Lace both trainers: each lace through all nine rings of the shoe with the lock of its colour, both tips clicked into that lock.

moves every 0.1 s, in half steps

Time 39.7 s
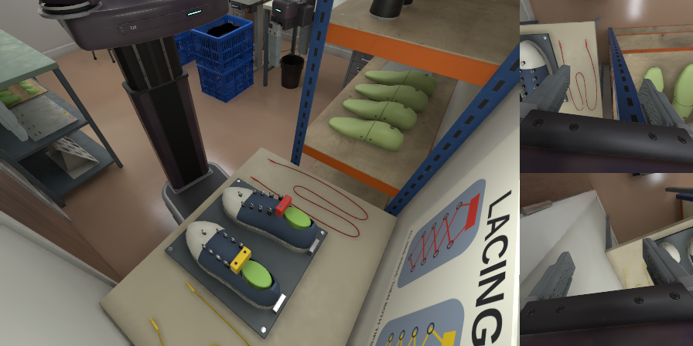C551 R391570319500600500575500566094e393458362 L522573408500600500576500565094e497457437

R500498503500500500460 L500498503500500500460
R525498511500500500460 L491498496500500500460
R565498523500500500460 L477496483500500500460
R594498531500500500469 L468496476500500500474
R601498535 L467496474
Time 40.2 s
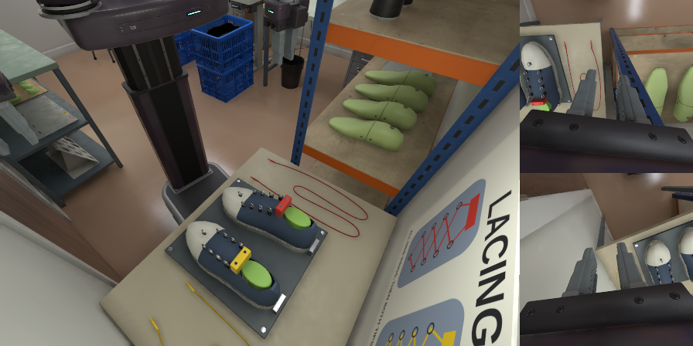C551 R406570323500600500576500565030e399457364 L517572404500600501576499566030e495457435

R602498533 L466496475
R601498535 L465496474
R600498533 L465496474
R600498533 L465496474
R600500533 L465494474497500500500
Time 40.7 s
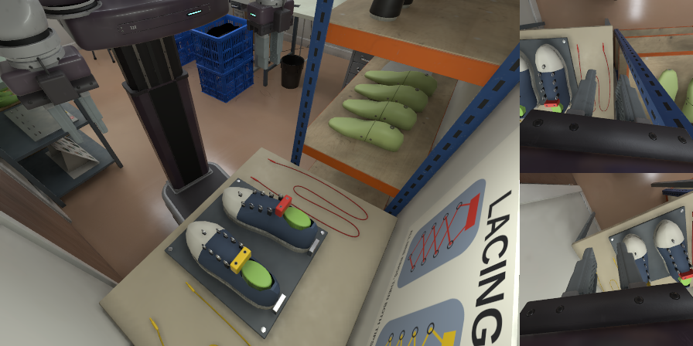C551 R432570331499600500576501565030e413457368 L508572396500600501576499565030e490457432

R601500535 L466494472
R601500535 L467496474
R602498533 L465496474
R589498528 L469496478
R569498524 L476496482
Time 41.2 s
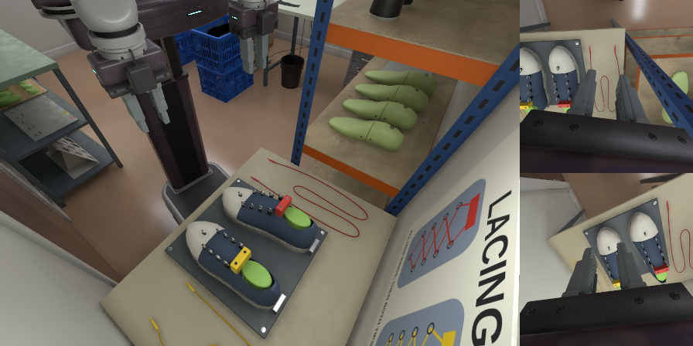C551 R457570339499600500576500565030e427460372 L500571390500600500576500565030e485457428

R541500515 L485496489
R517498507
hold
hold
hold
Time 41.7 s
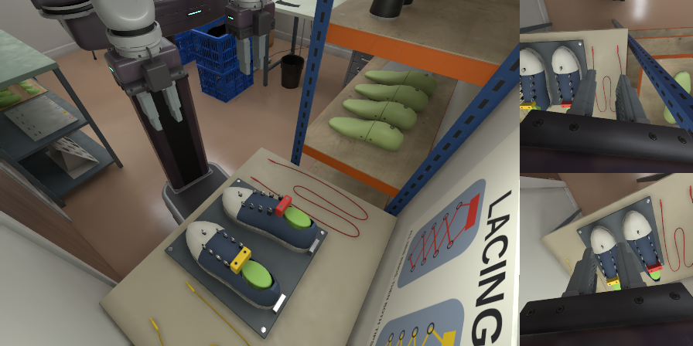C551 R461570340500600500576500566030e430460372 L498571389500600500576500565030e484457428

hold
hold
R498498503 L498498503
hold
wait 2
L500498503
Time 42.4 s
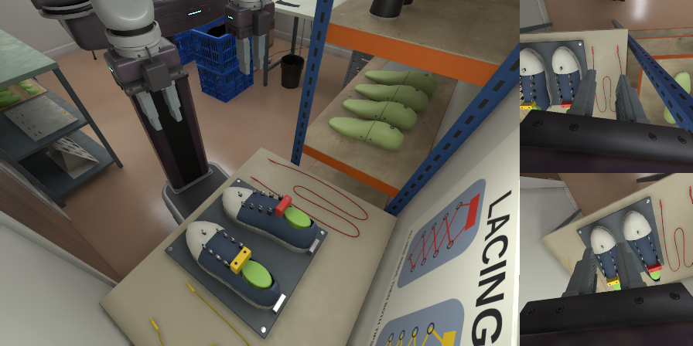C551 R461570340500600500576500566030e430460373 L498570389500600500576500565030e484457428

B501497502
B504488506
B507476513
R495500494500502500500 B511464519
R492500491 B514453525
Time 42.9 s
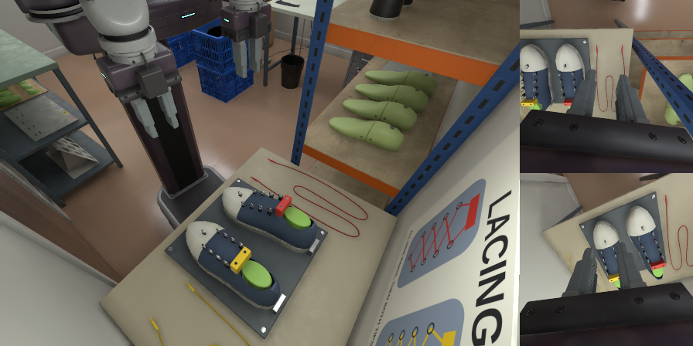C551 R460570333500600500573500568030e427461365 L495570383500600499573501569030e479457422

B517445529
B519440532
B520438533
B520438533
B519441532
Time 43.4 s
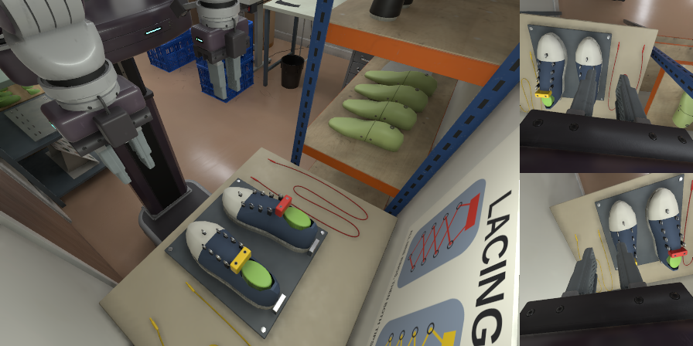C551 R457570308500600500565500576030e421460338 L486570362500600500564500577030e466457401

B517445530
B515452525
B512461520
B508472515
B504485509
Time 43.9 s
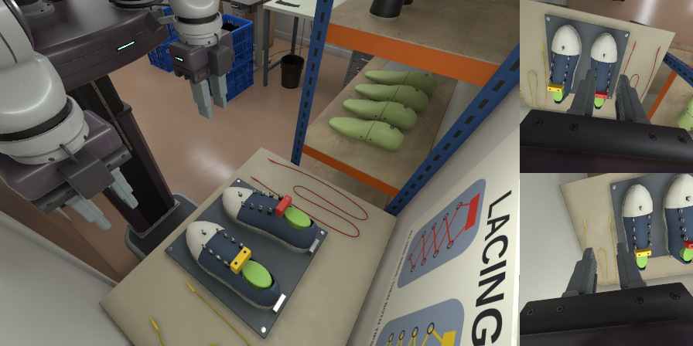C551 R456570291500600501558500581030e418460317 L481570347500600500558500582030e458457384

hold
hold
hold
hold
hold
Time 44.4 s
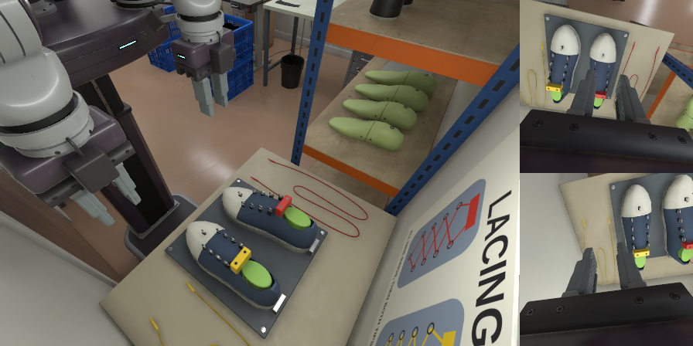C551 R457570293500600500558500581030e418460316 L481570349500600500558500582030e457457383

hold
hold
hold
hold
R500500503 L500502503
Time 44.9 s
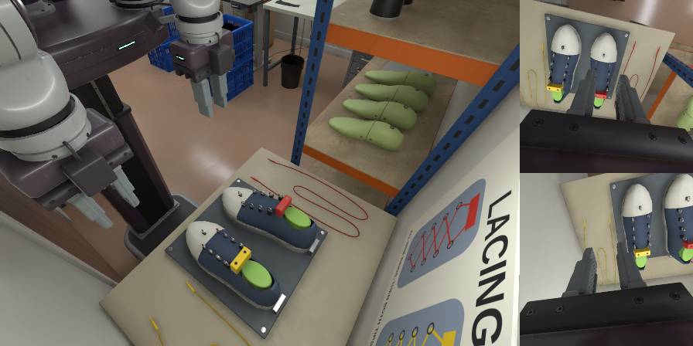C551 R456570292500600500558500581030e418460316 L481570348500600500558500582030e457457383

R498510501e502514499 L498510501e502512499
R497524500e500526500 L498524501e500526500
R498538501e502540499 L498538501e500540500
R498548501e503546497 L498546501e503546497
R500550503e505548496 L498550501e503548495
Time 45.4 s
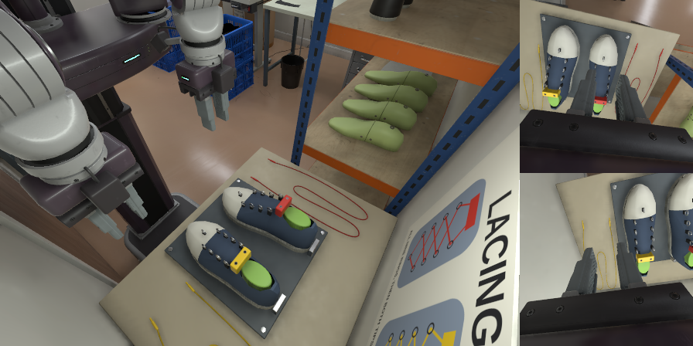C551 R456580292500600500558500581030e419468316 L481580348500600500558500582030e458465382

R500544503e502544499 L498546501e503546497
R498542501e502544499 L498544501e502544499
R498538501e500542500 L497538503e500540500
R498538501e500542500 L497536503e500540500
R498540501e500542500 L500540503e500542500
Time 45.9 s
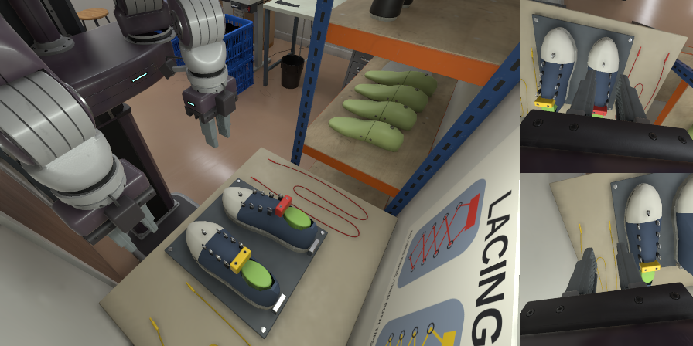C551 R457591292500600500558500581030e419479316 L481591348500600500558500582030e458476382

R498542501e502544499 L500544503e502546499
R498540501e500542500 L498540501e500542500
R498538501e500542500 L498538501e500542500
R498538501e500542500 L498538501e500542500
R498532504e497538503 L498532501e498538504
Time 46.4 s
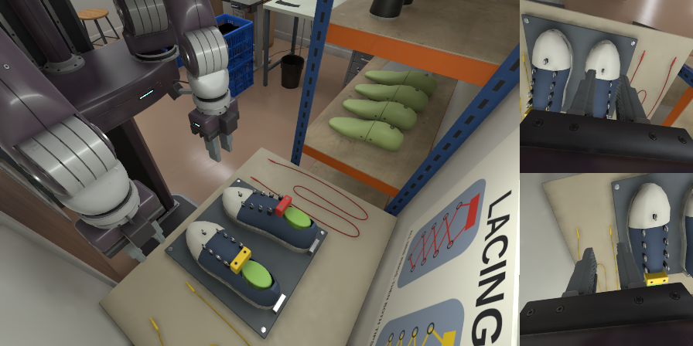C551 R456602292500600500558500581030e419491316 L481603348500600500558500582030e458487382

R498520504e495528504 L498520501e497528505
R498506501
hold
hold
hold
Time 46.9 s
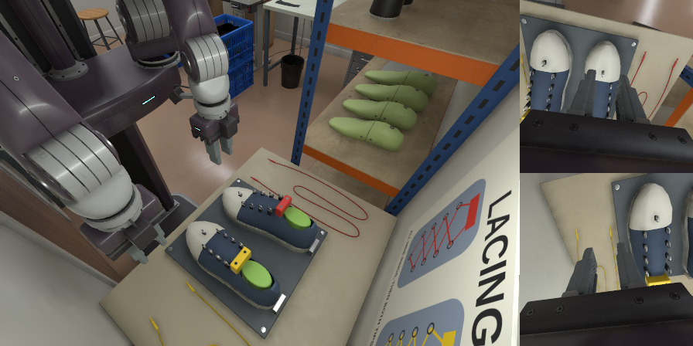C551 R456604292500600500558500581030e418494316 L481604348500600500558500582030e457491383

hold
R510498515500532500487 L517500543500500500514
R522496526500564500500 L536502584
R528494534500576500500 L546508605
R528494534500578500500 L543520602
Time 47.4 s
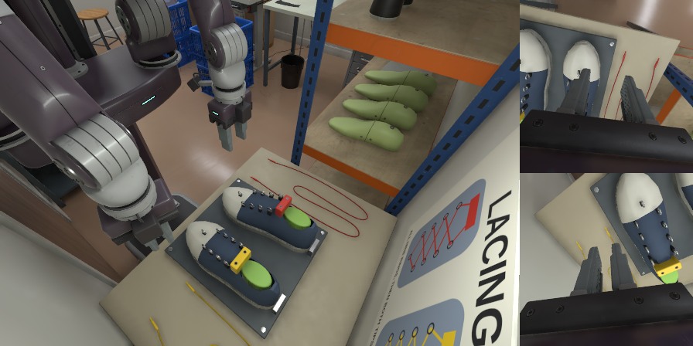C551 R461604297500600500587500549017e420495318 L489606364500600499558501582044e461489390

R527494532499578498500 L532546582
R526494528499578498500 L522574560502502499500
R526496528500576500500 L507596536
R526496528500578500500 L497606518
R526496531500578500500 L492610509
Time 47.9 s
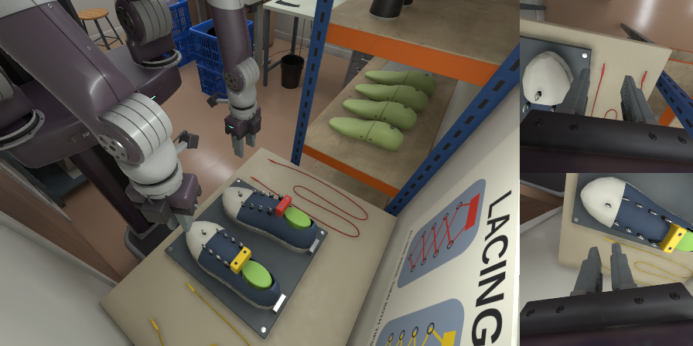C551 R469602305499600499598500480017e424495323 L493628375499600500558501581044e475501389

R524494529500576497500 L490606506
R518496524500562497500 L491586505
R514496517500546500500 L493562504
R506498510500524500500 L496532501
hold
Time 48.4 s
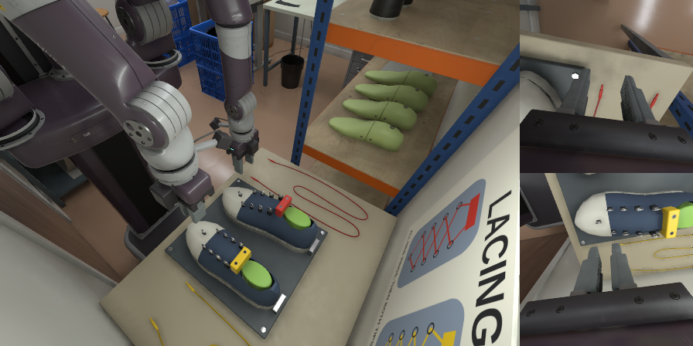C551 R473602309500600500581500441017e426496325 L491645376500600500558500581044e483518383

hold
R497498500 L498498501
hold
hold
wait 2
L497498500
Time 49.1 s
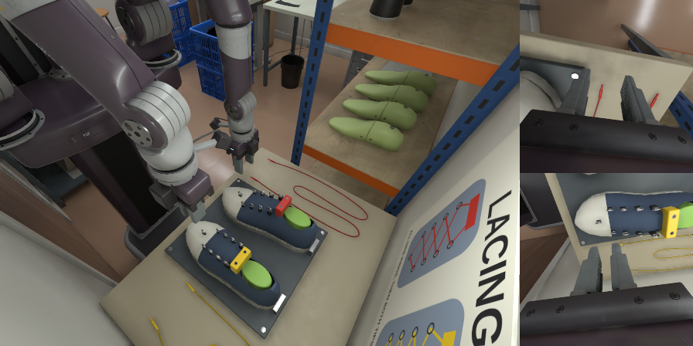C551 R473602309500600500581500442017e426496325 L491645376500600500558500581044e483518383

R497498500
L497498500
hold
hold
L497500500500500500473
L499504498
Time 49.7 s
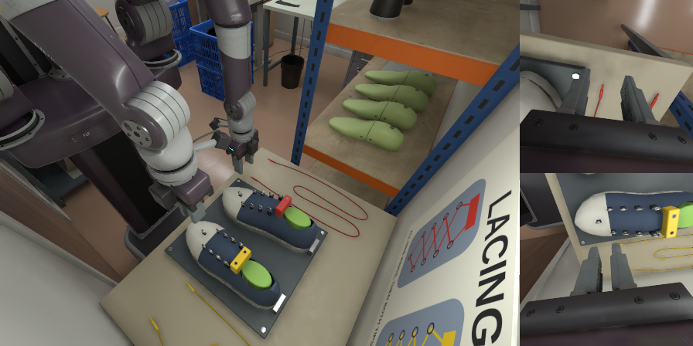C551 R473602309500600500581500442017e426496325 L491645376500600500558500581044e482518383

L500508497
Re503502500 L502508496500502500500e497512500
L502508496e497510500
L503508497e500510500
Re498502501 L503508497e502512499
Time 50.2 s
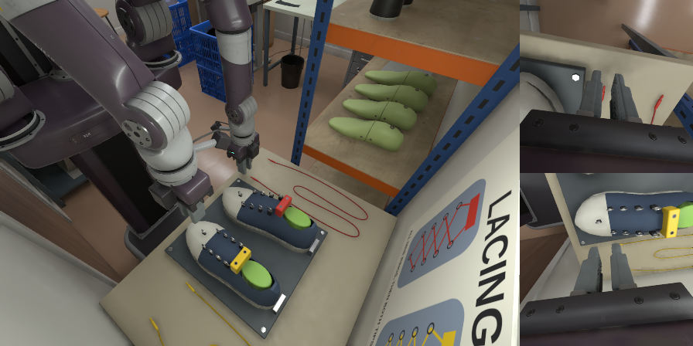C551 R473602309500600500581500442017e426496325 L492647375500600500559500581017e483521382

L503508497
L503508497
L503510497
L505508496
L505508496
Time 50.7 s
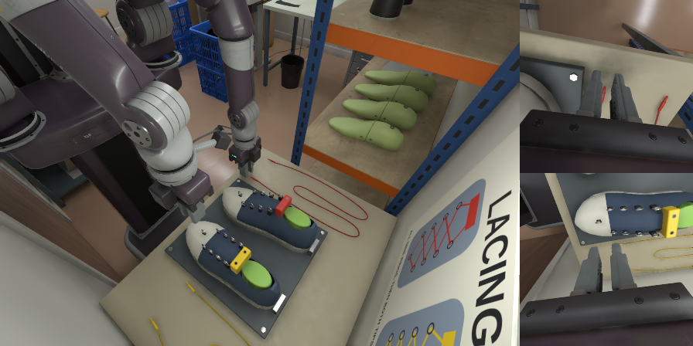C551 R473602309500600500581500442017e426496325 L493650374500600500559500581017e483524382

L503508497
L503508497
L503508497
L505508496
L503508497
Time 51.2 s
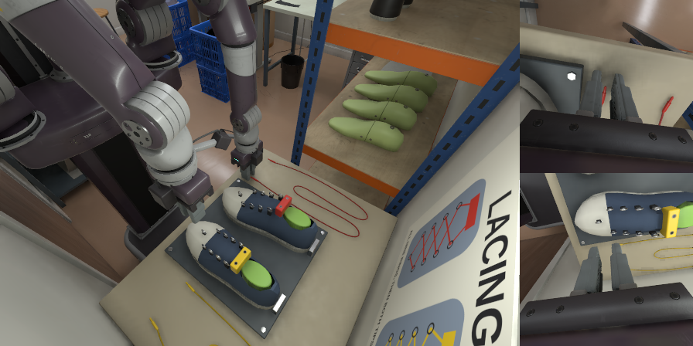C551 R473602309500600500581500442017e426496325 L495653373500600500559500581017e484527381

L503508497
L498498501
hold
hold
hold
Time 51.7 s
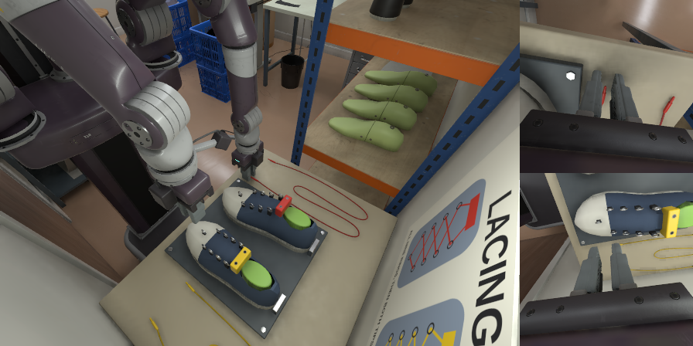C551 R473602309500600500581500442017e426496325 L495653373500600500559500581017e485527381

L497498500
hold
L497498500500500500483
hold
hold
hold
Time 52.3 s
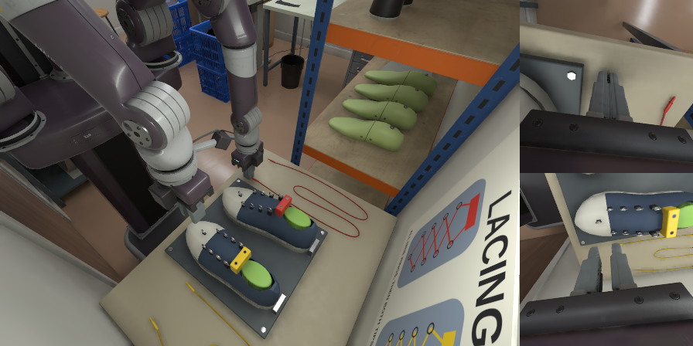C551 R473602309500600500581500442017e426496325 L495653373500600500559500581003e485527381

hold
hold
L494456508
L486416512499500498500
L469426503496506495500
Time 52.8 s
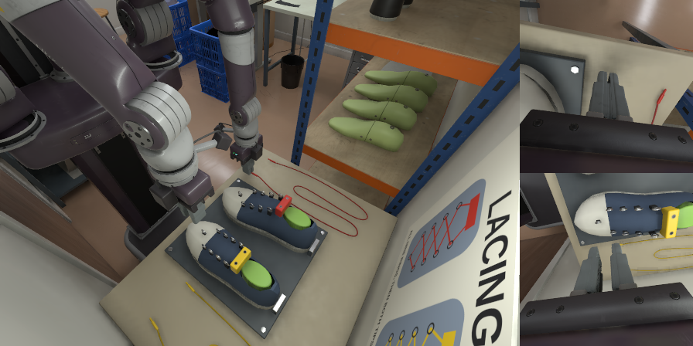C551 R473602309500600500581500442017e426496325 L494645374500600499559500581003e482519383

L454460489494512490500
L452482480491516486500
L455492475488518486500
L451496473486520486500
L450496471484522487500
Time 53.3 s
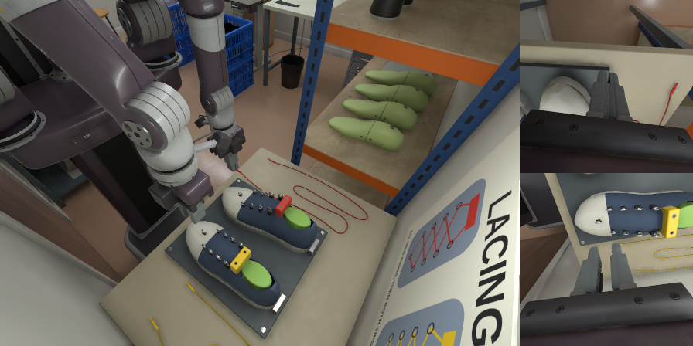C551 R473602309500600500581500442017e426496325 L482639369511599490570500571003e471513380

L452496470484522487500
L455494465484524487500
L455490452485544482500
L454486439486562477500
L470482439492566475500
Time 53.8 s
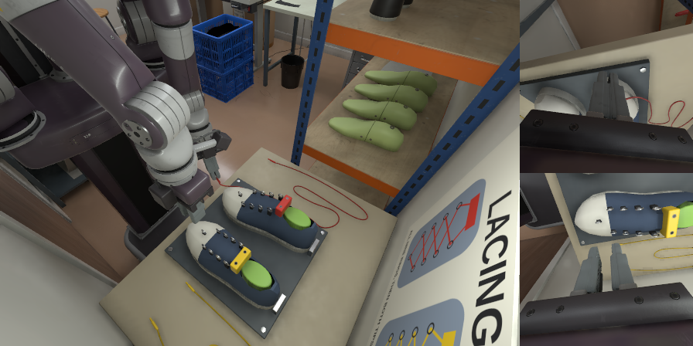C551 R473602309500600500581500442017e426496325 L470638358519594471590495544003e459514374

L488478445495564473500
L499478449497560474500
R502504506502500499503 L507478452498558470500
R518528531515500490500 L528474453503554453500
R537554557529502481500 L555468457504548436500
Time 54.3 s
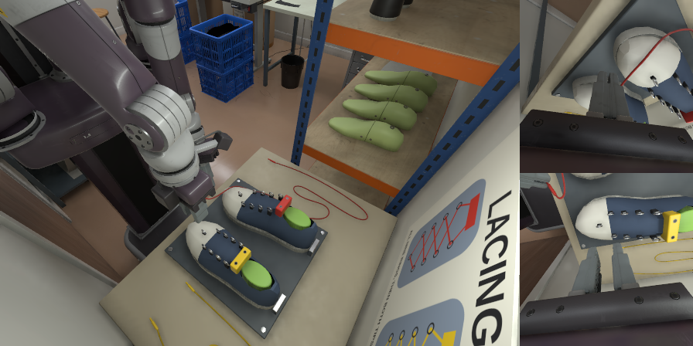C551 R474604312503600504581500442020e427498325 L471632344526587458594467491003e454513372

R545566569536502478500 L578466466509534430500
R548566570537502479500 L590466474512522430500
R539554556533500483500 L578472482514518439500
R527540542525500487500 L558478488519518451500
R512520524 L530488496514512470500
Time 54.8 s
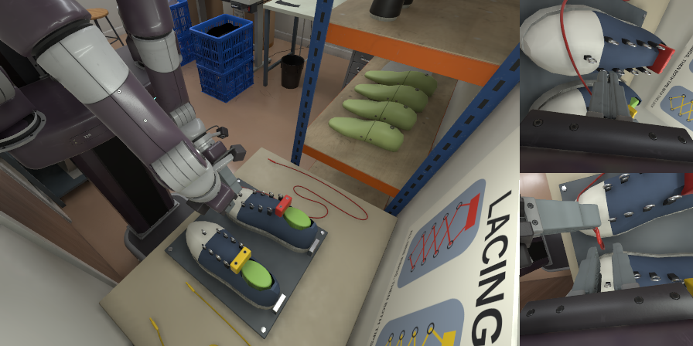C551 R485619326517594530581504442020e436511322 L490625337557569455561428466003e454517368

R503504510 L508494501
R498498504502500499500
hold
hold
hold
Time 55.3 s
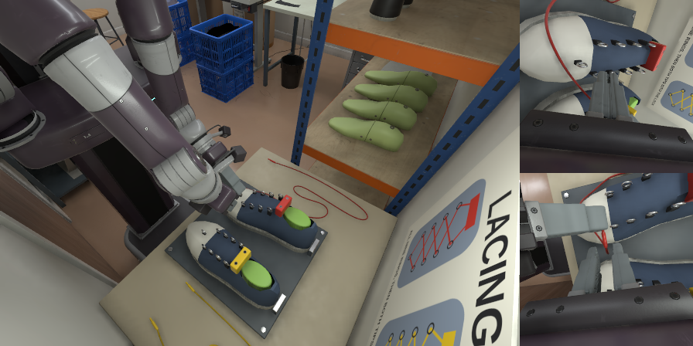C551 R486621328519592534581505442020e436512322 L492624336561565456553424461003e454517367

R501504504500500500494
R505510509500498500492
R505510509
R502508506
hold
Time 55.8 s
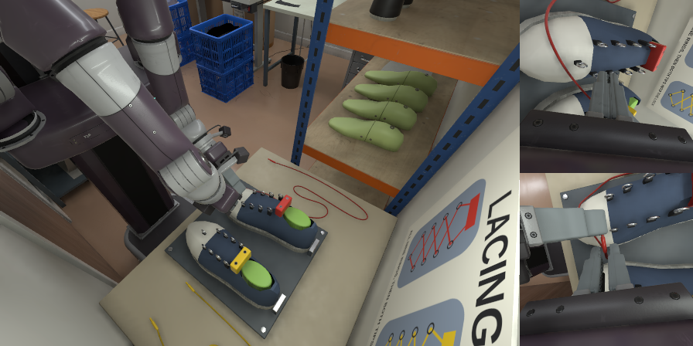C551 R487623329519592534582505443012e437514322 L492624336561566456553424461003e454517367

hold
hold
R498500501500500500488
hold
R498498501
hold
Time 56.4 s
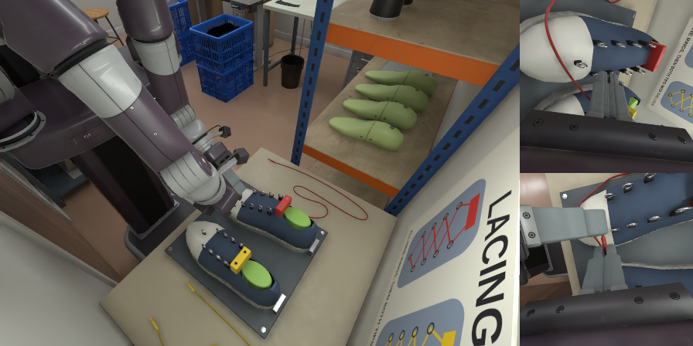C551 R487623329519592534582505443004e438514322 L492624336561566456553424462003e454517367

hold
hold
L498500501500500500514
hold
hold
hold
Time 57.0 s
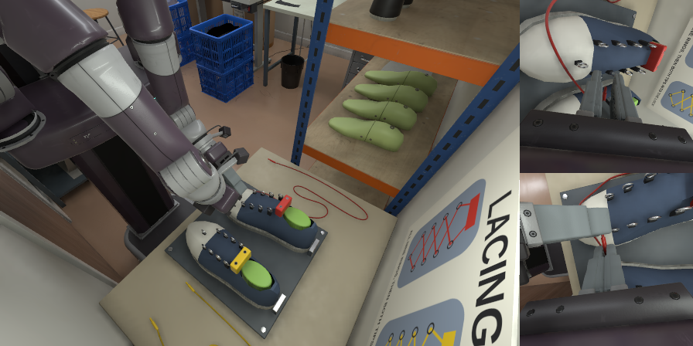C551 R487623329519592534582505443004e438514322 L492624336561566456553425462017e454517367

L498494507
L494486518
R500504500502498493500 L498488523504500505512
R502514496506494482500 L507498518512500514500
R504520489509490474500 L515506511519500520500
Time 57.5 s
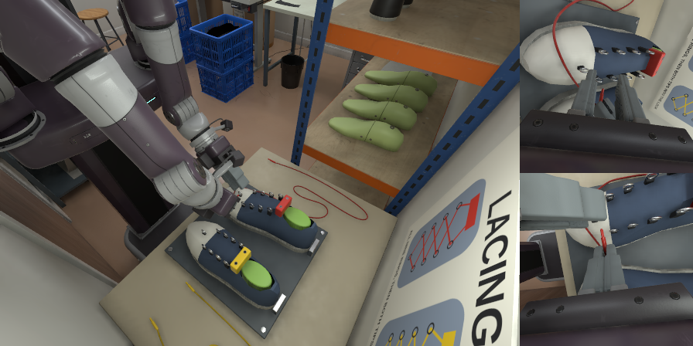C551 R488625329525589537584500445004e437516321 L493623340557572459558430457029e456514370

R504522486513488471500 L516508510522500523500
R504522489509492477500 L509506505515500518500
R505522493 L503506500508500509500
R506518495 L499506496
R503514497 L498506494
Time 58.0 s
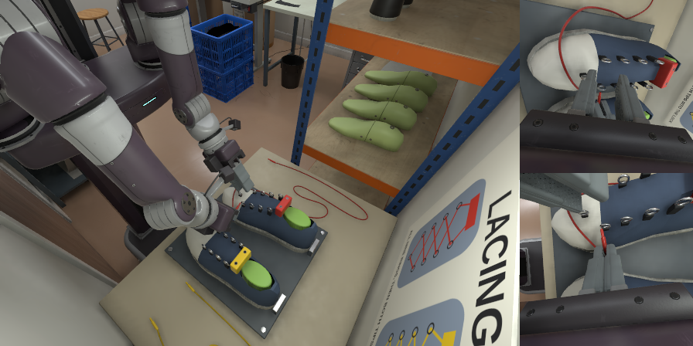C551 R489631326534583543586492449004e436524315 L495626340549581467564441451029e460511372

R503508497499500498500 L498504494
R500502500
hold
hold
hold
hold
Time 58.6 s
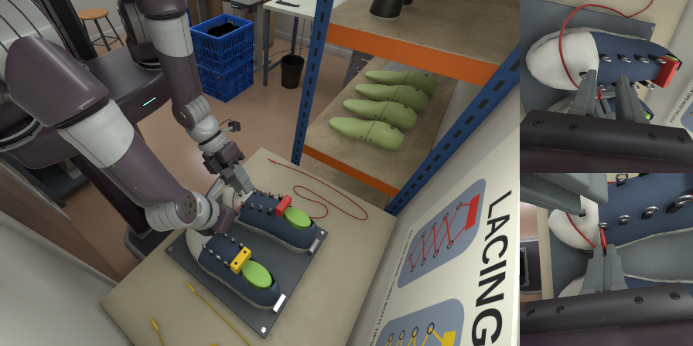C551 R490632326535583543586491449004e437525315 L495626340549581467564441451029e459511371

L500500500500500500481
R501498502 L500504497
R504498502 L500506497
R505498506 L502506496
R505496509 L502508496
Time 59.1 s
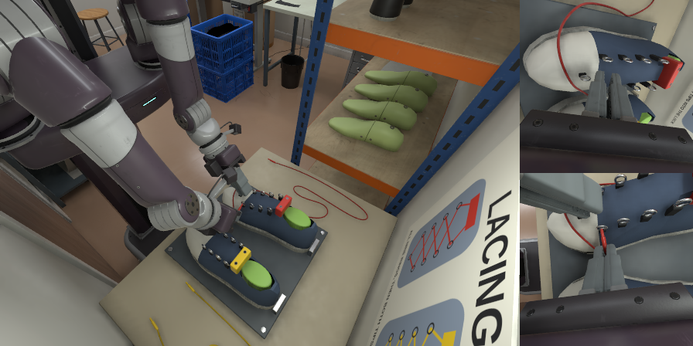C551 R491632326534583543586491449004e437525315 L495628338549581467564441451009e460513370

R503496510 L502508496498502501500
R503496510 L502508496
R503496510 L502508496
R504496507501500502500 L502508496
R502496506505498506500 L502508496
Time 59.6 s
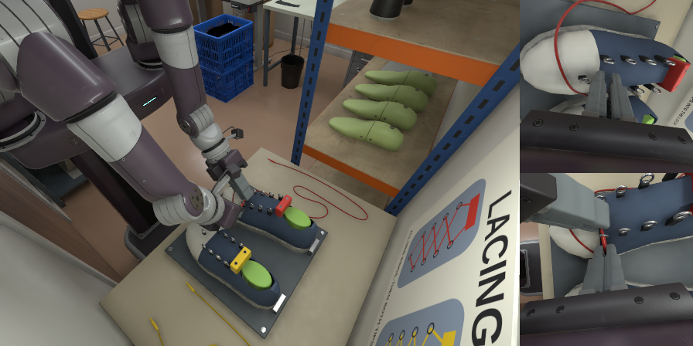C551 R492631328533583544586492449004e438525317 L496630337548581466564441451009e461515369

R501498507509498514500 L502508496
R501498507510496518500
R502498509510496518500
R499498506506498510500
hold
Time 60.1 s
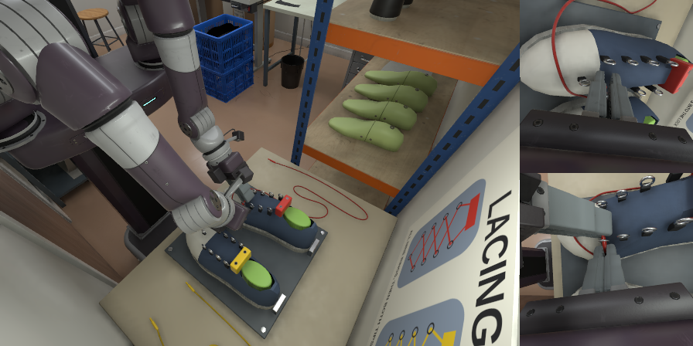C551 R493631330522584550587507451004e441528316 L497631337548581466564441451009e462516368

hold
L498498501499500498491
hold
L498498501500500500500
hold
hold
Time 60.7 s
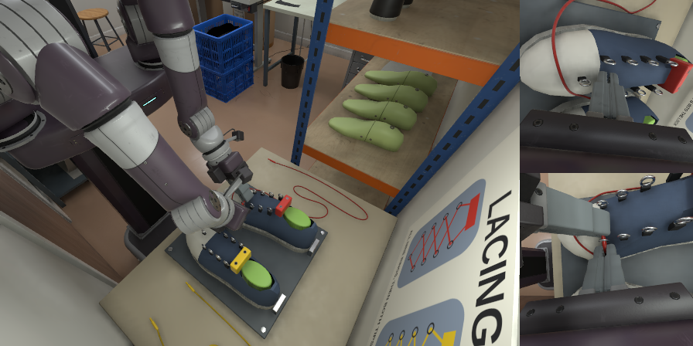C551 R493631330522583551587507451004e441528315 L497631337548581466564441451003e462517368

hold
R498498501500500500510
R498498501500500500506
hold
hold
L500498503502498499500
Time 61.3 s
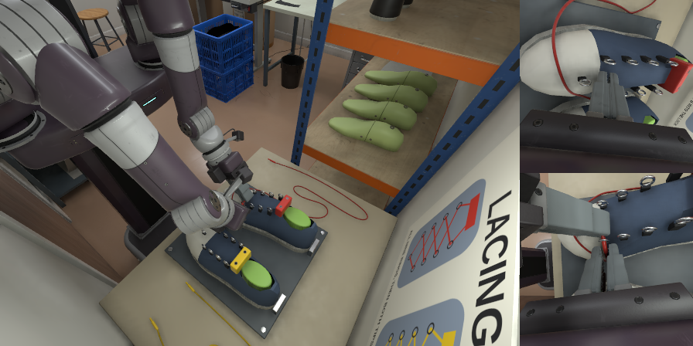C551 R493631330522583551587507451010e441528315 L497631337548581466564441451003e461517368

L502496509506496495500
R497496500 L502494512509494492500
R497492497 L503492513514492491500
R494486492 L503490513514492491500
R493482488 L503488516514492491500
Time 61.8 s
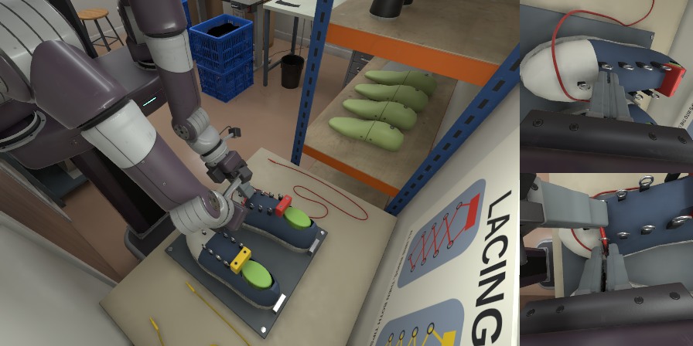C551 R492630329522583551587507451010e441527315 L498630339555580476563442449003e459516366

R496478493500500500507 L504488520512494493500
R504478505 L504486520506496495500
R509478514 L505486522497500500500
R508480516 L506486523490506506500
R510480515494502499500 L508486519482510507500
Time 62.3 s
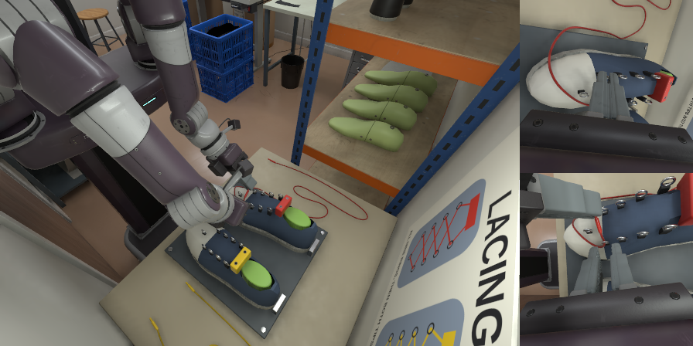C551 R493625329522583551587507451017e440523316 L499627344556580478563441449003e460513369

R510480512486504502500 L509486505477512501500
R511480509478506502500 L510488494475512495500
R509482508477508504500 L509488489475512492500
R509482508476508502500 L509486489475512492500
R509482508476508502500 L508486491475514492500
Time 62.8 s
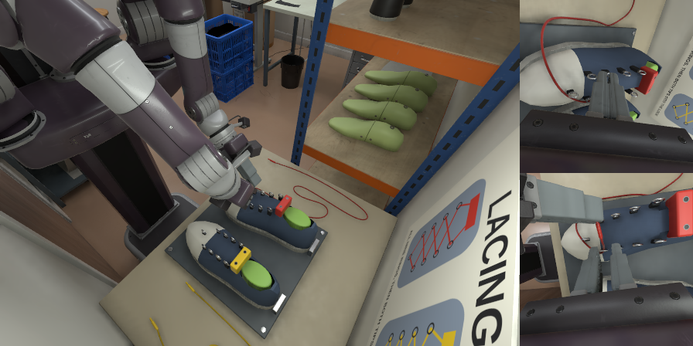C551 R496620332522591534584500446017e439515324 L502624343555571456556430456003e465514376

R511480509475508505500 L508488491475514492500
R511480509475508505500 L508488491472512492500
R506484508481506503500 L506488492479510494500
hold
R498496501497500500500
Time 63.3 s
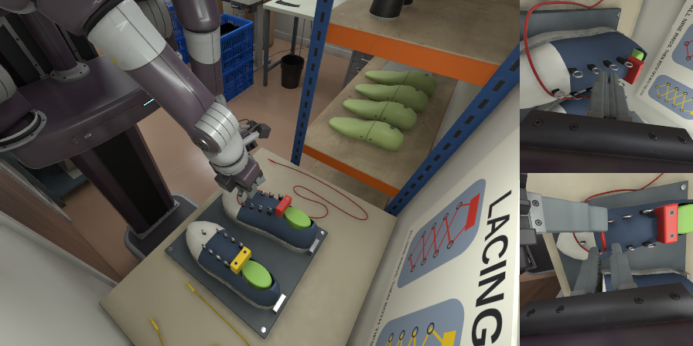C551 R498616334521596516581492442017e439510332 L504621341553559438548420465003e471518380

hold
hold
R500510503502498499497
R501518507502498499495
R502518506
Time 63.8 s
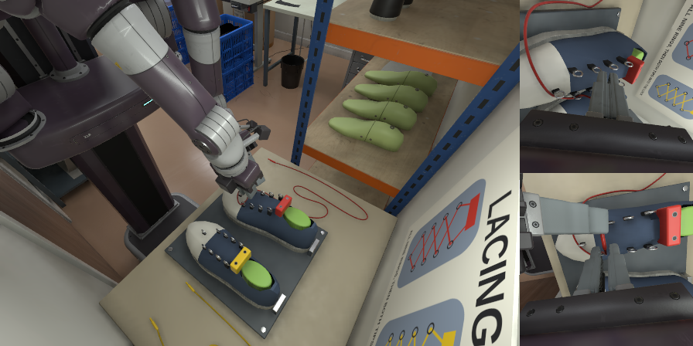C551 R499618334521596517581492442012e440512332 L504621341553559438548420465003e471518380

R501512504
R498506501
hold
hold
R498498501500500500488
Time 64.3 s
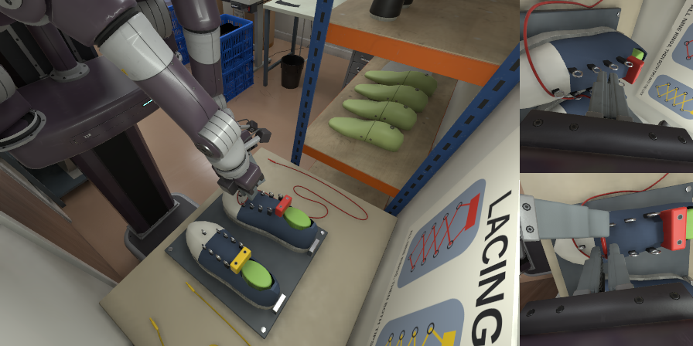C551 R499620335521596517581492443012e441513332 L504621341553559438548420465003e471518380

hold
hold
hold
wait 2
L497498500499500498514
hold
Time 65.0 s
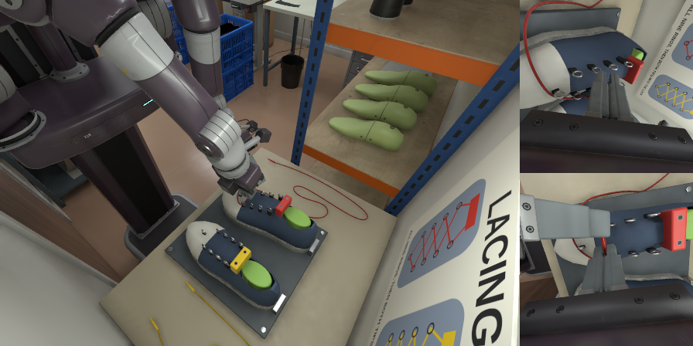C551 R499620335521596517582492443005e441513332 L504621341553558438548420465005e471519380

L498498501500500500500
hold
L496496508
L494488521
R497498500493500501500 L498490525498502504508
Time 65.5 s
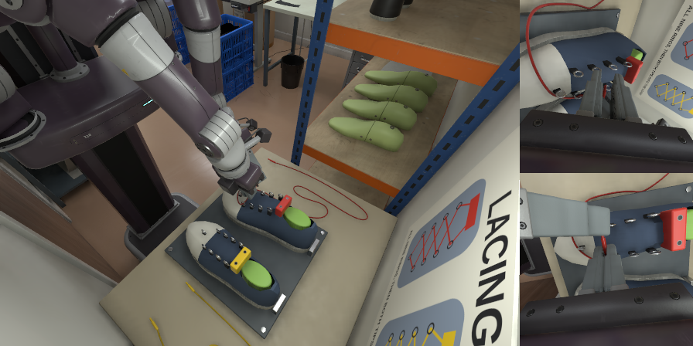C551 R499620335521596517581492443005e441513332 L504620343553558438548419465017e471518381

R497498500483502504500 L505502519493506511500
R497496500474504506500 L512510511490508516500
R500496500471504509500 L513514510490508519500
R500496500471504509500 L511514509490508519500
R499496498471504509500 L511512509490508519500
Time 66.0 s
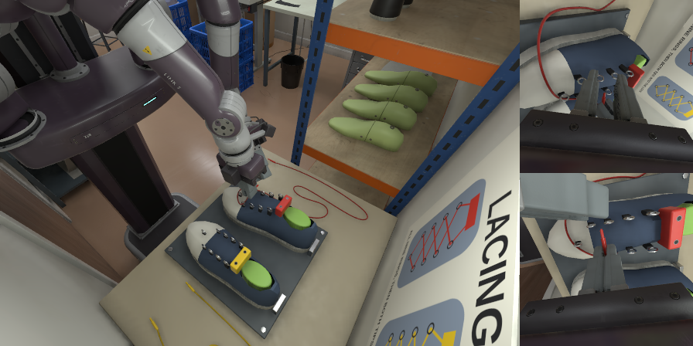C551 R499620335515599496581485443005e443513339 L507623346540560431557424468025e480519389

R496496498470504507500 L511512509490508519500
R497494497470506507500 L511512509490510519500
R499500496475504505500 L507510505494508515500
R503510495 L502508499
R504516492 L496506493498500501500
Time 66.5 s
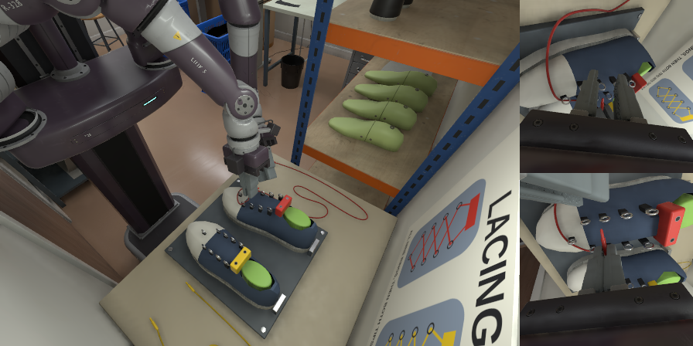C551 R500621334509596474580477444005e445517346 L509626348527560425565431469025e487523394

R502514493 L497506490
R500508497 L498504491
R500502500
hold
hold
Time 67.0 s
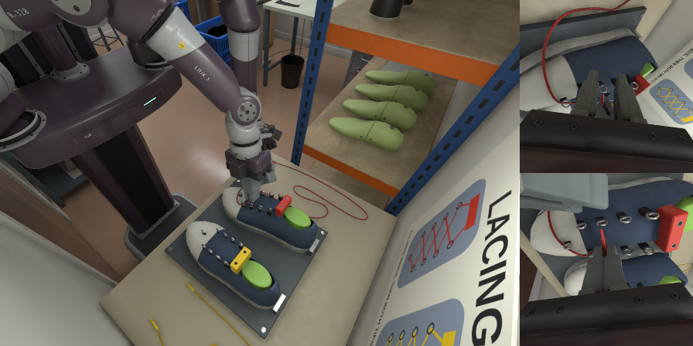C551 R501623333509596474580477444005e446519346 L509628346527559424566431469025e487524393

hold
L497498500
L497498500500500500485
R500502500502500499500 L497500497
R502506499503500497500
R503508497503500497500 L498502494
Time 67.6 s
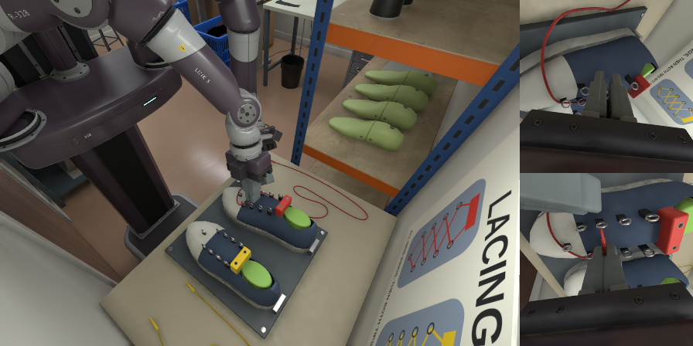C551 R501624333510596475580477444005e446519345 L509628346527560424566431469009e487524393

R504506502 L499502493
R504504505505498496500 L498502491
R502504506509498492500 L499502493
R501504504515496490500 L499502493
R501506504518496487500 L498500491
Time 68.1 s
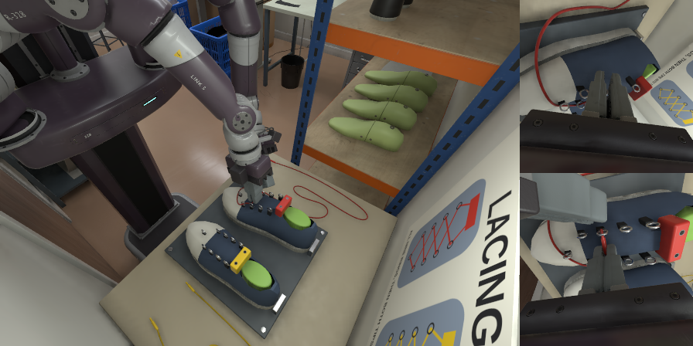C551 R503626334516597483580477444005e446519344 L509629344527560424566431469009e487526392

R503504503515496490500 L498500491
R501500502 L498502494
R500500503504500502500 L498502494
R500500503508504509500 L498502494
R501500504513506515500 L498502494
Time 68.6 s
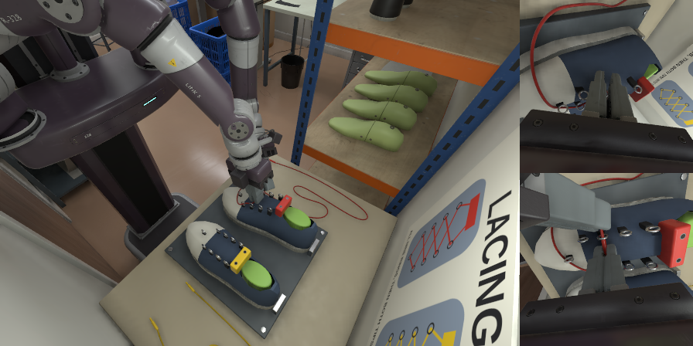C551 R504626335515599492579483442005e447519341 L509630342527560424566431469009e487527390

R502500506515506518500
R502500506513504515500 L499498498
R502500506508502506500
L500498503500500500491
hold
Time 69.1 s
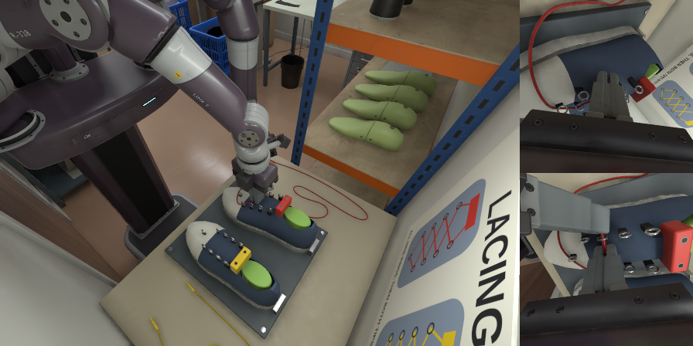C551 R503627335506600499579495439005e449523339 L509630341527560425566431469003e487527390

hold
hold
R497498500 L500498503500500500507
R493496495
R492496494 L498498501
R493496495
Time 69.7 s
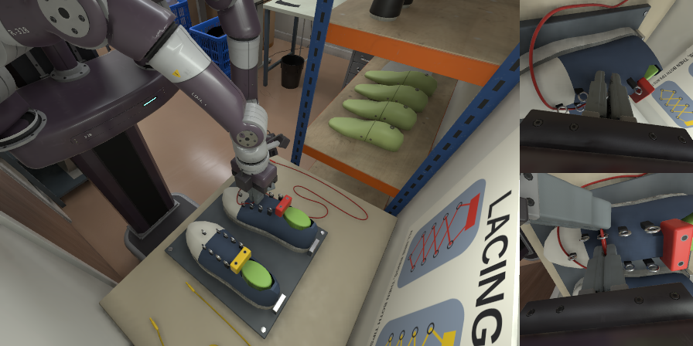C551 R503626335506600499579495439005e448522338 L510630342527560425566431469008e487527390

hold
hold
hold
hold
hold
R500500500
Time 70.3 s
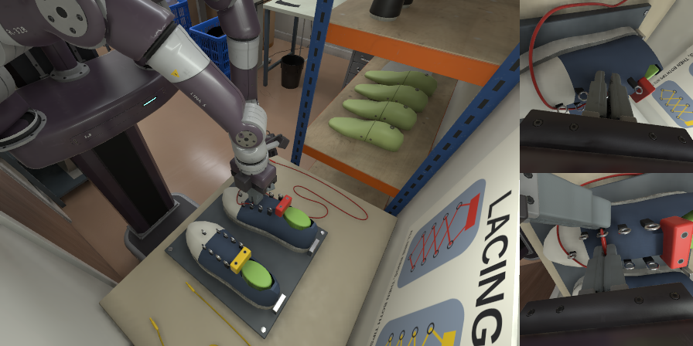C551 R503626334506600499579495439005e448522338 L509630342527560425566431469008e487527390

R500502500497500497500
R500502503495498494500
R501498504494498492500
R503496503492498491500
R501496504494498490500
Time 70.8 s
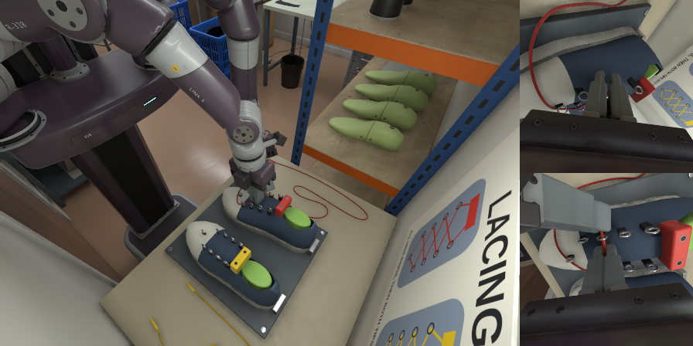C551 R504627335512599494579486440005e448521340 L509630342527560425566431469008e487527390

R498498504494496490500
R498500501494496492500
R501500502492498491500
R500500503494498492500
hold
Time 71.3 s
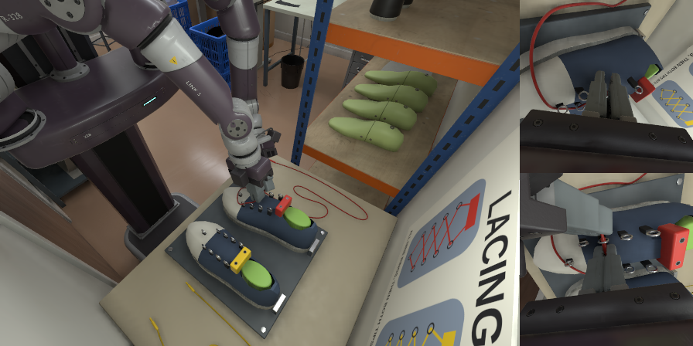C551 R504627336520597488579477444005e446519342 L509630342527560425566431469008e487527390

hold
hold
L497498500500500500492
hold
hold
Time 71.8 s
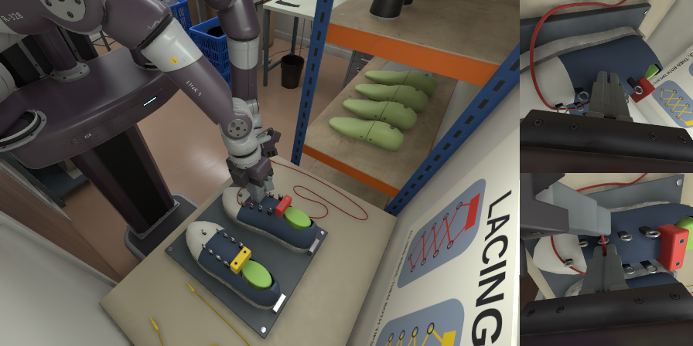C551 R504627336520597489579477444005e446519342 L510630342527560425566431469002e487527390

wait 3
R497498500500500500510
R497498500500500500505
hold
hold
L500498503
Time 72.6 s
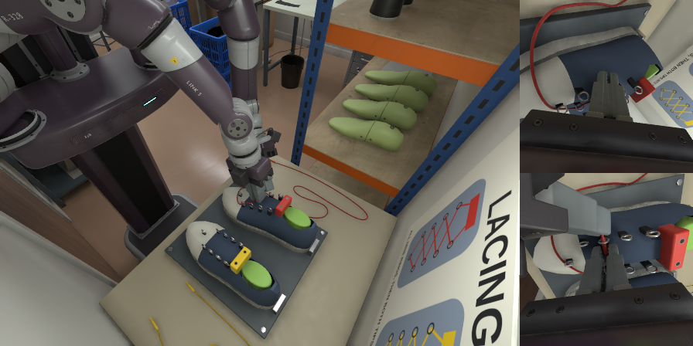C551 R504627336520597489579477444009e446519342 L509630342527560425566431469002e487527390

L505500509
R497496500 L510502515
R497492500 L513504518
R494484499 L512502521506496495500
R492476499 L511496522518490487500
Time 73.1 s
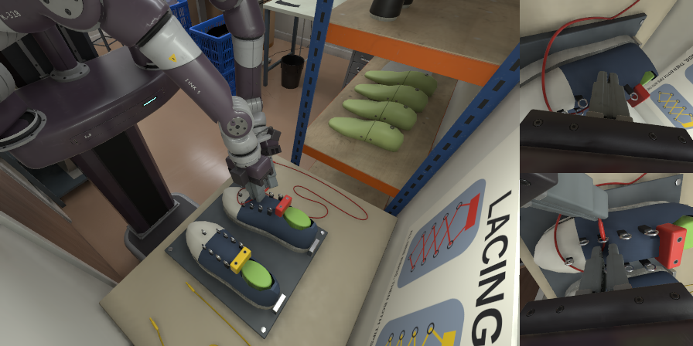C551 R504626336520597489579477444009e446518342 L512631345528560425566431469002e489527393

R488476495507500499508 L505486525526484484500
R487480485517498496500 L502478524528484484500
R487484475523498494500 L495470522527484485500
R487486472526498494500 L488462517524486485500
R487486472526496494500 L475456505521488488500
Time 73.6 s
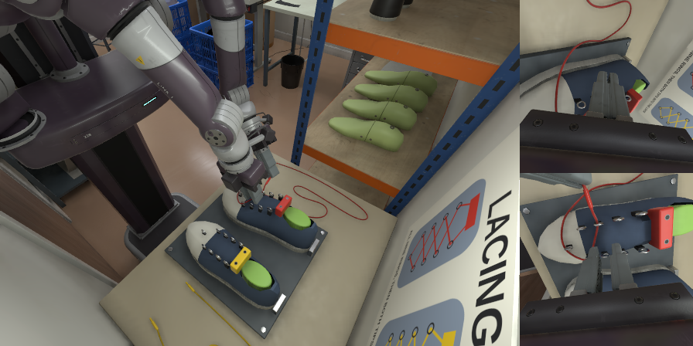C551 R501621332523597504579483442017e442513335 L513625352546570445560430461002e478516389

R488484473526496494500 L463452487516492492500
R487484475526496494500 L462460467510496497500
R487482475528496493500 L473478449510504502500
R489482475528498493500 L483490436509508508500
R489484475529498494500 L486494433509510511500
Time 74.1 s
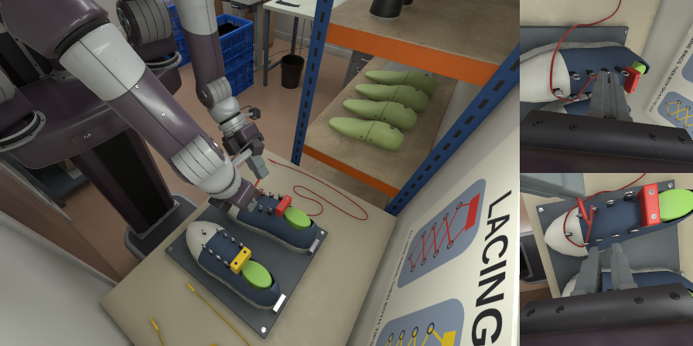C551 R498617325529592528580492441017e438512322 L506618342548575454559434454002e466507382

R492488481522496495500 L485494435509510511500
R495492491510498497500 L485494435509510508500
L487494451508508506500
R497498503 L492494478
L497496497
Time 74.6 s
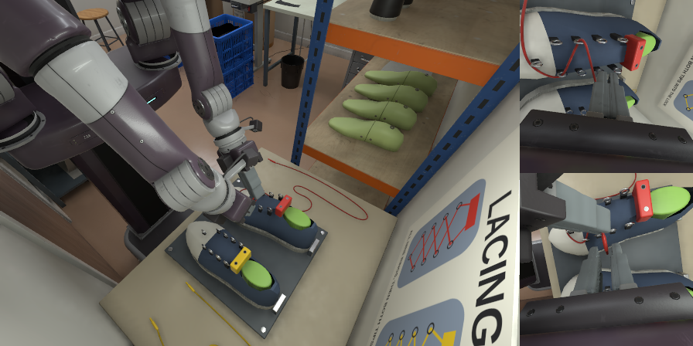C551 R498615322531588537581496442017e436514318 L503617329540581457559442445002e463506377

hold
hold
hold
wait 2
L500498503
hold
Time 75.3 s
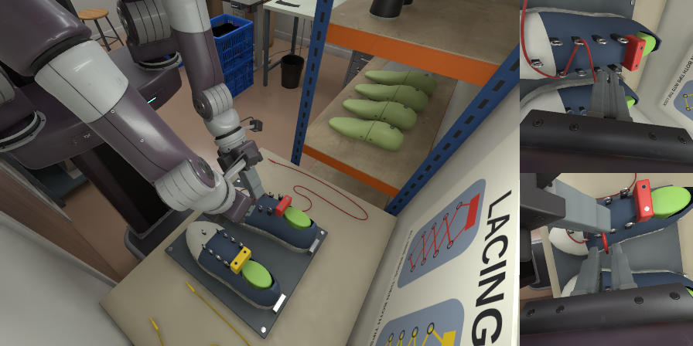C551 R498615322531588537581496442017e436514318 L503617329540581457559441445002e463506377

hold
hold
R500504503502496499497
R503508503502494499495
R504510505
R502508506
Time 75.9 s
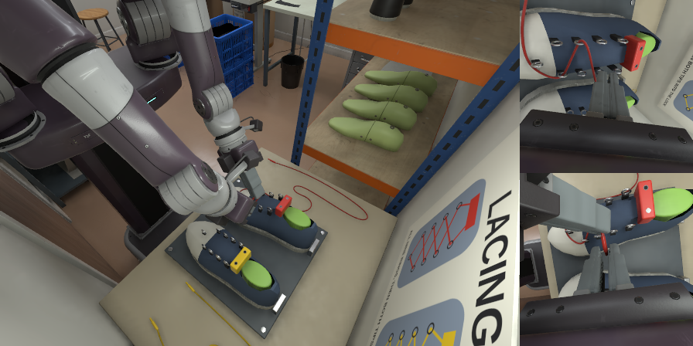C551 R498617322530587538583496444012e437516317 L503617329540581457559441445002e463506377

hold
hold
R498498501
R498498501500500500488
hold
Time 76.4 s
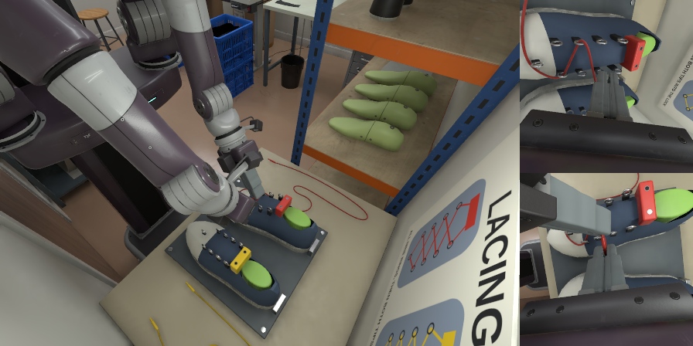C551 R499617323530587538583496444004e438516317 L503617329540581457559441445003e463506377

hold
hold
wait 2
L498500501500500500514
hold
hold
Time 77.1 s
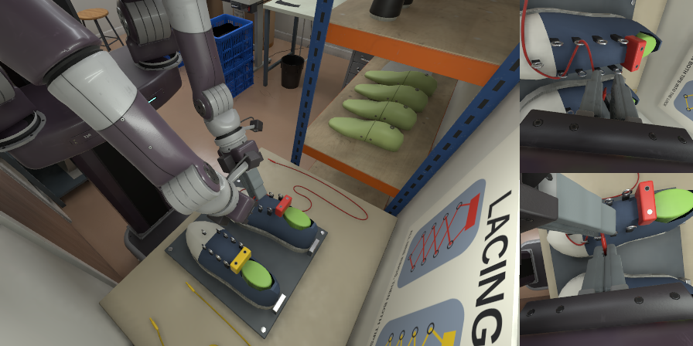C551 R499617323530587538583496444005e438516317 L503617329540581457560442445017e463506377

hold
L498492507
L497482518
R499506498500498497500 L499486521502496499512
R502518493501492494500 L506504516506486495500
R505526488501488492500 L512520511511480491500
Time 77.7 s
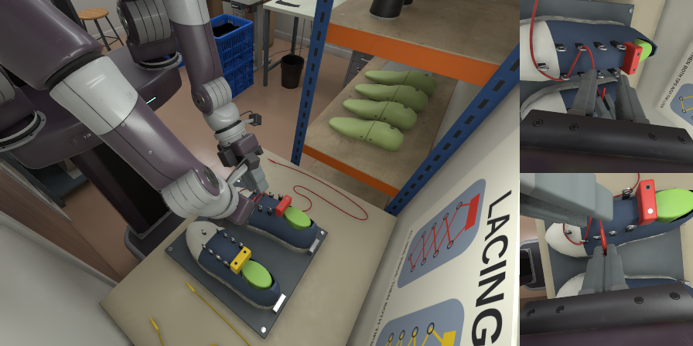C551 R499619322531587539584495446005e438518316 L504616333543581460561442447029e463505378

R507528484502488490500 L512524508511478488500
R507526486502492493500 L508520506509482492500
R506524492 L501514502505490496500
R505518496 L497508497
R503514497499500498500 L498506494
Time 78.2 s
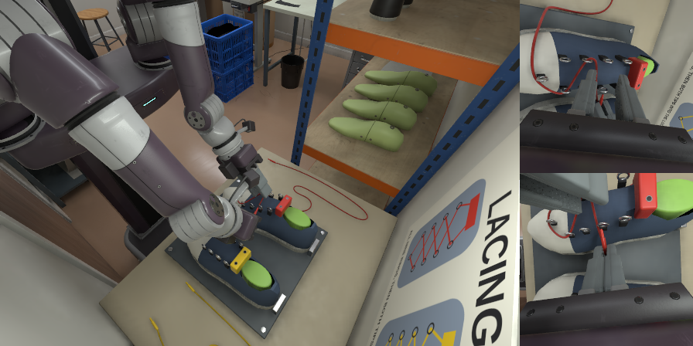C551 R501626319532585543587492451005e440526313 L506621333552581471564441450029e462509371

R503506497 L499504496
hold
hold
L498498501
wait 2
L498500501500500500481
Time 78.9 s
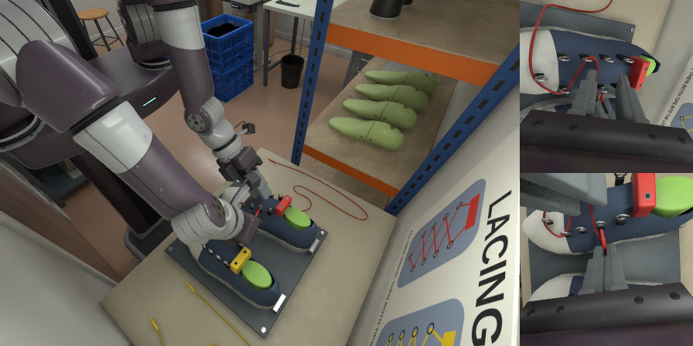C551 R502627319533585542587491451005e441527313 L506621332552581471564441450029e463510370

R498498504498500501500 L499502498
R499496508497500503500 L500502497
R501494510 L502504496
R503494510 L503504497
R503496510 L502504499498502501500
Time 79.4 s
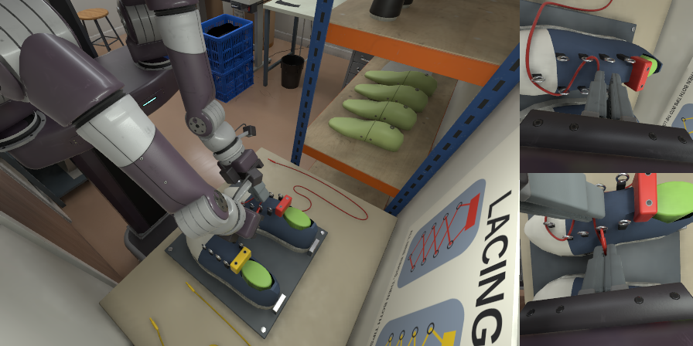C551 R502626320532586541587491451005e441526314 L506623331552581471564441450009e463511369

R503496510 L500504497
R502496509 L502504496
R502496509 L503504497
R501498507504498507500 L503504497
R501498507507496515500 L500504497
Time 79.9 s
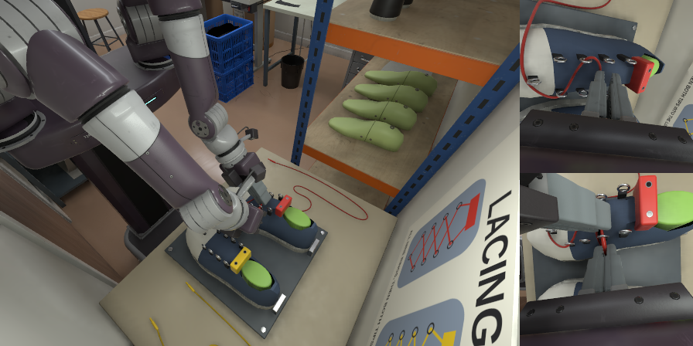C551 R503626322529586542587494452005e442526315 L507624330551581470564441450009e464513369

R501496507510496518500
R502496509508496516500
R501498507505498509500
R498498504503498503500
L498498501497500500491
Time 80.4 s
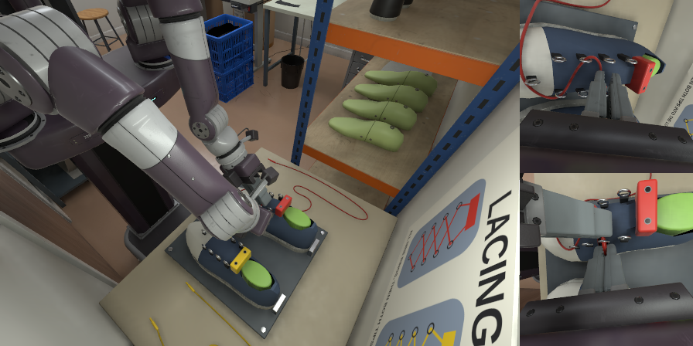C551 R504626323519586548589506454005e445530314 L507625330551581470564441450009e464513368

hold
L498498501500500500500
R498498501
hold
hold
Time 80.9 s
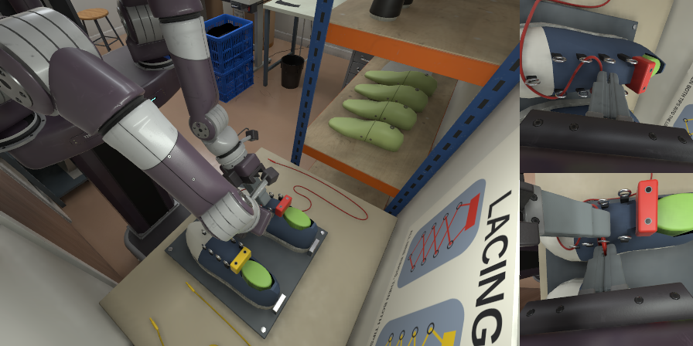C551 R504626323518586548589506455005e445531314 L507625330551581470564441450003e464513369

R498498501500502500510
R498498501500502500505
R498498501500500500500
hold
L501496504502500499500
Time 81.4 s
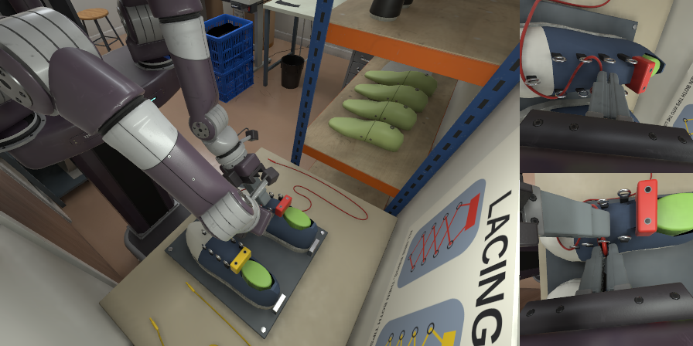C551 R504626323518586548589507454009e445531314 L507625330551581470564441451003e464513369

L503494510506496495500
R497496500 L503492513509494492500
R496492495 L503492513514492491500
R494486492 L502490514515492490500
R494480490 L503488516515492490500
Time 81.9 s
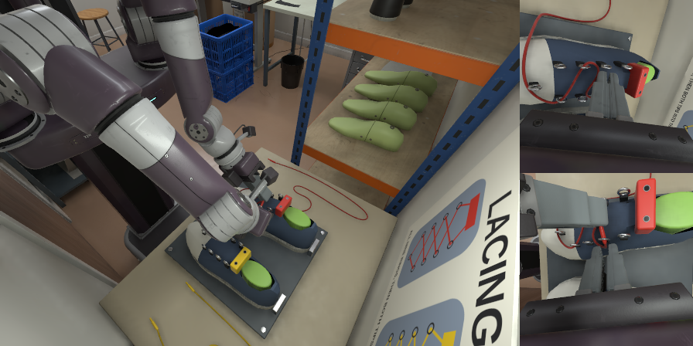C551 R503624322518586548589507454009e444529314 L509623333557580480563442448003e463512366

R496480493500500500508 L503488519510492494500
R501480502 L502486522505496496500
R505482512 L505484522497502500500
R506482516 L506484523490506506500
R507482515494502499500 L507486518484510506500
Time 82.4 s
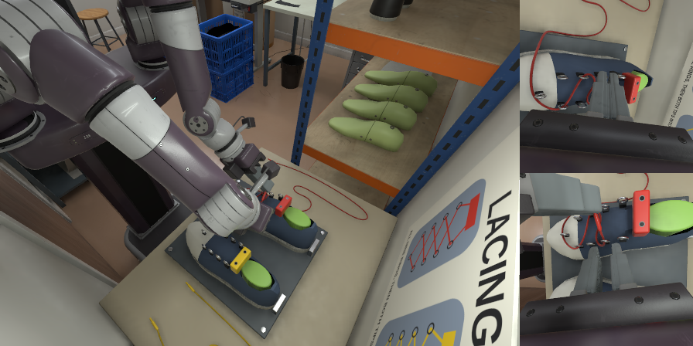C551 R504620323518586548589507454017e444526315 L510620338558579481562442448003e463509369

R507482512487506497500 L507488505479512499500
R508484509482508494500 L507492496475512492500
R506484508479508494500 L508492494474514491500
R506484508478508495500 L508490491475514489500
R509482508479508497500 L508490491475514489500
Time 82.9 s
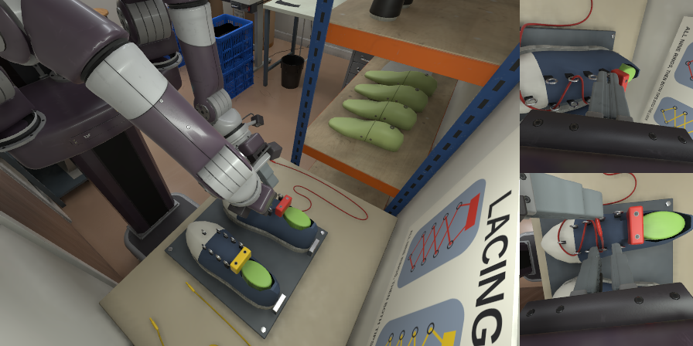C551 R506616325524591533586496448017e442518322 L513617337558570459554428455003e466510376

R509482508481508495500 L508490491473514489500
R506482508479510494500e497484515 L509490492473514489500e519528520
R506484508478510495500e496476529 L508490494474514491500
R506482508478510495500 L505488493475514489500
R506482508483506496500 L503490495480510491500
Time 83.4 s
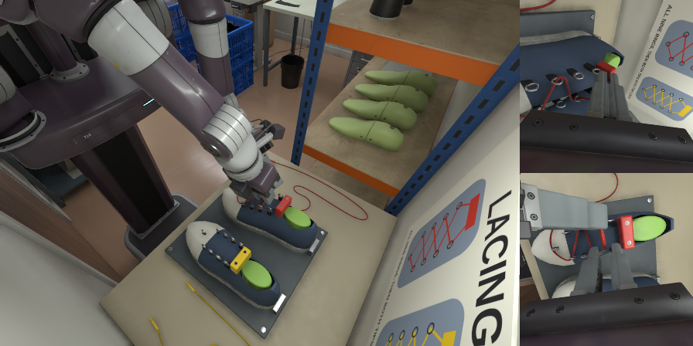C551 R509612327530595513580482443017e440511330 L515615335557552437542415468003e472517381

hold
hold
hold
hold
hold
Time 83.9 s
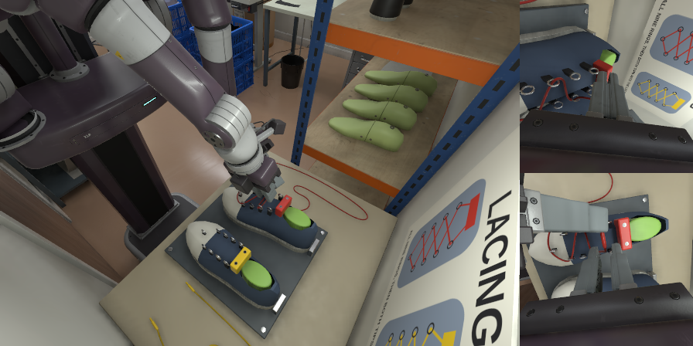C551 R509611328531595509580480443017e440510331 L515615334557548433540413471003e474519381

hold
L497496500
hold
L497498500
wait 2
R500506503500500500497
R501512504
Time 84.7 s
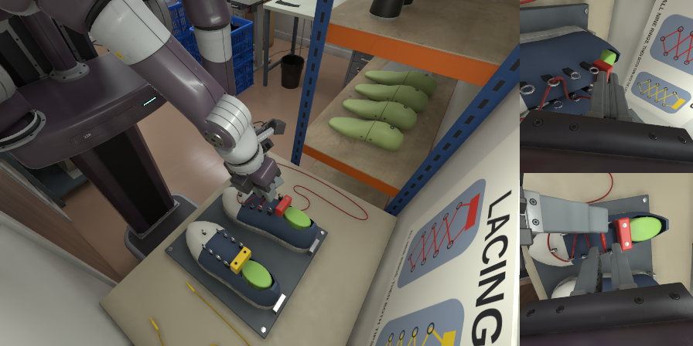C551 R509611328531595509580480443014e441511331 L515615334557548433540413471003e473519381

R503514503
R503510503
R501504502
R498500501
R497498500502498499497
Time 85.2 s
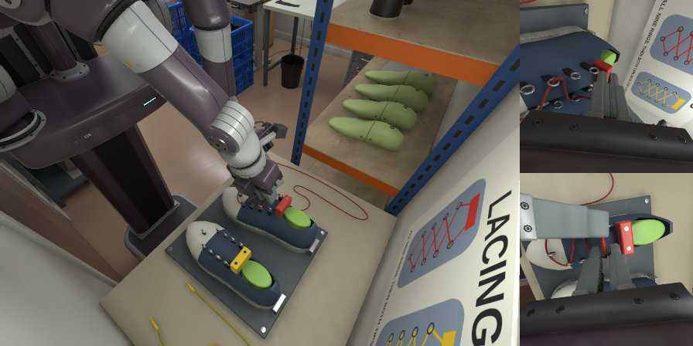C551 R510614328531595509580480443014e442513331 L515615334557548433540413471003e473519381

R497498500500498500486
R497498500500500500500
hold
hold
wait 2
L498498501500500500513
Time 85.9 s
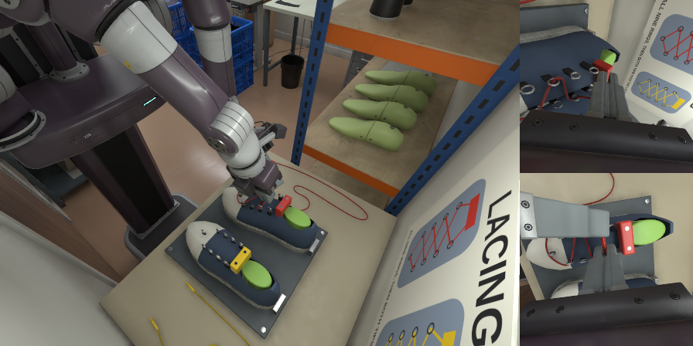C551 R510614328531595510580480443005e442513331 L515615334557548433540413471003e473519381

hold
hold
hold
L496494508
L494490521
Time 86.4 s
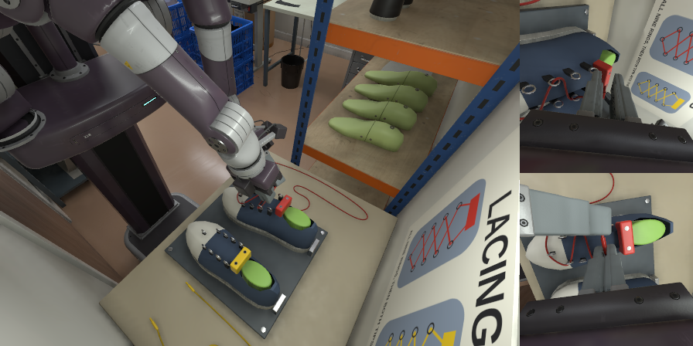C551 R510614328531595510580480443005e442513331 L515614335557548433540413471016e474518382

R498498501493502501500 L496492524497504503508
R496498501481508503500 L504502517495510509500
R496498501474512503500 L512510511494514515500
R498498501471512503500 L513514510496514517500
R497498500471512503500 L513512510496514517500
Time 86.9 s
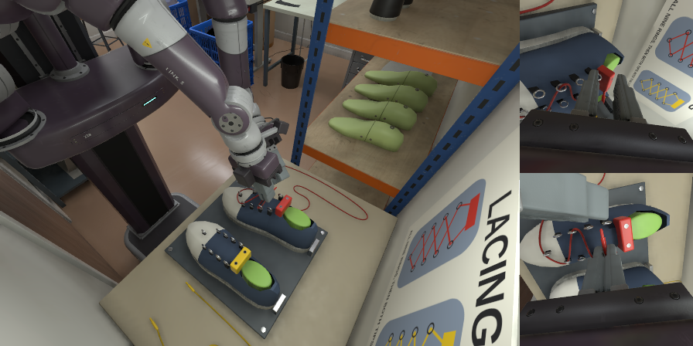C551 R510614328528595490576472442005e443512337 L517616339545551426547417470024e480518388

R496496498471512503500 L512512508496514517500
R496496498470512504500 L512512508493516516500
R496496498470512504500 L512512508493516516500
R499500498476510502500 L508510506496512514500
R503510495 L502508499
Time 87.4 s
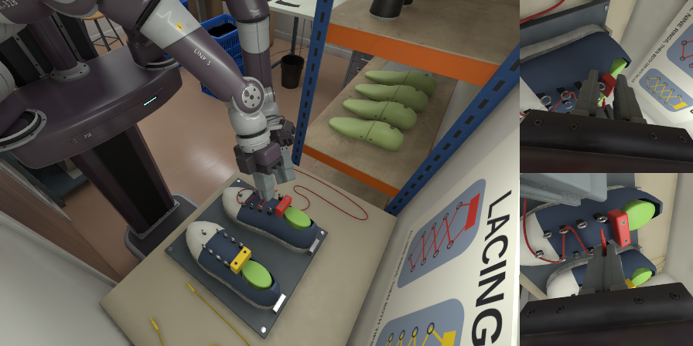C551 R510614328523591465572460443005e444516345 L521619341528553420554422468024e488522395

R504516492 L496506493
R502514493 L494506490
R500508497 L495504491
hold
hold
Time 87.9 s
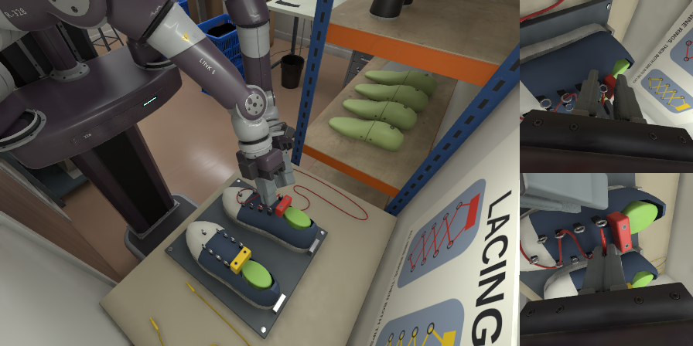C551 R511617327523591465571460443005e446519345 L520621339528553420554422468024e489523394

hold
hold
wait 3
L499498498
hold
L496498498
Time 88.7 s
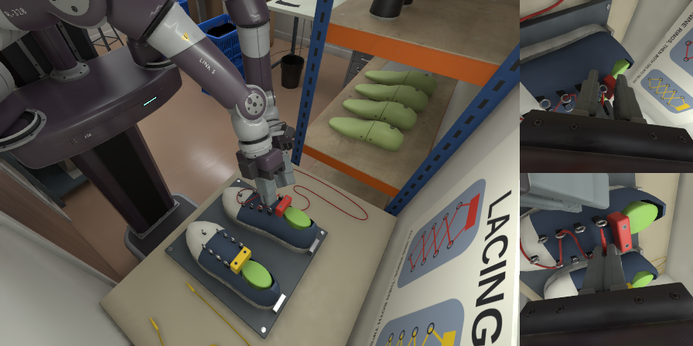C551 R511617327523591465571460443005e446519345 L521621339528553420554422468024e489523394

hold
L497498500500500500486
R500502497 L497498497
R503506497498500501500 L498500494
R504506499 L499502493
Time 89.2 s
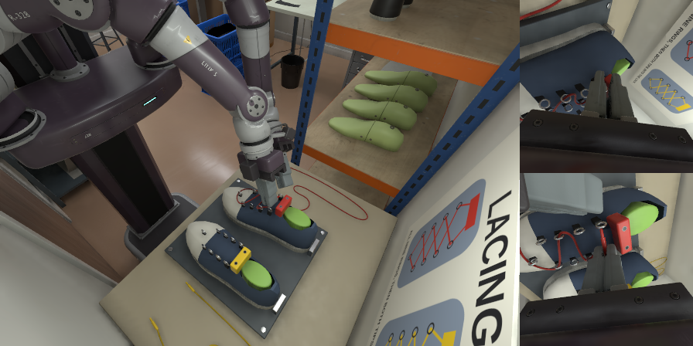C551 R512618327522591464572460443005e447520345 L521621338528553420554422468009e489524393

R505502503 L499502493
R505502506506498495500 L496502493
R504504505512496490500 L496500493
R503506503517494486500 L496500493
R503506503518492485500 L498502491
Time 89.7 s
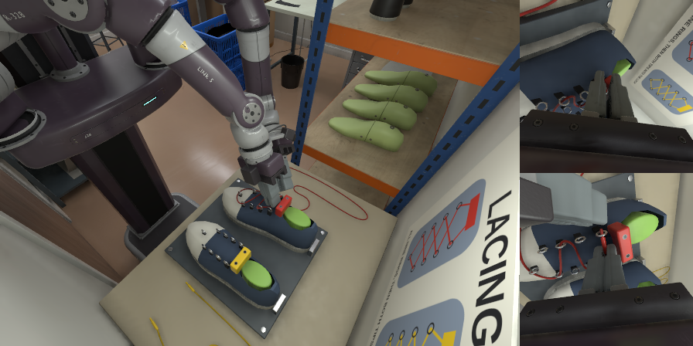C551 R513620328530592473571460442005e446520343 L521622336528553420554422468009e489525392

R501502502512494490500 L498502491
R498500501 L499502493
R500498503505502503500 L498502494
R501500504509504508500 L498502494
R503500503512504511500
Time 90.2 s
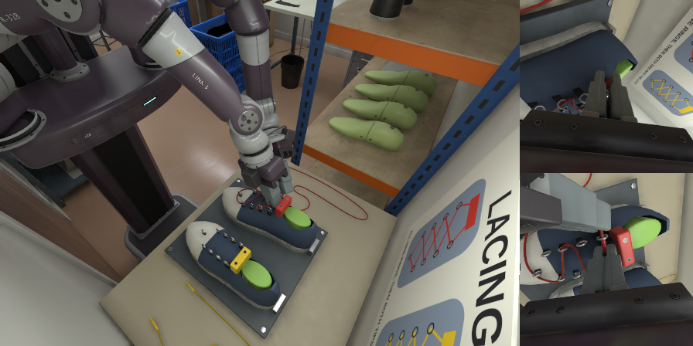C551 R514620328529594481571465439005e446519341 L521623335528553420554422468009e489526390

R504500505512502511500
R504500505509502508500 L497498500500500500491
hold
hold
R499498498 L497498500
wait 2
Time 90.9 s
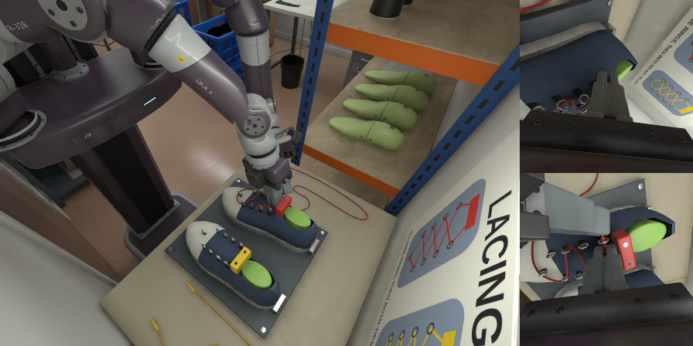C551 R515621329524596486572473436005e448521340 L521623335528553420554422468003e489526390

R497498500499500498510
R497498500499500498505
hold
R496498501
L502500506
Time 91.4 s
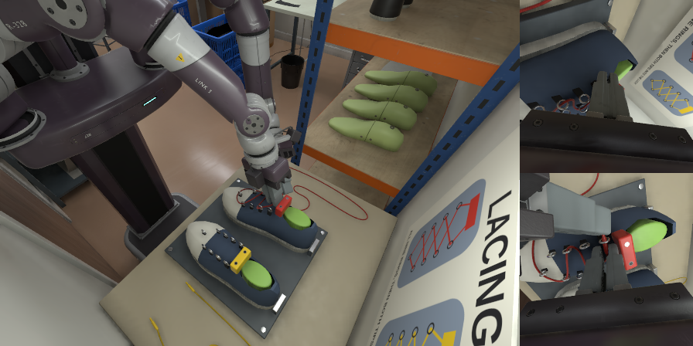C551 R515621330524596485572472436009e448521340 L521623335528553420554422468002e489526390

L509502511
R496494498 L514502517
R494488499 L515502518502498499500
R492480499 L514496520511494491500
R489476499503500500508 L512490521520488483500
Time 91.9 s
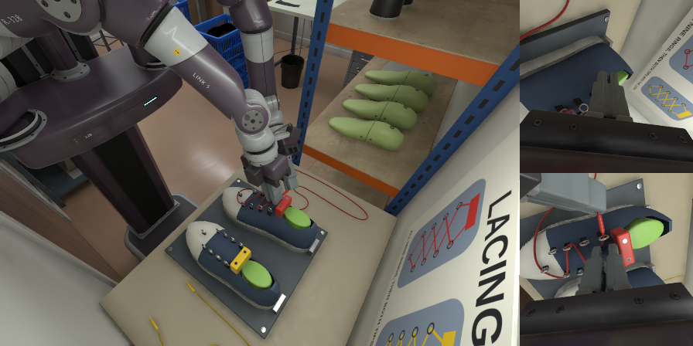C551 R514618330524596485572472436009e447519340 L525624339532555423552422466003e490526393

R482474497513496494500 L506480523525484480500
R478474492525490489500 L501474523525484480500
R476474486531488487500 L493464519524486482500
R476474484531490487500 L482458513521486485500
R476476484530490486500 L467454498515490487500
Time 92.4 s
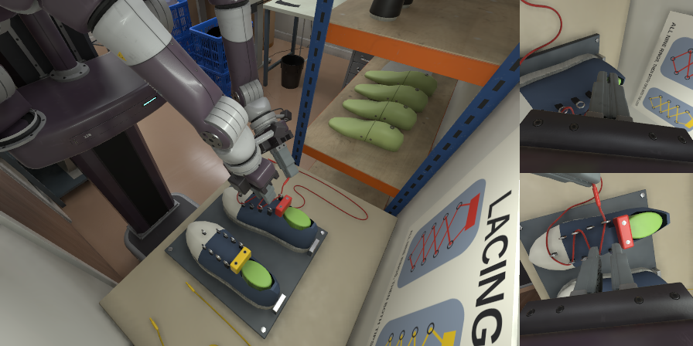C551 R509612327534594509575480437017e441510332 L524616344551562440544422456003e479515391

R476476486531488484500 L460448486511492491500
R477476488533488486500 L480424491504486499500
R478474490533488486500 L504398502497482505500
R480474491533488486500 L515386508490484503500
R480476491530490486500 L516386513486486493500
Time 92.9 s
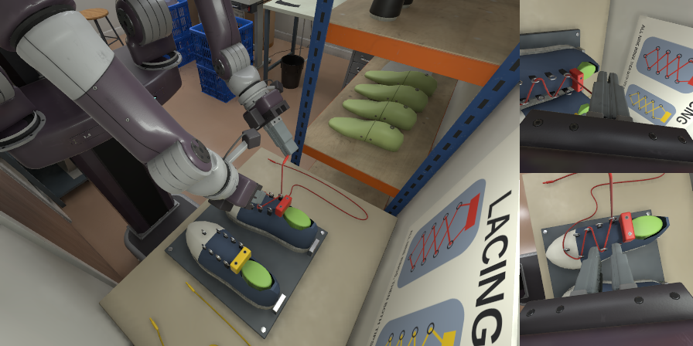C551 R503606324543581539579487440017e433509320 L522593344558561446548421463003e464498394

R482480491525492489500 L512384514485488482500
R486484493519492492500 L509382514483490470500
L507382512482492466500
L509386511482494469500
L507404512484496474500
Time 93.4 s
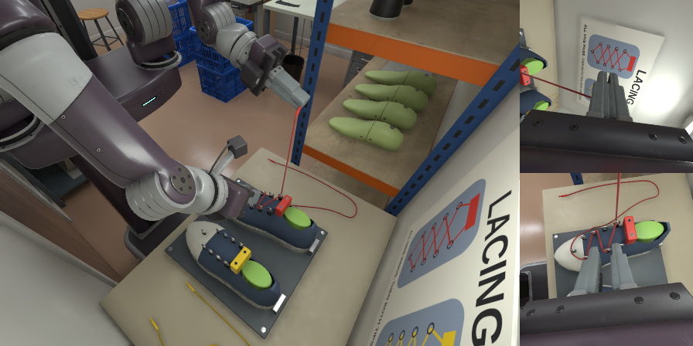C551 R501603323545574549581489442017e431511315 L525563347575536444529407479003e451487405

L506438510490496482500
R498498501 L505508509502498499500
L506570508510500515500
L508604509515502524500
L506610510516502526500
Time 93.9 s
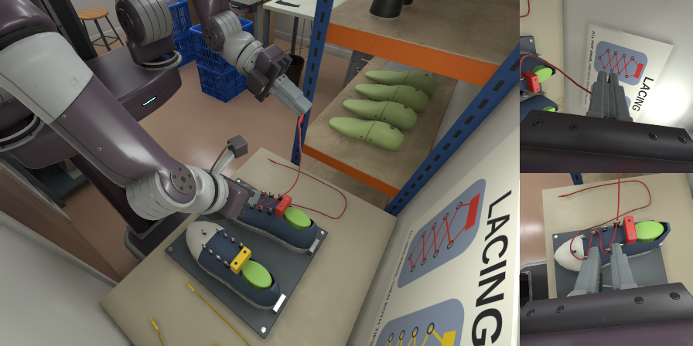C551 R501603323545574549581489442017e432511315 L527575349572544446536410474003e455489403

L503608513516502526500
L502604512516504526500
R496498501502500499500 L495596504512508527500
L491584495506512529500
L482564484497520528500
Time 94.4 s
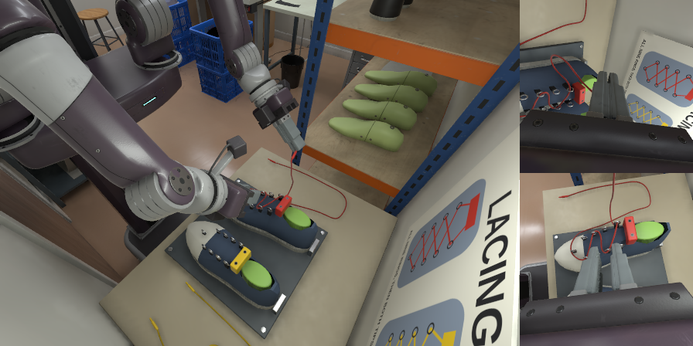C551 R501603323546574550581489442017e431511315 L527601349554565447554425462003e469499397

R500498503 L475546476489526525500
R509504511 L469536469485526523500
R520510517 L464530463482522525500
R525512521 L460526455478512526500
R524512522 L458520449473502527500
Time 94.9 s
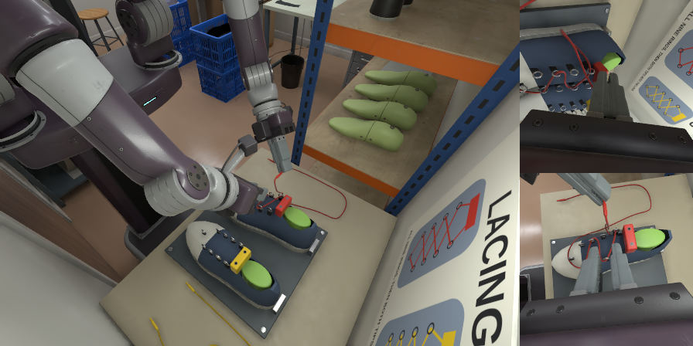C551 R506605326545574550581489442017e434513316 L518610340528565430564433463003e480507394

R517510517 L461514457478500524500
R510506512 L470508467483500517500
R505502506 L482502481489500509500
hold
Le517492489
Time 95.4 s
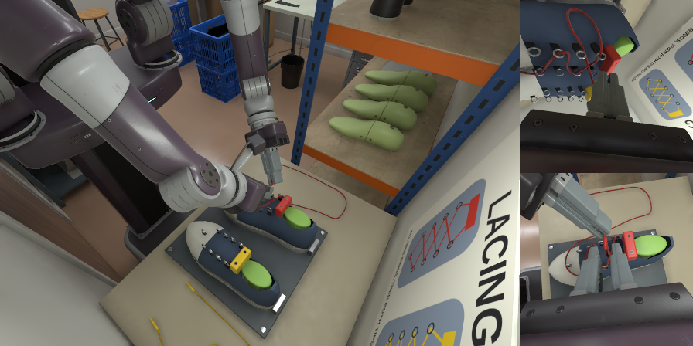C551 R508607328546574550581489442017e436515318 L513612334522560423572437471003e482511391

hold
hold
R501504504503498497497
R506508508506498495495
R506510508505498496500
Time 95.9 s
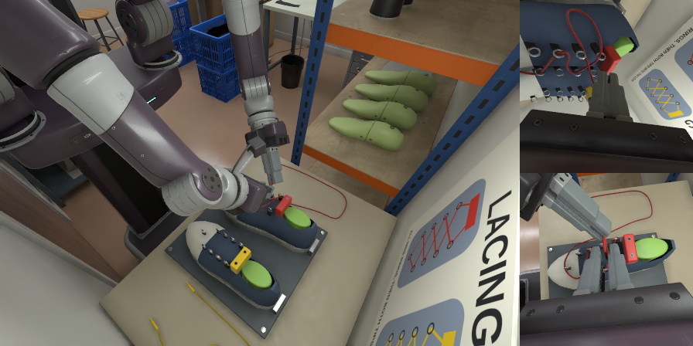C551 R509608329547572552581489442012e437517317 L513612334522560423572437471003e482511390

R504508507
hold
hold
hold
R497498500500500500488
hold
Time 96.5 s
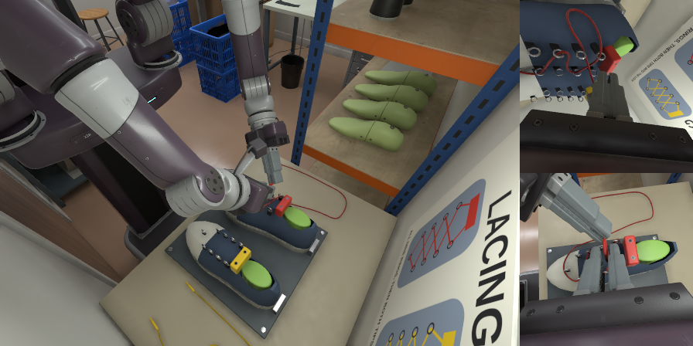C551 R510609330546571552581489443010e438519317 L513612334522560423572437471002e482511390

hold
hold
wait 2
L497498500500500500511
hold
hold
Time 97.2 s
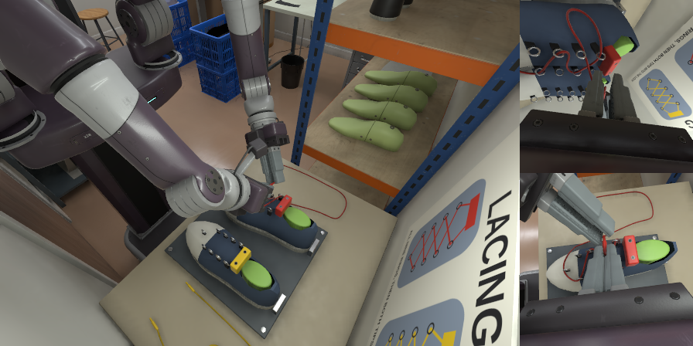C551 R510609330546571552581489443004e438519317 L513612334522561423572437470014e482511390

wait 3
L502498509
L506498523
R502496499490492498500 L511494538505496493540
R509494495475476495500 L510490544511492485540
R514490491464464494500 L507486546516490479532
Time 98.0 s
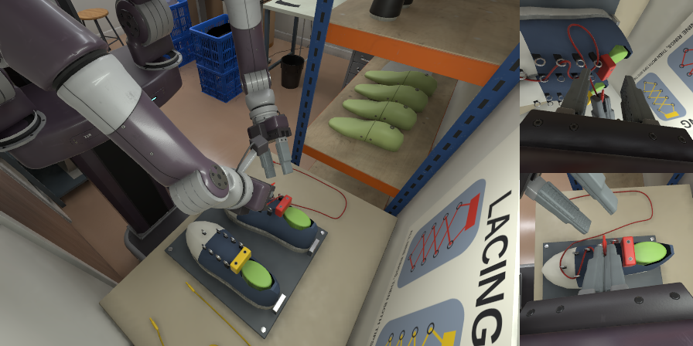C551 R510609330545574551584486447004e438518318 L516611340525561425570435470044e482509394

R515488490458460493500 L508484548519488476500
R514488491455460493500 L507484549521486475500
R515488493457460492500 L506484547521486475500
R515488493458460493500 L506482547519488476500
R515490496458462493500 L507484549519488476500
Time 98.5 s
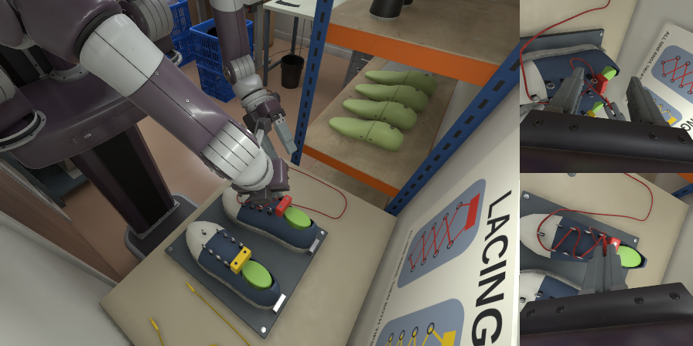C551 R515606327533589532594467494004e441516324 L518607353548565441557426465060e474503397

R515490496456460495500 L506486539516490482500
R513490500456460495500 L503492519508494491500
R513488500458460493500
R513490500458462493500
R510490499458462493500
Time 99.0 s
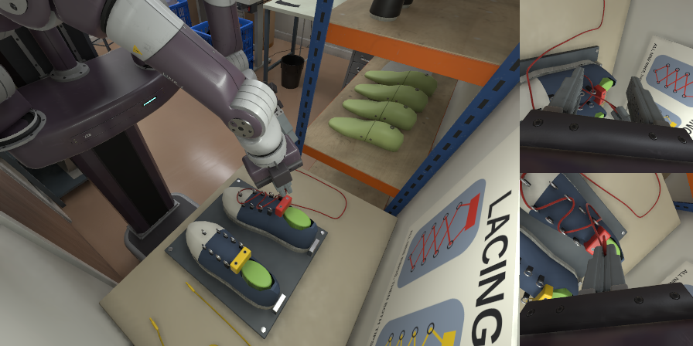C551 R519604327531595507586469541004e443514332 L520606359557564448552423463060e471502398

R510490502458460493500
R508490504458460493500 L496498501
R508492504457460492500
R508494504458460493500
R507494505458460493500
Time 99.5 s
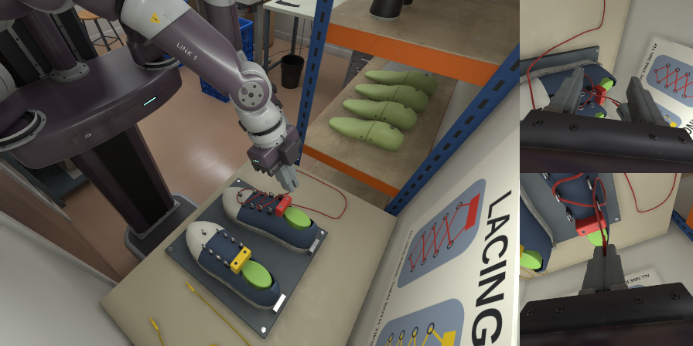C551 R522603327538591482562489577004e442513340 L520606359556564448552423463060e471502398

R504502505466470494500
R501514502485486497500
R499520498
R497518497
R497510500499500498500
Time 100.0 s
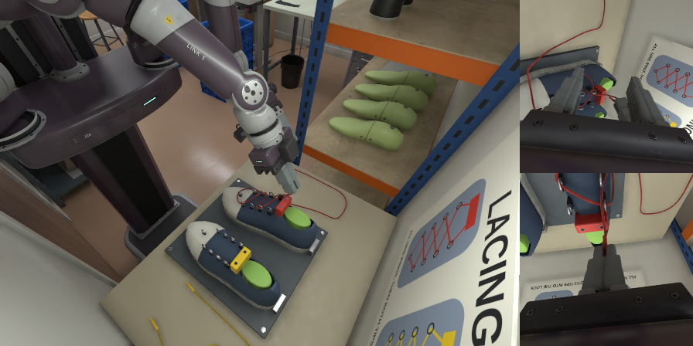C551 R523606328543587475551500586004e442515342 L520606359556564448552423463060e471502398

hold
R496498501500500500500
hold
hold
hold
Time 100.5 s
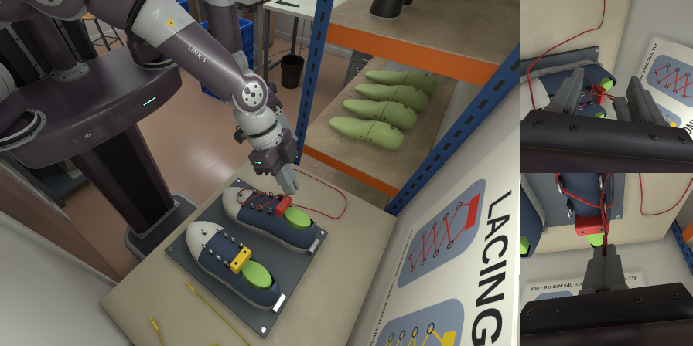C551 R523607328543587474551500586004e443515343 L520606359556564448552423463060e471502398

R497500497
R497504497
R497508497
R497510497
R496508498
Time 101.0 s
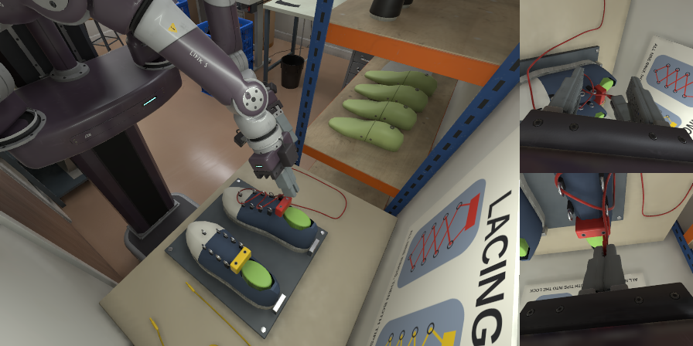C551 R523609327543587474551500586004e443517342 L520606359556564448552423463060e471502398

R496508498
R497506500
R497506500
R497508500
hold
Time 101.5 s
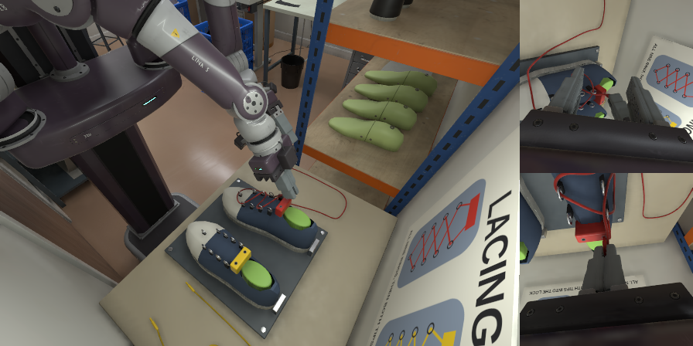C551 R523611327543586474551500586004e444518342 L520606359556564448552423463060e471502398

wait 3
R496498498500500500510
R496498498500500500509
hold
hold
R497494503
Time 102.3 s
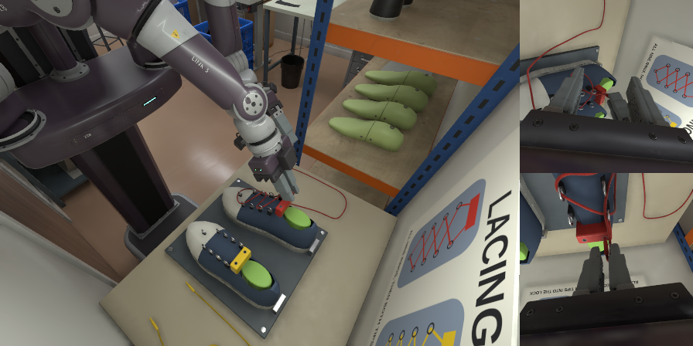C551 R523611327543586474551500586013e444518342 L520606359556564448552423463060e471502398

R491478505
R485456507 L497498500500498500500
R479436509 L497498500492492506500
R475430508501502502504 L494498502485480513470
R467452498510518502500 L486498517480462517500
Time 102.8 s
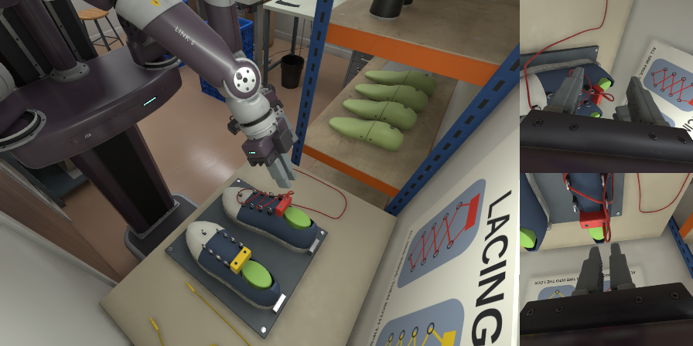C551 R520599329543587475551500586017e438509343 L520606359557564448558424471059e471502398

R457484486520534502500 L476500533480448519500
R452502477524542504500 L474502532484446534500
R451502476524544504500 L478504524485448551500
R452502480521544503500 L481502518488450557500
R452504480521544503500 L481502518492452553500
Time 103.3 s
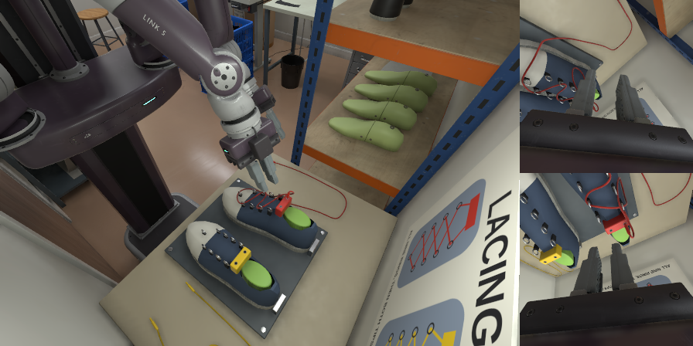C551 R508598324533592478578486561017e434504340 L514607366552578466585450514030e466496398

R452504480519544505500 L480504519503468544500
R451502479519544505500 L477506522515486537500
R451504479518544506500 L478508524521496535500
R454502479518546506500 L478512521521498535500
R451504479516546507500 L481516524521498535500
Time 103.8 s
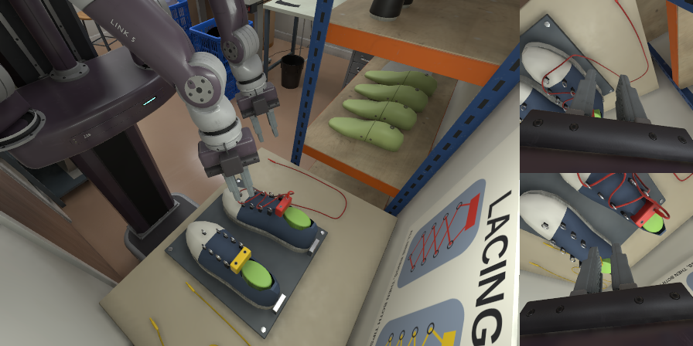C551 R496599319521596484596482521017e430501335 L509609371526595484595479525030e467492398

R452502480516546507500 L482524528520492533500
R452504480516546507500 L481542537512464527500
R452504480515546508500 L482560547505438522500
R452502480512546508500 L485578551502432514500
R452502480512546508500 L491588552502440509500
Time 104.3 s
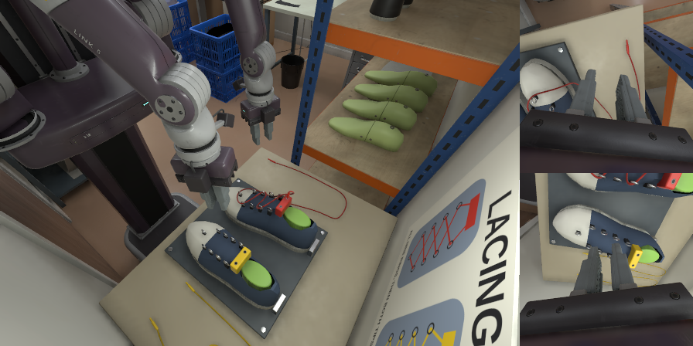C551 R484600314510599492597489477017e427499331 L505622382505600497582498557030e478501396

R452504480513548510500 L494594552502452506500
R453504482511546509500 L494588549501464504500
R460502484508538509500 L493574542503472503500
R471500487505526506500 L496552529501480502500
R482500494503514503500 L497528515
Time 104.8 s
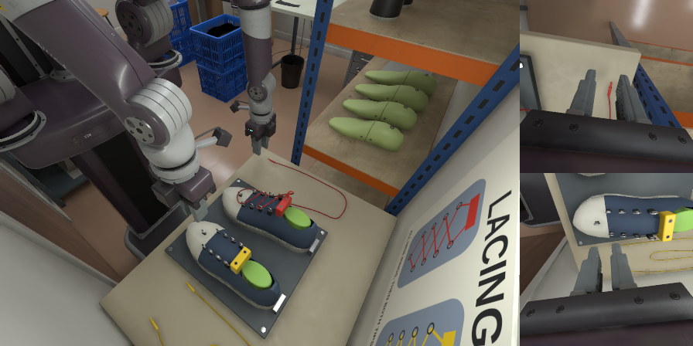C551 R473602309501600499582499443017e424498326 L504644393500600500559500581030e490518399

R493500498501504502500
hold
hold
L498498501500500500487
L501502502
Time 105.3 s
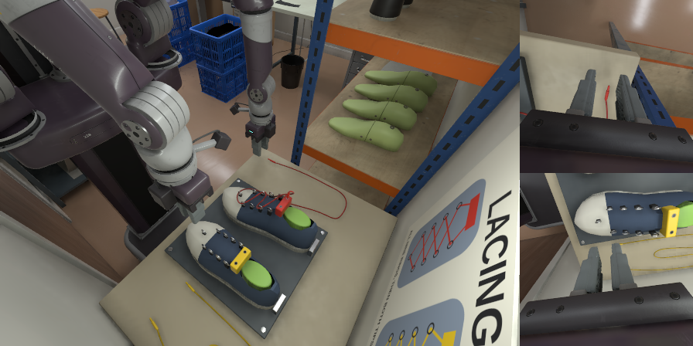C551 R473602309500600500581500442017e424498326 L504645394500600500559500581025e491519399

L503506500
L504508499
L506508501
L506508501
L503508500
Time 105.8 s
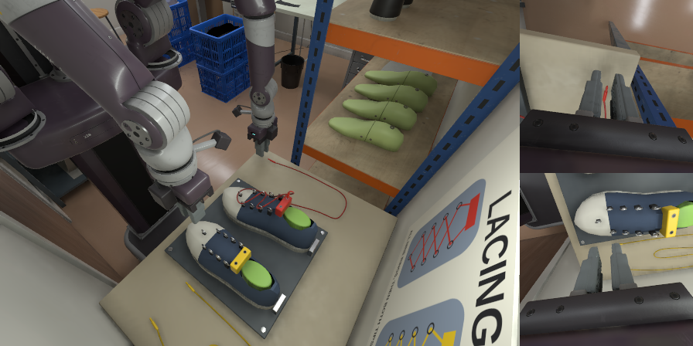C551 R473602309500600500581500442017e424498326 L506647394500600500559500581017e492521399

L504508499
L503508497
L503508497
L503508497
L506506498
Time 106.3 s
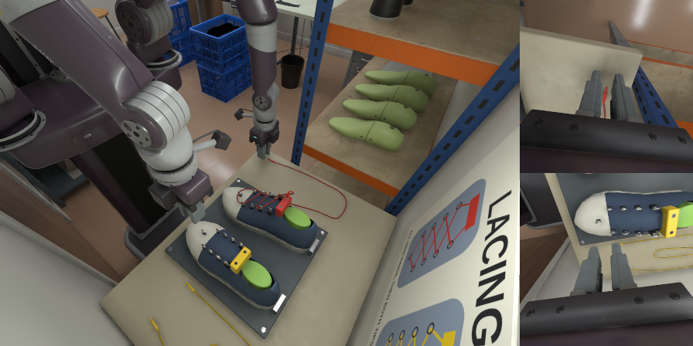C551 R473602309500600500581500442017e424498326 L507650393500600500559500581017e494524398

L506506498
L504508499
L504508499
L504508499
L504508499
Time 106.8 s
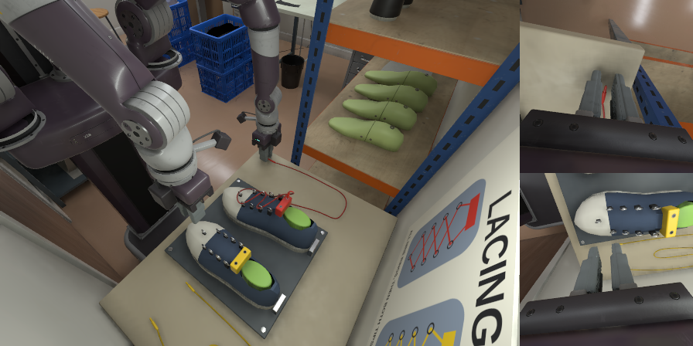C551 R473602309500600500581500442017e424498326 L509653393500600500559500581017e495527398

L504508499
L503506497
L498498501
hold
hold
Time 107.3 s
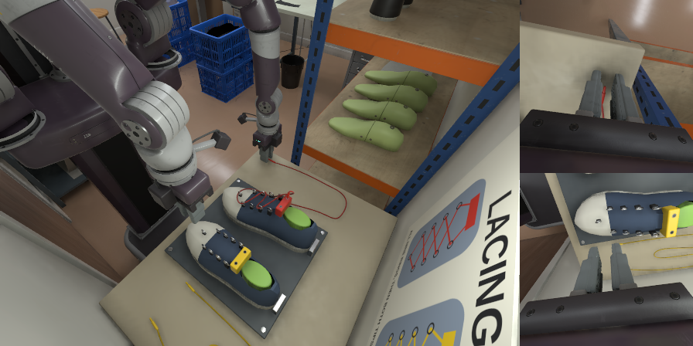C551 R473602309500600500581500442017e424498326 L510653393500600500559500581017e495528398

hold
hold
hold
L499498498500500500483
hold
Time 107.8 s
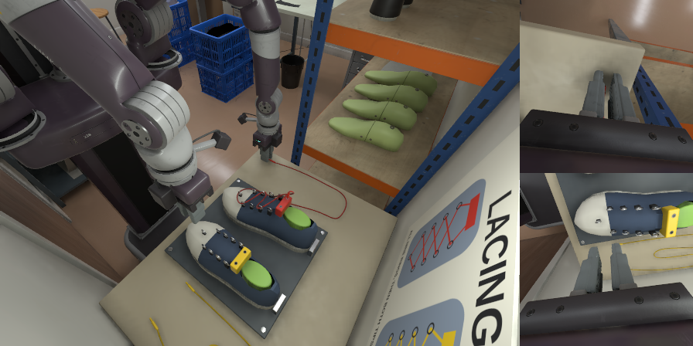C551 R473602309500600500581500442017e424498326 L510653393500600500559500581003e495528398

hold
hold
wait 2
L485456494500504500500
L470418486500508497500
L451426473499514496500
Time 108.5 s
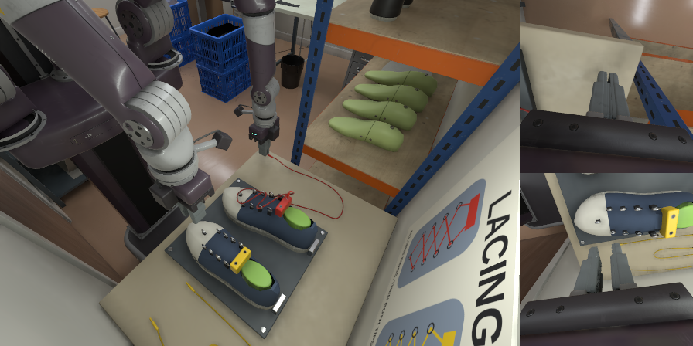C551 R473602309500600500581500442017e424498326 L507645391501600500561499579003e491520398

L437458459496522493500
L432482447493528488500
L431492443492532484500
L423496439489536483500
L419498437487538485500
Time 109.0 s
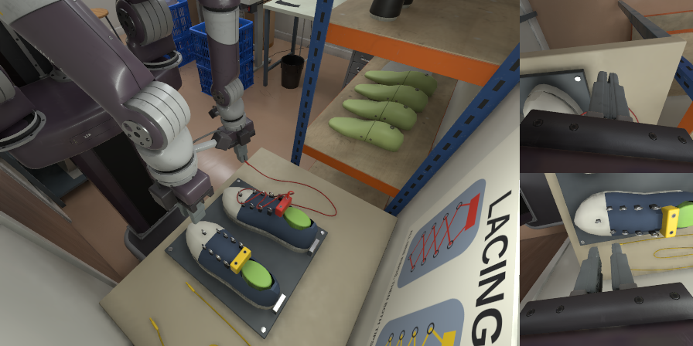C551 R473602309500600500581500442017e424498326 L490639379512599493579495562003e478513387

L419498434486538486500
L425496435483540486500
L434494433483542486500
R501502507502500499500 L441490429484548484500
R511520532512500493500 L452480415488570476500
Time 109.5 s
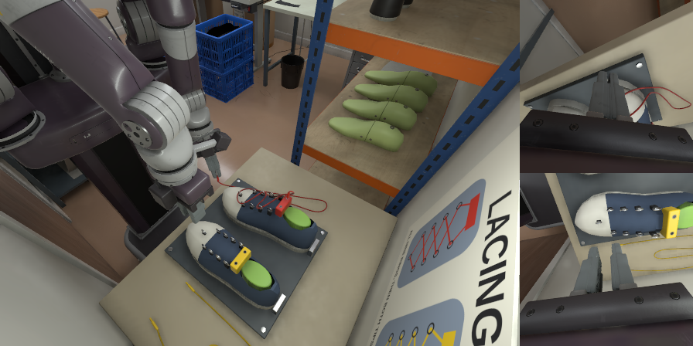C551 R473602310501600501581500442017e424498326 L471638360520594472596487524003e462514375

R522540560523502486500 L469470406490588466500
R526550572527502485500 L503464422494578455500
R527552576530502486500 L539462444495556444500
R528550578531502487500 L571462472498530439500
R527550576532502492500 L587466495506516435500
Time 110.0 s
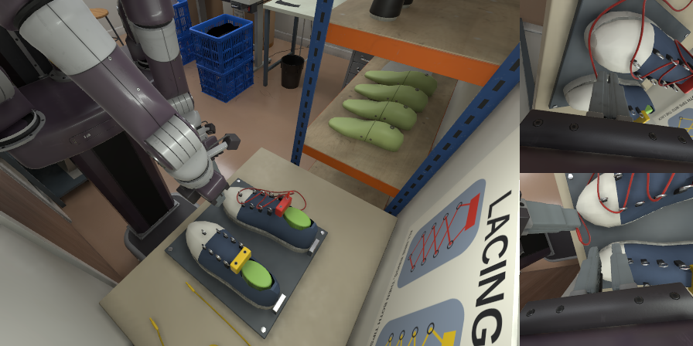C551 R481616329512596526581506441017e431506326 L479629344541580455580445475003e455513372

R523540562526500494500 L579472504515518440500
R516528544520500496500 L559480505523522450500
R508514525 L531488506517516470500
R501504510506502498500 L510494502507506486500
hold
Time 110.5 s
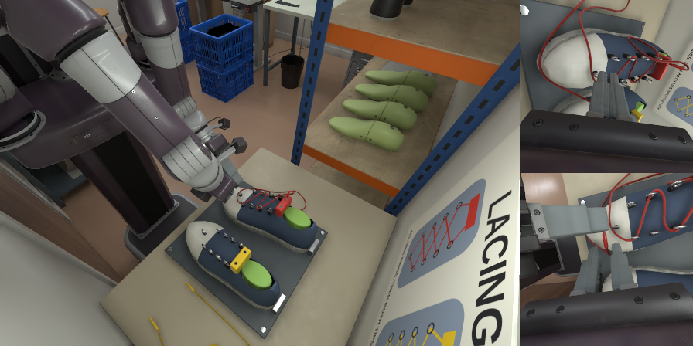C551 R484621337514592537581511442017e435514326 L490625345557570458557429459003e456516370

hold
hold
hold
L500500503
hold
L500500503
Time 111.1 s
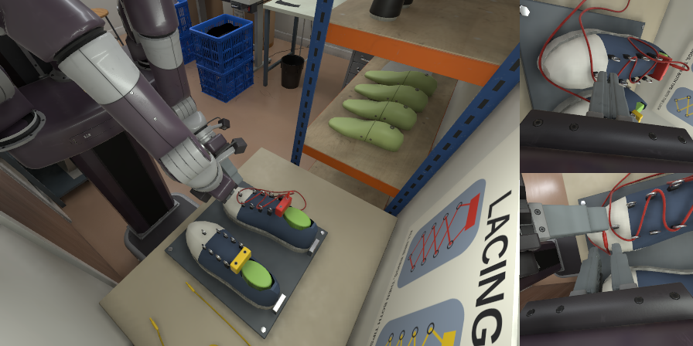C551 R484621337514592538581511442017e435514326 L490626345558570458556428459003e456516370

hold
L498498501
hold
R501506504500498500497
R504518507
R505520509498500501500
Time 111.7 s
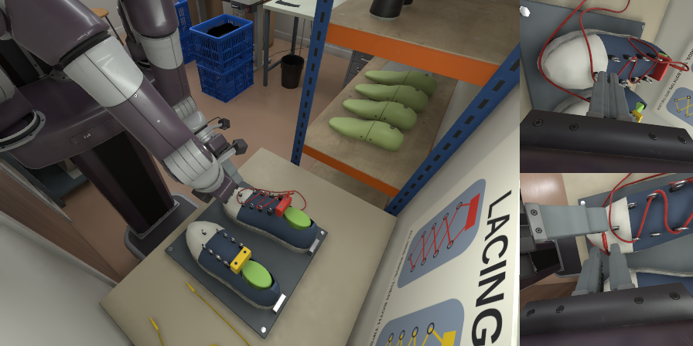C551 R484622337514592538581511442014e436515326 L490626345558570458556428459003e456516370

R502516509
R501508507499500498500
hold
R498498501500500500497
R497498500500500500500
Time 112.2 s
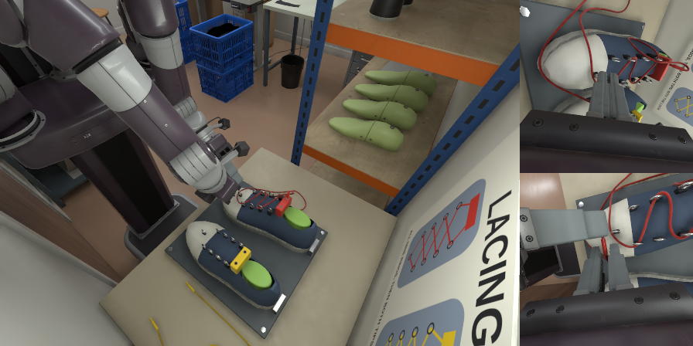C551 R485626339514592537581511442011e437517327 L490626345558570458556428459003e456516370

R499498498500500500489
hold
R498498501
hold
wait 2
L498498501500500500514
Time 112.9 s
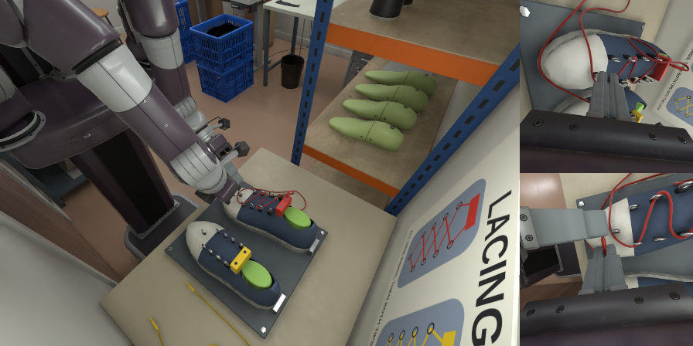C551 R485626338514592537581511442004e437517327 L490626345558570458556428459003e456516370

hold
hold
hold
L497494505
L494488518
R499502498499500496500 L497490521499502506512
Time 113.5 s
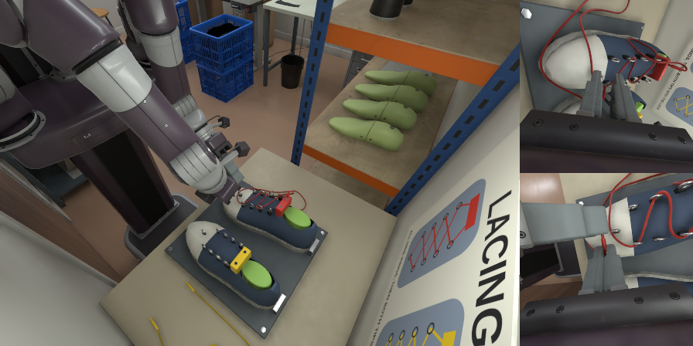C551 R485626338514592537581511442004e437517327 L489625347558570458557429459017e456515371

R499506496495500491500 L507500515499508514500
R499508493493500488500 L515510508498512520500
R499510490491500486500 L515512506498514523500
R499510490491500486500 L514512507499514524500
R498510491491500486500 L514512507499514524500
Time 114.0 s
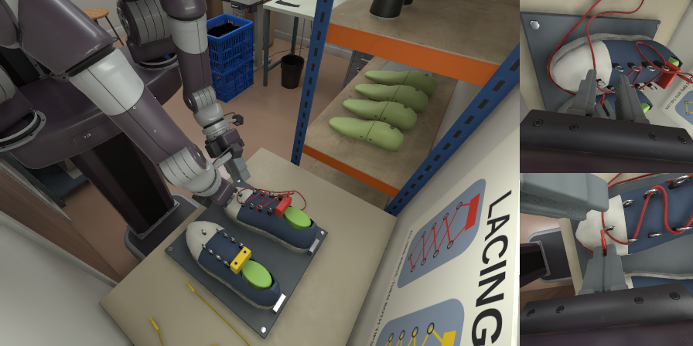C551 R485628336522592532581501442005e435518327 L492627349542577452563437454029e467513379

R499512493493500488500 L509512505497510518500
R502518493 L503508500
R505518493 L498506494
R503514495 L497506490
R500508497 L496506493
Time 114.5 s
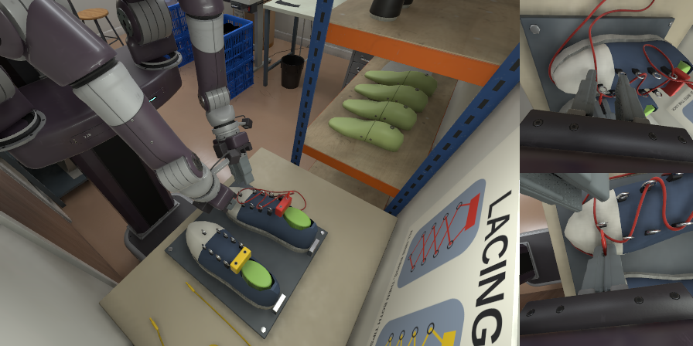C551 R486633334528592529581493442005e435521327 L494630348531580450567444451029e472514381

R500502500
R498498501
hold
hold
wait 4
R500498503 L499498498501500502481
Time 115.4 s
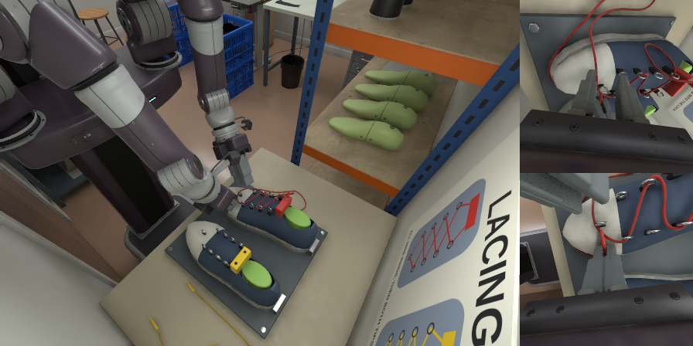C551 R486633334528592529581493442005e435522327 L494630348531581450567444451029e472515381

R504500505 L499500496503500503500
R505500506 L498504494503500503500
R505498506 L499504496503500503500
R505498509 L501504494503500503500
R505498509 L501504494503500503500
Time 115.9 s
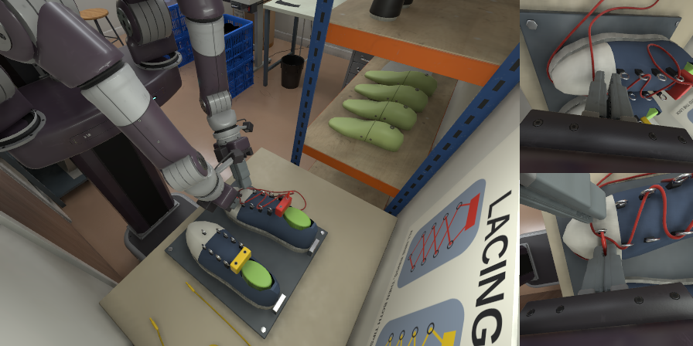C551 R488633336528592529581493442005e436522328 L494632346529583452568447450009e472515380

R505498509 L499506496504500505500
R504498507 L499504496
R502498506503500503500 L498504494501500504500
R502498506505500509500 L498504494501500504500
R502498506507500512500 L499504496503500503500
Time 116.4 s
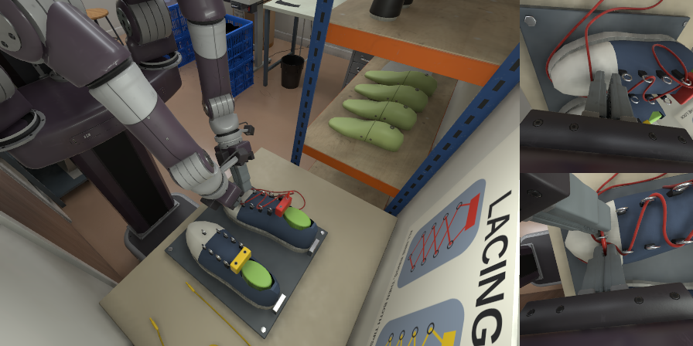C551 R489633337525592530581497442005e438522328 L494633345526585453570450449009e473515379

R503500510509500511500
R505500509508502506500
R498498501499500498500
R498500501495500494500
hold
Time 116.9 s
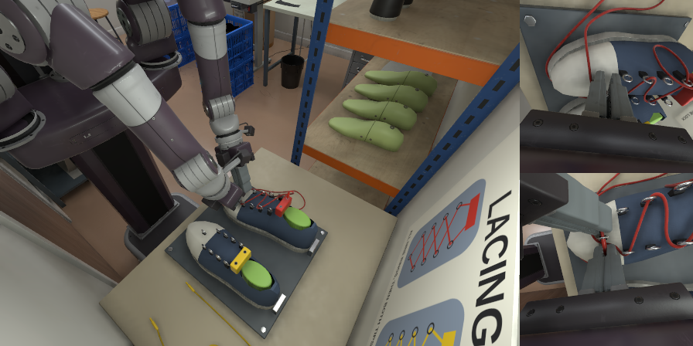C551 R489633338522592532581501442005e439522327 L494634345525585454571451449009e472516378

hold
hold
hold
R498500501503500500500
R497500500505502503500 L500498500
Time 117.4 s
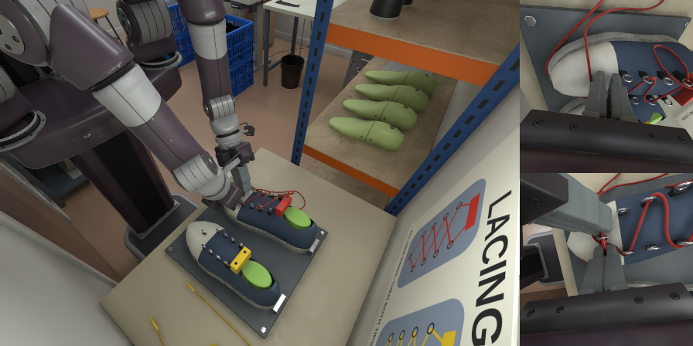C551 R489633338522592533581502442005e439523327 L494634345525585454571451449009e473516378

R499502498505502503500
R497502497
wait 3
R497502500
R498504501
R500504503497500500500
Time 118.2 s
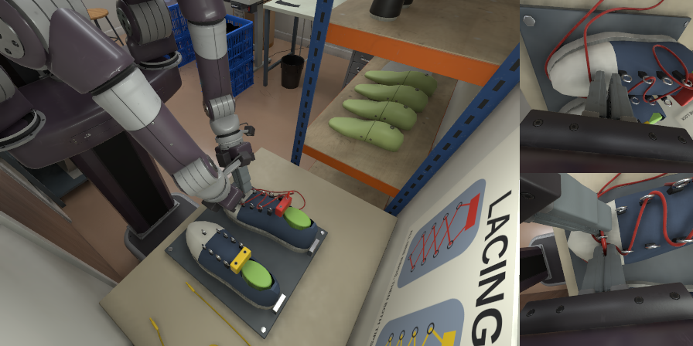C551 R489633337521591535581504441005e439523326 L494633344525585454571451449009e473516378

R501504504496500498500
R502502506496500495500
R502500506495500494500
R504500507495500494500
R502500509496500493500
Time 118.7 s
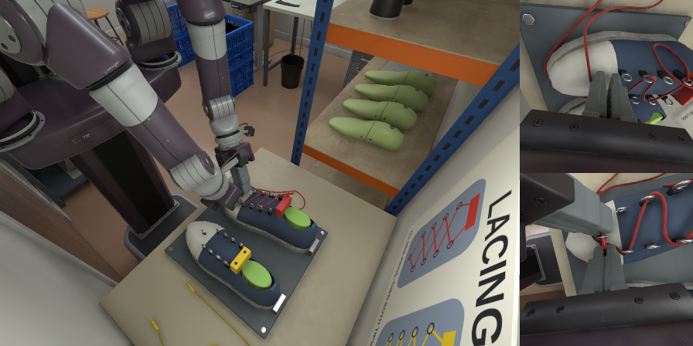C551 R489633337525592531581498441005e438522328 L494633344525585454570451448009e473516378

R502502512496498493500
R505502512496498495500
R500498503501500502500
R498500504
hold
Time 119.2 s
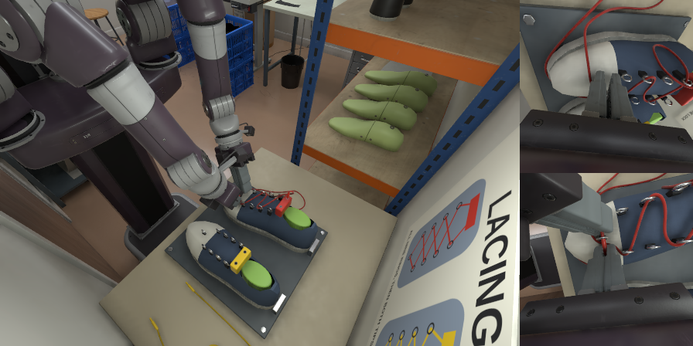C551 R489633338527592530581495441005e437522328 L494633344525585454571451449009e473516378

hold
R499500506
hold
R498500507500498500500
R497502505499498498500
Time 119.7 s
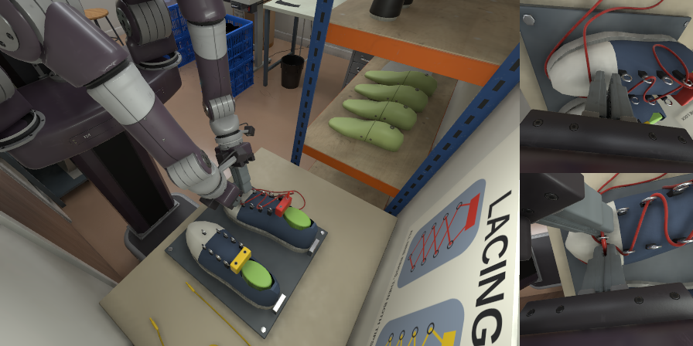C551 R489633338527592530581495441005e437522328 L494633344525585454571451448009e473515378

R495502504497498497500
R495502504 L498498504
hold
R496502501
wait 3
R497500503
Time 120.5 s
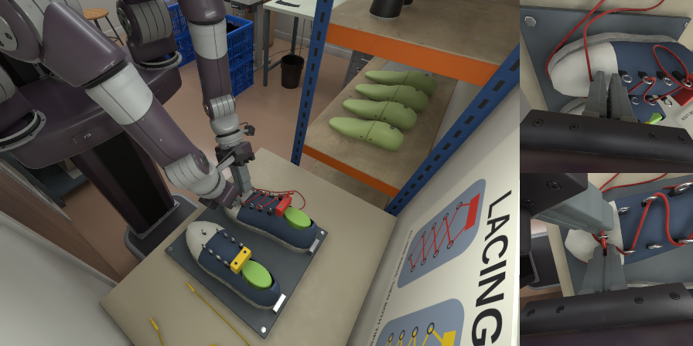C551 R489633338528591529581493442005e436522328 L494633345525585454571451449009e473515379

R500498503
R501498504500500503500
R501498507503500503500
R502500509504500505500
R502502509505500506500
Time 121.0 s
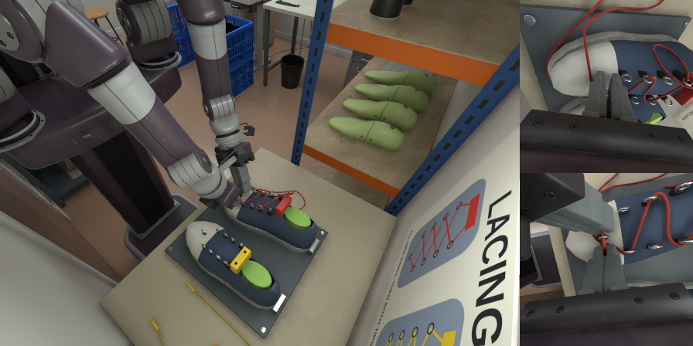C551 R489633338526592530581496442005e438522328 L494633344525585454570451448009e473515379

R505502509505500506500
R505502509505500506500 L500500503
R500498503499500498500 L500498503
hold
L500498503
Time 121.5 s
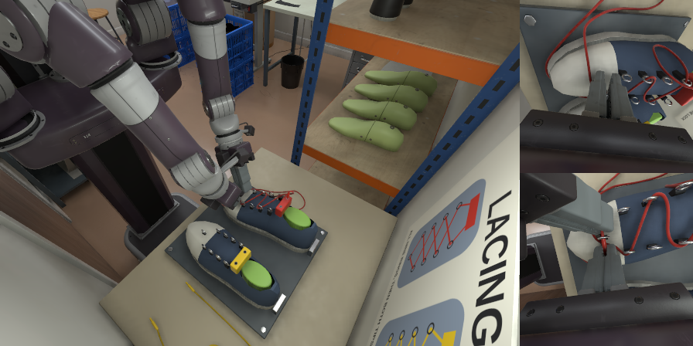C551 R489633338524592531581498442005e438522328 L494633345525585454571451449009e472515379

hold
hold
hold
R503500503498500494500 L498496504499500498519
R501500502495500491500 L498494507497500497500
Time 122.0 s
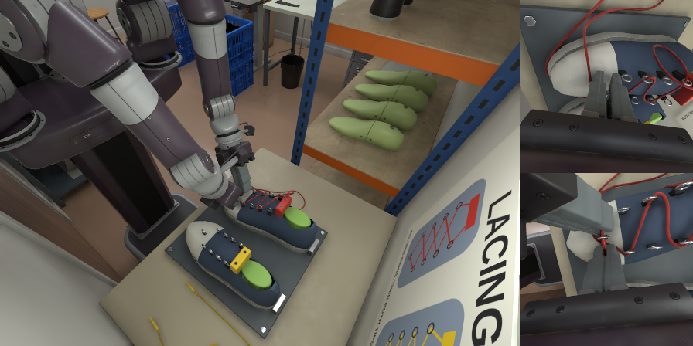C551 R489633338525592530581497442005e438522328 L494633345525585454570451448022e473515379

R500500500 L499490506496500495500
R497500497 L499492506499500496500
R495500494 L499492506499500496500
R492500491 L498492504496500495500
R491500492500502500500 L497492505496500495500
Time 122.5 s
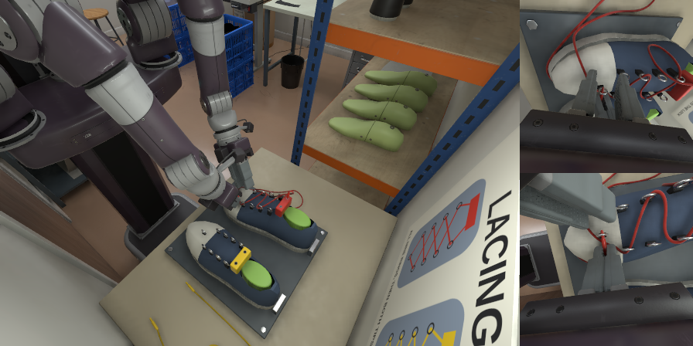C551 R488633337527592529581494442005e437522328 L494631346529583452568447450028e472515380

R491500492 L495492507
R492498491 L496492508497500497500
R494498492 L497492505496500495500
hold
L498498501
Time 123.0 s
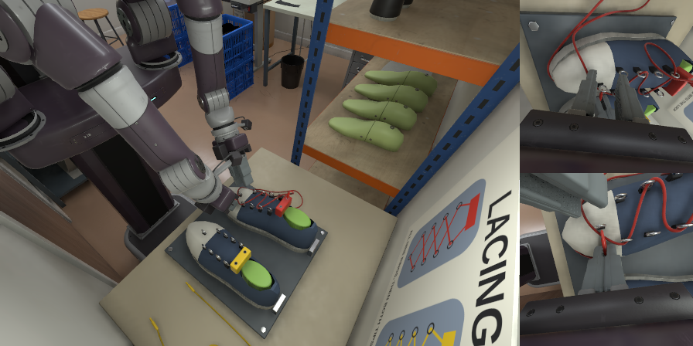C551 R487634335528592529581494441005e436522327 L494630347531581450567444451028e471514381

hold
hold
L497498500500500500482
R498496501 L499500498501500502500
R500496503498500501500 L499504496503500503500
R502496506 L501506494503500503500
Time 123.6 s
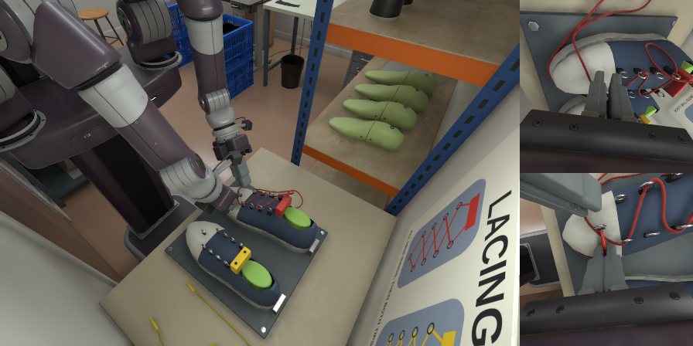C551 R487633335527592528581494441005e436521327 L494631347530582451567445451009e472514381

R503498510 L501504494503500503500
R503498510 L499504496503500503500
R505498509 L497506497503500503500
R504498507 L499506496503500503500
R502498506 L501504494503500503500
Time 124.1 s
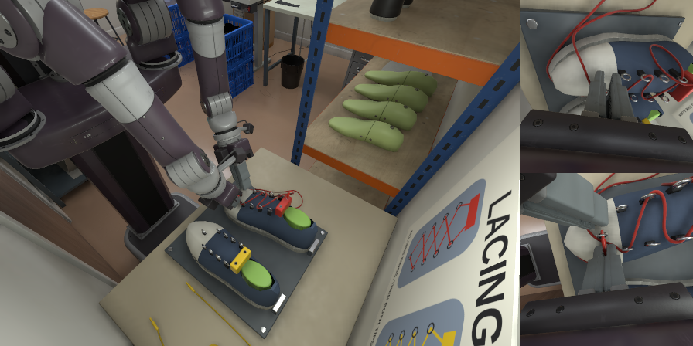C551 R489633337527592528581494441005e437522328 L494632346528584453569448449009e472515379

R502498506504500505500 L499504496503500503500
R501498507508500509500 L499504496503502503500
R501498507509500511500
R502498506507500512500
R501500504
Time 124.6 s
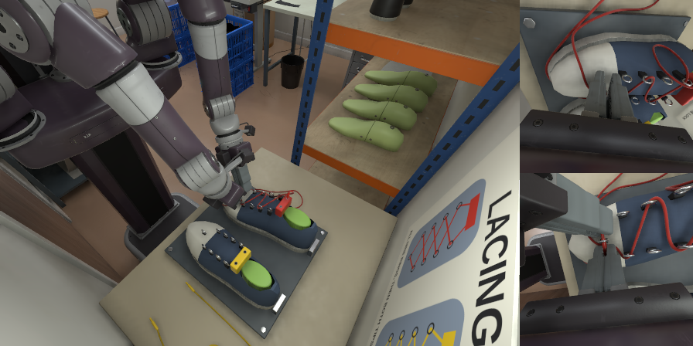C551 R490633339520592533581504441005e440523327 L494633345526585454570451448009e473516379

hold
hold
R498500501500500500500 L497498500500500500491
hold
hold
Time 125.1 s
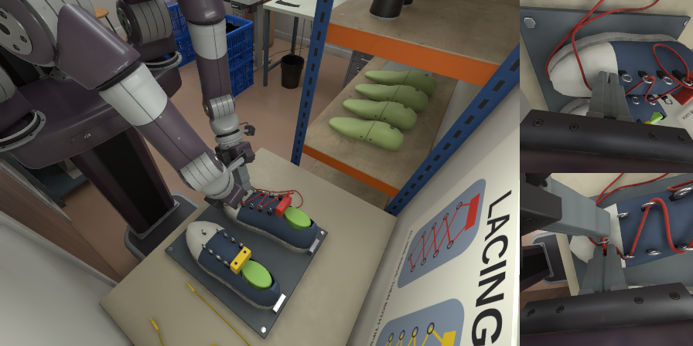C551 R490633339519592534581505441005e441523327 L494633345526585454570451448003e472515379

hold
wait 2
R498500501500500500510
R498500501500500500505
L500500500
hold
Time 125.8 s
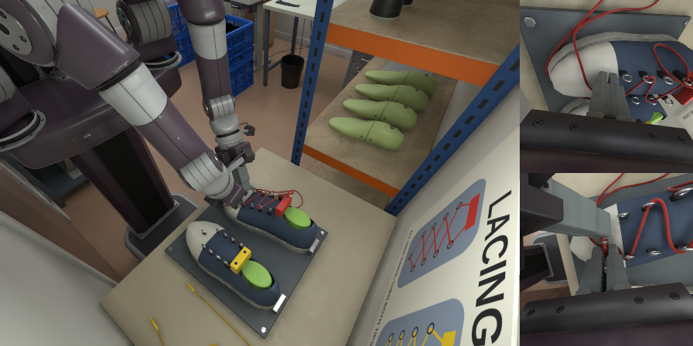C551 R490633339519592534581505442009e441523327 L494634345525585454570451448003e473516379

L501498504
L505498512
R499498498 L510498518
R497494497 L512498521
R495486494 L514498523
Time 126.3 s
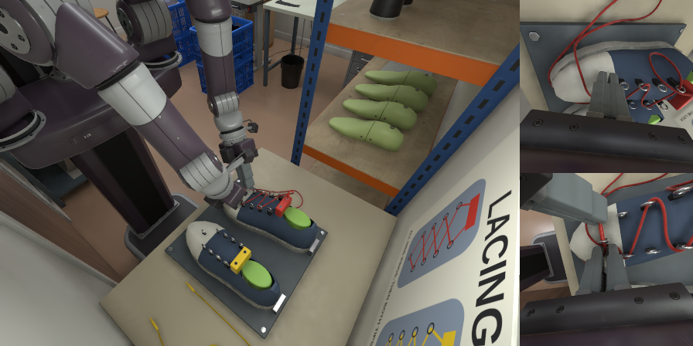C551 R490632338519592534581505441009e441522327 L497633348525585454570451448003e475515381

R494480492 L512496521
R495476494499500498508 L509492521
R500478497493500498500 L507488520
R506480501490500498500 L503484519497500503500
R507484502490500498500 L500484516492504506500
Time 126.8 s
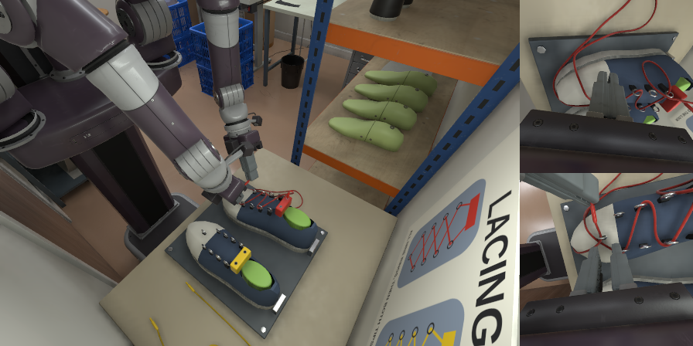C551 R490627337520593530581501441017e439518328 L499631353524585452570451448003e477514386

R507484502489500496500 L498482504487506500500
R507482502489500496500 L497484484483502486500
R504482502490500498500 L496484470483498473500
R504482502489500499500 L496482467482496469500
R506484501487500497500 L497482469482496469500
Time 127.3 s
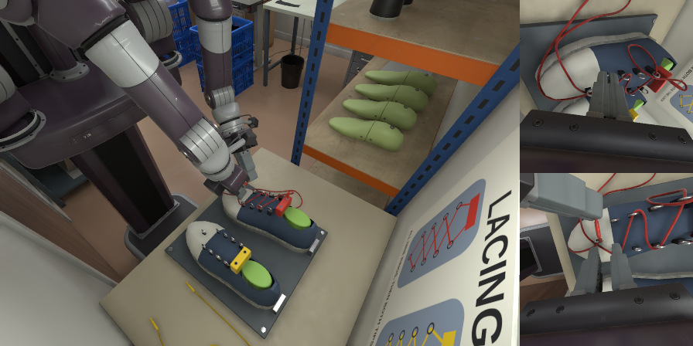C551 R492623338522596520581494441017e438513332 L499627348537571440560432457003e475516385

R508482501489500496500 L497482469482496469500
R504486502492500496500 L498486476487496475500
R501492502496500498500 L498492488491498486500
hold
hold
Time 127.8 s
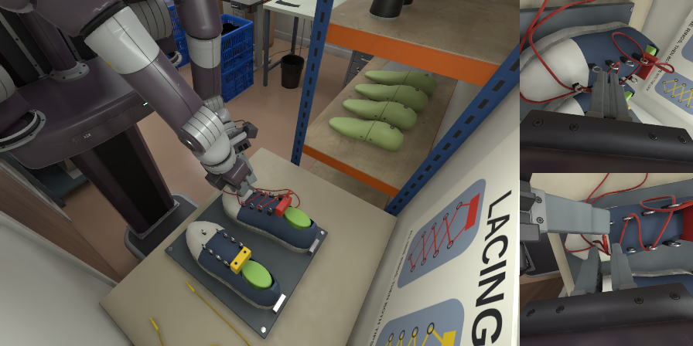C551 R493621338524596515581489442017e437511334 L499625344548559435550421464003e472521381

hold
R499504498497502503497
R499510498495504504495
R500512500
R501510502
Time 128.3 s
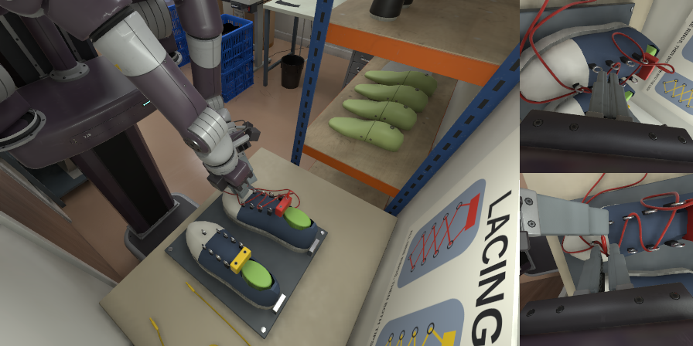C551 R493623338522597513580490441012e439512335 L499625344548559435550421464003e472521381

R500506500
hold
hold
R498498501500500500488
hold
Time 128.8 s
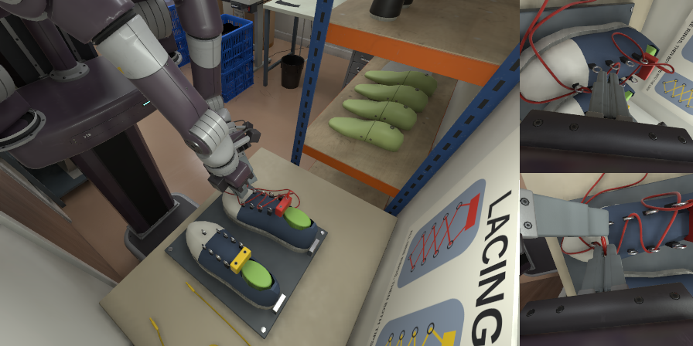C551 R494624338522597513580490441005e439513335 L499625344548559435550421464003e472521381

hold
hold
R497498500
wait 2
L497498500502500499514
hold
L497498500500500500500
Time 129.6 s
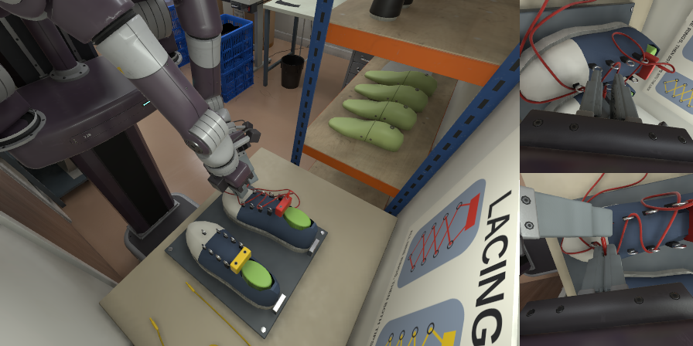C551 R494624338522597513580490440005e439513335 L499625344548560435550421464017e472521381

hold
L498498504
L497492515
R498498501497500500500 L498488525498500501508
R498498501485500504500 L504496523495502509500
R498496501474502509500 L511510517491506518500
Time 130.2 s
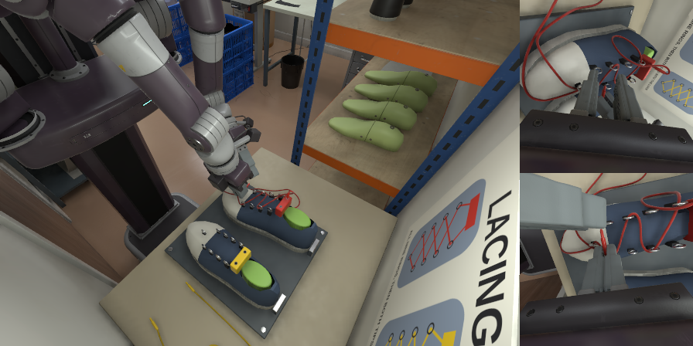C551 R493624338521597509580489441005e440513336 L499624348546560434552422465025e474520385

R500496503468504511500 L516518513488508520500
R500496500465504511500 L516518513488508520500
R500494497462504511500 L513516513490508522500
R499494496465504508500 L513514510488506520500
R503504495478504505500 L507512505493504514500
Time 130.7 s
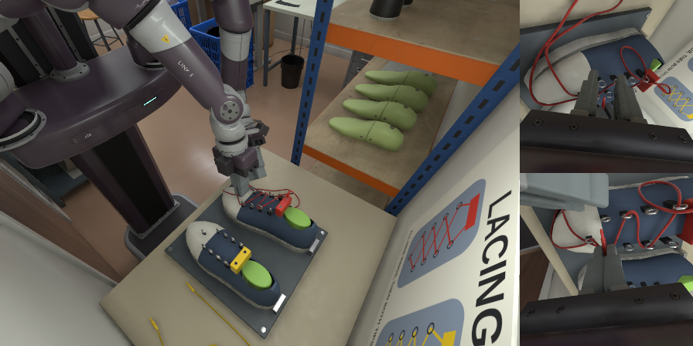C551 R494623337510597478580479443005e443515347 L503629351529560425564430469025e486525394

R505514493 L500508497
R504516492 L497506490
R501512494 L497506490
hold
R498500501 L497500500
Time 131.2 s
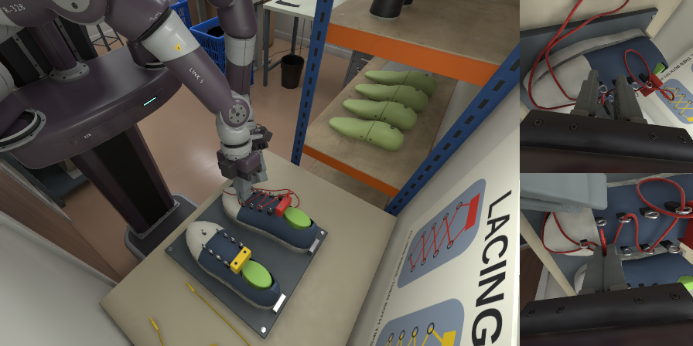C551 R495626336509596475579478443005e445518347 L504631349527560425566431469025e487527394

hold
L497498500
hold
hold
R496498498 L496498498
hold
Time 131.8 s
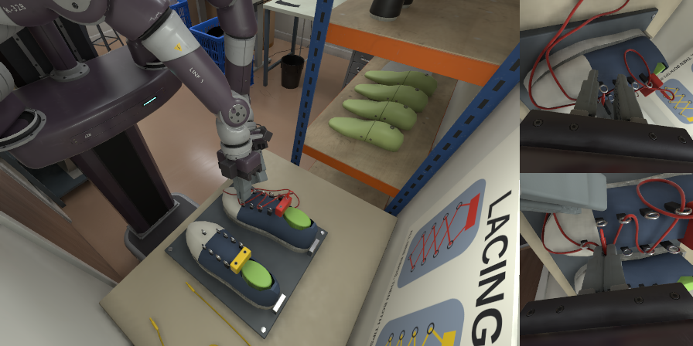C551 R495626336509596475579478443005e445518347 L503631349527560425566431469025e487527394

hold
hold
R499500498 L497498497500500500485
R502504499502498499500 L499500496
R503506500 L498502494
R504504505502500499500 L499502493
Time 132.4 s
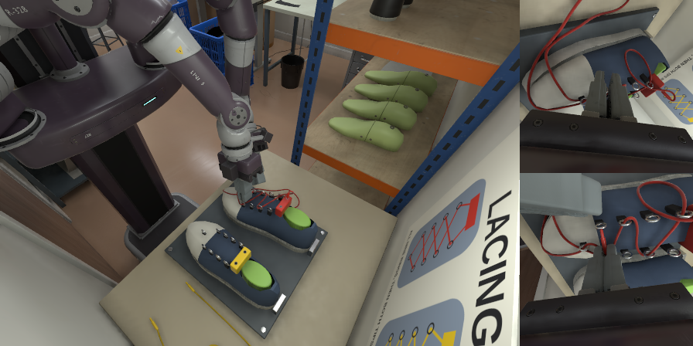C551 R496628336510596475580478444005e445519347 L503631348527560425566431469009e487527393

R505504506505500496500 L499502493
R504504505511498491500 L498502494
R503506503515496490500 L498502494
R501504502518496487500 L498500491
R500504503515496490500 L499502493
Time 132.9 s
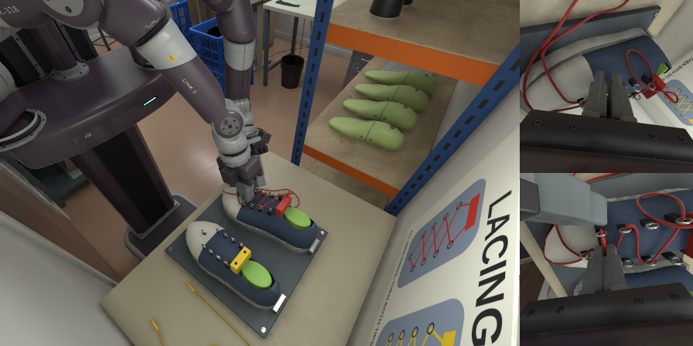C551 R497629337518597487579478443005e445519344 L504632346527560425566431469009e487528392

R500502503508498494500 L499502493
R501500504504500502500 L499502493
R501498504508504509500 L498502494
R501500504513506515500 L499502496
R501502504515506518500
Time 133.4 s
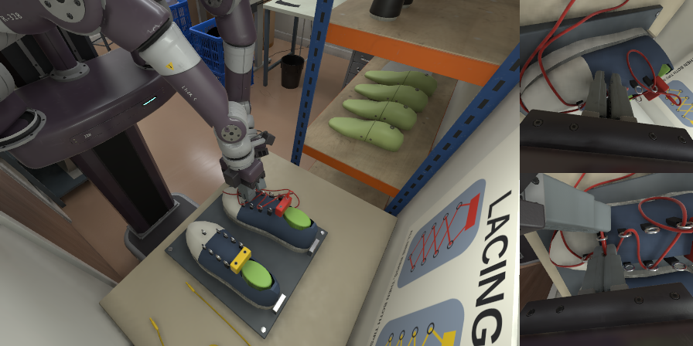C551 R498630339511599495579488440005e446520342 L504633345527560425566431469009e486529390

R501500504513504515500
R501500504506502508500
hold
hold
L497498500497500500491
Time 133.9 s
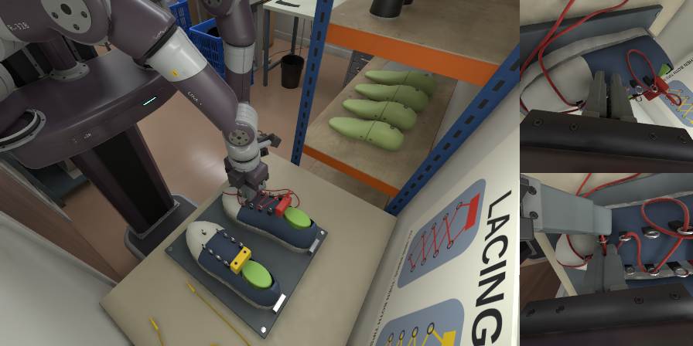C551 R498630339505600499579495438005e448522341 L504633345527560425566431469008e486529390

hold
L497498500500500500500
L497498500
R499500498
hold
hold
R497498500500500500500
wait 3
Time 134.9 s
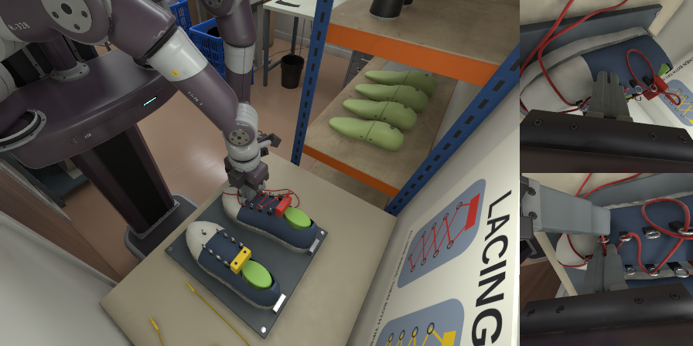C551 R498630339505600499579495438005e448522341 L504633345527559424566431470003e486530390

R497498500500500500510
R497498500500500500505
hold
hold
R499500498 L500500503
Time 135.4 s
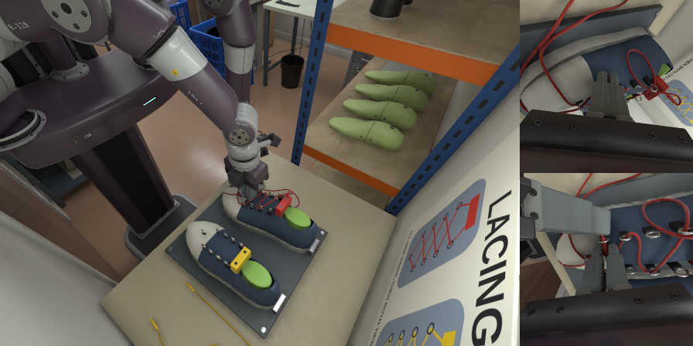C551 R498630339505600499579495438009e448522341 L504633345527559424566431469003e486530390

L504500507
L509502514
R497496497 L511504517
R497488497 L513504518503498497500
R497480497 L512498521514492491500
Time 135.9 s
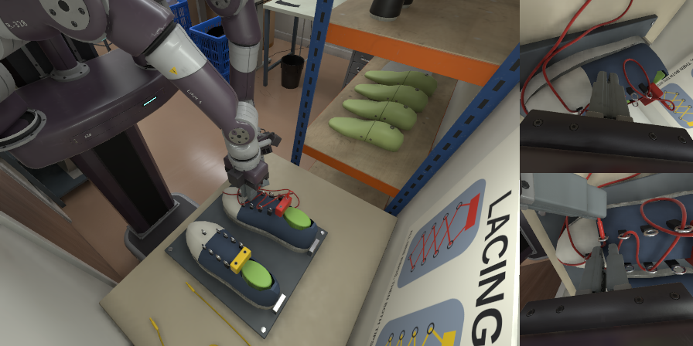C551 R498628339505600499579495438009e447521340 L507634349529560426565431469003e489531393

R493476495503500497508 L508490525524486485500
R488478486511500491500 L503480526528484484500
R486482477518498487500 L496472524527484485500
R485484473521496485500 L490464519526486484500
R487484475521496485500 L479458509523488486500
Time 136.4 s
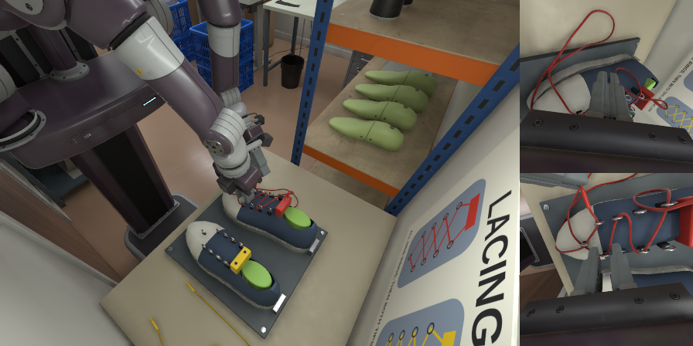C551 R496624334514598512579496439017e443515334 L507628355546570446560430461003e479520389

R487484475521498485500 L468452493518490490500
R485484473523498486500 L461454475513494494500
R485484473521496485500 L469472453511500501500
R487484475521496485500 L480488439511506507500
R488484476521496485500 L485494435509510508500
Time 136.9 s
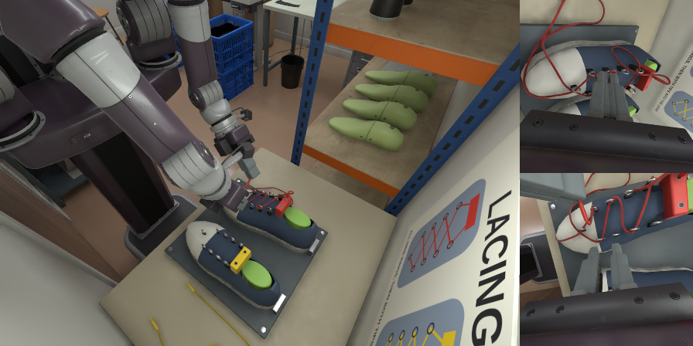C551 R493620327527591531580496441017e437513323 L500621345548575455559434453003e465509381

R491486479518496487500 L486496436508510509500
R494490490510498494500 L486496436509510511500
L487494443509510508500
L490494469
L495496491
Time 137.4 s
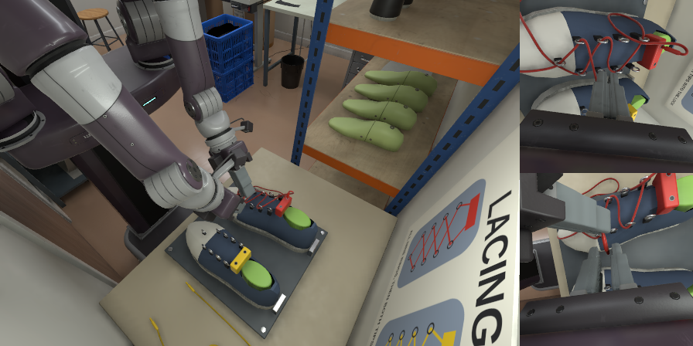C551 R492618325531587538581497441017e435513319 L497620332540581457559441445003e462508376

L498498501
hold
hold
hold
L501498504
R500498503
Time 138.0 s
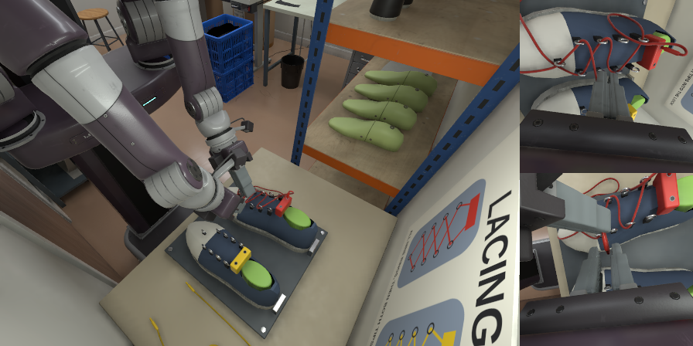C551 R492618325531587538581497441017e435513319 L498620332540581457559441445003e462508376

L500500503
hold
hold
R498504501503496497497
R501508502505492496500
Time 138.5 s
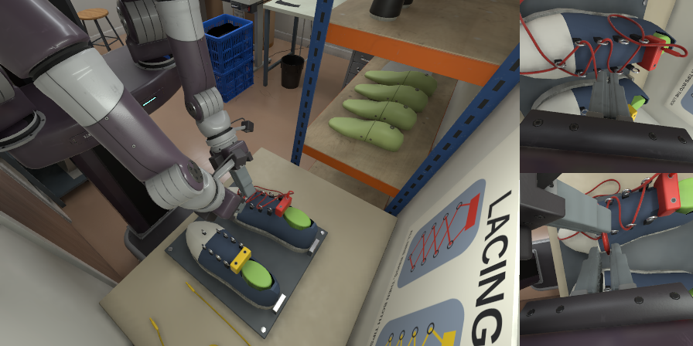C551 R492619326531587539582497443014e435514319 L498620333540581457559441445003e462508376

R503510503503494497496
R504508505502498499500
R501504504
hold
hold
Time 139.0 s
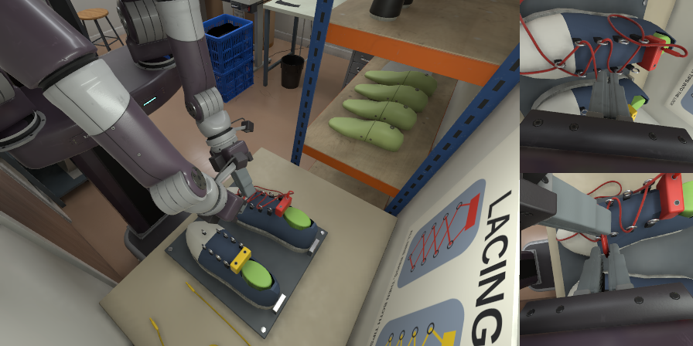C551 R493620326531586541583497445012e436516318 L498620333540581457559441445003e462508376

R498500501500500500488
hold
hold
R498498501 L498496501
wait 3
L498498501500500500513
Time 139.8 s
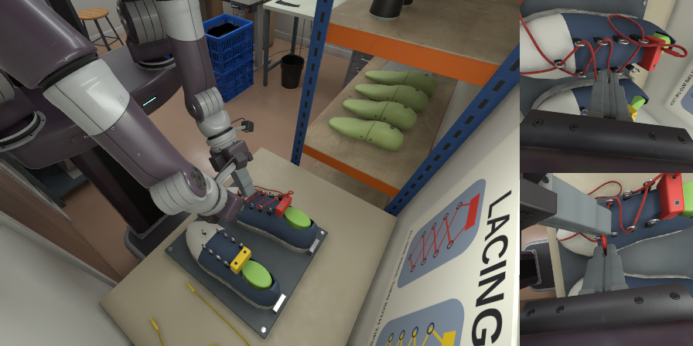C551 R493620326531586541583497445005e436516318 L498620333540581457559441445003e462508376

hold
hold
hold
L498492507
L497482518
R499504498500498497500 L499486521502496499512
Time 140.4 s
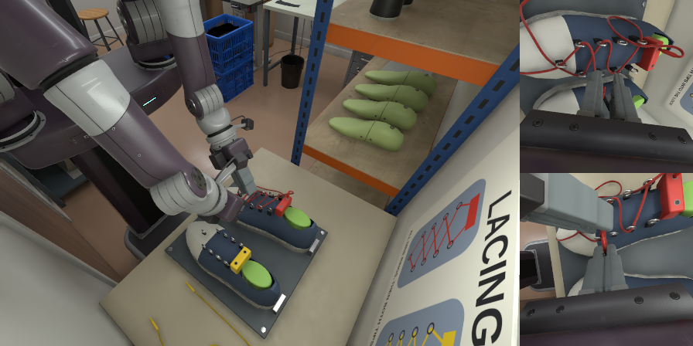C551 R493621326530586541583497445005e436516318 L498619334540581457559441445016e462506378

R503514495499494496500 L507504515506486495500
R505522491499490493500 L511518509511480491500
R504526486499490493500 L512524508512478490500
R505524488499492493500 L508520506509482492500
R505522493 L501512502
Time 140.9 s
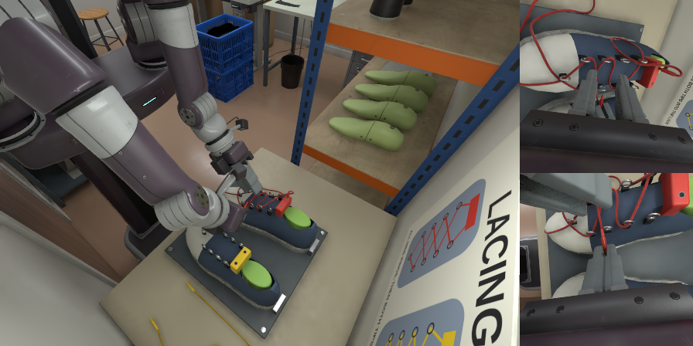C551 R495626323532584543587492451005e438523315 L501623337551581470564442450028e461509371

R506518498 L499506496
R504512499 L498506494
R502506499 L498506494
R500502500
hold
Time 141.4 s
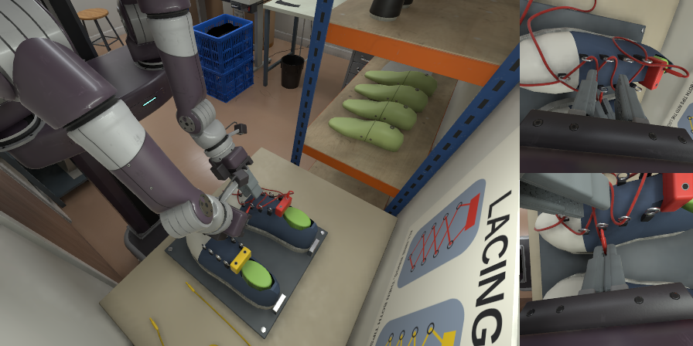C551 R496630322532584543587492451005e439526314 L501625335551581471564441450028e461511369

R498498501
hold
L498500501500500500482
R501496502502500499500 L500502500
R503496503 L502504499
R502496506 L503504497
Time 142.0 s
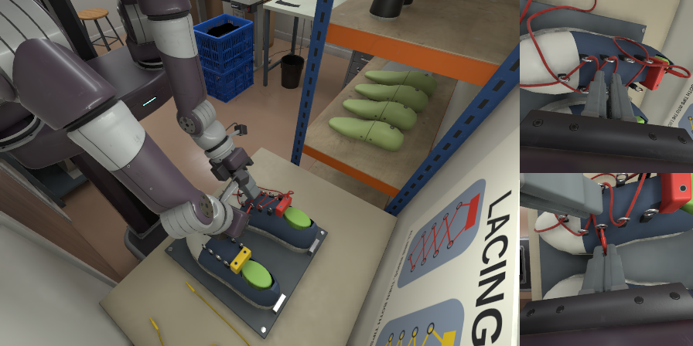C551 R496629323533584543587491451005e439526314 L501625335551581471564441450009e461512369

R503496510 L502504496
R503496510 L500504497
R503496510 L502504499
R502496509 L502504499
R502496509503500503500 L502504499
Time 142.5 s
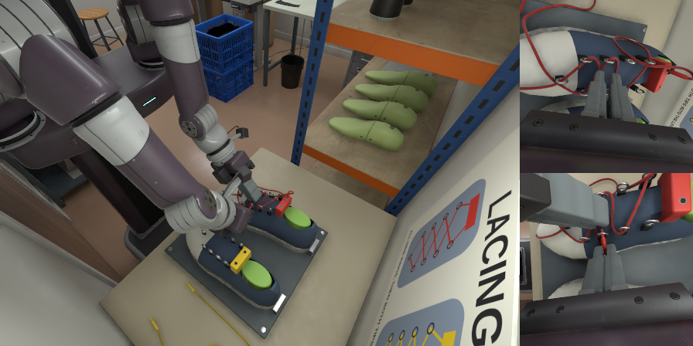C551 R498629325533584543587491451005e440526315 L502627334551581471564442450009e462514368

R501496507506498510500 L500504497
R501496507508496516500 L500504497
R501496507510494518500
R501498507507496515500
R499498506504498507500
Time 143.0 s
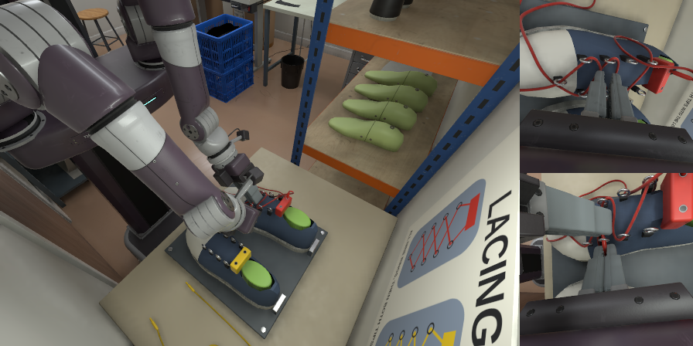C551 R498628326521584550589505454005e443529315 L502628333551581471564441450009e462515368

hold
hold
L498498501500500500491
hold
hold
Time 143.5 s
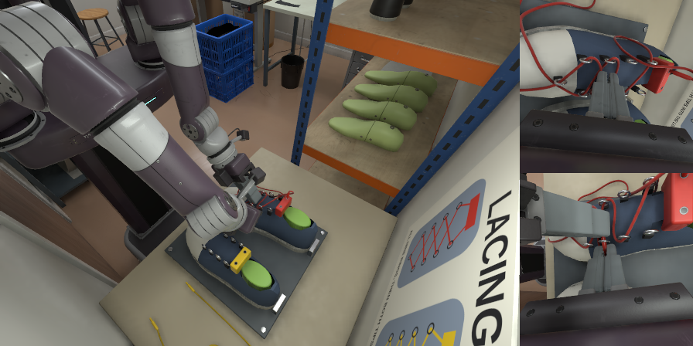C551 R498628327519584551589507454005e443529315 L502628333551581471564441450003e462515368

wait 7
R497498500500500500510
R497498500500500500505
hold
hold
L498496504503498497500
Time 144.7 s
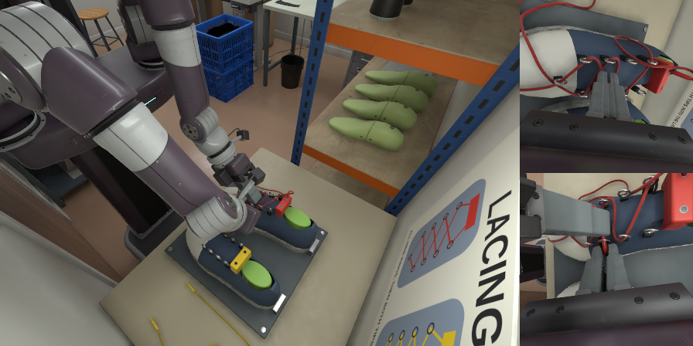C551 R498628326519584551589507454009e443529315 L502628333551581471564441450003e462515368

L501494510506496495500
R497496500 L502492512509494492500
R497492497 L502492514512492493500
R496486493 L502490514514492491500
R494482490 L501488517515492490500
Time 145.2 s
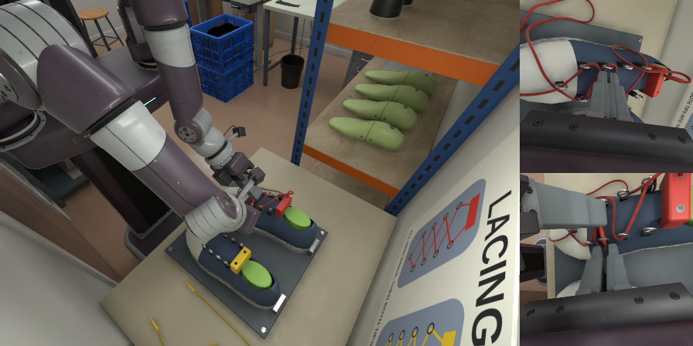C551 R498627326520584551589507454009e443528314 L503626336558579481563442449003e460514365

R495480494500500500508 L503486519512494493500
R503478503 L502486522
R507478512 L505484522497500500500
R508478516 L506484523490506506500
R510480515496502501500 L508484516482510507500
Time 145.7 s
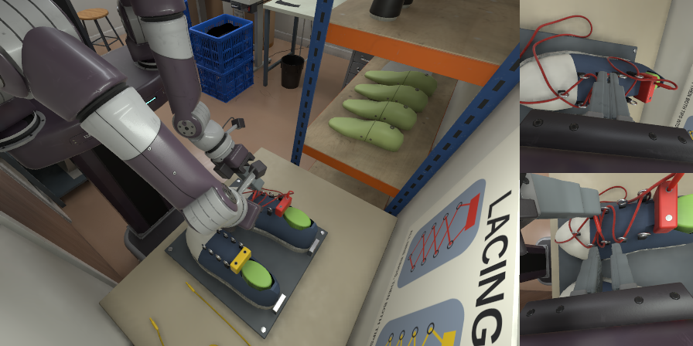C551 R499622326519584551589507454017e442525315 L504623341559579483563442448003e460510368

R510480512486506502500 L509488505477514501500
R509482511480510501500 L510490494473514496500
R511480509477510501500 L509488489472514495500
R509482508476510502500 L509488489472516495500
R509482508476510502500 L512488490471516493500
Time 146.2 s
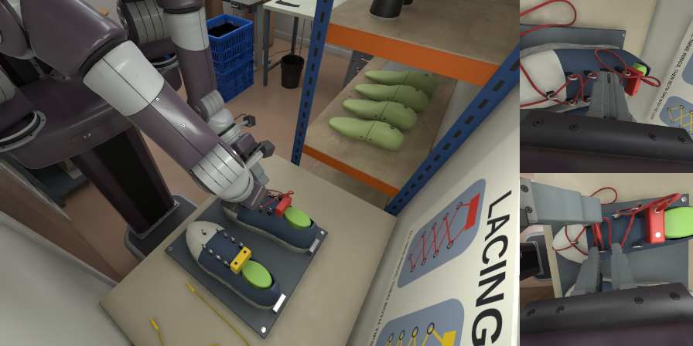C551 R502618329521592534585500447017e441517323 L507620340556571458555430455003e465511376

R511480509478510502500 L511490491471516493500
R508482509478510502500 L509488489472516495500
R505484506481508503500 L505490493479512497500
R503490503490504501500 L500494497487506497500
hold
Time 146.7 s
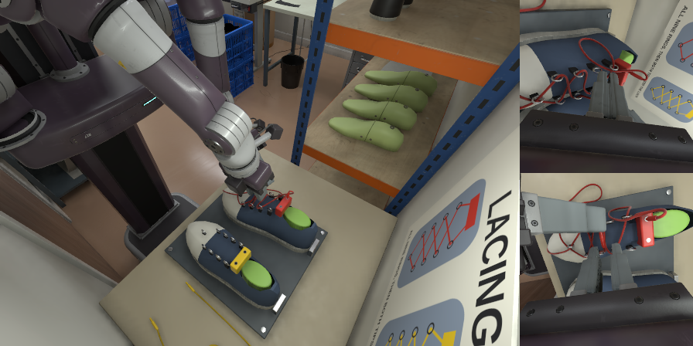C551 R504614331521596517581492441017e441512330 L509618338553558438549420466003e471516381

L499498498
hold
hold
R498508507500498500497
R498518510498498501495
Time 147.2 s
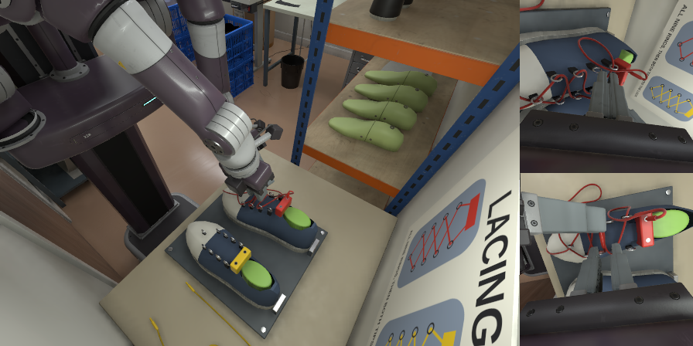C551 R504614331521596517581492442016e441513330 L509618338553558438548419466003e471516381

R499518508
R501510504
R501504502
hold
hold
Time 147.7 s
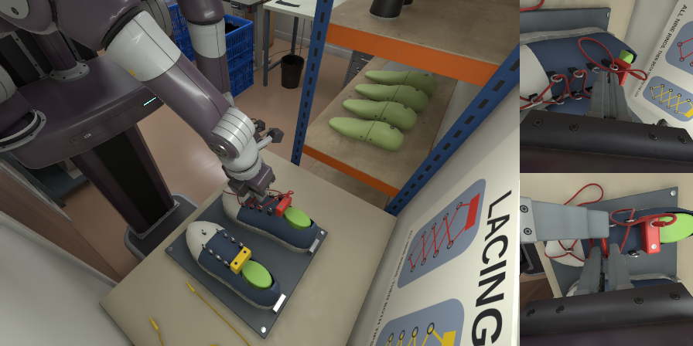C551 R505618332521596516581493442012e442515331 L509618338553558438548419466003e471516381

R496498501502500499488
hold
R497498500
hold
hold
hold
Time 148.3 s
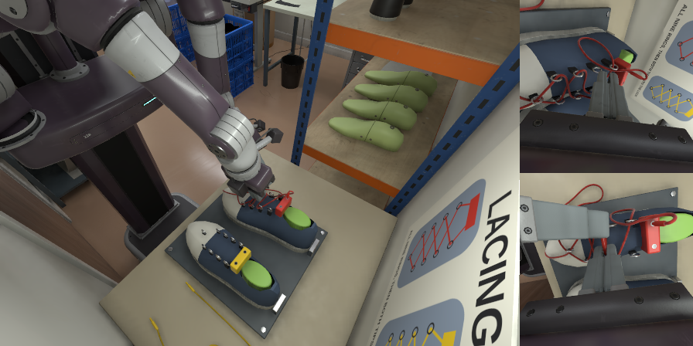C551 R505618332521596517581493442005e442515331 L509618338553558438548419466003e471516381

L498498501500500500514
hold
hold
hold
L496494508
L495488519
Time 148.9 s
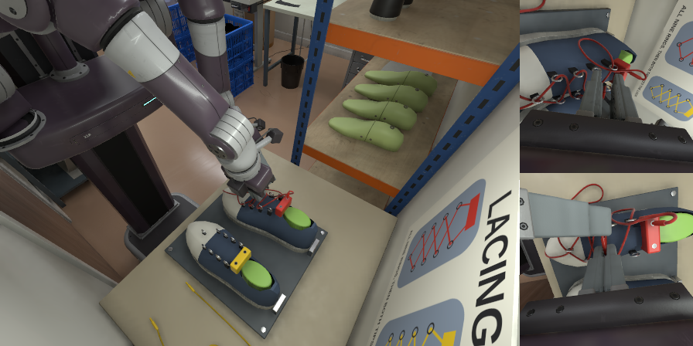C551 R505618332521596517581493442005e442515331 L509618339553558438548419466017e472516381

R497498500493500501500 L498490523498502504508
R497498500481502505500 L504502517495506512500
R500496500474504506500 L510510512491508518500
R502496499472504507500 L513514510490508519500
R500496497471504509500 L512514508491508518500
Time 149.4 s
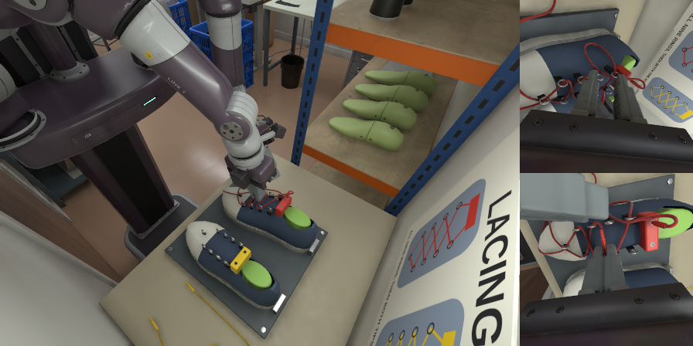C551 R504617331517599501580487442005e443515336 L511619342543560433556424467025e478516388

R499494496471504509500 L512512508491508518500
R499494496471504506500 L511510509490508519500
R497494497471504506500 L511512509490508519500
R499500496477504506500 L507512505492508515500
R503510495 L502508499
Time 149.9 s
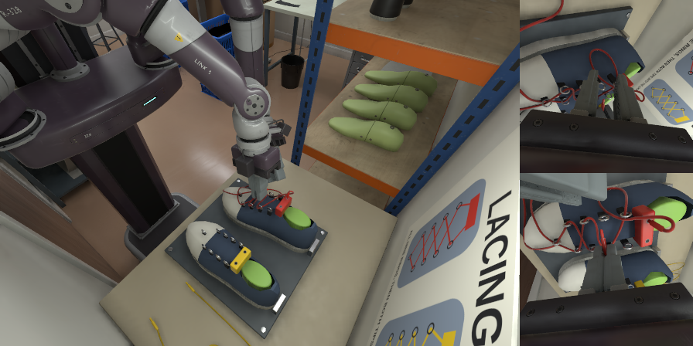C551 R505617330509596475579478443005e446518343 L515623344527560425566431469025e487520394

R505518493497500500500 L498506491
R502514493 L497506490
R499506496 L496504493
hold
R498500501
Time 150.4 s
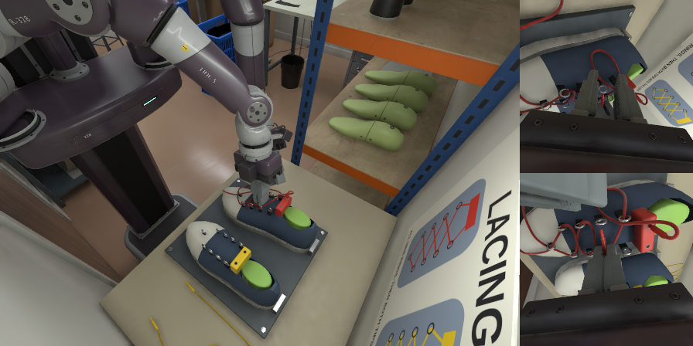C551 R506620329509596475579478444005e447520343 L515624343527560425566431469025e487522393

hold
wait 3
R496496498 L496498498
hold
hold
hold
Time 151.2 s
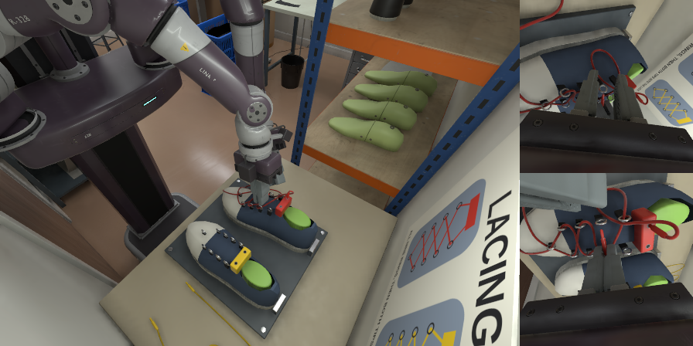C551 R506620329509596475579478444005e447520343 L515624343527560425566431469025e487522393

R500500500 L497498497500500500485
R501504502502500499500 L499498496
R503508503 L498500494
R503506503502500499500 L498502494
R504504505502500499500 L498502494
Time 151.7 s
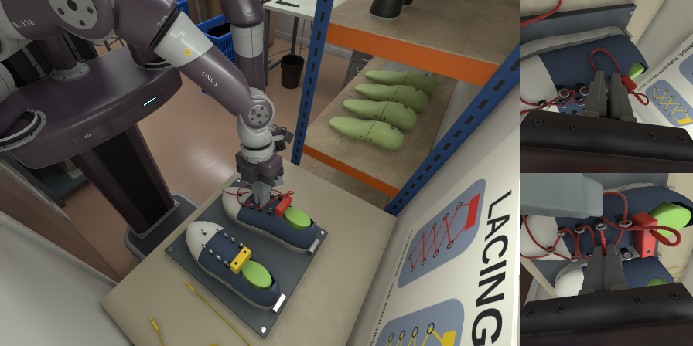C551 R507621330509596475579478443005e448522343 L515625341527560425566431469009e487522392

R504502505508498494500 L498502494
R503504503514496488500 L499502493
R501506502518496487500 L498500491
R500506503517496489500 L498500491
R501502504512496493500 L498502494
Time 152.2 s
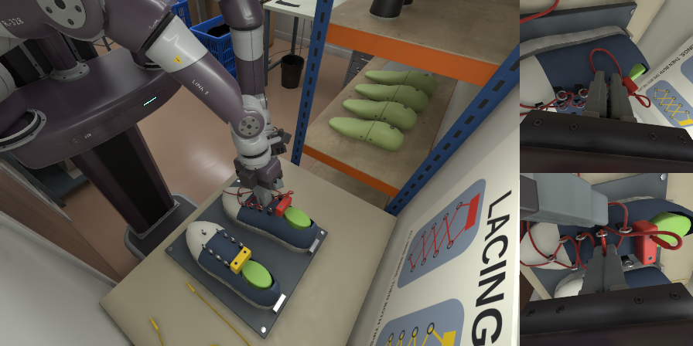C551 R508623331518597487579478443005e447520340 L515626340527560425566431469009e487523390

R501500504 L498502494
R501500504505502506500 L498502494
R501500504512506514500 L498502494502500499500
R501500504514506517500
R502500506514506517500
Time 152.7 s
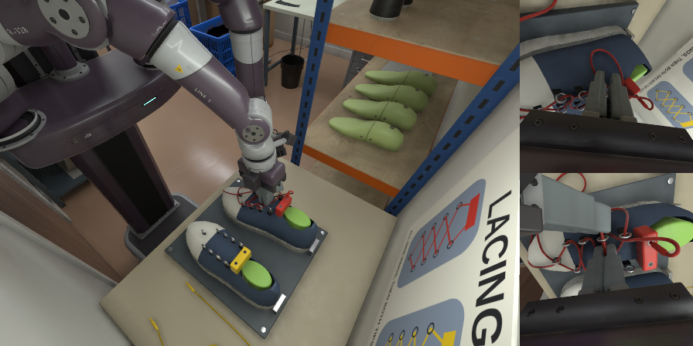C551 R509623332511599495579488440005e449523338 L515627338527560425565431468009e487524389

R501502504510504512500 L499498498
hold
hold
L497498500500500500491
hold
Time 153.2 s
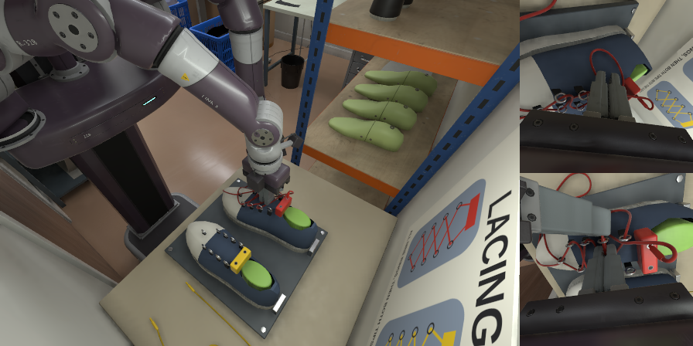C551 R509623333505600499578495438005e450526337 L515627338527560425565431468003e487524389

hold
hold
R497498500500500500500
hold
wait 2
R498498501500500500510
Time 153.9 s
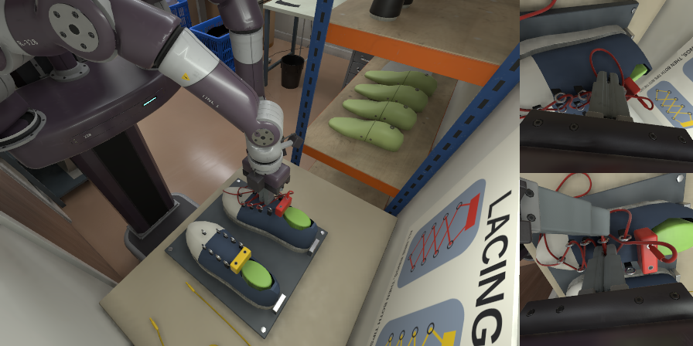C551 R509623333505600499578495438005e450526337 L515627338527560425565431469003e487524389

R498498501500500500505
hold
hold
L501498502
L505500509
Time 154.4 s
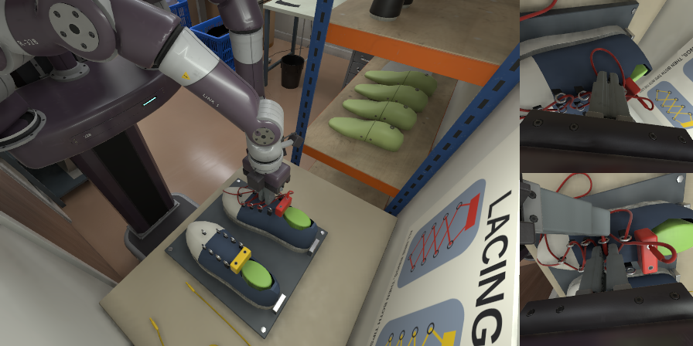C551 R509623333505600499578496438009e450526337 L515627338527560425565431468003e487524389

R499500498 L510502515
R499496498 L513504518
R497490497500500497500 L514502520503496497500
R495482497 L511496522514490491500
R492476496503500497508 L506490523524486485500
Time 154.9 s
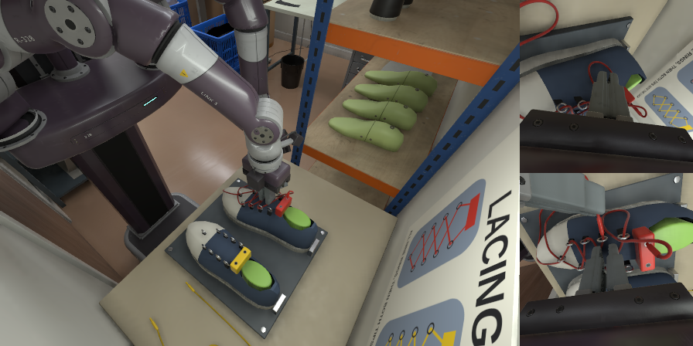C551 R510622332506600499578495438009e449524337 L519628343531562428564431468003e488523392

R490478488509498492500 L502480524527484483500
R486482477517496486500 L496474524527484485500
R485484473521496485500 L490464519525486487500
R487484472521496485500 L479458509523488486500
R485484473520496483500 L466452494518490490500
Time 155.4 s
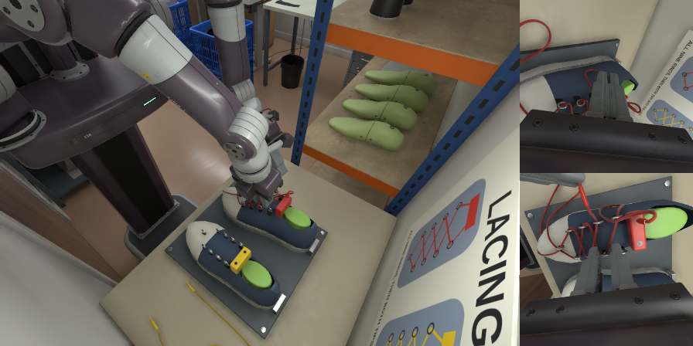C551 R507617327517598514580495440017e444517329 L518620349549571448559430460003e476512389

R487482475520498483500 L461456475513494494500
R485482473520498483500 L469472453510502499500
R485484473520496486500 L480488439507508505500
R488484473521496485500 L485496435506510508500
R491486479517496486500 L486496436506510508500
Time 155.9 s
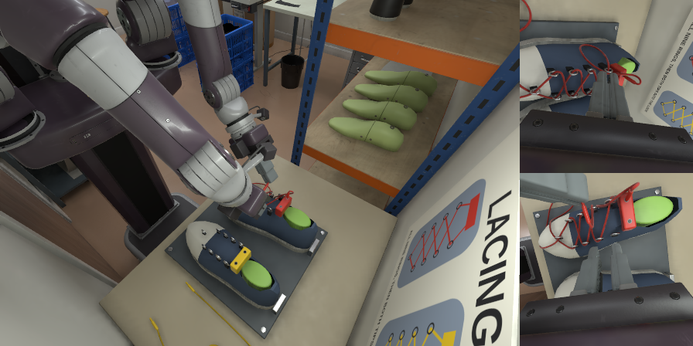C551 R504613320530590532580494441017e438514319 L511614337548575455558434452003e466506382

R491490489511498491500 L485494435508510506500
L485494445507510505500
R498498501500500500500 L492496468
hold
L498498501498500501500
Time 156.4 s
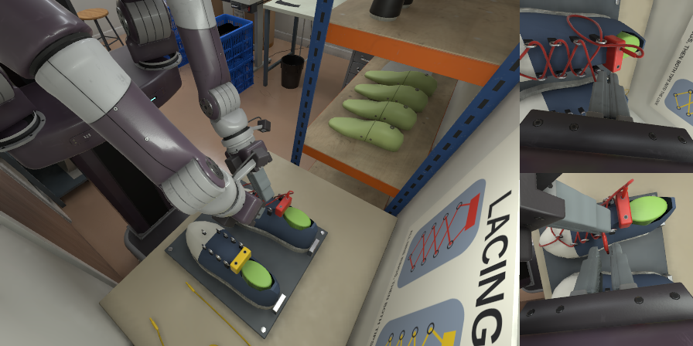C551 R503612319533587536581493441017e437514317 L509614325542579455557439446003e464506377

hold
hold
hold
hold
L500498503
hold
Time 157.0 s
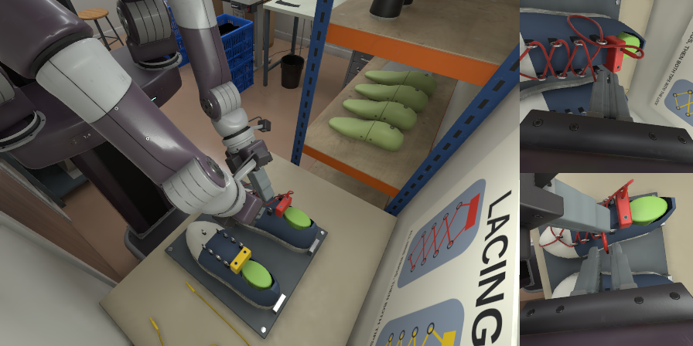C551 R503612319533587536581493441017e437514317 L509614326542579455558439446003e465506377

L500498503
R497498503
hold
R498500501500500500497
R503504503
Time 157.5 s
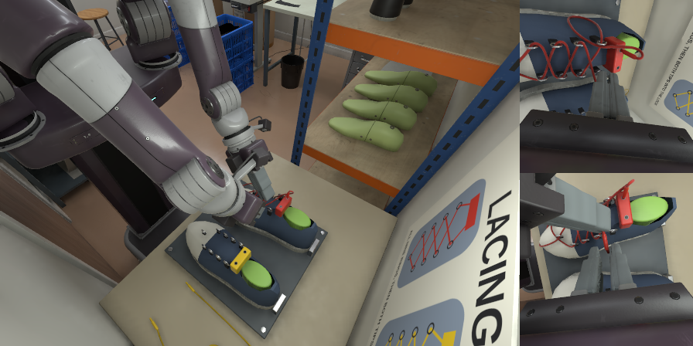C551 R503612319533587536581493441014e437514317 L509614326542579455558439446003e465506377

R504508505498498501496
R504510507
R502510506
R501506504
hold
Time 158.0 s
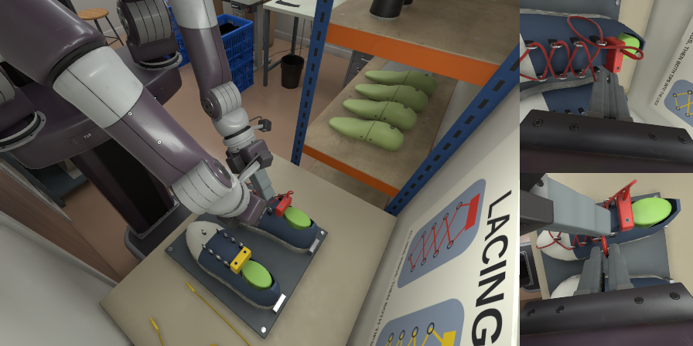C551 R504615320532588536581494442012e439517317 L509614326542579455558439446003e465506377

hold
R497498500499500498488
hold
R498498501
hold
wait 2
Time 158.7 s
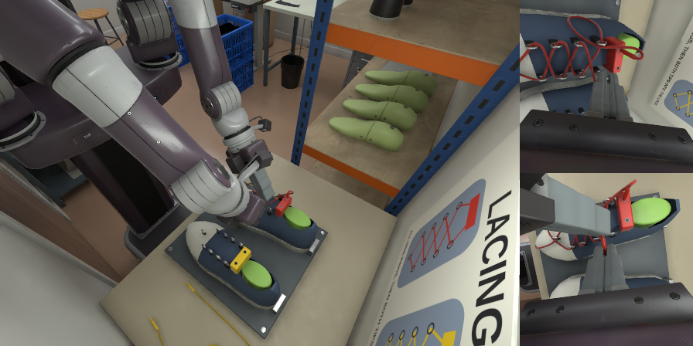C551 R504615320533588535581493442005e438517317 L509614326542579455558439446003e465506377

L498498501500500500513
hold
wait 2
L498496504
L497486515
R499500498497498500500 L498482523502496499508
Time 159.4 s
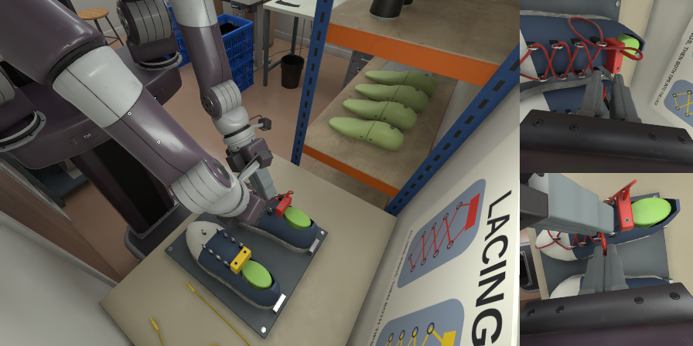C551 R504615320533588535581493442005e438517318 L509613327542579455558439446016e464505379

R501508494490494498500 L504498517503484497500
R503516487483490496500 L508516509506474495500
R506520482481486495500 L509524508508468494500
R506520482482488497500 L506524508508470494500
R505520488489494499500 L503516503
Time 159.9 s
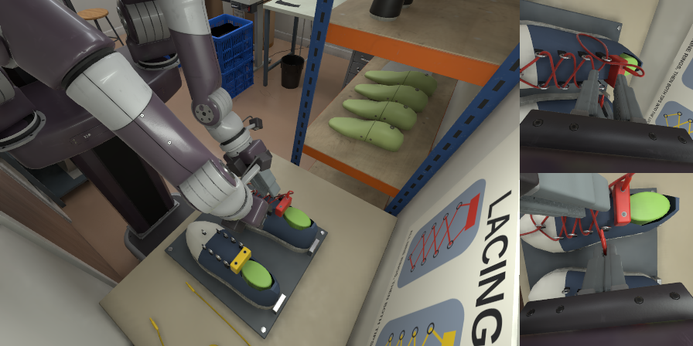C551 R506618317532590528586485450005e440519318 L511616330552579468565439455024e464507372

R506518495 L499510498502494499500
R504514499 L498506494
R503508497 L498506494
L497502497
hold
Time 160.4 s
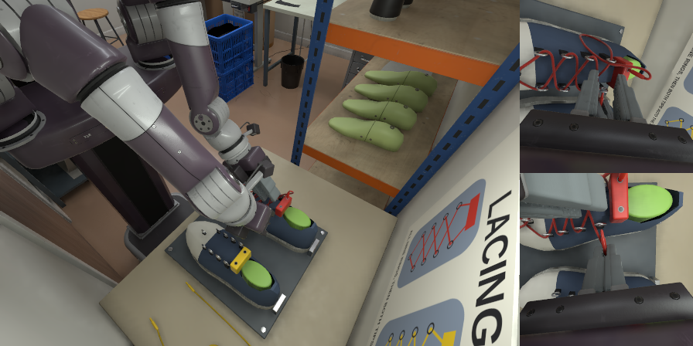C551 R507623315532591525586483452005e442522318 L511619329554579472567439458024e464509370

R498498501
hold
R500498503 L500498500499500498486
R501498504 L502502499
R502500506502498499500 L502504499
R504500507505496496500 L502504499
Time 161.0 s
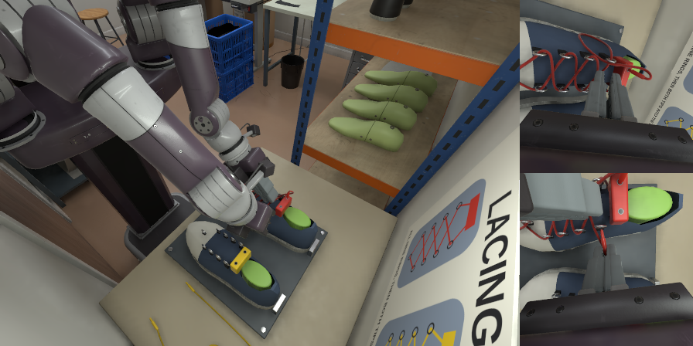C551 R508623316532591526586483453005e442522318 L511619329555578471566438458009e464510369

R505500509509494495500 L500504497
R505500512510494494500 L500504497498500501500
R505500512510494494500 L502504496
R505500509510494494500 L503504497
R504500507512494498500 L503504497
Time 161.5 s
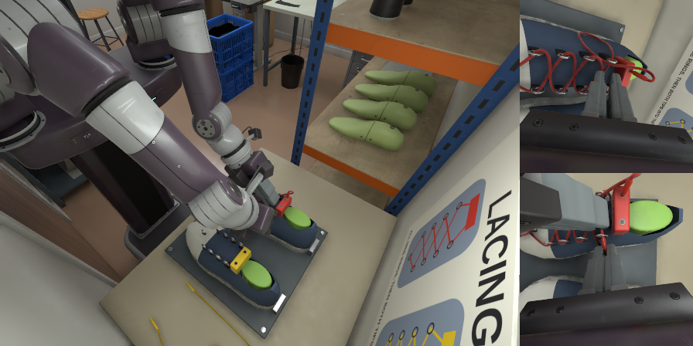C551 R509623318535587535588483456005e442526316 L512621327554579471567438458009e465512369

R501500507509494505500 L500506497
R502500509507496512500 L500506497500502500500
R503498510507498518500
R503498510506498516500 L501498502
R502500506502498509500
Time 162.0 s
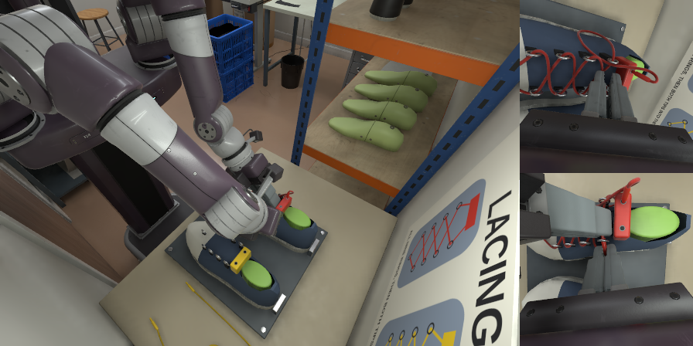C551 R510623320524587544591496459005e445531314 L513622327554579470566438458009e465513368

hold
L498498501500500500491
hold
hold
hold
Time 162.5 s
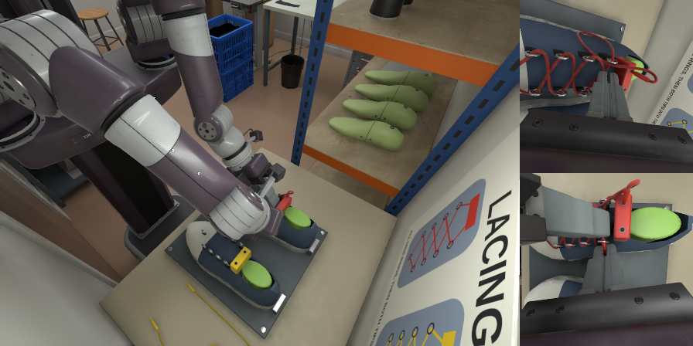C551 R510623320523587544591497460005e445531314 L513622327554579470566438458003e465513368

hold
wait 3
R498498501500500500500
hold
hold
hold
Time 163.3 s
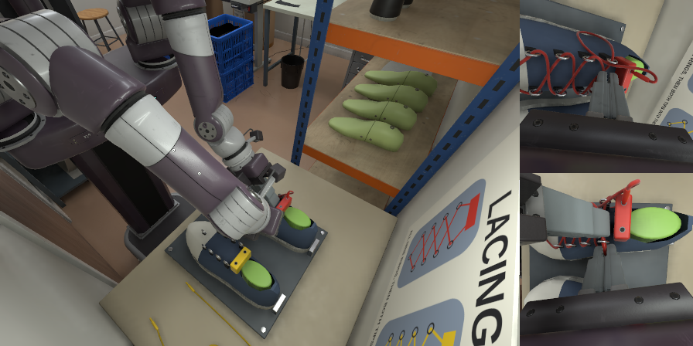C551 R510623320522587544591497460005e445531314 L513622327554579470566439458003e465513368

R498498501500500500510
R498498501500500500505
hold
L502498506505496496500
L503496510509494495500
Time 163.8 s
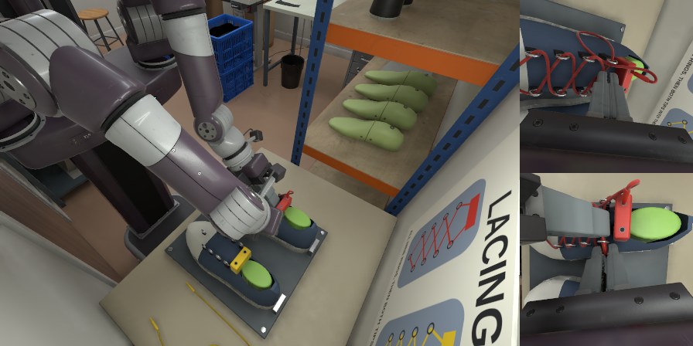C551 R510623320522587544591497460009e445531314 L513622327555579471566438457003e465513368

R499496498 L503492513512492493500
R499492496500502500500 L503492516515492493500
R495484491 L503490516515492493500
R488478489499502498508 L501490517515492493500
R479474484497504500500 L502486522510494494500
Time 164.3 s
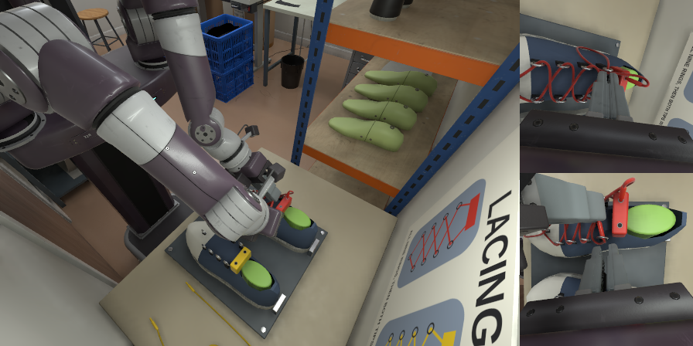C551 R509621318523587544591497459009e444528314 L514620330561578484565440455003e463511365

R468470480497508500500 L502486524503498497500
R464468478494510499500 L504484523493504504500
R462468480494510499500 L502480522484508506500
R464468478494510499500 L503452513476516502500
R464470478494510499500 L501424502472522495500
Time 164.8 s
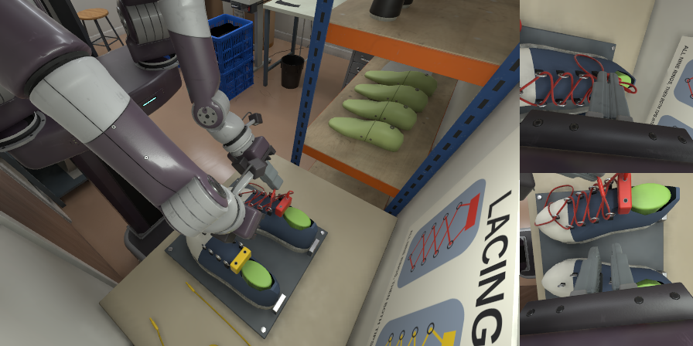C551 R500612312528588538587494451017e437516313 L515613335559576475563436456003e464505373

R464468478494508499500 L499406496470524492500
R462468477494508499500 L498400494468522490500
R461470478494510499500 L496394495473516483500
R464470478496510498500 L492388496475508476500
R469474482497508500500 L487382497478500471500
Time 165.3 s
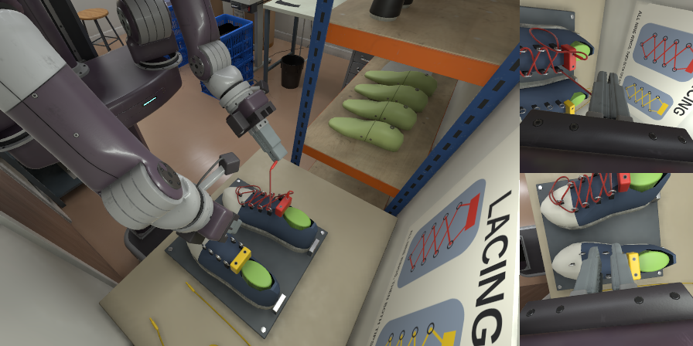C551 R491606307531590531583490444017e428506313 L515590334560561449550421464003e456492391

R478482487498506501500 L486384499483496470500
R488492495 L487386500483494470500
R496496498 L489390499483494473500
R498498501e502504499 L490408501486494477500e470474523
Re500502503 L489440499492496484500
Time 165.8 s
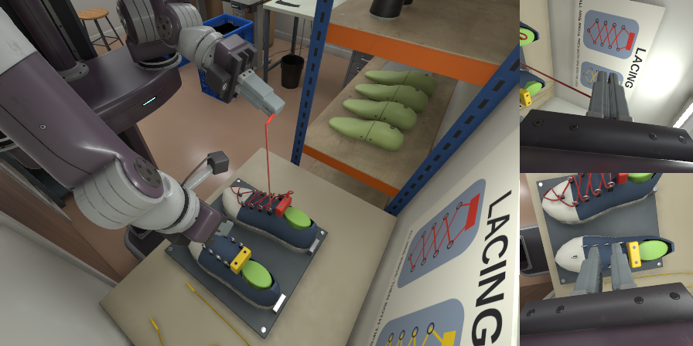C551 R488602304532590530581490442017e425504313 L511559334575534444528406480003e444483401

L481502490500500500500
L472562479508504516500
R500498500499500498500 L467592473513506525500
L466596471515506527500
L465594474515506527500
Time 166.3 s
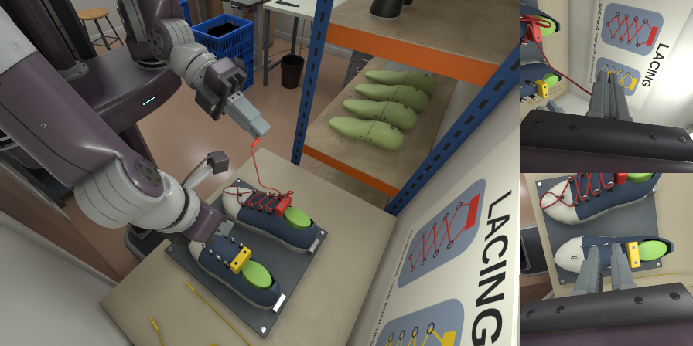C551 R488602304533590529581489442017e425504313 L505572329570546445538411473003e446486393

R497498503 L465590477515506527500
L468590480516506528500
L475592482513508528500
L488594489505514527500
R502500506 L501592502498518525500
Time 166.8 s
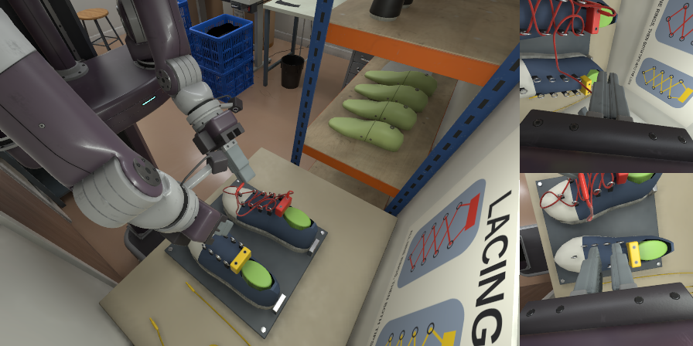C551 R488602304533590529581489442017e425504313 L498597323552567447555427460003e453496381

R523504530507500496500 L520580517489518525500
R545508557515498490500 L537562532483514527500
R554512567518498487500 L551538543476508525500
R556512570520498486500 L558520551475502523500
R555512569518498485500 L550506544477500519500
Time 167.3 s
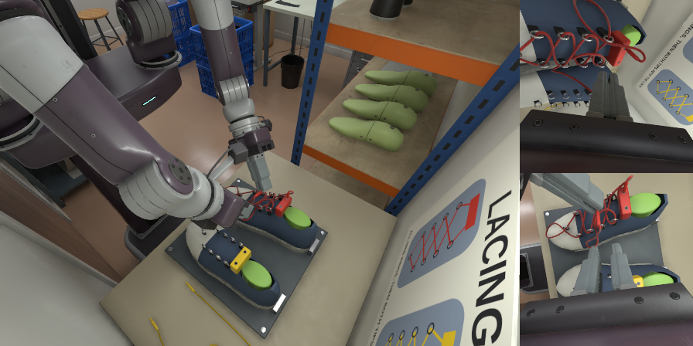C551 R499605317539583540581490442017e431509315 L509612330530567433567435465003e473507385

R552510566518498485500 L537502535482500513500
R542508556515498487500 L518500519490500506500
R529506541512498490500
R514502520
hold
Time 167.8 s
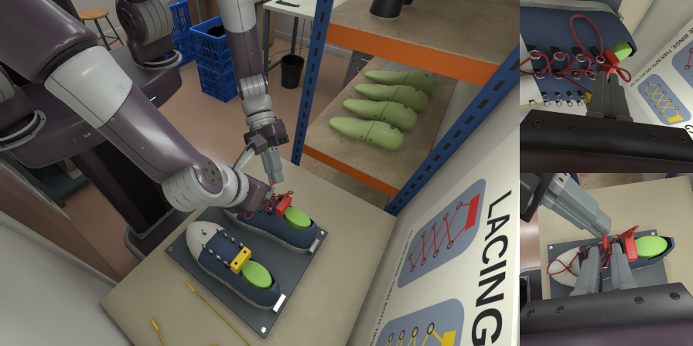C551 R509607329545574550581490442017e436516318 L514612335526563427572437471003e480510390

R498498501
hold
hold
R502506506502502499497
R506512510503502497495
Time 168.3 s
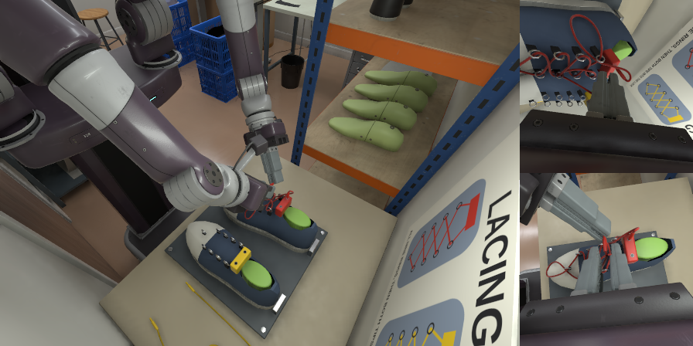C551 R510608330546573550580489441012e437517318 L514612335526563427572437470003e480510390

R506512510503502497500
R504508507
hold
hold
hold
R497498500500500500488
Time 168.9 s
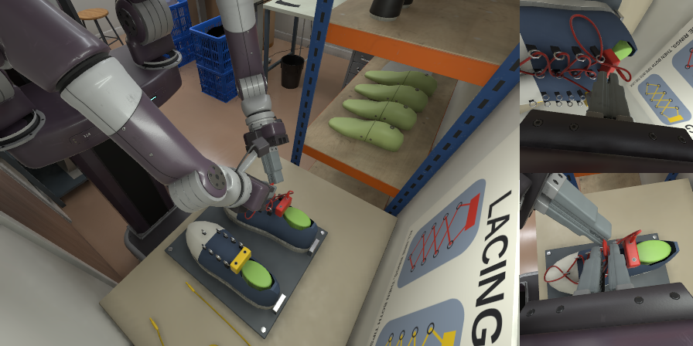C551 R511610331547572550580489441012e438519319 L514612335526563427572437470003e480510390

hold
hold
hold
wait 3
L498498501500500500511
hold
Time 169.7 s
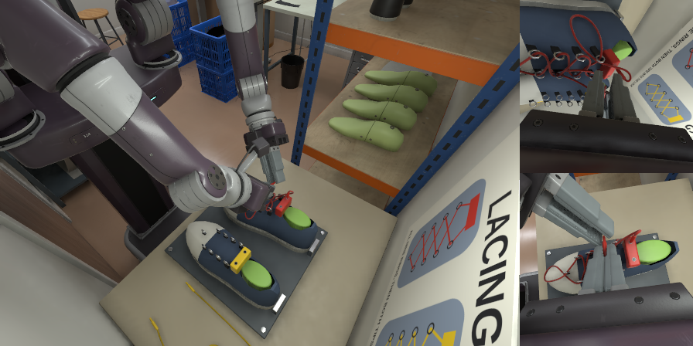C551 R511610331547572550580489441005e438519318 L514612335526563427572437470014e480510390

hold
L497498500
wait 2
L502498509
L508498522
R500496497492492499500 L511496535503498495540
R505492491475476498500 L510490544510494487540
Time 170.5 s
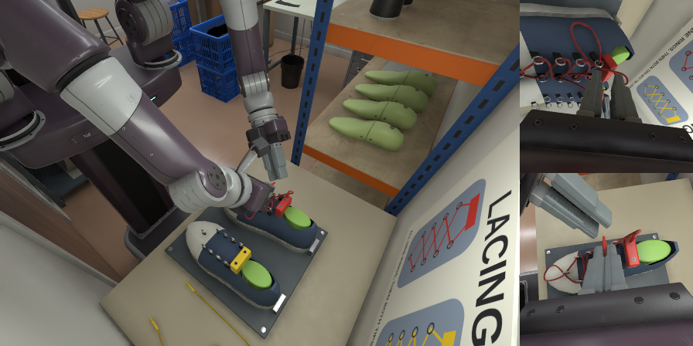C551 R511610331546573550581488443005e438519319 L516612339527564428571436470031e481509392

R508490485462462495500 L506484547515492480529
R508490485458458493500 L506482547516490476500
R510488487458460493500 L506484547516490476500
R510488487458460493500 L506484547518490477500
R508488488458460493500 L506484547518490477500
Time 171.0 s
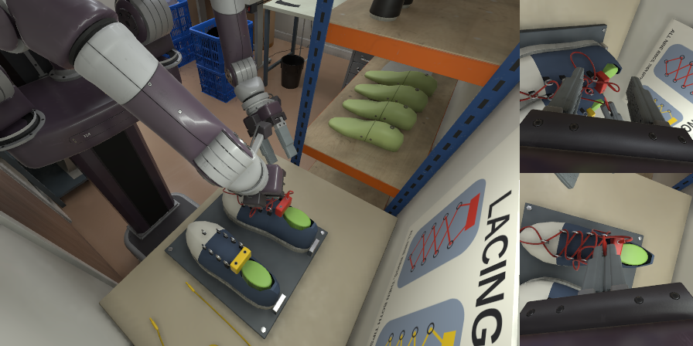C551 R513608327535587535594470483005e440516323 L518608351546565439560427466060e474504397

R509488489458460493500 L507482549518490477500
R511488491458460493500 L504484539513492481500
R509490492458460496500 L501492520508496491500
R506490492458460496500 L498498504503498497500
R508490494458460493500
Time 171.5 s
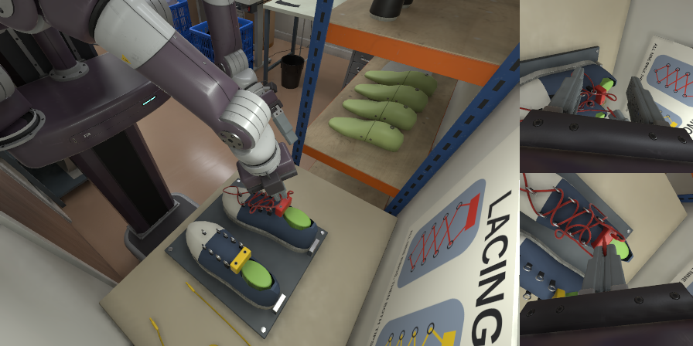C551 R516605324530595511590468530005e441514329 L520606359557564448552424462060e470502399

R506490495458458493500 L497498500
R505490496458458493500
R503490497459460495500
R503492497456460495500
R503494497458460493500
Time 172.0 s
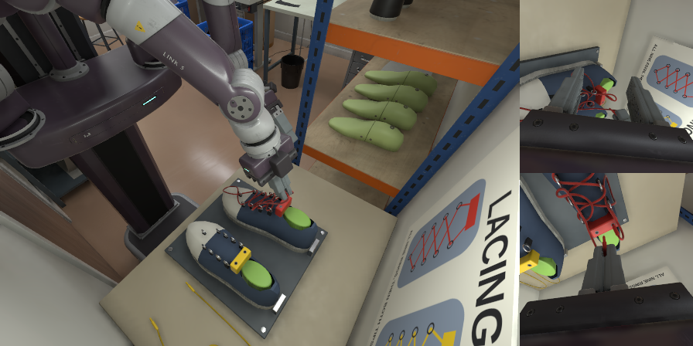C551 R518604323536592486569484571005e440511336 L520606359557564448552424462060e470502398

R502494499458460493500
R500502500468468496500
R500514500483484498500
R499520498
R499518498
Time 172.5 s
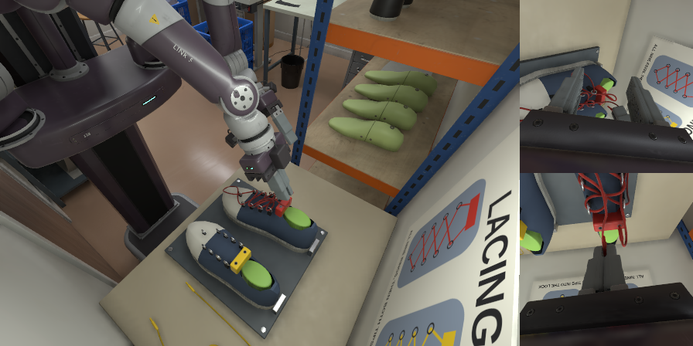C551 R519605323542587474551501586005e440513340 L520606359557564448552424462060e470502398

R497510500
hold
hold
hold
hold
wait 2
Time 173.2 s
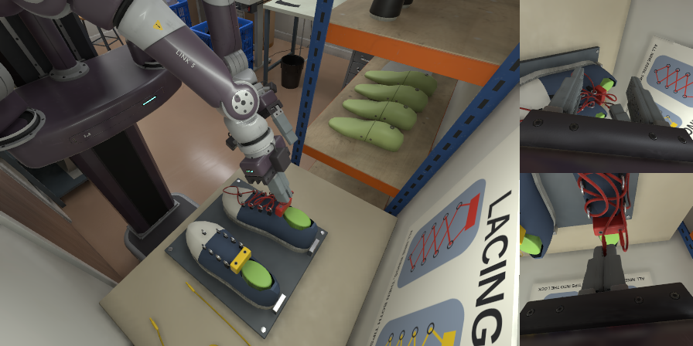C551 R519607323542587474551500586005e440514340 L520606359557564448552424462060e470502398

R496498498 L497498497
hold
hold
hold
R499500498
R499504496503500500500
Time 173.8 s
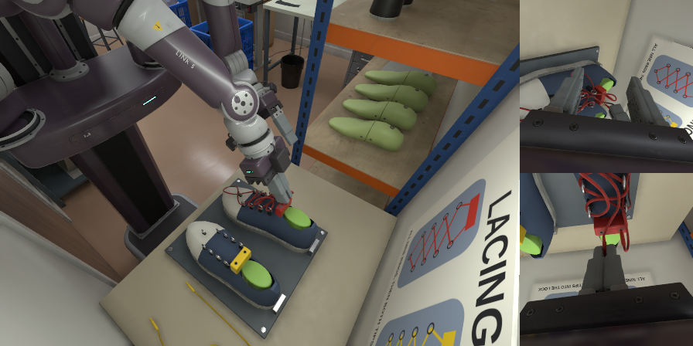C551 R519608322542587474551500586005e440514340 L520606359557564448552424462060e470502398

R499506493
R499506493503500500500 L496498498
R499506496
R496508498
R496510501
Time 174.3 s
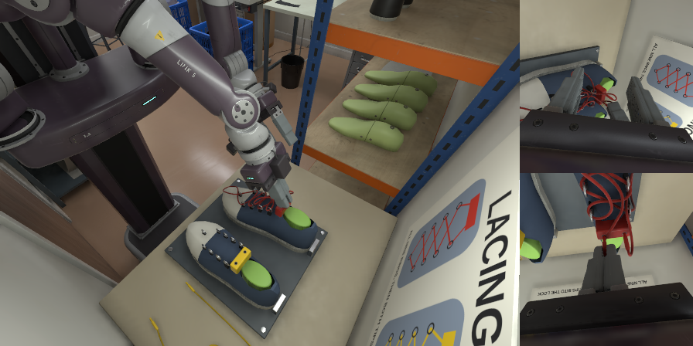C551 R519610321542588476551499586005e441516338 L520606358557564448552424462060e470502398

R497508500
R497510500
R497512500
R497516500
R497516500
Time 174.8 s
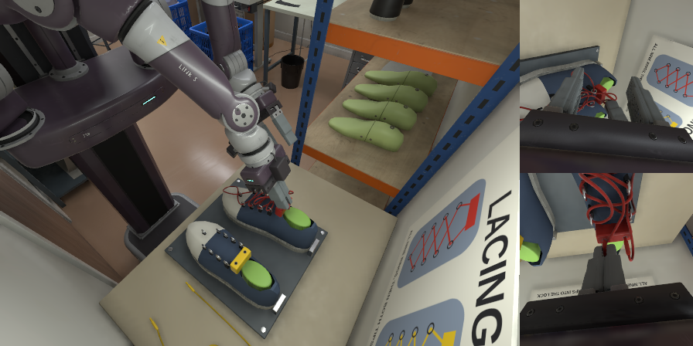C551 R519612321542587476551499586005e442517338 L519606358557564448552424462060e470502398

R497520500 L500498500
R497520500
hold
hold
R497508500
R497504500
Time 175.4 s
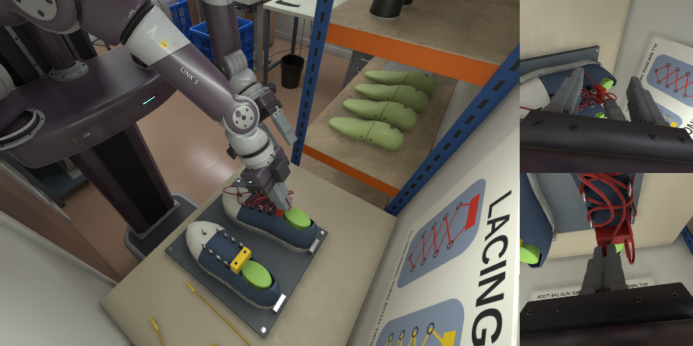C551 R519613321543587476551499586005e442518338 L519605358557564448552424462060e470502398

R497500500
R497496500
R497494500
hold
hold
R497496500
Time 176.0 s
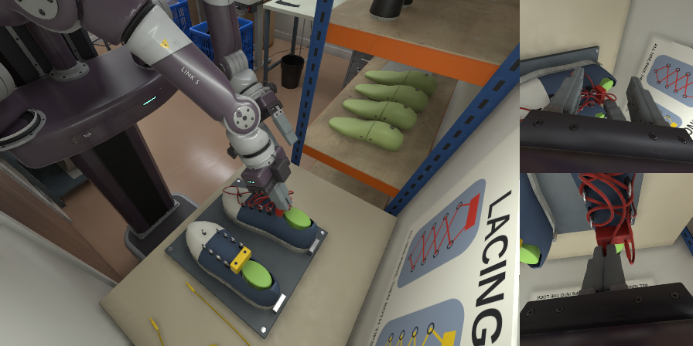C551 R519613321542588476551499586005e442518338 L520606358557564448552424462060e470502398

R497498500500500500510
R497498500500500500508
hold
hold
R496496501
R490478503
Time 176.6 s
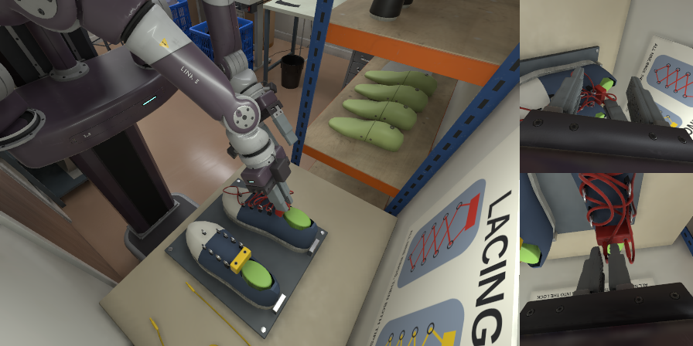C551 R519613321542588476551499586013e442517338 L520606358557564448552424462060e470502398

R485458507
R487448513
R494452521
R510466531499500498500
R521488535496500498500
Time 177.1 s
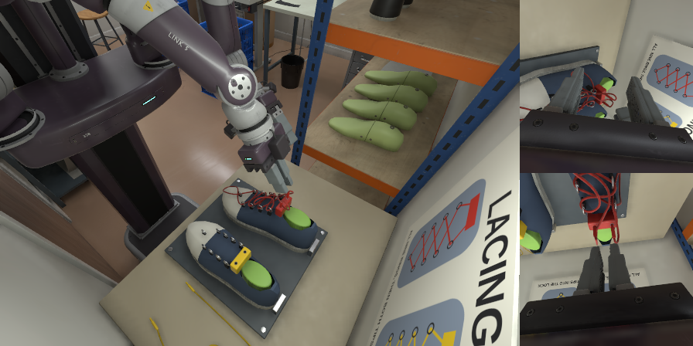C551 R519602327542587475551499586013e438510341 L519605358557564448552424462060e470502398

R519516520
R514536504
R508538494
R505532493
R502522496
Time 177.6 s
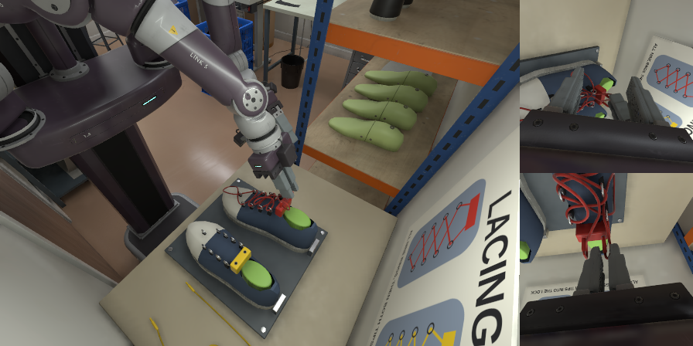C551 R523610328542587474551500586013e443518343 L520606358557564448552424462060e470502398

R500512497
hold
R499500498
R497498500500500500487
R497498500
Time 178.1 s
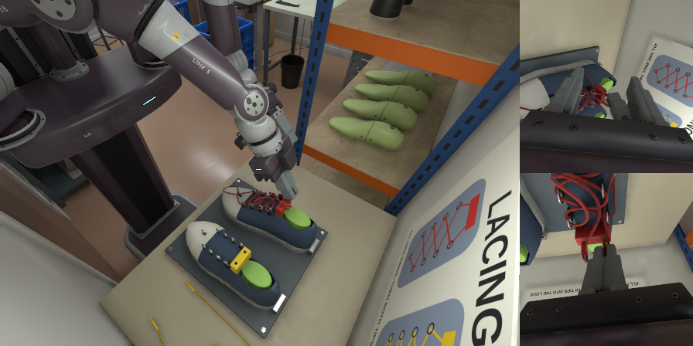C551 R523611328542587474551500586004e444519342 L520606358557564448552424462060e470502398

hold
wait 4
R497502500
R497506500
R497510500
R498514501
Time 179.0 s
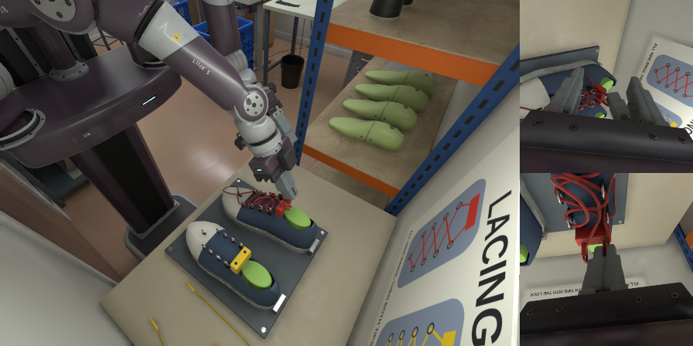C551 R523612327543587474551500586004e444520342 L519605358557564448552424462060e470502398

R498518501
R497516500
hold
hold
R497506500
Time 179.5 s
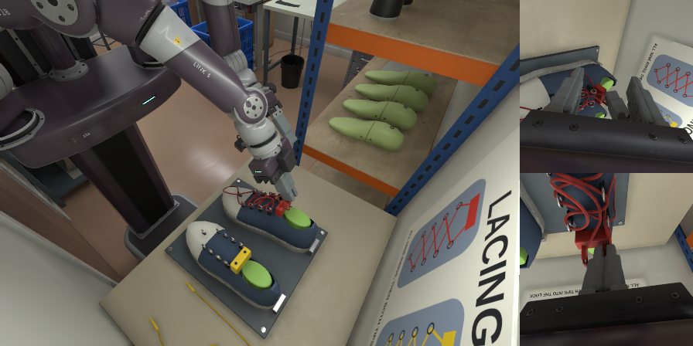C551 R523613327543587474551500586004e444521342 L519605358557564448552424462060e470502398

R498502501
R498498501
R498494501
hold
hold
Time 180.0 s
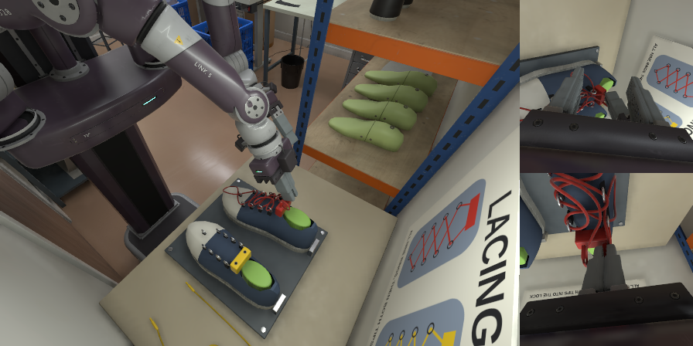C551 R523613327542587474551501586004e444520342 L520606358557564448552424462060e470502398

hold
hold
R498492501500500497510
R498492501500500497509
hold
hold
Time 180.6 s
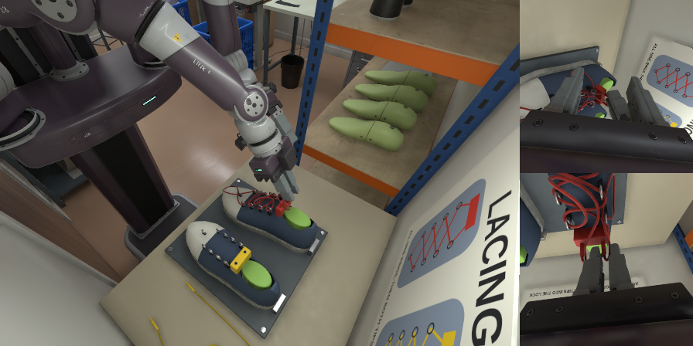C551 R523612328543587474551500586013e444520342 L520605359557564448552424462060e470502398

R494498499
R490480501
R484458506 L497498500495496504500
R479438509 L497498500474472522500
R475430508503500503517 L493496498452446540460
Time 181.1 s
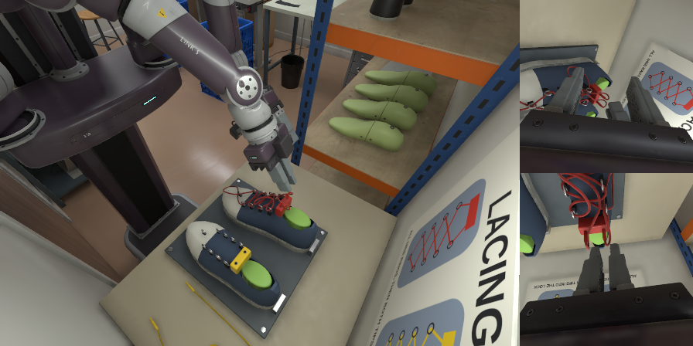C551 R520603329543587475551500586013e440513343 L520606358557564448565427480058e470502398

R467452488510500515500 L484486490448434544460
R455480467522502529500 L476476481451432544474
R446498454528502534500 L471482477454434548500
R441502448528500534500 L472490479454434554500
R437502446520500525500 L479494484455434558500
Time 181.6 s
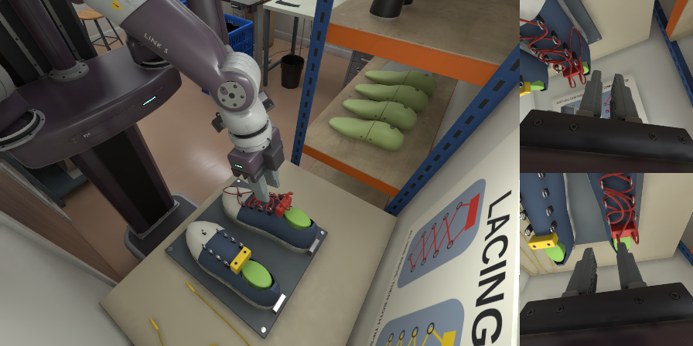C551 R508599320520598493552495585030e438507334 L514602354556570456579469552017e464497395

R434502443513502518500 L484494490455430561500
R432502440505502512500 L485496492458426561500
R435504437501502507500 L484498490465428558500
R435506437499502506500 L483498488485456544500
R435504437499502506500 L481496487503486526500
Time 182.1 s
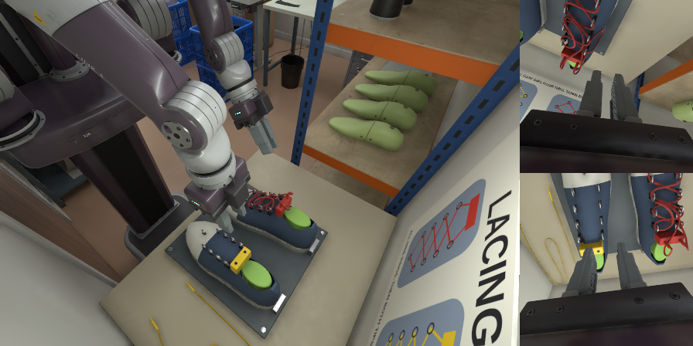C551 R491600304513599496554496584030e431502325 L510602351541583463542518589017e461493394

R435504437498502507500 L481496487513502518500
R436506436498502507500 L480498488514506517500
R436512439501502507500 L480498488516508516500
R437522443501504507500 L480500485517508517500
R443542454501504507500 L480498485517508517500
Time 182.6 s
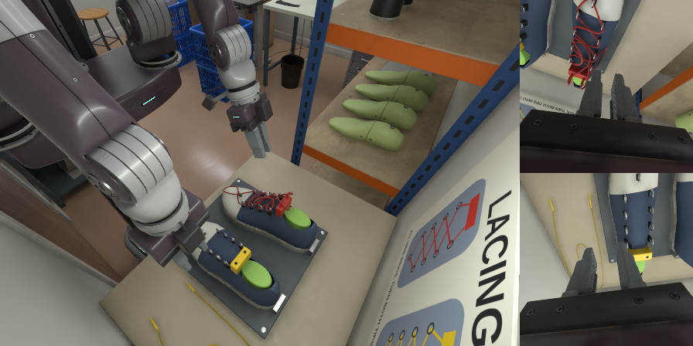C551 R474604288507600497556499583030e425501316 L505602348526593475545511589017e461491392

R453560466501502507500 L480498485516506516500
R467574486501502504500 L480498485516506516500
R479578499501502504500 L480500488514502517500
R485568504 L482500491507476518500
R493550504501502502500 L488498492501446517500
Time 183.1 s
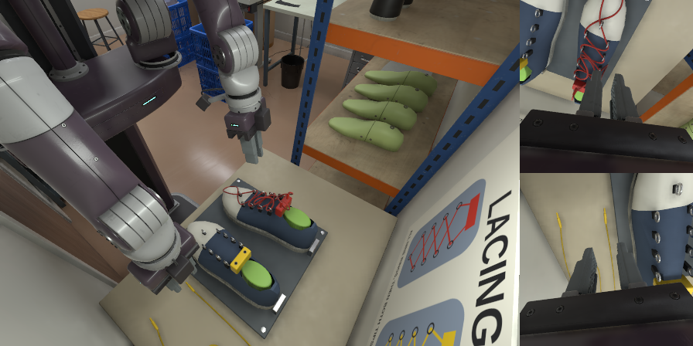C551 R468623285503600498557500582030e429511309 L501602345513598487535508593017e462493387

R494542505 L489498493498432517500
R495540507501500502500 L488498495498432517500
R494542508 L489500496502430514500
R494542505500500503500 L491500495503428513500
R494542505 L489498493503428513500
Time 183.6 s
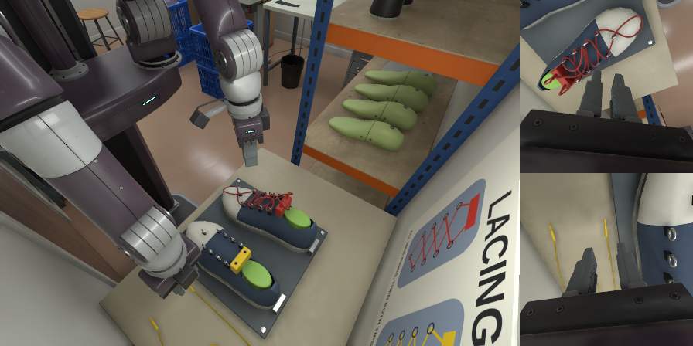C551 R467635286501600499558500582030e433519307 L498602343506600494470507595017e463494384

R494540505501502502500 L489498493503428513500
R492540506 L489498493503416510500
R494538505 L491498495505408509500
R495524504500500500500 L493498498504438505500
hold
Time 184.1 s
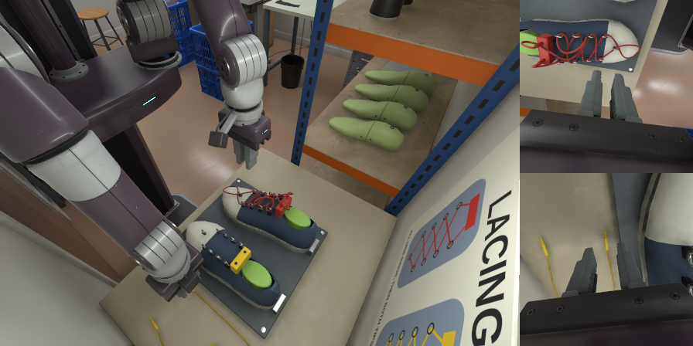C551 R466644287500600500558500581030e435527306 L496602341500600500419500558017e464496381

hold
hold
hold
hold
R501498502 L500500503
R503498503
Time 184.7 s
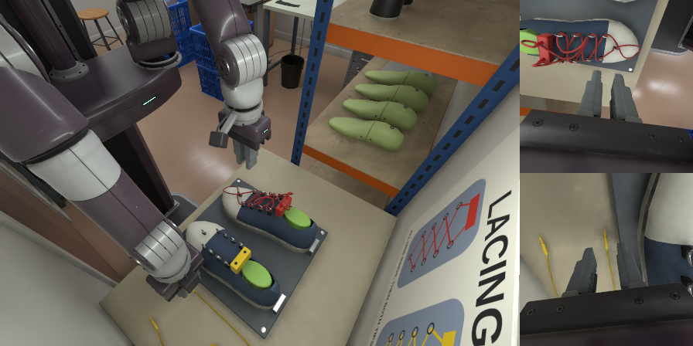C551 R466644287500600500558500581030e435527306 L496602341500600500419500559017e464496381

hold
hold
hold
R457496523500494500514
R424496540500490500500
R439496533500492500500
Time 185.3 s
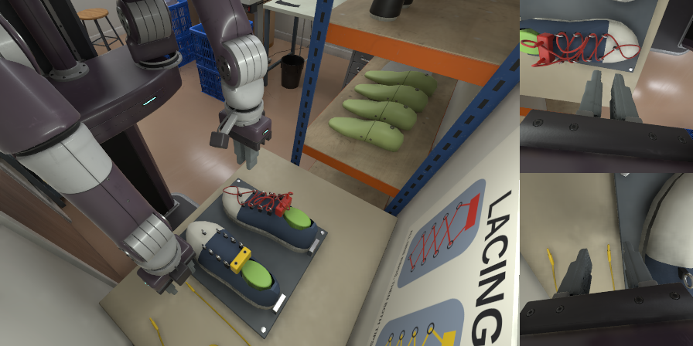C551 R459643291500600500555500583044e433523307 L496602341500600500419500559017e464496381

R476498515
hold
hold
hold
hold
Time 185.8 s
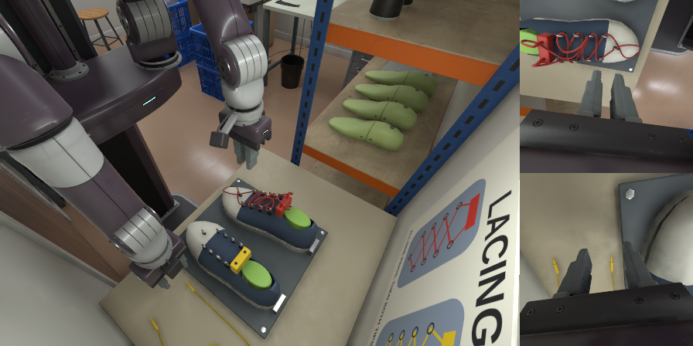C551 R456644293500600500554500584044e432522307 L496602341500600500419500559017e464496381

hold
hold
R498498501500500500475
R500502500
R502508499
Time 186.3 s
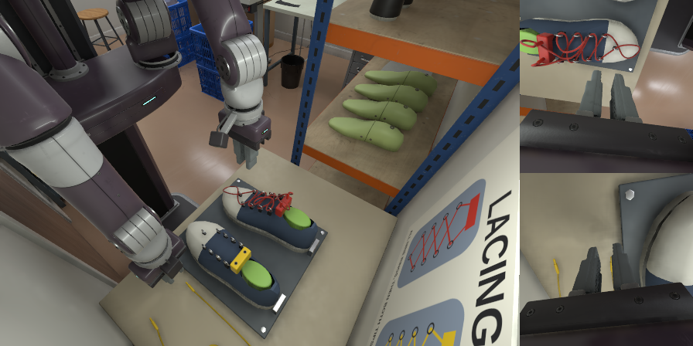C551 R456644293500600500554500584019e432523307 L496602341500600500419500559017e464496381

R502510499
R503508497
R502508499
R502508499
R503508497
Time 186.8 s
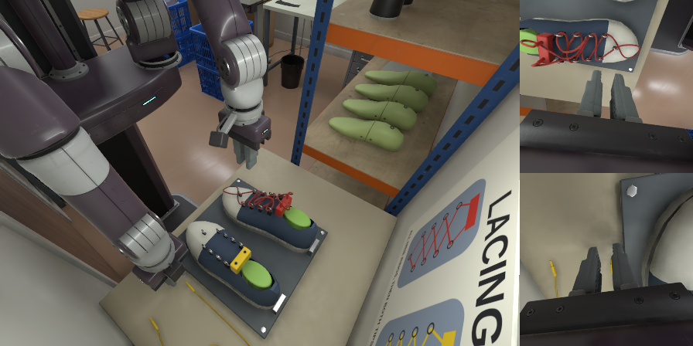C551 R457646292499600500554500584019e433526306 L496602341500600500419500559017e464496381

R506508498
R504508499
R504508499
R503508497
R503508497
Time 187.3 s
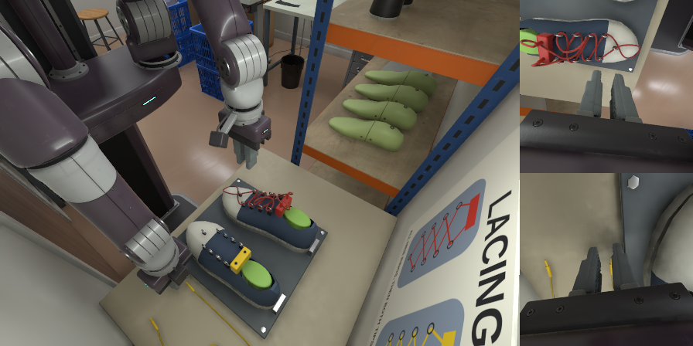C551 R458649291500600500554500584019e434528306 L496602341500600500419500559017e464496381

R503508497
R504508499
R504508499
R504508499
R505508496
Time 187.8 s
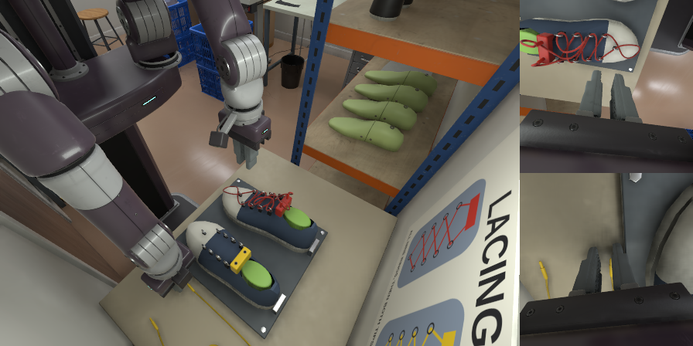C551 R459652290499600500554500584019e435531305 L496602341500600500419500559017e464496381

R505508496
R498498501
hold
hold
hold
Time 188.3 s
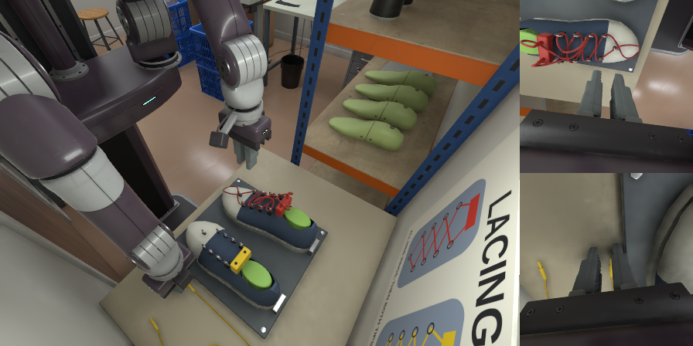C551 R460652290500600500554500584019e435532305 L496602341500600500419500559017e464496381

hold
hold
R498498501500500500481
R500498500500498500500
hold
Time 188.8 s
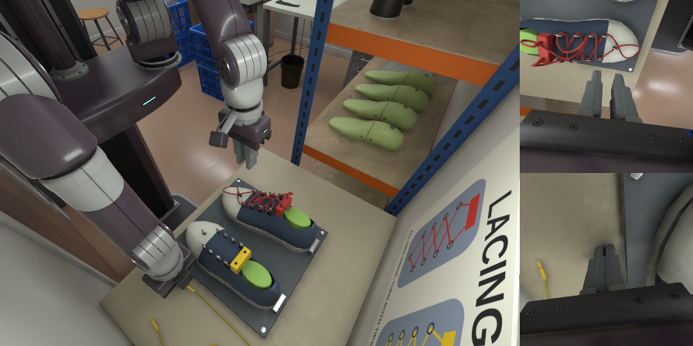C551 R460652290500600500554500584003e435532305 L496602341500600500419500559017e464496381

R498498501
hold
hold
R493478501500474500500
R489456499500448500500
R486446499500436500500
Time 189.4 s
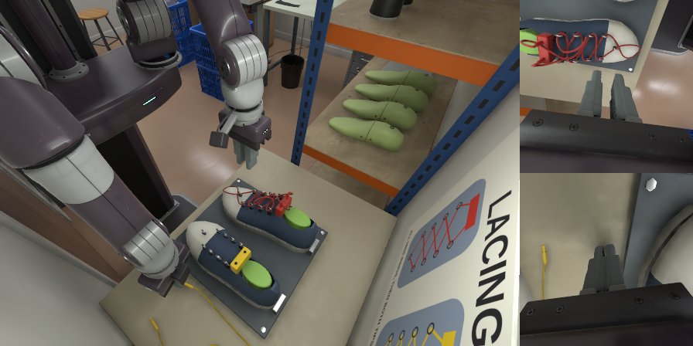C551 R458647290500600500531500595003e434527305 L496602341500600500419500559017e464496381

R481450503500440500500
R465460514497462497500
R446472529496488495500
R437484540495500491500
R436492545494500490500
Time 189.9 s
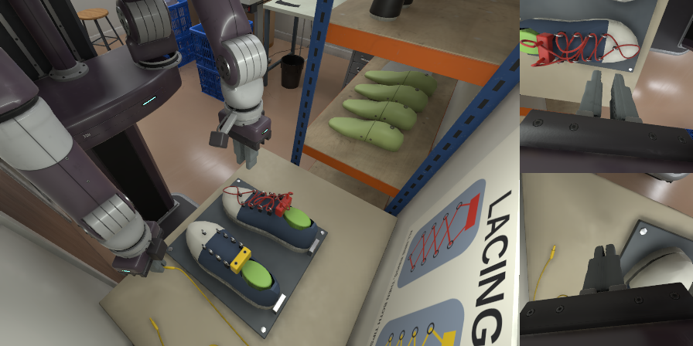C551 R446639296505600497509503600003e427516308 L496602341500600500419500559017e464496381

R443498547492496491500
R455500556494492490500
R472502573493482485500e507496536 Le502504499
R491500589490466482500
R515496597485434482500
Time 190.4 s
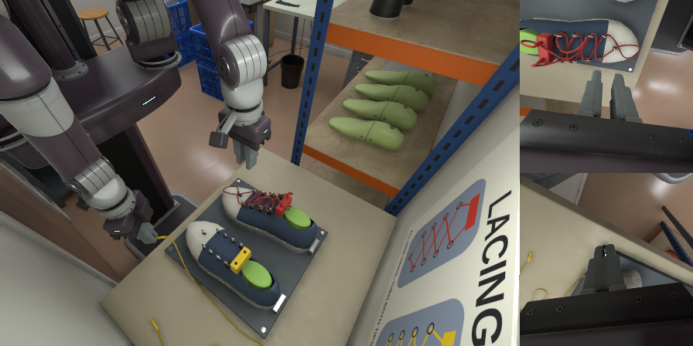C551 R439639312517598491496510599003e426514318 L496602341500600500419500559017e464497381

R539494597480408483500
R559488589483416480500
R571480576489440478500
R582470551491464474500
R587464524490480472500 L495504497498500501503
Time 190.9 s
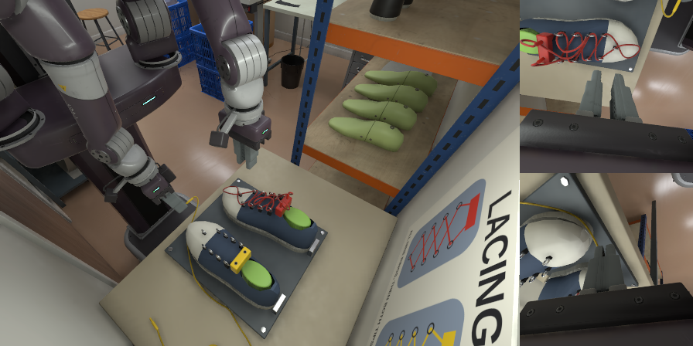C551 R457634332542590493444532576003e430514336 L496602341500600500419500559017e464497381

R579462489474486472500 L476528471485500510500
R569464461457486473500 L455556443470500520500
R561464436445490478500 L447572430465500527500
R556464427443496482500 L450570430467498530500
R544470434450498490500 L458556444475498526500
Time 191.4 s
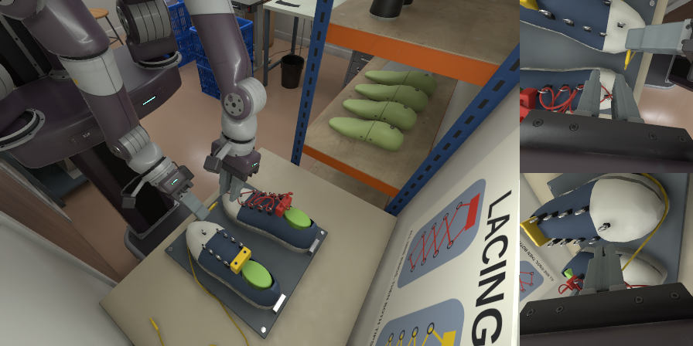C551 R472626321559574468446566553003e432515340 L486616328482596480419497558020e469507375

R533476452459496495500 L468540459480500519500
R515486474477498498500 L481520477488500510500
R504494492492500499500 L492506494
hold
hold
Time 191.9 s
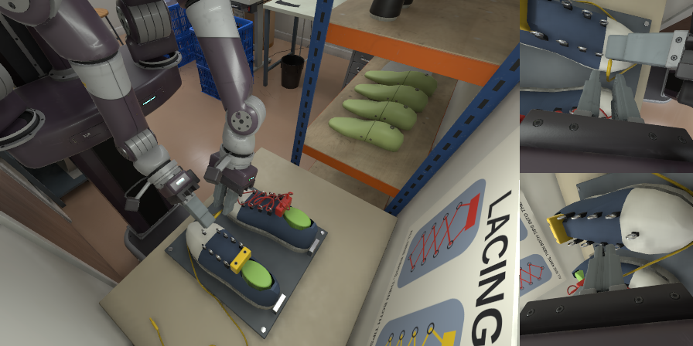C551 R477623314561566456447575539003e434517340 L482622323474592471419495558020e471513372

R498500501
hold
R498500501
R498500501
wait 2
L493508498500502500494
L491516495502502499492
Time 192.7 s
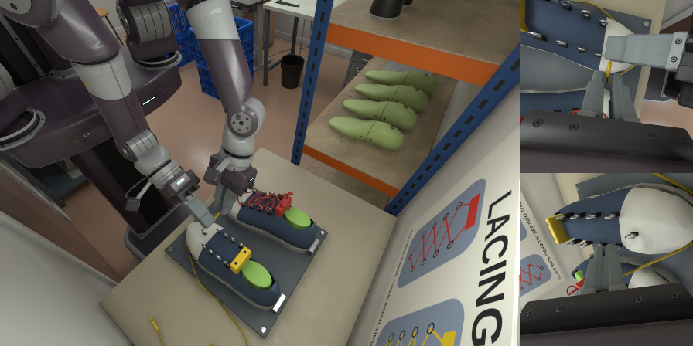C551 R477623315561566456447575539003e434517340 L481623323474592472419495559012e471513372

L492516496
L495512497
hold
L497500500
hold
L498498501500500500488
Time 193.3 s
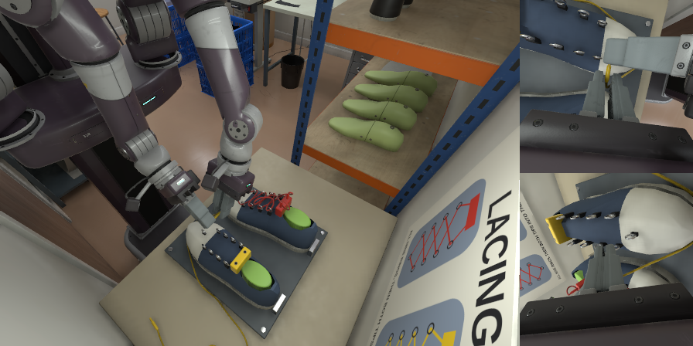C551 R477623314561566456447575539003e434517340 L481625322474592472419495559012e471515370

hold
hold
hold
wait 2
R498498501499500498513
hold
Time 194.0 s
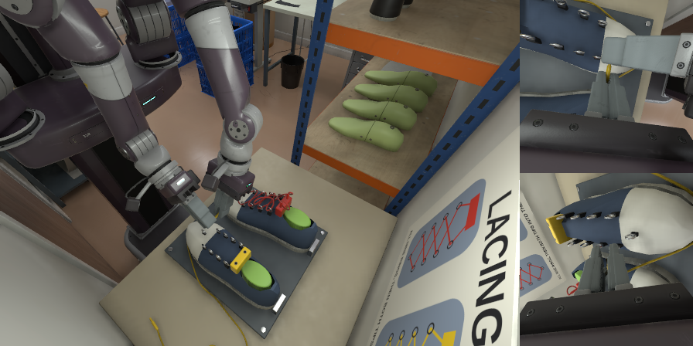C551 R477623315561565456447576539016e434517340 L481625322474592472419495559005e471515370

hold
hold
R492494499
R480488498
R479488494505500506512 L500504500493502501500
R487496487510500518500 L507516499480508501500
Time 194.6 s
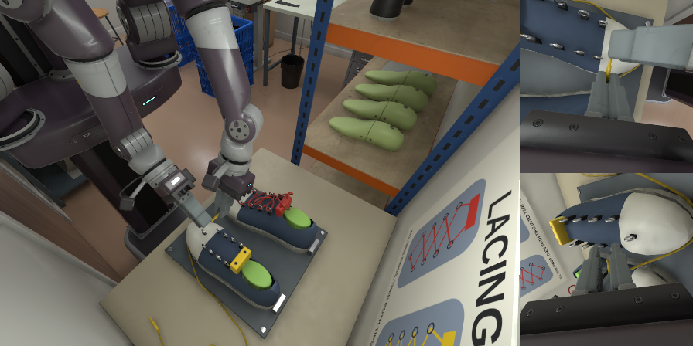C551 R474622314560567457446574540024e433515339 L481626322473592471420496560005e471516371

R495504481513500525500 L514524498472510500500
R499508480515498527500 L519526497467512501500
R501506486512498521500 L516524497473510499500
R502506496 L512524498486504499500
R503506503 L506520498
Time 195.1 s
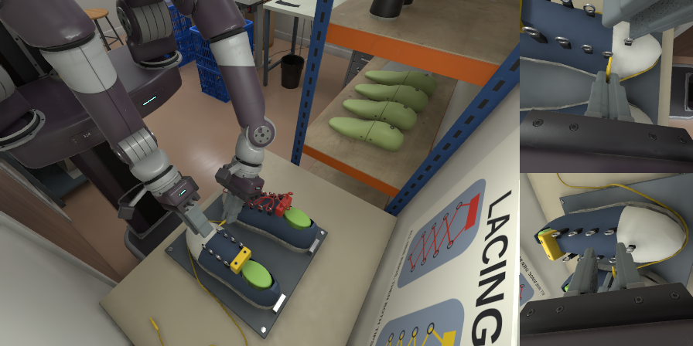C551 R474624310547581465433559546028e432510333 L485633321469583454425509566005e477525374

R504506505 L503512497
R505504503 L502506499
L502502499
hold
hold
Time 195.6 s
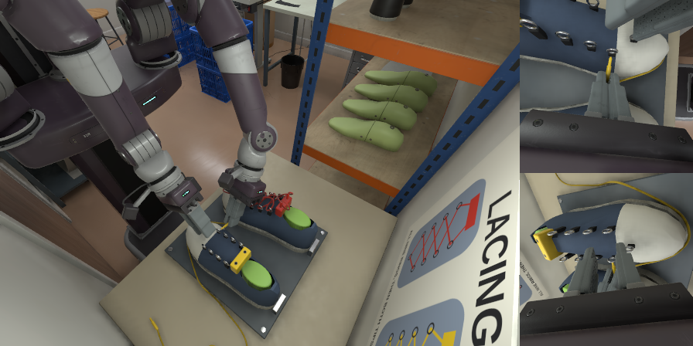C551 R475625310547581465433559546028e433511333 L486635320470583454425509565005e478528374

hold
hold
hold
R497496500
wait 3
R500502503500500500482 L497498500
R501506502 L493496498
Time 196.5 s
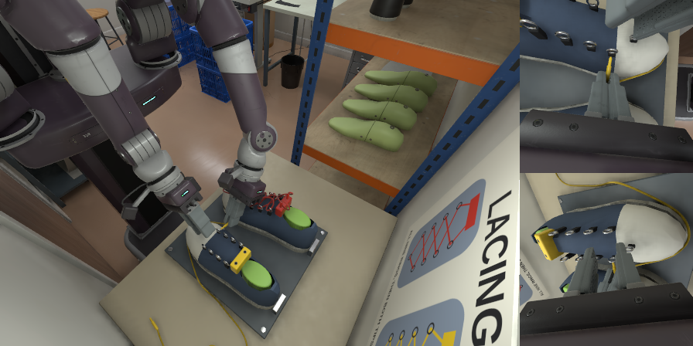C551 R475625310547581465433559546022e433511333 L486635320470583454425509565005e478528374

R503508500 L492494496
R504508499 L492496494
R503508500 L492496494
R503508500 L492496494
R503508500 L492496494
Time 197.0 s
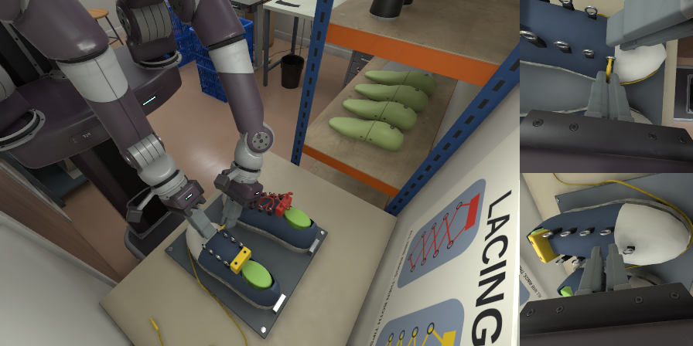C551 R476627310547581465433559546009e434513333 L484634319470583454425509565005e476527373

R503510500 L492496494
R503510500 L493496495500500503500
R504508502 L495496497504500507500
R506506501 L495498497510502512500
R503504500 L493498498514504514500
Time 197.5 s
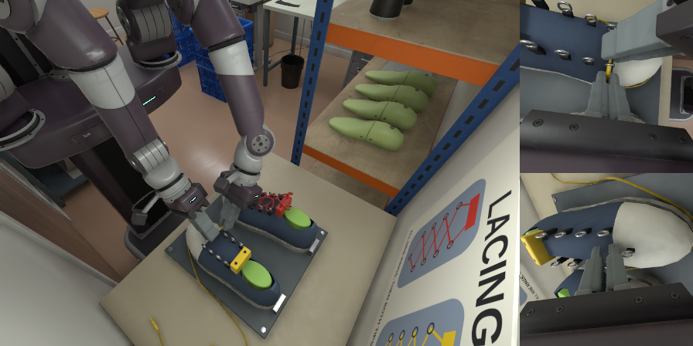C551 R478630310547581465433559546009e436516333 L483634317465583457425503566005e477528371

L492498496514504514500
L493498498508502509500
R496498501
hold
R498498501500500500491
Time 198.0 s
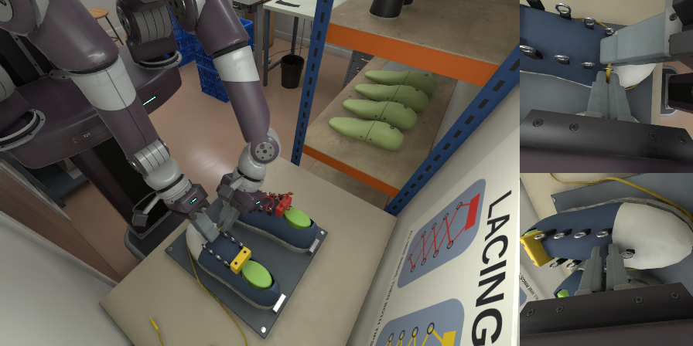C551 R478630310547581465433559546009e436516333 L482633316459583463426494567005e478529369

hold
hold
hold
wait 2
L498498501500500500510
L498498501500500500505
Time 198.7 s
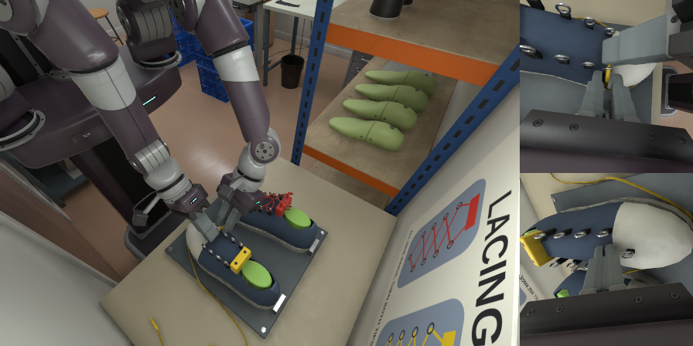C551 R478630310547581465433559546002e436516333 L482633316459583463426494567015e478529369

hold
hold
R496498498498500501500
R492496494495504504500
R488492492490506506500 L500496503
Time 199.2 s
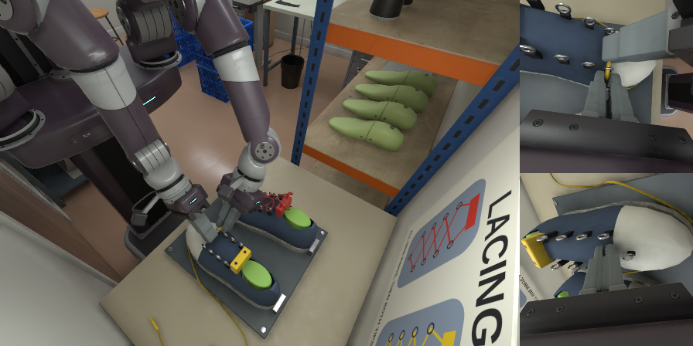C551 R477630309545581462433559546002e436516333 L482633316459583463426494567009e478529369

R488490492486508509500 L501492504
R488490492485508510500 L506488508
R485490492485508510500 L509482511
R482488491488506507500 L505478506500500500508
R481486490495504504500 L496478495
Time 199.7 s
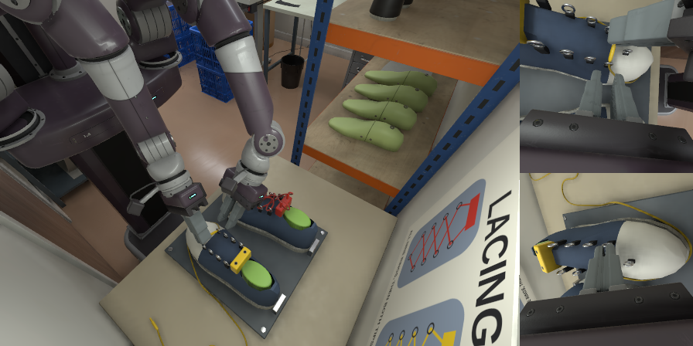C551 R474627307536579451431558543002e438515337 L483630318459583463426494567017e479527370

R481486487502500499500 L490478488
R480486485509494492500 L488478486
R487486487511490485500 L490480485502498496500
R501488492509488480500 L491480486507496486500
R509488495505488475500 L494480487510494481500
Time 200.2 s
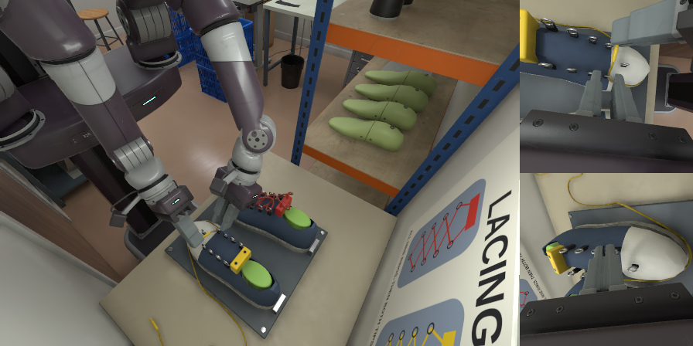C551 R472624303548577459435563542002e432512331 L481625314465587465425496566017e475522369

R513488497504488473500 L495482488510492478500
R513486497501486473500 L495482488510492478500
R512486495501486473500 L495480488512492480500
R512486495501488473500 L494480490512492480500
R513488497503488472500 L494480490512492477500
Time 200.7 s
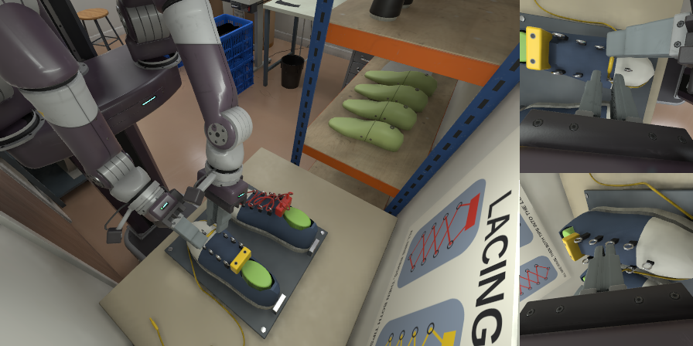C551 R476621302570563466448577537002e429516324 L480620311485595472420505560017e466514367

R509488498502490477500 L495484491509494482500
hold
hold
hold
L500498503
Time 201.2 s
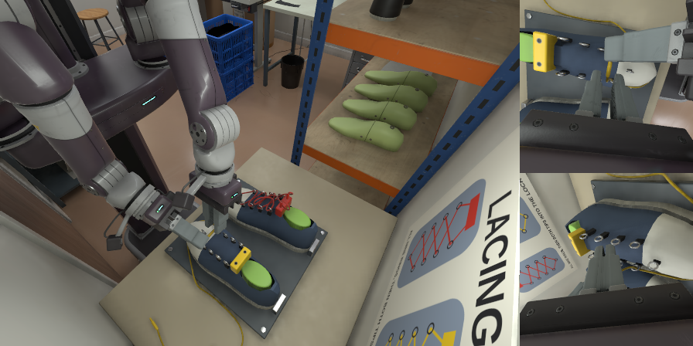C551 R476620301575558469452580535002e428518321 L480619310491596474419508559017e462511365

L498502501500500500497
L497510500502500499500
L497514500502500499496
L497512500
L497508500
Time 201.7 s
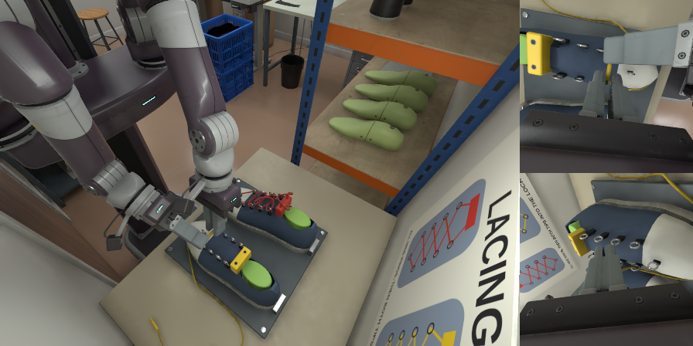C551 R476620301575558469452580535002e428518321 L480622309491597475419508559012e463513364

hold
hold
L500498503500500500488
hold
hold
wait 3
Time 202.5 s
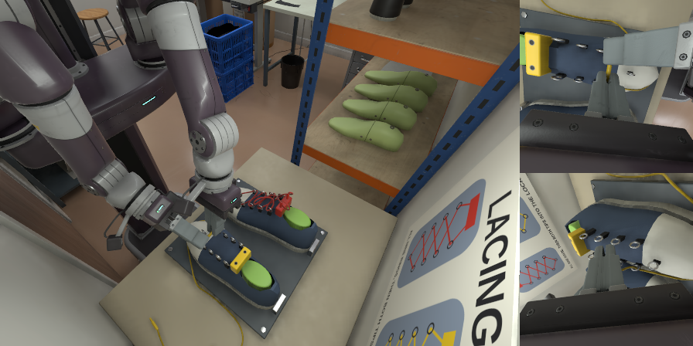C551 R476620301575558469452580535002e428518321 L480622309491597475419508559004e463514364

R498498501500500500514
hold
hold
hold
R493494501
R480488498
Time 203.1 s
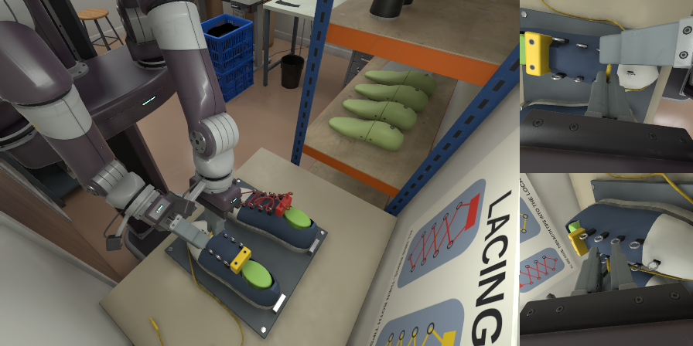C551 R476620301575558469452580535016e428518321 L480622309491597475419508559004e463514364

R476490494504498499508 L498498501503500495500
R485502489513494497500 L501498502510498484500
R493512485520492496500 L501498502515496477500
R496514485522492498500 L500498500516496476500
R496512485522492498500 L502496499516496476500
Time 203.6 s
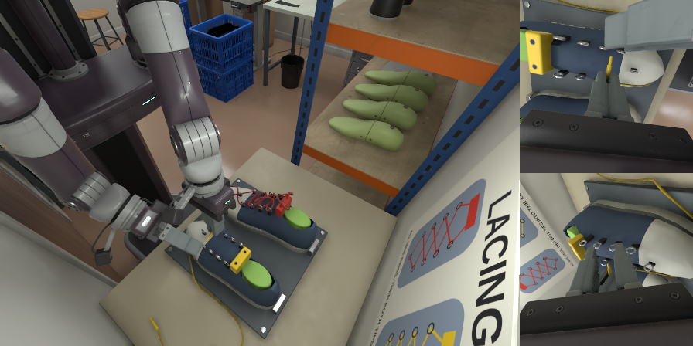C551 R473621298578560480452577543024e424518312 L480622309505599484420513558004e458513361

R497512487522492498500 L501494502518496475500
R497512487520492496500 L501494502518496475500
R494514487522492498500 L503494503516496476500
R497510490516494497500 L506500501512496480500
R502508499509496498500 L506512498507498489500
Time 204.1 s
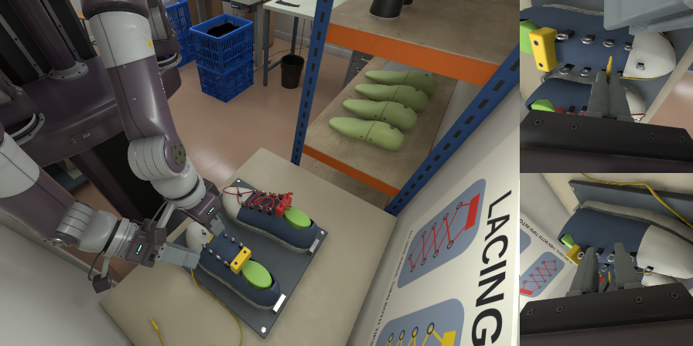C551 R472625294580560497450569553024e420522300 L481621309526597499422522558004e451516356

R507506505 L507518499
R509506508 L507514499
R506504508 L503506500
L500502500
hold
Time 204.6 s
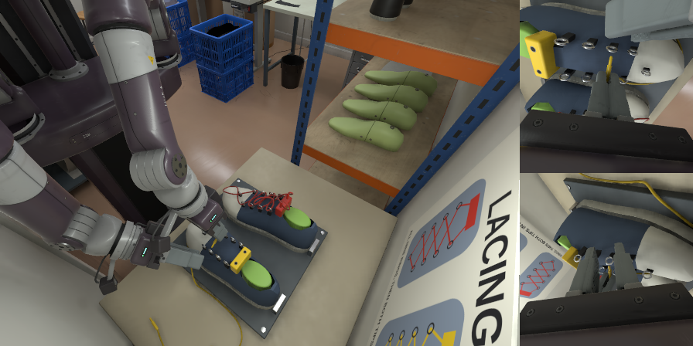C551 R473627295580560498450569553024e421524300 L482624308527596500422522558004e452519354

R498498501 L500498503
hold
hold
hold
R501498504
hold
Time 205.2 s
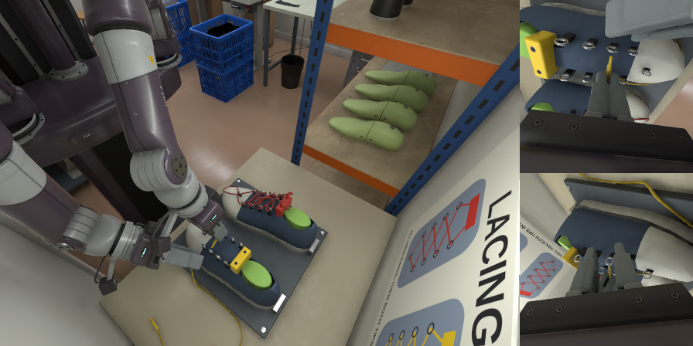C551 R473627294580560498450569553024e421524300 L482625308527596500422523558004e452519354

hold
hold
R500498503500500500485 L500500503
R503500503 L499504498498500501500
R505502503 L497506497
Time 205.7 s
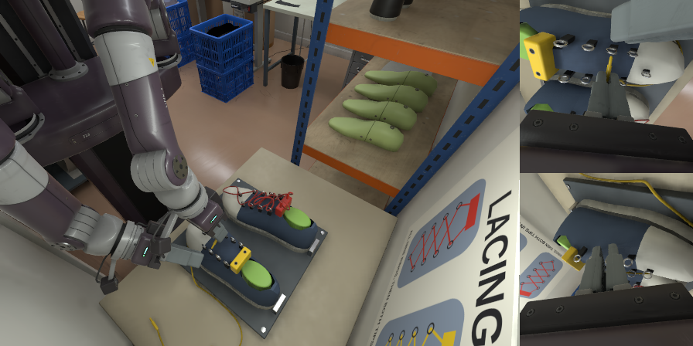C551 R474627295580560498450569553009e421524300 L482625307527596499422522558004e452519354

R505502503 L496504495
R505502503 L496504495494502502500
R505502503 L496506495488502507500
R507502505 L497506497485504510500
R507502505 L497504497482504513500
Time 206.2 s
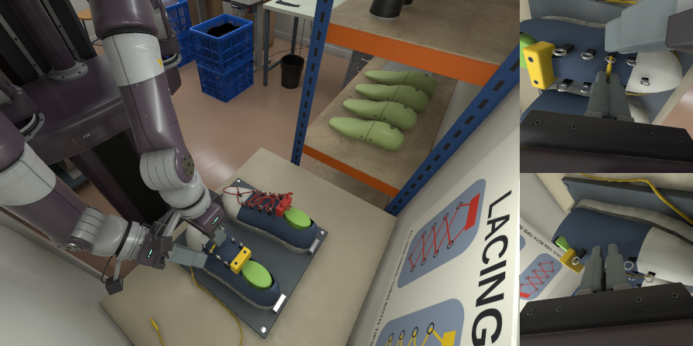C551 R476628295580560498450569553009e423525301 L481627306522597491422523558004e453520355

R504502505 L497504497483504511500
R504502505 L499502498
R505502503 L497500500499500506500
R505502503 L496500498506498510500
R503502503 L496500498511496517500
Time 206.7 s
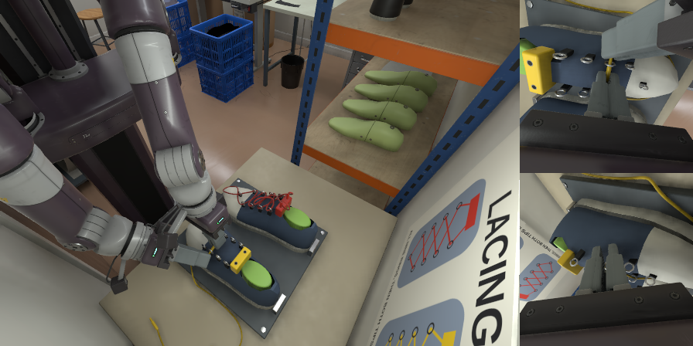C551 R477629295580560498450569553009e424526301 L481628305514598487420519557005e456519356

L495500497512494521500
L495500497510494518500
hold
R500498503
L497498503500500500500
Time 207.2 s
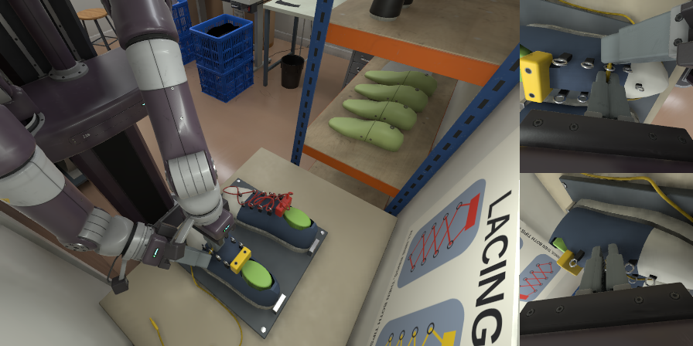C551 R477629296580560498450569553009e424527301 L480628304504600495417506555005e459523354

R500498503500500500491
L500498503
hold
hold
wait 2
L500498503500500500510
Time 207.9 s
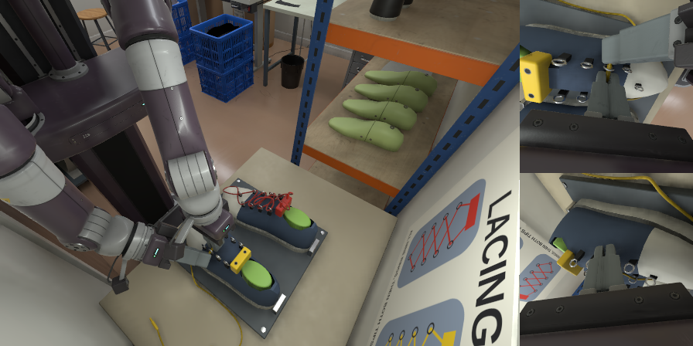C551 R477629295580560498450569553003e424527301 L480628304503600495417506556006e459523354

L500498503500500500505
hold
hold
R497500500
R494502492
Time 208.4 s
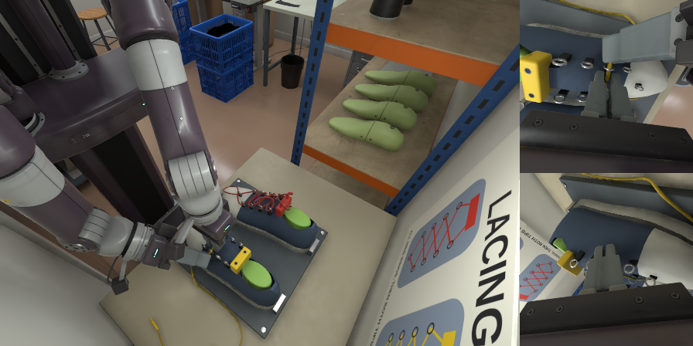C551 R477629295580560498450569553003e424527301 L480628304503600495417505556009e459523354

R488502486 L500496503
R486504483 L500492503
R485502482494502502500 L498486504
R482496481483510511500 L499478506
R480488483477514519500 L502474509497500503508
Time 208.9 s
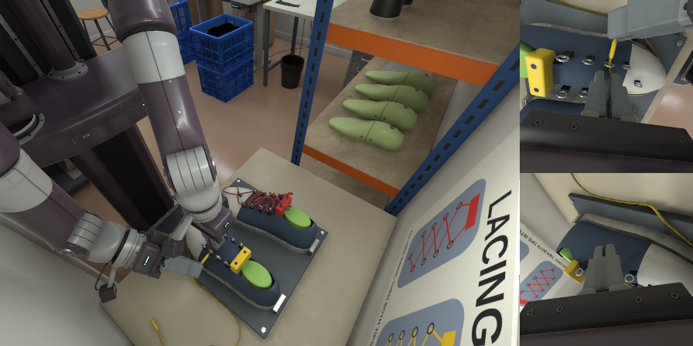C551 R473630290577563491449570551003e422526299 L480625304503600495417506556009e458521355

R478480490475516520500 L511478517489502509500
R478472495475516520500 L518482522480504514500
R478464502477514519500 L522484520479504515500
R486456514480512517500 L521484522479502515500
R496452532483510511500 L519484520479502515500
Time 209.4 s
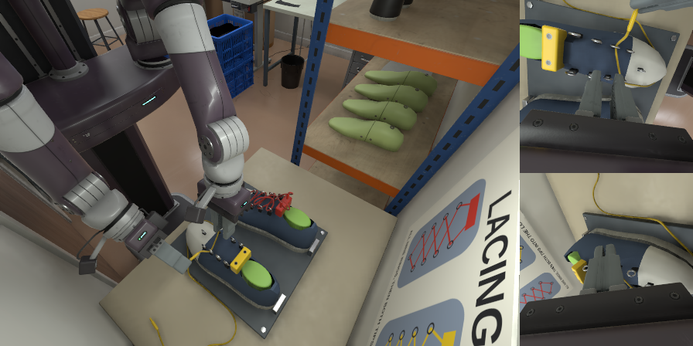C551 R468621290563571469443570544003e422514312 L485621309490597479418504557017e465515362

R513456544489506509500 L521484522479504515500
R536472543496498511500 L521484522479504515500
R553488539503492513500 L521484522479504515500
R558496535506490513500 L519484520479504515500
R558496535506490510500 L517484517482504513500
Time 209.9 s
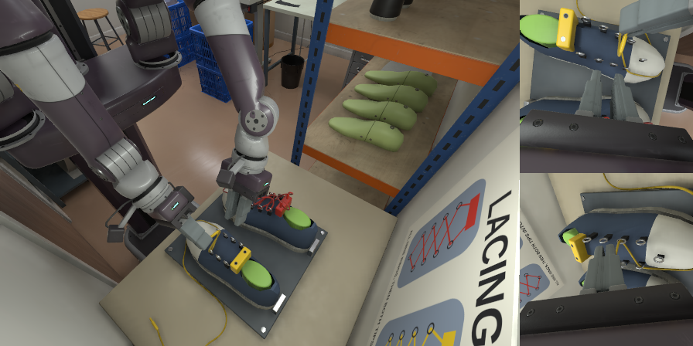C551 R480617301556577471434563541003e425507324 L491617314476589461419504558017e473514371

R555494535506490510500 L508490509490502506500
R546494530505490509500
R523496518
hold
R498498501500500500500
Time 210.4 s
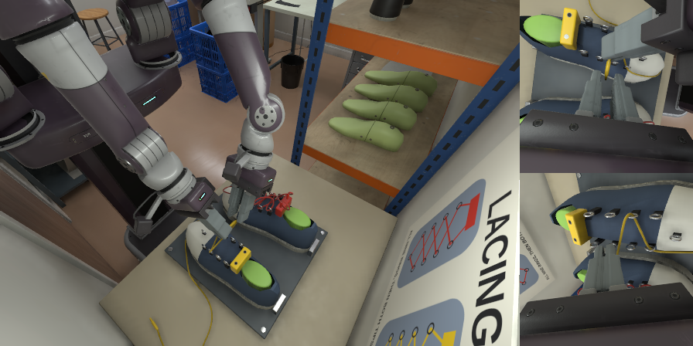C551 R487616306554581476429559539003e429507327 L491616314475587459419504559017e475514373

hold
hold
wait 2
R496498498
R495500497 L497498500
hold
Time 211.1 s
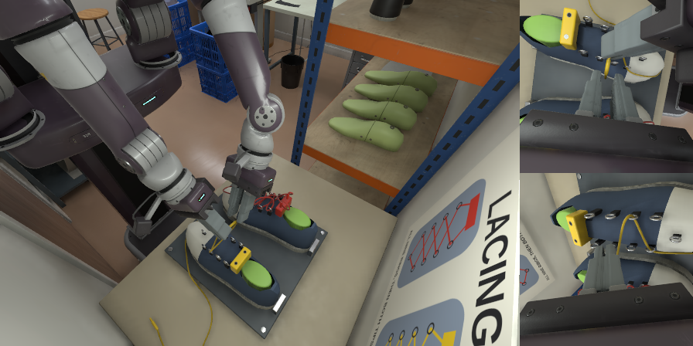C551 R487616305554581476429559539003e429507327 L491616314475588459419504559017e475514373

R498498501
hold
hold
L496508495500502500497
L495516491500504500500
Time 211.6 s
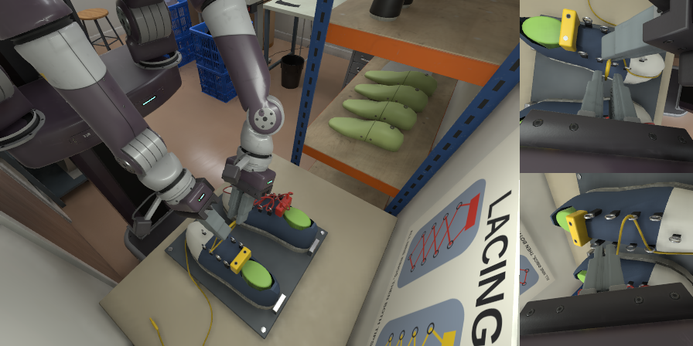C551 R487616305554581476429559539003e429507327 L491618313474588459420504560014e475515372

L495516491500504500500
L496508493
L496504498
hold
L498498501500500500497
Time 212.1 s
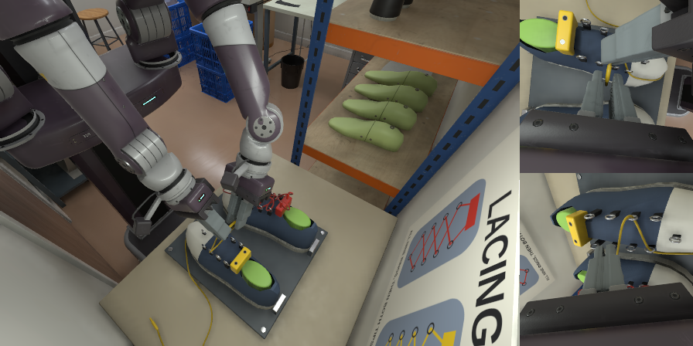C551 R487616305554581476429559540003e429507327 L490620312474588460421504561014e475517371

hold
L498498501500500500489
hold
hold
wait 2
R498500501500500500513
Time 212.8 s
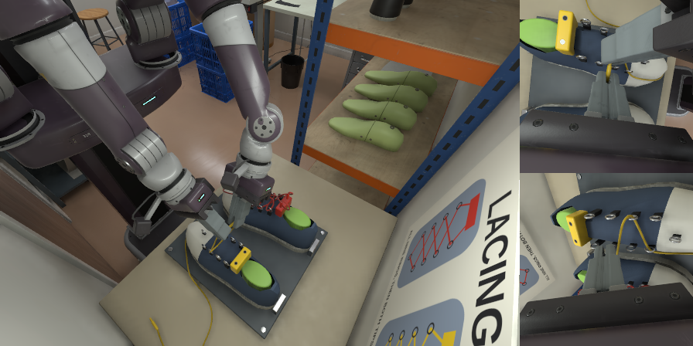C551 R487616305554581476429559540003e429507327 L490620312473588460420504561005e475517371

hold
hold
hold
R492492499
R481482495
R481484493497506503508 L503504503497502500500
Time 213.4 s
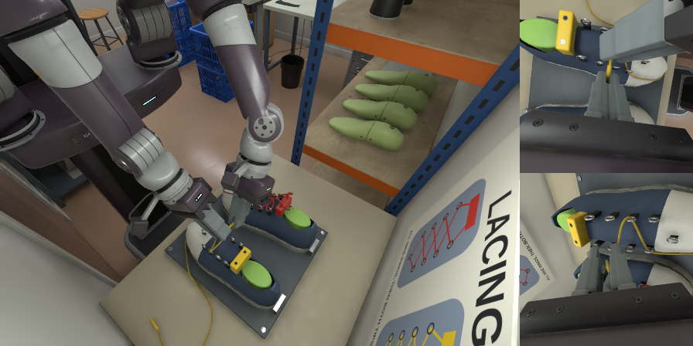C551 R486616305554581476429559540016e427505327 L491620312473588460421504561005e475517371

R488502489491514505500 L510514502494508499500
R495518488487520506500 L515522503492512499500
R497522487487522506500 L518526503489512499500
R496518493490518506500 L517524502490508498500
R499512498 L512522498496504498500
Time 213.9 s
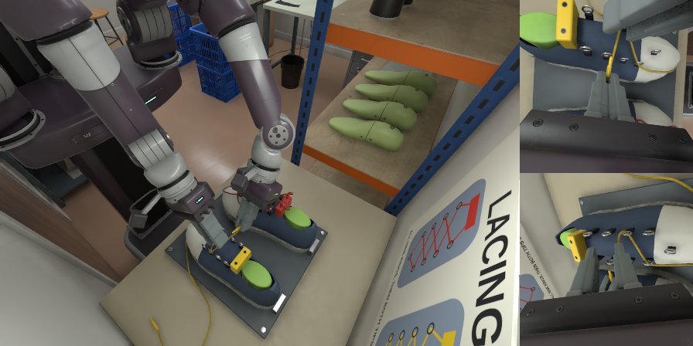C551 R484618302545581462433559545024e433508330 L494625312470585456426508566005e480524371

R501508502 L506518498
R503506503 L503512497
R504504505 L502508499
R503502503
hold
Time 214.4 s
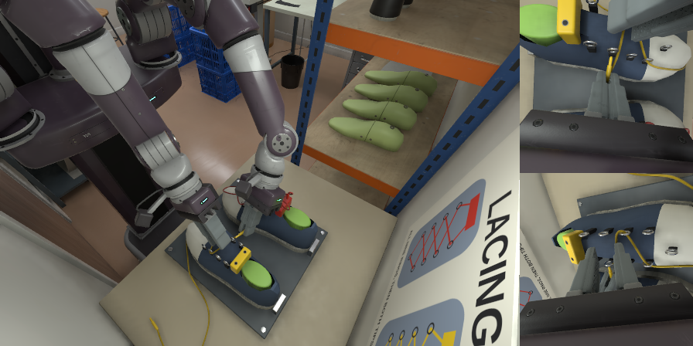C551 R485620302544581460433559546024e435510330 L496629311470585456426509567005e481528370

hold
hold
R498498501500500500486 L496498498
R500502500 L493498498502500499500
R503504500 L491496495503500497500
R504504499 L489496493
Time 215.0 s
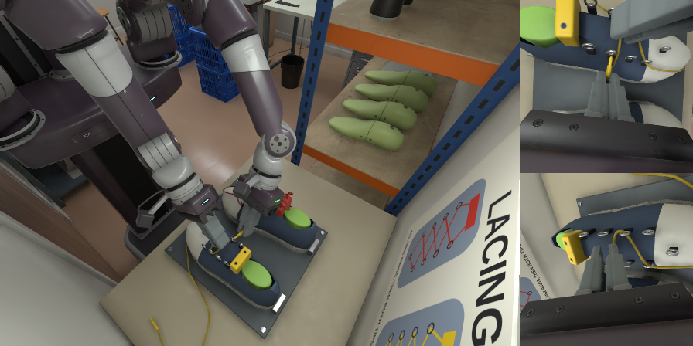C551 R486621302544581460433559546009e435510330 L495629311471585457426509567005e480527370

R504504499 L491496492
R503504500502498499500 L492496494
R503504500 L492496494
R503504500 L492496496
R503504500 L492496496503502503500
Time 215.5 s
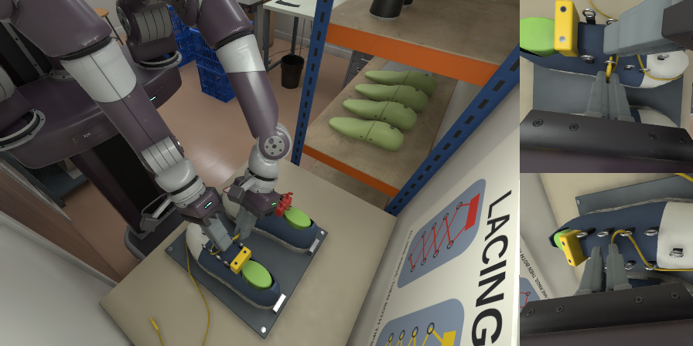C551 R487623302544581461433559545009e436512330 L493628309471586457426509567005e479527368

R506502501 L492496496508504509500
R503502500 L495496497512504514500
R500502500 L492498496513504515500
L493496498512504511500
hold
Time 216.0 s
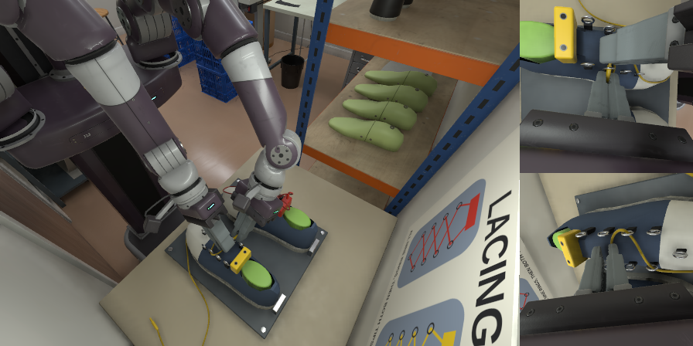C551 R488624302545581461433559545009e437513330 L492628308461586467429494570005e481531366

L497498500501500502500
hold
R498498501502500499491
hold
hold
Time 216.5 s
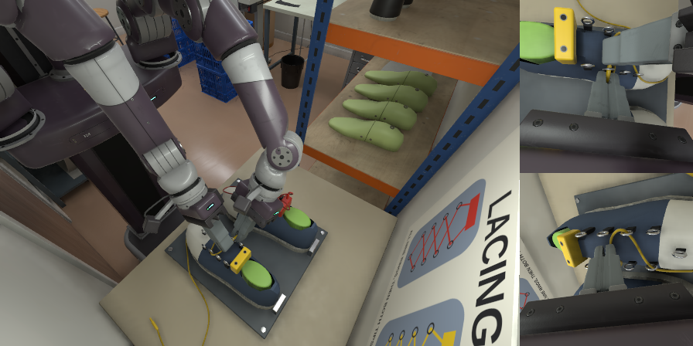C551 R488624302545581462433559546002e437513329 L492628308460586467429493570005e481531365

hold
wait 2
L498498501500500500510
L498498501500500500505
hold
hold
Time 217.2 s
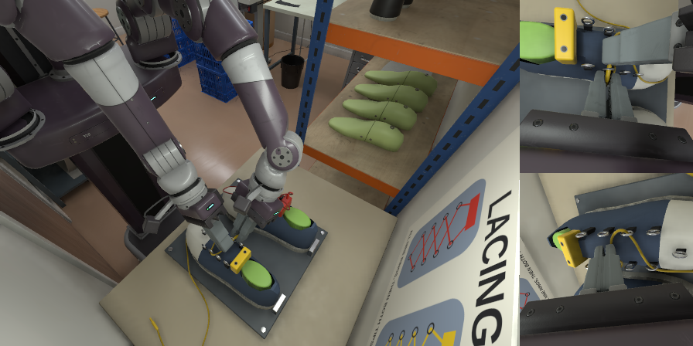C551 R488624302545581462433559546002e437513329 L492628308460586467429493570009e481531365

R497496500497500503500
R493494495493504504500
R489494493490506506500 L500496503
R489490493486508509500 L501492504
R486490493486508512500 L504488507
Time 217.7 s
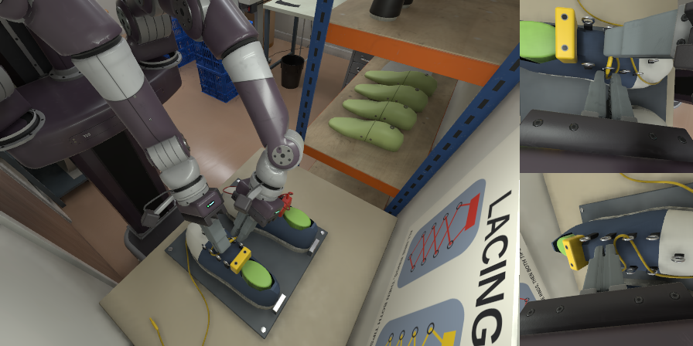C551 R486622300539580454432558544002e438512331 L492627308460586467429493570009e481531366

R486488493485508510500 L508482509
R482486491488506507500 L506478508500500500508
R481486490495504504500 L497480500
R480486488502500499500 L489482493
R481484487509494492500 L488482489
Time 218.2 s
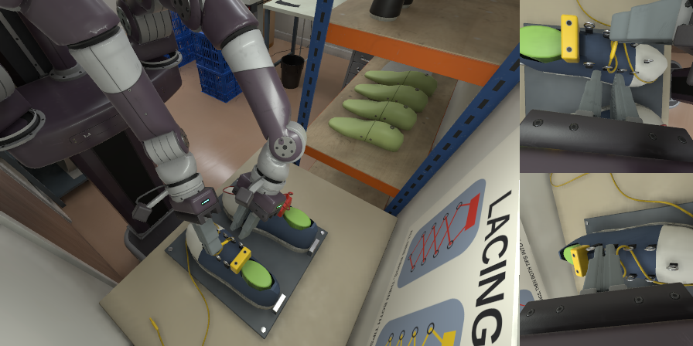C551 R482619298534579448431558543002e438510332 L493623308460586467429493570017e481528367

R485484489511490485500 L490480488500500497500
R496488493507488481500 L491482489501496489500
R508492494502488475500 L492484491502492480500
R512492495500488472500 L495484491502490477500
R510490497500486472500 L497482490503490479500
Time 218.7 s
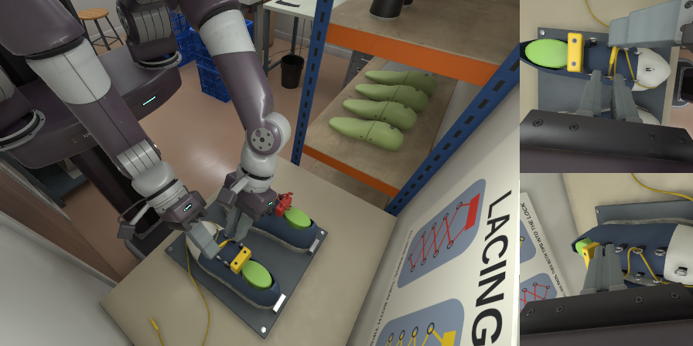C551 R483617295555571456440570539002e431509327 L491618305474591466425503566017e475521366

R510490497500486472500 L495482491502492480500
R512490495500486472500 L495482491502492480500
R510490497500486472500 L494482490503490479500
R510490497498486473500 L495482491503490479500
R510488497498486473500 L495482491503490479500
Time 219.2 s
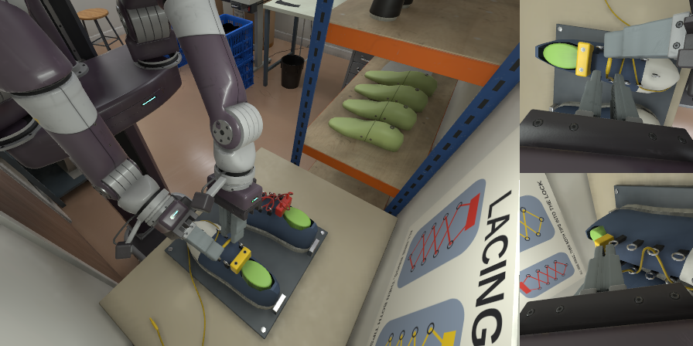C551 R486614293576555464455584531002e429515320 L490614302494594467421516559017e467513365

R507490499499488477500 L496484493503494482500
R503494500500494487500
hold
hold
hold
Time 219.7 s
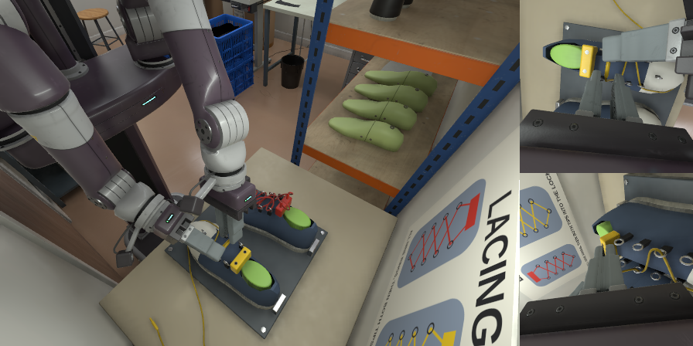C551 R487614293581548467460587529002e429518317 L490613301500595468421520558017e464511365

hold
hold
R498498504
hold
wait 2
L500502500499498498497
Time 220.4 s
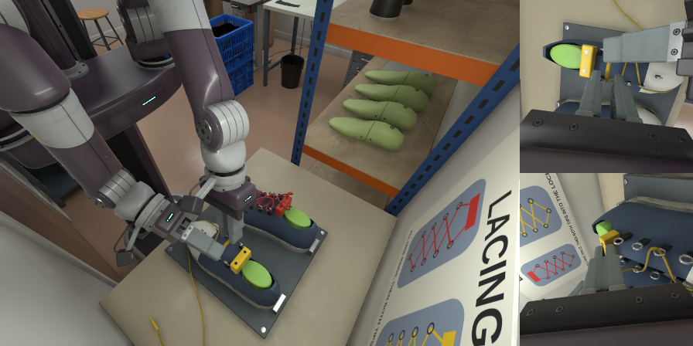C551 R487614293581548467460587529002e429518317 L490613301500595468421520558017e464511365

L500508500
L499510498500498500500
L499510498
hold
hold
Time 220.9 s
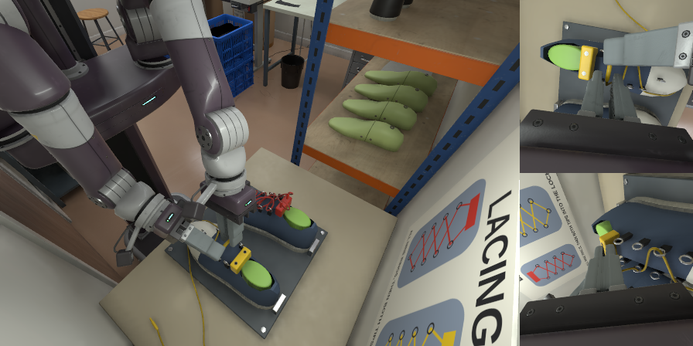C551 R487614293581548467460587529002e429518317 L490615301501595468420520557014e464513364

L498498501500500500497
L498498501500500500486
hold
hold
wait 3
R498498501500500500513
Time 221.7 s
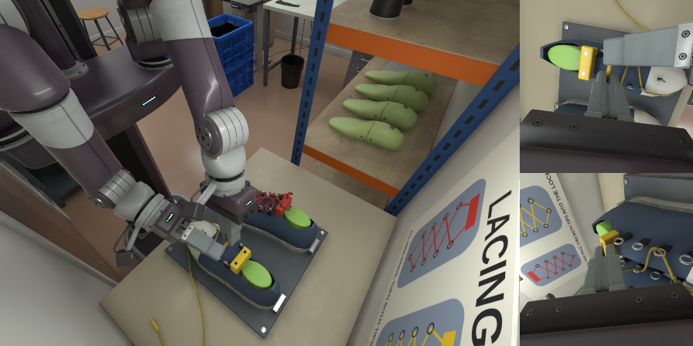C551 R487614293581548467460587529003e429518317 L490615301501595468420520557004e464513363

hold
hold
hold
R493494501
R479490499
R475492495504498499508 L498498504503498495500
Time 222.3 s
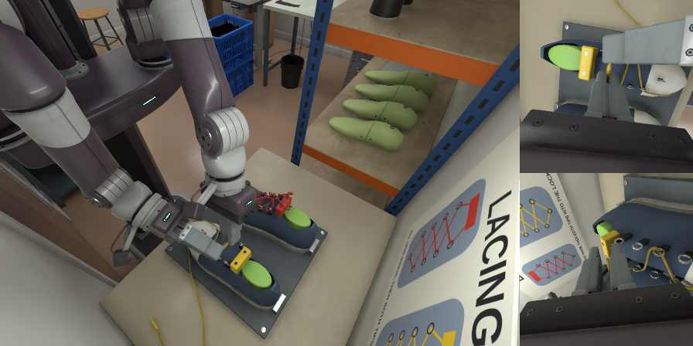C551 R485613293581548467460587529016e428517317 L490615301501595468420520557004e464513363

R483502488512492498500 L498498504510494484500
R493510485516486500500 L498498501514490476500
R496514483518484500500 L498498501512488474500
R494514484518486500500 L498498501512488474500
R496512485518486500500 L500496503512488474500
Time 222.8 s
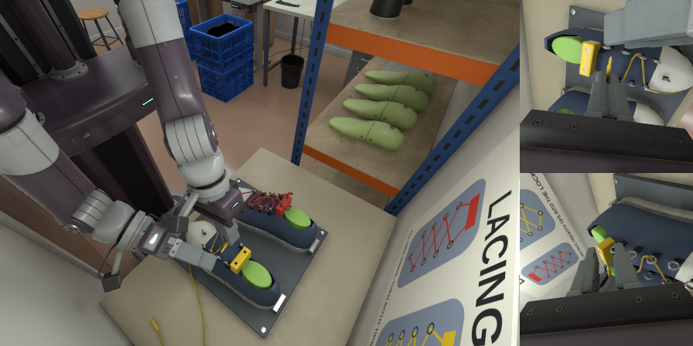C551 R482615289584551483457583536024e423518306 L489615301521595478421530553004e457512360

R495512488518484500500 L500496503514488473500
R497512487518484500500 L498496504514488473500
R497512490514488501500 L501500502509490480500
R500508497 L504512499504496489500
R507506505 L509516498
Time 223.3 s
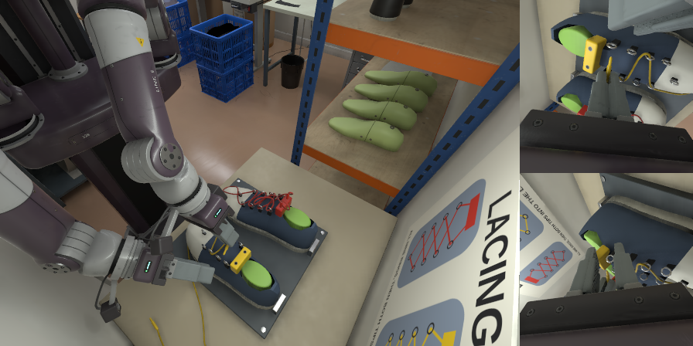C551 R482619285585553499452577542024e420522297 L490616300540591490423540550004e451516356

R509506508 L507514499
R505504506 L504508502
R501500504
L498498501
hold
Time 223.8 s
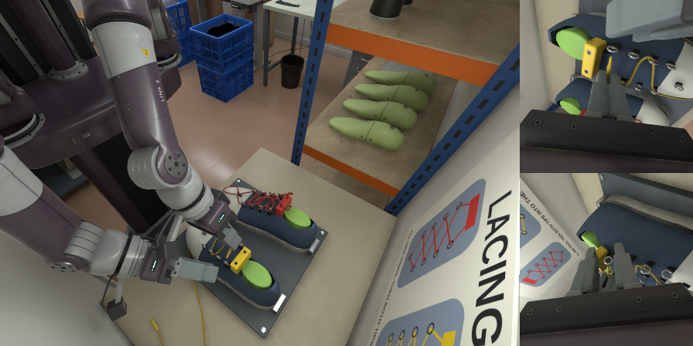C551 R483620286585553499452577542024e421523298 L491618300540591489423540550004e452518355

hold
hold
hold
R500498503 L501498504
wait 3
R503498503500500500486 L498500501
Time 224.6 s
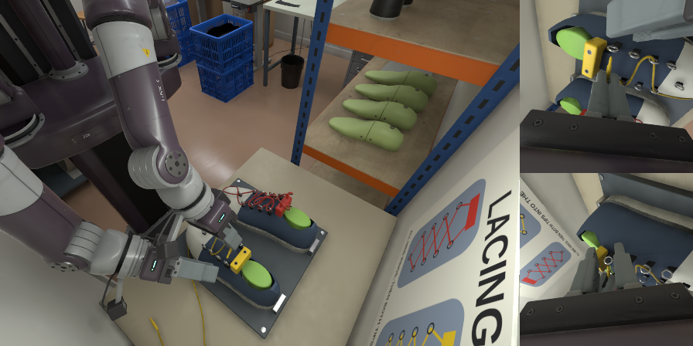C551 R483620286585553499452577542024e421523298 L491618300540591489423540550004e452518355

R503500503 L499502498498500501500
R504500502 L499506496
R505500503 L499506496498500501500
R507502505 L498504494
R507502505 L498502494494502502500
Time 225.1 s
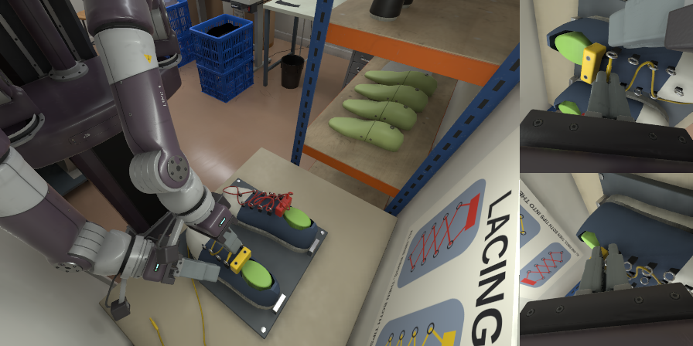C551 R484621286585553499452577542009e422524298 L491620298540591489423540550004e452520354

R505502503502500499500 L497504497487506506500
R505502503 L499504498482508510500
R507500505 L499504496483506511500
R507500505 L497504497486504509500
R505502503 L497502497
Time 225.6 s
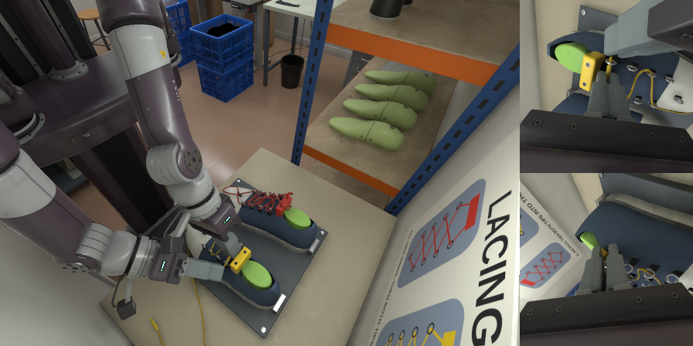C551 R486622287585552499453577543009e424525298 L491621297532592475422540548004e455519357

R505502503 L499500498501500504500
R505502503500500497500 L496500498506498510500
L496500498507496515500
R503500503 L495500497506496516500
L493500495503498513500
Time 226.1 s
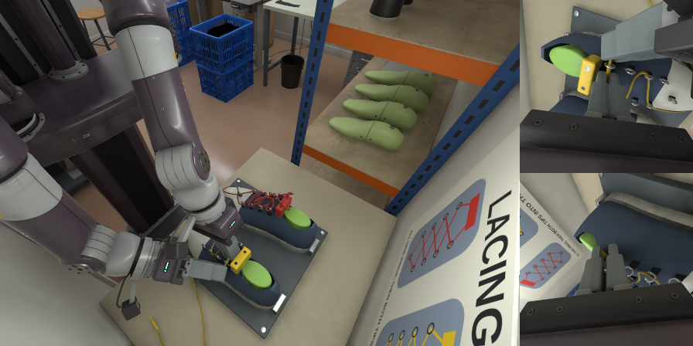C551 R488623287586551500454578543009e424526298 L490622296523595480418530548004e457520355

hold
hold
R498496501500500500491
hold
R500498503
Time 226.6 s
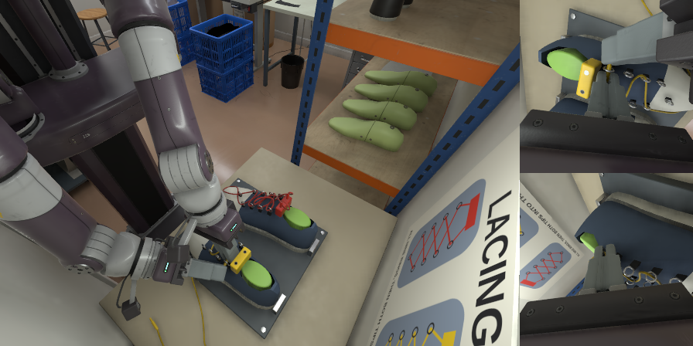C551 R488622287586551500454578543003e424526298 L489622295521596480417528548004e458520355

hold
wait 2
L500498503500500500510
L498498504500500500505
L500498503
R498500501
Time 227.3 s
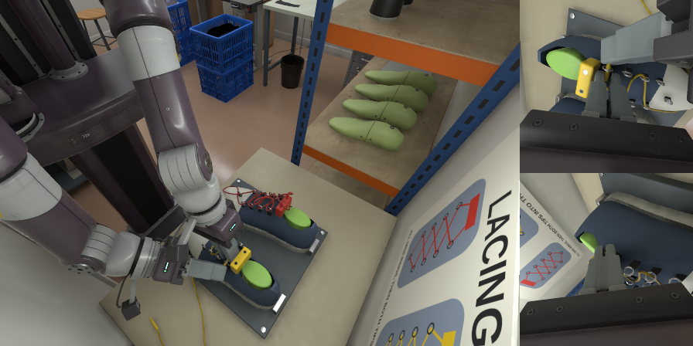C551 R488623287586551500454578543002e424526298 L489622295521596481417528548009e458520355

R496500495
R493502488
R489504483 L498494504
R488502479497500503500 L497488505
R486498480488506507500 L496480508
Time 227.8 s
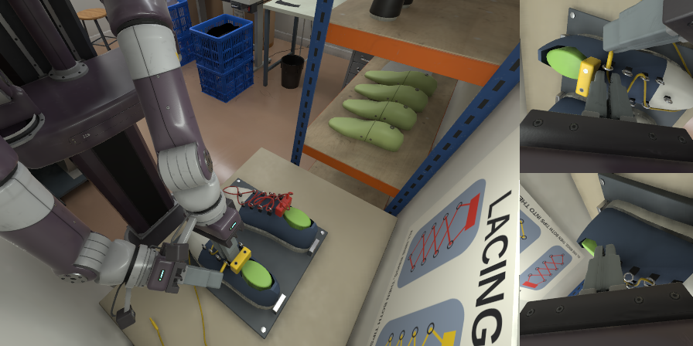C551 R486624283585552500453577542003e423527296 L489621296521596481417528548009e458519355

R483490480477514514500 L496474511498500501509
R480482485473516517500 L497474518491504511500
R480474491473516517500 L502476524483510520500
R479464499474514516500 L505476527478512524500
R482458510477512514500 L506474526476512525500
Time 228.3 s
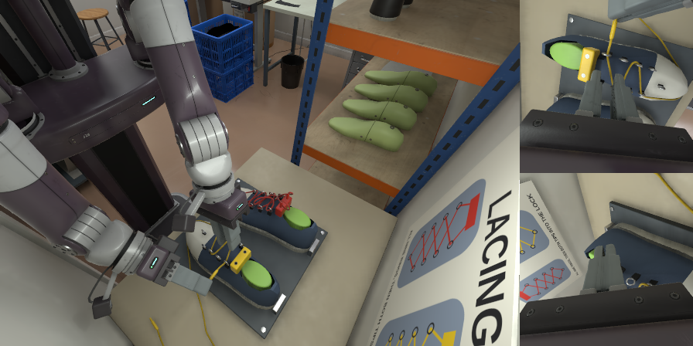C551 R480619279576561477447579532003e422517304 L489615300508595470417523550018e461512362

R490454529482510510500 L506474526476512525500
R498448541488510507500 L505474525476512525500
R501424526498514504500 L505474525476512525500
R497398500506518501500 L505474525475512523500
R494388487502518493500 L504476523475512523500
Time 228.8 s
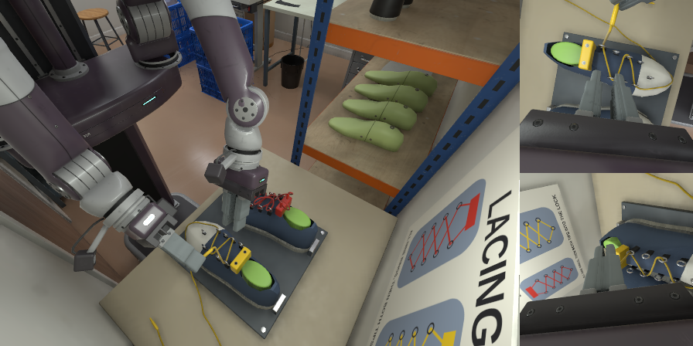C551 R479601284569563464446578533003e416501319 L491609306484586451418515555018e470510373

R493388485494514487500 L502476522476510525500
R493388488485510479500 L501480520481508521500
R493384488478508474500 L503486516486508514500
R493384488477508472500 L501492510
R491386486477508472500
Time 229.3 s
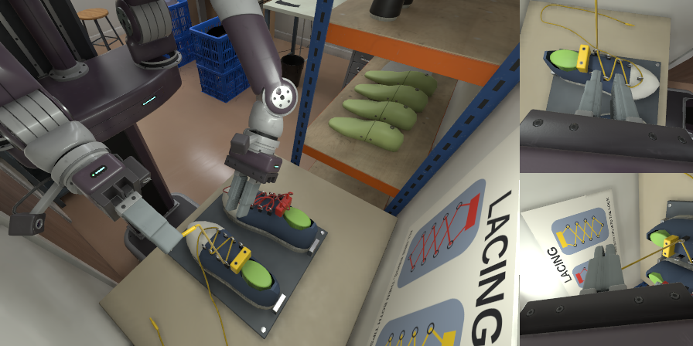C551 R477571281575544450465590526003e401488328 L492605310467574441420511558018e476512378

R491408489481506477500
R494438492487504485500e481492511 Le506496495
R496508493500502500500
R495572491512498514500
R492606491516498523500
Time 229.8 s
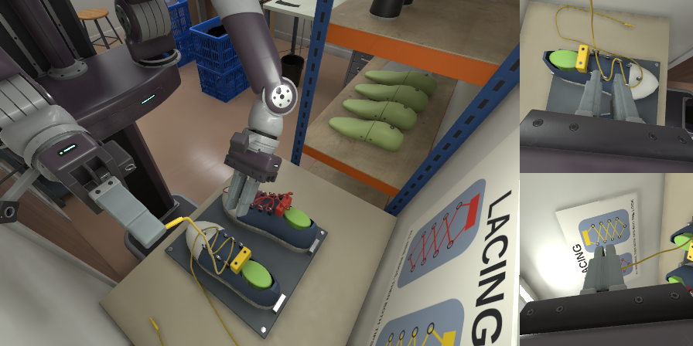C551 R476563279576534445473594521003e400487329 L492605311467574442420511559018e477511377

R489608491518498524500
R488606492519498523500
R489606496519496523500
R493598504522492520500
R500584513524486516500
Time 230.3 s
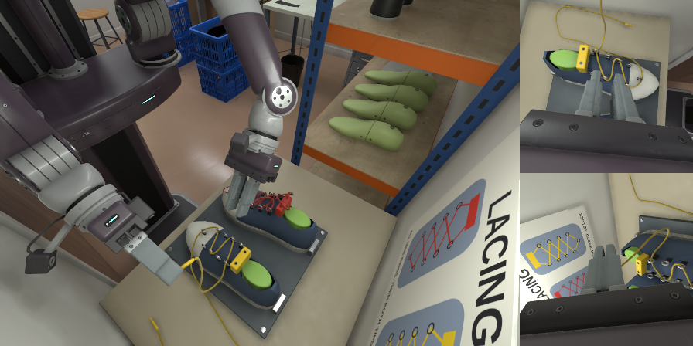C551 R474594277568560458452580536003e411497318 L492605310467574442420511558018e477511378

R509564524526480507500
R515546534528476500500 L497500500
R519534541529476494500 L493504488
R522526545531478490500 L489508475
R528520549534488487500 L487512469
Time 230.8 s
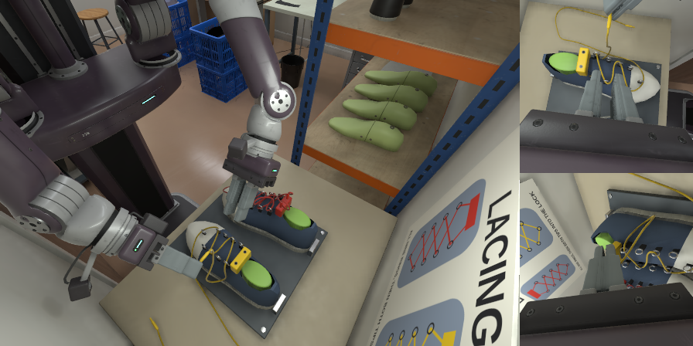C551 R478607283572567484444570543003e417505308 L491606309467574442420511558018e476512376

R534518553535496486500 L488512471
R530510545528500487500 L491508476
R524504535522502489500 L493504485
R512500521 L495502494
hold
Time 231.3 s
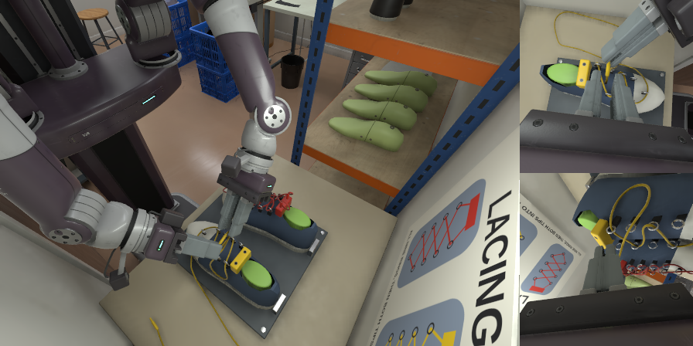C551 R485611294579561503450563559003e422511306 L489608302467574442420510559018e475515372

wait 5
R498498501
hold
hold
L496504498498502501497
L494510492497502503500
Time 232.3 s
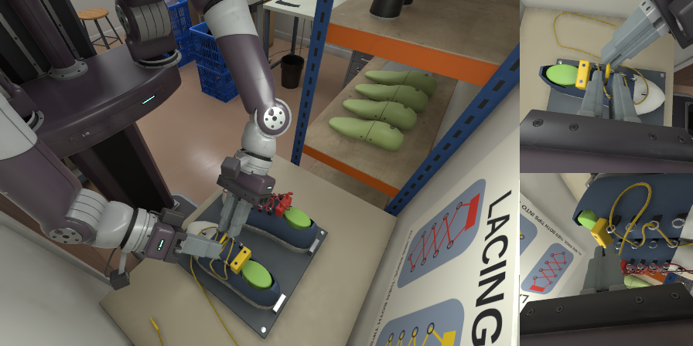C551 R485611294579561503450563559003e422511306 L488609301466574441420510559015e476516372

L494512492
L495508494
R498498501 L496502498
hold
L498498501499500498497
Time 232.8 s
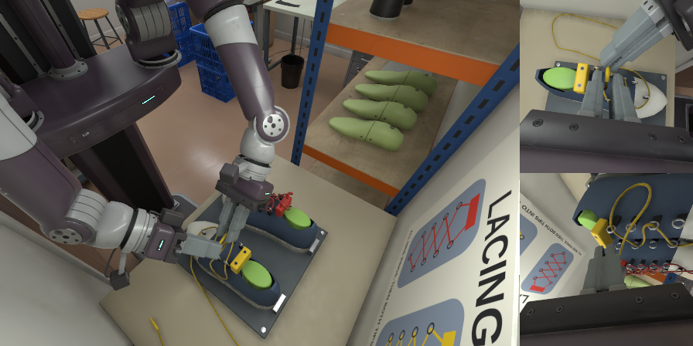C551 R485611294579561503450563559003e422511306 L487611300466573441420510559015e476518370

hold
L500498503500500500489
L500498503
hold
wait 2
R498498501500500500511
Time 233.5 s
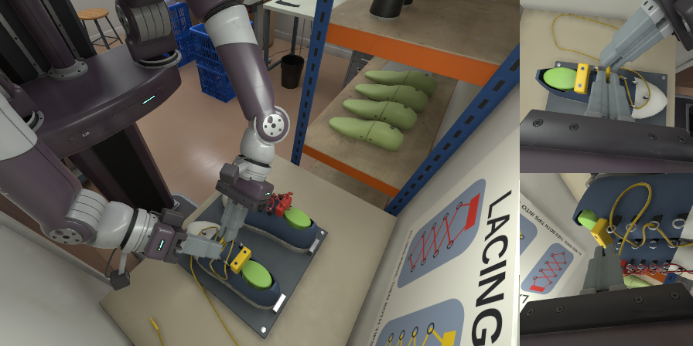C551 R486611294579561503450563559003e422511306 L487611300466573441420511559005e476518370

hold
hold
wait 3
R492498496
R480498485
R469496479493502501540 L502496499502510490500
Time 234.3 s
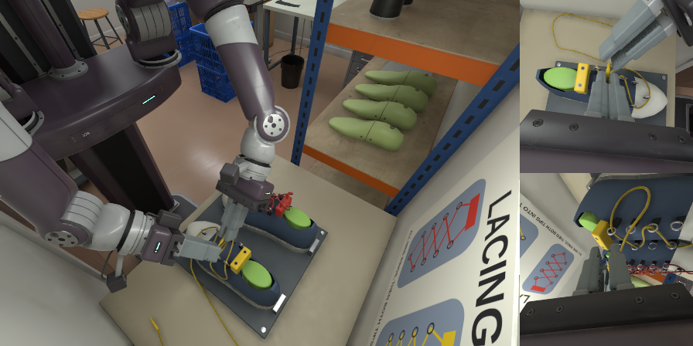C551 R484611292579561503450563559014e421511304 L488611300466573441420511559005e476518370

R462492477483506504540 L508494494505526475500
R458488478474512509529 L512490493508536462500
R458486481471512509500 L514488491508538460500
R456484482469512510500 L512488490507540458500
R455486480471514512500 L511490488508540457500
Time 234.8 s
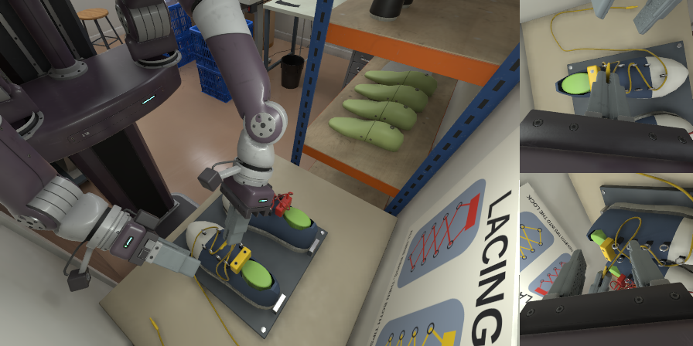C551 R473608286575564483450572549060e415505309 L491609297475585454448528581005e473516367

R454486479471514512500 L509490489509538458500
R455484477469512510500 L509490489508538460500
R465488483475510508500 L507490489508540460500
R482494494 L507488489509540458500
L504490489509540458500
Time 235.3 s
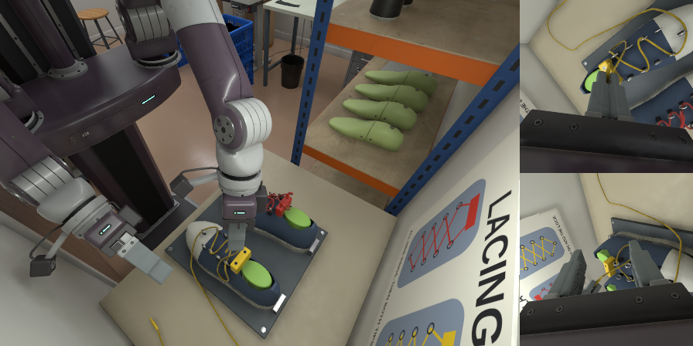C551 R464606282567564463448577538060e411502314 L493607294495594467493533594005e466514363

L505490488507540458500
L504490489507538458500
L501490492509538458500
L501492492509538458500
L501492492509540458500
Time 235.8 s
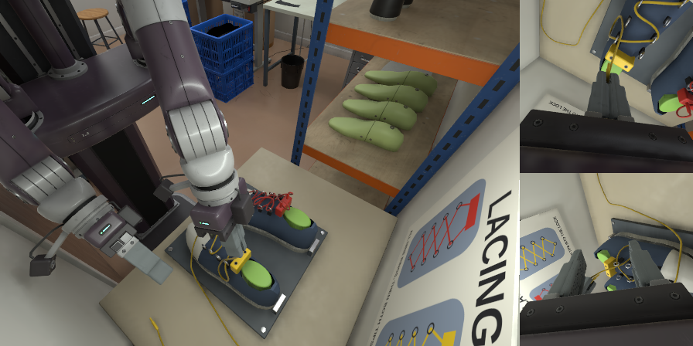C551 R464606282567564463448577538060e411502314 L494605291517594471534522591005e459512360

L501494492508540460500
L499494493507540458500
L498500494506530466500
L499514498504516483500
L501520502
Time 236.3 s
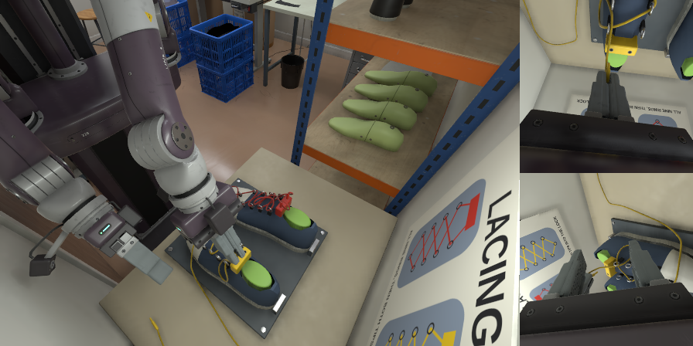C551 R464606282567564463448577538060e411502314 L494606288537587467566500575005e453513359

L503518503
L501510504
hold
hold
hold
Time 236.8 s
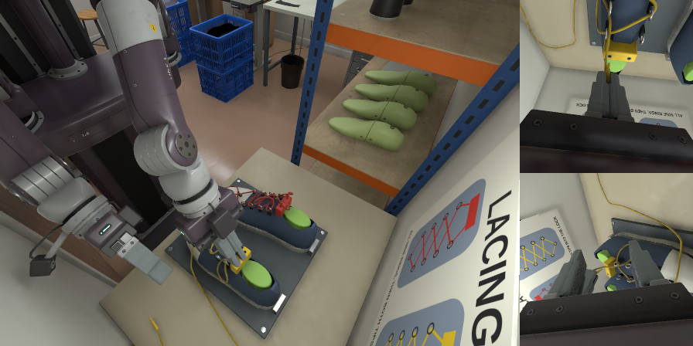C551 R464606282567564463448577538060e411502314 L494608288537587467566500575005e454515358

hold
hold
L500502503
L500506503
L497510503498500501500
L497510503
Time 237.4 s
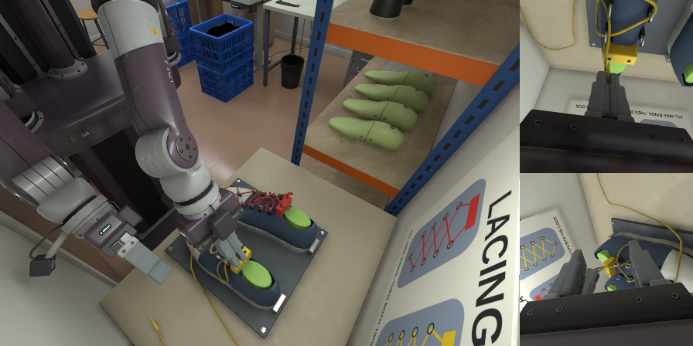C551 R464606282567564463448577538060e411502314 L494610288537587467566500575005e454516358

L500508503
L500506503
L500506503
L500506503
L500506503
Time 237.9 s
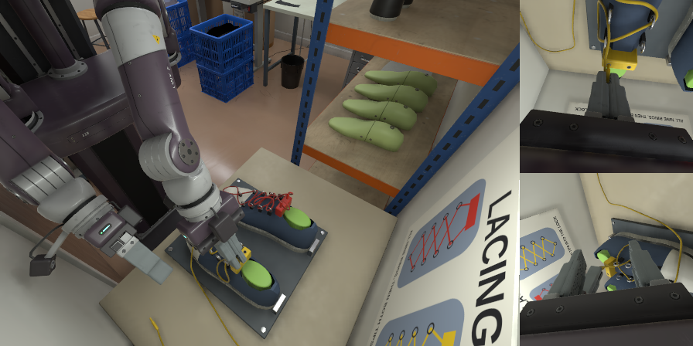C551 R464606282567564463448577538060e411502314 L494612288537587467566501575005e454517358

hold
hold
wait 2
L498500501500500500510
L498498501500500500508
hold
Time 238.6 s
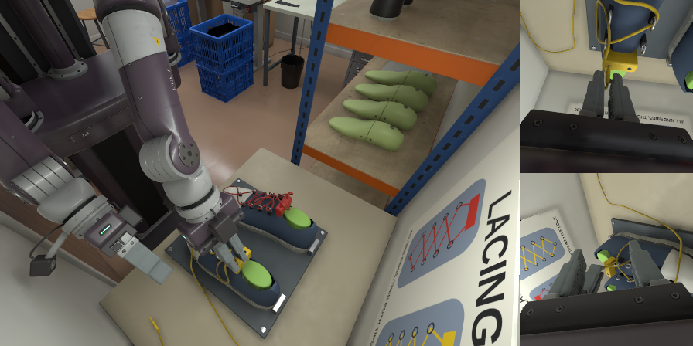C551 R464606281567564463448577538060e411502314 L494613288537587467566501575013e454518357

L500498503
L498494504
L494478508
R500498503502502499500 L489456512
R498498504510512494500 L484436516
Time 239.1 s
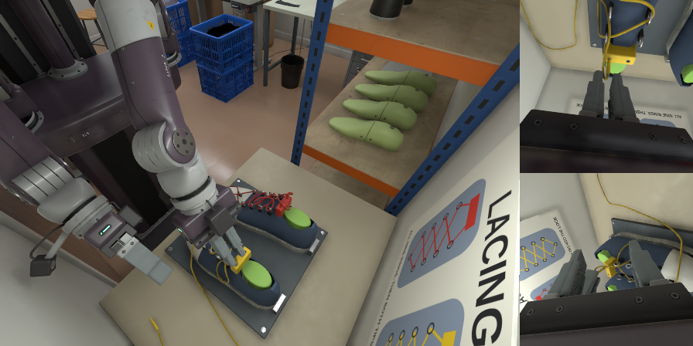C551 R464606281567564463449577539060e411502314 L493608289537587467566501575013e453514359

R497498503522524489470 L484430521500496503504
R488498502528540487500 L490452532498482510500
R478502502532552489500 L499482545497466518500
R480504504541554497500 L504500551495458522500
R487504503554552502500 L505502553496456524500
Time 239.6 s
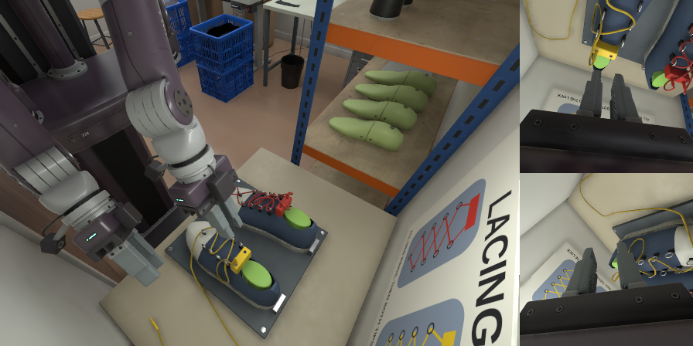C551 R460606282558569457477564573030e412500317 L491599298534590472548509587017e452504366

R490502503556552505500 L504502551496458524500
R486502502553552508500 L505502553497456521500
R485504504540534516500 L504502551498456520500
R485504504526514525500 L502502553498456520500
R485506504522504529500 L502500553498456520500
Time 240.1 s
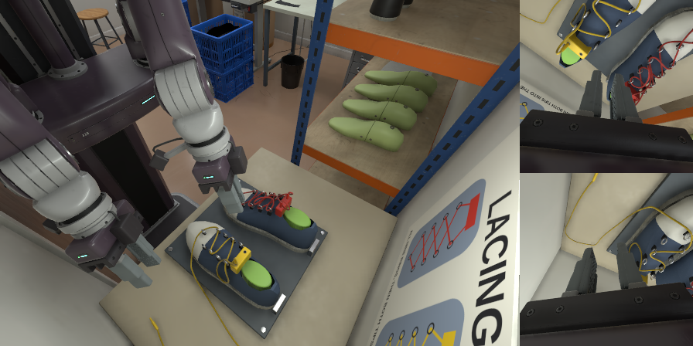C551 R457608282536589473502528596030e411495317 L493600311525595481507517598017e455501371

R485508504522502529500 L504502554500454518500
R484514503522502529500 L504502551500454518500
R482520500522506529500 L504502551501454517500
R477532498524534522500 L505502553503454516500
R475546495523564518500 L504502551503454516500
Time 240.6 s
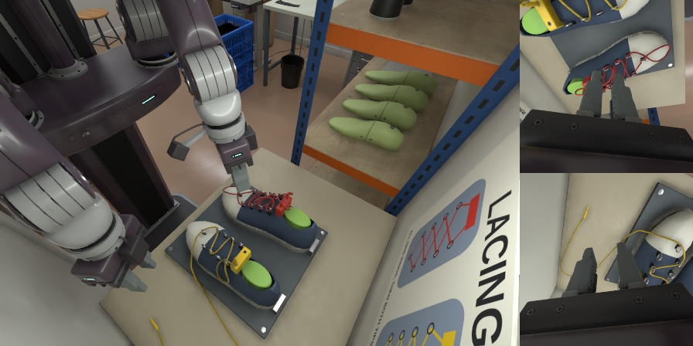C551 R452614282509599492516506599030e417498311 L495601326514599491459514590017e459498375

R471570493517576512500 L504500551503454516500
R467588491509572505500 L504502551504454515500
R464600488505564503500 L502502553504454515500
R467596488505552503500 L503500550504456515500
R473578489503540503500 L503500541505464512500
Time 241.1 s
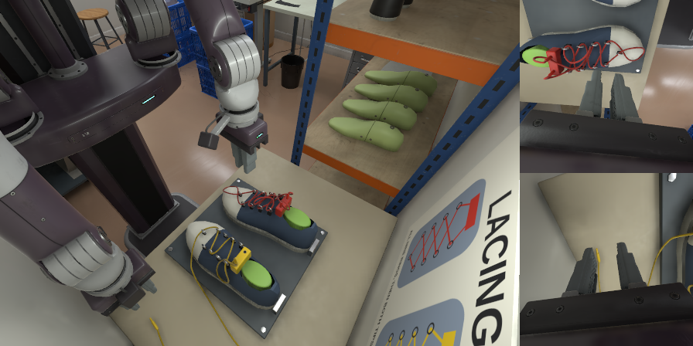C551 R444638279501600500567500574030e423515299 L496601339502600498425503566017e462497380

R479556494501530502500 L502500530504474507500
R489530499500516500500 L500500518503486503500
hold
R498498501
R498498501500500500500 L498498501500500500500
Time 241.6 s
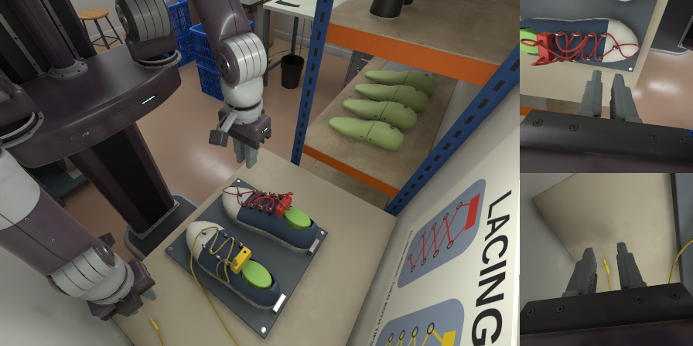C551 R443644278500600500574500567030e424522296 L496602342500600500419500559017e464497381

hold
hold
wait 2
R500498500500498500494
R500502497500494500500
R501506494500492500500
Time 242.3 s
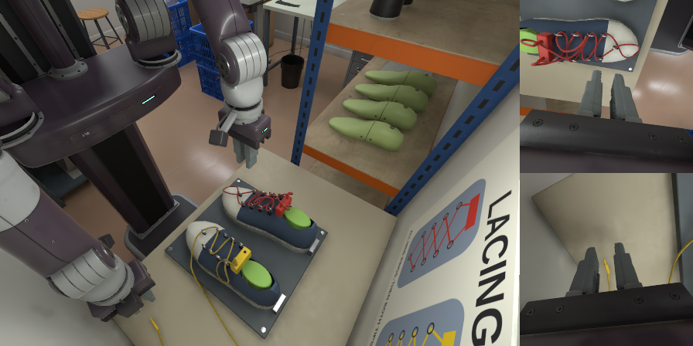C551 R443644278500600500573500568024e424522295 L496602342500600500419500559017e464497381

R501508494500492500500
R501508494500492500500
R501508494499492498500
R502508496499494498500
R503508497
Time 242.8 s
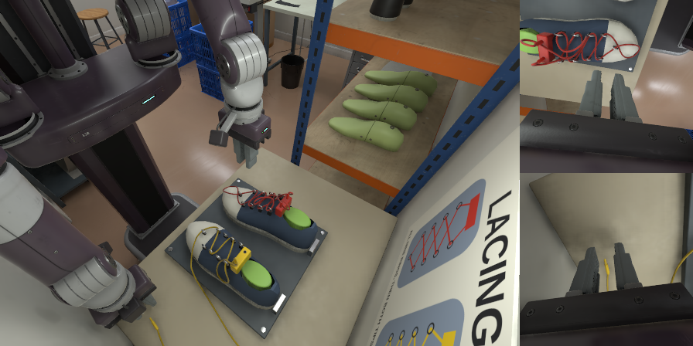C551 R443647276500600500568500573024e424525294 L496602342500600500419500559017e464497381

R503506497
R503508497
R503508497
R503508497
R503506497
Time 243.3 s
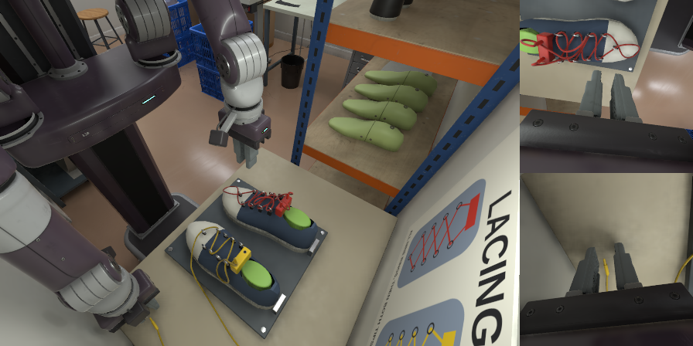C551 R444649275500600500568500573024e425528293 L496602342500600500419500559017e464497381

R502508496
R502508496
R502508496
R503508497
R503508497
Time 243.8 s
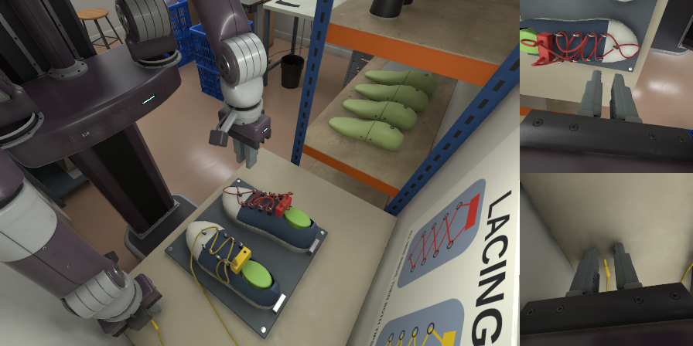C551 R445652273500600500568500573024e425531292 L496602342500600500419500559017e464497381

R505506496
R498498501
hold
R498498501
hold
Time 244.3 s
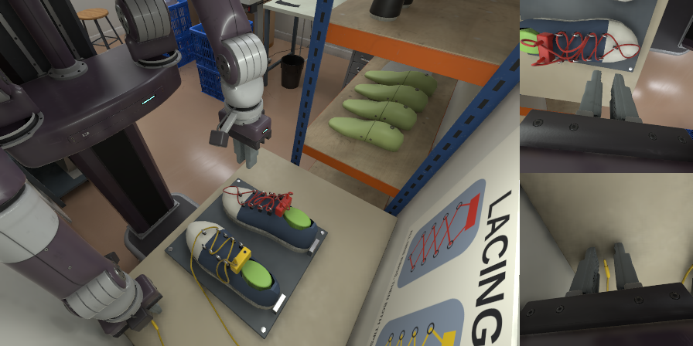C551 R445652273500600500568500573024e425531292 L496602342500600500419500559017e464497381

hold
hold
R501498502500500500476
hold
hold
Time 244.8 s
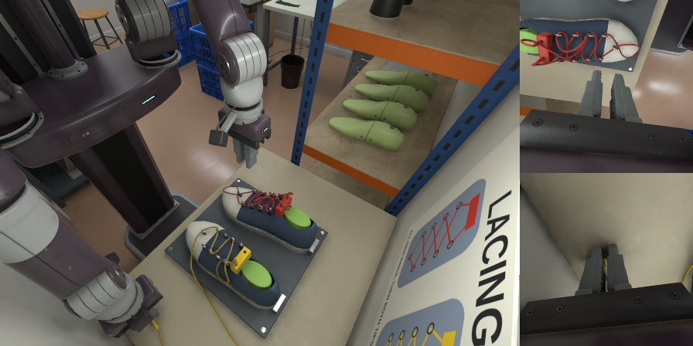C551 R445652273500600500568500573003e426531292 L496602342500600500419500559017e464497381

hold
hold
hold
R499456514500456500500
R496418529500420500500
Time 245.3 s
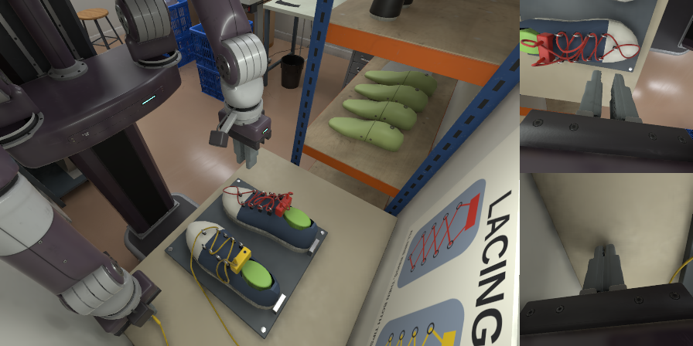C551 R446647274501600500552500586003e425528293 L496602341500600500419500559017e464497381

R487428550497434500500
R477458569495466497500
R473482574495484494500
R472494573495488491500
R472498573495486491500
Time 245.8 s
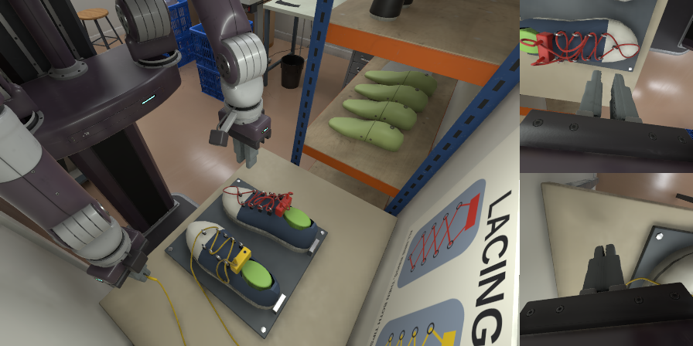C551 R440639292506600495526503596003e423515304 L496602342500600500419500559017e464497381

R476498577492482491500e512488537 Le502502499
R485500585491478489500
R496500592491468486500
R512500599488436486500
R532496601484406484500
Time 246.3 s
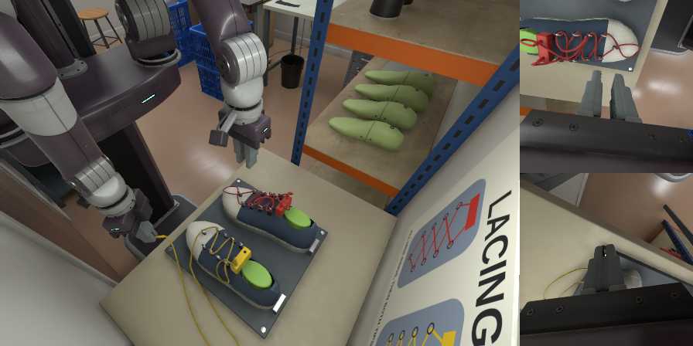C551 R439639315519598490488513599003e428514318 L496602342500600500419500559017e464497381

R548492598482408481500
R561486589486428477500 L495502497498500501503
R576476572491448474500 L472522479489500509500
R584468550493464472500 L450544459479498515500
R576464510480476473500 L439556449475498520500
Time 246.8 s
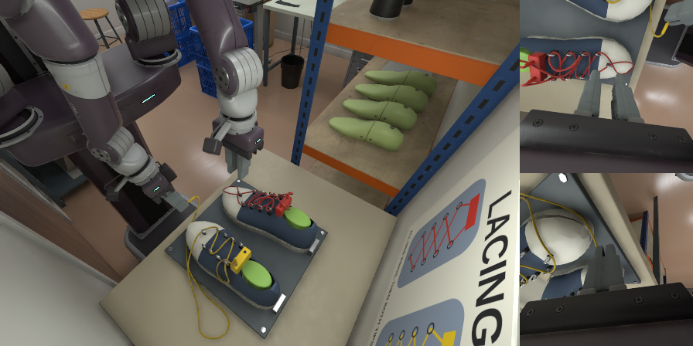C551 R458634333544589492446533577003e432513336 L490608336493599491419499558020e464499379

R561462470463482474500 L435558447478498524500
R544462434448486478500 L434556446479500525500
R533464418440488485500 L436554449481500527500
R524470423447490492500 L449544457484500524500
R517478442456492497500 L462532470487500519500
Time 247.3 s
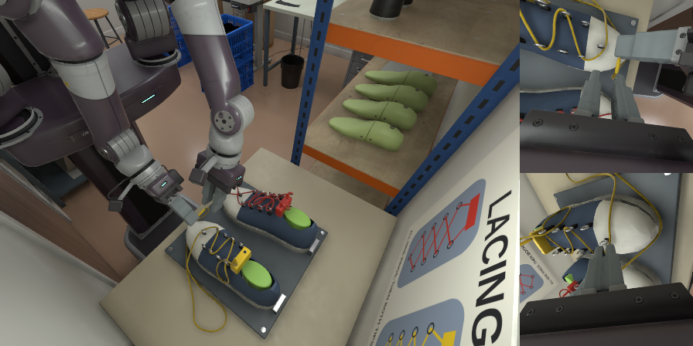C551 R467625316558573463444568547003e433514337 L475622324472593476419490558020e467511372

R508488470474496501500 L479516484
R502494490490500501500
L496498501498500501500
hold
L497500500500500500494
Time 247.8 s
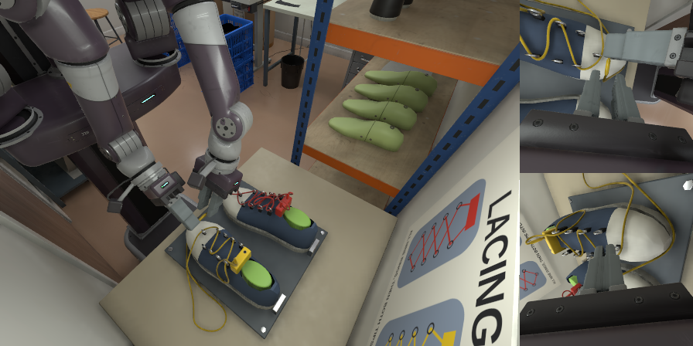C551 R468624313558570458443571541003e434515338 L473623322469592474420489559020e467514371

L496508495
L492514494498502501497
L492514494
L495510497
hold
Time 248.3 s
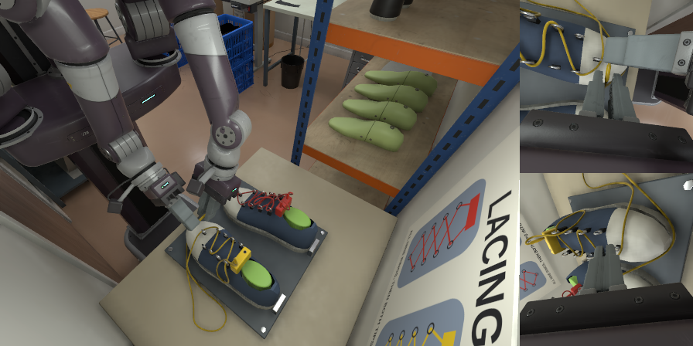C551 R468624313558570458443571541003e434515338 L472626321468591474420489559013e467517369

hold
hold
L498500501500500500488
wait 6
L497498500
hold
hold
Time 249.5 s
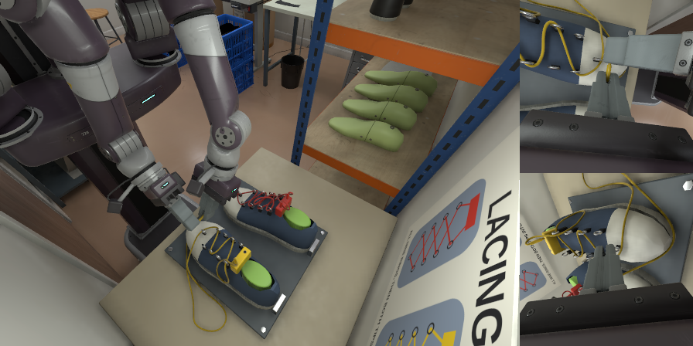C551 R468624313558570458443571541003e434515338 L472627321468591474420489559005e467517369

L497498500
hold
hold
R498500501500500500513
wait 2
R498498501
R493494501
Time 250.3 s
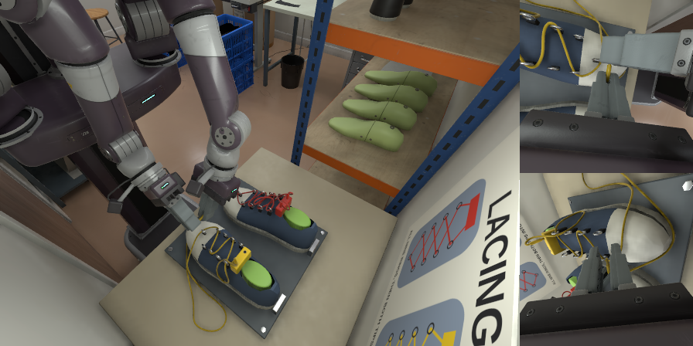C551 R468624313557570458443571541016e434515338 L471627321468591474420489559005e467517369

R482486500
R481488495506496501508 L500502503497498497500
R489502491514492501500 L503506503494498492500
R497512487519488505500 L507510505493500488500
R500514487524486506500 L509512505491500486500
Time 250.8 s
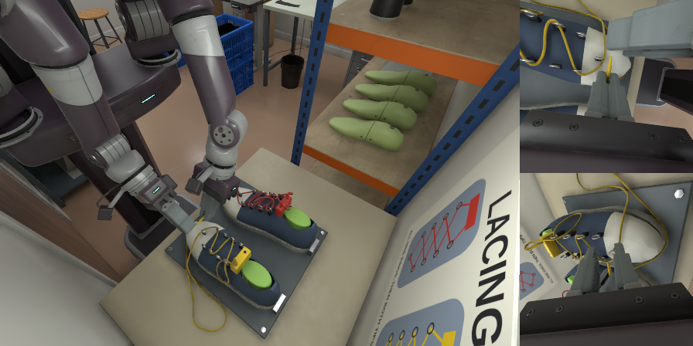C551 R465624312558573465441568544024e430513330 L472628321471591471420493559005e467517370

R500514487524486506500 L509512505490498488500
R497514487524488506500 L509512505490498488500
R498510491517490504500 L509512505493500488500
R502508499508494501500 L508516501
R505508503503498500500 L506518498
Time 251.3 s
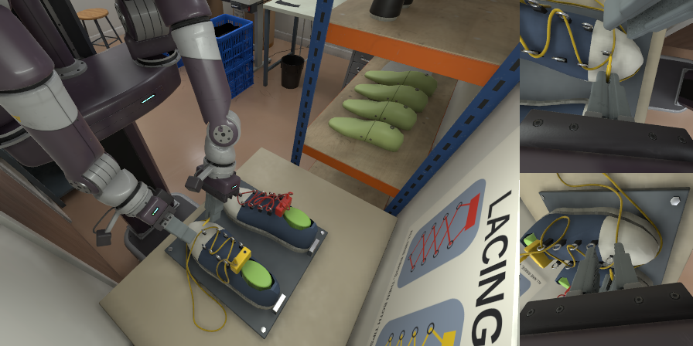C551 R465628308557581486433556548024e427513318 L475632322481591464419507559005e466519372

R507508505 L506514498
R505504503 L504508499
R501500504
hold
hold
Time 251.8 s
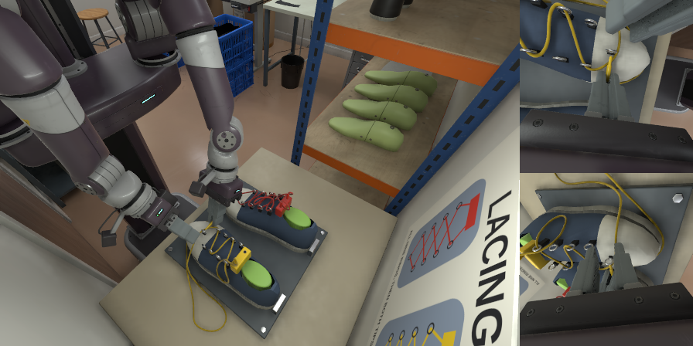C551 R467629309557581486433556548024e428514319 L476634321481591464419507559005e466522371

hold
R500500500500500500486 L499498498
R503504500501500502500 L497498497498500501500
R504506502503500503500 L496500495
R504504502504500505500 L493500495
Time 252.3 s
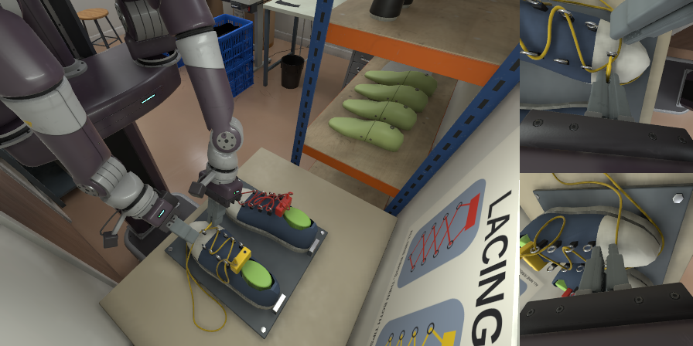C551 R467630309556582487432555549009e429514319 L476635320481591464419506559005e466522371

R506504501 L492498494
R504506502501500504500 L491496492
R504506502502500506500 L492498494
R505504503504500505500 L495498494
R505504503503502503500 L495498494500500503500
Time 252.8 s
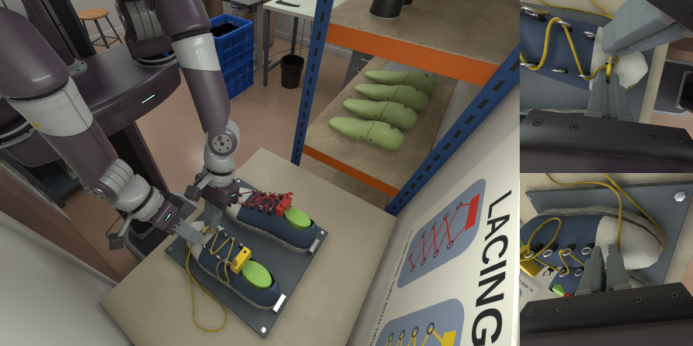C551 R469632309553584489430550550009e430515318 L474634318481591464419506559005e465522370

R504506502503502503500 L495498497504500507500
R503504500503500503500 L493500498507500512500
L493498495509500514500
L494498492508500509500
L494498492
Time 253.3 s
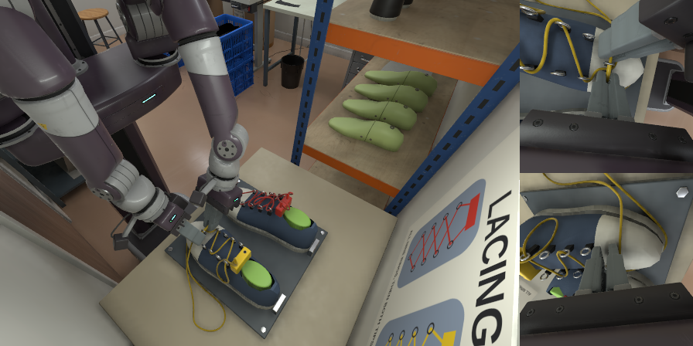C551 R470633309551586490429548551009e431515318 L474634318473591470419495559005e468523367

L497498500497500497500
hold
hold
hold
hold
hold
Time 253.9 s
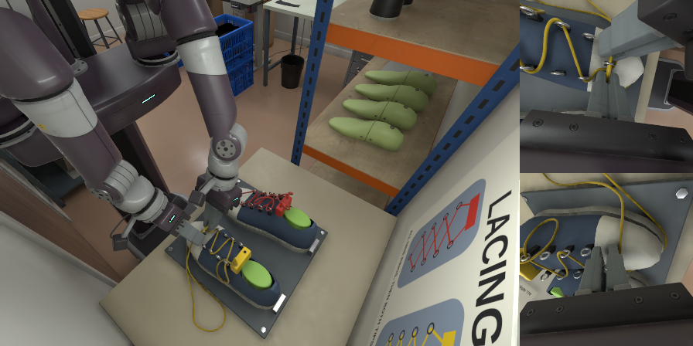C551 R470633309551585490429548551009e431515318 L474634318474592469419497559005e468523367

L499500498500500503500
R497500500 L500500500499498506500
L503500500
R498500501
hold
hold
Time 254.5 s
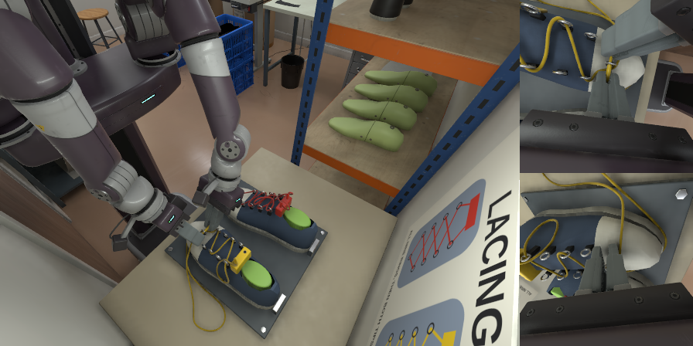C551 R470633309551585490429548551009e431515318 L474635318472591469419495558005e469524367

hold
hold
L500498503
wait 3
L498500501
L497500500
L496500498499500498500
L496500498499500496500
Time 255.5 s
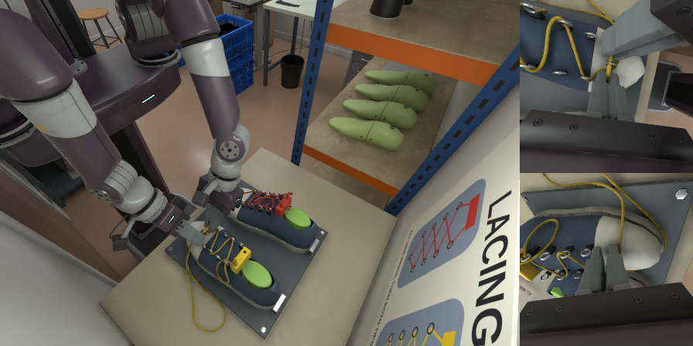C551 R470633309551585490429548551009e431515318 L474635318472591469419496558005e469524367

L496498498498500494500
L493498498495500494500
L494498499495500494500
L497496497495500494500
L497498497495500494500
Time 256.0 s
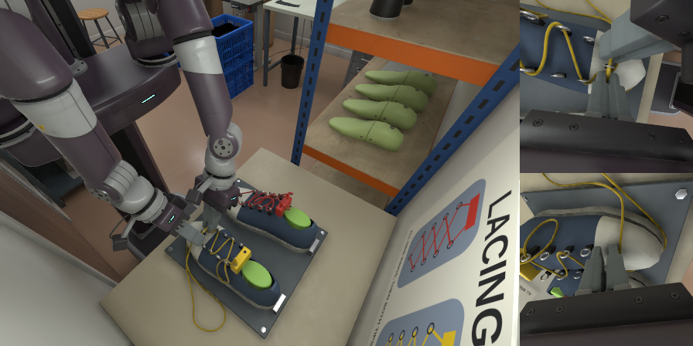C551 R470633309551585490429548551009e431515318 L473635317478591465419502558005e466523368

L497498497495500494500
L496500498498500494500
L497500500
hold
hold
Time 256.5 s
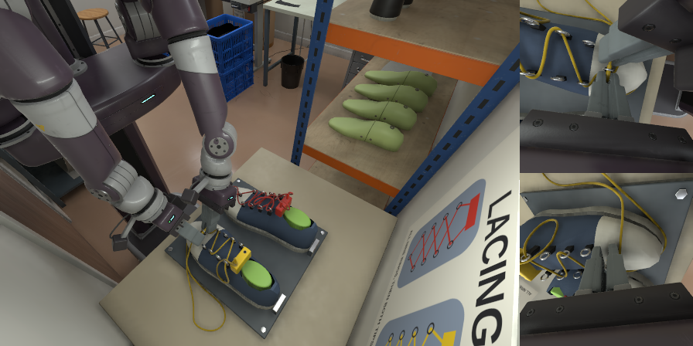C551 R470633309551585490429548551009e431515318 L473635317481591463419506558005e465523369

R500500500498500501491
hold
hold
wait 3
L498498501500500500510
L498498501500500500505
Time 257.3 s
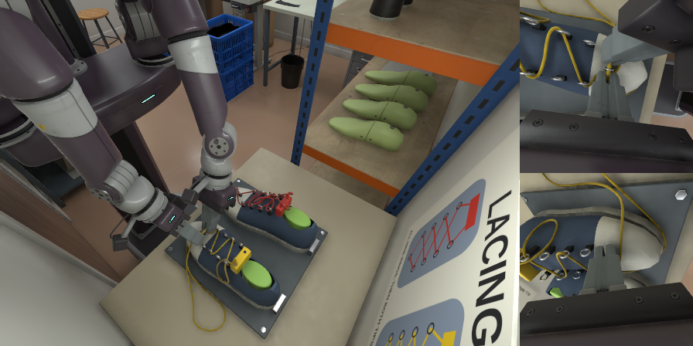C551 R470633309551586490429548551002e431515318 L473635317481591463419506558009e465523369

hold
hold
R496500498
R494500492
R488500486 L500498503
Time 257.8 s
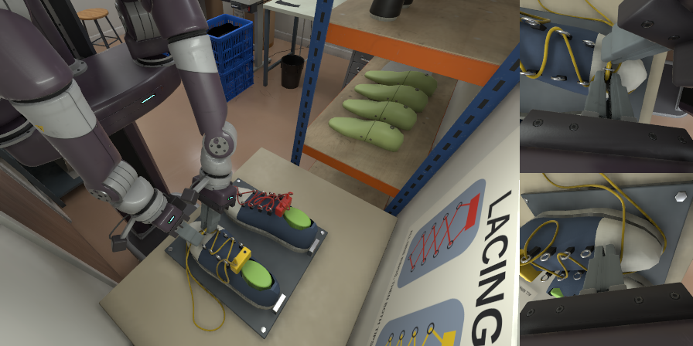C551 R469633308551586490429548551002e431515318 L473634317481591463419506558009e465523369

R485498482 L501494504
R483498480 L502486509
R483496483 L503478510
R483492486 L502478509500500500508
R483488488 L501480502503500497500
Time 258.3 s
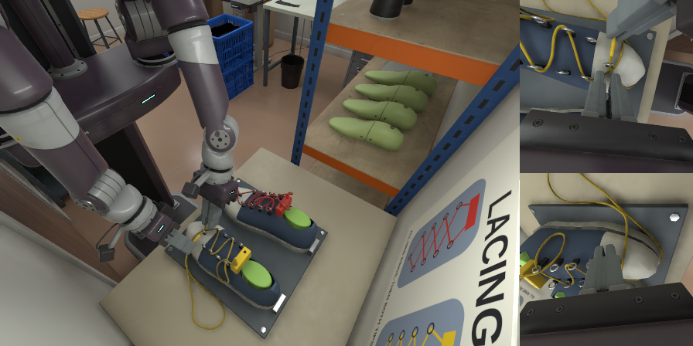C551 R466633304551586490429548551002e428515313 L474631318481591463419507558009e465519370

R484486490503498497500 L502484496505500496500
R486484493510496494500 L501486494506500495500
R494484499507496489500 L501486494506500495500
R508484506493498482500 L501484494505500496500
R517484512482500478500 L502484496505500496500
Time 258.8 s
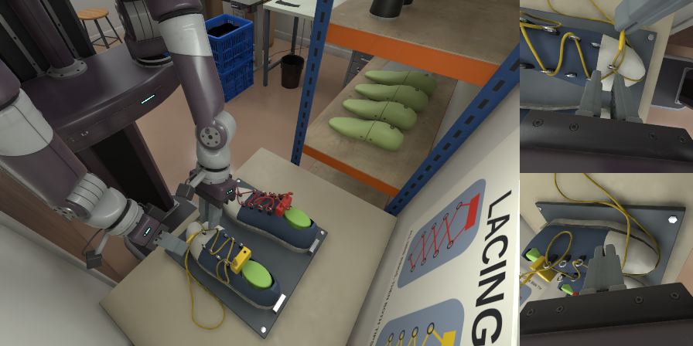C551 R463629302557581493432553550002e424513310 L474627316485593468419507558017e463515368

R522486510479502478500 L502484496506500495500
R522486510479504478500 L502484496506500495500
R520484509481504477500 L502486496505498496500
R520484509481502477500 L501484494503498495500
R522484510479502478500 L501484494505500493500
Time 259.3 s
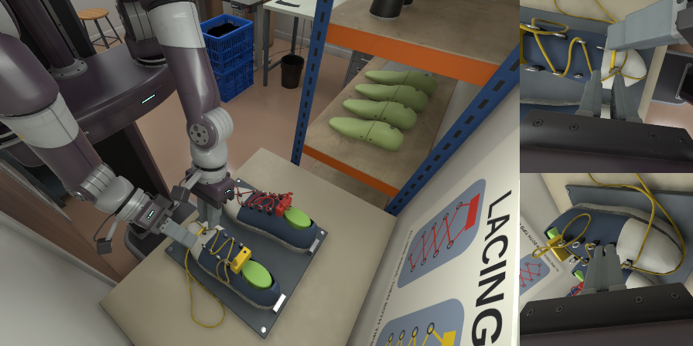C551 R469626304571568479444572542002e427518317 L475624315489595472419508558017e462512367

R515488508483502483500 L500488497505500496500
R507494505492502491500 L500494500
R500498503
hold
hold
hold
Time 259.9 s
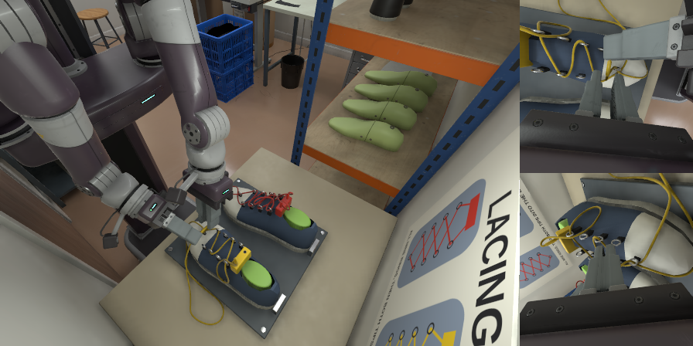C551 R472624305576558472452580535002e429522320 L475622314491596474419508558017e461511366

L497506500503498497497
L495512497505496496495
L496512495
L499510498502500499500
L498506501
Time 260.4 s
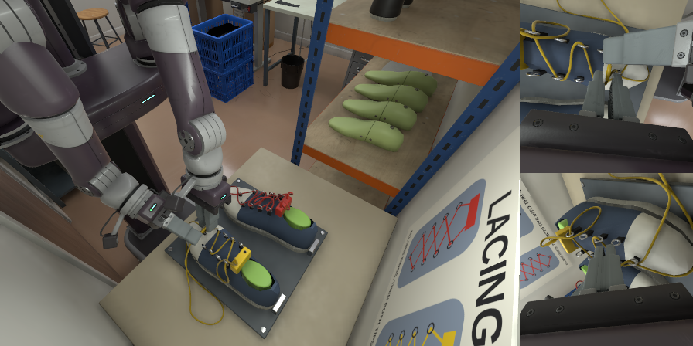C551 R472624305576558472452580535002e429522320 L475625313493597476418508557012e460512364

hold
hold
L498498501500500500488
hold
hold
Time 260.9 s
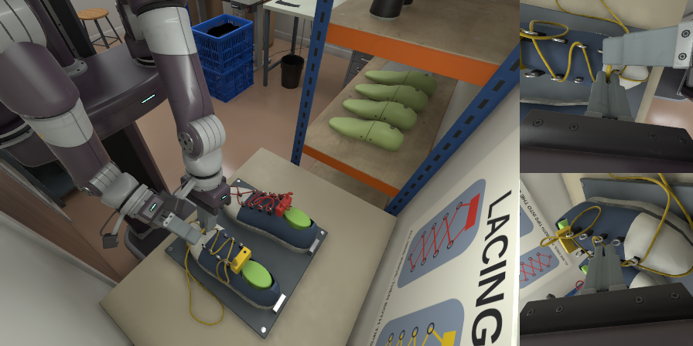C551 R471624305576558472452580535002e429522320 L475625313493597476418508557005e460513363

hold
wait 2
R500498503500500500514
hold
hold
R498498501
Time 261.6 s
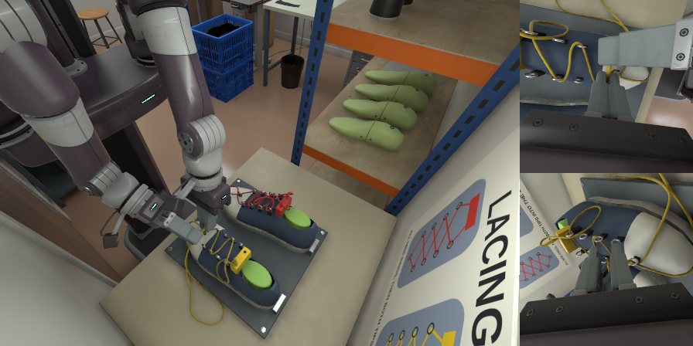C551 R472624305576558472452580535016e429522320 L475625313493597476418508557005e460513363

R492494499
R479488497
R475492492504498499508 L500498503505498493500
R484504487516494497500 L501498504513498481500
R493516482526492497500 L501498502519498473500
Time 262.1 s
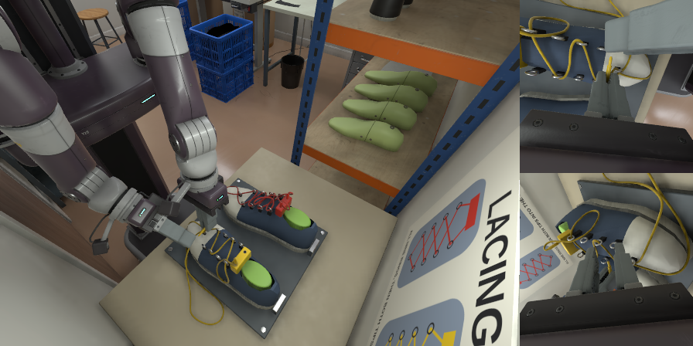C551 R468623303577559476452579538024e426521315 L475625314499598480418510557005e459512362

R493518480529492497500 L503496500521496469500
R495516481526490497500 L503494500521496466500
R494516484526490497500 L504494502520496468500
R495514488522492498500 L506498501515496474500
R500510497 L509510498507498486500
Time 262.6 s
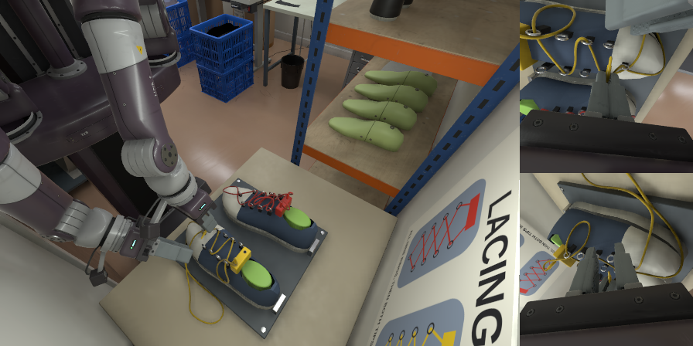C551 R467628298580560497450569552024e420525299 L476625313525597498421522557005e450514356

R505506503 L507516499
R509506508 L507514499
R505504506 L504508502
hold
L498498501
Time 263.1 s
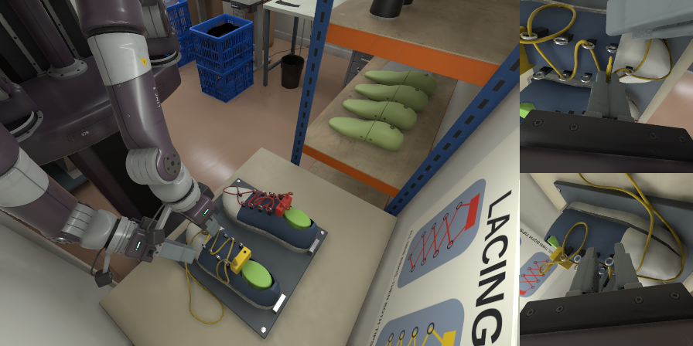C551 R468630298580560498450569552024e421527299 L477628312527596499421523557005e450517354

R500498503
hold
R503498503500500500485 L500500500
R503500503 L499504498
R504502502 L499506496
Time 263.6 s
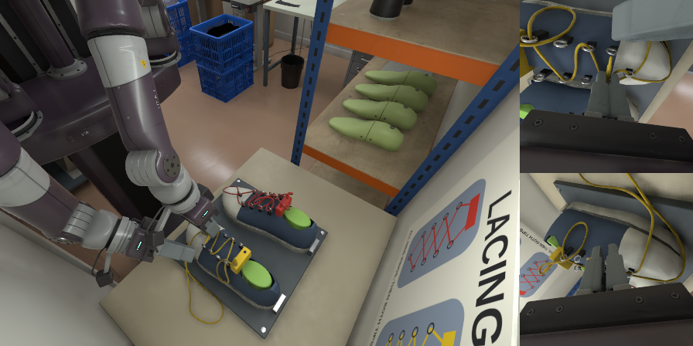C551 R468630298580560498450569553009e421527300 L477629312527596499421523557005e450518354

R505502503 L498504494
R505502503 L496504495498502501500
R505502503 L496504495491502505500
R505502503 L496504495485504510500
R507502505 L497504497482504513500
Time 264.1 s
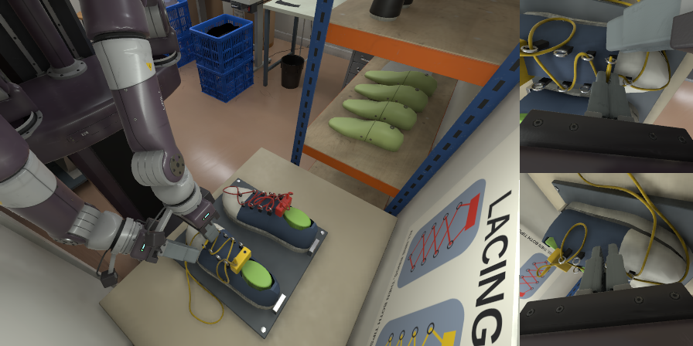C551 R470631299580560498450569553009e422528300 L476630310523597493421523558005e451519354

R507502505 L499506498483504511500
R505500503502500499500 L497504500491504508500
R505500503 L496500498497502505500
R504502502 L496500498505498509500
R504502502 L496500498510494515500
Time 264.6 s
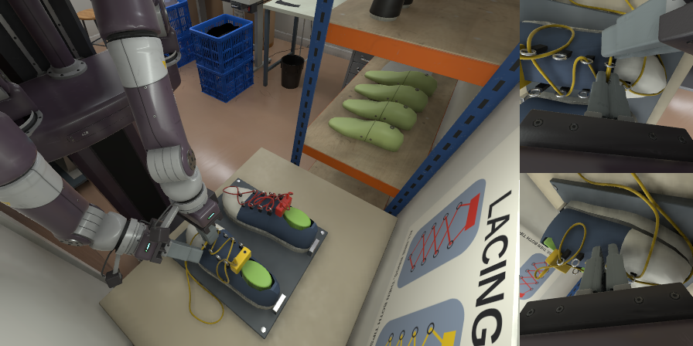C551 R472632299580559498450569553009e423529300 L476631309514598488420518557005e454518355

R503502503 L495500497511494519500
L495500497511494519500
R500498503 L496500498506496513500
hold
L497500500
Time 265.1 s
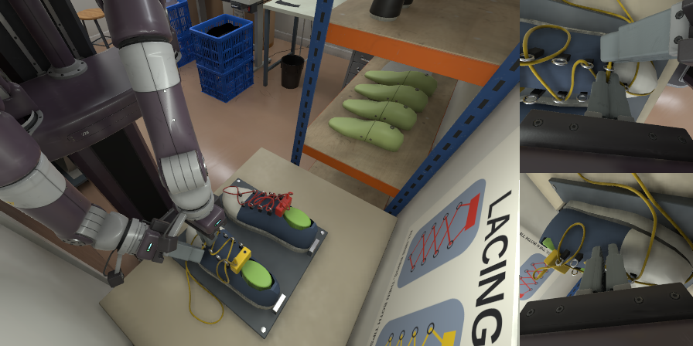C551 R472633299580559498450569553009e424530301 L475631308503600495417506555005e457521353

R498498501500500500491
hold
hold
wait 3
L498498501500500500500
hold
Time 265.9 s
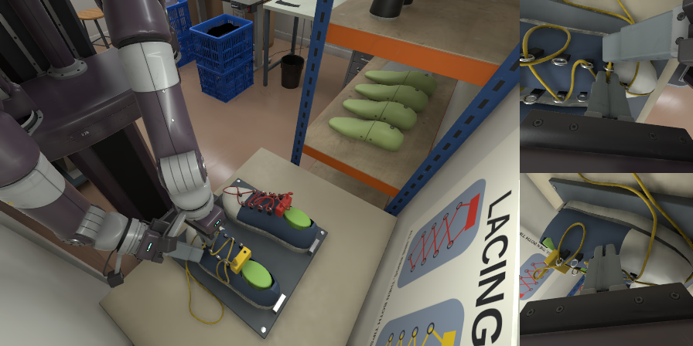C551 R472633299580559498450569553003e424530301 L475631308504600495416506555005e457521353

hold
hold
L500498503500500500500
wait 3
L498498501500500500510
L498498501500500500505
hold
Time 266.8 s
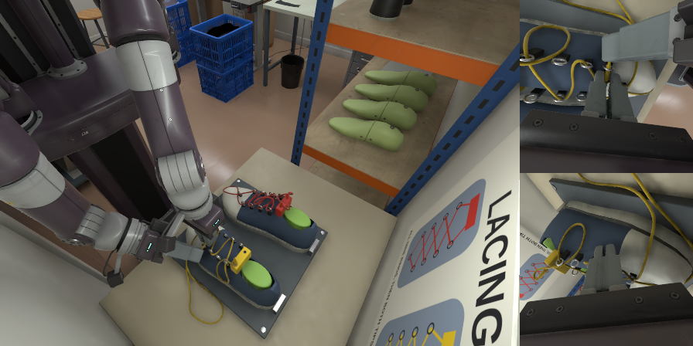C551 R472633299580560498450569553003e424530301 L475631308504600496416506555009e457521353

hold
R500498500
R496500495
R492502491
R488502486 L500496503498500501500
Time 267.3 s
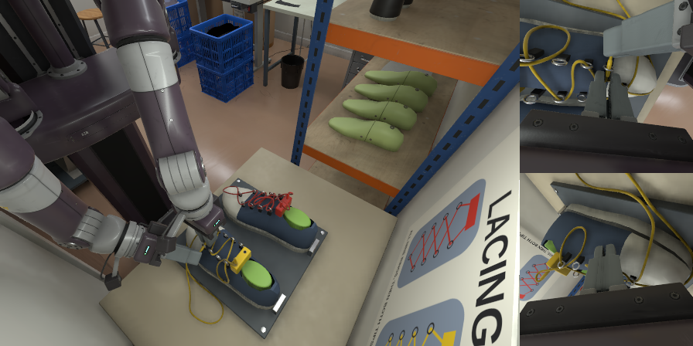C551 R471633298580559498450569553003e423530299 L475631308504600496416506555009e457521353

R487502482497502503500 L500490503
R483498480488508510500 L501482504
R479492484477512516500 L501476507498502501508
R477482488474514519500 L509478514490502506500
R476476494475516520500 L517482520482502513500
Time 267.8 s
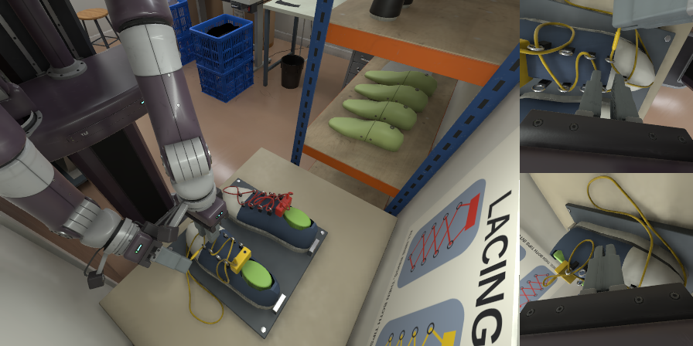C551 R466631292572567482447570547003e422525302 L476627309500600490417505555017e458517356

R478466502477516519500 L521484522479504515500
R482458513480512517500 L522484520479504515500
R493452529483510514500 L519484520479504515500
R509454542489506512500 L518484522479504515500
R529470544496500511500 L521482522477504516500
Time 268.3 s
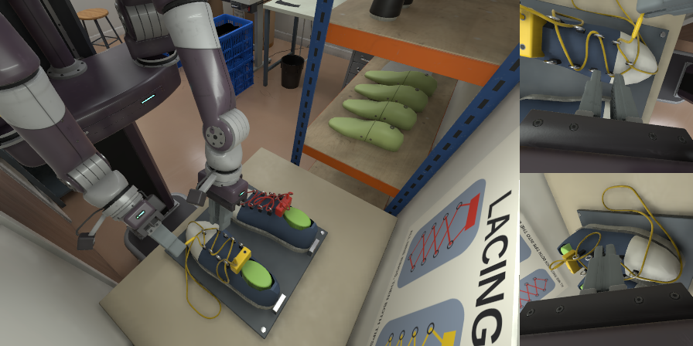C551 R465621299561572467441569543003e424511319 L482623314485595472418504557017e467513365

R548488538502494512500 L522482520477504516500
R558496535505490512500 L521484519479504515500
R557496534505490512500 L517484517480504514500
R555494535505490512500 L509490511
R548494533505490512500
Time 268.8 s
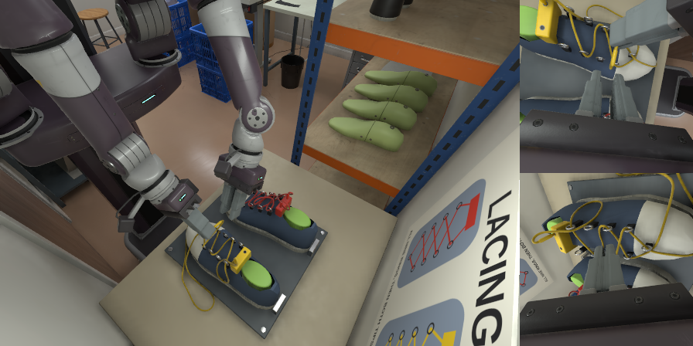C551 R480620308554580474431560540003e429507327 L487620318474587459419504558017e474513373

R528496521 L496498501500500500500
hold
hold
hold
hold
L500500500500500500497
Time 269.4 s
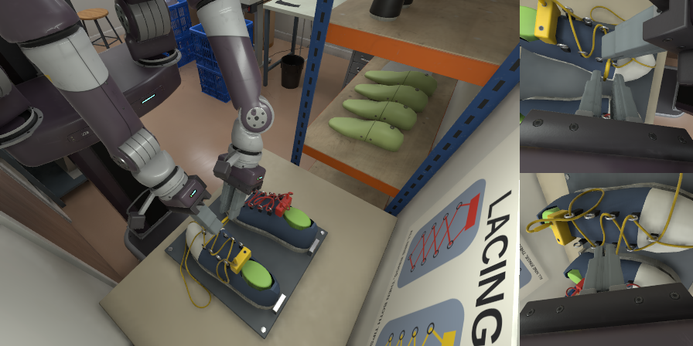C551 R482619309554581476429559539003e430507329 L486620318474587459419503558017e474513373

L500504497500502500500
L499510496500504500496
L496512495
L495510497
hold
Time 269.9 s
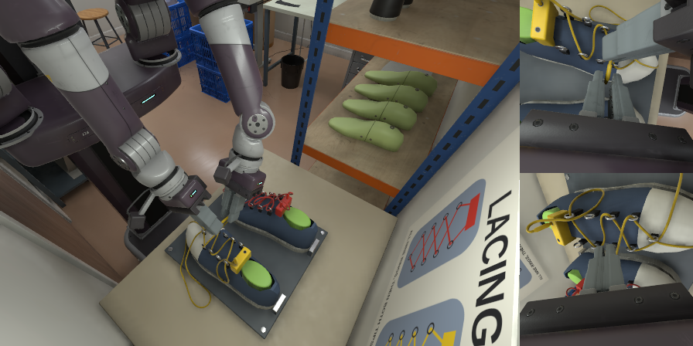C551 R482619309553581476429559539003e430507329 L486622317473587459420503560012e475516372

hold
hold
L498500501500500500488
hold
hold
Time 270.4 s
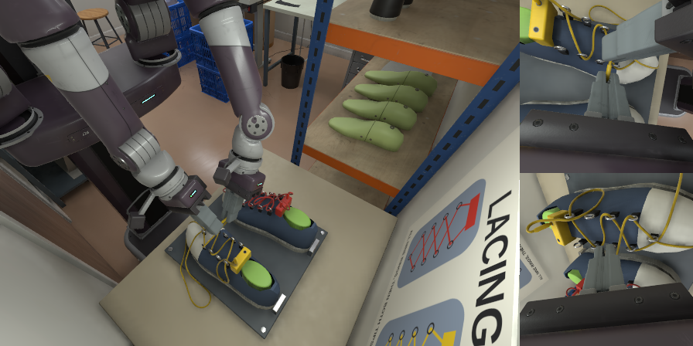C551 R482619309553581476429559539003e430507329 L486623317473587459420503560005e475516372

hold
hold
hold
R498498501500500500513
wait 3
R493492498
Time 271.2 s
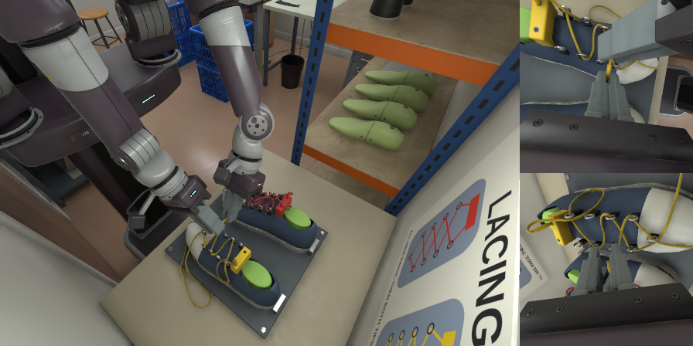C551 R482619309553581476429558539016e430507329 L486623317473587459420503560005e475516372

R482482494
R480486491497506503508 L503504500497502500500
R488502489491514505500 L508514501493508498500
R494518490488520507500 L514522501490512498500
R497524490487522506500 L516526500489514499500
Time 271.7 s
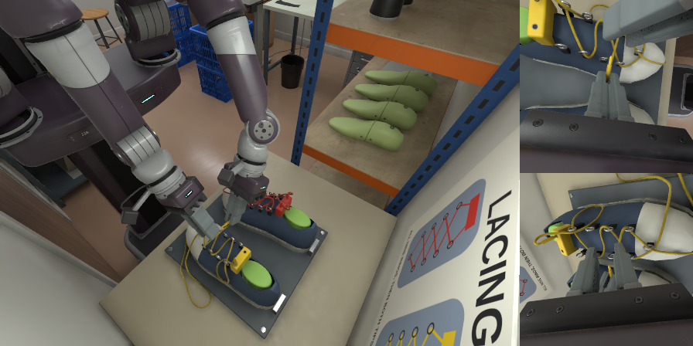C551 R479620306547581466431558543024e431506330 L488626317471585457424507565005e477520372

R498520491488518505500 L513526500492510499500
R500512497 L509522498
R503506503498502501500 L505516496
R504506505 L505512496
R505504503 L503508497
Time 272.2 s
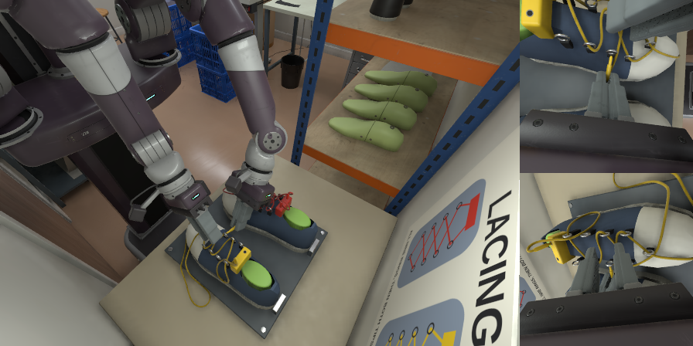C551 R480623306544581460433559545024e435510333 L491632316470584455426509567005e480526371

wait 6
L497498500
hold
hold
hold
R498500501500500500486
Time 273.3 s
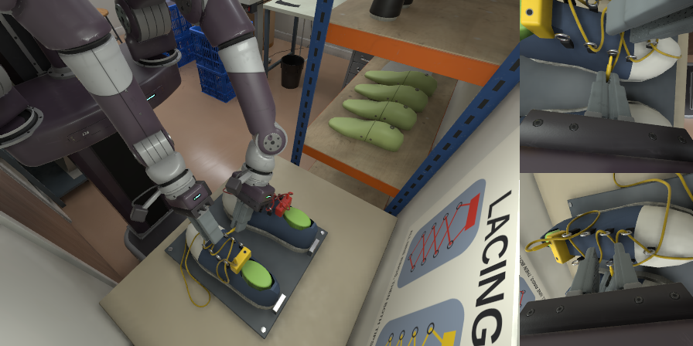C551 R481623306544581460433559545024e436511333 L491632315470584455426509567005e480527371

R501504502 L496496501
R503504500 L493494498502502499500
R503504500 L492494496
R502504499 L492496494
R503506500 L491496492
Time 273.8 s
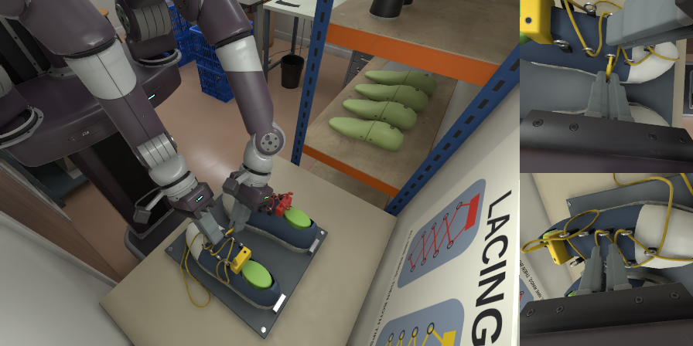C551 R481625306544581460433559545009e437512332 L490631315470585456426509567005e479526370

R503506500 L492496494
R503504500 L493496495
R503504500 L493496495503500503500
R503504500502498499500 L492496496508502509500
R501504502 L493498498512504514500
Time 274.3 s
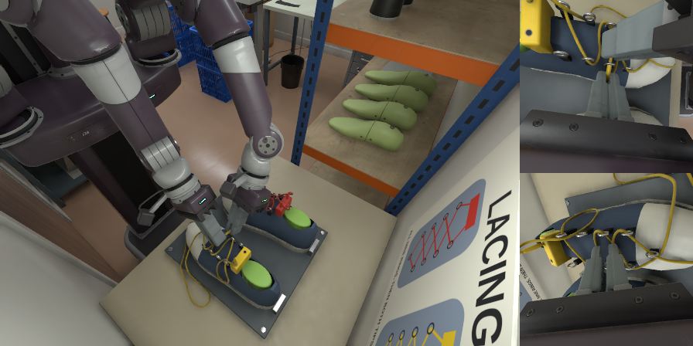C551 R483627306544581461433559545009e438514332 L488630313467585459427505568005e479526369

L492498496513504515500
L493496498512504511500
hold
L498498501501500502500
L498498501
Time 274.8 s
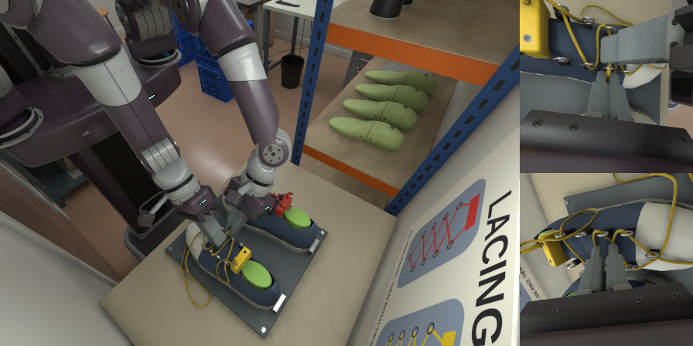C551 R483627306544581461433559545009e438514332 L487630312459585466428494570005e480529366

R498498501500500500491
hold
hold
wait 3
L498498501500500500510
L498498501500500500505
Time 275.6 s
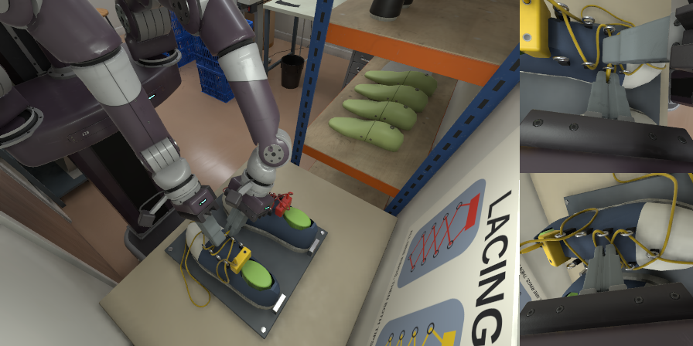C551 R483627306544581461433559545002e438514332 L487630312459585466428493569005e480529366

hold
hold
R496498498497502500500
R493496495493504504500
R489492493489506509500 L498496501
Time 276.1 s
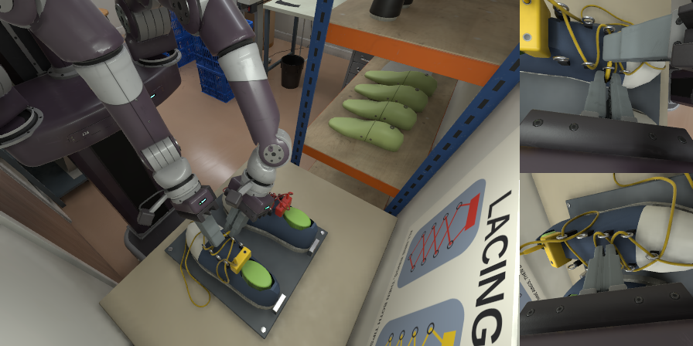C551 R482627305542580458432559544002e438514333 L487630312459585466428493569009e480529366

R488490492488508510500 L503492503
R488490492486508509500 L506486508
R485488492485508510500 L509480511
R482486491488508507500 L505478506500500500508
R481486490 L496478495
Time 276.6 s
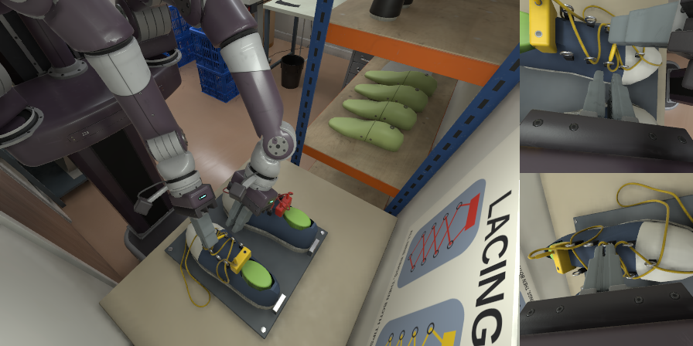C551 R479624303533578447431558543002e440513336 L489627314459585466428493569011e481526368

R481486487502498499500 L490480488
R481484487509494492500 L486480486
R488484489513490484500 L487480487502498496500
R499488493510486478500 L491480486505494488500
R509490495507484474500 L494480487507492481500
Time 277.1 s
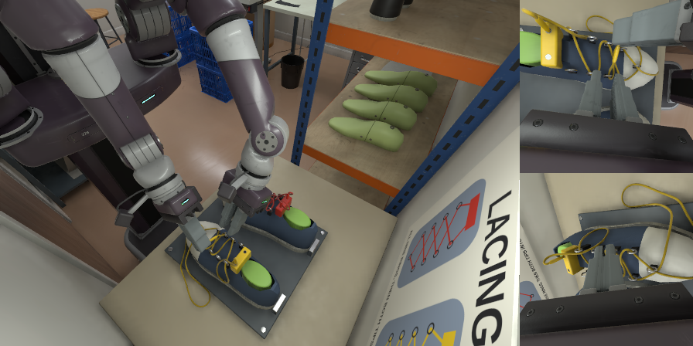C551 R476621300543578454434562542002e434509330 L487622310463587467427495568017e477522367

R513490494505484472500 L493482488509490480500
R515488496505484472500 L494480490509490480500
R515488496504484471500 L495480488509490480500
R515488496504484471500 L495480488510490481500
R512488495505484472500 L494482490510490481500
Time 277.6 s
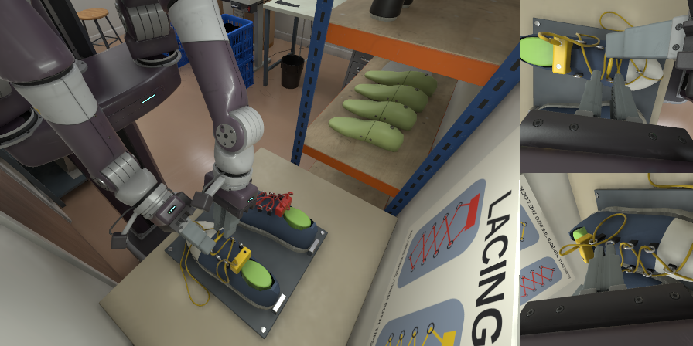C551 R480618298568565465446576536002e429513322 L485617307483594472421504561017e468514365

R509490498505488478500 L495484491506492485500
hold
L500496500500500497500
hold
hold
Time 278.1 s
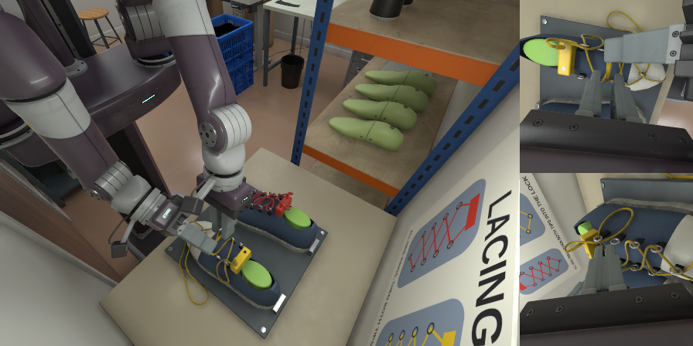C551 R481617297575559470452580535002e428515319 L485615305491596474419508558017e465511364

L498508501502498499497
L498516501502498499495
L498516501502498499500
L498510501
L498504501
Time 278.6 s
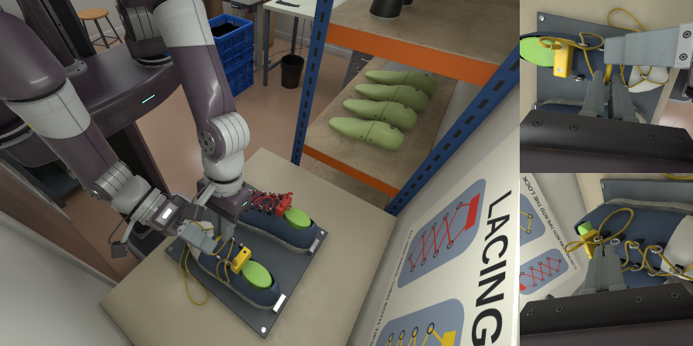C551 R481617297575559470452580535002e428515319 L485619305492597475419508557012e465514362

hold
hold
R498498501 L498498501500500500488
hold
hold
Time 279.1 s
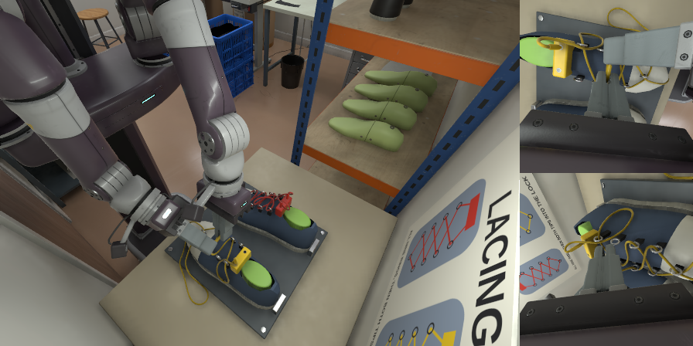C551 R481617297575559470452580535003e428515319 L485619305492597475419508558005e465514362

hold
hold
hold
R498498501500500500513
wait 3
R493494501
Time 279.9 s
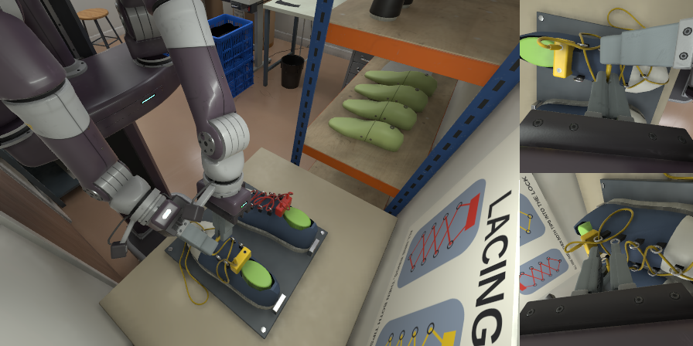C551 R481617297575559470451580535016e428515319 L485619305492597475419508557004e465514362

R480488498
R476490494504498499508 L498498501503500495500
R484502490513494497500 L498498501511498485500
R493510485519492497500 L500496500516498479500
R494514484522492498500 L503496500516496476500
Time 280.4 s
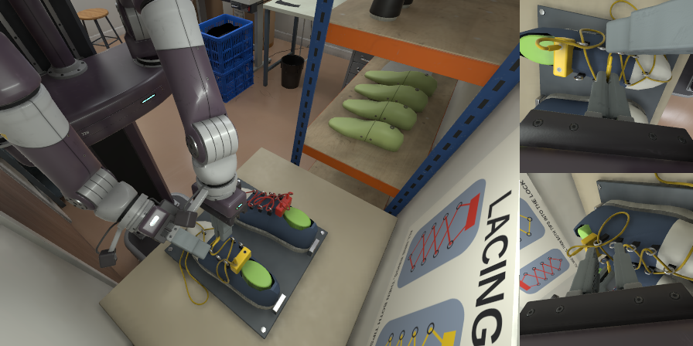C551 R478617295577560477451578540024e425515313 L485619305501598482419511558004e462513360

R494512487522492498500 L503496500516496476500
R495510488520492496500 L501496502516496476500
R495512488520494496500 L501494502516496476500
R494512487522492498500 L501494502516496476500
R497510490517494499500 L504500499512498480500
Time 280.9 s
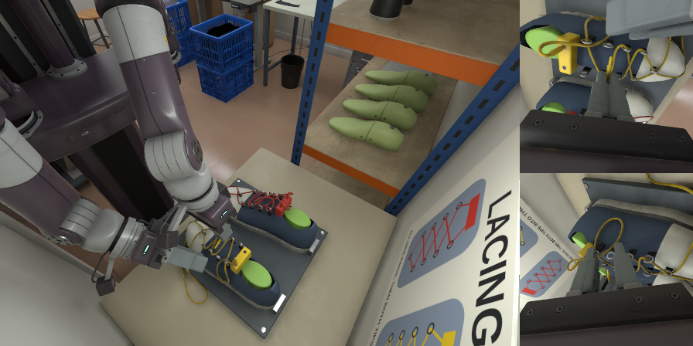C551 R477621291579560492451571550024e421518301 L486618305520598495420520557004e455515356

R502508499 L506510498
R507506505 L507516499
R509506508 L507512499500500500500
R505504506 L503508500
hold
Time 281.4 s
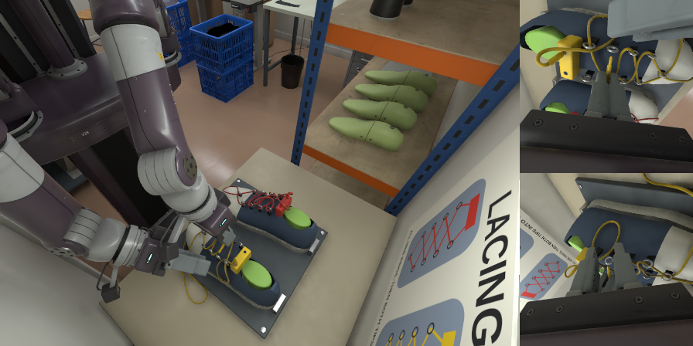C551 R478623290580560497450569553024e422521300 L487621304527596499421523558004e454519353

R498498501
L500498503
hold
hold
hold
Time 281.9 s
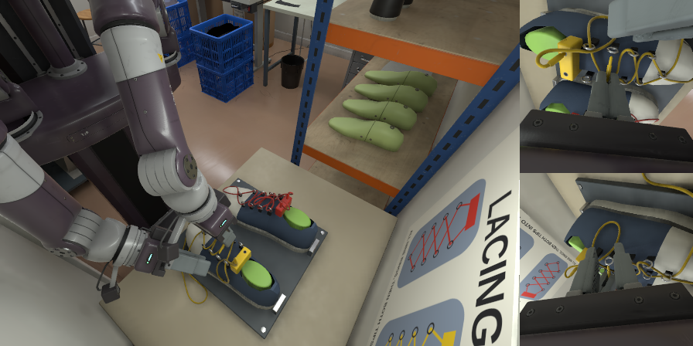C551 R478623290580560497450569553024e422521300 L487621303527596499422523558004e455519353

R500498503 L499498506
hold
hold
hold
R500498503500500500486 L500500500
R503500503 L499504498
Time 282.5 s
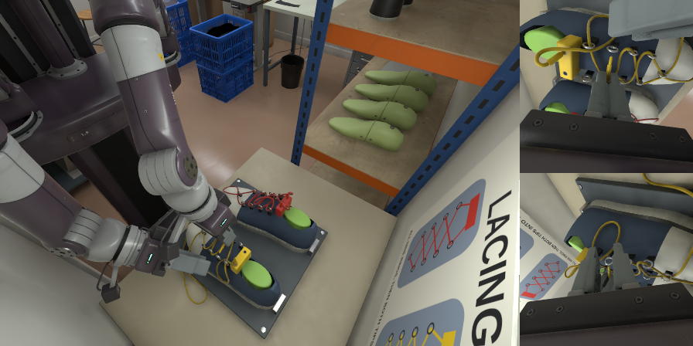C551 R478623290580560497450569553009e422521300 L487622304527596499422523558004e455519353

R505502503 L499506496
R505502503 L498506494
R505502503 L496504495
R505502503 L496504495493502504500
R505502506 L496506495485504510500
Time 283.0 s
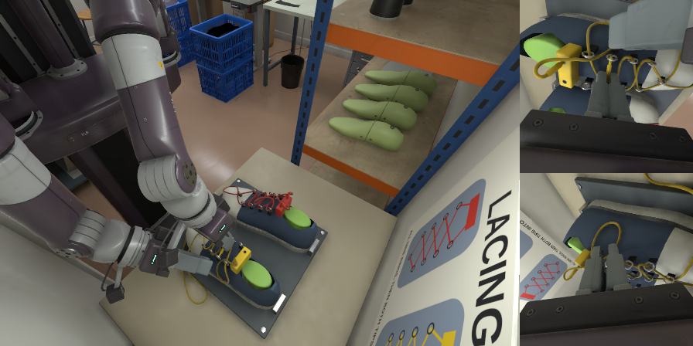C551 R479624290580560497450569553009e423522300 L487623302526596497422523558004e455521352

R507502505 L496506498480504514500
R507502505 L499506498482504513500
R505502503 L499502498488504507500
R504502502 L497500497495502504500
R504502502 L496500498505498509500
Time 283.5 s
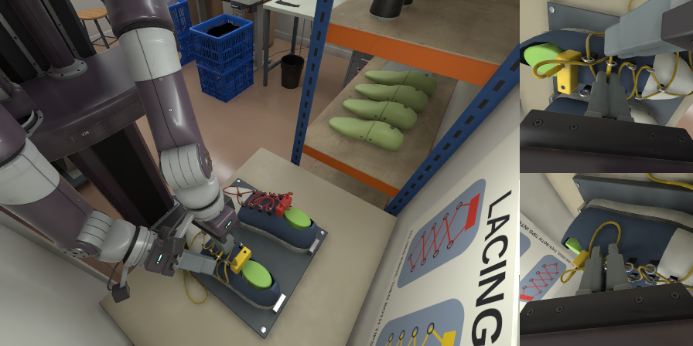C551 R481626291580560497450569553009e424523301 L486625300517597485421523558004e458519355

R505502503 L494500499510494515500
L496500498511494519500
L495502497511494519500
L496502498506496513500
hold
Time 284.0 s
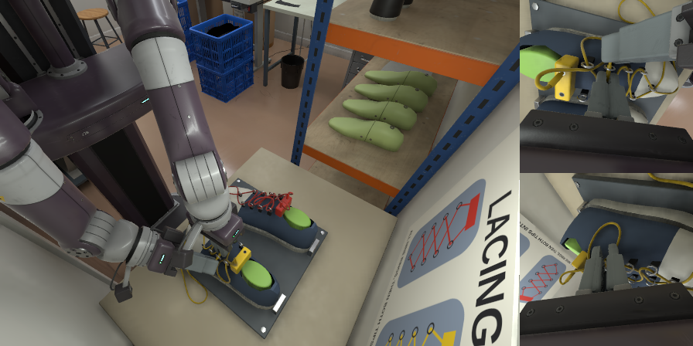C551 R482626291580560497450569553009e425524301 L485625299504600495417506555004e461525353

hold
R500498500500498500491
hold
hold
R500500503 L500500500
L500500500500500500500
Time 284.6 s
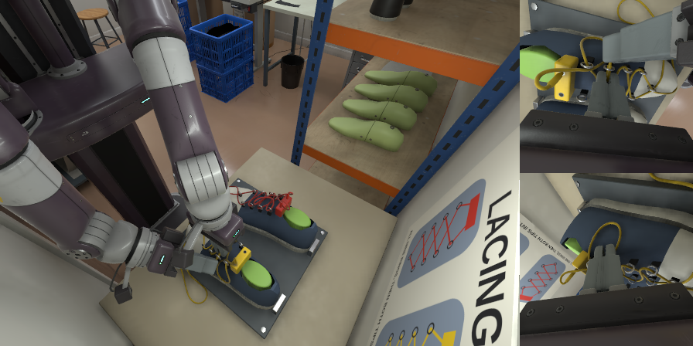C551 R482626291580560498450569552003e425524301 L485625299503600495417506555004e461525353

hold
hold
L500498503
hold
hold
hold
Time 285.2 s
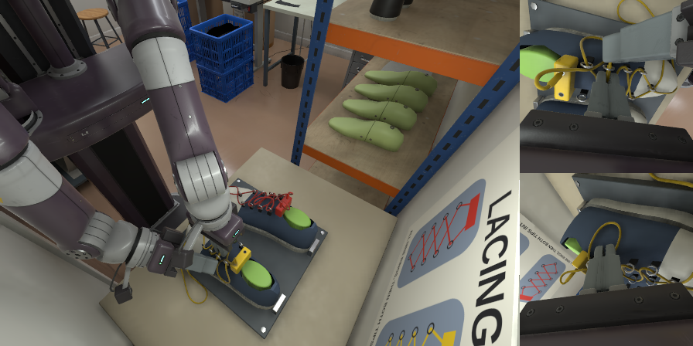C551 R482626291580560498450569552003e425524301 L485625300504600495417506555005e461524353

L498498501500500500510
L498498501500500500505
hold
hold
R497498500 L501500502
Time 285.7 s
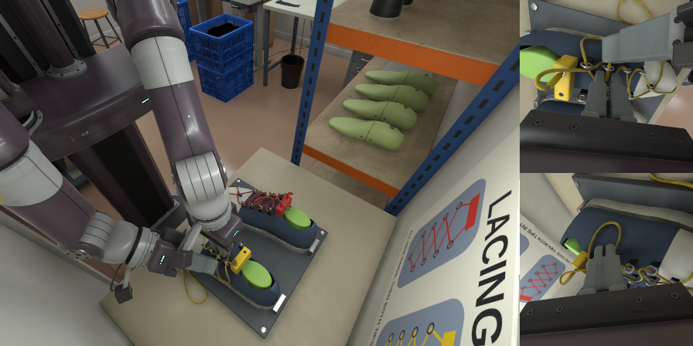C551 R482626291580560498450569553003e425524301 L485625299504600495417506555009e461524353

R495500494
R491502489
R487504485 L501496502
R486502483496502501500 L503490503
R485498482486510509500 L501482504
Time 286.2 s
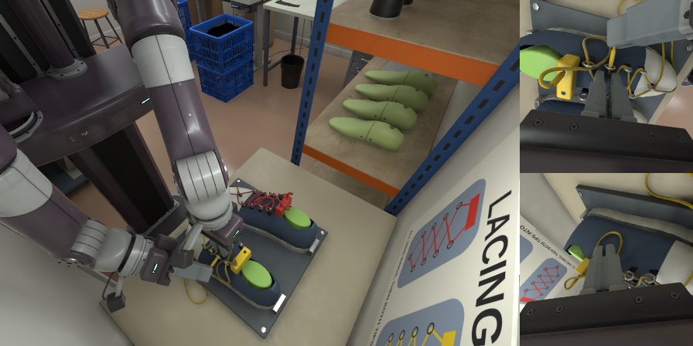C551 R479627287579561496449569552003e423525298 L485624299504600495417506555009e461524353

R480490483477514516500 L502476509497502503508
R477480488475516520500 L507478515488502507500
R476472494475516520500 L517480520481504511500
R478464502477514519500 L521484522477504514500
R483458514480512517500 L521484522477504514500
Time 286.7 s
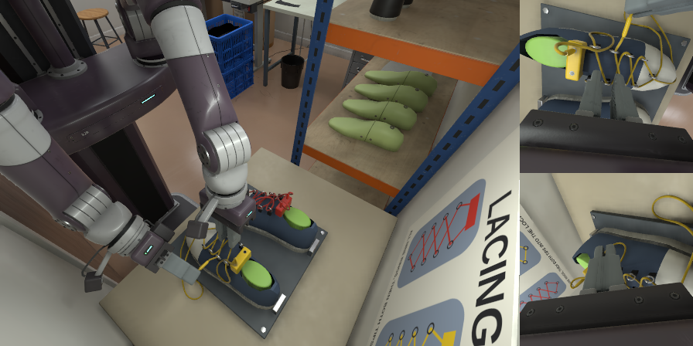C551 R474622284567570474445570545003e423514308 L488619302496599483418506556017e465517359

R496452532485510513500 L519484520479504515500
R512456545491506511500 L519482520477504514500
R532472544495498509500 L519482523477504514500
R549488537501492510500 L519482523477504514500
R557496534503490510500 L519484520477504514500
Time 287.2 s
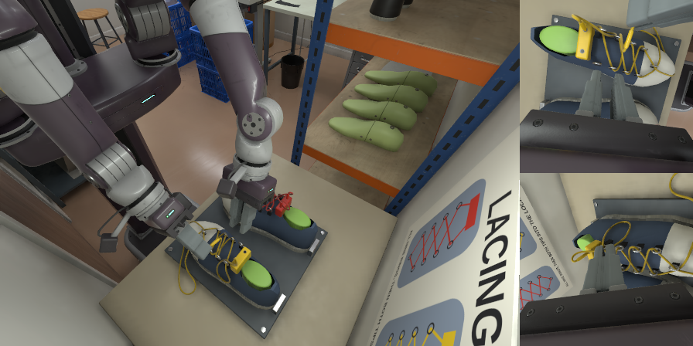C551 R479614294559574468438567541003e425506321 L494615308482592465419507558017e473514368

R557496534505490509500 L518484516479504512500
R555494535504490507500 L509490511488502507500
R547494531502492506500
R527494519501494504500
R508496506
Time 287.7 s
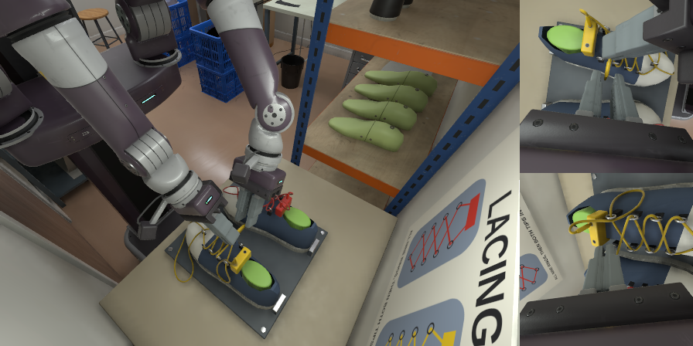C551 R492613301555579474430561538003e430506326 L496613310477587456419507558017e476514372

hold
hold
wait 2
R497498500 L497498500
hold
hold
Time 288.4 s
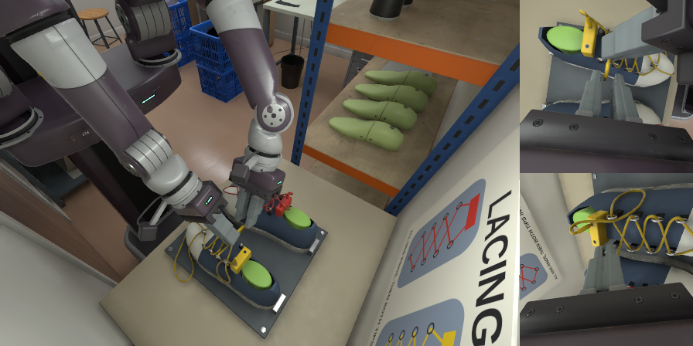C551 R492613301556579474430561538003e430506325 L496613310477587456419507558017e476514372

hold
L499504498500502500497
L498512494500502500495
L498514494
L498508494
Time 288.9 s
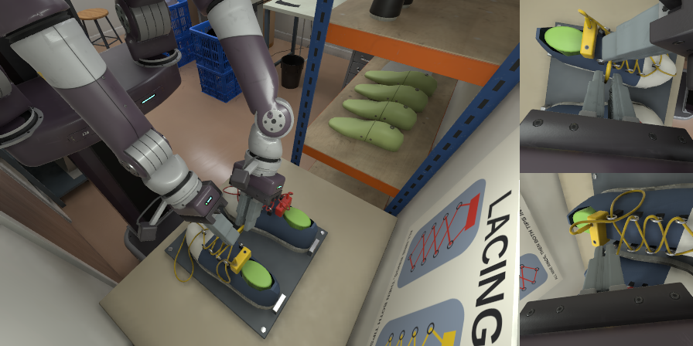C551 R492613301556579474430561538003e430506325 L496615308476587457419507559012e477516370

L496504498
hold
hold
L498498501500500500488
hold
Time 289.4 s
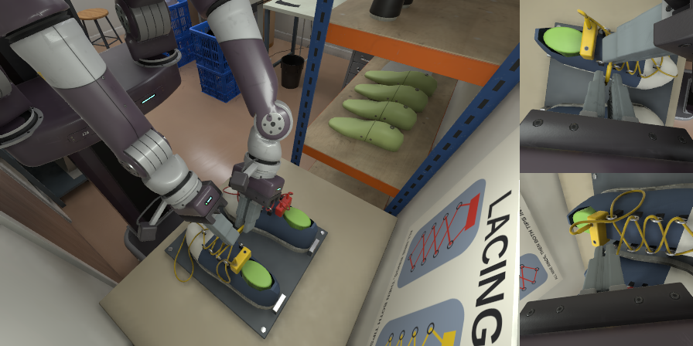C551 R492613301556579474430561538003e429506325 L496616308476587457419507559005e477517370

hold
hold
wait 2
R498500501500500500513
hold
hold
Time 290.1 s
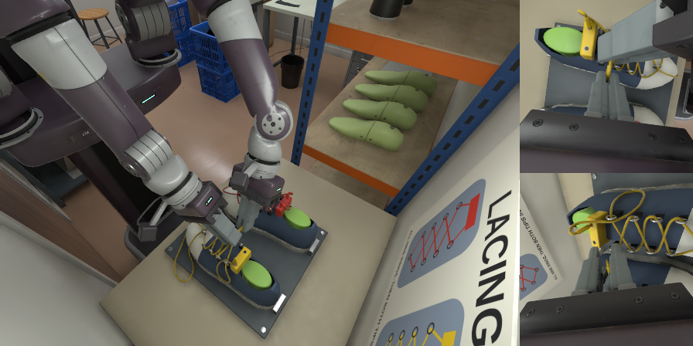C551 R492613301556579474430561538016e430506325 L496616308476587457419507559005e477517370

hold
R492492499
R481482495
R479486494497508500508 L503502503501504494500
R485502492494520502500 L510510502503508487500
R494518490493530504500 L515516503503512482500
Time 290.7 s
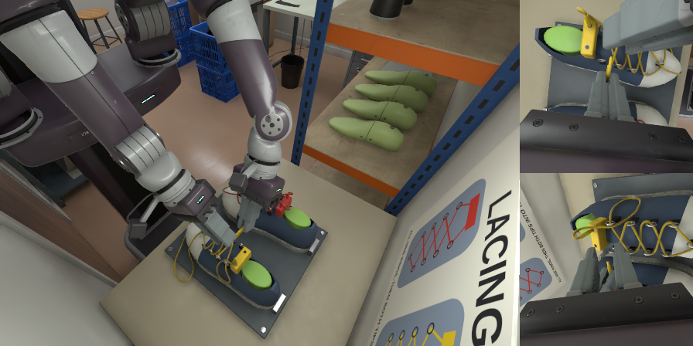C551 R489611300554579470433562541024e429504326 L497617308478588458422510561005e477517370

R493524488492534506500 L518518503503512479500
R494520492492526506500 L517518502503510482500
R497512500 L512518498
R503508503 L506518498
R507506505 L503514497
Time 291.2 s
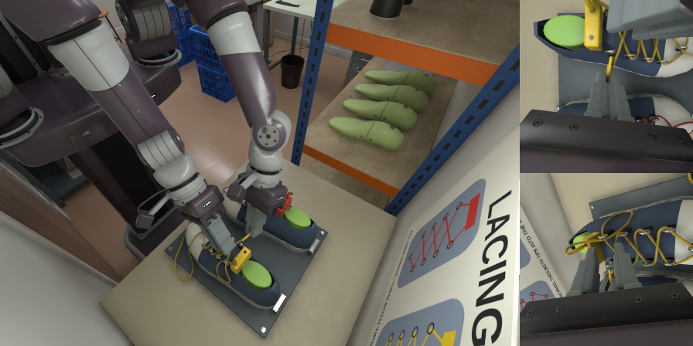C551 R489616298544579457439561550024e435508329 L501623308486591461428517567005e477520368

R504506505 L502508499
hold
R498498501
hold
hold
R500500500500500500486
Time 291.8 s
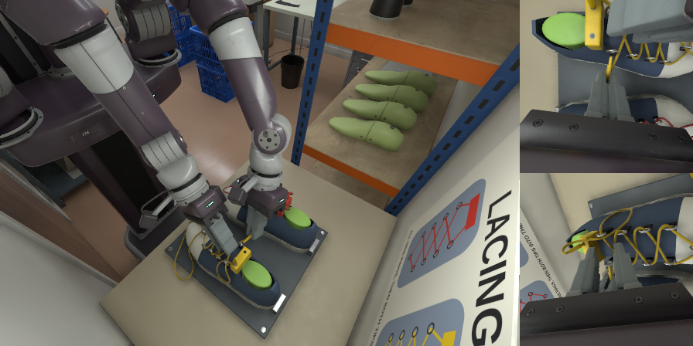C551 R489617299544579458439561550024e436509329 L501624307486591461428517567005e477522367

R503502500 L496496498
R504504499 L493498495498500501500
R504504499 L491500492494504505500
R504504499 L491500492491508508500
R504504502 L494500492489508509500
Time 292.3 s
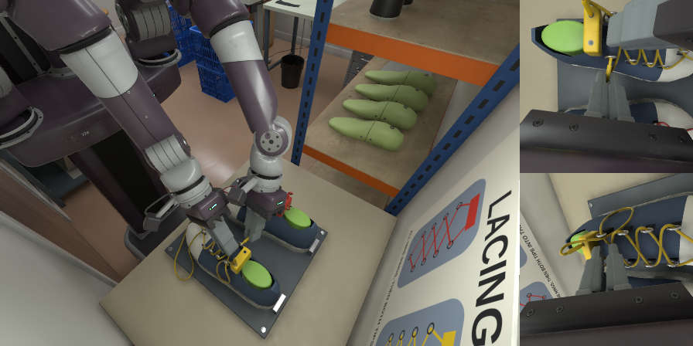C551 R491619298544579458439561550009e437510329 L500624306482589458429517568005e478523367

R503504500 L494500492489508509500
R503504500 L492500494491508511500
R504504499 L492498494496506511500
R504504499 L493498495505504512500
R503502500 L495498497510504512500
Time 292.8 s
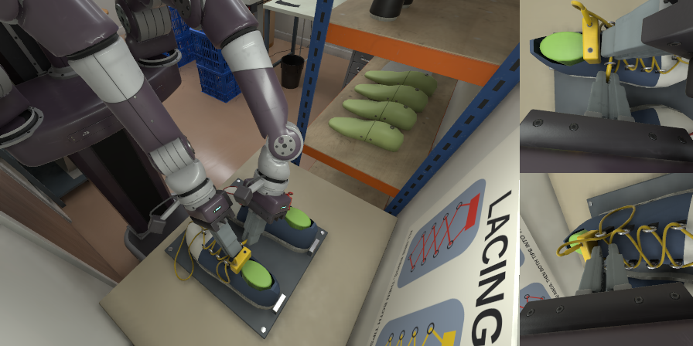C551 R492620298544579458439561550009e438512329 L498624304471585456431513572005e481528367

R500500500 L491498495513504513500
L492498496509502508500
hold
L498498501501500502500
R497500500499500498491
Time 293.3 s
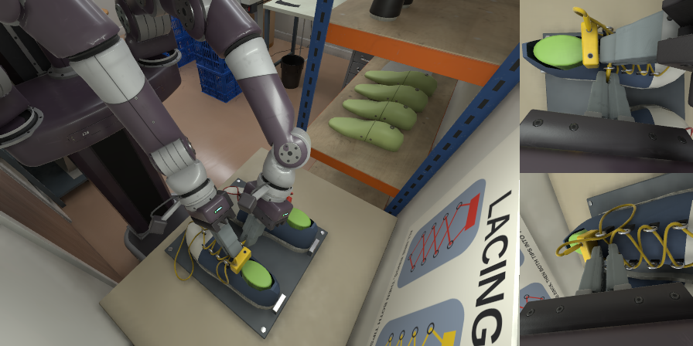C551 R493620298544579458439561550009e439512329 L497624303465586463432504573005e482531365

hold
hold
R498498501
hold
hold
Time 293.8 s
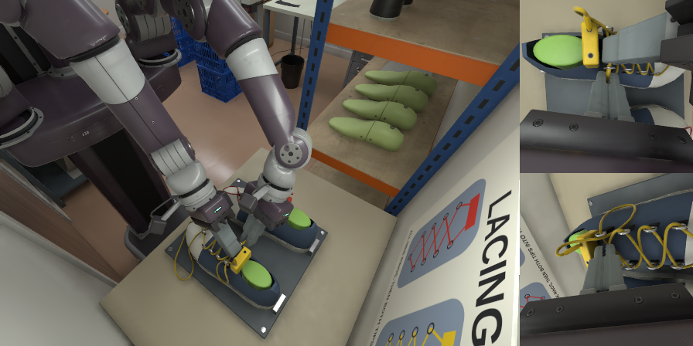C551 R493620298545579457439562550003e438512329 L497624303464586463432503574005e482531365

L497498500500500500510
L497498500500500500505
hold
hold
R496498498498502501500
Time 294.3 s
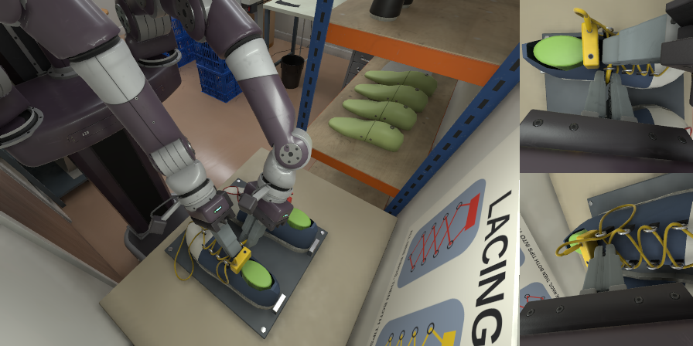C551 R493620298545579457439562550003e438512329 L497624303464586463432503574009e482531365

R493496495494504505500
R489492493491506508500 L500496503
R489490493488508510500 L504492505
R486490493488508510500 L506486508
R485490492486510512500 L506482510
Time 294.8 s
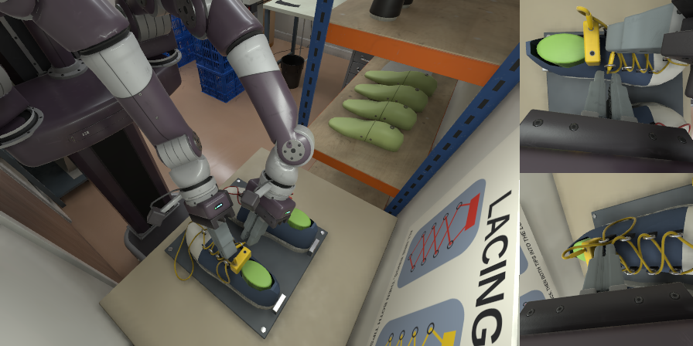C551 R490619296535578448437561548003e440511331 L498622304464586463432503574009e482530366

R482486491489508509500 L507476520500498497508
R480486491 L507472533502494496500
R480484491503498497500 L509468539501490494500
R481484490509494492500 L506470542501490494500
R485470492512488483500 L506468542501490494500
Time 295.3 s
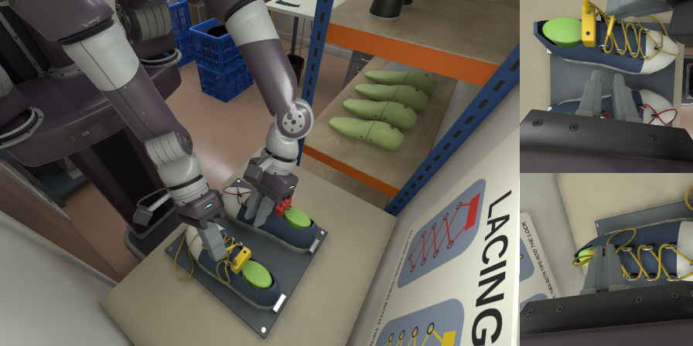C551 R486615293536578448437561548003e438508330 L501615313470587461428506569017e481520371

R493442495509480474500 L507468543503490495500
R498420501506476469500 L507470543503490495500
R501410504502476467500 L507470543503490495500
R502402509499480467500 L507470543502490493500
R501392510492488468500 L509468542501490494500
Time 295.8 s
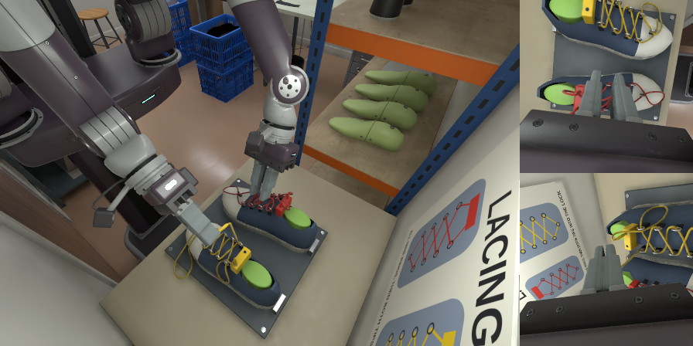C551 R485593294565564459448577538003e420496327 L504607324479589460422510561017e479508379

R499386511483496470500 L508472538502492496500
R497384513478502471500 L504478530502494496500
R497384513477504472500 L501486520502496499500
R496382511478506474500 L499494508502498499500
R495398509481506477500
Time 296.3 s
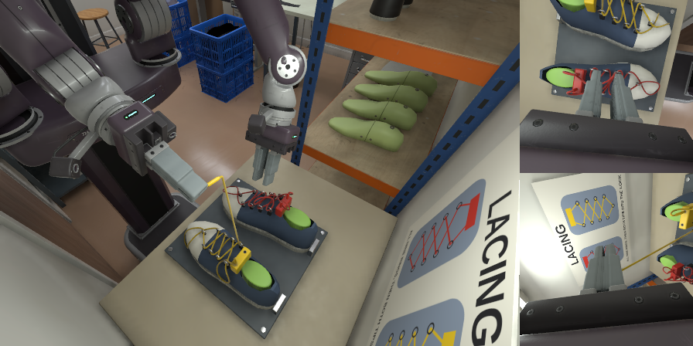C551 R484563297576538447469593522003e405484336 L505604329483590460419511558017e477503384

R496422508485504482500
R502474514495502494500
R507544530509498511500e535506502 Le502502499
R513590544518496522500
R516606547522494526500
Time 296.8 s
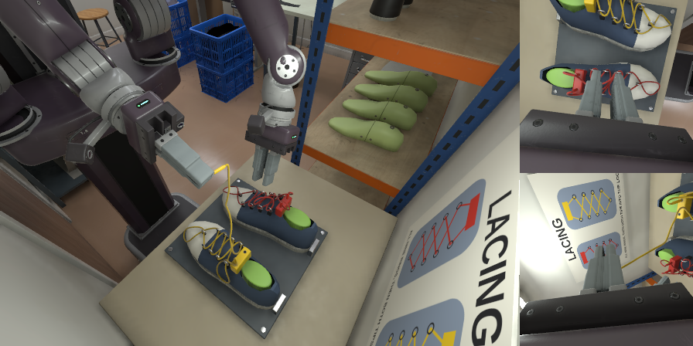C551 R487569304574544449465590526003e407484338 L505604329483590460419511558017e477503384

R516608547523492525500
R511606548525492526500 L498496501
R508608540526490525500
R506608529527488519500
R502604506529484513500 L489502483495500504500
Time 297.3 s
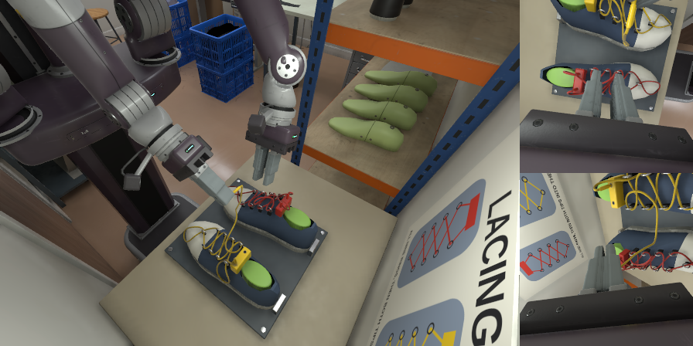C551 R490598313567567468446574540003e422494337 L505603329483590459419511558017e477503384

R495596481532480504500 L472506453489502509500
R484570453535482495500 L458510431483502511500
R475540430537492485500 L452512423480502514500
R474516425534498482500 L450512424480502514500
R478504440527500485500 L451510426479502512500
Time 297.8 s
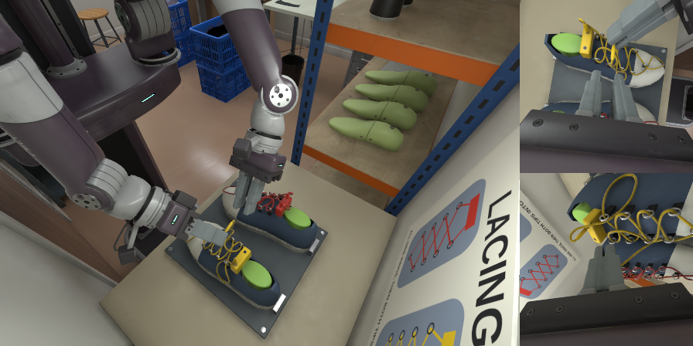C551 R487611298575566494447565555003e425507315 L494607311472580447419510558017e476509377

R485498460516500492500 L458508434481502511500
R494496484506500495500 L469506450485502510500
R499498498 L480504470490502506500
L491500489494500502500
hold
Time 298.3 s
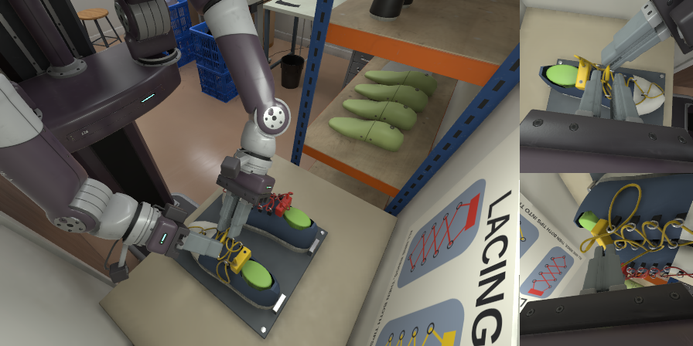C551 R486611294577564498449563558003e423509308 L488609302467574441419511558017e476516372

L498496501
hold
hold
hold
R500498503
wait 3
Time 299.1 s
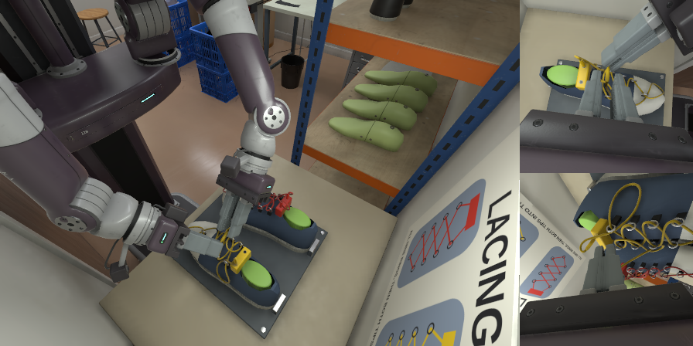C551 R486611295577564497449563558003e423509308 L488608301467573441419511558017e475516372

Re494504505 L498504501498498501497
L498510501498498501495
L497512500
L496506495
hold
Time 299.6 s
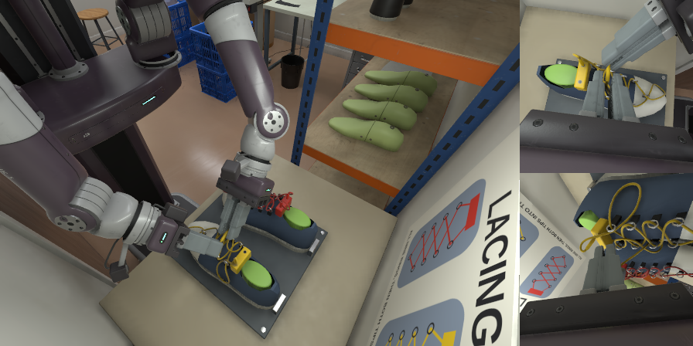C551 R486611295577564497449563558003e422509309 L488611301467573440419510557012e475518372

hold
L500498503500500500488
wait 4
L498498501
hold
hold
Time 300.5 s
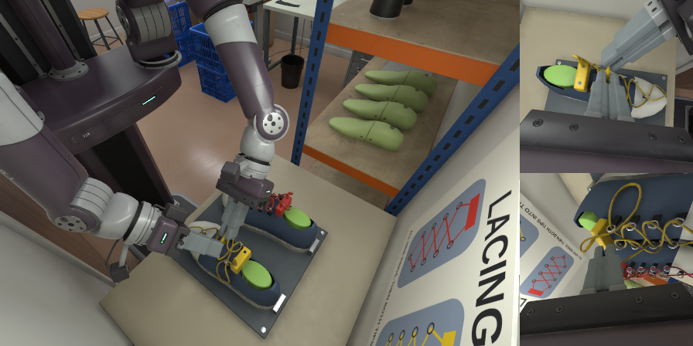C551 R486611294577564498449563558003e422509309 L488611301467573440419510557005e475518371

R498498501500500500511
hold
hold
hold
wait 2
R492498496
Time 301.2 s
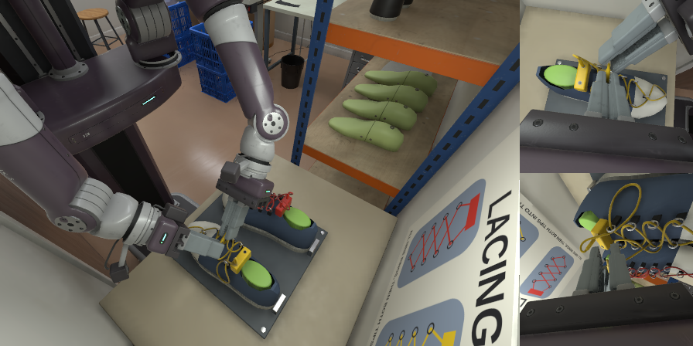C551 R486611294577564498449563558014e422509309 L488611301467573440419510557005e475518371

R481498487
R471496480494502502540 L503496500502508490500
R461492475484506506540 L509494498505524475500
R457488476477508506540 L515492496508536462500
R455486477474510506510 L517490496509540458500
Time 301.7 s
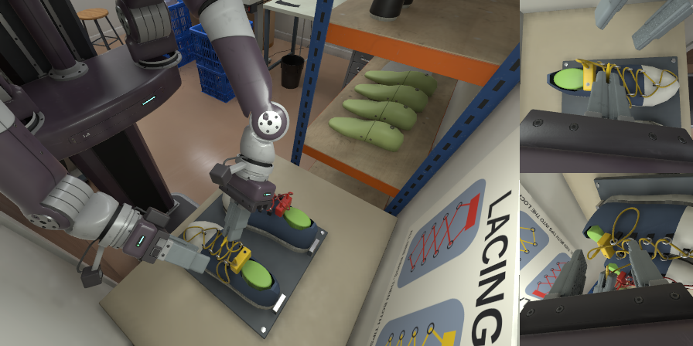C551 R476609288574566487449568553060e417506309 L490610300472581449434523572005e474517370

R454486476472510507500 L517488496509540458500
R454486476472510507500 L515488496508540460500
R455486477472510507500 L513490494509540458500
R455486477472510507500 L513490494509540458500
R463490481478508508500 L510490494509540458500
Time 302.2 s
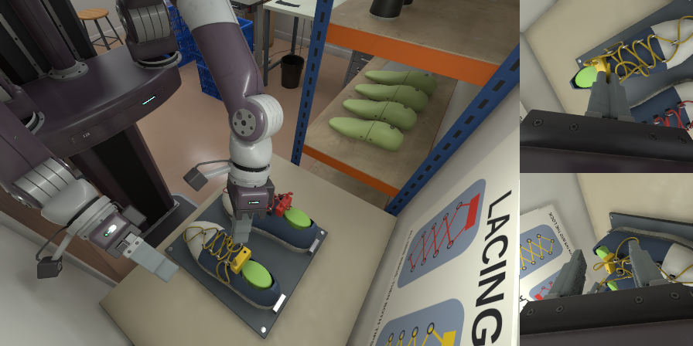C551 R465606282568565465448576540060e411502314 L495608298488592463477534591005e470514366

R482494491488504505500 L510490494509540458500
L509490495508540460500
R500498503 L508490494508540460500
L506490495509540458500
L506492495509540458500
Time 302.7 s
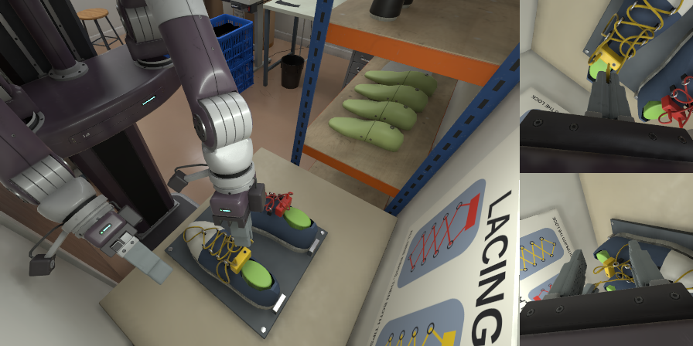C551 R464606282567564462448576538060e411502315 L497605295512595470525526593005e463512364

R498498501 L505494496509540458500
L505492496509540458500
L503492497509540458500
L502494499508540460500
L502500499506532466500
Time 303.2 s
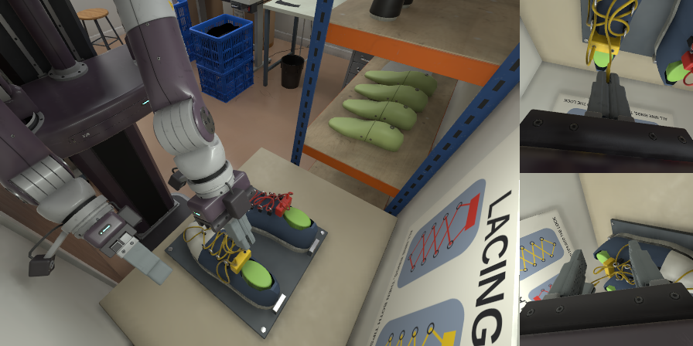C551 R463606281567564462448576538060e411502314 L498604294535588468563504578005e457510363

L500514500
L501520502
L501518502
L500512503
hold
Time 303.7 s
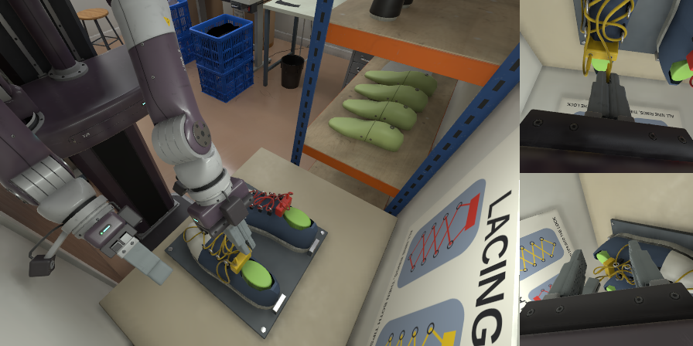C551 R464606281567564462448576538060e411502314 L498609294537587468565501576005e456513362

hold
hold
hold
L500500503
L500506503501500502500
L501510504
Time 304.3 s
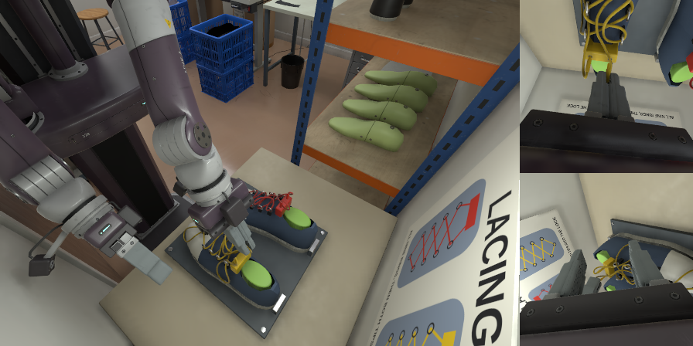C551 R463606281567564462448576538060e411502314 L498609294537587468565501576005e456514361

L503510503501500502500
L500508503
L498508501
L498510501
L500514503
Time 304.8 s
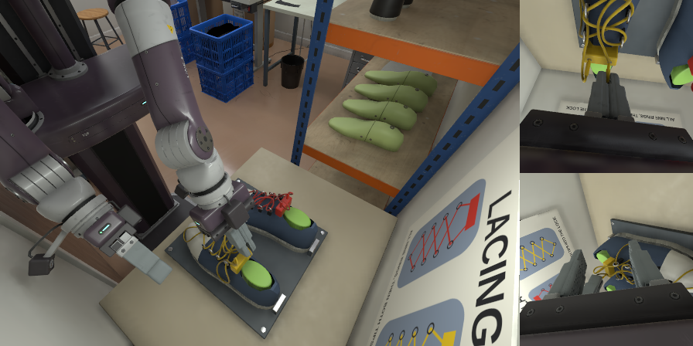C551 R463606282567564462448576538060e411502314 L498611294536588468565501576005e457515361

L499520506
L501520504
L500514503
L500516503
L500516503
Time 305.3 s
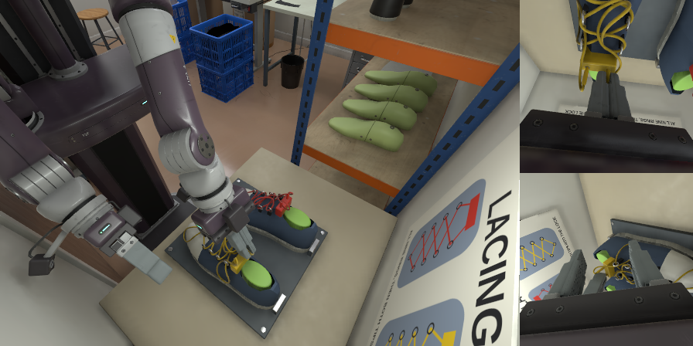C551 R463606282567564462448576538060e411502314 L498614294536588468565501576005e457517360

L500514503
hold
hold
L500508503
L500504503
L500500503
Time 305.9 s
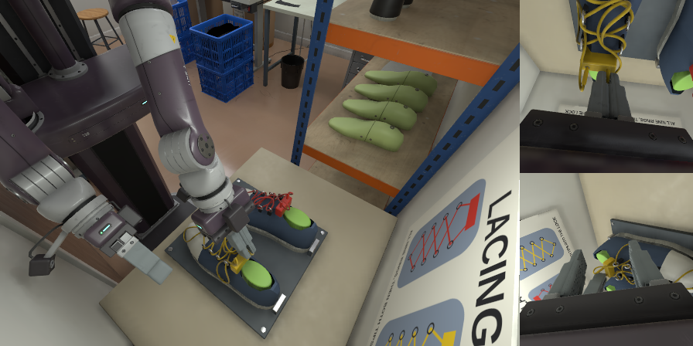C551 R463606281567564462448576538060e411502314 L498614294536588468565501576005e457517360

L500496503
L500494503
hold
hold
L500496503
L500496503500500500510
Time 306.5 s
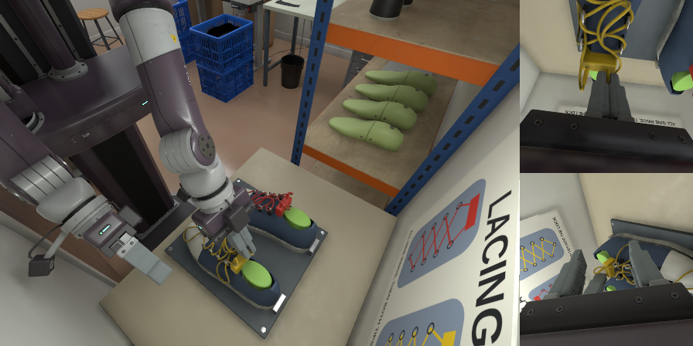C551 R463606281567564462448576538060e411502314 L498614294536588469565501576007e457517360

L500498503500500500508
L498496504
L494480508
L488460510
L482450507
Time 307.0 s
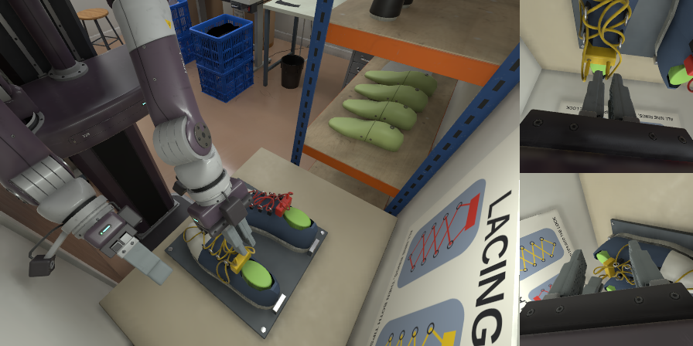C551 R464606281567564462448576538060e411502314 L497610295536588469565500576013e456514362

L477450498
L475468479499500498500
L475488466497500497500
L487516472
L501534486
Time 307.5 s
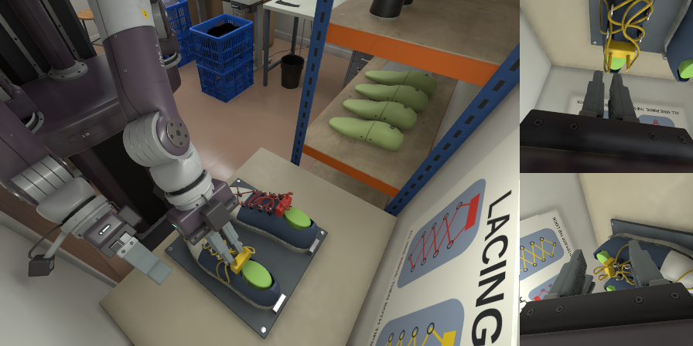C551 R463606281567564462448576538060e411502314 L492605289537587468565500576013e452512360

L509538495
L509532498
L504522499
L502512499
hold
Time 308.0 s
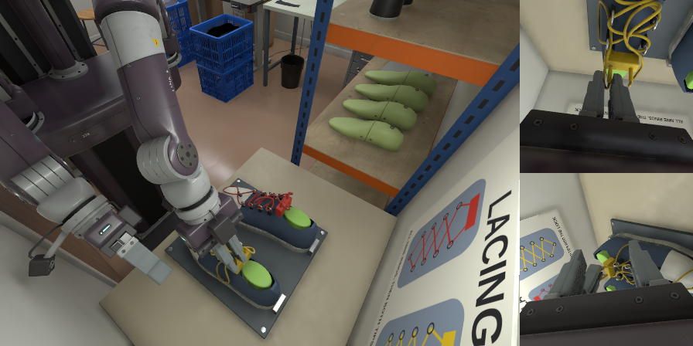C551 R463606281567564462448576538060e411502314 L493613288537587468565500576013e454518358

hold
hold
L500498503500500500487
hold
hold
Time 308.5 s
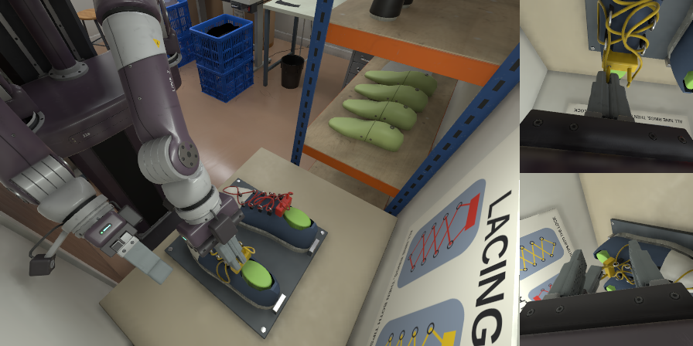C551 R464606282567564462448576538060e411502314 L494613288537587468565500576005e454519358

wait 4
L497500500
L497502500
L497506500
L497512500
L497514500
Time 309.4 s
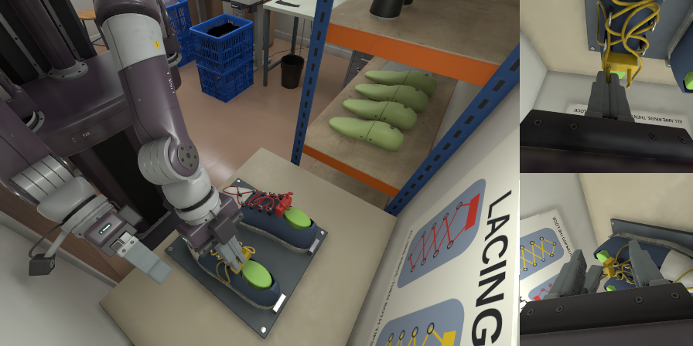C551 R463606282567564462448576538060e411502314 L494613288538587468565500576005e454519357

L497516500
L497514500
L497512500
hold
hold
L497508500
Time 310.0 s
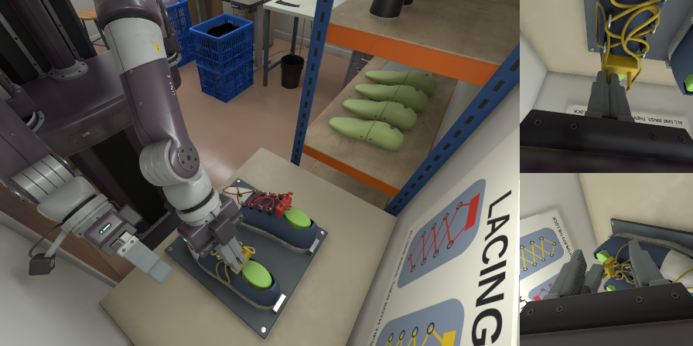C551 R463606282567564462448576538060e411502314 L494614288538587468565500576005e454520357

L497502500
L497498500
L497494500
L497492500
hold
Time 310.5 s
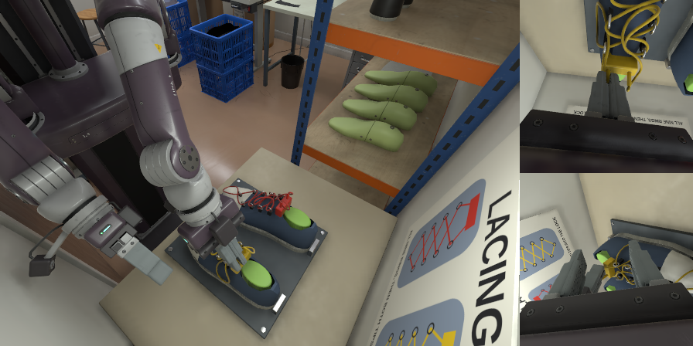C551 R464606281567564462448576538060e411502314 L494614288537587468565500576005e454520357

hold
hold
L497492500497500500510
L497492500497500500508
hold
hold
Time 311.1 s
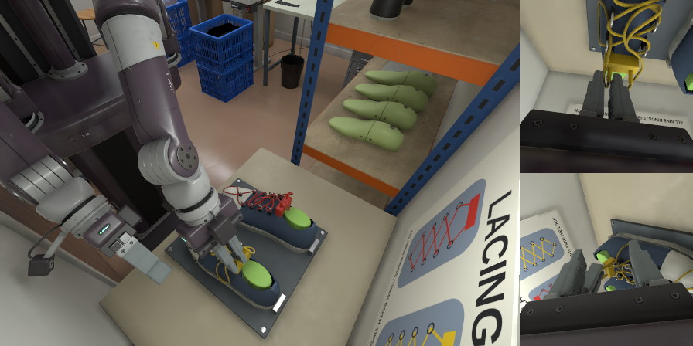C551 R463606281567564462448576538060e411502314 L493614288537587468565500576013e454519357

R498498504 L500496503
R489490512 L495478507
R478480518 L489458512
R472476523 L482438515
R472478523 L478426521500500500527
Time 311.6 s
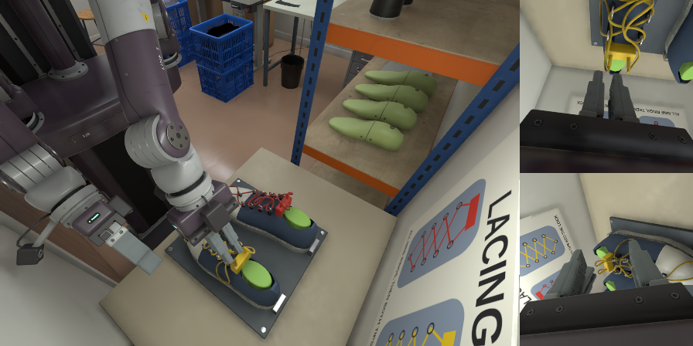C551 R459602285567564462448576538060e408499317 L491604290537587467565501576013e452513361

R473480520 L471436534
R474480519 L462454548
R478482518 L457462554
R484486516 L457462554
L465470545
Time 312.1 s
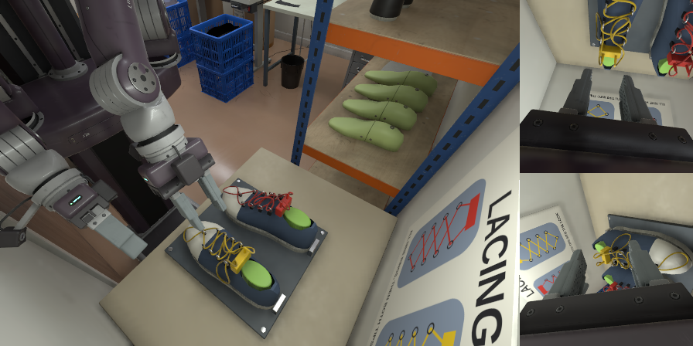C551 R453598289567564462448576538060e402494321 L481592302537587467565501576040e445499372

L474480532
L486490517
L495496507
R498498501
hold
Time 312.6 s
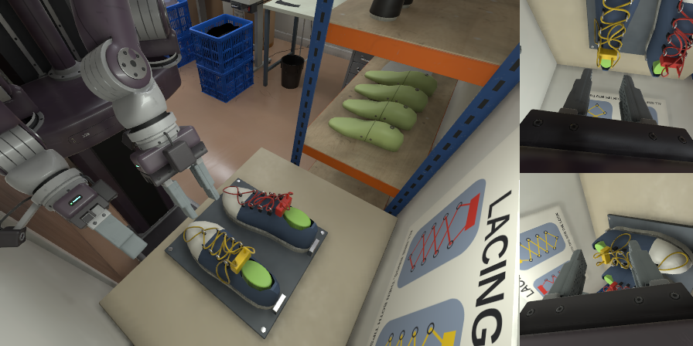C551 R453598289567564462448576538060e402494321 L479590305537587467565501576040e443496376

hold
hold
hold
hold
hold
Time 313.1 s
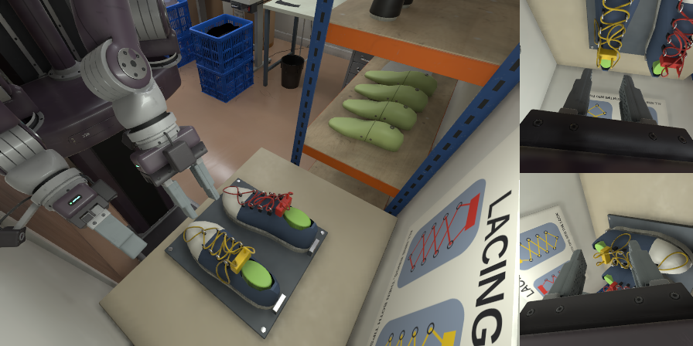C551 R453598289567564462448576538060e402494321 L479590305537587467565501576040e443496376

hold
hold
hold
hold
hold
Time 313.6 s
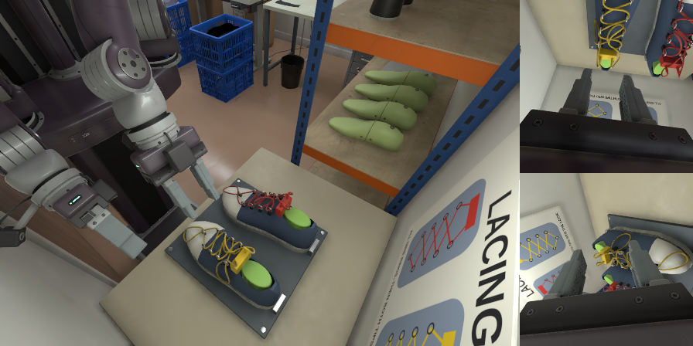C551 R453598289567564462448576538060e402494321 L479590305537587467565501576040e443496376

done
